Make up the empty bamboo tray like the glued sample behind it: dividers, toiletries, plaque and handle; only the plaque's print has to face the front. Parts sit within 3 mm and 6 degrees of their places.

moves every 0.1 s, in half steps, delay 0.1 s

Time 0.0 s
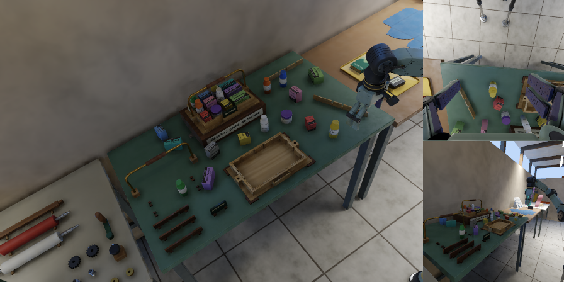C550 R596724439500600500419500442120e680695435

hold
B503501497
B511504491
B522508481
B533511472
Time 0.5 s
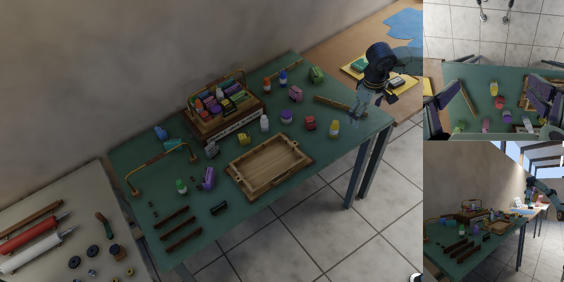C550 R596724442499600500418500443120e680695436

B543514463
B551516458
B557517452
B562518448
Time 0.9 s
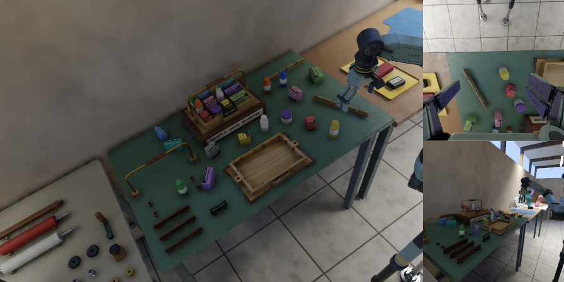C550 R594724463499600500412500453120e678695446

B563519446
B562519447
B561519448
B556517452
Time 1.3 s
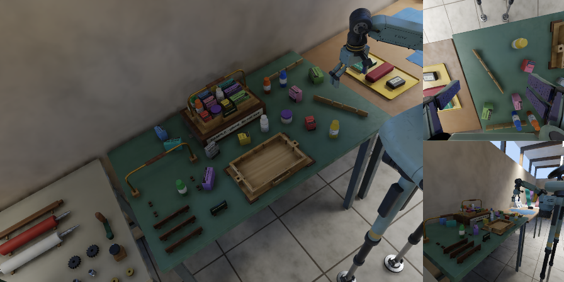C550 R596724493500600500405500468120e676695463

B549515458
B541513465
B532510473
B522507481
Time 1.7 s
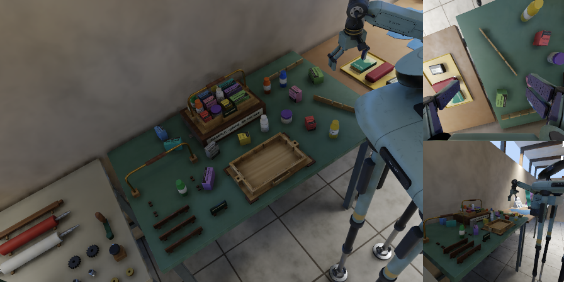C550 R600724515500600500402500479120e676695476

B511504490
hold
hold
hold
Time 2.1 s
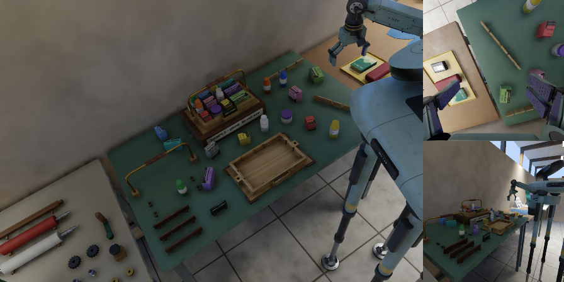C550 R602724520500600500402500482120e676695480

hold
hold
hold
R486506514500508500460
R469514528500518500460e476504533
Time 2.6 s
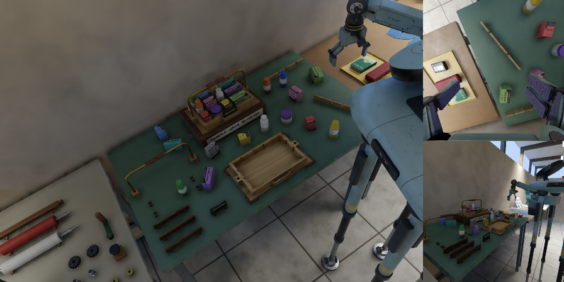C550 R602724519500600500402500482120e676695480

R448524547500530500460e459508553
R431532561500540500460e444512568
R421536571500548500460e431512573
R413540580501552501460e421520577
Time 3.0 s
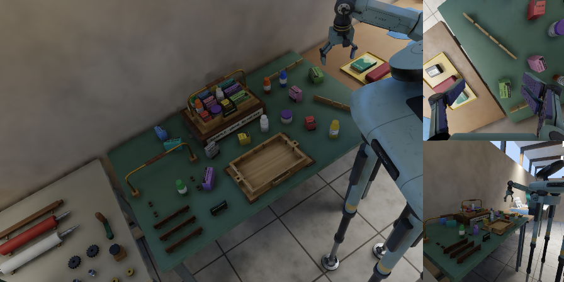C550 R592729529500600500400500502101e668696490

R410542583503554500460e414524573
R409542581503554500460
R409540581501554501460
R411538581501554501467
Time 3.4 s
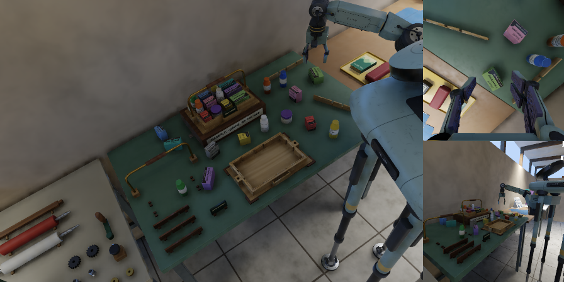C550 R573738546501600499409501541065e649700505

R413540580503552500500
R417538576504548501500
R428532567504544501500
R440528556504538501500
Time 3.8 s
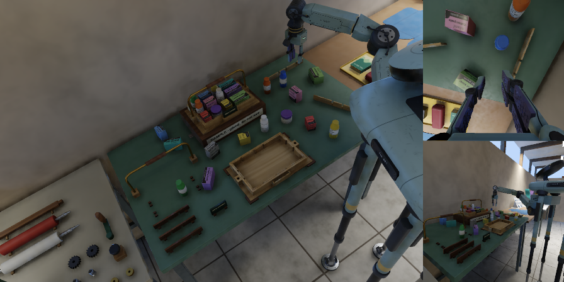C550 R554746563500600499431501572032e627704514

R452528543503528500500
R465528533503520500500
R482526519501512501500
R493520507
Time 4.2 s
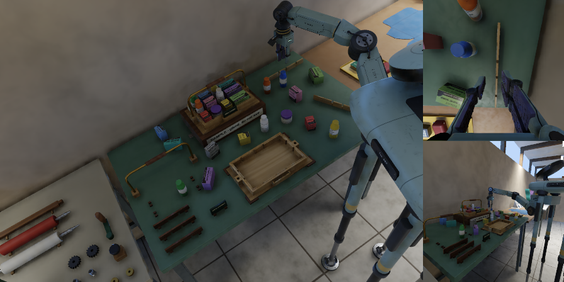C550 R543752572501600499449501586032e611708517

R500510503
hold
hold
hold
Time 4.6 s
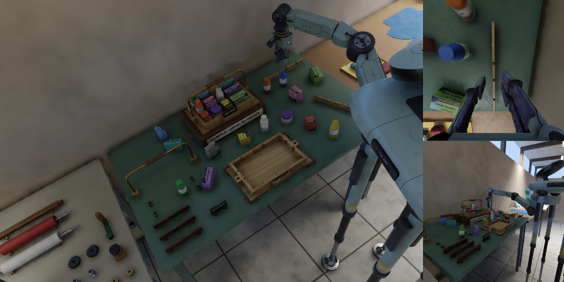C550 R542755573500600499450501587032e611710517

hold
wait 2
R504526504501500499488
R509552506503498500500
R509564506
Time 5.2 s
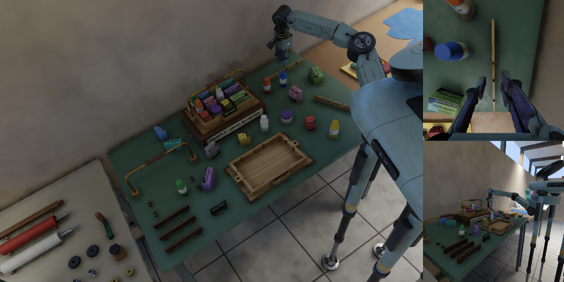C550 R543757574500600500450500587030e612710518

R503558503
R500542500
R500526500
R501512501
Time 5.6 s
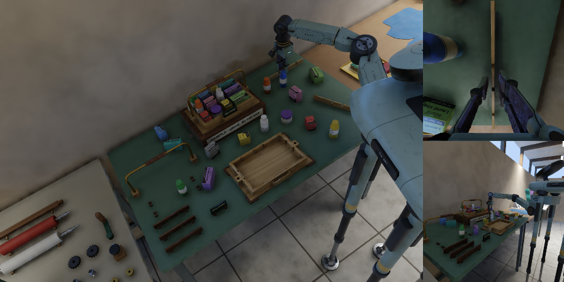C550 R544769574500600501449499586020e615715519

R500504500
hold
R500500500500500500480
R500500500
hold
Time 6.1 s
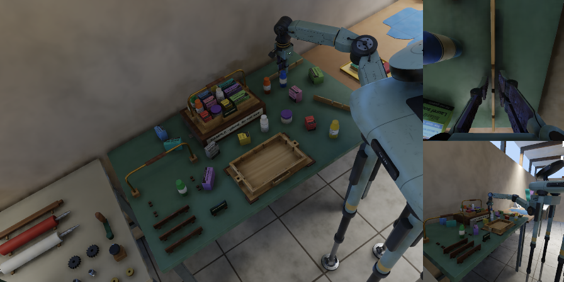C550 R544770575500600501449499586020e616716520

hold
hold
hold
hold
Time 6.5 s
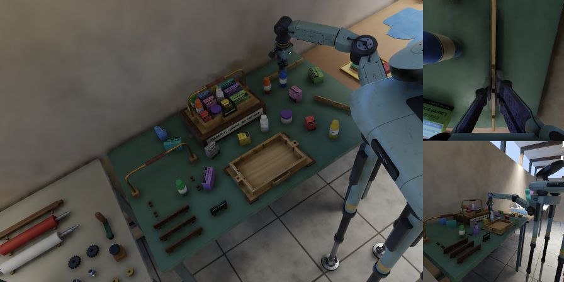C550 R544770575500600501449499586005e616716520

hold
hold
hold
R500474500
R500446500
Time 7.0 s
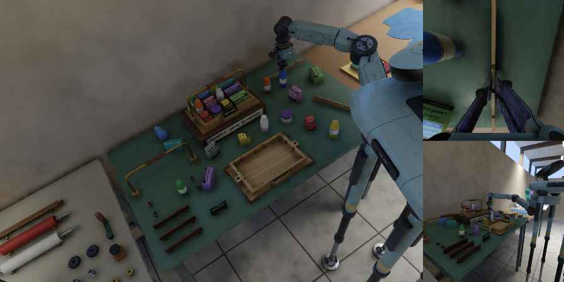C550 R544770574500600501449499586005e616716520

R500414497500498500500
R500398494500496500500
R506404480499490499500
R511424463499480499500
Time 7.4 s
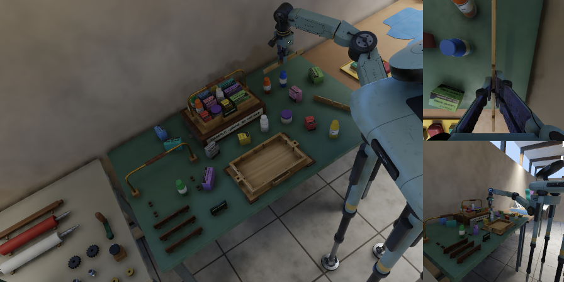C550 R544751573500600501448499585005e613709517

R519456438500464500500
R526480414500452500500
R532496394499442499500
R535500382496434499500
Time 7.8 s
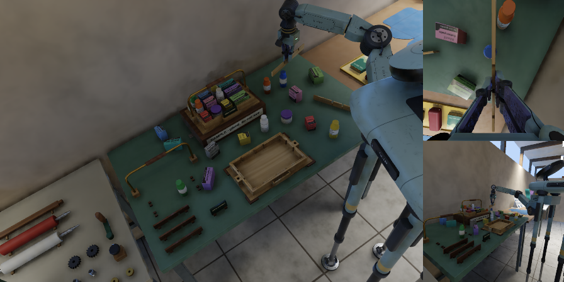C550 R549743558500600502425499566005e623702514

R533502375496430499500e576494480
R526502377496432499500
R510502378496430499500
R494504378496426499500
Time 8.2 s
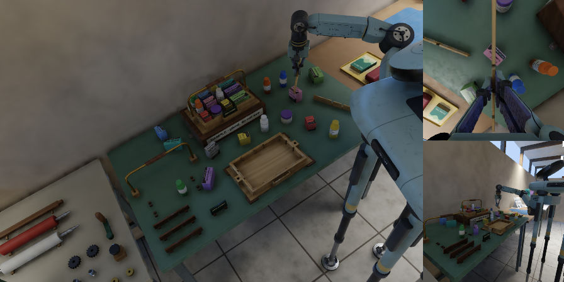C550 R555743532500600502402500521005e639701509

R474504381497424500500
R458502383497424500500
R447502383499424499500
R443502387499426499500e427500517
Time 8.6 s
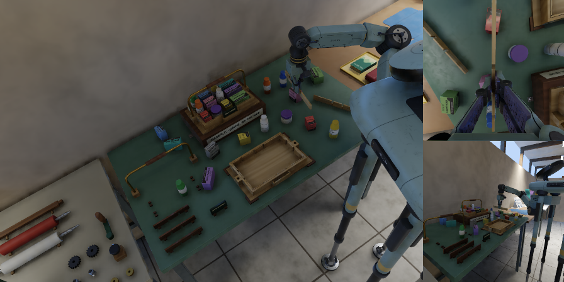C550 R548743506500600501406500465005e638703511

R441502386497424500500
R443502387497426500500
R443502387497426500500
R443502387497424500500
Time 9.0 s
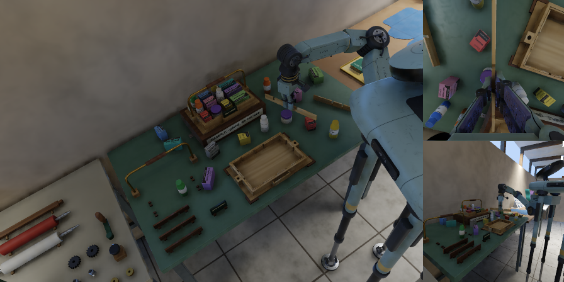C550 R536744482501600501439501421005e620704515

R443502387499424501500
R444502389499426501500e390502481
R444502389499426501500e387500470
R444502389499428501500
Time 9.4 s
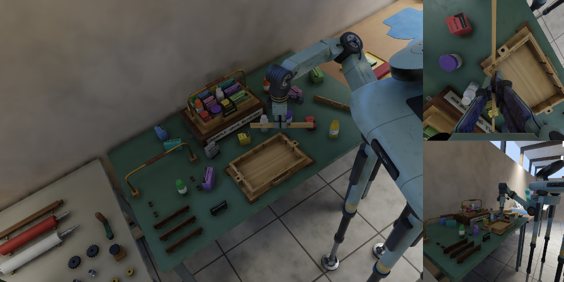C550 R524744457501600500492500400005e595704513

R450502403499436501500
R456508411497442500500
R464528431499454501500
R471548446499464501500
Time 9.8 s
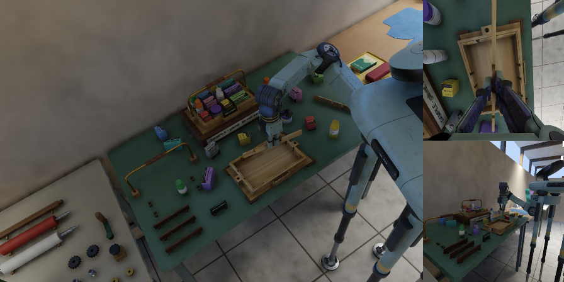C550 R513746437501600500538500407005e572706504

R484556470499478501500
R491554486499490501500
R496542496
R500524500
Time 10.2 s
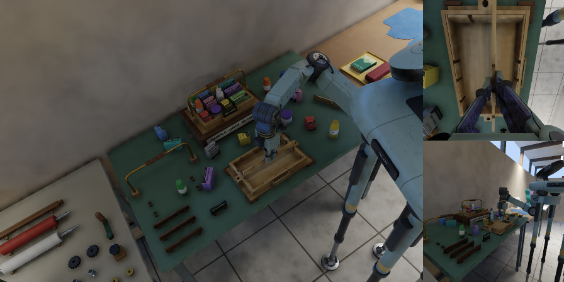C550 R510757430500600500551500414005e564712501

R501512501500500500500
hold
R500500500
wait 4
R499502499
R499506499
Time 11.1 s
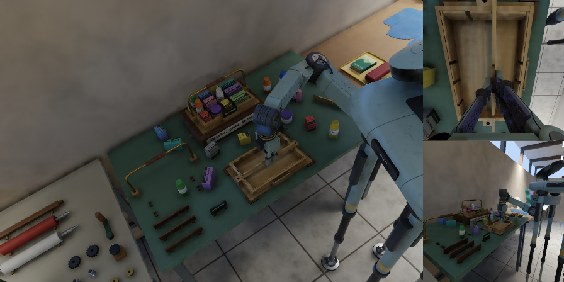C550 R510760430500600500551500414005e564714502

R499508499
R499510499499500501500
R499510499
R500510500
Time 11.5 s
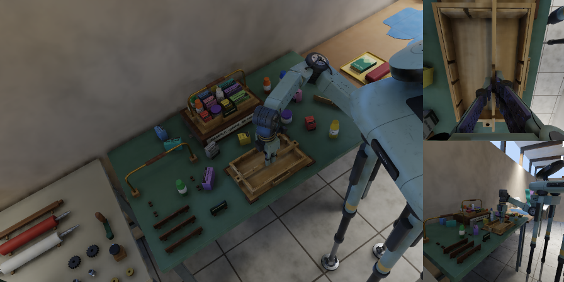C550 R510761430500600499551500414005e563715502

R500510500
R500512500
R500512500
R500510500
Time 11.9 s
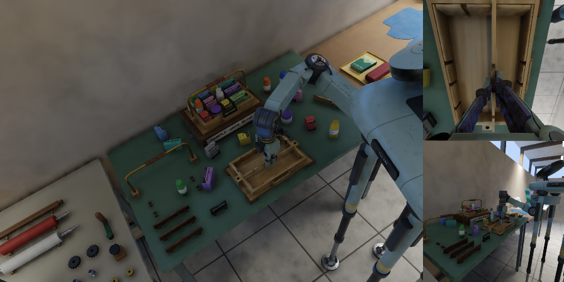C550 R510763430500600499551499414005e563716502

R500510500
R500510500
R500510500
R500510500
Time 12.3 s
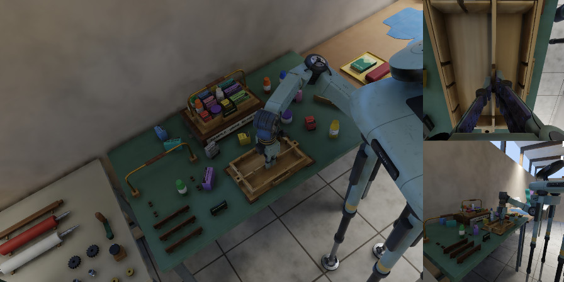C550 R510766430500600499551499414005e563717503

R500512500
R500512500
R500508500
hold
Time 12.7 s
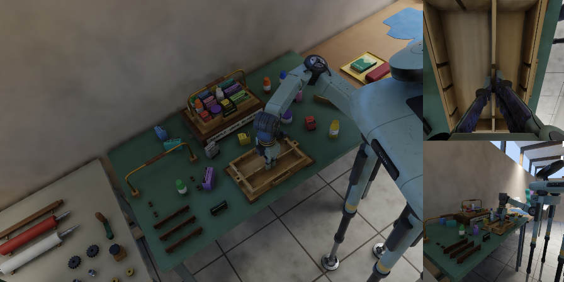C550 R510768430500600499551499414005e563718503

hold
R500502500500498500510
R500502500500498500506
R500502500500500500500
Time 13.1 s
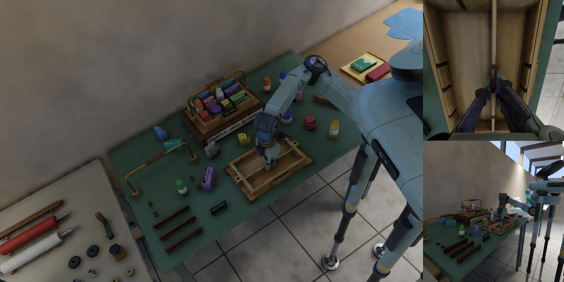C550 R510769430500600499552499414009e563718503

hold
hold
hold
R500476500
R500452500500500500520
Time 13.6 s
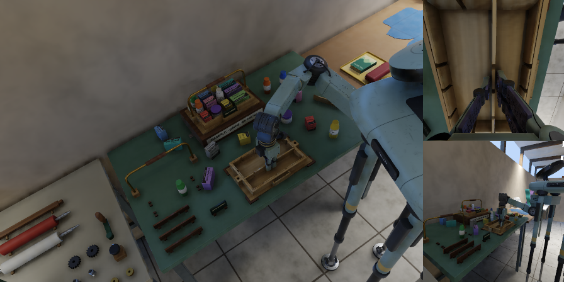C550 R510768430500600499551499414012e563718503

R501440501
R503440503500502500500
R517452514500506500500e523470503
R533472527500512500500
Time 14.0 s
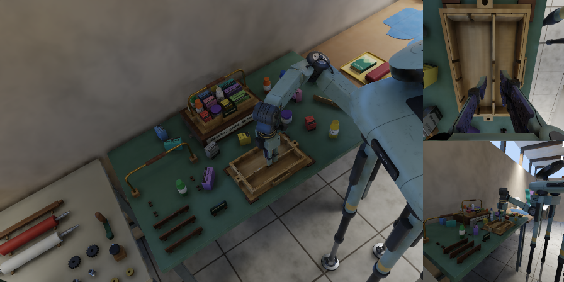C550 R511755431500600499550499414030e564713501

R555488546500522500500
R575496563500530497500
R590498574500534497500
R592498577500536500500
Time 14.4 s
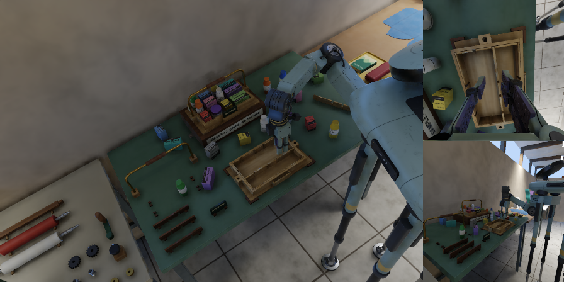C550 R524753442500600499534499406032e578710509

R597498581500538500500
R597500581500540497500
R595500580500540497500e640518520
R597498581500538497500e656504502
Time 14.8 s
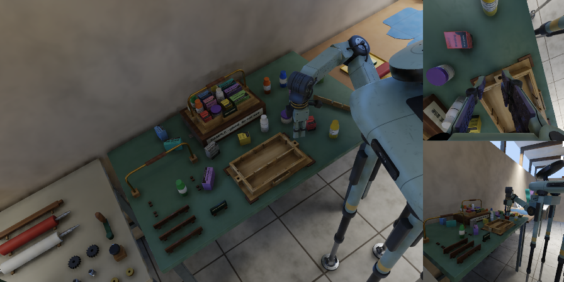C550 R544753459499600499506499400032e605714518

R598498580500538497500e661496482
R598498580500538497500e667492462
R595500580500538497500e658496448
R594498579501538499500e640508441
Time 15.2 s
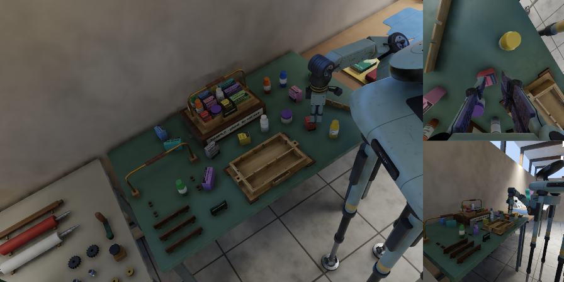C550 R565752476499600499478499402032e641715515

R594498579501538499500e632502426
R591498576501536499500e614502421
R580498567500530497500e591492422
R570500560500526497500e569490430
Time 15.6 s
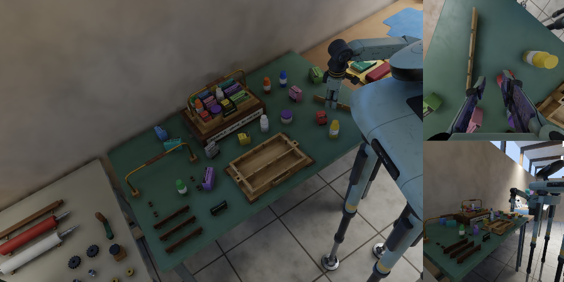C550 R583752490499600499455499411032e669716500

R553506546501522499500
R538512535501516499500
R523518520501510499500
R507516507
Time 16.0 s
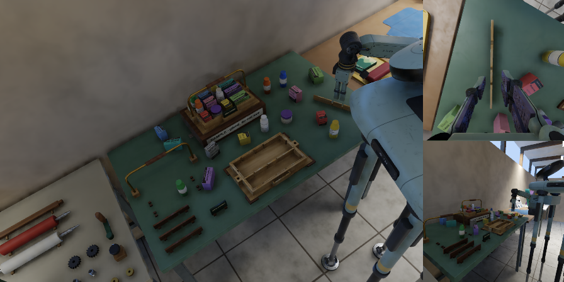C550 R596754501500600499440499420032e681717490

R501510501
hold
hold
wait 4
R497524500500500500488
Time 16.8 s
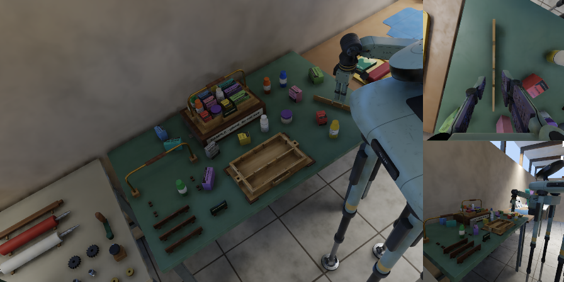C550 R596755502500600500440500420032e682719489

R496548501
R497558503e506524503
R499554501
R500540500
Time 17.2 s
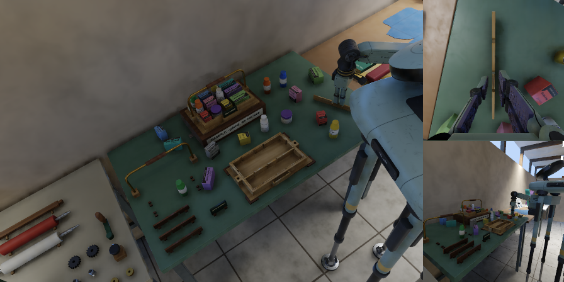C550 R595764502500600500440500420020e683722490

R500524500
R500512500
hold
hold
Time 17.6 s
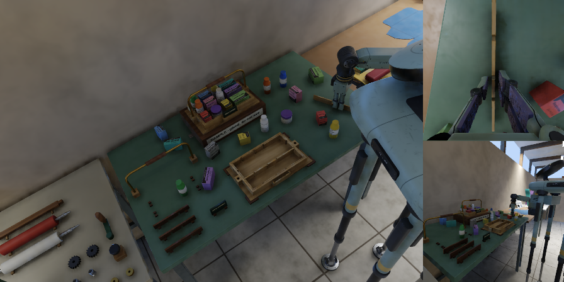C550 R595770502500600500440500420020e683725490

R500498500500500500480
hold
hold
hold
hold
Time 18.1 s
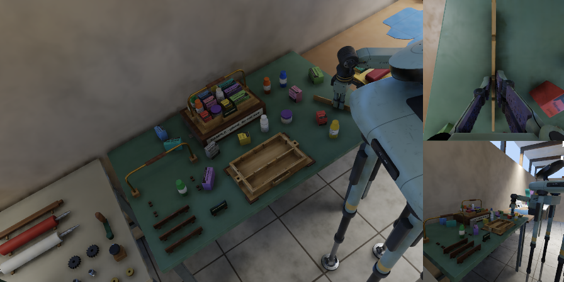C550 R595770502500600500440500420007e683725490

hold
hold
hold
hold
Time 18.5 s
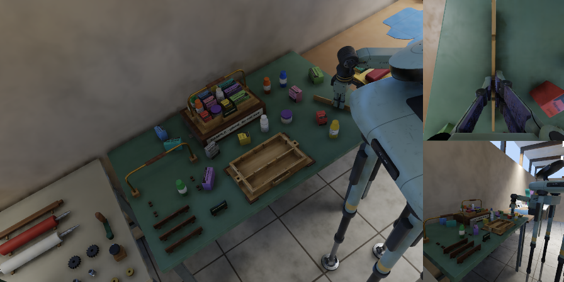C550 R595770502500600500440500420005e683725490

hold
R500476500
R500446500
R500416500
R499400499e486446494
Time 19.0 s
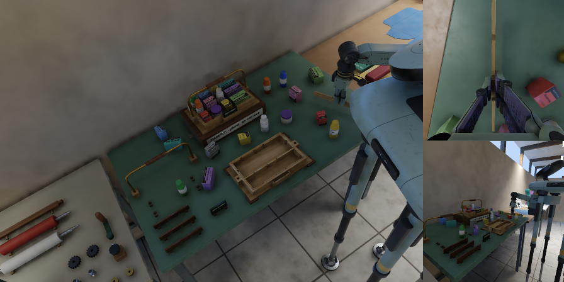C550 R595762502500600500440500420005e683723490

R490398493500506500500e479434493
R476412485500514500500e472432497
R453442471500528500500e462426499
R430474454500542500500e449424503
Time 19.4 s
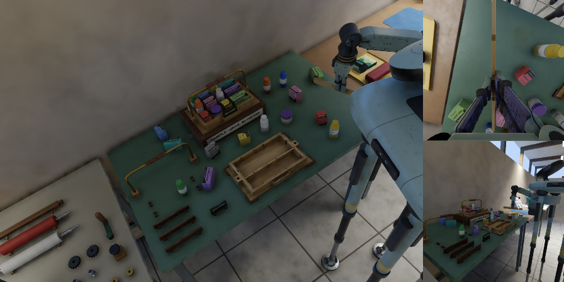C550 R592742500500600500434500425005e678710489

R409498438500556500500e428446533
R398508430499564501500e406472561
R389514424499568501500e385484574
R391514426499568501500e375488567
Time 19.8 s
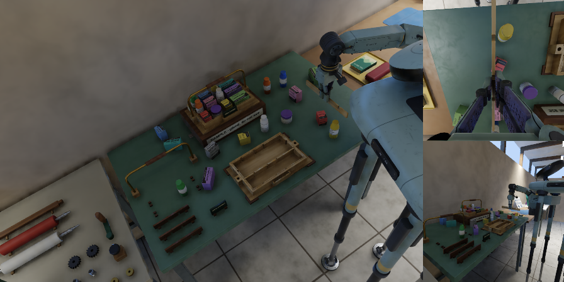C550 R572741486501600501409501459005e663698495

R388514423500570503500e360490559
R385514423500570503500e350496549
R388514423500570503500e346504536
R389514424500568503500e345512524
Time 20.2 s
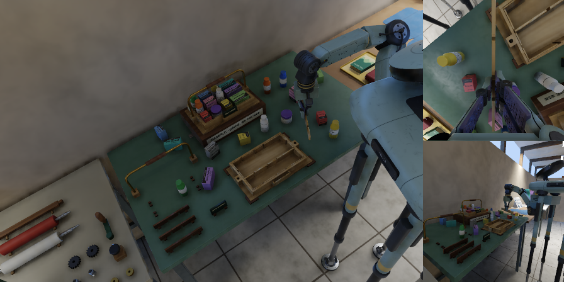C550 R548744470501600500400501509005e633695508

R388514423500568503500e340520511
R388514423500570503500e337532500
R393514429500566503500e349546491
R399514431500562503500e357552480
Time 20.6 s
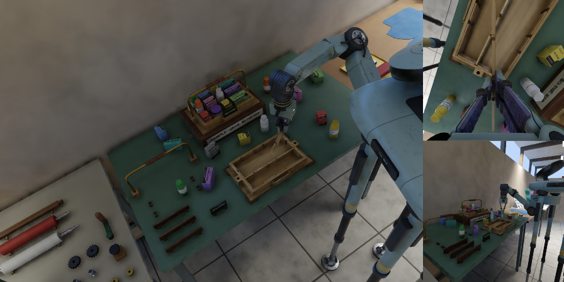C550 R525747454501600500418500557005e598698510

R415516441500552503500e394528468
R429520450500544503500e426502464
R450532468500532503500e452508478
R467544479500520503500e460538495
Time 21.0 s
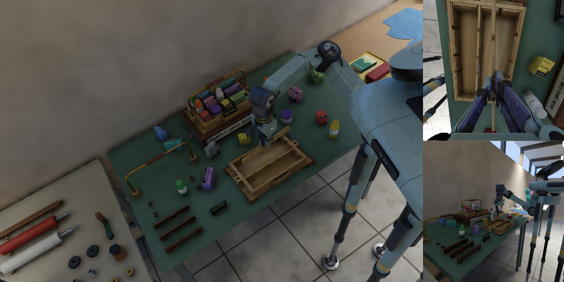C550 R508750442500600500443500582005e574704503

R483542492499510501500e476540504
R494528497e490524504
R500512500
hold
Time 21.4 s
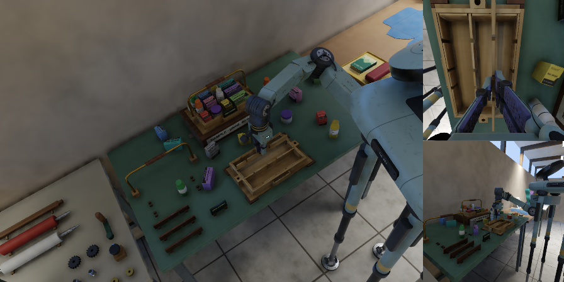C550 R505758440500600500449500586005e568710503

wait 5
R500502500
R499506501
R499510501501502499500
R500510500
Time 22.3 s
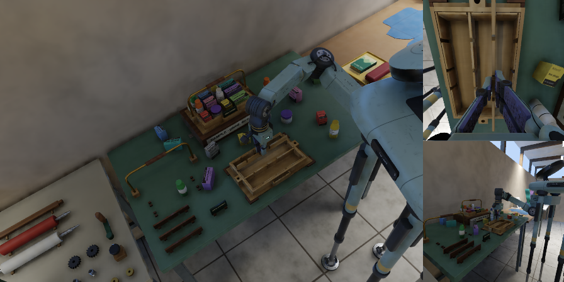C550 R504758440500600500449500586005e568711503

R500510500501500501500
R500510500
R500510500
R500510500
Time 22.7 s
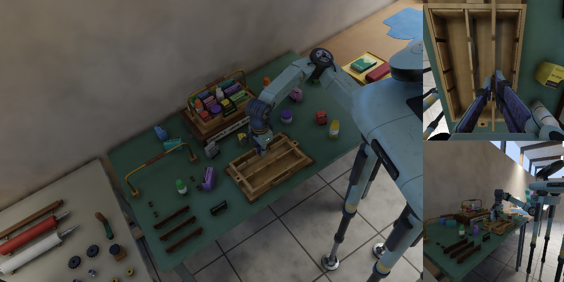C550 R504761440500600501449499586005e568711503

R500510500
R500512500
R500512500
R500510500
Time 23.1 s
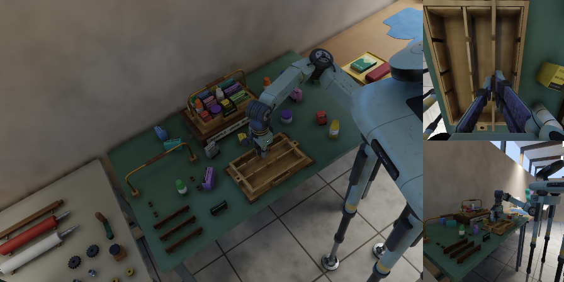C550 R504763440499600501449499586005e568712504

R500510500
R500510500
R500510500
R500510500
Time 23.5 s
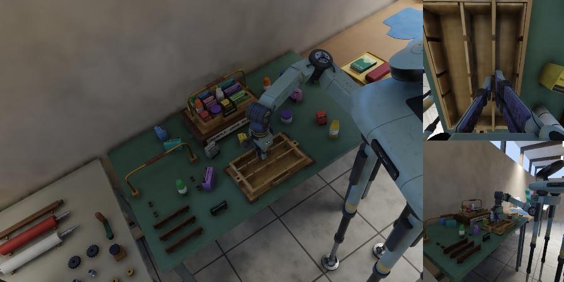C550 R504766440500600501449499586005e567713504

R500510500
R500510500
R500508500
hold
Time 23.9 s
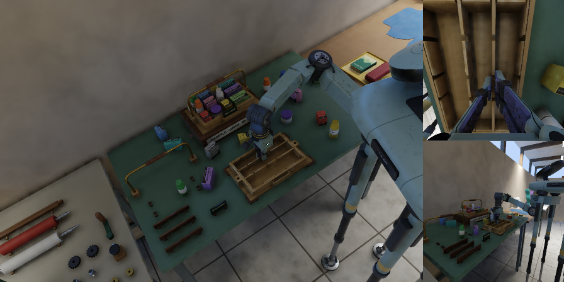C550 R504767440499600501449499586005e567714504

hold
R500500500500500500500
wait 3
R500500500500500500510
R500500500500500500506
hold
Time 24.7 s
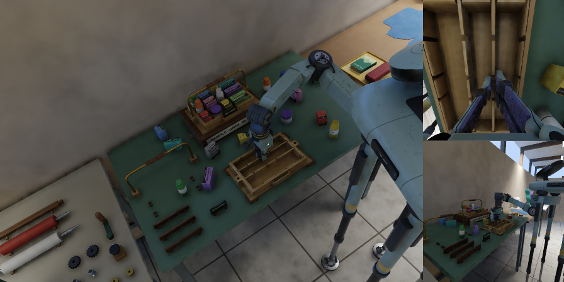C550 R504768440499600501449499586006e567714504

hold
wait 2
R500478500
R500456500500500497520
R499440499
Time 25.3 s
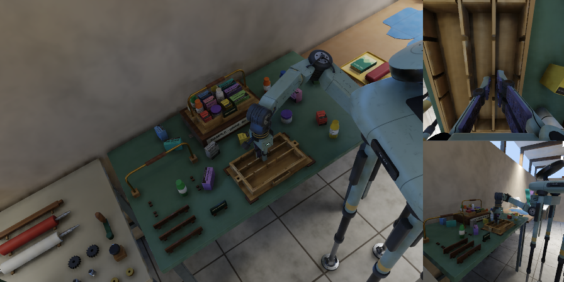C550 R504766440499600500449499586012e568713504

R496440490
R486458469
R474476444
R461490417
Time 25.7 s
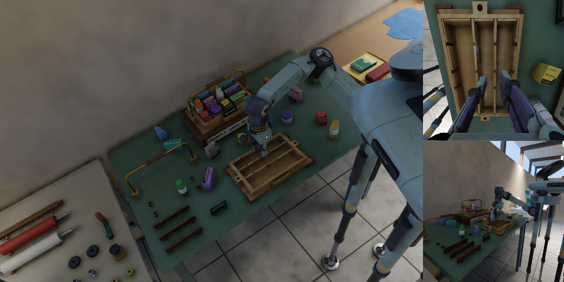C550 R503754437500600500449500586030e566708500

R453494397
R453496397
R457498407499500501500
R467502428
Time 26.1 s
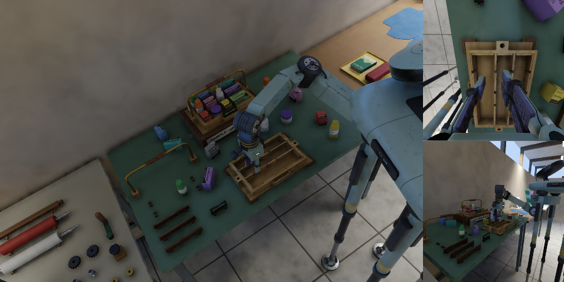C550 R495753420501600501449500586032e551705485

R474510446
R486516469
R494518489
R499512499
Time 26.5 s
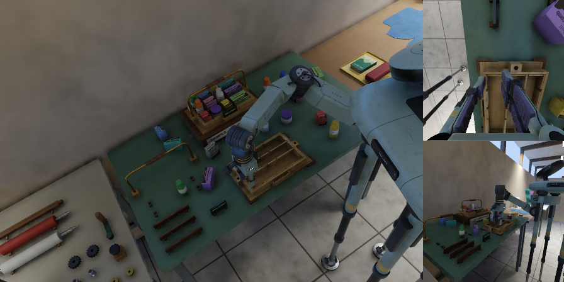C550 R488754405501600500449500586032e544706474

hold
R500500500499500499500
hold
hold
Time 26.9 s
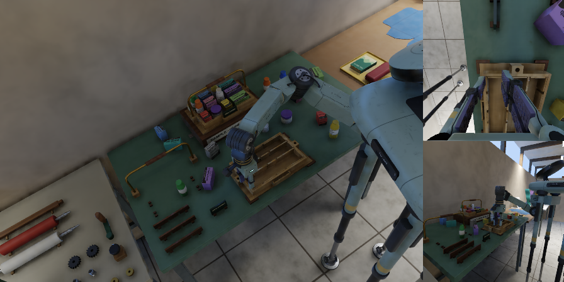C550 R488756405500600500449500586032e543707475

hold
B498503500
B495508500
B490515500
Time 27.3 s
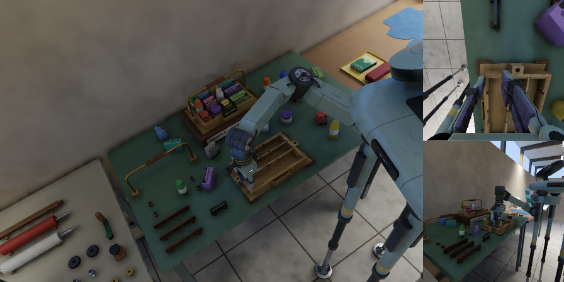C550 R487756404501600500449501586032e543707474

B486521500
B483526500
B481530500
B478534500
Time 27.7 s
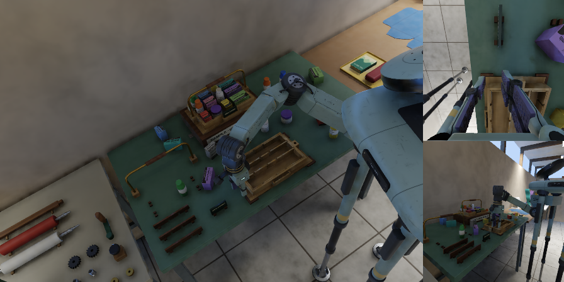C550 R479756396501600500449501586032e536707468

B476538500
B474540500
B473541500
B473540500
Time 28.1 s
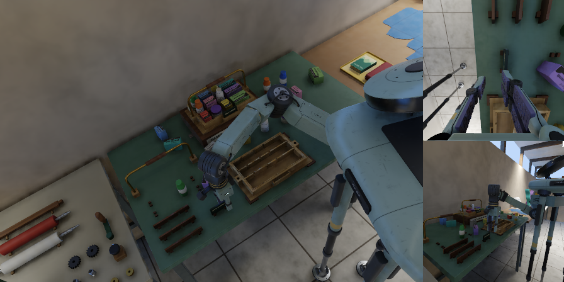C550 R464756383501600500449501586032e522707454

B474540500
B474540500
B475538500
B477535500
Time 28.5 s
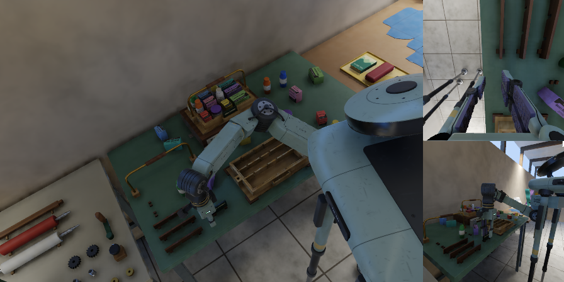C550 R450756368501600500449501586032e507707440

B480531500
B484526500
B487521500
B490515500
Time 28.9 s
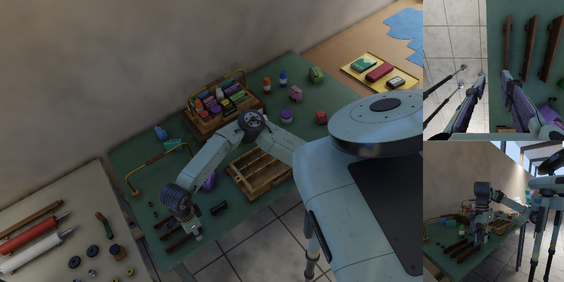C550 R439756359501600500449501586032e495707428

B494509500
hold
hold
hold
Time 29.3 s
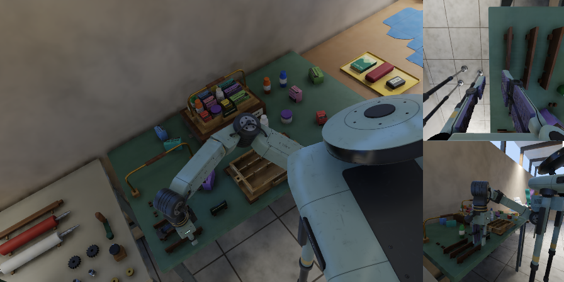C550 R436756355501600500449501586032e491707425

hold
hold
hold
hold
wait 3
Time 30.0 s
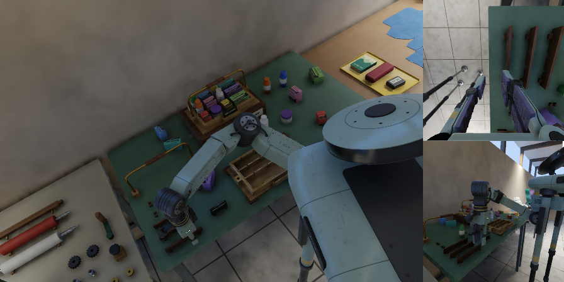C550 R436756355501600500449501586032e491707425

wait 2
R479500499
R456498496
R436498493
R429500492501500501500
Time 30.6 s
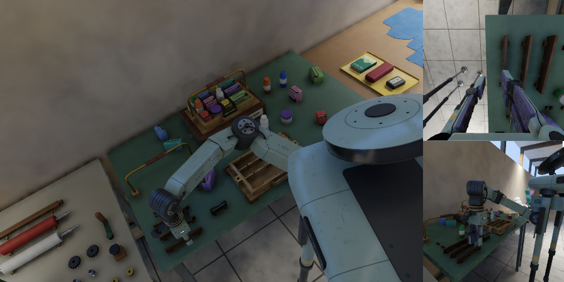C550 R429755354501600500449501586032e489707422

R436500493
R446498495
R463498497500500503500
R479500499
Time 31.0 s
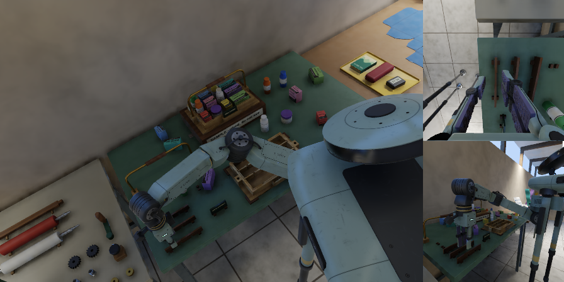C550 R417755353501600500449501586032e484710412

hold
R497500500
hold
hold
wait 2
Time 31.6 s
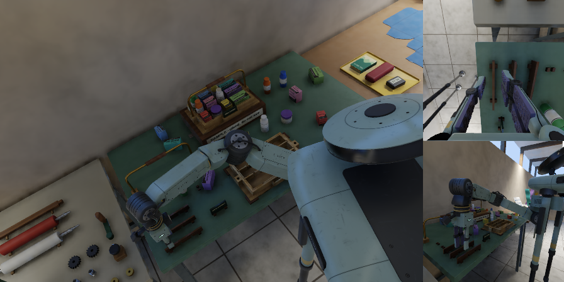C550 R415755353500600500449500586032e483710410

hold
R500524500500500500488
R500546500
R499556501
R499554501
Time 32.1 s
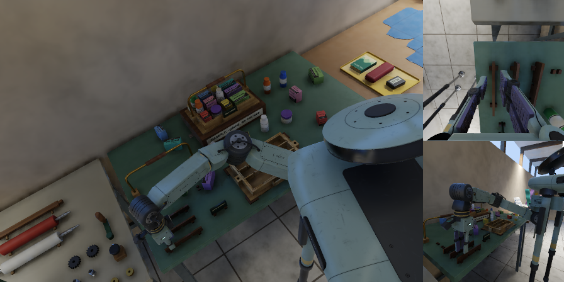C550 R415762353500600500449500586022e483712411

R500542500
R500524500
R501512499
hold
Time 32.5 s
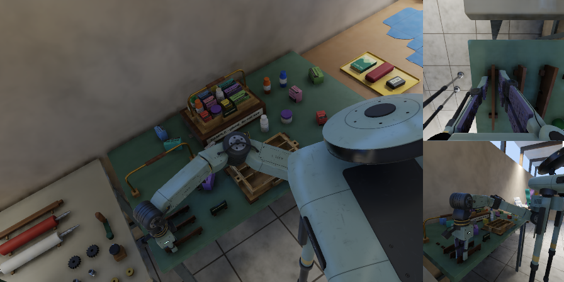C550 R415769353500600500449500586020e482716413

hold
R499498501500498500480
hold
hold
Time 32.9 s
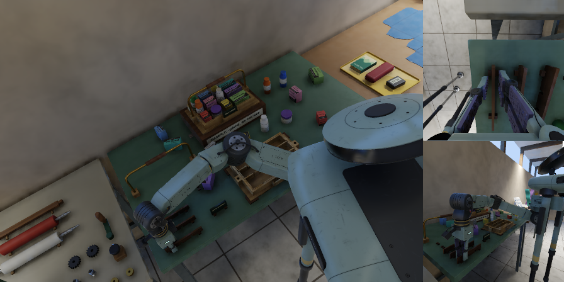C550 R415770353500600500449500586020e482716413

hold
hold
hold
hold
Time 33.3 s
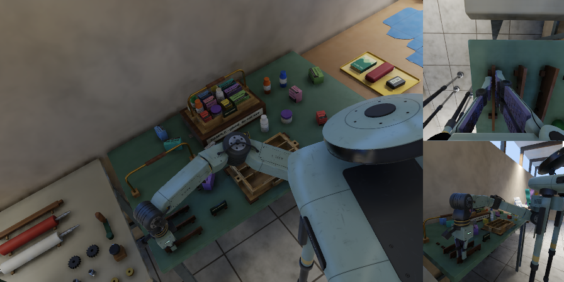C550 R415770353500600500448500586005e482716413

hold
hold
hold
R500476500
R500450500
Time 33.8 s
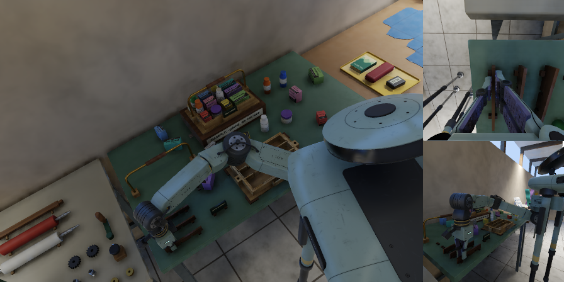C550 R415769353500600500448500586005e482716413

R506434503500498500500
R514434508500494500500
R531454522500484500500
R550476538500472500500
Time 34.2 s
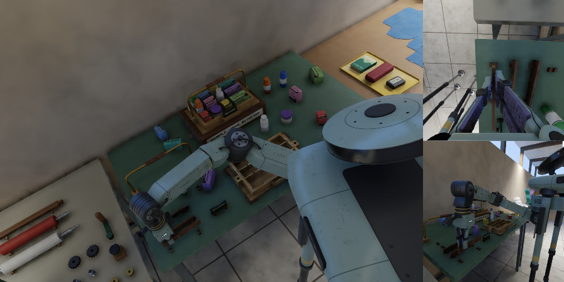C550 R417756354500600500445500584005e484711412

R571494556500460500500
R588500567500452497500
R599500573500446497500
R602502576500444497500
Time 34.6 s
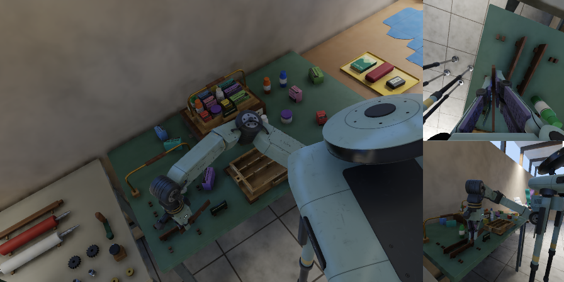C550 R433754367499600500422499563005e493708429

R604502577500444497500
R604502577501444496500
R602500576501444496500e578532577
R601500574501444496500e584534572
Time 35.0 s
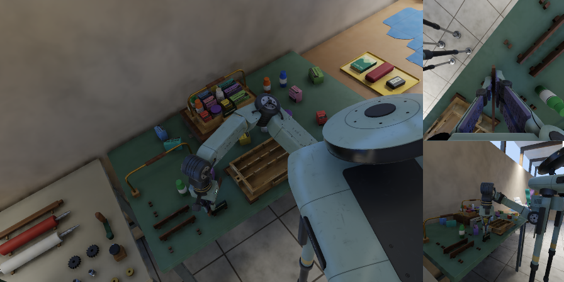C550 R455754383498600500404498526005e510711449

R604502577500442497500e607514566
R602502576500444497500e622496556
R598500571500446497500e623498546
R591500567500450497500e623498535
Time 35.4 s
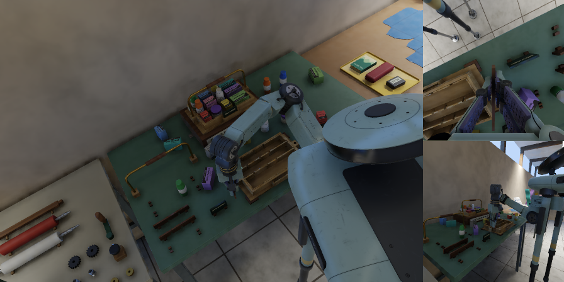C550 R477754399499600500401499485005e532715464

R578502560500456497500e610502522
R567502549501464499500e596500511
R554508539501470499500e578504507
R537512528500480497500e557502502
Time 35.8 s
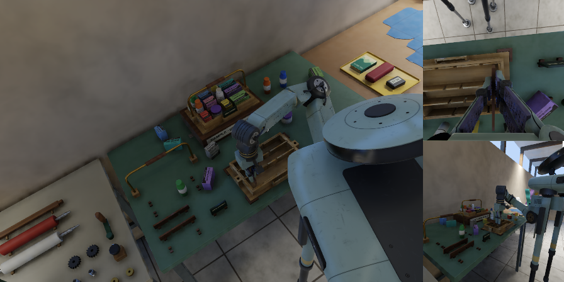C550 R493755411499600500410499456005e557715469

R520516517500488497500e538496498
R509518506e521490496
Re511490497
hold
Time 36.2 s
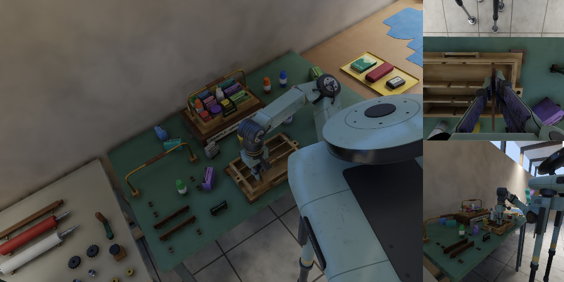C550 R497758414500600500414500449005e566715469

hold
R500500500
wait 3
R500502500
R503506500
R503510500
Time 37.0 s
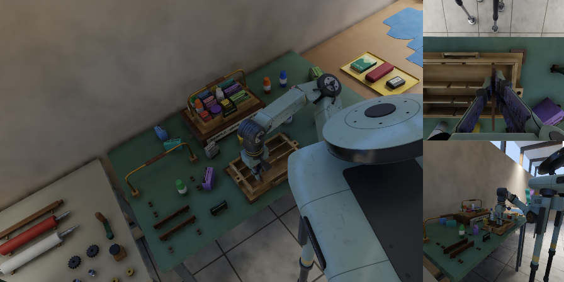C550 R497758414500600500414500449005e567714469

R500510500
R500512500
R500512500
R500512500
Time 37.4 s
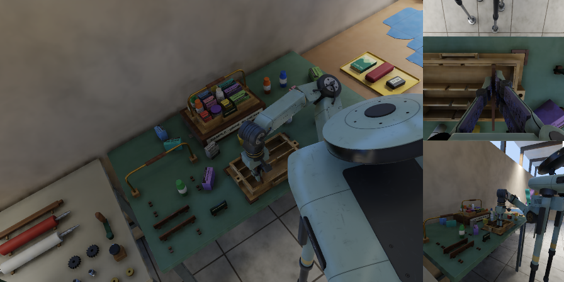C550 R498760414500600500414500449005e567716470

R500510500
R500512500
R500512500
R500512500
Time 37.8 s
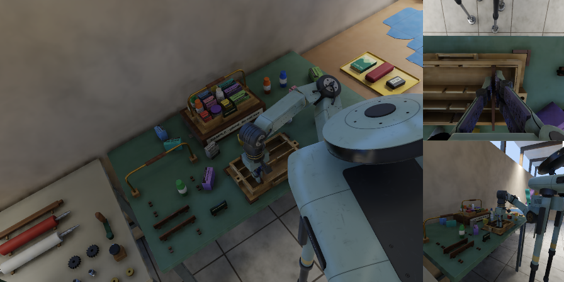C550 R498763414500600500414500449005e567717470

R500512500
R500512500
R500510500
R500510500
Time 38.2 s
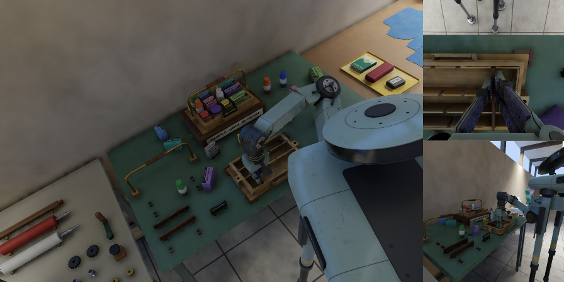C550 R498766414500600500414500449005e567718470

R500512500
R500510500
hold
R500500500
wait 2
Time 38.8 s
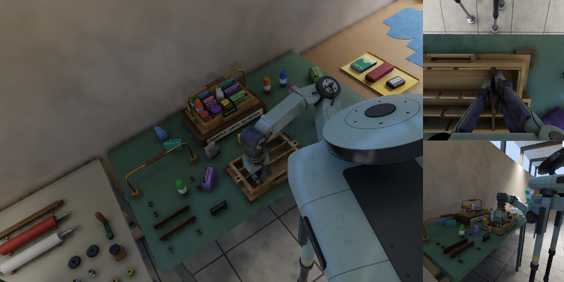C550 R498768414500600500414500449005e567719470

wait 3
R500500500500498500510
R500500500500498500506
hold
hold
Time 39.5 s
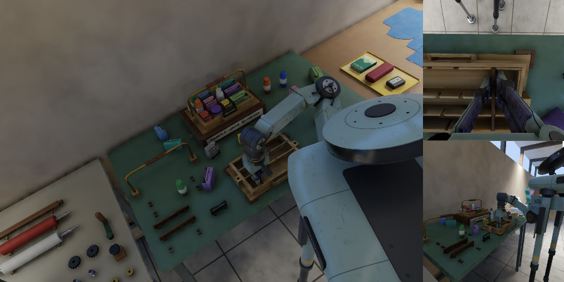C550 R498767414500600500414500448010e567719471

hold
hold
R500476500
R500450500500500500520
R499438499501502501500
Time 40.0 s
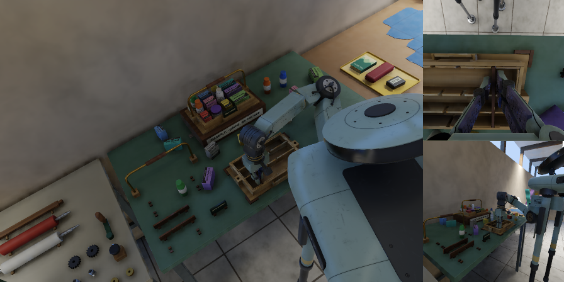C550 R498764414500600500414500448012e567718470

R491442497500504500500
R473460490500512500500
R450480482500524500500
R422492471500536500500
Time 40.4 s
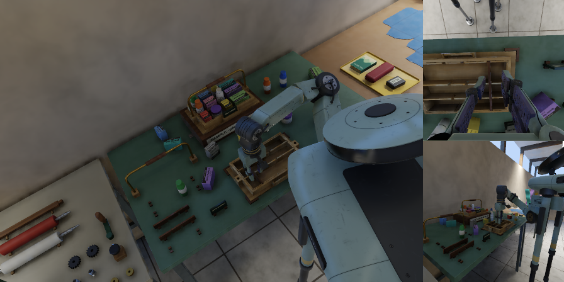C550 R495754413499600500412499452032e564711468

R399496462500546500500e394472477
R385498457500554500500e367504478
R379500454499556501500e371504468
R377500451500558503500e374506457
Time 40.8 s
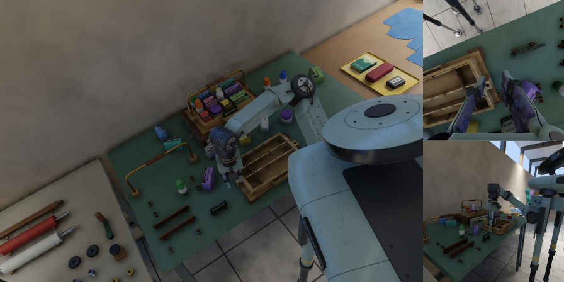C550 R472752404501600500401501488032e543706463

R378498453501558501500e384504447
R378500453501558501500e396494437
R375498453500558503500e405488429
R377498451501558504500
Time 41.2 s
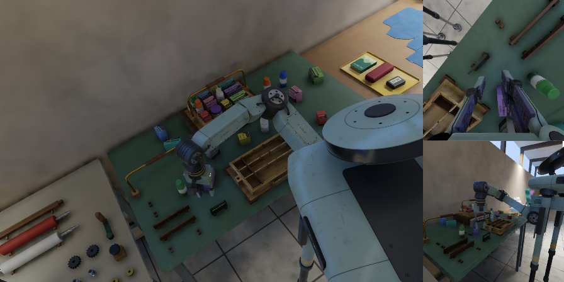C550 R445752394501600500405501530032e517705452

R378500453501558504500
R381500456500554503500
R387500458500552503500
R402500462501546504500
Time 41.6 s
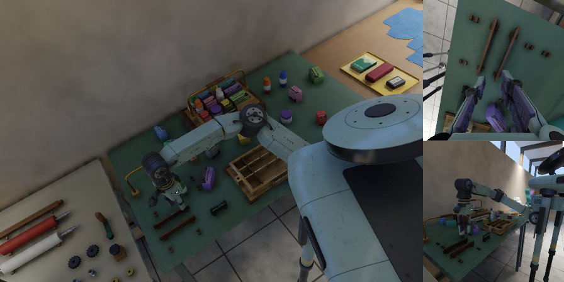C550 R420752384502600500425501566032e497705433

R416500468501540504500
R435506475500532503500
R450514482500524503500
R470520490
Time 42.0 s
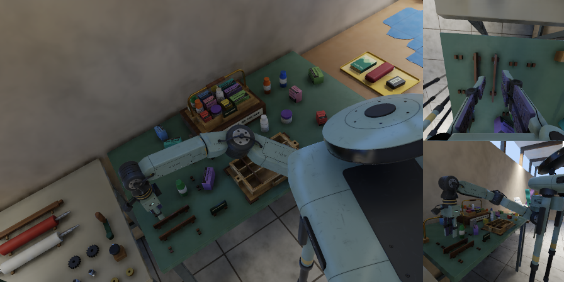C550 R403752378501600500446501584032e485708414

R487520496501504501500
R496514501501502501500
hold
hold
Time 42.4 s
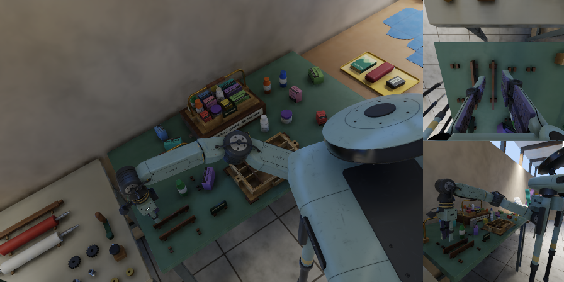C550 R401755377500600500449500586032e483711410

hold
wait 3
R501524499500500500488
R501548499
R501558501
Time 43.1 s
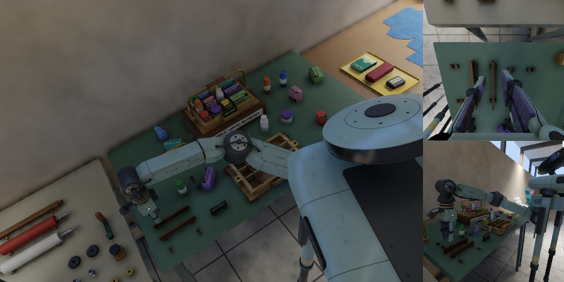C550 R401757377500600500449500586030e483711411

R500552500499498501500
R500540497
R500526500
hold
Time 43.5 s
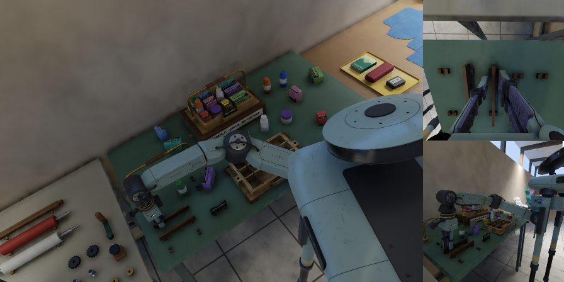C550 R401768377499600500448500586020e483716414

hold
R500500500500500500480
hold
hold
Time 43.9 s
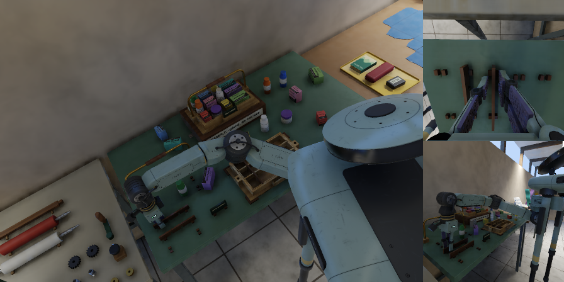C550 R401769377499600500448500586019e483716415

hold
hold
hold
hold
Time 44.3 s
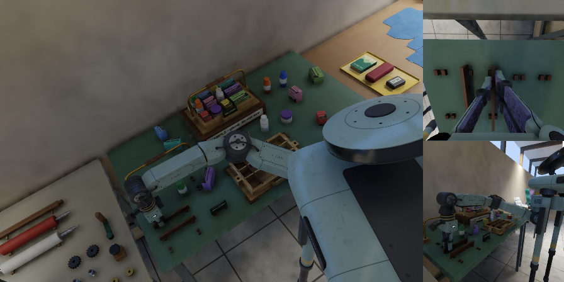C550 R401770377499600500448500586005e483716415

hold
R500476500
R500450500
R503426500
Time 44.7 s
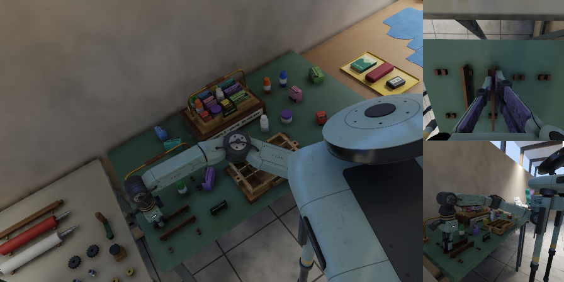C550 R401769377499600500448500586005e483716415

R509422503500498500500
R526440511499490499500
R547466521500480497500
R577486533501468499500
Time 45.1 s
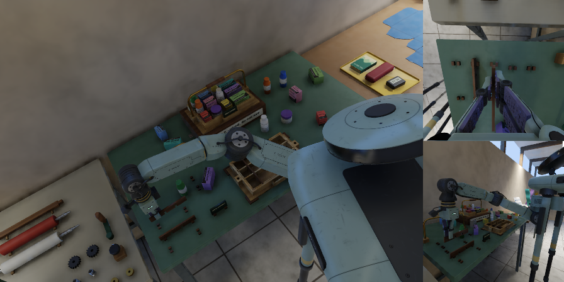C550 R403753378499600500446500584005e485709414

R599498542500460500500
R613504547499454499500
R621506549499452496500e576516606
R625504550499450496500e578528600
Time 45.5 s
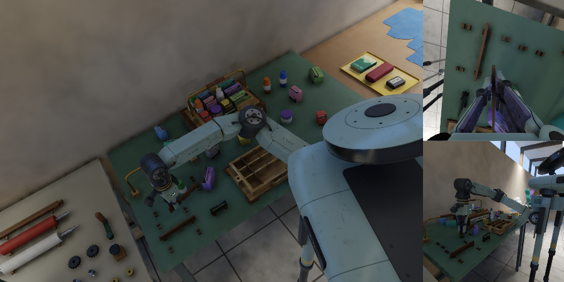C550 R419752385498600500428498569005e499704434

R621504552499450496500
R622504550500450497500
R621504549500450497500
R623504551500450497500e605514562
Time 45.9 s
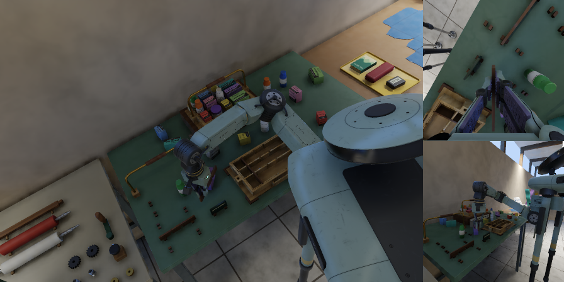C550 R449753397498600500406499534005e518709454

R621504552499452496500
R621504549499450496500
R621504549500450497500e618526537
R618504549500452497500e637504523
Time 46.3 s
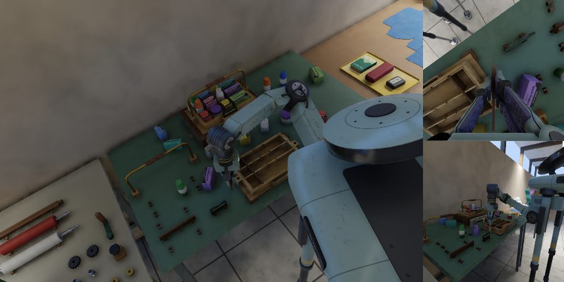C550 R476753408499600499400499497005e541715467

R616504547500452497500e651492509
R602504542500458497500e639492496
R588504536500464497500e620500489
R569508529500472497500e595506487
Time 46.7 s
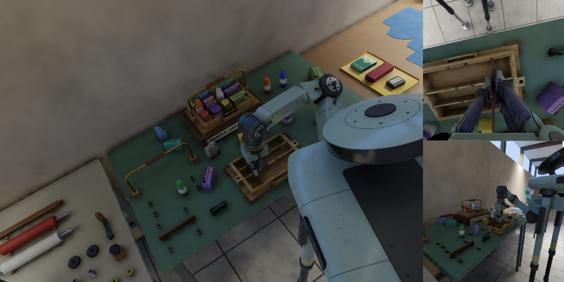C550 R500754417499600499407499464005e571715469

R550512521499480499500e572504484
R528516511499488499500e544504490
R511518503500494500500
R501512501
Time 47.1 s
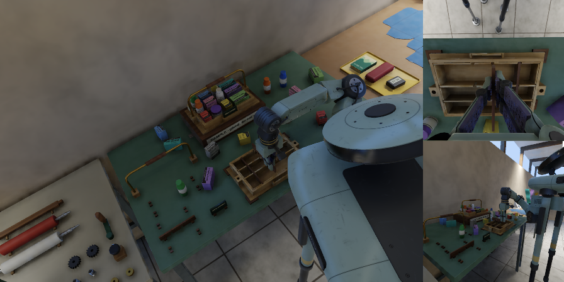C550 R511757422500600499414499450005e588716466

hold
R500500500
hold
hold
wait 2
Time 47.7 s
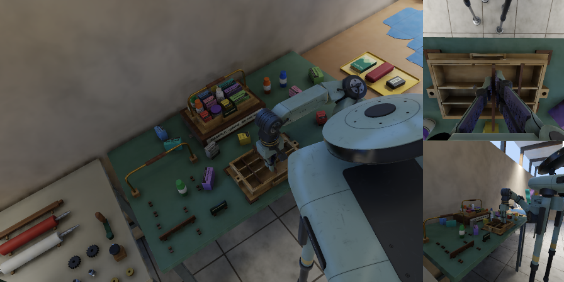C550 R511758422499600499414499449005e588717466

R500502500
R499506499501500499500
R499508499
R500510500
R500512500
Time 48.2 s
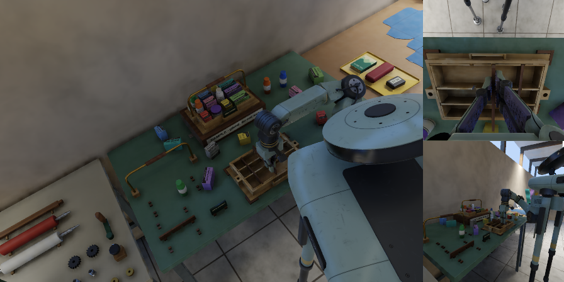C550 R511760422500600500414500449005e587717467

R500512500
R500510500
R500510500
R500512500
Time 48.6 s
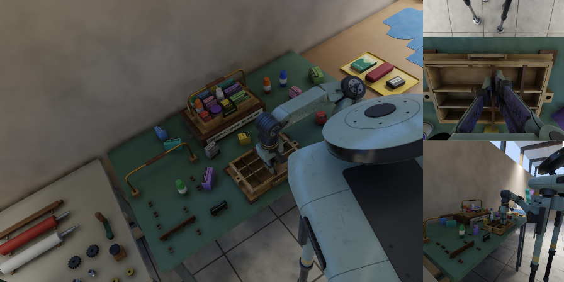C550 R511762422500600500414500449005e587718467

R500512500
R500512500
R500510500
R500510500
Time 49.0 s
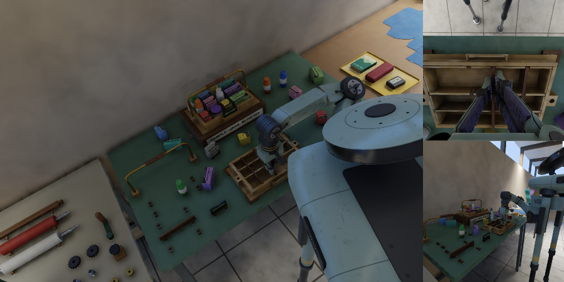C550 R511765422500600500414500449005e588720467

R500512500
R500512500
R500512500
R500508500
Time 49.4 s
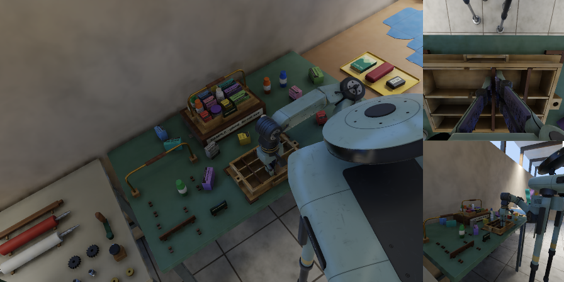C550 R511767422500600500414500449005e588721468

hold
hold
R500500500
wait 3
R500500500500500500510
R500500500500500500506
hold
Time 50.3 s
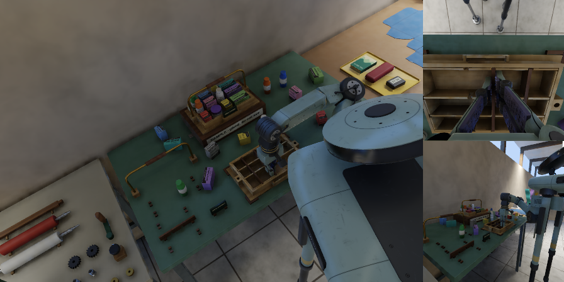C550 R511768422500600500414500449005e588721468

hold
hold
hold
R500476500
R500452500500500500520
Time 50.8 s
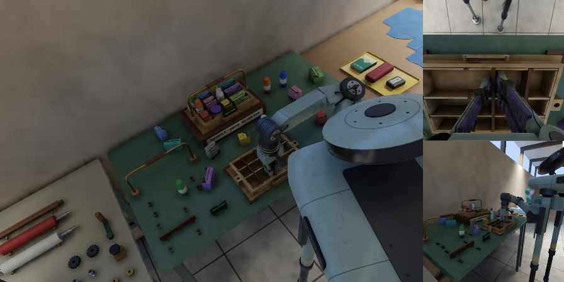C550 R511768422500600500414500449012e588721468

R497440497500502500500
R491442494500504500500
R472458483500512500500
R449482469499522499500
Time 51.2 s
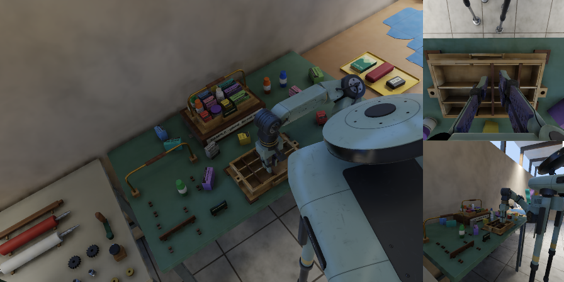C550 R511756421500600500413500450026e586715466

R422494451500534500500e407440492
R402496440500542500500e366470502
R392498433500546500500e342496501
R386500430500548500500e340504488
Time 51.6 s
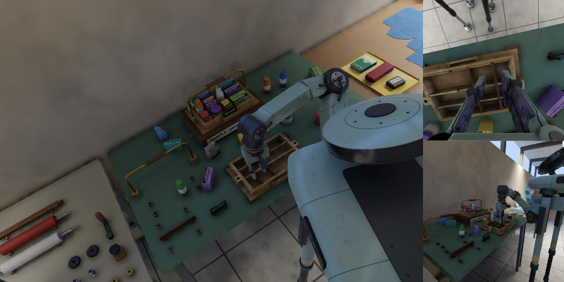C550 R495753412501600500404501471032e566705466

R386500430500548503500e350506473
R384498427500550503500e354512463
R384500427500550503500e365506449
R386500427500550503500e382496437
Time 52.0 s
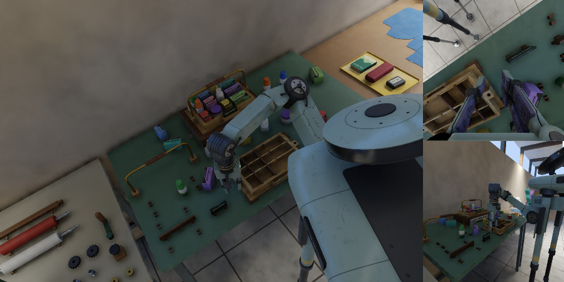C550 R471753397501600500400501507032e533706460

R386498427500550503500e388508431
R385500429500550503500e393508423
R386502430500548503500e407498414
R386498430501548504500e417492404
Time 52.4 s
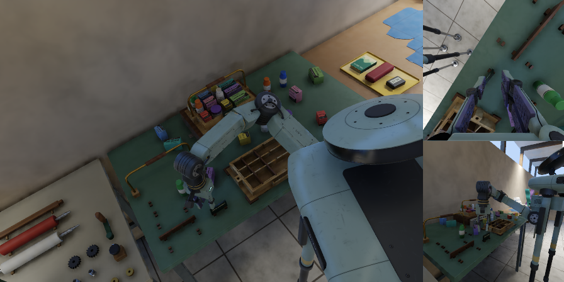C550 R446752381502600500410502543032e508707445

R389498433500548503500
R391500434500546503500
R402502440500542503500
R416502448501536504500
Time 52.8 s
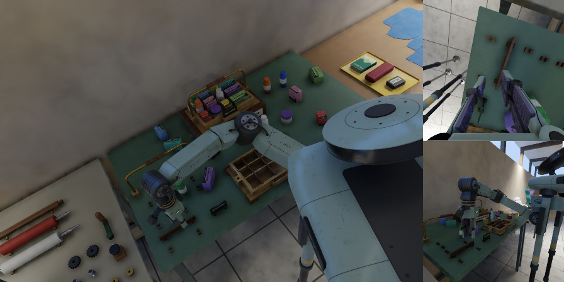C550 R422752367502600500430501571032e490706423

R436506462501528504500
R449512469500522503500
R470520485500512503500
R487522496
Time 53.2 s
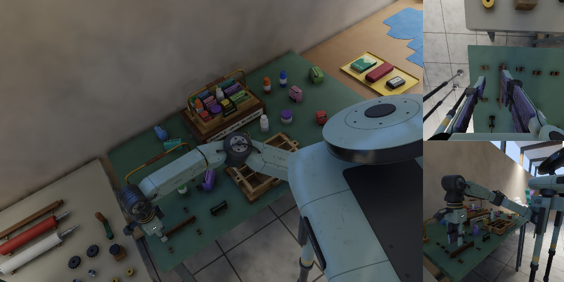C550 R408753357501600500447501585032e482709405

R497514500
hold
R500500500500500500500
hold
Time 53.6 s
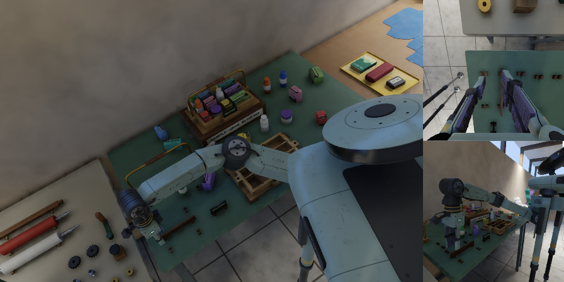C550 R406756357500600500449500586032e481711404

hold
B503495500
B509486500
B515477500
B520470500
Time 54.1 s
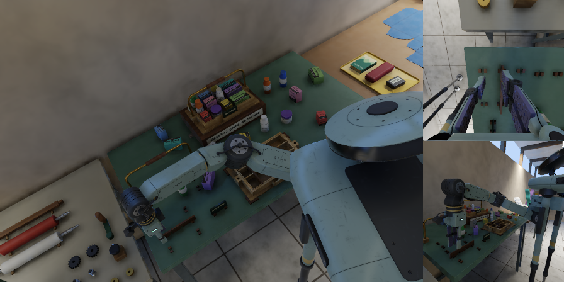C550 R409756359500600500449500586032e483711406

B522466500
B522466500
B520469500
B517474500
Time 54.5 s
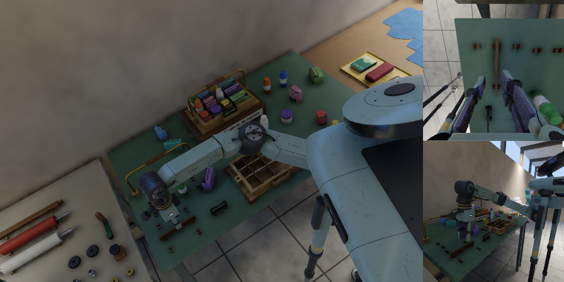C550 R422756371500600500449500586032e495711418

B512482501
R499502499 B506490501
hold
hold
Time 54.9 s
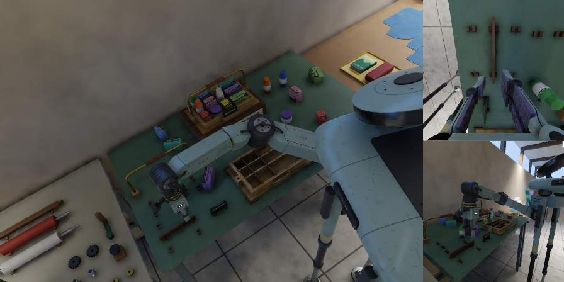C550 R428756377500600500449500586032e503711425

hold
hold
hold
hold
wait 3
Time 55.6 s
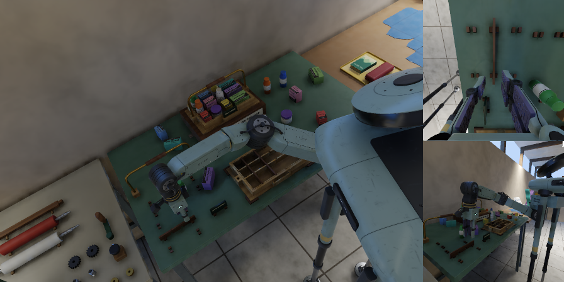C550 R428756377500600500449500586032e502711424

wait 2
R500522500500500500488
R500546500
R499558501
R499552501
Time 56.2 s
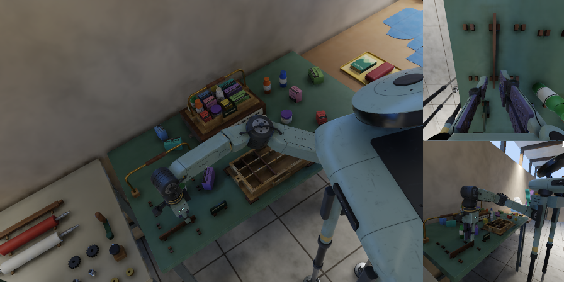C550 R428761376500600500449500586024e502713426

R500540500
R500524500
R500510500
hold
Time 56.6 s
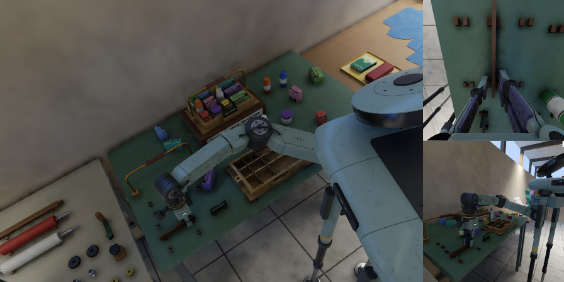C550 R427770377500600500449500586020e501716428

hold
R500500500500500500480
hold
hold
hold
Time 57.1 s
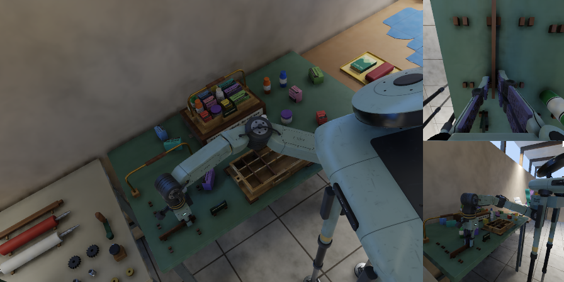C550 R427770377500600500449500586016e501717428

hold
hold
hold
hold
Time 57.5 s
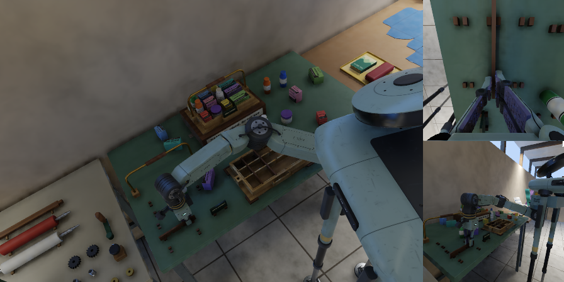C550 R427770377500600500449500586005e501717428

R500474500
R501446501
R509432503500504500500
R518434510500508500500
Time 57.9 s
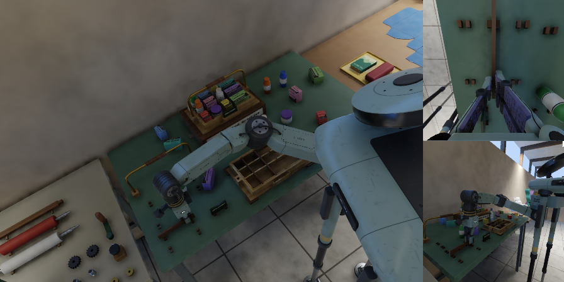C550 R428764377500600500449500586005e502714427

R540456525500520500500
R565478536500532500500
R591490550499544499500e552482599
R608494559500552497500e562490608
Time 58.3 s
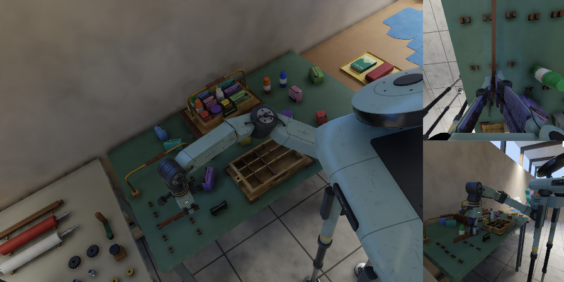C550 R436754381499600500461499592005e508707435

R614496564500554497500e566502607
R614494561500554497500e571502596
R615494563500556497500e584494589
R615494563499556496500e583508581
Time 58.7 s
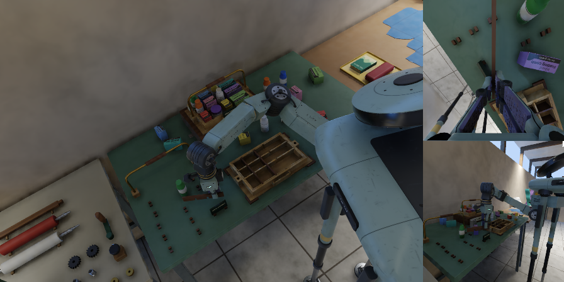C550 R460753394498600500500500600005e523706458

R614494561499556496500e588510576
R614494564500556497500e602498567
R616494564500556497500
R615494563500554497500
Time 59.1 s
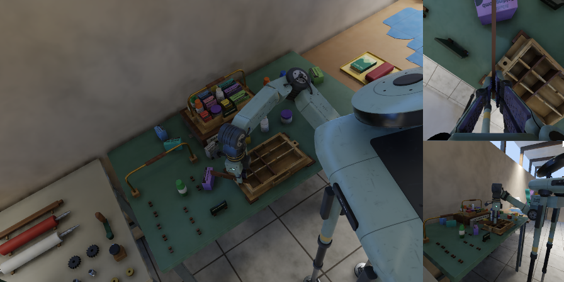C550 R484751408499600500541501591005e543706475

R611494561500554497500
R604496557500550497500e623500529
R592500549500544497500e610508522
R575506541500536497500
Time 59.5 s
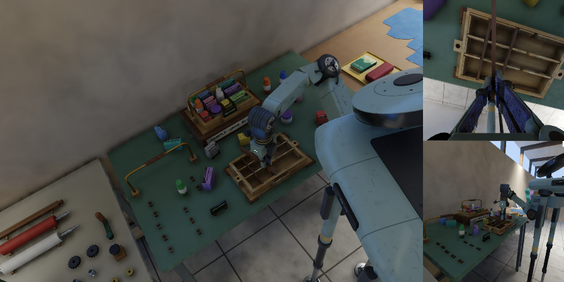C550 R508750421499600500573501569005e572704484

R553522529500526497500
R533538518500516497500
R516538510499508499500
R506526503500504500500
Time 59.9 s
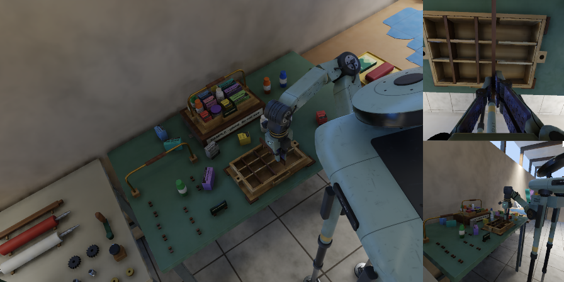C550 R520755428500600500585500553005e587707487

hold
hold
R500500500
hold
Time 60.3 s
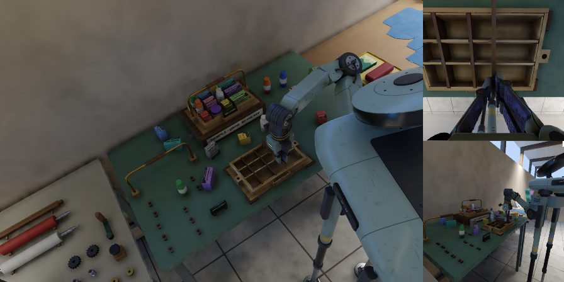C550 R521758428500600500586500551005e588708487

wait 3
R499502501
R499506501
R499510501
R500510500
R500510500
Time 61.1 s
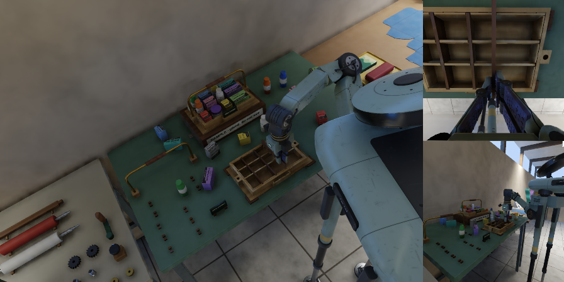C550 R521759428500600500586500551005e588709487

R500512500
R500512500
R500512500
R500512500
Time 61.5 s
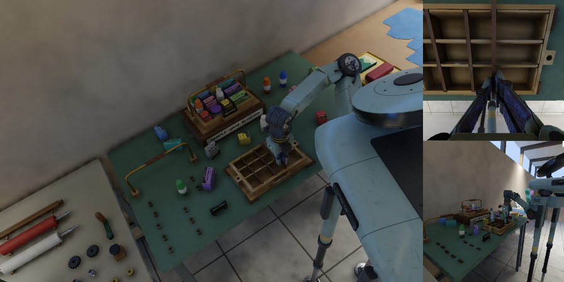C550 R521762428500600500586500551005e588709488

R500512500
R500510500e496512504
R500510500e496512504
R500512500e499506501
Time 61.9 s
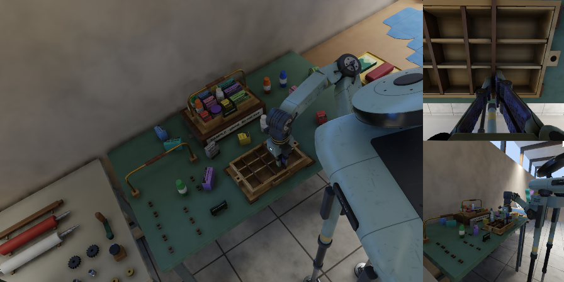C550 R521764428500600500586500551005e588711488

R500512500
R500512500
R500512500
R500508500
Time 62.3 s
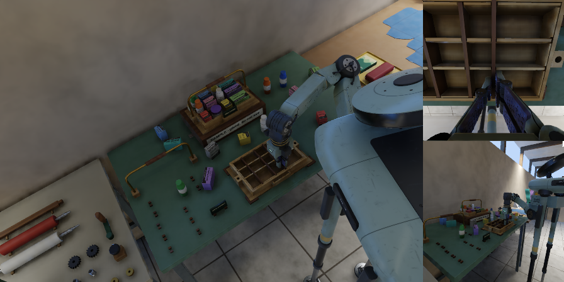C550 R521767428500600500586500551005e588712488

hold
hold
R500500500
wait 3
R500500500500500500510
R500500500500500500506
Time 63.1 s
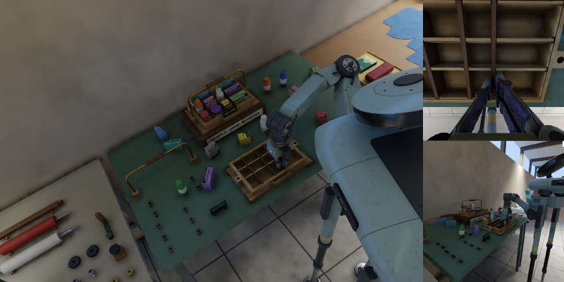C550 R521768428500600500586500551005e588712489

hold
hold
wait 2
R500478500
R500456500500498500540
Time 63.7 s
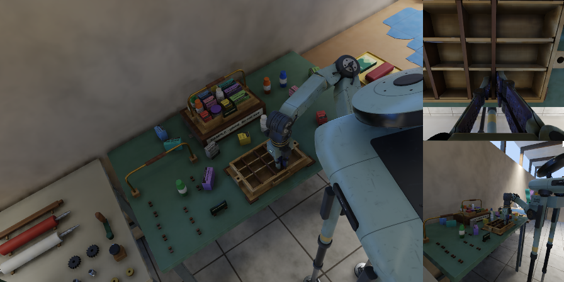C550 R521768428500600500586500551012e588712489

R501444501500500500540
R506442506500502500540
R519456521500506500540
R537476539499510499535e555518501
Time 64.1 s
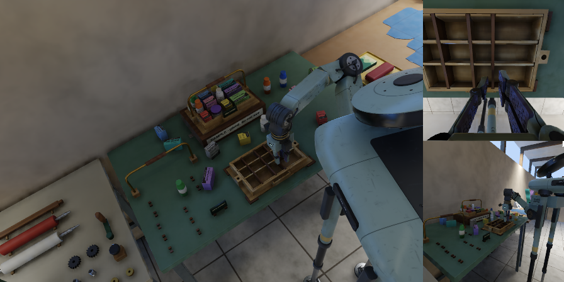C550 R521757429500600500586500551025e589708487

R556490563499516499500e588538502
R571496582500520500500e616542488
R581498589501522499500e641520462
R584498591501522499500e647494434
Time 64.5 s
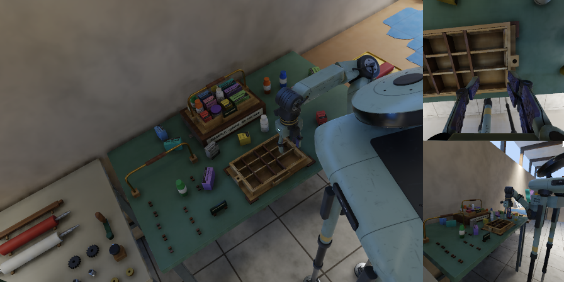C550 R533753441499600499591501541060e608715486

R584496594501524499500e638492423
R584496594501524499500e617498421
R583496593501522499500e597488416
R581496591501522499500e579490423
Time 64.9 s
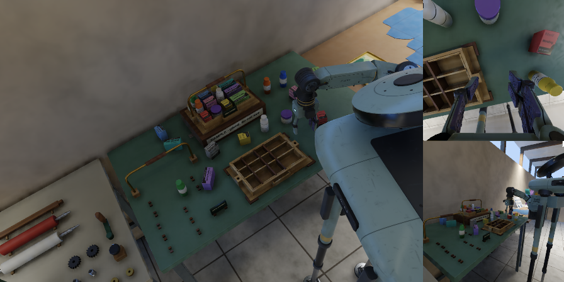C550 R548752459499600499596501527060e637715471

R573496580501520499500e553500443
R564500572501518499500e541486445
R550506558501514499500e528482455
R538510544501510499500e517496474
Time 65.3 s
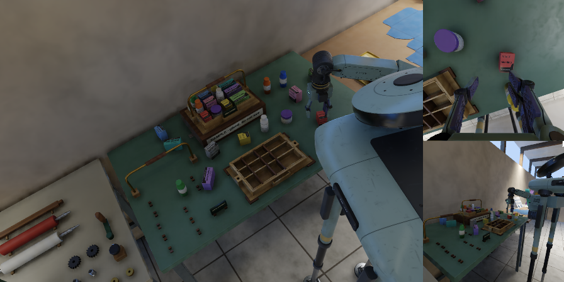C550 R566752479499600499599501510060e651714457

R519516524501506499500e510510493
R509518511
hold
R500504500
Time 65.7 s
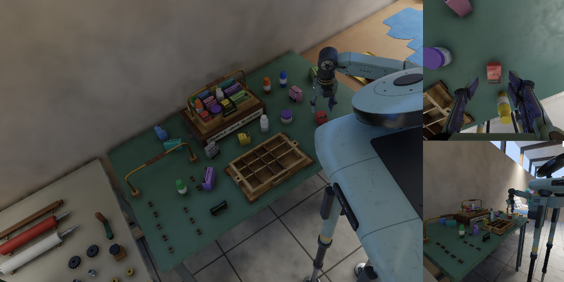C550 R572755485500600499600500505060e654715454

hold
hold
hold
R500514500500496500488
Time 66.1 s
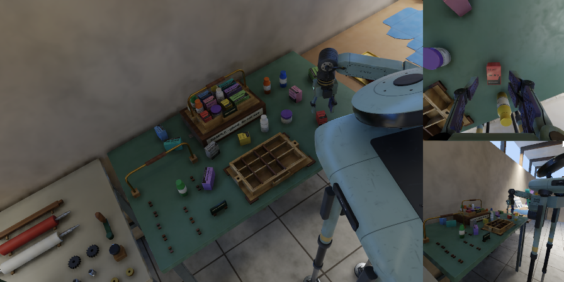C550 R572755485500600500600500505060e654715454

R501530501501492501500
R501536501
R501534501
R500526500
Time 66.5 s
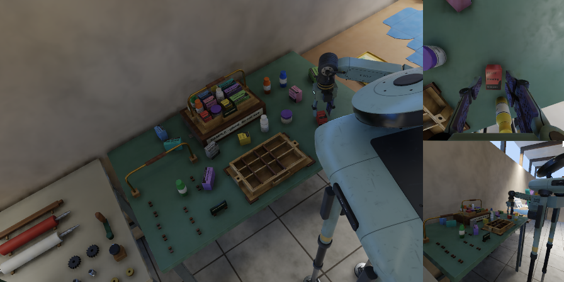C550 R572761485499600500600500509048e655718454

R500518500
hold
hold
R500500500500500500482
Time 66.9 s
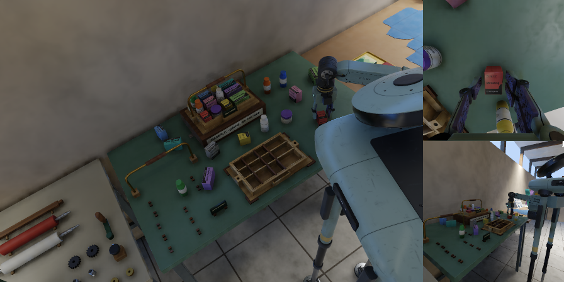C550 R572764485500600500600500509048e656720454

hold
hold
hold
hold
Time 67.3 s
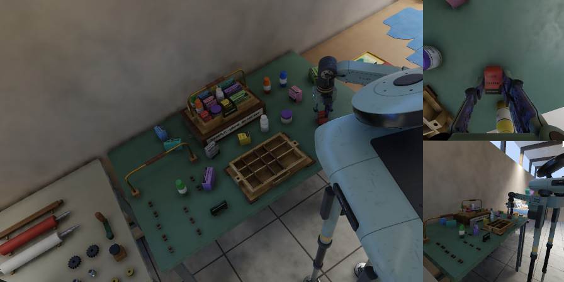C550 R572764485500600500600500509033e656720454

R500500500500500500495
hold
hold
R500476500
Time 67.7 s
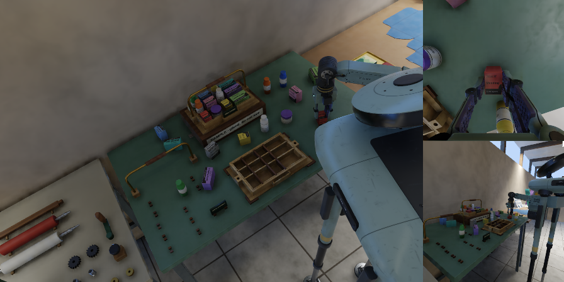C550 R572764485500600500600500509033e656720454

R499450499
R494434494
R487434487499498499500
R467452471499494499500
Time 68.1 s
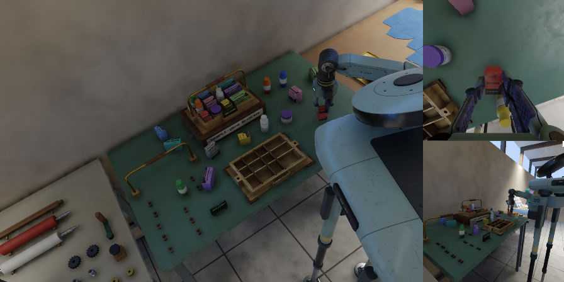C550 R571754484500600500600500509033e654715453

R446478449500490500500
R426494433500488500500
R415498421500486500500
R407500414499484501500e428472556
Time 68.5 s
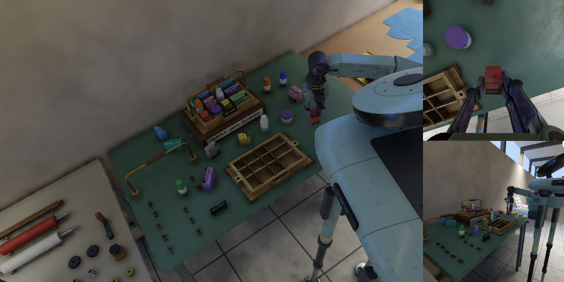C550 R559749473500600501599499516033e647707457

R406502413499484501500e413490571
R407502414499486501500e396502580
R407500414499486501500e378510581
R407500414499484501500e368502569
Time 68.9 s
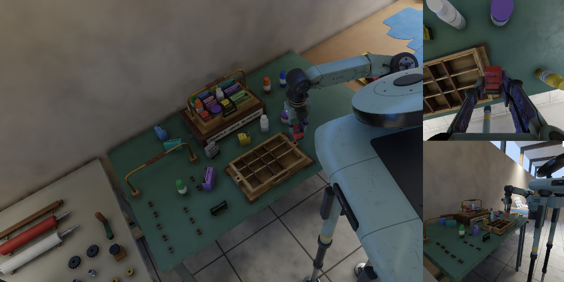C550 R539749454501600501596499527033e628702471

R407502414499484501500e355502556
R407500414499486501500e342512546
R405500414499486501500e339510529
R405502414500484503500e337512511
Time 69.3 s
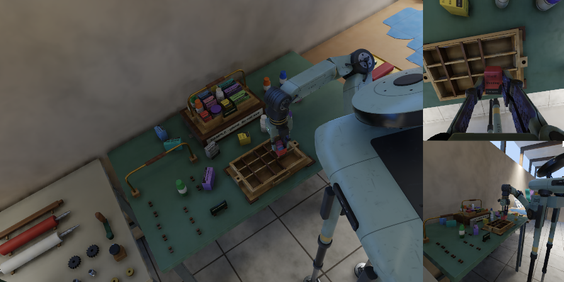C550 R522749438501600501593499537033e597703484

R407502414500484503500e354500491
R416500423499486501500e367506481
R427500434499488501500e385516480
R440508447499492501500e409514478
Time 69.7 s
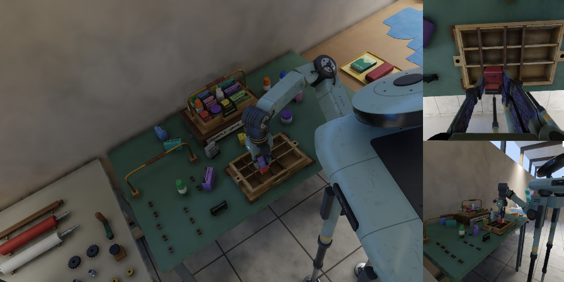C550 R500749418501600501588499548033e565703482

R457516461500494503500
R476518479
R489518492
hold
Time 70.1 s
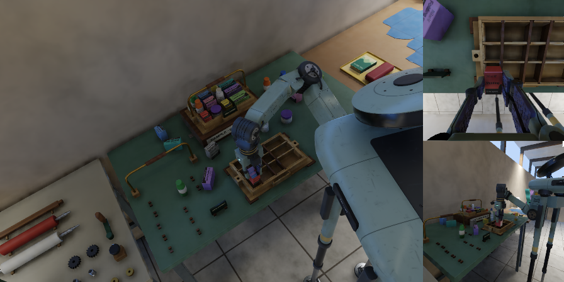C550 R493752411500600501586500551033e551705478

hold
hold
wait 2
R500518500499498499500
R501536501
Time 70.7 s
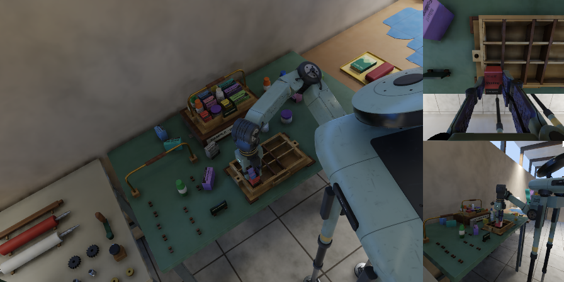C550 R492753411499600501586500551033e551705479

R500542503
R500536500
R500526500
R500516500
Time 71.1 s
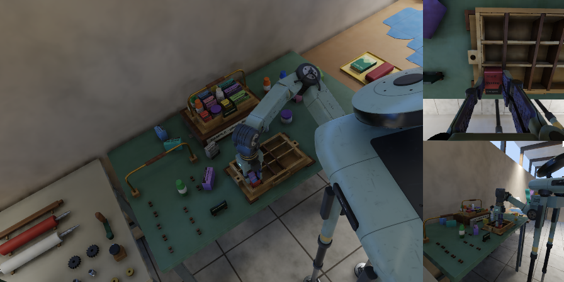C550 R492760411500600500586500552033e550708480

hold
hold
R500502500500500500510
R500502500500500500507
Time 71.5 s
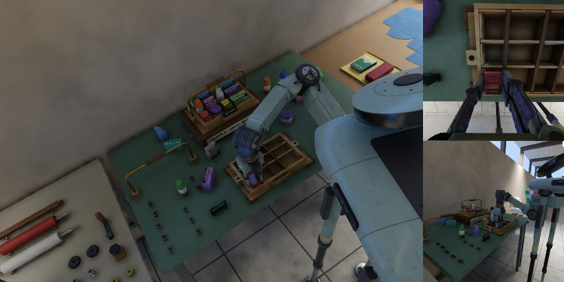C550 R493762411500600500586500552033e550709480

hold
hold
hold
hold
R500474500
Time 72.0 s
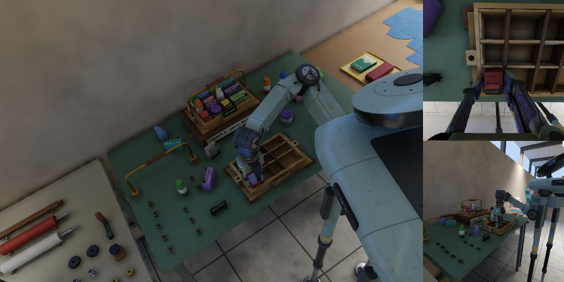C550 R493763411500600500586500552040e550709480

R500450500500500500534
R503440503e507484496
R507446513500502500500
R521464535500504500500
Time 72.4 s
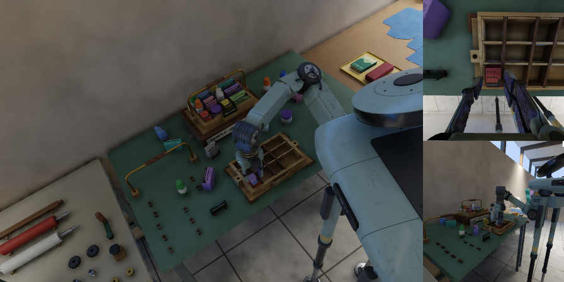C550 R493754411500600500586500552046e551706479

R539484561500506500500
R553498586499506499500
R562502603499508499500e604540540
R566502607500508500500
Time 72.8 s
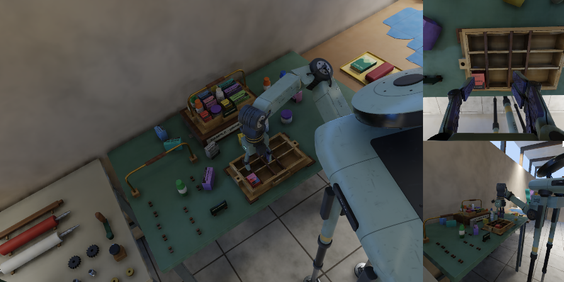C550 R500749424500600500587501548074e565708485

R569504613501508499500e630516516
R567504611501508499500e629506501
R569502610501510499500e629496486
R567502608501508499500e620492475
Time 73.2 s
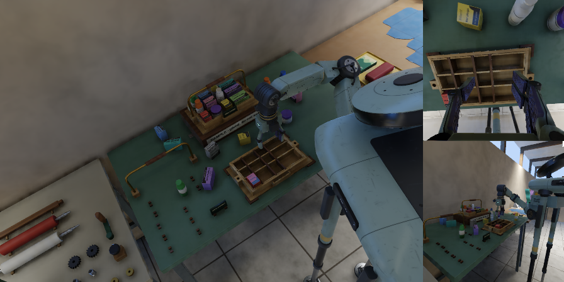C550 R515750448499600499590501543074e592714489

R566502610501508499500e609488467
R567502611501508499500e595504470
R570502614501510499500e585494463
R567504611501510499500e570496466
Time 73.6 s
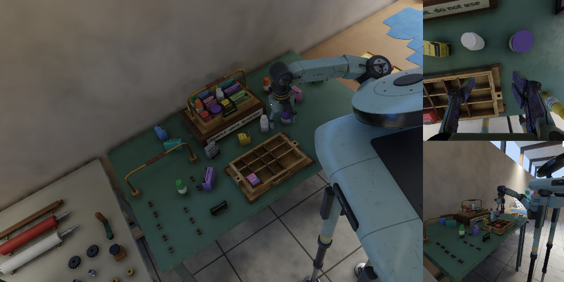C550 R530750472499600499593501537074e616714483

R567502611501508499500
R567502611501508499500e546498473
R567504611501510499500e537486471
R567502611503510500500
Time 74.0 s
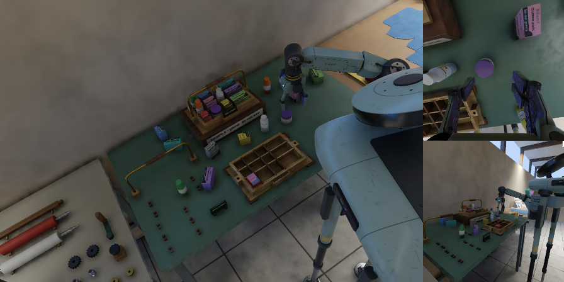C550 R542751492500600499595501532074e629714477

R566502613503508500500
R566504613501508499500
R569504613501508499500
R564502608503508500500
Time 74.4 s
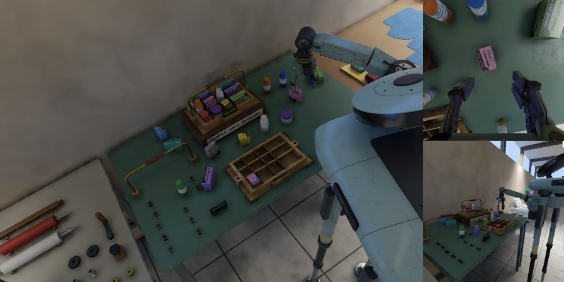C550 R559751520500600499597501524074e633715474

R563502610503510500500
R559504603501508499500
R553504592501506499500
R543508573503506497500
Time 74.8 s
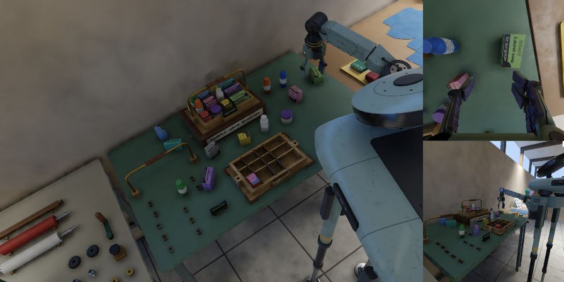C550 R572752540499600499598501519074e630717477

R529514554
R516518532503502500500
R503520514
hold
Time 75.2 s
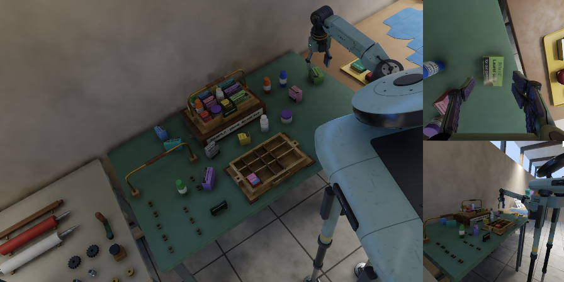C550 R581754554499600499599501516074e625718480

hold
hold
hold
hold
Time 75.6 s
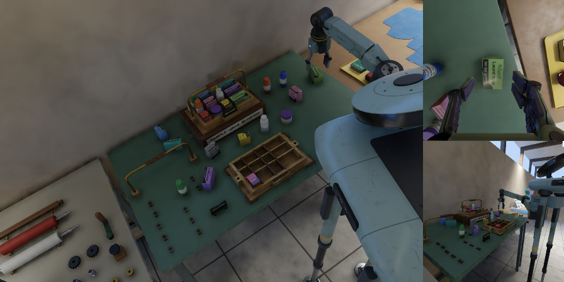C550 R581756555500600499599500515074e625719480

R499516501501502499488
R496532501
R496538501501502499500
R499534501
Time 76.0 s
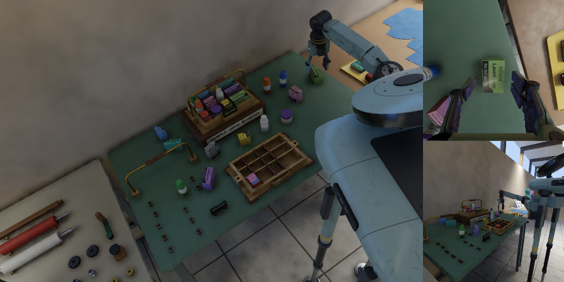C550 R580760555500600500599500514067e626720480

R500524500
R500514500
R500506500
R500502500
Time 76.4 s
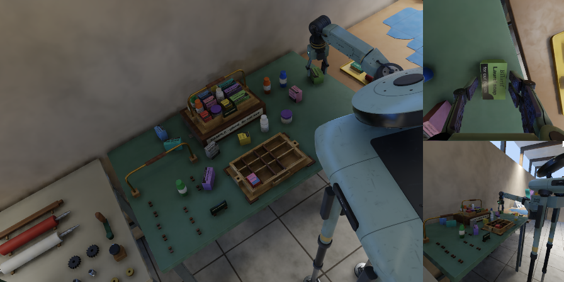C550 R580765555501600501599499514062e627723481

R500500500499500501482
hold
R500500500500500500500
hold
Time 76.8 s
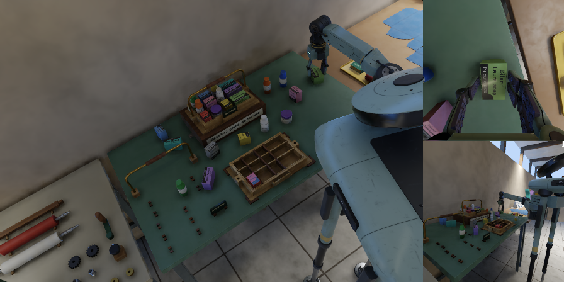C550 R580765555500600500599500514057e627723481

hold
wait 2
R500500500500500500495
hold
hold
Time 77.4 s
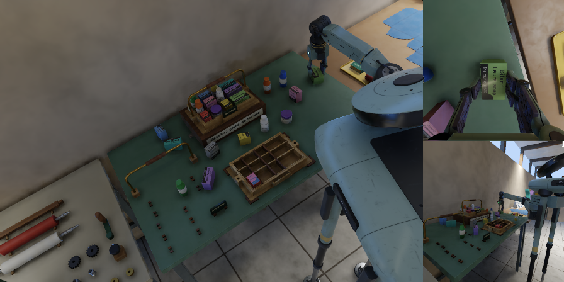C550 R580765555500600500599500514047e627723481

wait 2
R500476500
R499454499
R498448487500496500500
R497460472500488500500
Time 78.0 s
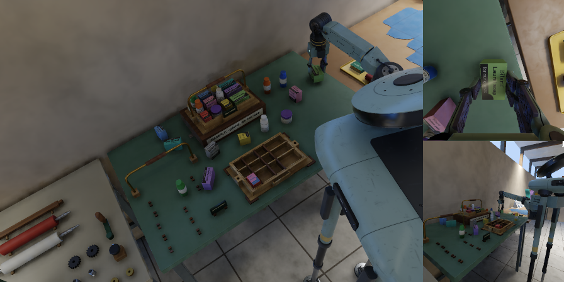C550 R580760555500600500599500514047e626720480

R495474448500478500500
R494488424500468500500e551478460
R492494400500458500500e560478450
R491496384497452500500
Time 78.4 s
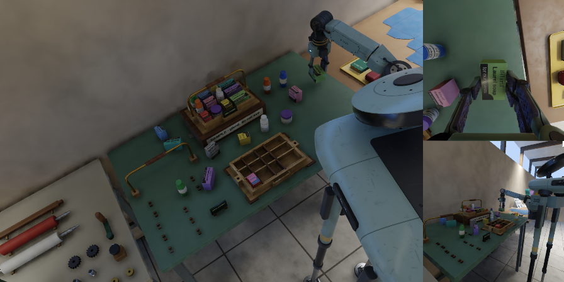C550 R579754544500600501596499529047e633716475

R484496374497448500500
R477496373497446500500
R467494380497446500500
R458494383496446501500e517490477
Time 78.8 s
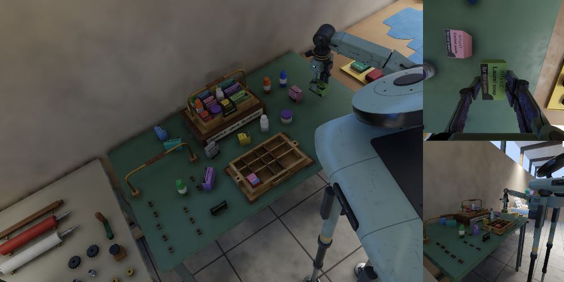C550 R575753518501600502578498562047e645715465

R447494386497446500500e504472482
R440494387497444500500e493476496
R436496386497444500500
R437496390497446500500
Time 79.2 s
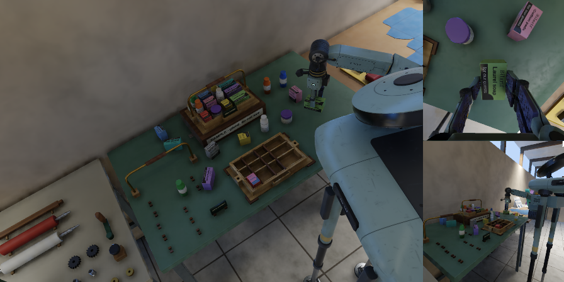C550 R565752493501600502547498588047e647711461

R436494392497446500500
R434494390497446500500
R436494392497446500500
R436494389497444500500e421498557
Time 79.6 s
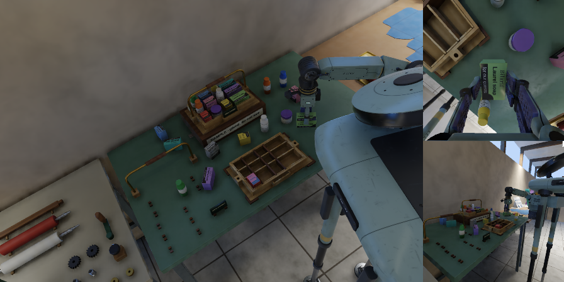C550 R551751470501600502509498600047e639709467

R440494396497448500500
R441496403496452501500
R449496415497458500500
R459496428499464501500
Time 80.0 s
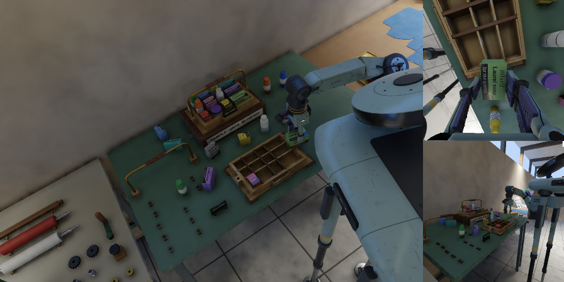C550 R538750448501600501471499596047e621706477

R467502442499472501500
R474510458499480501500e442510524
R484516476497488500500e456528527
R493518490e476528521
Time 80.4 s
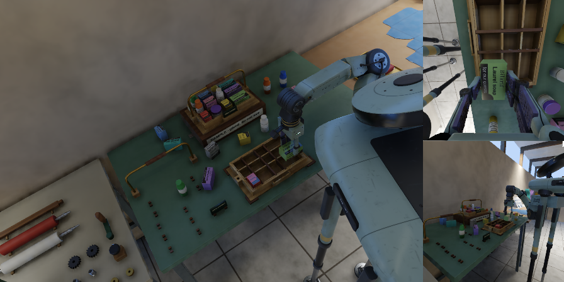C550 R531751435500600502451499587047e607703481

Re490516510
hold
hold
hold
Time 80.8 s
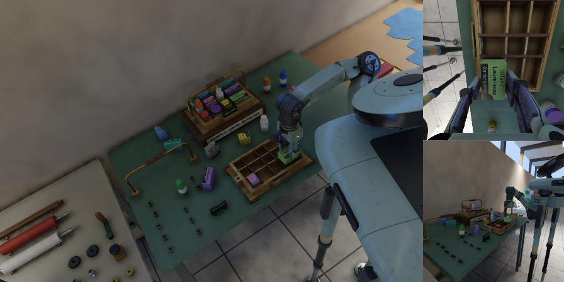C550 R530753434500600500449500586047e603707484

hold
R500516500
R501534501500500503500
R501538501
R500534500
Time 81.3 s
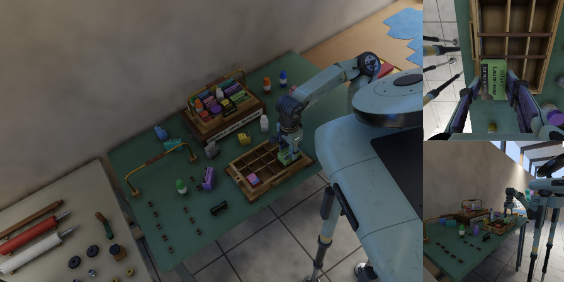C550 R530756434500600500449500586047e604708485

R500524500
R500514500
R500506500
hold
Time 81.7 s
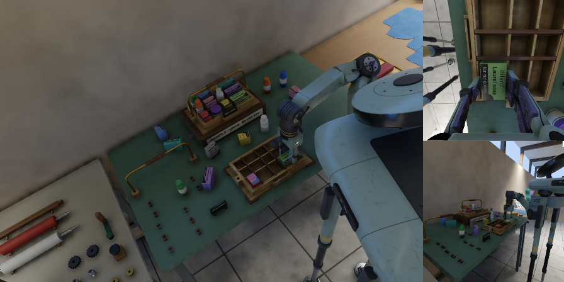C550 R530763434499600500449499586047e604710485

R500500500
R500500500500500500500
R500502500500500500510
R500500500500500500506
hold
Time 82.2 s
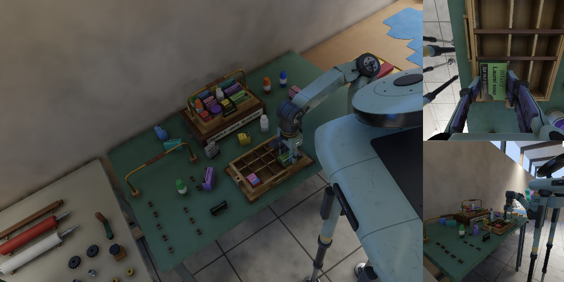C550 R530763434500600500449499586048e604710486

R500500500
hold
hold
R500476500
R501452501500500500521
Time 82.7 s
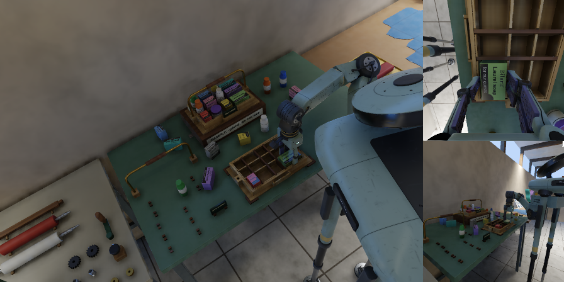C550 R530762434500600500449499586053e604710486

R501442507
R502446518
R505466547
R508486581
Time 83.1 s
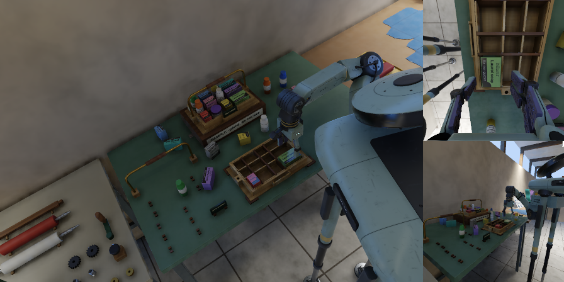C550 R531751437499600501449499586073e605708484

R511500606e549536498
R511502623e558518487
R512502630e552504481
R514502631501500499500e544494478
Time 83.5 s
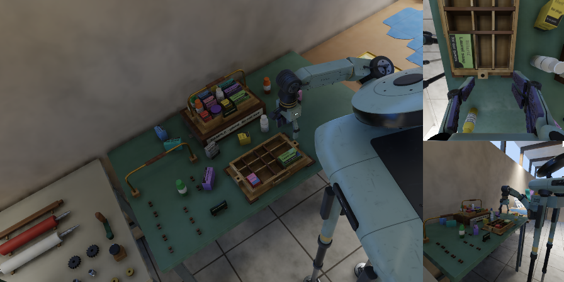C550 R533750460499600500449500586074e616714483

R514504626e527500487
R511504612e513506496
R509508590e510488490
R506512568e508482489
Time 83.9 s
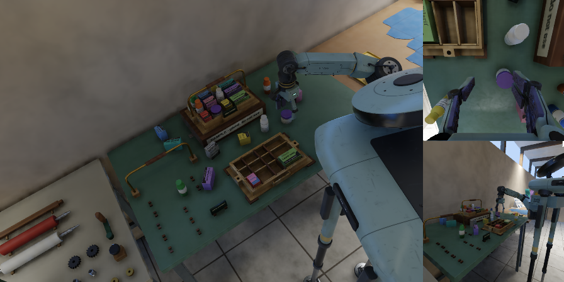C550 R535751486500600499449501586074e622714481

R503516540e504494496
R502518516e503504500
R500514503
hold
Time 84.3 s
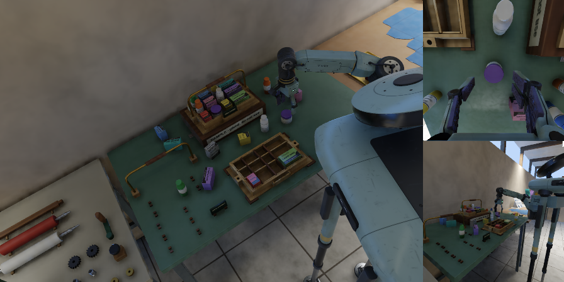C550 R536754493500600500449500586074e623713480

hold
hold
hold
R497516500500498500488
R497534500
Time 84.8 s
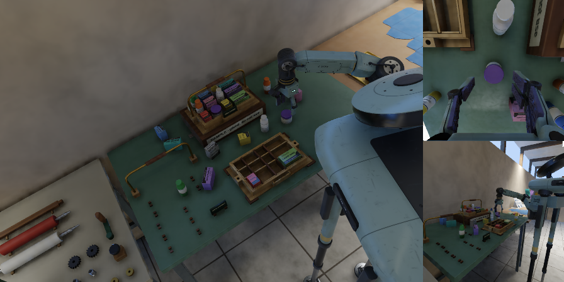C550 R536755493500600500449500586074e623713479

R497542500500500500500
R497538500
R500528500
R500518500
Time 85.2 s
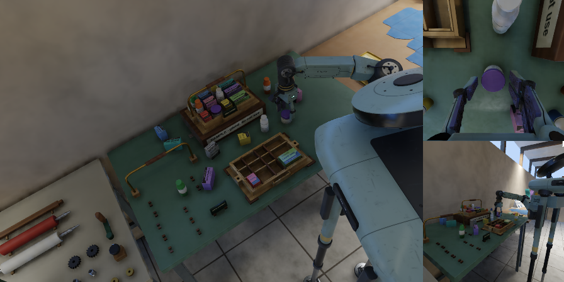C550 R536763493500600500449500586062e624717481

hold
hold
R500500500500500500481
hold
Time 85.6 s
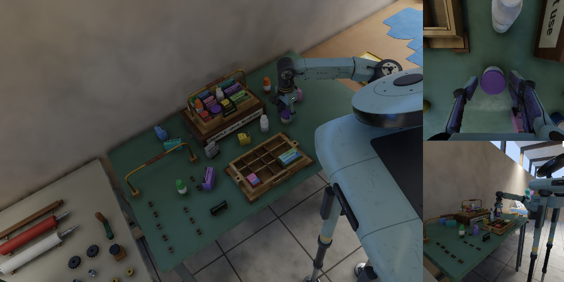C550 R536765493500600500449500586062e624718481

hold
hold
hold
hold
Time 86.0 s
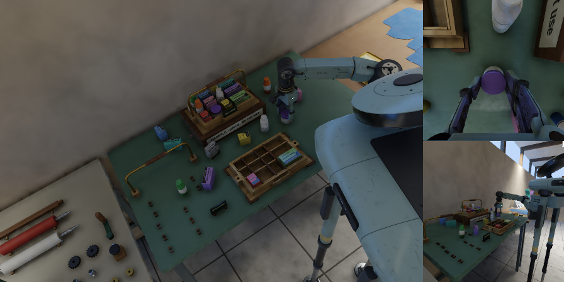C550 R536765493500600500449500586048e624718481

hold
R500500500500500500494
hold
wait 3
R500476500
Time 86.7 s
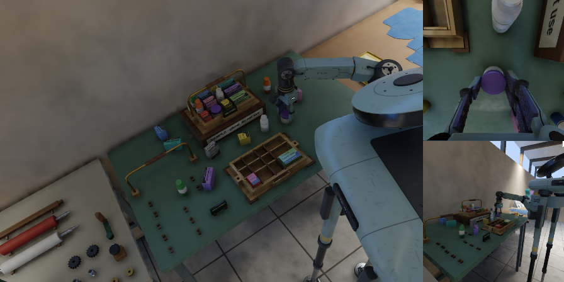C550 R536765493500600500449500586047e624718481

R500450500
R500430497
R497424492
R487440473
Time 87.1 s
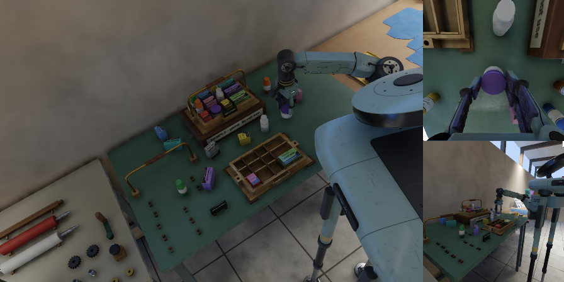C550 R536753492500600500449500586047e623714480

R478462448
R466484418
R457498396
R453504386
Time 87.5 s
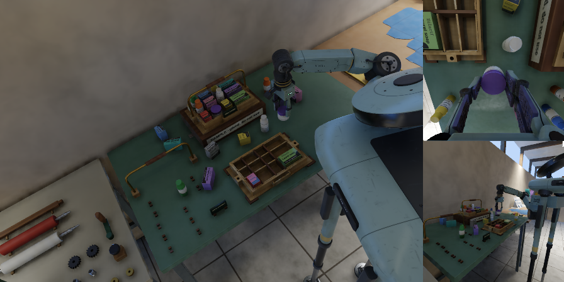C550 R530746479500600501449500586047e618707479

R451506382e435492520
R448504379e420496525
R450506380e405502525
R451504382e395504521
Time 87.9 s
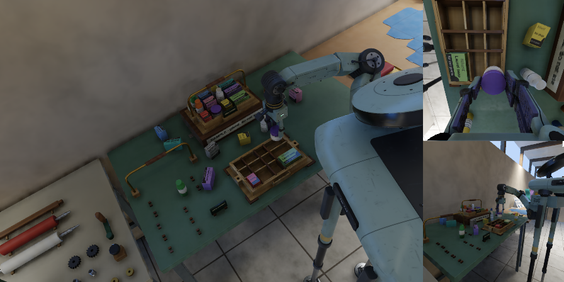C550 R519747453501600501449499586047e605703482

R451504382e384504512
R453504391e383506505
R457504401e390504498
R466510421499498501500e408506494
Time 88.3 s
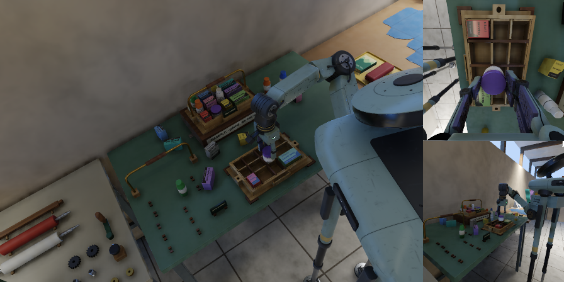C550 R509748429500600501449500586047e581703484

R476514442e425522496
R487518468e453526502
R496518487e480516503
R500512497
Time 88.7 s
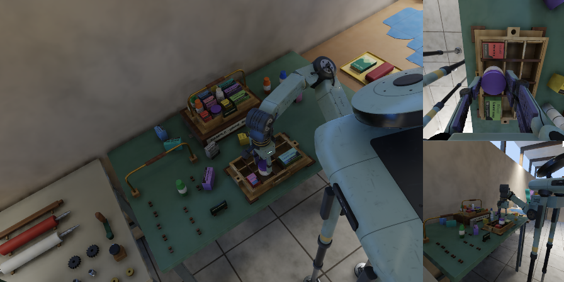C550 R505752418500600500448500585047e565706484

hold
hold
hold
hold
R497516500
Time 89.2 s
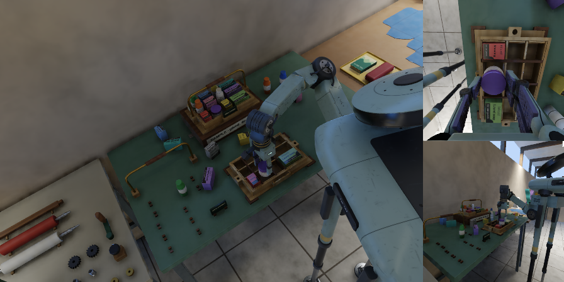C550 R505753418500600500448500585047e564707484

R496534499
R499540499
R500536500
R500526500
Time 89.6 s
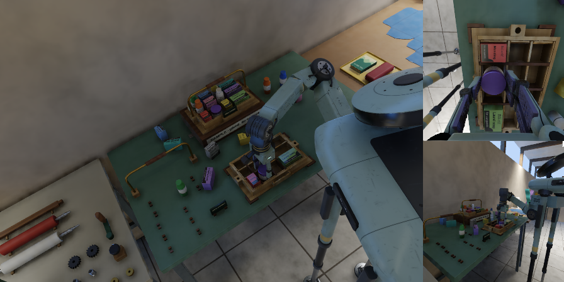C550 R504758418500600500448500585047e564709485

R500516500
hold
hold
R500500500
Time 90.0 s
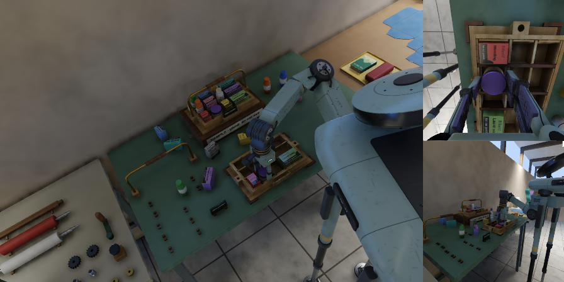C550 R504762418500600500448500585047e564710485

hold
R500500500500500500510
R500500500500500500507
hold
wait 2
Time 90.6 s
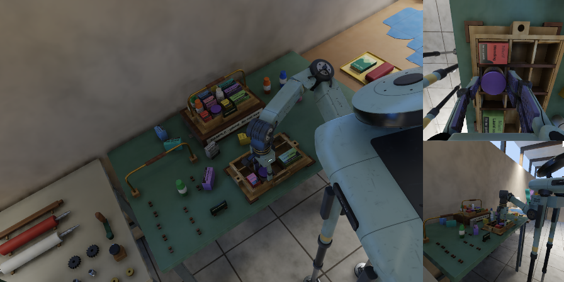C550 R504763418500600500448500585054e564710485

hold
R500476500
R500452500500500500523
R500438500
R501436501
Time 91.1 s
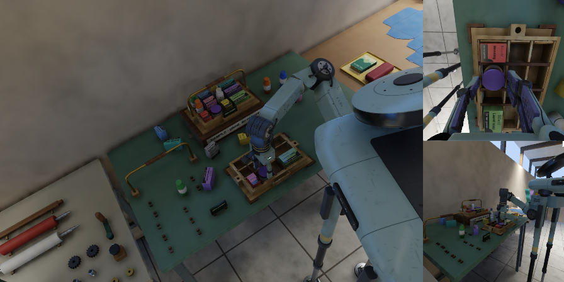C550 R504757418500600500448500585055e564708485

R507448516
R516464535
R529484565
R540496590e574544528
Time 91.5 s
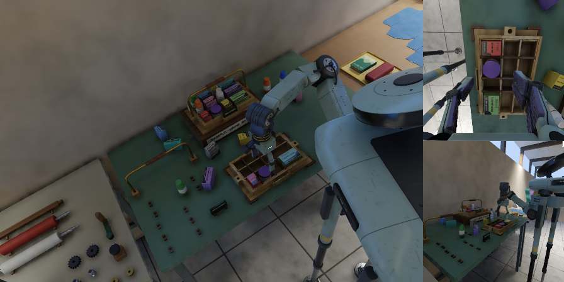C550 R506746422500600500448500585077e568705484

R546502604e593540522
R549502616e613520508
R552502618e620500492
R552502618e613500485
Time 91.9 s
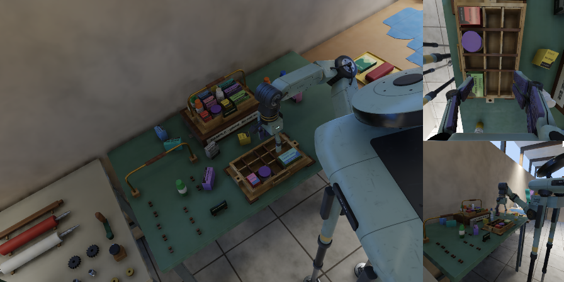C550 R514746440499600500448500585077e588712489

R552502616e600492475
R552502618501502499500e593486468
R553500617e579488468
R552500616e558510481
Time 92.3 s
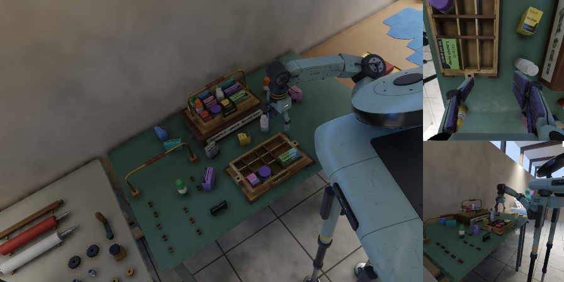C550 R526746468500600499448501586077e611711484

R550502617e548496477
R549504618e539490477
R552500618
R552502616
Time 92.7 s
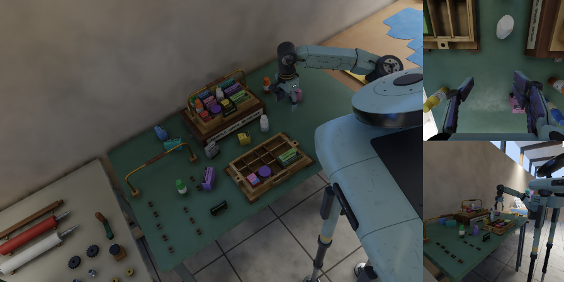C550 R537746494500600499449501586077e623711479

R545504606e508498494
R540504593e504480490
R533506575e499488496
R523512556
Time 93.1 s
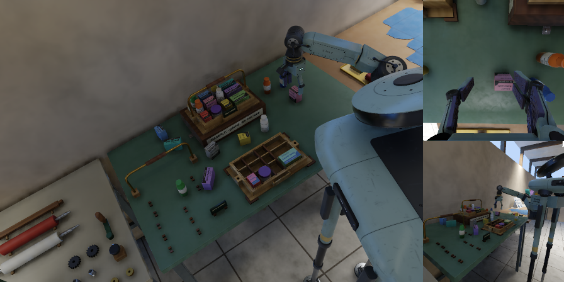C550 R548747516500600499449501586077e625711478

R510518532
R503518514
hold
R500504500
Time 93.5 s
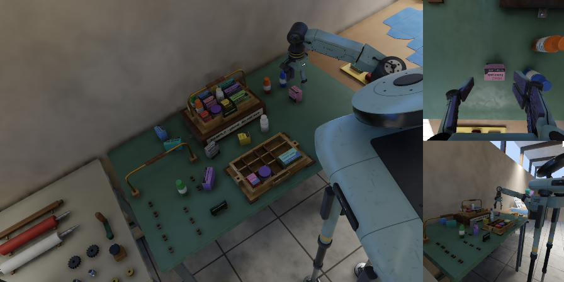C550 R551750524500600500449500586077e625713479

hold
hold
hold
R497524500500500500488
R494548500
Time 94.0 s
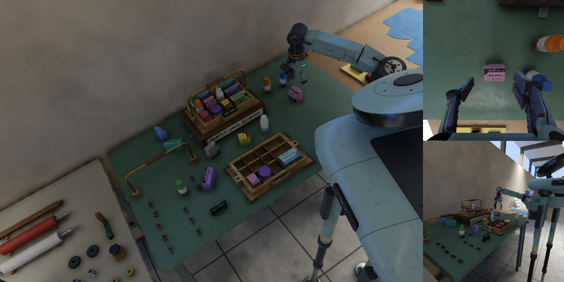C550 R551750524500600500449500586077e625713478

R496558501
R499554501
R500540500
R500524500
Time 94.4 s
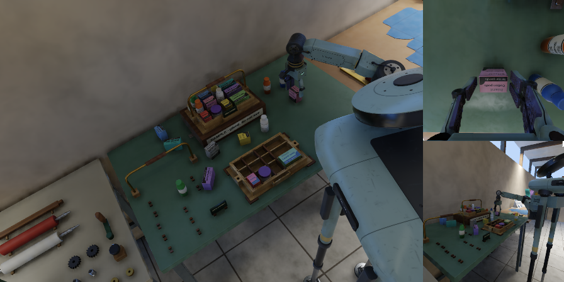C550 R550761524500600500449500586065e626718480

R500512500
hold
hold
R500500500500498500482
hold
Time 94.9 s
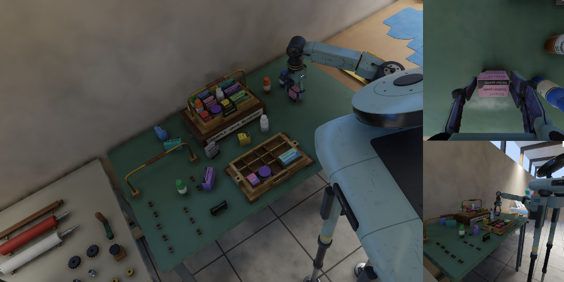C550 R550765524500600500449500586065e627720480

R500500500500500500500
hold
hold
hold
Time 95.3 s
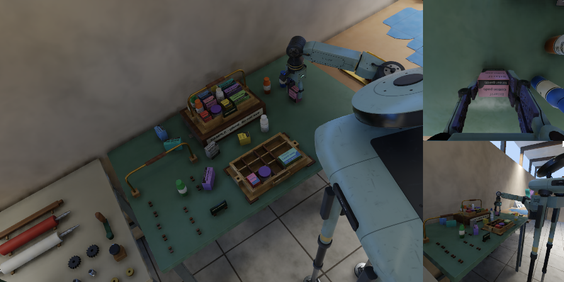C550 R550765524500600500448500585051e627720480

R500500500500500500496
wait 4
R500474500
R500452497
R496448487500496500500
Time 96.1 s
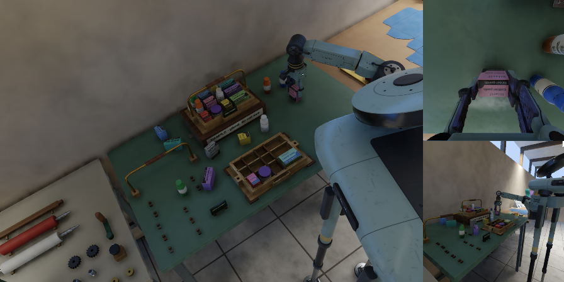C550 R550761525500600500448500586050e627719480

R493458473500488500500
R484474445500476500500
R477488421500466500500
R471496398499458499500
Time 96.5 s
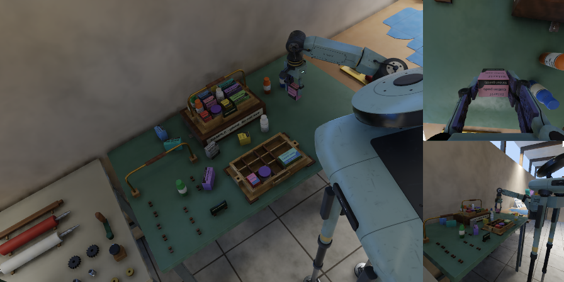C550 R548754516500600501438499578050e627715478

R467496383499452499500
R464494374497448500500
R462494376497448500500
R455496377497446500500
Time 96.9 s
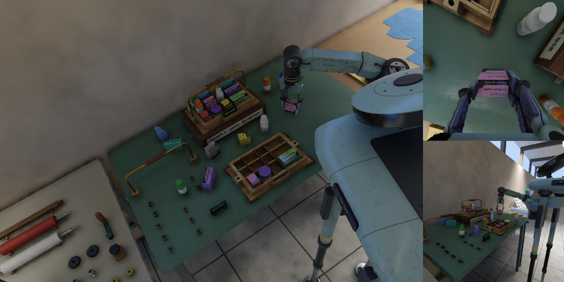C550 R542753494500600501417499555050e627714478

R448494382497446500500
R438494386497446500500
R430496389497446500500
R423496396497448500500
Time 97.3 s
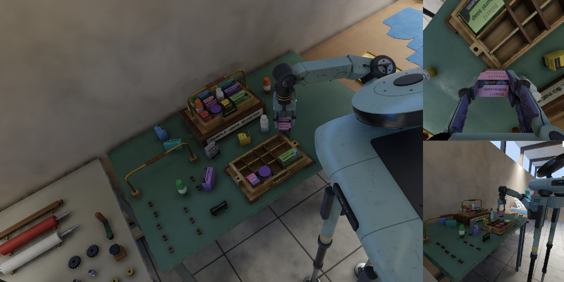C550 R529751465500600501401500513050e617713482

R416494400497448500500
R414494404497448500500
R419496411499452501500
R427496420499458501500
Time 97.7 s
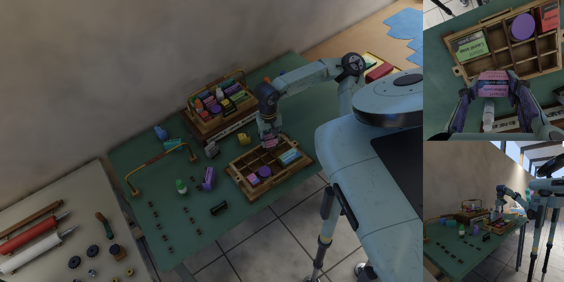C550 R512750445501600500403501475050e592708487

R437496433499464501500
R452502447499472501500
R463510461499478501500
R479516479
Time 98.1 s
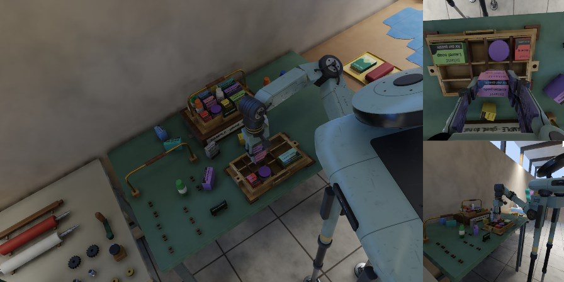C550 R500750432501600500411501454050e571706485

R491518492500496503500
hold
R500504500500498500500
hold
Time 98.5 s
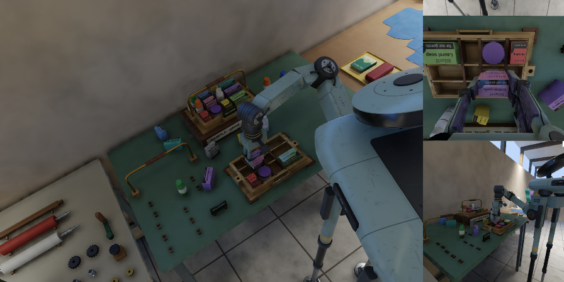C550 R498753429500600500414500449050e567707485

hold
hold
R503516500
R503534500500502500500e504506504
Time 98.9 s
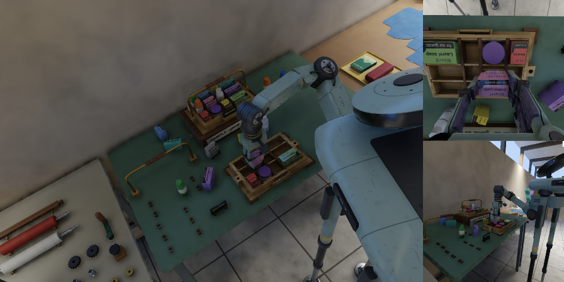C550 R498753429500600500414500448050e567707485

R501540501
R500534500
R500526500
R500514500
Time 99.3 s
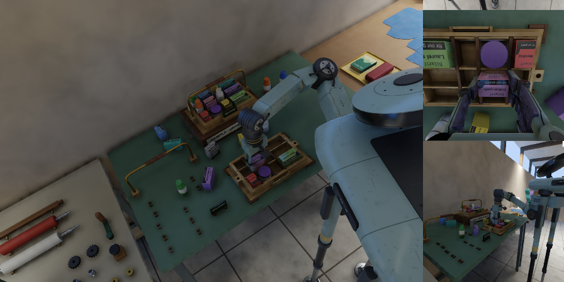C550 R498761429500600501414500449050e567709486

R500506500
R500502500
hold
hold
R500500500500500500510
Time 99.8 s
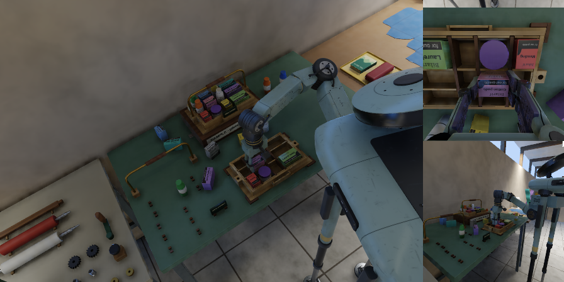C550 R498763429500600500414500449050e567710486

R500500500500500500507
hold
hold
hold
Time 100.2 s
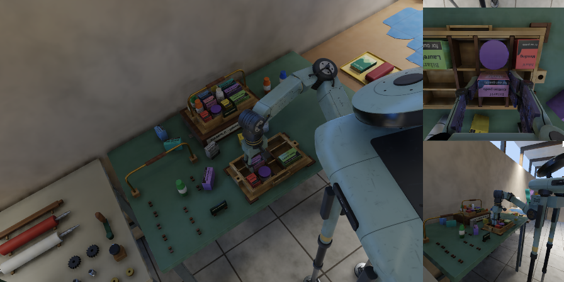C550 R498763429500600500414500449057e567710486

hold
R500478500
R500454500
R500438500
R499436501500500500516
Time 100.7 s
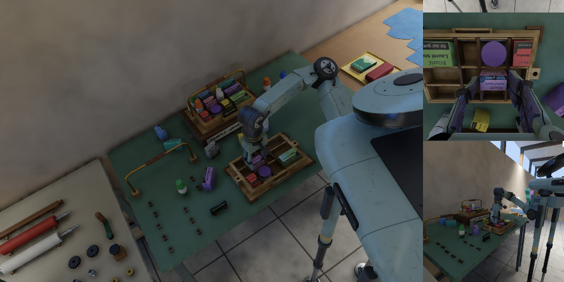C550 R498756429500600500414500449057e567708485

R496448510500502500500
R493464524500504500500
R486486551500510500500
R478504577500516500500
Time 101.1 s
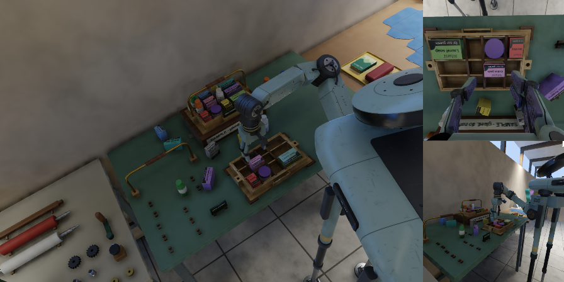C550 R497746433499600500413500451072e568705484

R471516598500520500500
R468516606500522500500
R470516602500522500500
R474516589501518499500
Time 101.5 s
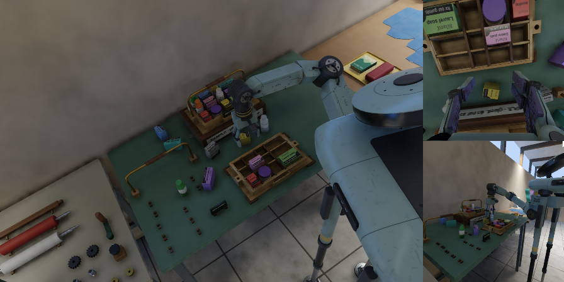C550 R491749454500600499406500465073e572708486

R479518569503514500500
R485520550501512501500
R492522528
R497518511
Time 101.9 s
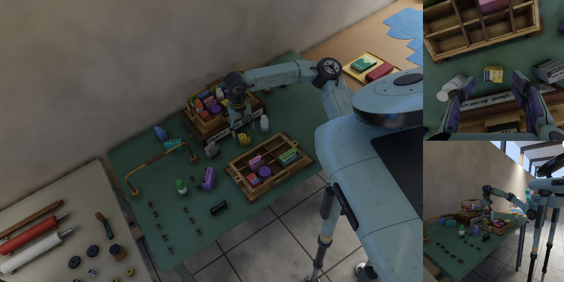C550 R487753467500600499403500475073e572711488

R499510501
hold
hold
hold
hold
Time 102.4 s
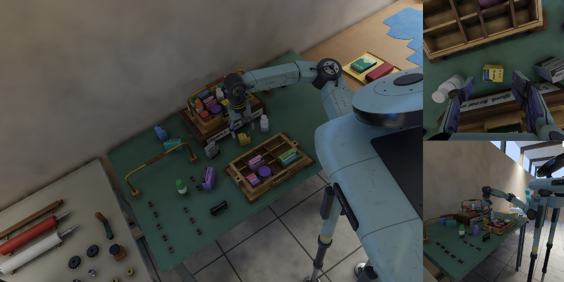C550 R486755468500600500403500475073e572713488

R501518499500502500488
R503534500500504500500
R501540501
R500538500
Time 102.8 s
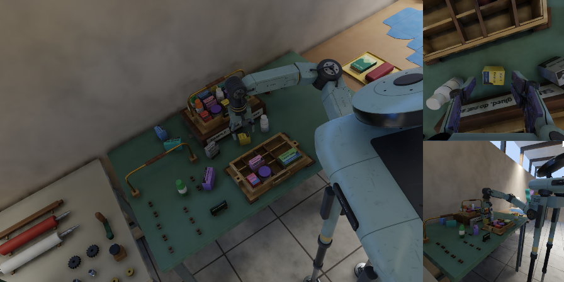C550 R487758468500600500403500476070e573714489

R500528500
R500516500
R500508500
hold
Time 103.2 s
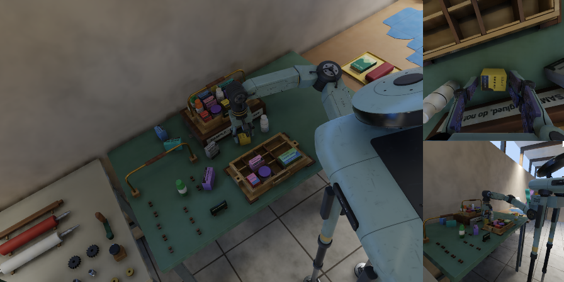C550 R487765468500600500403500476062e573717490

hold
R500500500500500500482
hold
hold
hold
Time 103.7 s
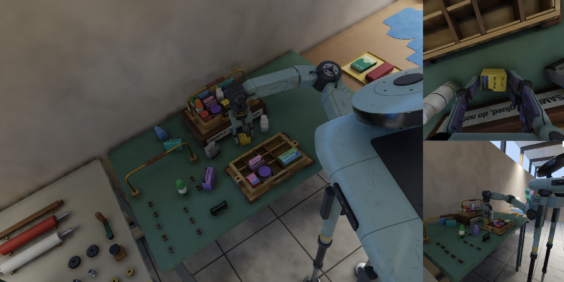C550 R487765468500600500403500476054e573717490

hold
hold
R500500500500500500496
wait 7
R500472500
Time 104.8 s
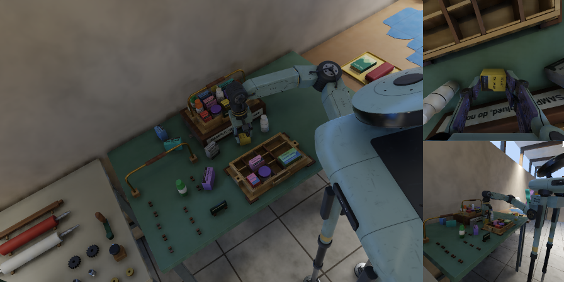C550 R487765468500600500403500476046e573717490

R501444499
R504430493500506500500
R510430484500514500500
R524450464500530500500
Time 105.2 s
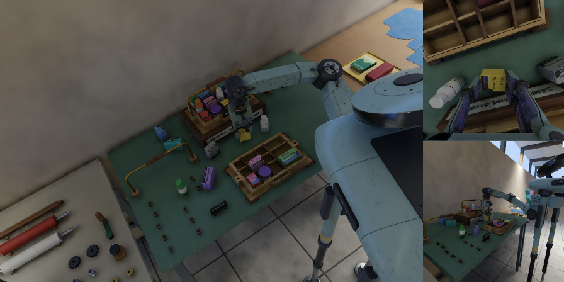C550 R487755468500600500402500478046e573713488

R538470445501546499500
R550476426500560500500
R559474415499572499500e535470487
R564474409499578499500e524488496
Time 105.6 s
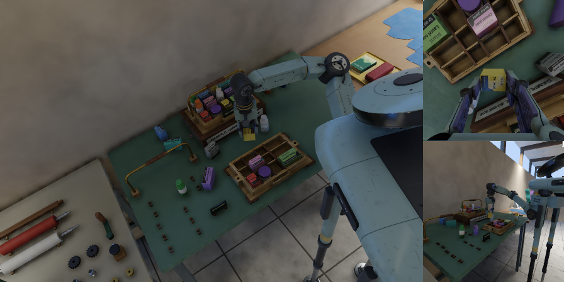C550 R494746456499600501400499510046e578703485

R562476412499576499500e514498500
R559476415497574500500e511494497
R555482422497566500500e503496497
R546504436499556499500e499500501
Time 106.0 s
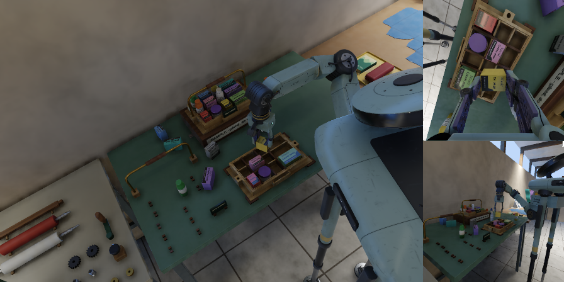C550 R508741437499600501421499562046e583701483

R536528449497544497500e493514507
R522546466496528499500e494522511
R511554483497516500500e499522510
R504544493
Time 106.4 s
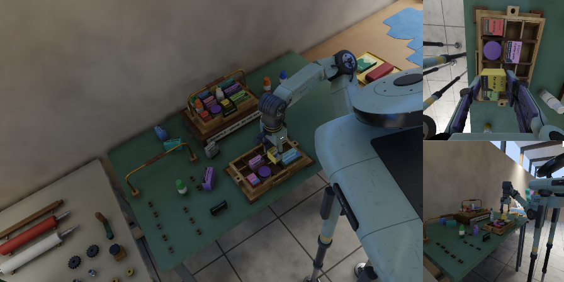C550 R515744427500600500444500583046e582702484

R501528499
R500514500
hold
hold
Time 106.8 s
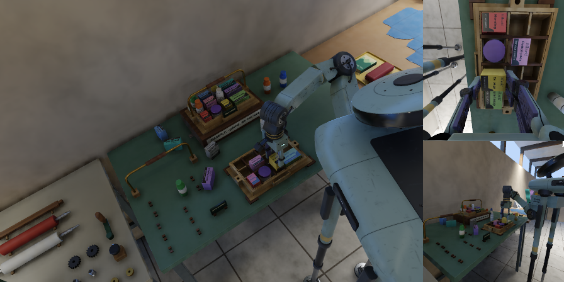C550 R516753425500600500448500585046e582705486

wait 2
R499518499501502501500
R499536499
R500542500
R500536500500500500500
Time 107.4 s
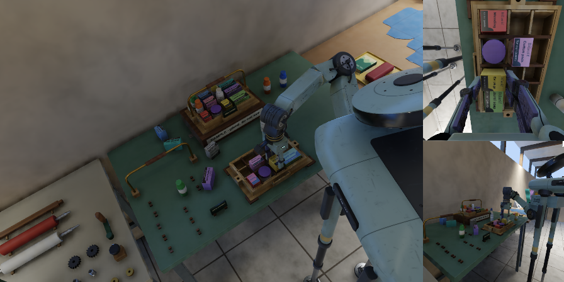C550 R516756425499600500449499586046e582706486

R500528500
R500516500
R500508500
hold
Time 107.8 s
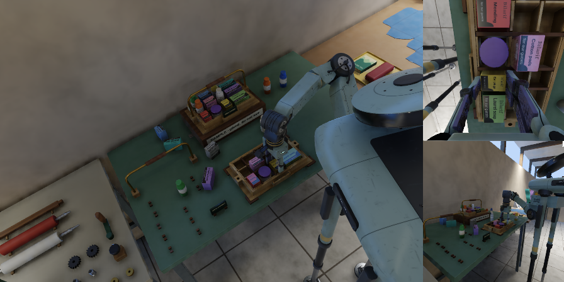C550 R516762425500600500449499586046e582707487

hold
R500500500500500500510
R500500500500500500507
hold
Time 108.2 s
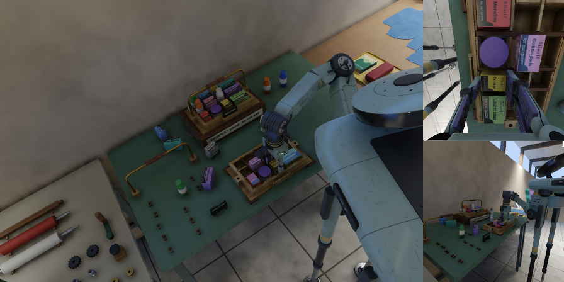C550 R516763425499600500449499586048e582708487

hold
hold
hold
hold
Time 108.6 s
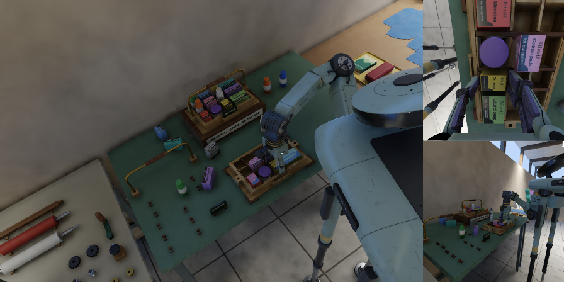C550 R516763425499600500449499586056e582708487

hold
hold
R500476500
R500452500500500500497
R500442503
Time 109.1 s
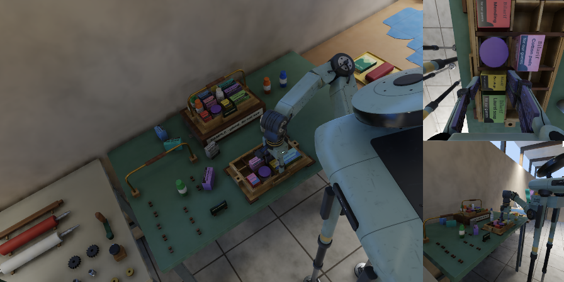C550 R516761425499600500449500586054e582707486

R500444514
R502456541500504500500
R502474569500508497500
R502484598500510497500
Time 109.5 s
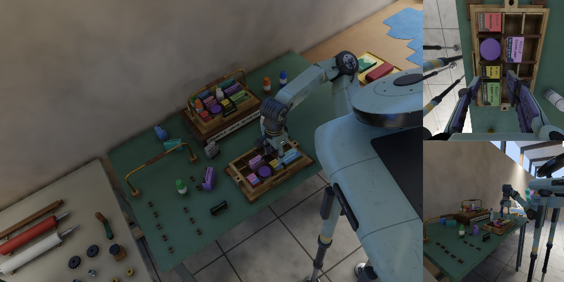C550 R516749429499600500450499586051e585704485

R502486615500512500500
R504486624500512500500
R504484627501512499500
R504484627503512500500e542492488
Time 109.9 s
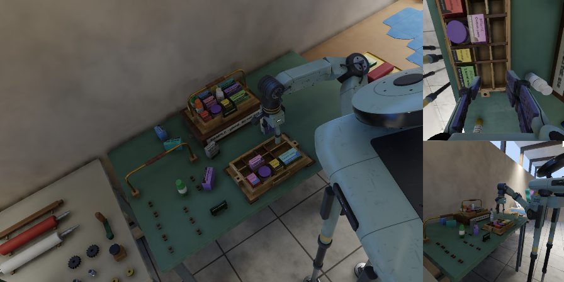C550 R517746452500600499457501590051e596710487

R504486624503512500500e535486487
R504484624503512500500e518496496
R501486627503512500500
R501486627503512500500
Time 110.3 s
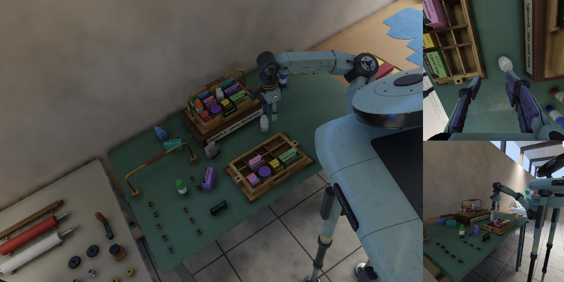C550 R518742479500600499465501594051e603710486

R502486626503512500500
R504484624503512500500
R502484626503512500500
R502484623503512500500
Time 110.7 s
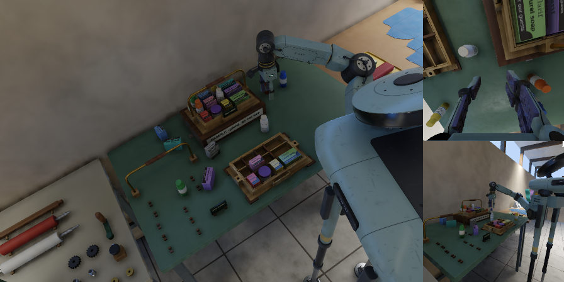C550 R519739507500600499474501597051e600711487

R501486622503512500500
R502492609503510500500
R501500593504508499500
R500518568506506500500
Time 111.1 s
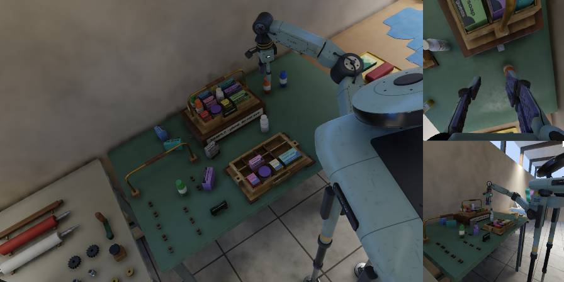C550 R519736529500600498481502598051e589710488

R499534541504504501500
R500536523503502500500
R500526508
hold
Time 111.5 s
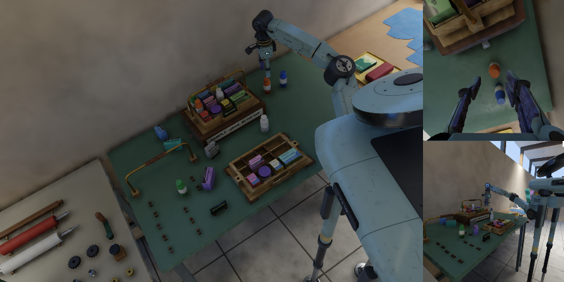C550 R520742542500600499485501599051e585712489

R499502499
hold
hold
hold
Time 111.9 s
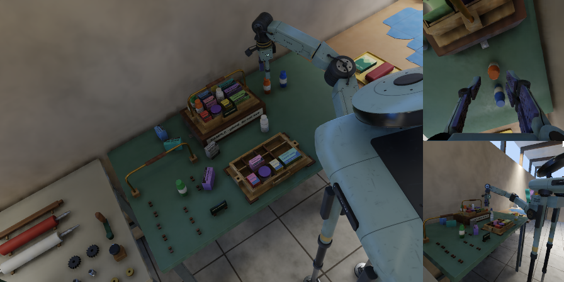C550 R519743542500600500485500599051e585713489

R499518501500500500488
R497536503
R500544503
R500540500
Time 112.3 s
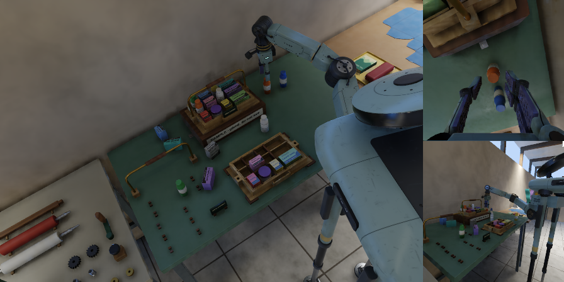C550 R519747542501600500485500599047e586715490

R500528500
R499518501
R500508500
hold
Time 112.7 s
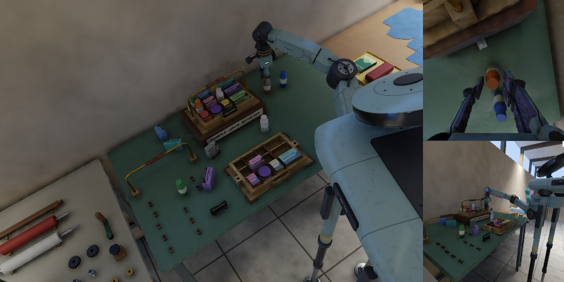C550 R519754543500600500485500599039e588718491

hold
R500500500500500503480
hold
R501500501500500500500
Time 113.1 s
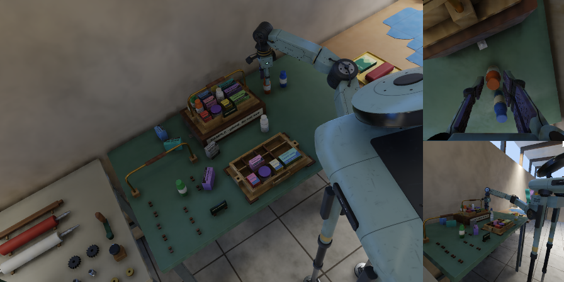C550 R519754542499600500485500599036e589718491

hold
hold
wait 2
R500500500500500500493
hold
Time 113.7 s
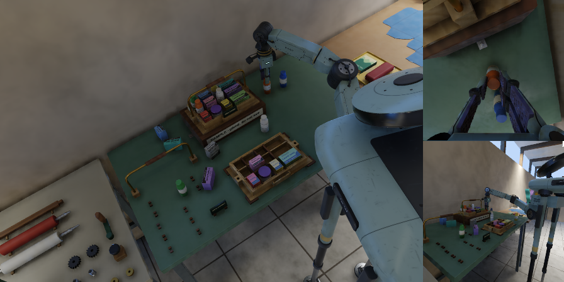C550 R519754543500600500485500599023e589718491

hold
hold
R500500500500500500504
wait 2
R500474500
R500444500
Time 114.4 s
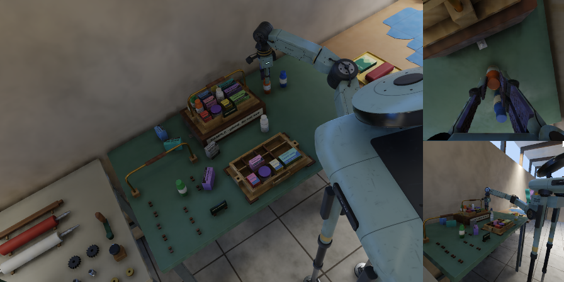C550 R519754543500600500485500599023e589718491

R499412499
R499396496
R497396480
R494410458
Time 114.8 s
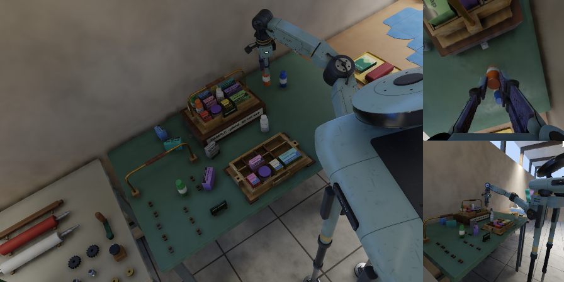C550 R519737542499600500485500599023e583710488

R490438422
R485468393
R485486373
R484494366
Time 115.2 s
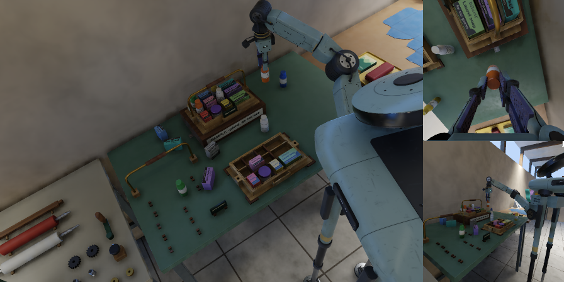C550 R517723527500600501485499599023e586702484

R484496369
R484496366
R482496364
R482498367
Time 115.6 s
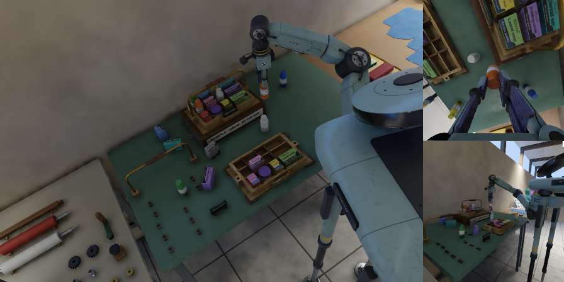C550 R514722502500600501485499599023e594699482

R479498367
R476496367
R469496369e462482490
R461496369e435494498
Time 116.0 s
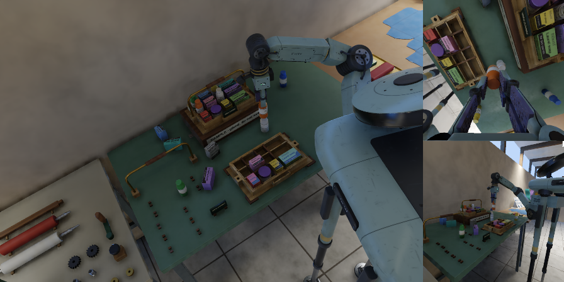C550 R509721470500600501485499599023e592694479

R448496376e408504502
R437498379e394502494
R431508387e387510489
R433524397e398506481
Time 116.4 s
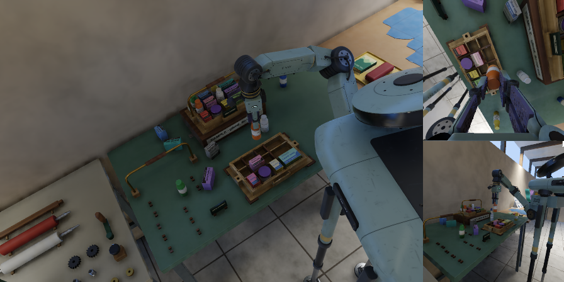C550 R498720442500600501485499599023e574693478

R443552418e416524491
R459574439e431546505
R477578469e462548516
R490570487e487534516
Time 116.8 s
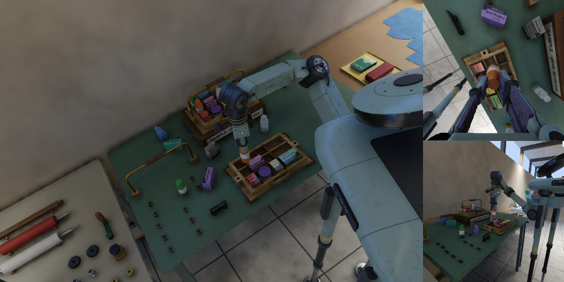C550 R487730424500600501485499599023e554698476

R497550494e499522513
R499530499e500514508
R499512501e501508504
hold
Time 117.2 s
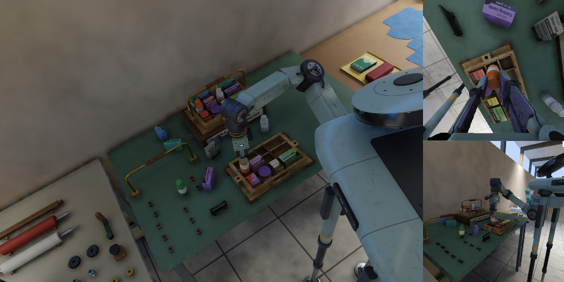C550 R485741422500600500485500599023e553703478

R500500500
hold
hold
R503518500
R503534500503500500500
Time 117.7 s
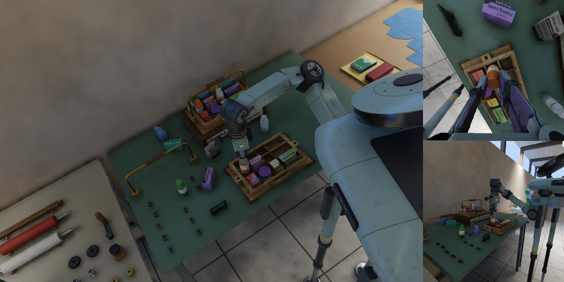C550 R485742422500600500485500599023e553703478

R501542499
R500536500
R500526500
R500516500
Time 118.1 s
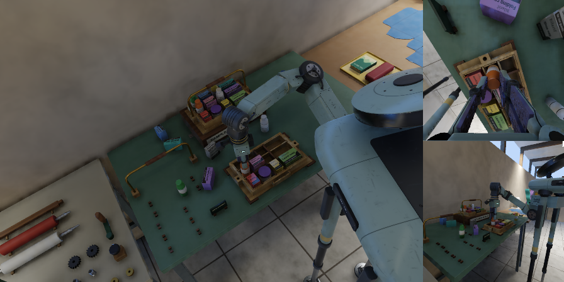C550 R486750422500600501485499599023e553706480

hold
hold
hold
R500500500500500500510
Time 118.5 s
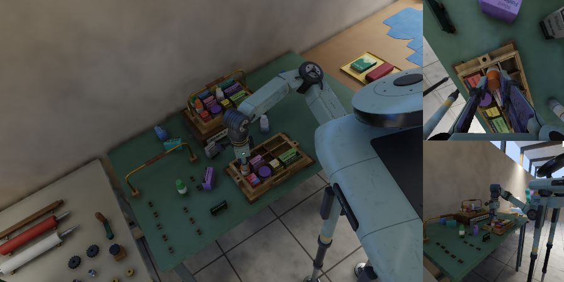C550 R486752422500600501485499599023e553707480

R500500500500500500507
hold
hold
hold
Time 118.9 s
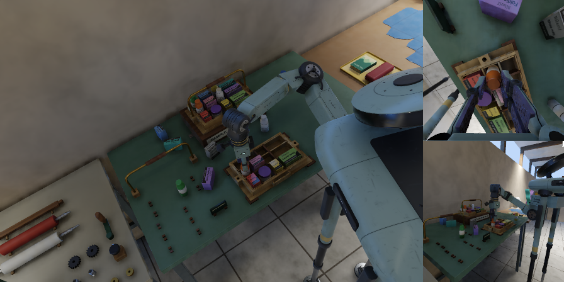C550 R486752422500600501485499599030e553707480

hold
R500480500
R500458500500500500529
R500446500
R500446500
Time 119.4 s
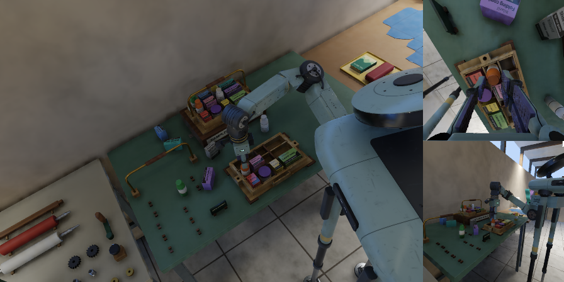C550 R486746422500600501485499599034e553705479

R501460501
R500476500
R500500500
R500520500
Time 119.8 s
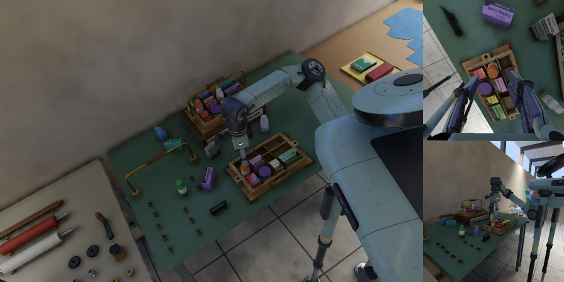C550 R486739423500600501485499599059e553701477

R500526500
R500520500
R500510500
hold
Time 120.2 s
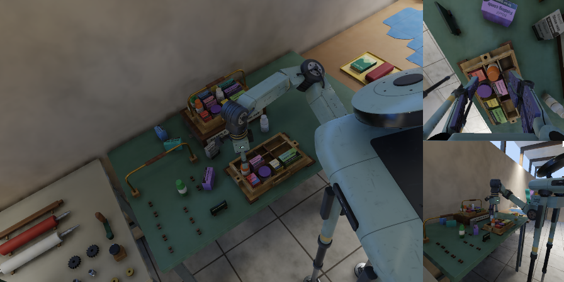C550 R486743422500600501485499599059e553703478

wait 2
B500502500
B499506500
B498510500
B497514500
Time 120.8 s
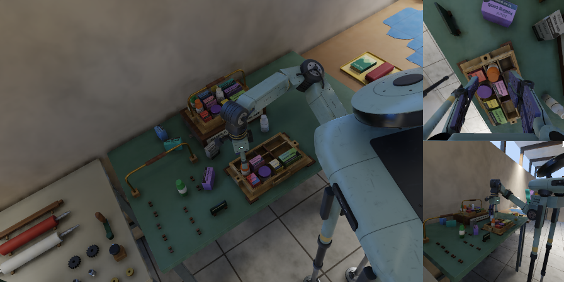C550 R485743422500600501485499599059e552703478

B497519500
B496523500
B495526500
B495529500
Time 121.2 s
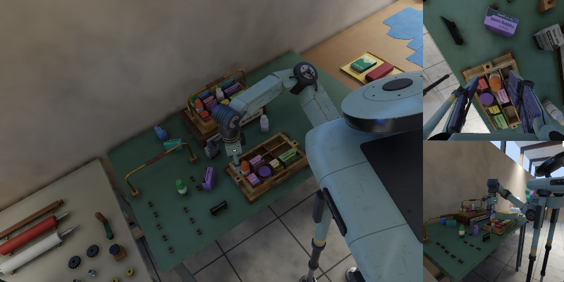C550 R479743420499600501485499599059e545703475

B494532500
B494535500
B493537500
B493540500
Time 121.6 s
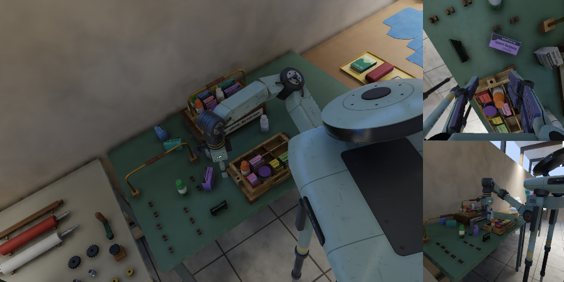C550 R465743414500600501485499599059e532703470

B493541500
B492543500
B492544500
B492545500
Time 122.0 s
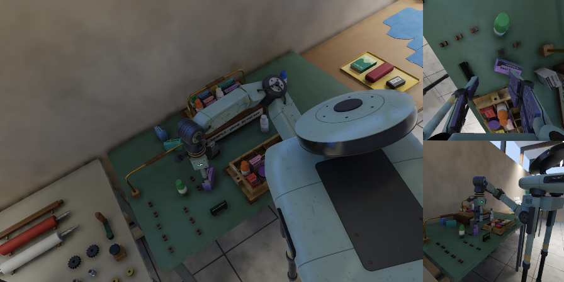C550 R450743409500600501485499599059e515703464

B492545500
B492544500
B492543500
B493542500
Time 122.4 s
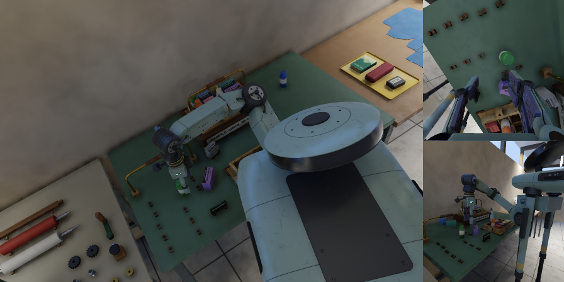C550 R429743401500600501485499599059e497703457

B493541500
B493539501
B493536501
B494533500
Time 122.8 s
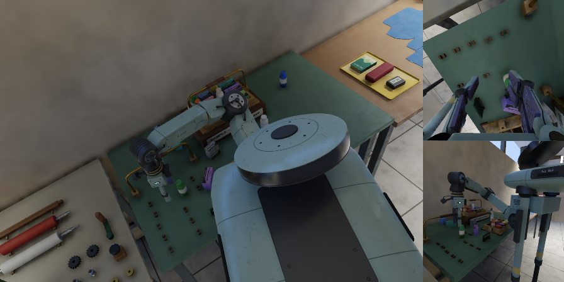C550 R412743394500600501485499599059e480703450

B494531499
B495529500
B496525500
B497521500
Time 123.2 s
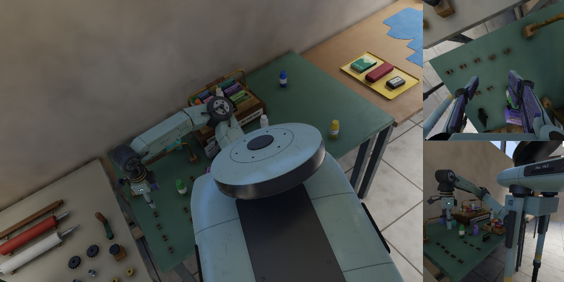C550 R399743389500600501485499599059e467703445

B497517500
B497513500
B498509500
B499505500
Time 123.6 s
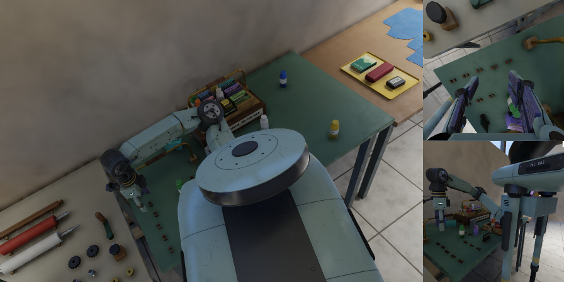C550 R392743386500600501485499599059e459703442

hold
hold
hold
hold
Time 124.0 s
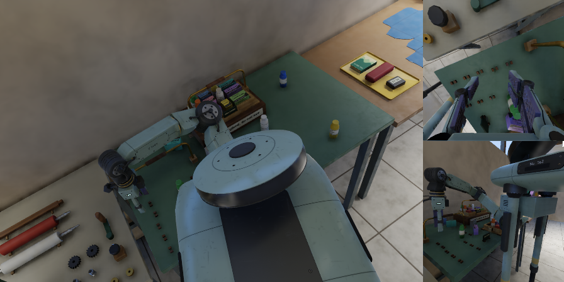C550 R391743386500600501485499599059e458703442

R500474503
R503448511
R507436535500502500500
R510438564
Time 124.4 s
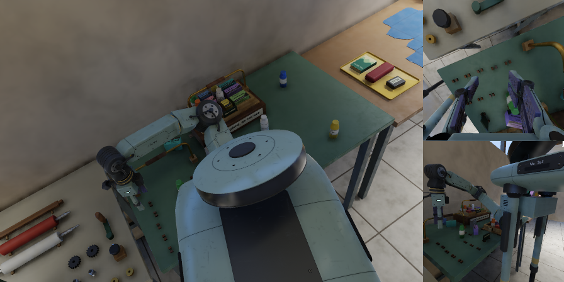C550 R391738387500600501485499599059e459701441

R516460595500504500500
R521484616500506500500
R523498627500506500500
R523504627500506500500
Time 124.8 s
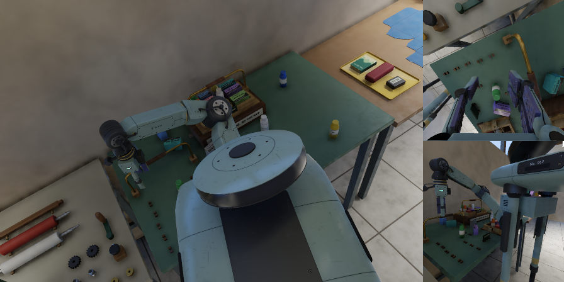C550 R394729406499600501488499599059e469701445

R523506627501504499500
R523504627501504499500e551502508
R522504626501506499500e545496503
R523506627501506499500
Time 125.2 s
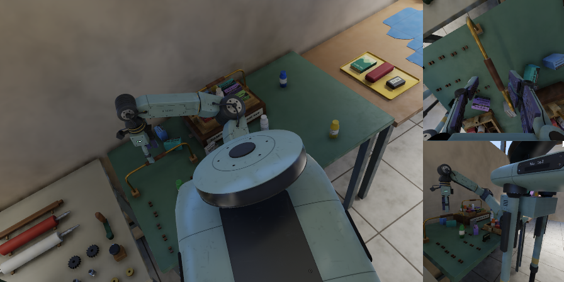C550 R400729434500600500492500600059e481705449

R522522626500506500500
R519540617e526516508
R516562595503504500500e528512505
R512576562e524522510
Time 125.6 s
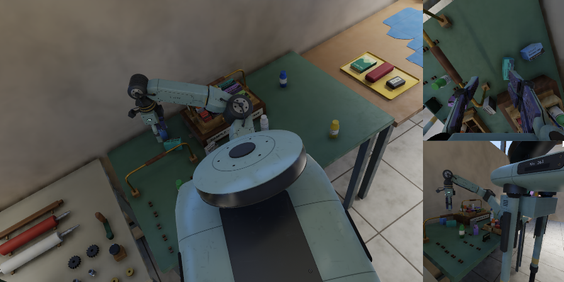C550 R404732457500600499496501600059e487708451

R506578537503502500500
R502568518
R500546506
R501526501
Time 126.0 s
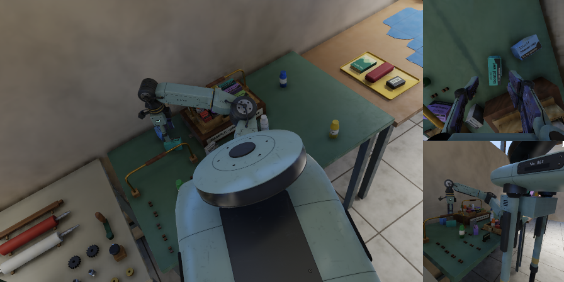C550 R406749470500600500497500600059e491714453

R500512500
hold
hold
hold
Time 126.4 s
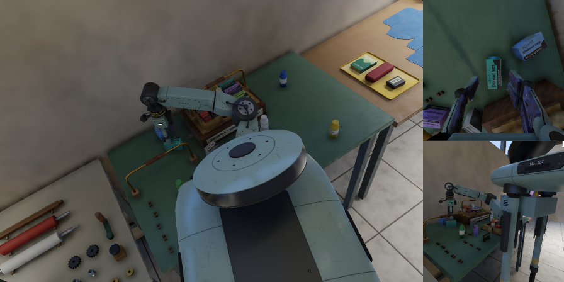C550 R406753470500600500497500600059e492716453

hold
R499518501500496500488
R499538501499494499500
R499546501497496500500
R499544501
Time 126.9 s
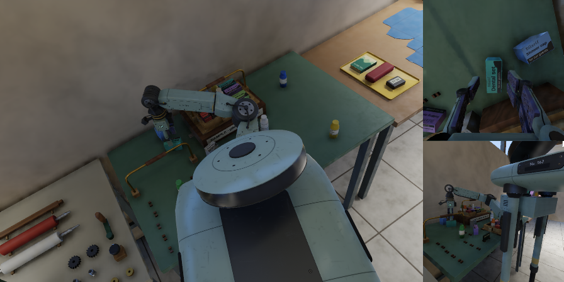C550 R406758470501600500495501600052e492718454

R500534500
R500522500
hold
R500502500
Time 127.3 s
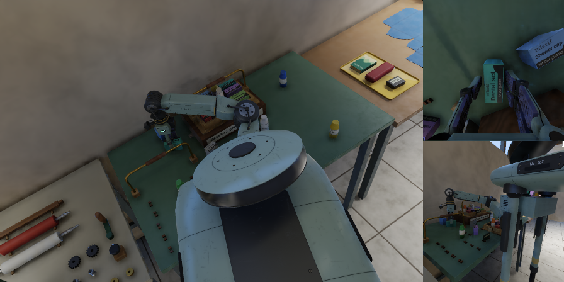C550 R406764470500600499494501600047e493721455

R500500500500500500482
hold
hold
hold
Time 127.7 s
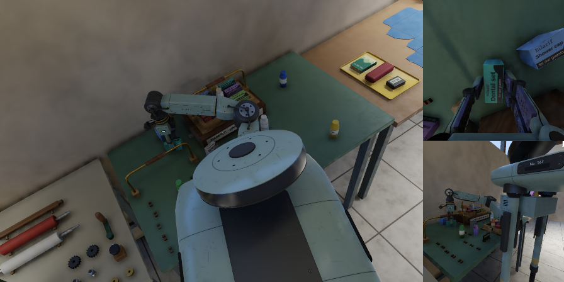C550 R406764470500600499494501600036e493722455

hold
hold
R500500500500500500495
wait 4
R500474500
R500446500
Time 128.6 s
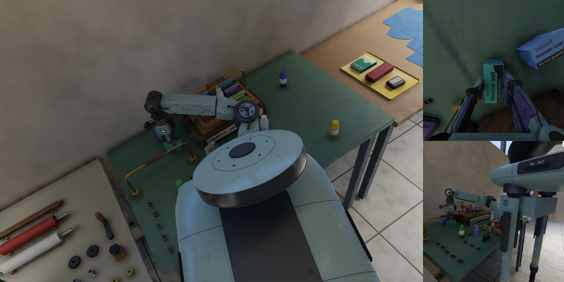C550 R406764470500600499494501600033e493722455

R500414500
R500394500
R503382497
R510380496501498499500
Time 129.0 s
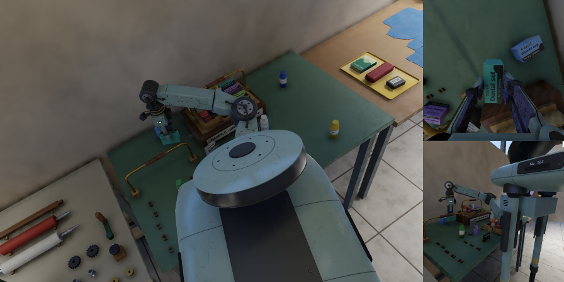C550 R406748470500600499494501600033e490713453

R531400491501496499500
R555422484500492500500
R585458477500490500500
R604492471499488499500
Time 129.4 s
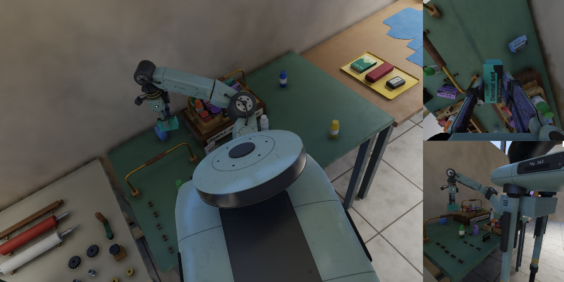C550 R413725468500600500491500600033e492703448

R613516468499486499500e619510482
R616528465497486500500e623512472
R620532464496484499500e621522468
R619532465497484497500e620514453
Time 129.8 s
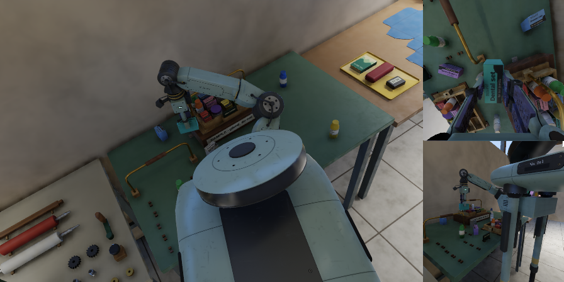C550 R436727461499600501481499598033e516704444

R616534465499486499500e613514443
R620534464499486499500e615512426
R621534468497486500500e610514414
R617532472496486499500e600508405
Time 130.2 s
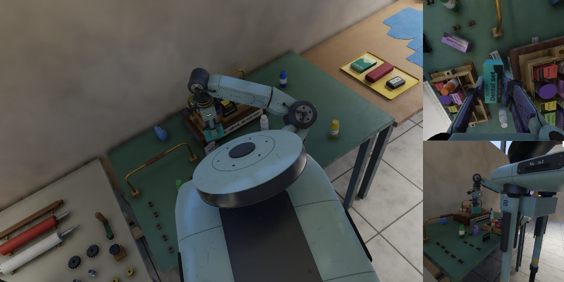C550 R462734454500600501470499596033e542707431

R622534482497484497500e593508395
R623534492499484499500e581512392
R622532505497486500500e564510395
R620530515499486499500e552510402
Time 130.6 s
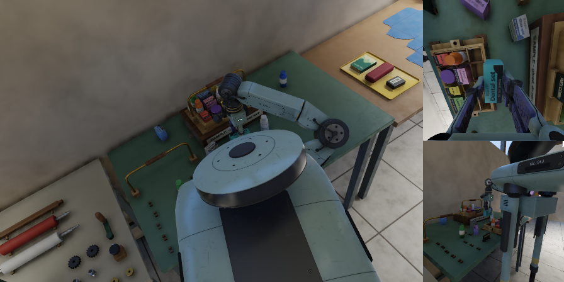C550 R487741450500600499460501592033e562710410

R609528518500488500500e536508418
R593526519501490499500e525504435
R571524516500492497500e517508457
R552526512500494497500e510504470
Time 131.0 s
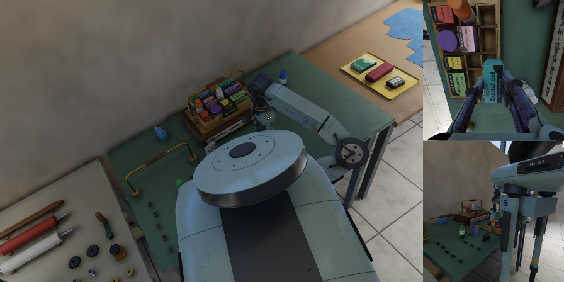C550 R511747453500600499452501587033e571712392

R530524507501496499500e504496476
R511518503e501490482
R501510501e499490490
hold
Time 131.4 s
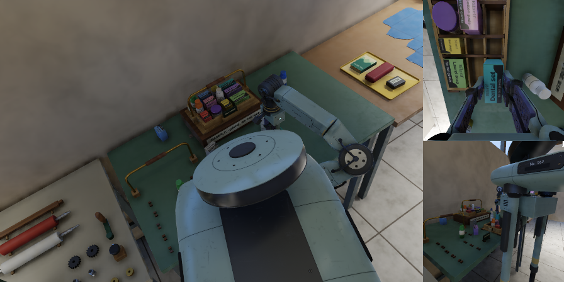C550 R518752455501600499449501586033e572712387

hold
hold
hold
R500518500
R499536501
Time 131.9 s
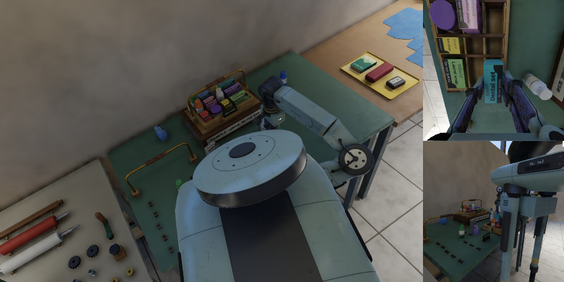C550 R518752455501600499449501586033e572711386

R499542501
R500538500
R501528499
R500516500
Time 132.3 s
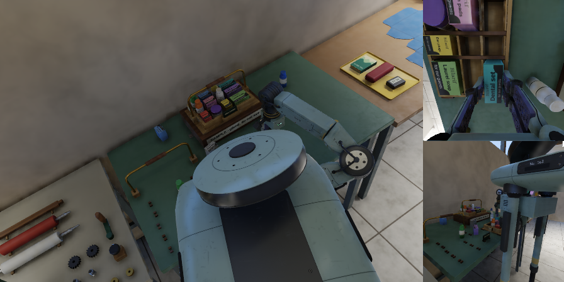C550 R518760455501600499449501586033e573715386

R500508500
hold
hold
R500500500499498501510
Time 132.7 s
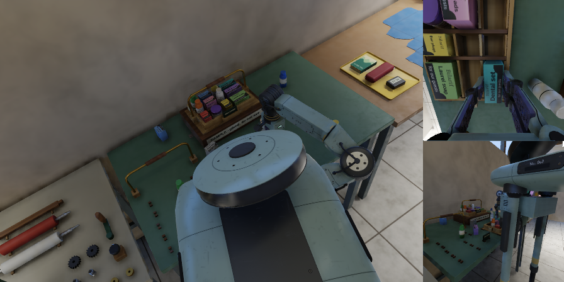C550 R518762455501600500449501586033e574716386

R500500500499498501507
R500500500500500500500
hold
hold
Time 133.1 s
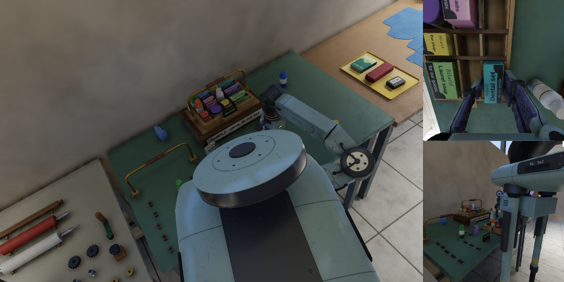C550 R518763455500600499448501586040e574716386

hold
R500478500
R500452500500500500538
R500430500
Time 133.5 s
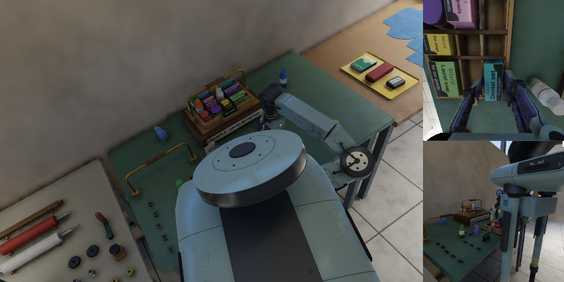C550 R518759455500600499448501586040e573716386

R497426500
R483432494
R463448489
R431470479500498500500e483478528
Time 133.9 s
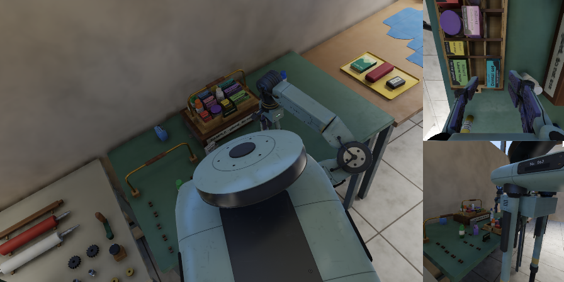C550 R516745454500600499448501586064e571709387

R402490471e481490548
R387500467500498500500e474492564
R380500468499498501500e465494581
R377500477499496501500e452482585
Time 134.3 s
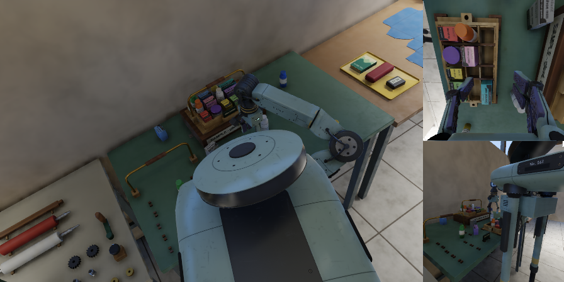C550 R494742448501600500447501585078e566705396

R375502490e436472585
R371502505e421484602
R377500522501498501500e413506614
R380500542500496503500e403512610
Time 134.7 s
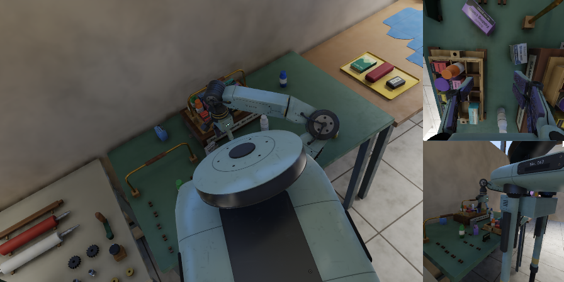C550 R471742446501600499446501584078e553701416

R384502555500496503500e400502587
R386502562501496501500e393494571
R390500563e393514571
R387500566503498503500e387522566
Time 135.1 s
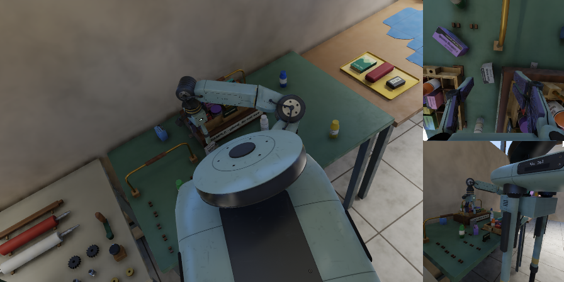C550 R443742458501600499443502582078e530701436

R390502566503496503500e389514547
R389502567
R389502567501498501500
R389502567501498501500
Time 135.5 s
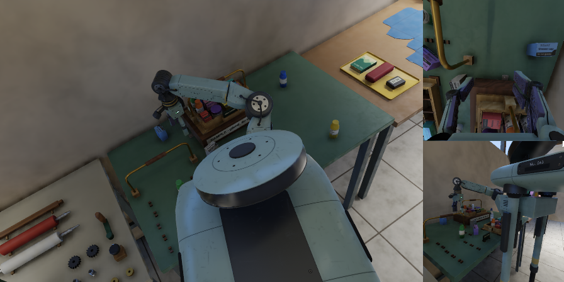C550 R419742472501600499442501581078e505704447

R393502566504496501500
R401506560
R415514551504498501500
R439530539
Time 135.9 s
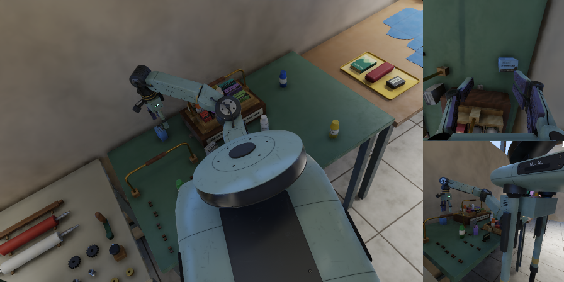C550 R399742483501600499440502580078e478707449

R466542526
R485538516
R496526507
R501512501
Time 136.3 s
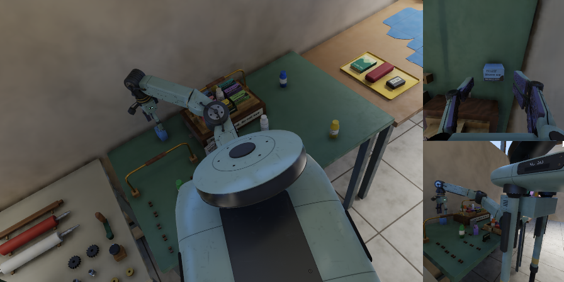C550 R389750489500600500439501580078e466711449

hold
hold
hold
hold
R499522501500498500488
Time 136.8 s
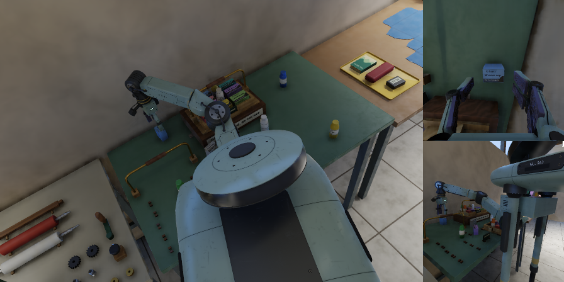C550 R389751489500600500440500580078e467712449

R499546501
R500556500
R500554500
R501538501
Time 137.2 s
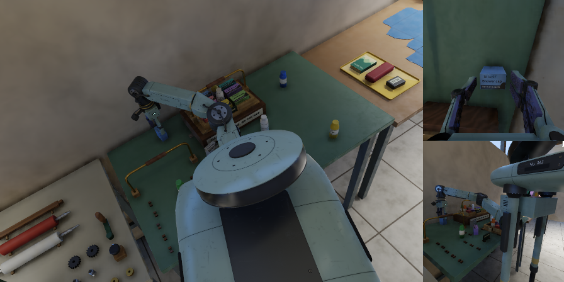C550 R389760489500600500439500579066e469715451

R501524501
R500510500
hold
hold
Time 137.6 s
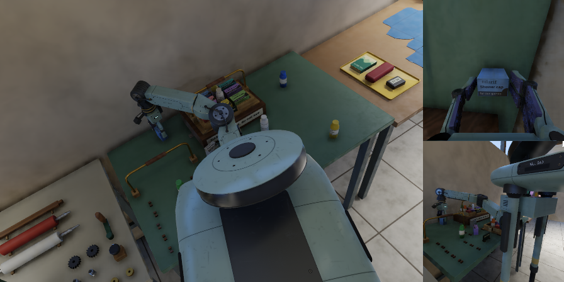C550 R389765489500600500439500579066e470718452

R500500500499500501482
hold
R500500500
hold
hold
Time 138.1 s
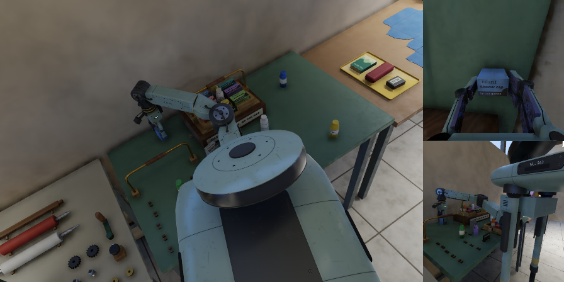C550 R389765489500600500439500579055e470718452

hold
hold
R500500500500500500496
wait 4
R500474500
R500444500
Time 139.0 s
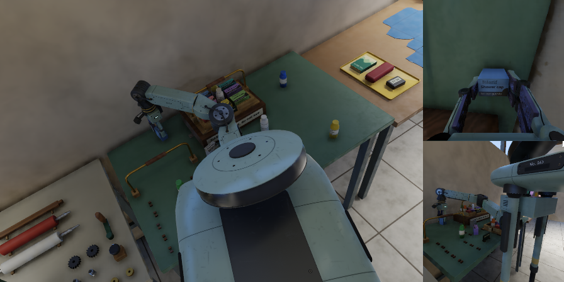C550 R389765489500600500439500579050e470718452

R500410500
R501390499501502499500
R513384493501506499500
R530392484500514500500
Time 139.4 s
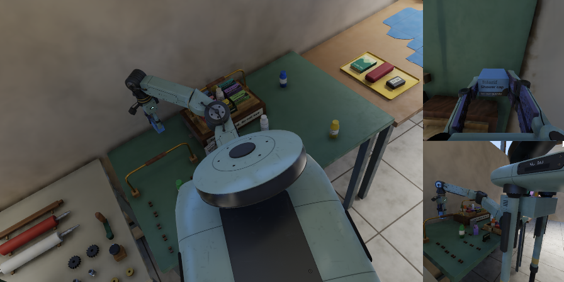C550 R390747489500600500439500579050e466710448

R556420474500526500500
R582450463500538500500
R602474454499548499500
R614486447497552500500
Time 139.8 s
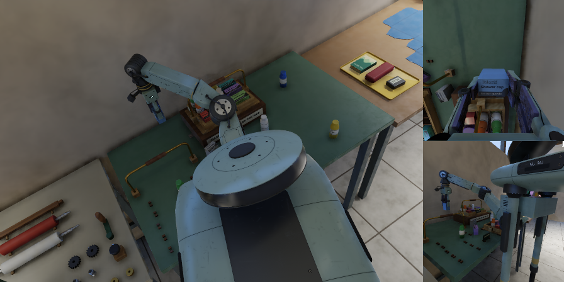C550 R401729484499600501455499589050e477700446

R618492443497556500500
R618494443496556499500e626496481
R621494443496556499500e623500472
R620492444497556500500e620492455
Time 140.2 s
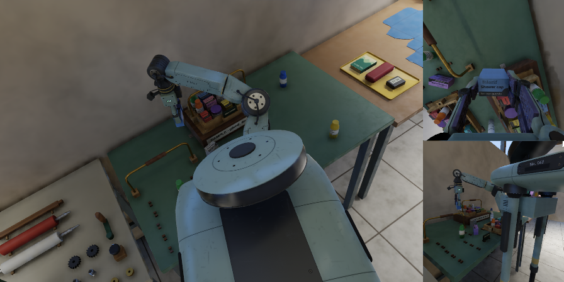C550 R426726472499600501494498600050e506696442

R618492443496556499500e613496448
R618492443496556499500e606516453
R618494443497556500500e606516441
R620494444497556500500
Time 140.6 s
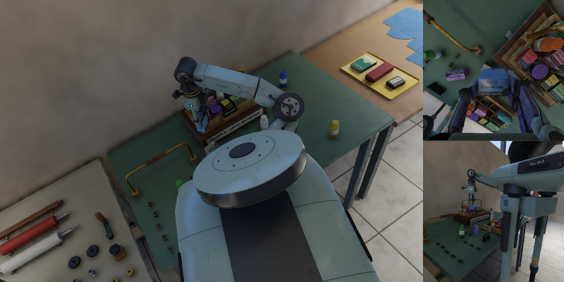C550 R451724460499600501535499594050e531696432

R620498441497556500500
R614510444496554499500
R601540451497548497500
R590568457499542499500
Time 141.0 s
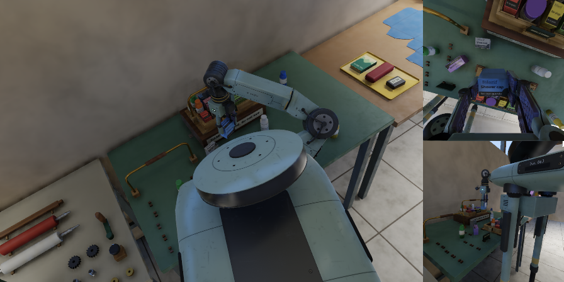C550 R473724449498600501566500575050e553698413

R563588470497530500500e559536423
R538592481497520500500
R521584490
R510566496500504500500
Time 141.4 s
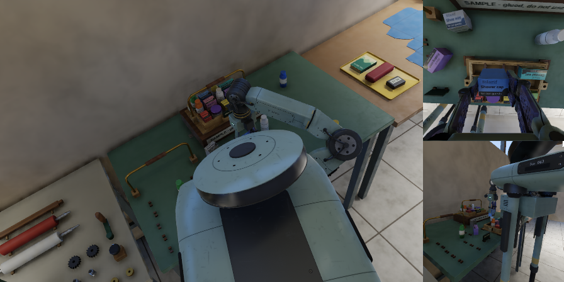C550 R491741441499600500585501553050e566706398

R504546499
R501528499
R500512500
hold
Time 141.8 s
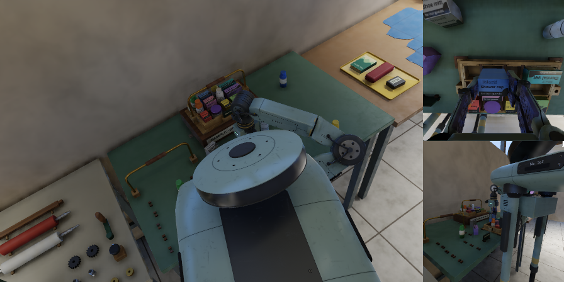C550 R492752440499600500585501552050e569711396

hold
hold
hold
R499518496503502500500
R497534494
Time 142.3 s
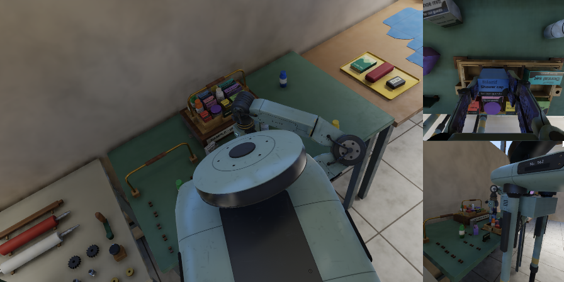C550 R492753440499600500586500552050e569711396

R500540497
R500536500
R500526500
R500516500
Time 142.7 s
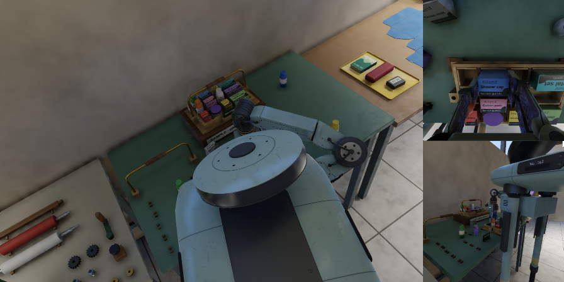C550 R492760439499600501586500551050e570714396

R500508500
hold
hold
R500500500500500500510
R500500500500500500507
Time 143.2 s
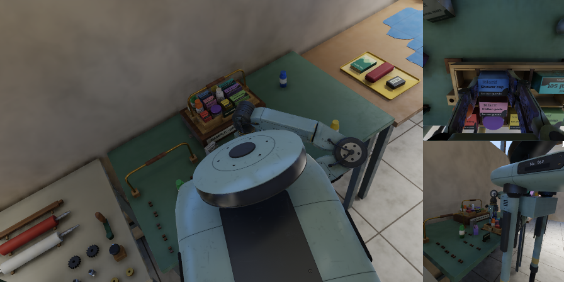C550 R492762439499600501586500551050e570715396

hold
hold
hold
hold
R500476500
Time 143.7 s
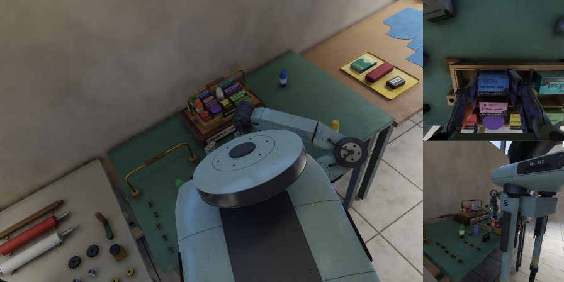C550 R492762439499600501586500551058e570715396

R500452500500500500493
R500436500
R503434500
R520446506
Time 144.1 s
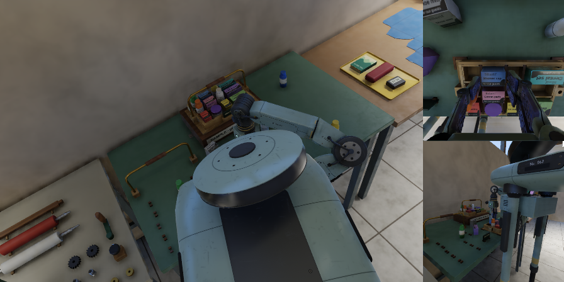C550 R492752439499600501586500551051e569712395

R541464512
R574480522e517510457
R602488528e519506435
R616492530e516502429
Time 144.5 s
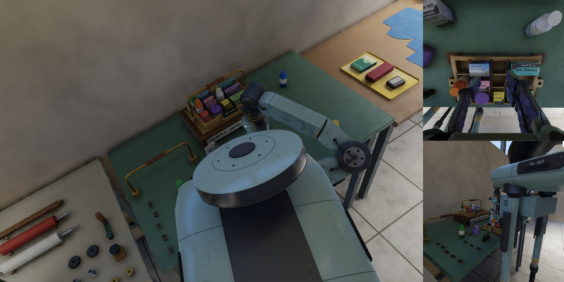C550 R504745443499600501586500551051e571711390

R623492535e509494433
R626492535e507500450
R626492535e500488458
R623494535500500497500e497488472
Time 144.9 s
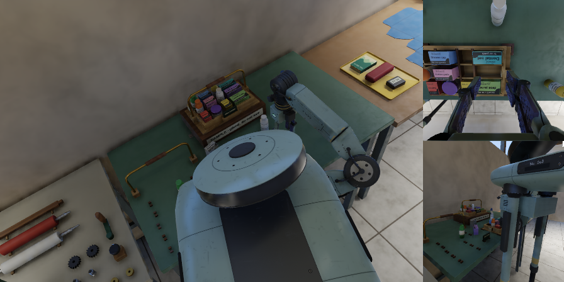C550 R530743450498600501586501551050e573711377

R625492533e501502490
R625492533e504510504
R625494536500500497500e497492509
R613494533e490478510
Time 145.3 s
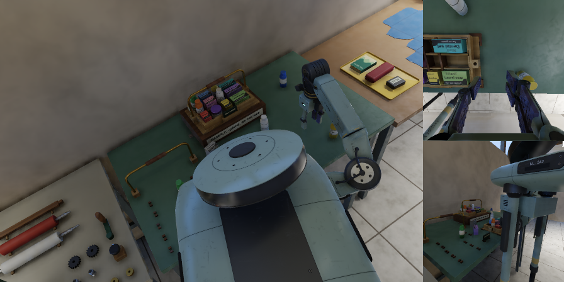C550 R554741456499600500586501551051e574711374

R601494529e492484517
R582500522e497498520
R560510517e500506517
R533516510
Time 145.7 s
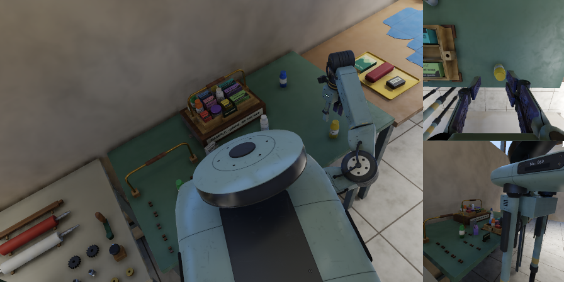C550 R577741462499600500586501551051e572709377

R514516506
R503512503
hold
hold
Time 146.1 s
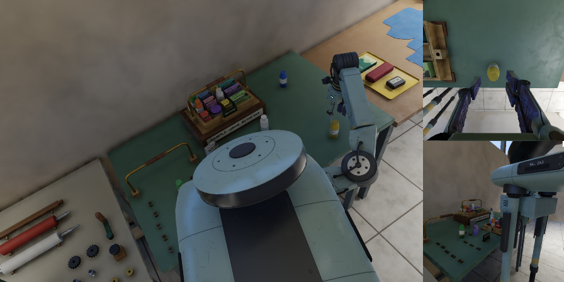C550 R580743463500600500586500551051e573711378

hold
hold
R500516497500500500488
R501534496
R503542497
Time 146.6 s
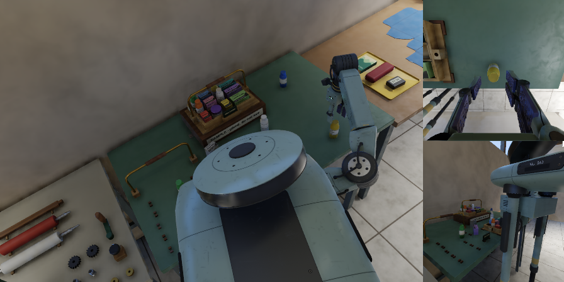C550 R580746463500600500586500551047e573711378

R501538499
R499528499
R500516500
R500508500
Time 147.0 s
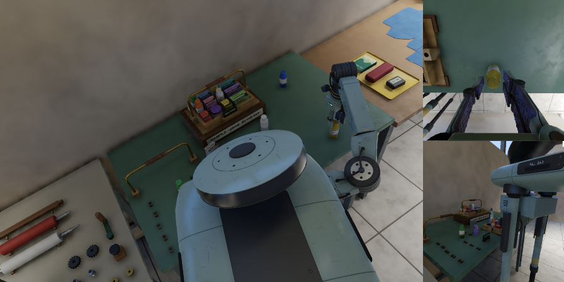C550 R580753463500600500586500551039e575715376

R500502500
hold
R500498500500500500480
R500500500
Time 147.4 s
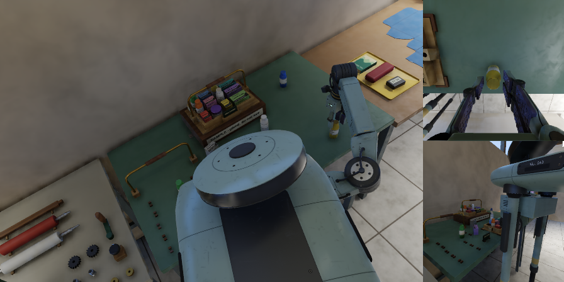C550 R580754463500600500586500551039e575716376

hold
hold
hold
hold
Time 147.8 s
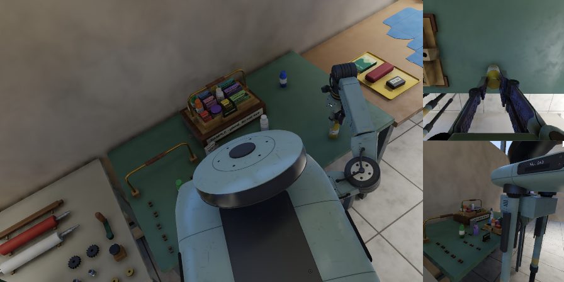C550 R580754463500600500586500551024e575716376

R500500500500500500492
hold
hold
hold
R500500500500500500504
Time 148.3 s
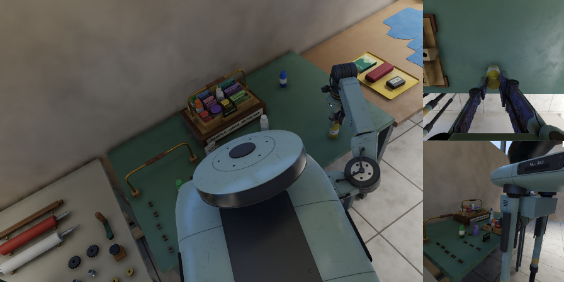C550 R580754463500600500586500551023e575716376

hold
hold
R500476500
R497452500500498500500
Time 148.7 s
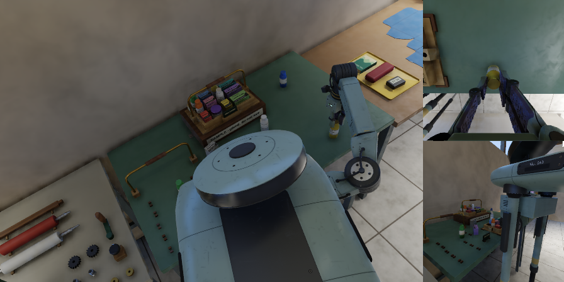C550 R580754463500600500586500551023e575716376

R486444497500496500500
R467452493500490500500
R438462486499482499500
R411472479499474501500
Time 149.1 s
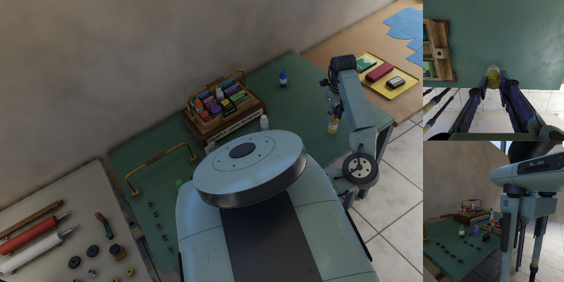C550 R577743462500600500584500554023e573711377

R392476475499468501500
R381474475499464501500
R374474474499464501500
R375474473500464503500e497496520
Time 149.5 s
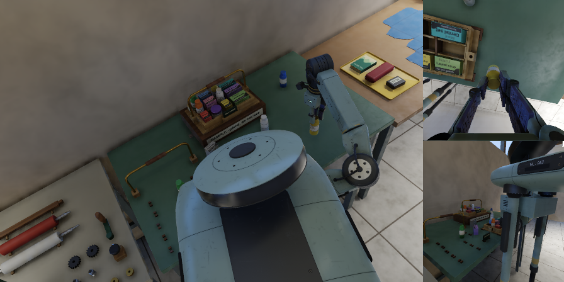C550 R558738458501600500572499569023e572708375

R374472471500462503500
R375474473499462501500e493496544
R378476475499464501500e489496554
R385482477497466503500e488500561
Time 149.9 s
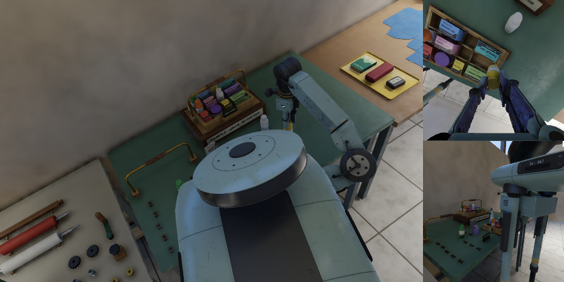C550 R528732451501600501547499588023e571706380

R401502478497472503500e489504554
R422526482499478501500
R449546489500484503500
R473552496500492503500
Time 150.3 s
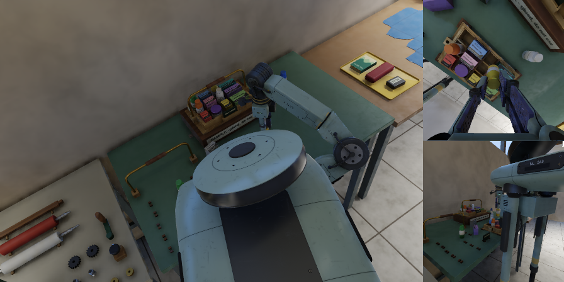C550 R507732447501600500528500596023e568706391

R490542499
R497526500
R499512499
R500504500
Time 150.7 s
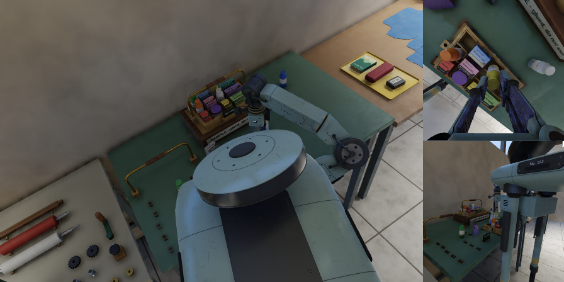C550 R504741446500600500524500597023e570710392

hold
hold
hold
R499518501
R500536503
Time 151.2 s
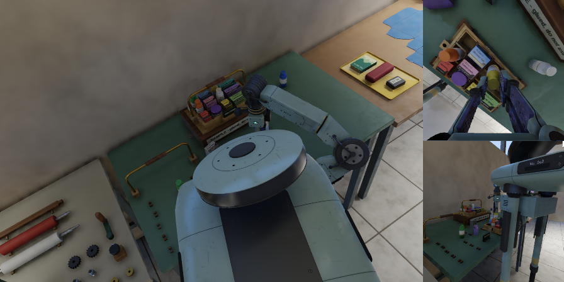C550 R504741446500600500524500597023e570710392

R500540503
R500536500501500499500
R500526500
R500516500
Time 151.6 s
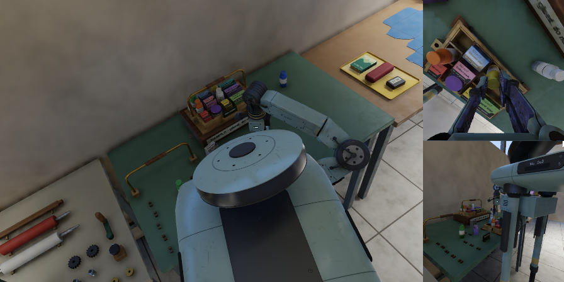C550 R504749447500600500524500597023e571714393

hold
hold
R500500500
hold
R500500500500500500510
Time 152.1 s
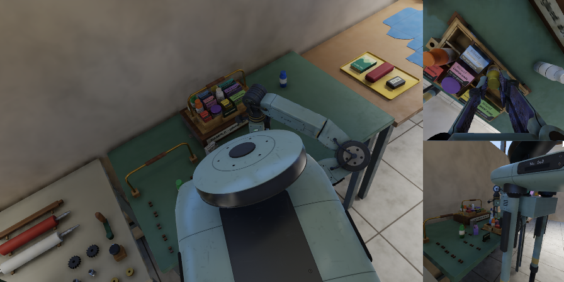C550 R504752447501600501524499597023e571715393

R500500500500500500507
hold
hold
hold
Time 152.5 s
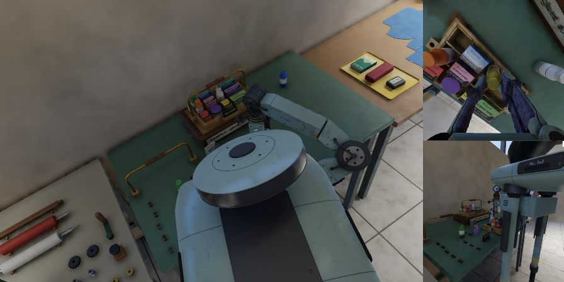C550 R504752447501600501524499597030e571715393

hold
R500478500
R500454500500500500520
R497440500
R490442499
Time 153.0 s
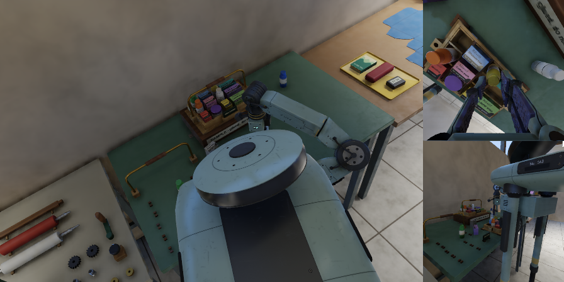C550 R504747447500600501524499597030e571713393

R469460495
R445484488e476464521
R415498484e468472547
R394504480e458482574
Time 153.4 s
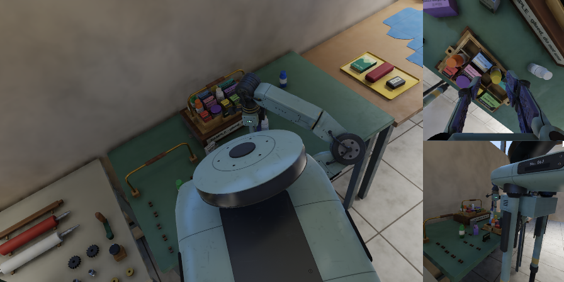C550 R497738445501600501524499597050e567705396

R392506478e452478571
R405506479499500501500
R425510485e461488551
R443516489e471510553
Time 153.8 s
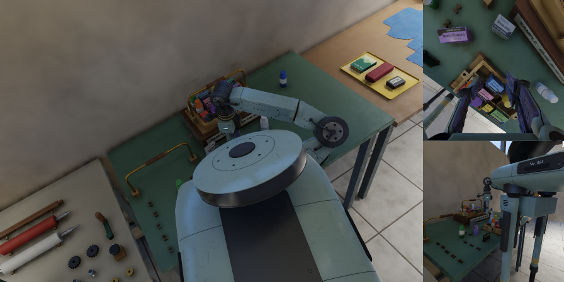C550 R475739441501600500524499597050e556699409

R469520495e485518535
R489518497
R497510500
hold
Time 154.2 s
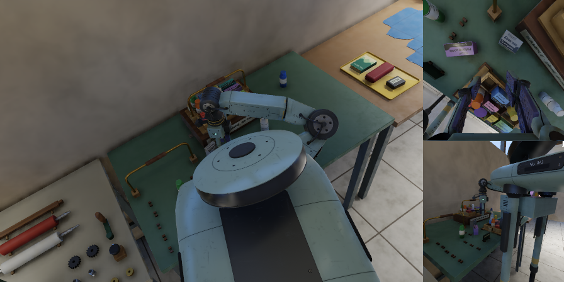C550 R467743439501600500524500597050e552701417

hold
hold
B499499500
B494494500
B483485500
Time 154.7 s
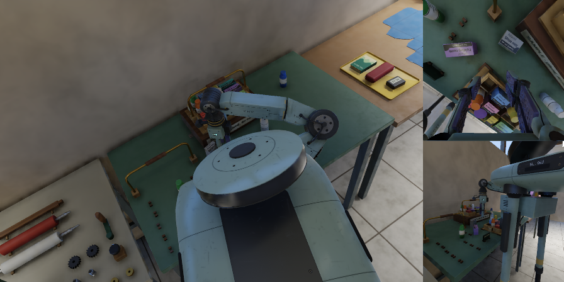C550 R467743439500600500524500597050e552702417

B472476500
B465470500
B465470500
B468472500
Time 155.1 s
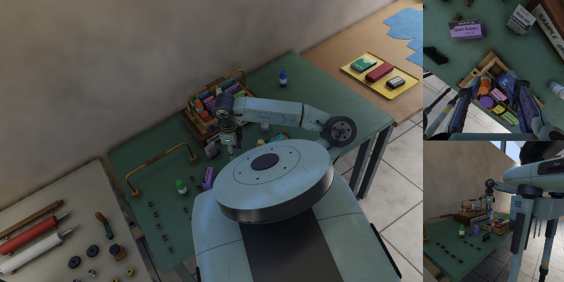C550 R480743429500600500524500597050e563701409

B477480500
B488490500
hold
hold
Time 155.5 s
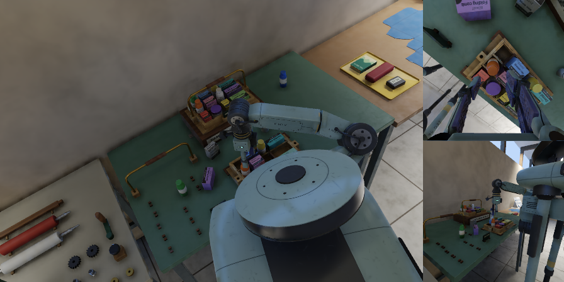C550 R489743422500600500524500597050e574702400

R500502500
R501500499
hold
hold
R475498495e480496520
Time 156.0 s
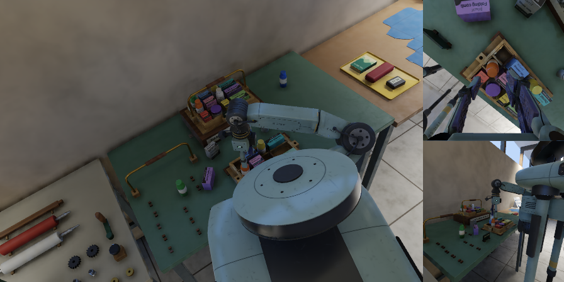C550 R488743423500600500524500597050e573702400

R443496489e455500551
R408496482e424496574
R387496478e399498586
R373494475e378504590
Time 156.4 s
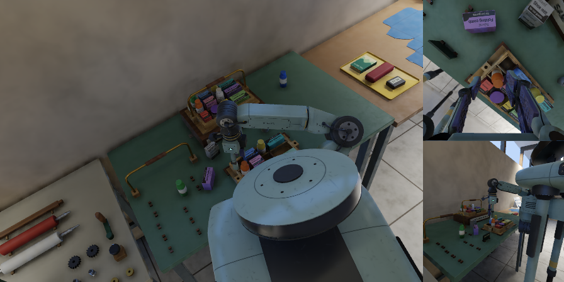C550 R477742420500600500524500597050e564701410

R367492475e365508583
R368494474e365500560
R371494474e363502545
R380494477e373508532
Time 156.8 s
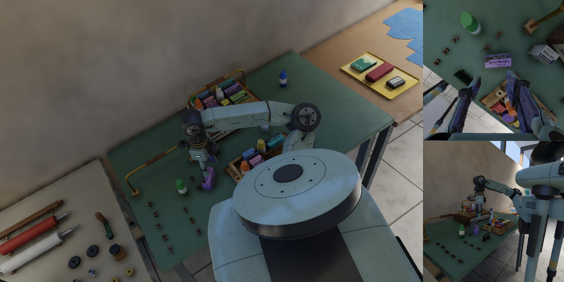C550 R449741415501600500524500597050e535701426

R388496480e386502516
R412502484
R436506488
R463514495
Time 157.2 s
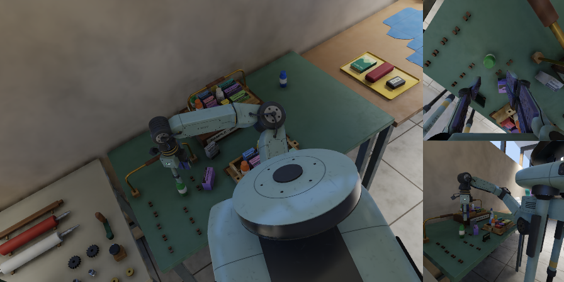C550 R426740410501600499524500597050e511701430

R484518499
R499512501
R500504500
hold
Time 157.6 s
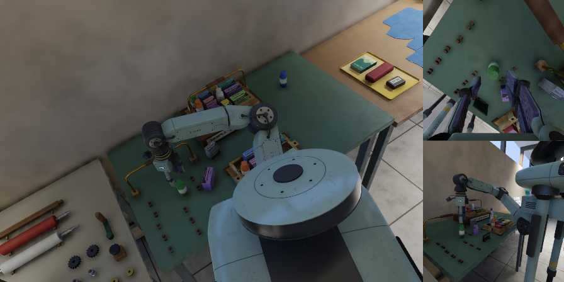C550 R421743409501600500524500597050e506701430

hold
hold
R501516501501500501488
R499534501
R499542501
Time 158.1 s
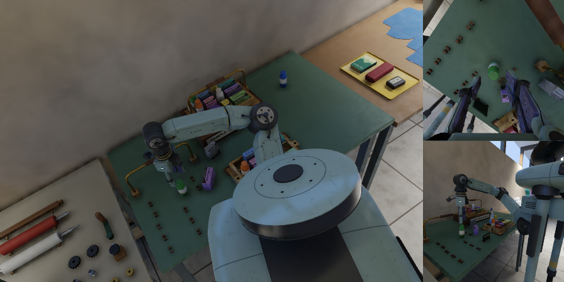C550 R421745409500600500524500597049e507702431

R500538500
R500528500
R501518501
R500508500
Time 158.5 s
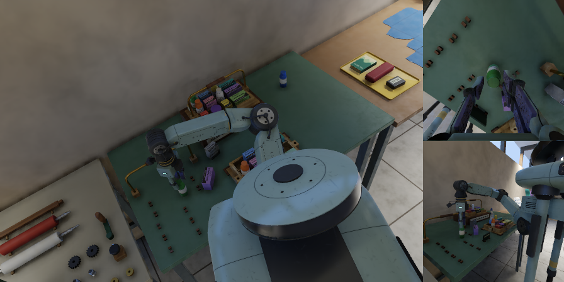C550 R421753409500600500524500597038e507705432

hold
hold
R500500500500500500480
hold
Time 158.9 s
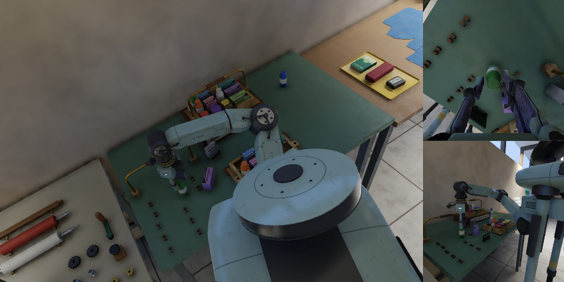C550 R421754409500600500524500597038e507705432

hold
hold
hold
hold
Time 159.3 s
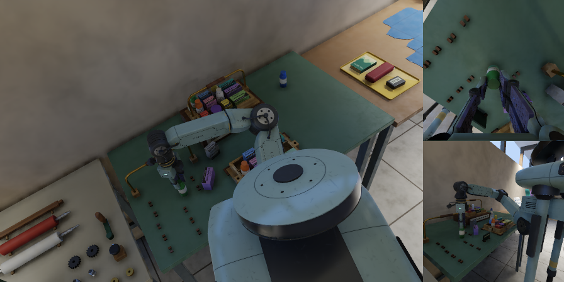C550 R421754409500600500524500597024e507705432

hold
R500500500499500501492
hold
R500500500500500500500
hold
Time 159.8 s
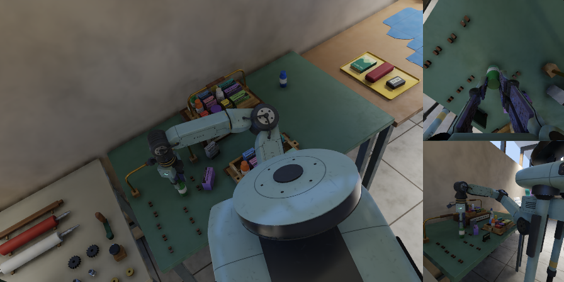C550 R421754409499600500524500597023e507706432

hold
R500500500500500500504
hold
hold
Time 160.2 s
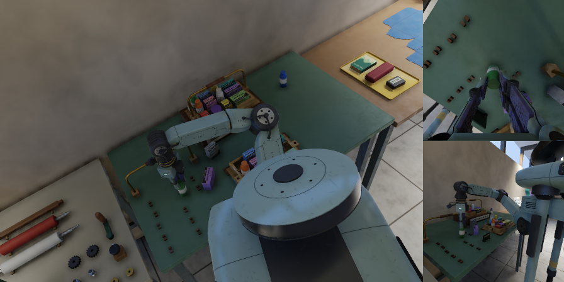C550 R421754409499600500524500597023e507705432

R500476500
R500452500
R503432500
R507426501
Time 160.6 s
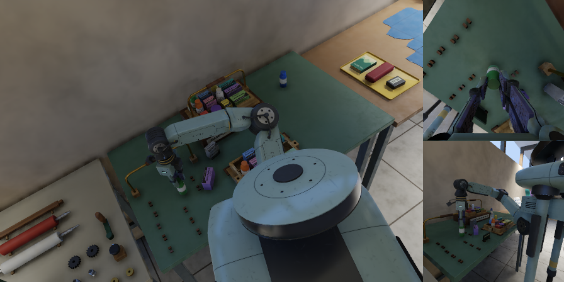C550 R421749409499600500524500597023e507703431

R526438511
R548464519
R578484532
R601498540e599526505
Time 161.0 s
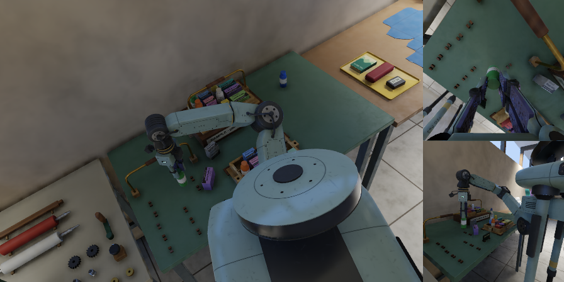C550 R426736411499600500524500597023e512699429

R613506544e607536502
R615508546e607538494
R616506544e606536484
R616506544e611516461
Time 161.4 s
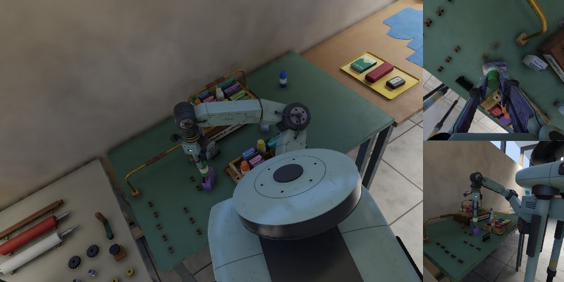C550 R449736421498600500524500597023e535706429

R608506542e604510454
R596506536e587504451
R572510529e568498454
R554516522e549500464
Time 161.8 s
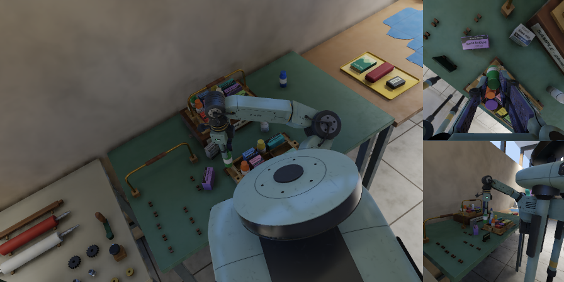C550 R472738429499600500524500597023e557709420

R530518513e527510484
R511518506
R501510501500500500500
hold
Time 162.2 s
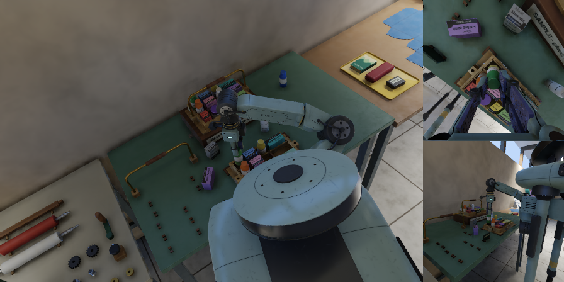C550 R480742433499600500524500597023e564711416

hold
hold
hold
R499518499
R499534499
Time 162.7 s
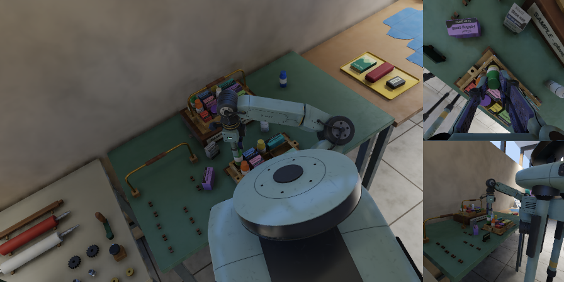C550 R480742433499600500524500597023e564711416

R499540499
R499536499
R501526499
R501516501
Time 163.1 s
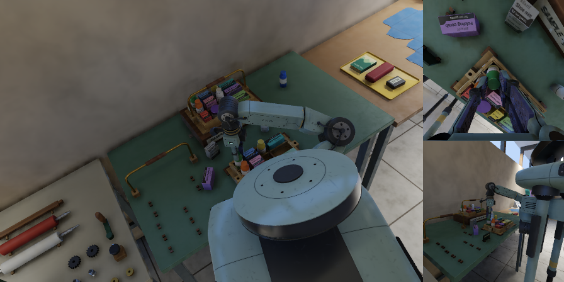C550 R480749432499600500524500597023e565714416

R500506500
R499502499
hold
hold
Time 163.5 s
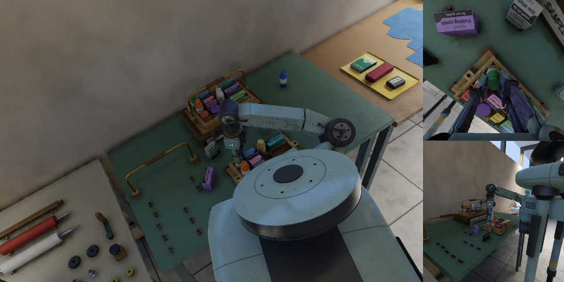C550 R480752432499600500524500597023e566715416

R500500500500500500510
R500500500500500500507
hold
hold
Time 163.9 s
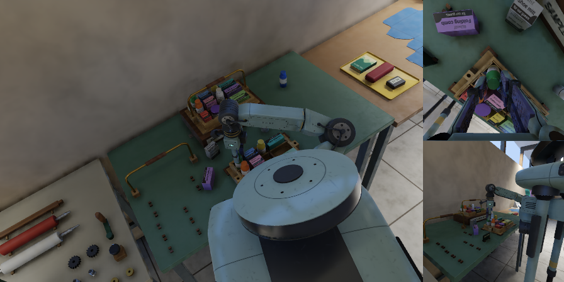C550 R480752432499600501524500597030e566715416

hold
hold
R500478500
R500454500500500500540
R497442500500500500540
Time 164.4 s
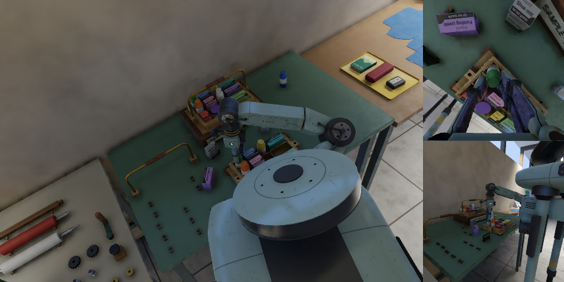C550 R480750432499600500524500597030e565715416

R491446497500500500540
R476470490499498499540
R453496482500498497540
R425518474501496499540
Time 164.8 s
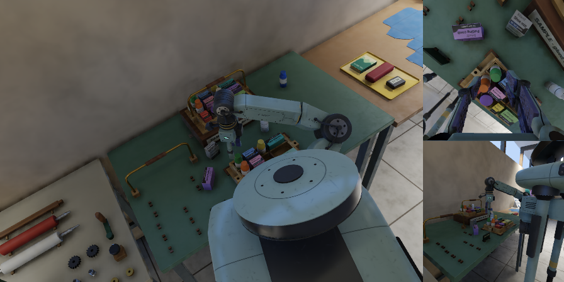C550 R477740431499600500524500597051e562709417

R405530465500494500540
R402536462499494501535
R412534467500496500500
R431532474500496500500
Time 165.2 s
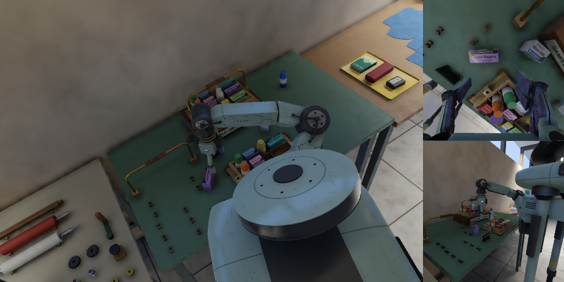C550 R457746424501600500520500598090e547704423

R449530481
R473526490500498503500
R490520496
R497512500
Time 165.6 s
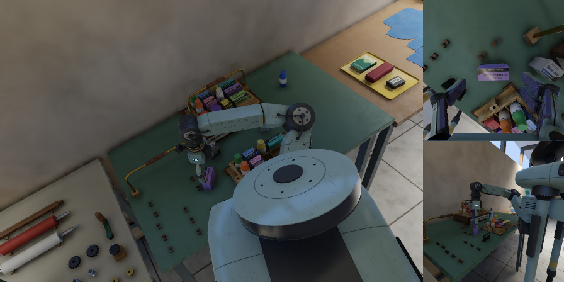C550 R448752420501600500518500598103e536703427

hold
R500500500
hold
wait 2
R501520501500498500488
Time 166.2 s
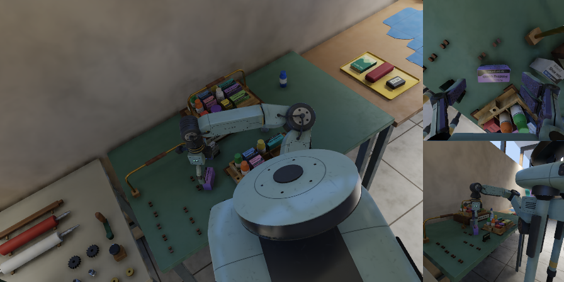C550 R447753420500600500518500598103e536704428

R501542501
R501552501
R501548499500498500500
R501534499
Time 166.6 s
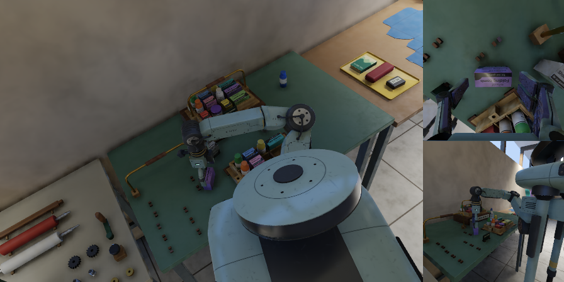C550 R447760420500600500517500599092e537707429

R500522500
R500510500
hold
hold
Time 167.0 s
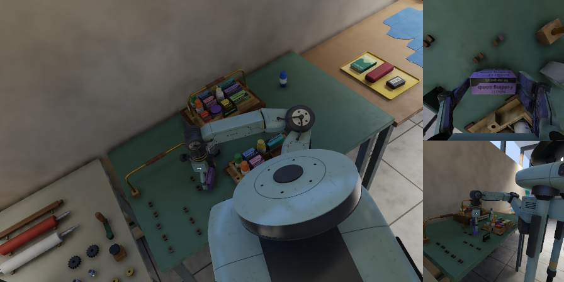C550 R448766420500600500516500599091e537709430

R500500500500500500482
hold
hold
hold
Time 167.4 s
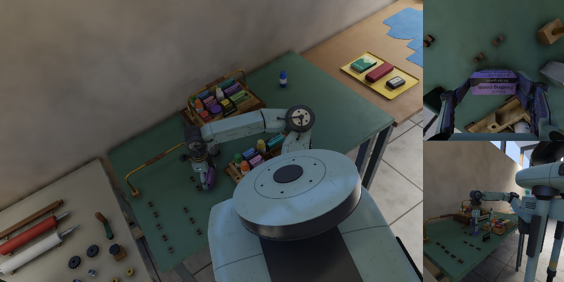C550 R448766420500600500516500599084e537709430

hold
hold
hold
R500500500500500500496
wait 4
R500474500
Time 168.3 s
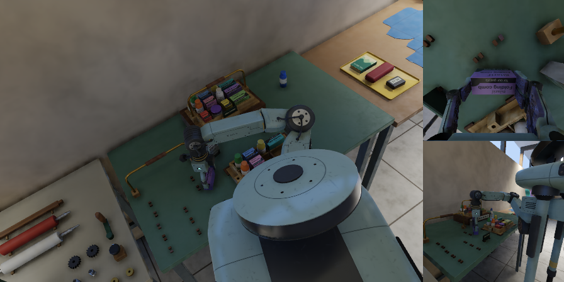C550 R448766420500600500516500599076e537709430

R500444500
R501414501
R506398503500502500500
R523402508499508499500
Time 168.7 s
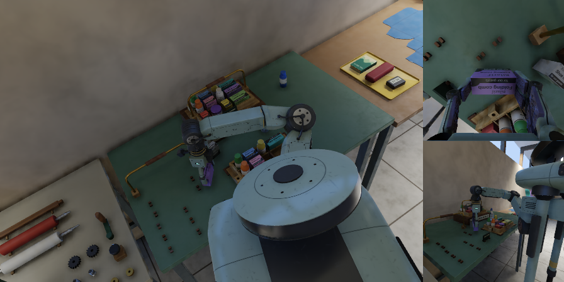C550 R448757420500600500516500599076e537705428

R547418515499516499500
R578448526500526500500e565496471
R603472535500534500500e590510463
R618488537499538499500
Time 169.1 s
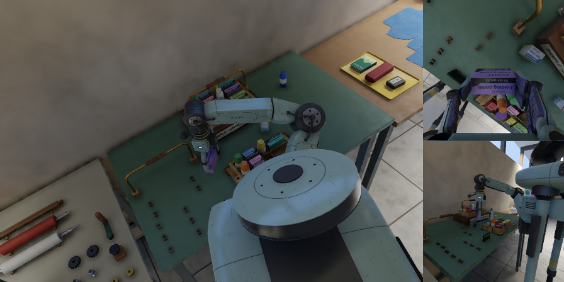C550 R457737424500600500528500596076e545700422

R622490539499540499500
R625490542500540497500
R623492540500540497500
R622492539500540497500
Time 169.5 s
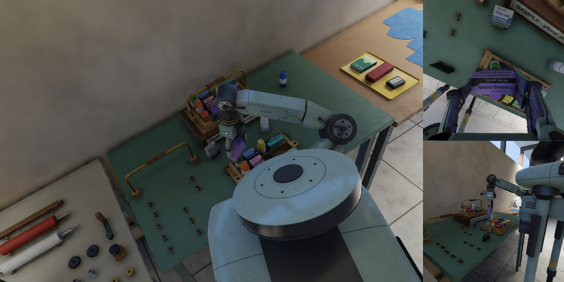C550 R480734431499600500551501586076e566704410

R625492542500540497500
R616506539499538499500e553500426
R609526535500536497500e546496425
R586552526501528499500e539516446
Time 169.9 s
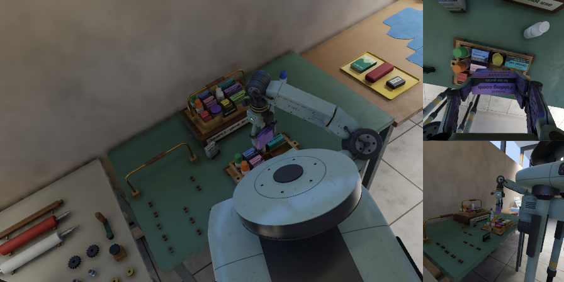C550 R509733440499600499576501565076e580707396

R560572519501520499500
R533574513
R514562506500504500500
R504544501
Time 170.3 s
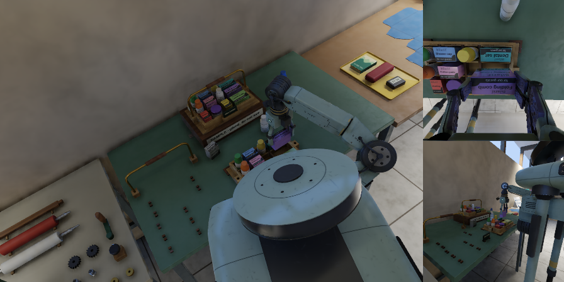C550 R523745445500600499585500552076e587712387

R503526500
R500512500
hold
hold
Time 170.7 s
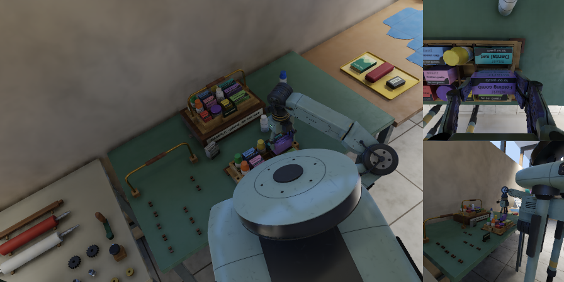C550 R524753445500600499586500551076e589716387

R500500500
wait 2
R500518500501502499500
R500536500
R500542500
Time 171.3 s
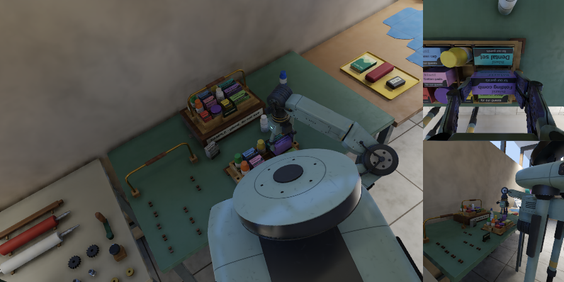C550 R524756445501600500586500551076e589716387

R500536500
R500528500
R501516501
R500506500
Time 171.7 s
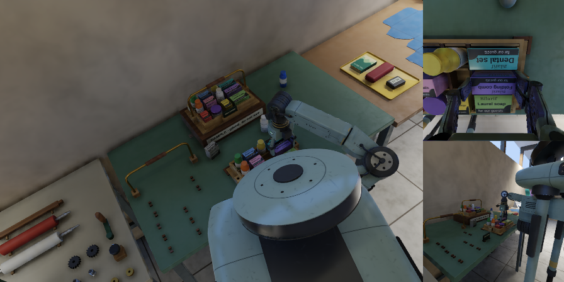C550 R524763445501600500586500551076e590720387

hold
hold
R500500500500500500510
R500500500500500500507
hold
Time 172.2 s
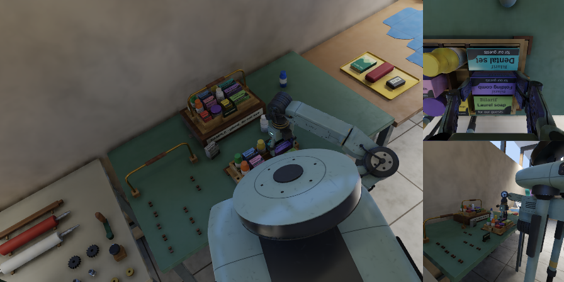C550 R524763445501600500586500551077e590720387

hold
hold
hold
R500476500
R500450500500500500467
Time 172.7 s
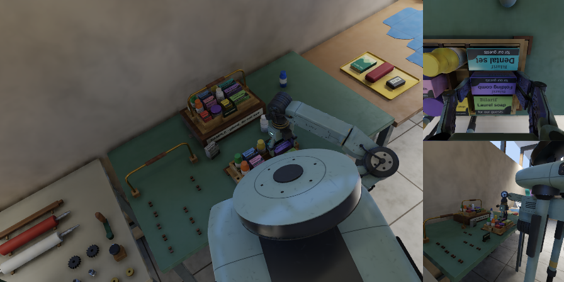C550 R524764445501600500586500551083e590720387

R500428500
R497420506
R490434527
R481450551
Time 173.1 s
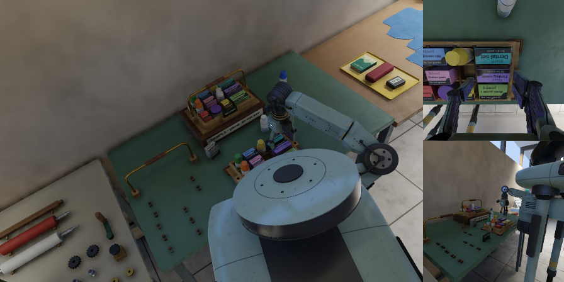C550 R524752445501600500586499551076e588713387

R469470582
R461482605
R457488612
R461492602501498501500
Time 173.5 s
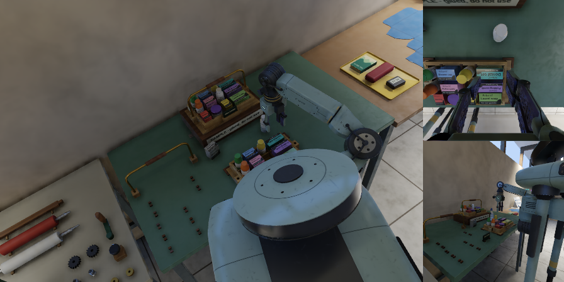C550 R518741462500600499586500551050e577708400

R469498582
R479506561
R488514535
R494518514
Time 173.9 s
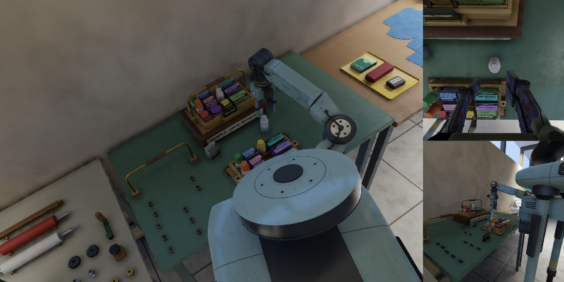C550 R511741480500600499586501551050e565707413

R499512504
hold
hold
hold
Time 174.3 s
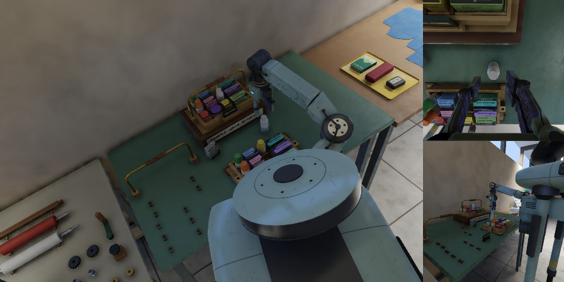C550 R510743482500600499586501551050e564709415

hold
R500520500501500499488
R500538500
R501542501
R500536500
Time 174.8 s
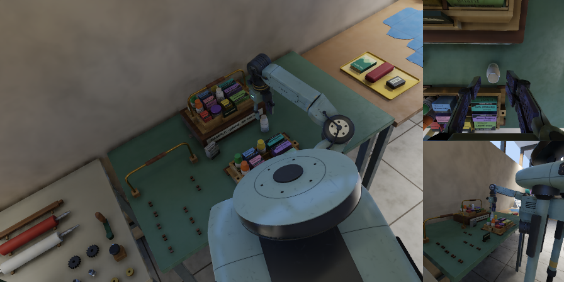C550 R510749482500600500586499551050e565710414

R499528499
R500518500
hold
R500502500
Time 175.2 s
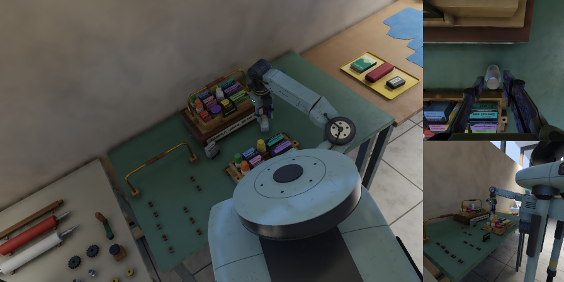C550 R510754482500600500586500551038e567713415

R500500500500500500480
hold
hold
hold
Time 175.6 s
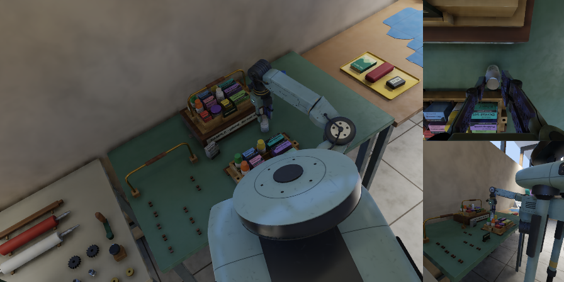C550 R511754482500600500586500551027e567713415

hold
hold
R500500500500500500493
hold
hold
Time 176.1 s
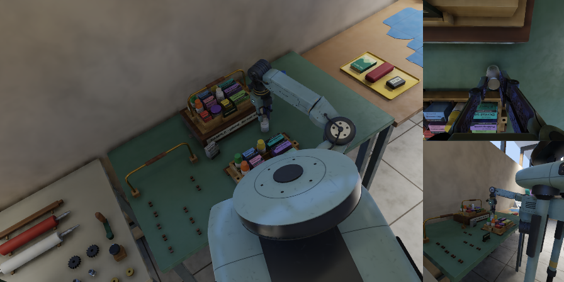C550 R511754482500600500586500551023e567713415

hold
R500500500500500500504
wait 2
R500474500
R501448496
R507438479
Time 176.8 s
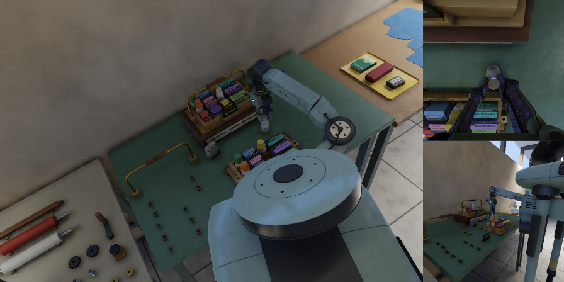C550 R511752482500600500586500551023e566712414

R514442457
R528444429
R536444404
R537442391e552482425
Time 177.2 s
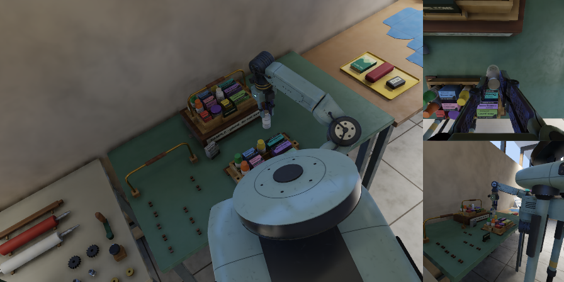C550 R514739473500600501586499551023e570706408

R529440388e543484428
R502444395
R475452405e508482469
R458474425e500490492
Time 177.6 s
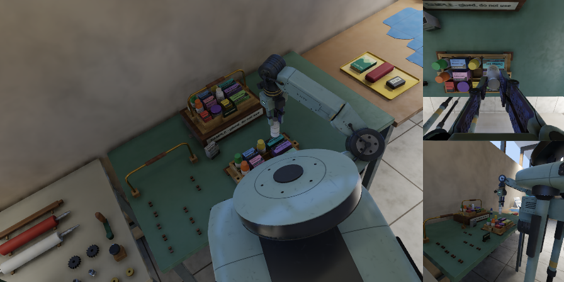C550 R519727450500600502586499551023e579702392

R456500442
R469538466
R481568482
R491576494
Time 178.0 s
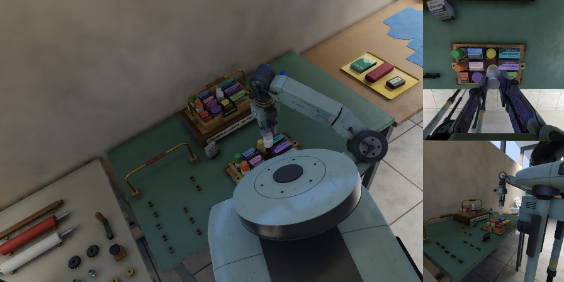C550 R511727437501600501586499551023e579701391

R497566500
R500546500
R500528500
R500512500
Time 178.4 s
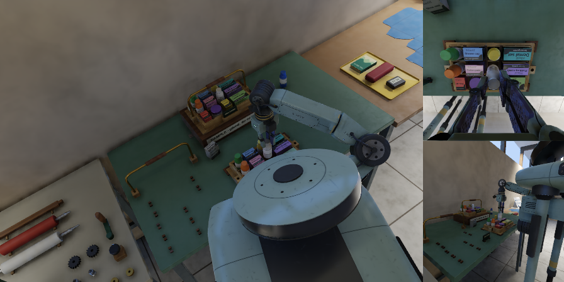C550 R510740436501600500586499551023e583707391

hold
hold
hold
hold
R500516500501500499500
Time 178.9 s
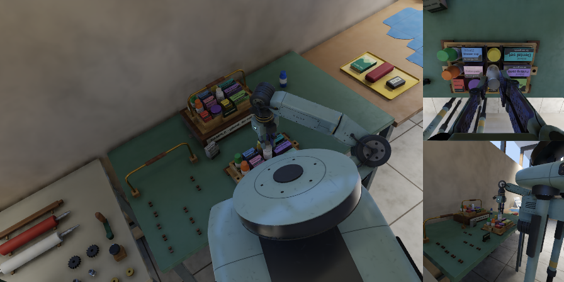C550 R510742436500600500586500551023e583708391

R500532500
R501540501
R501536501
R500524500
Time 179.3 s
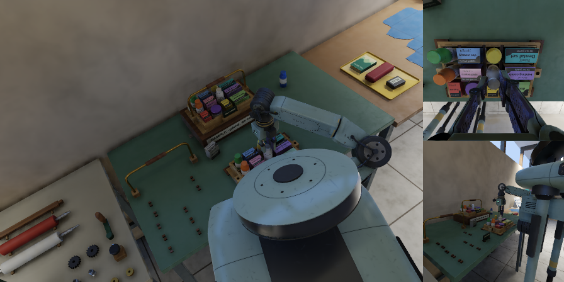C550 R510749437501600501586499551023e584710391

R500514500
R500506500
hold
hold
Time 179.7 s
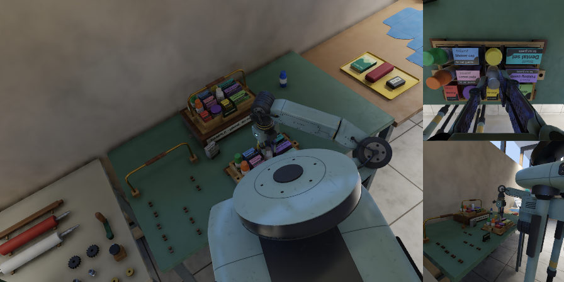C550 R510752437501600501586499551023e585712391

R500500500499500499510
R500500500499500499507
R499500501500500500500
hold
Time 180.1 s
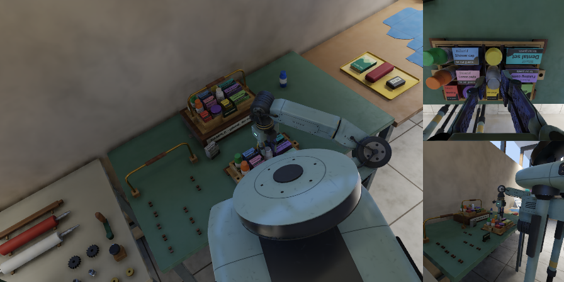C550 R510752437502600500586499551030e584711392

R500500500
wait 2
R500476500
R500454500
R499440499
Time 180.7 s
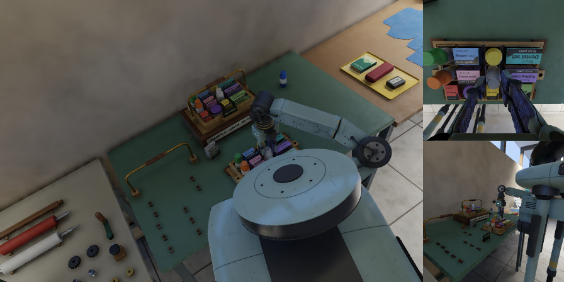C550 R510750437501600500586499551030e584711392

R496442496500498500500
R486460486500488500500
R473482473500476500500
R456500459499462499500
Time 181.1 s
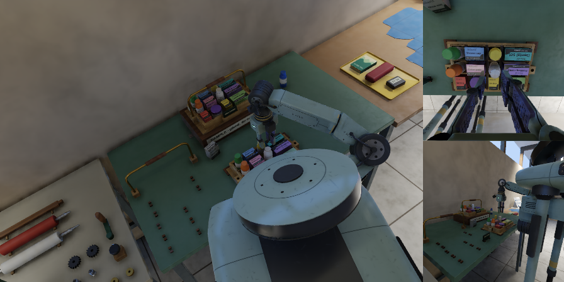C550 R509739436501600501585499553030e582706392

R442508445497450500500
R429512433499440501500
R419514423499430501500
R415514421497428500500
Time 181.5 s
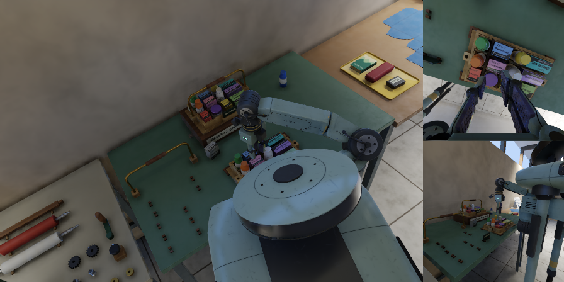C550 R498739426501600501564499577030e578707399

R412514419497426500500
R413514417499426501500
R416514420499428501500
R423514427497432503500
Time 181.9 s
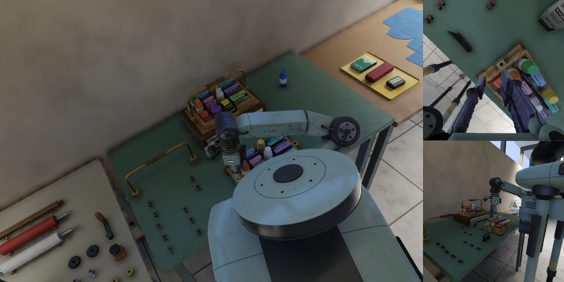C550 R480742409501600501515499599030e563706413

R429514433497440503500
R439516442499450501500
R452522455499458501500
R466534469499470501500
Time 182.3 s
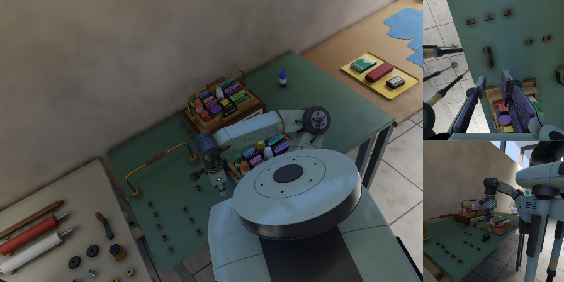C550 R463746392501600501464499593030e544703424

R480542483499484501500
R491536492499494501500
R496524496499498501500
R499510499
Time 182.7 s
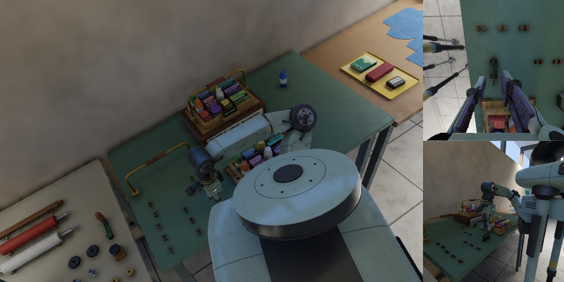C550 R458753387500600500450500587030e537705428

R500504500
hold
hold
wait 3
R501516501500498500488
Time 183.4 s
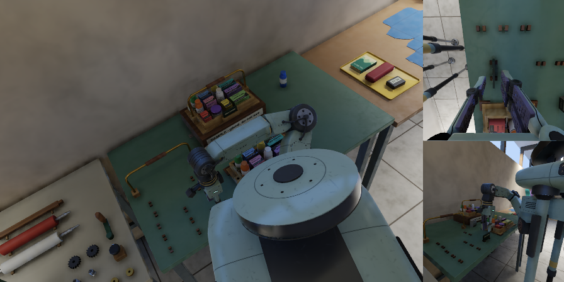C550 R457755387500600500450500587030e537706428

R500534503
R499540501500498500500
R500538500
R500528500
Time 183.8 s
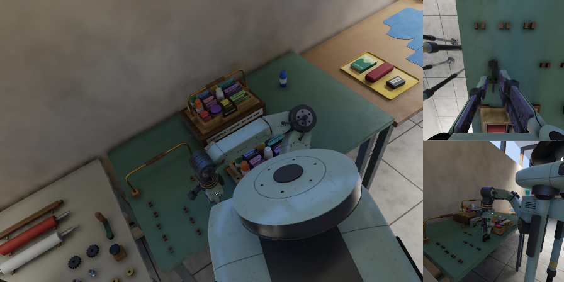C550 R457761387500600500449500586019e537708430

R500516500
R500508500
R500502500
hold
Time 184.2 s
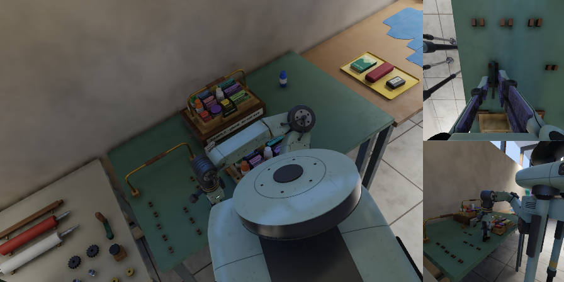C550 R457765387500600500449500586018e536710430

R500500500500500500481
R500500500
hold
hold
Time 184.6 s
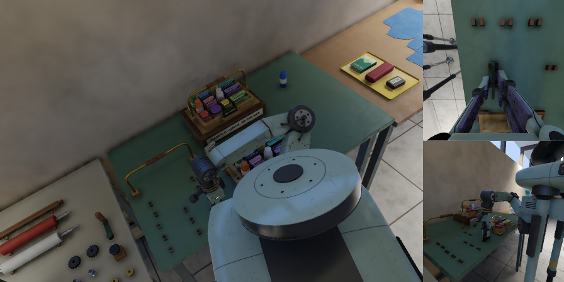C550 R457765387500600500449500586012e537710430

hold
hold
hold
hold
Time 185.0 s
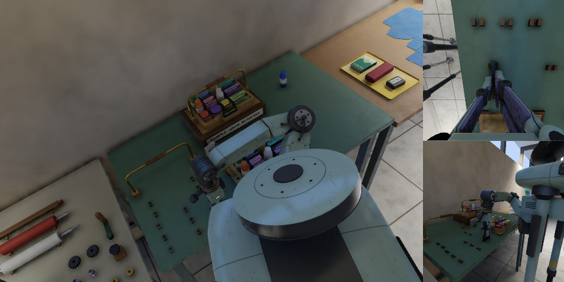C550 R457765387500600500449500586004e537710430

R500474500
R501446501
R507432507
R517432517
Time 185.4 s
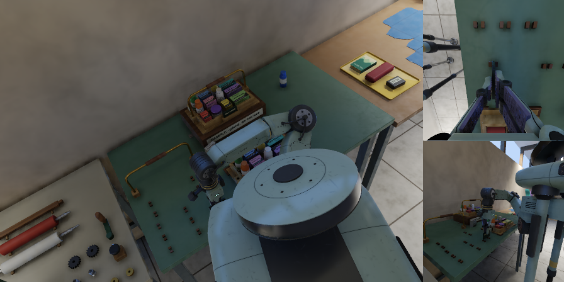C550 R457759387500600500449500586004e537708429

R541452538
R565474562
R584488577e607540463
R597492581e627512426
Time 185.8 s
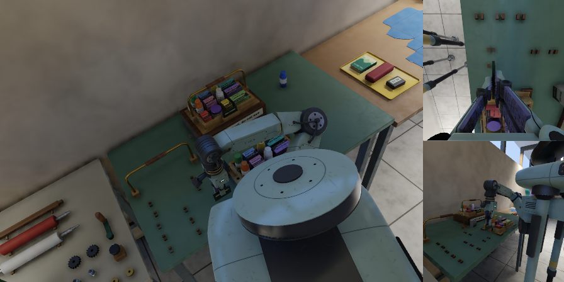C550 R466749395499600500449500586004e547711426

R609492571e631496399
R619492559e622498385
R623492540e609494369
R629492526e597494357
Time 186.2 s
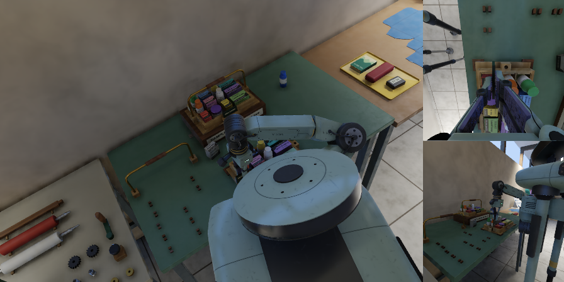C550 R488747410499600500449500586004e574713407

R619494513e574490357
R603504506e553498375
R576522505e533496401
R548538503e519502435
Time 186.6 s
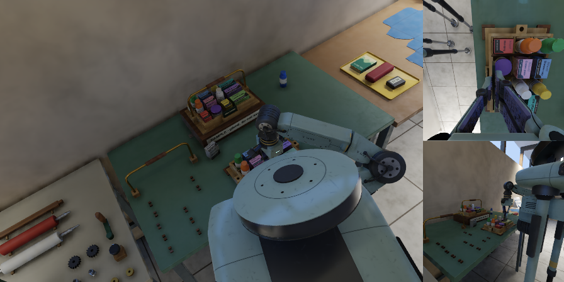C550 R513746414499600500449499586004e591713378

R524538501e511510469
R508526500e507512490
Re503504497
R500502500
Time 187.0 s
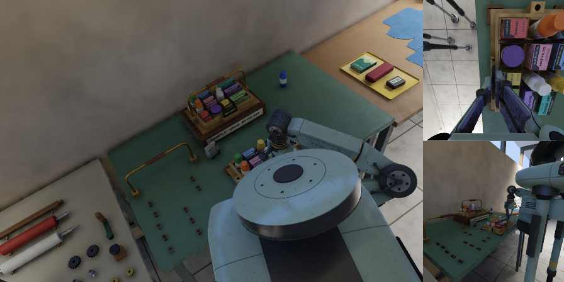C550 R520753415500600500449500586004e594715369

hold
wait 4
R500502500
R499506499500498500500
R500510497
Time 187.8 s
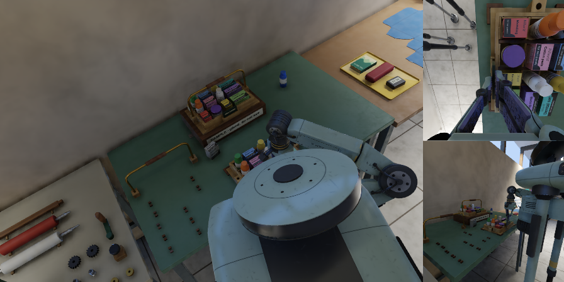C550 R520754415500600500449500586004e594715369

R501510499
R500510500
R500510500
R499510501
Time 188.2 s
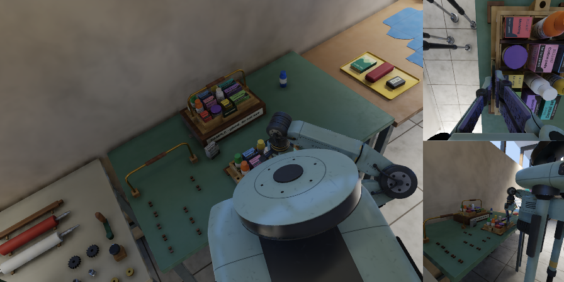C550 R520756414500600500448500586004e595716369

R499510501
R499510501
R499510501
R499510501
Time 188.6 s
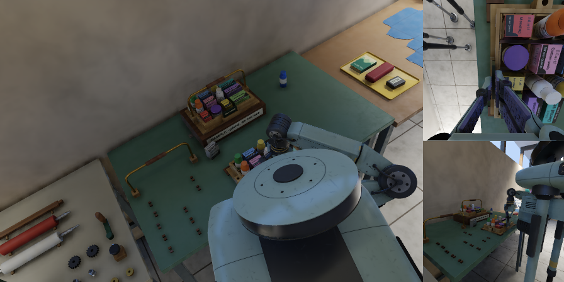C550 R519758415500600500448500586004e595717370

R500510500
R500510500
R500510500
R500510500
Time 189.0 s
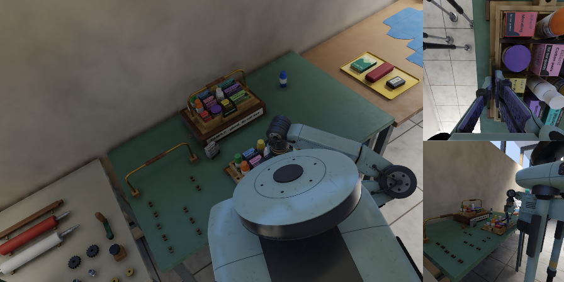C550 R519760415500600500448500585004e595718370

R500510500
R500510500
R500510500
R500508500
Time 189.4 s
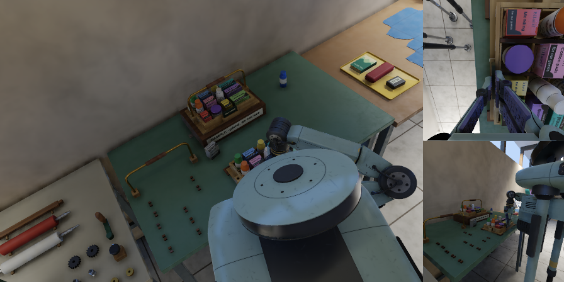C550 R519763415500600500448500586004e596719370

hold
hold
R500500500
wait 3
R500500500500500500510
R500500500500500500503
hold
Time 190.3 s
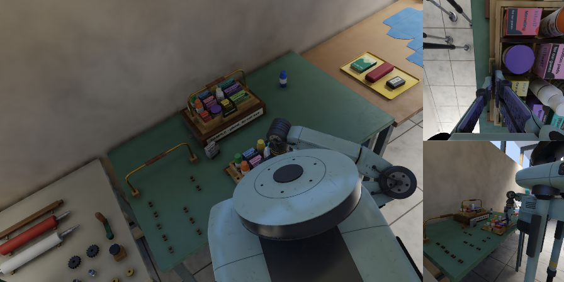C550 R519763415500600500448500586006e596719370

hold
hold
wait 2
R500478500
R499454501500500500536
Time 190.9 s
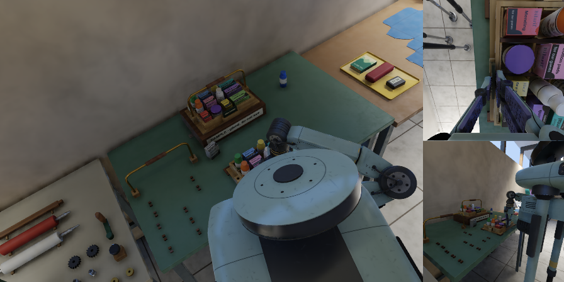C550 R519763415500600500448500586008e596719370

R497432503
R490424501
R468434504
R438454509e462438544
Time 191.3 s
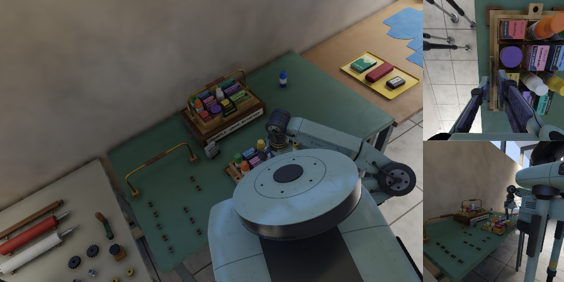C550 R519750415500600501448500586022e593713371

R407470515e447450585
R387478515e431458607
R376482518e416466617
R374482516e406484621
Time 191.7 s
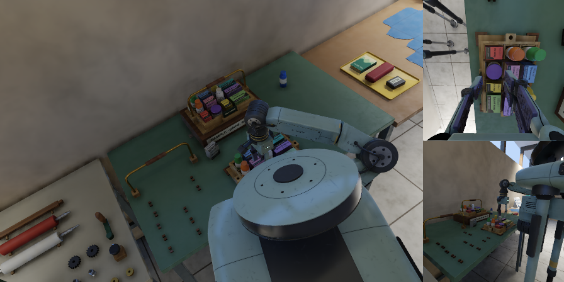C550 R500742418501600500448500585044e582702388

R373482518e396498622
R376482518501502501500e388500605
R374482516e379504594
R374482516e377498573
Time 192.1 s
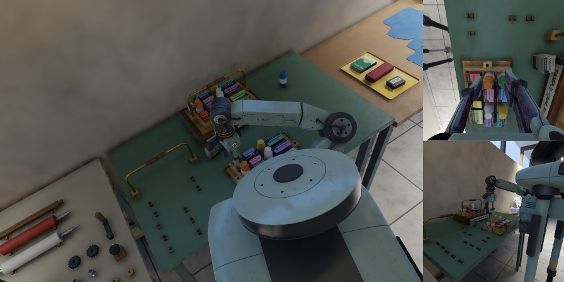C550 R473738421501600500449501586044e559699413

R371482519e373494557
R370482518e369504550
R376484518
R374484519
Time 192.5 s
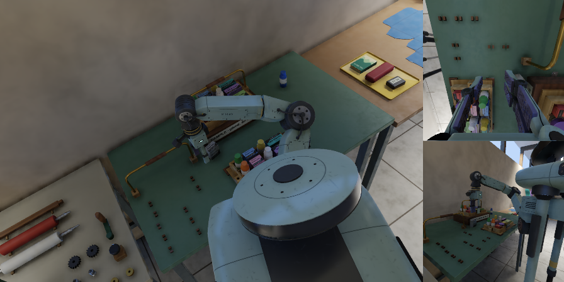C550 R445733425501600500449501586044e531699426

R374482519
R378482518
R388484516
R401488515
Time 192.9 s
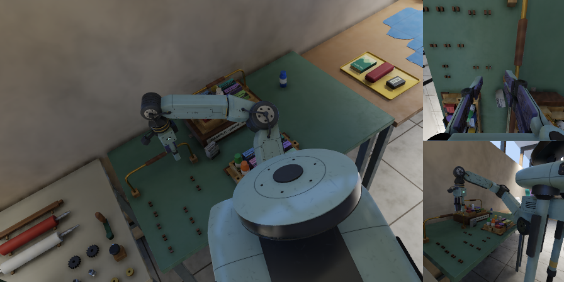C550 R418729429501600499449501586044e503696427

R422496513
R442504510
R469514509
R489518506
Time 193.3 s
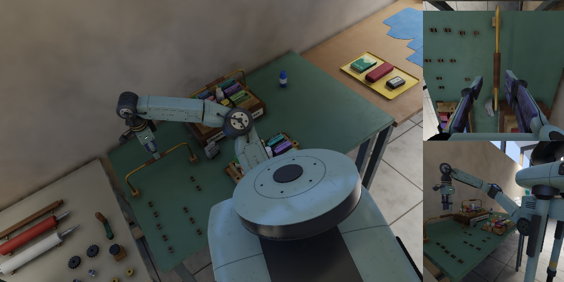C550 R401728431501600500449501586044e485697424

R499512504
hold
hold
hold
hold
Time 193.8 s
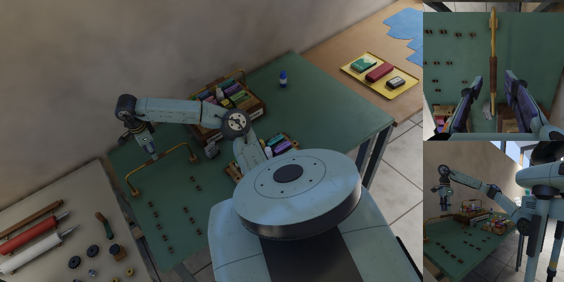C550 R399730431500600500449500586044e484698424

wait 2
R499520499499500501488
R499538499
R500546500
R500542500
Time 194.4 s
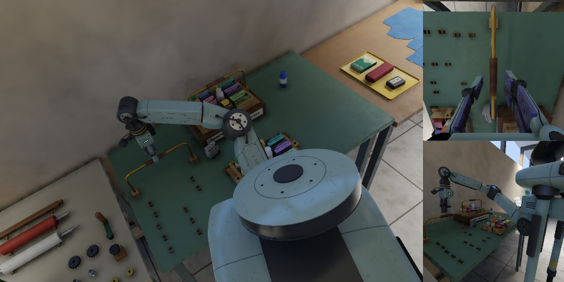C550 R399734431500600500449500586039e485700425

R499530499
R500518500
R500508500
hold
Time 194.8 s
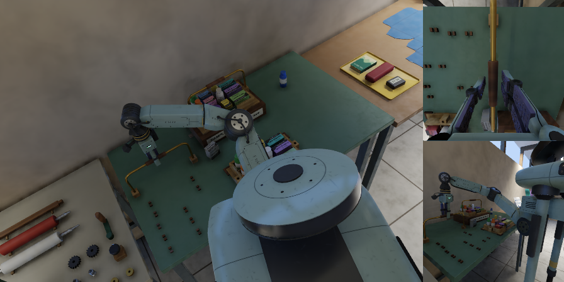C550 R399741431500600500449500586032e486703427

R500500500
R500500500500500500479
hold
hold
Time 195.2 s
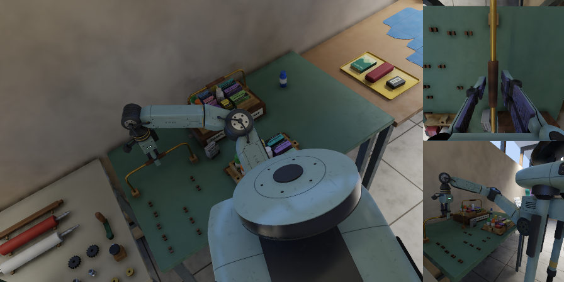C550 R399742431500600500449500586028e486703427

hold
hold
hold
R500500500500500500493
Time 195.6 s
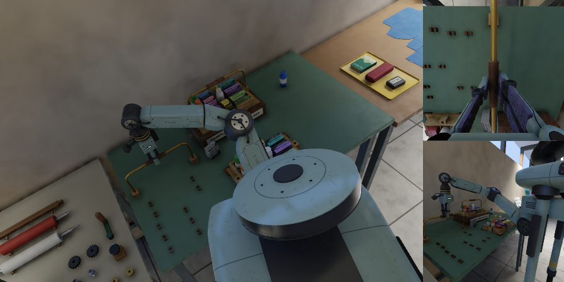C550 R399742431500600500449500586016e486703427

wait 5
R500476500
R500452500
R501432499
R503424500
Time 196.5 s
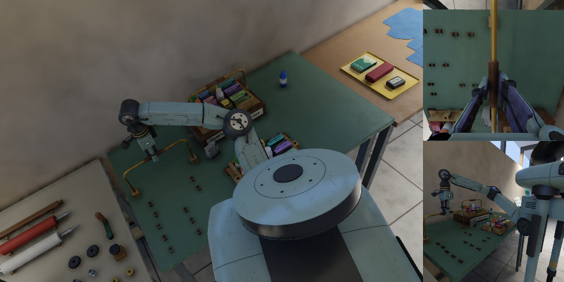C550 R399735431500600499449500586016e485701426

R513428501
R528440505
R561466512
R592488518
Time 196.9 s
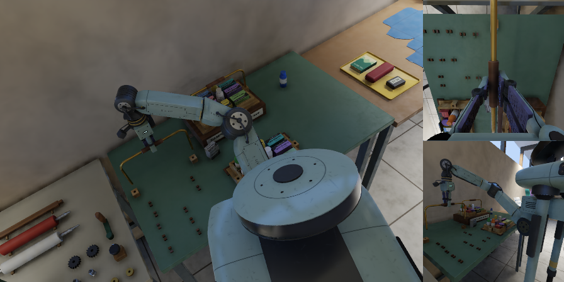C550 R403721432499600500449500586016e485695422

R613498522
R622502522
R626502523
R626502523
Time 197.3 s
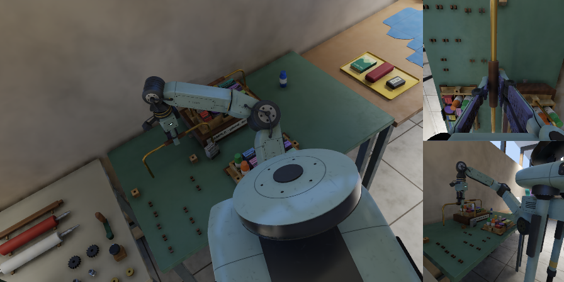C550 R428720436499600500449499586016e508694426

R629502523
R627504522
R626502520
R627502516
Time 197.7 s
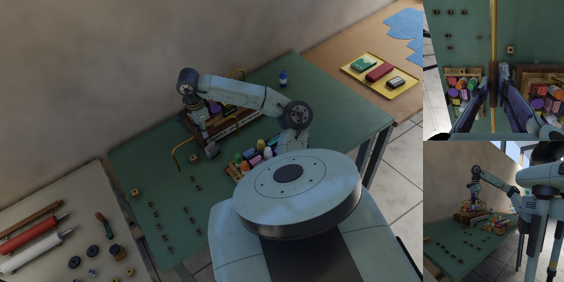C550 R455721441499600500449499586016e533697425

R627502505
R626502492e602520454
R624502479499502499500e603510436
R621502468e600506422
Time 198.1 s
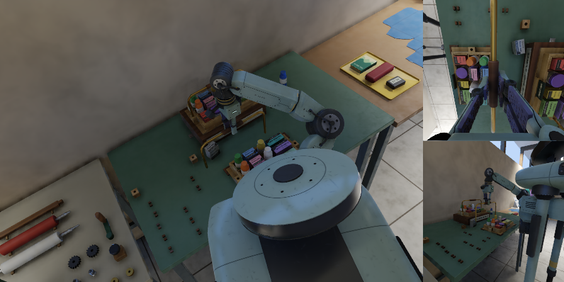C550 R482721441499600500449499586016e555703418

R610506465e587506420
R593514468e574508425
R566528476e557500427
R540540486e538502447
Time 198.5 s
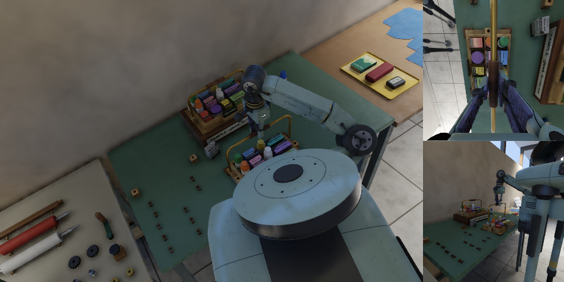C550 R504723434499600500450499586016e575705401

R517536494e522508474
R506524497e511510491
R501512499
hold
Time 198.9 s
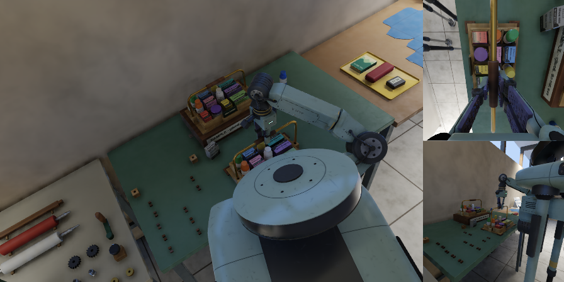C550 R508730433500600500450500586016e580706394

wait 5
R500502500
R500504503500498500500
R501508504
R501510501501498501500
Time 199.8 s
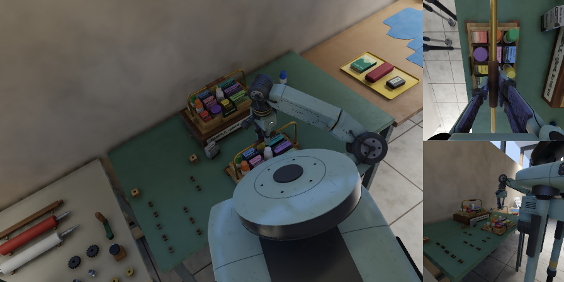C550 R508731433499600500449500586016e581707394

R500510500
R500510500
R500510500
R500510500
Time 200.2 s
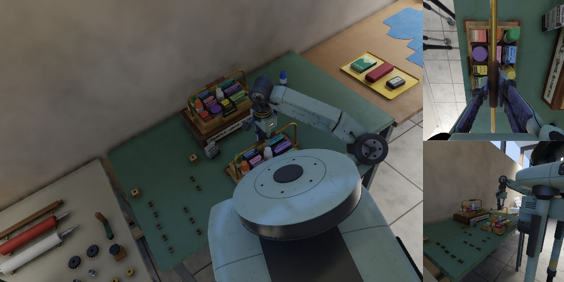C550 R508733434499600500448499586016e582708394

R500510500
R500512500
R500512500
R500510500
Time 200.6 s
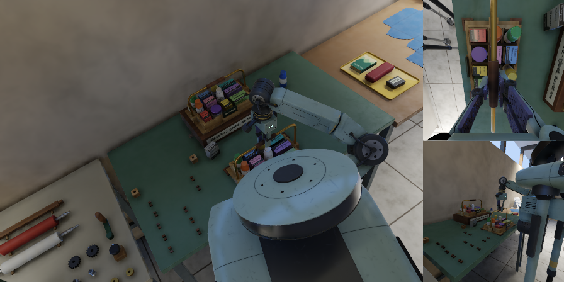C550 R508735434499600500449499586016e582710394

R500510500
R500510500
R500510500e501498496
R500510500e501490490
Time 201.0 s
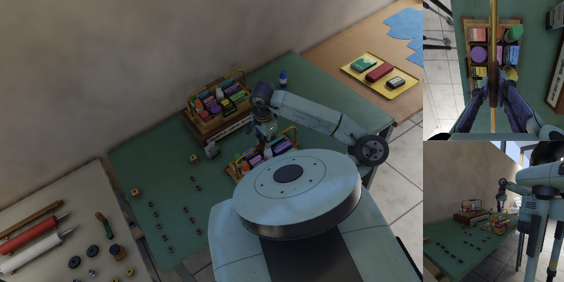C550 R508738434499600500448499586016e583711394

R500508500e501490490
Re500494494
hold
hold
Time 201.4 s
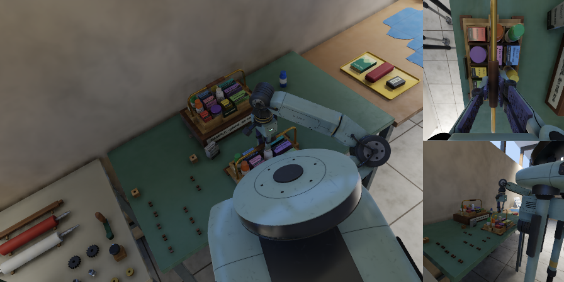C550 R508740434499600500448499586016e583709393

R500500500
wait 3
R500500500500500500510
R500500500500500500504
hold
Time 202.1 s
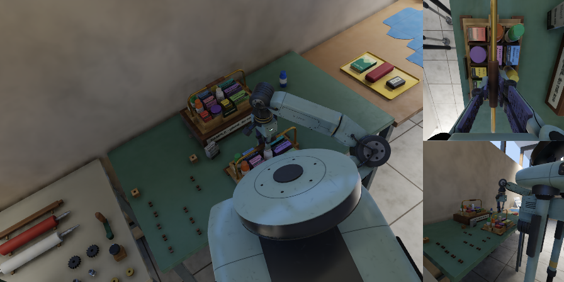C550 R508740434499600500448499586017e583709392

hold
hold
hold
hold
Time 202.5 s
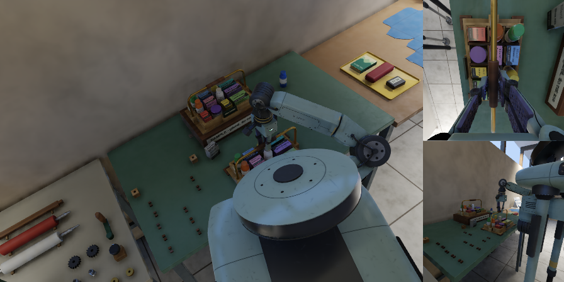C550 R508740434499600500448499586021e583709392

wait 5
R500500500500500500519
hold
hold
hold
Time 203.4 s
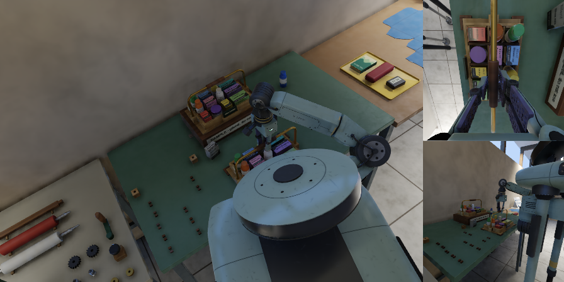C550 R508740434499600500448499586025e583709393

hold
hold
hold
hold
R500478500500500500520
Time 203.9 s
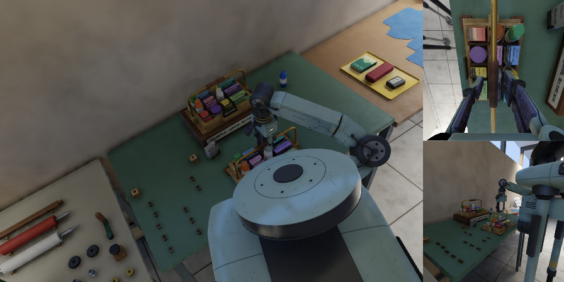C550 R508740434499600500448499586040e583709393

R500454500
R496442499
R493442493
R480458478
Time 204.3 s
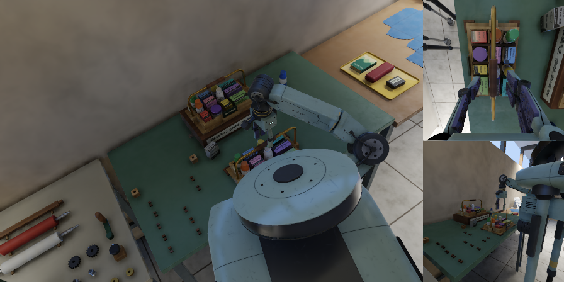C550 R508730433499600501448499586056e581705393

R463478461
R446492444
R442498437e480468497
R450500442
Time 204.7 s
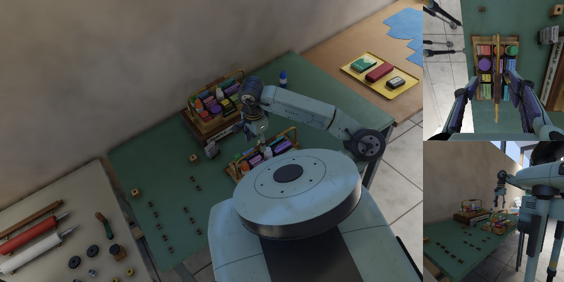C550 R500725425499600501448499586060e577699393

R460502455e485490513
R472502469e487504524
R483500483e492510523
R491500492e494508514
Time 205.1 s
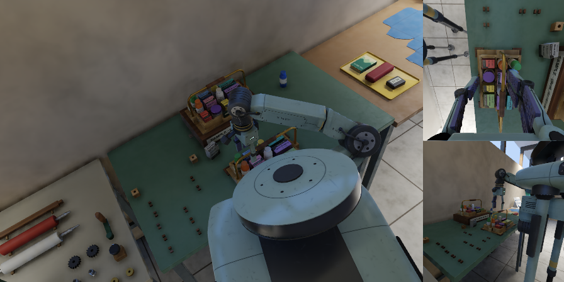C550 R491725415499600501448499586060e574696395

hold
R500500500
hold
hold
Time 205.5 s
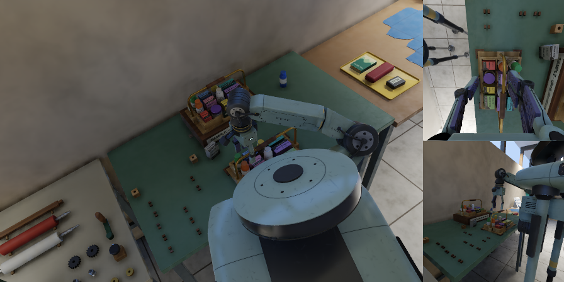C550 R490725414499600500448499586060e573697397

hold
hold
hold
hold
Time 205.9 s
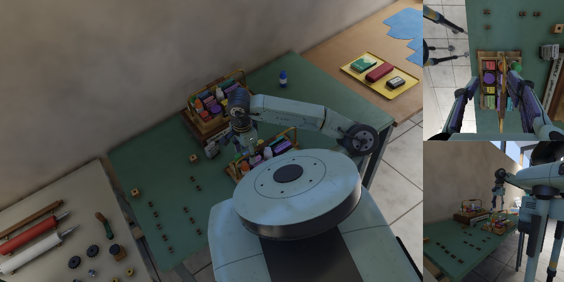C550 R490725414499600500448499586060e573697396

hold
hold
hold
hold
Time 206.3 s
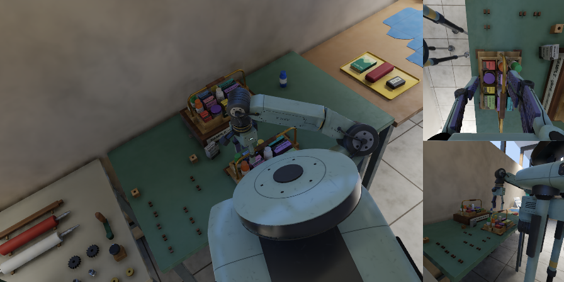C550 R490725414499600500448499586060e573697396

done
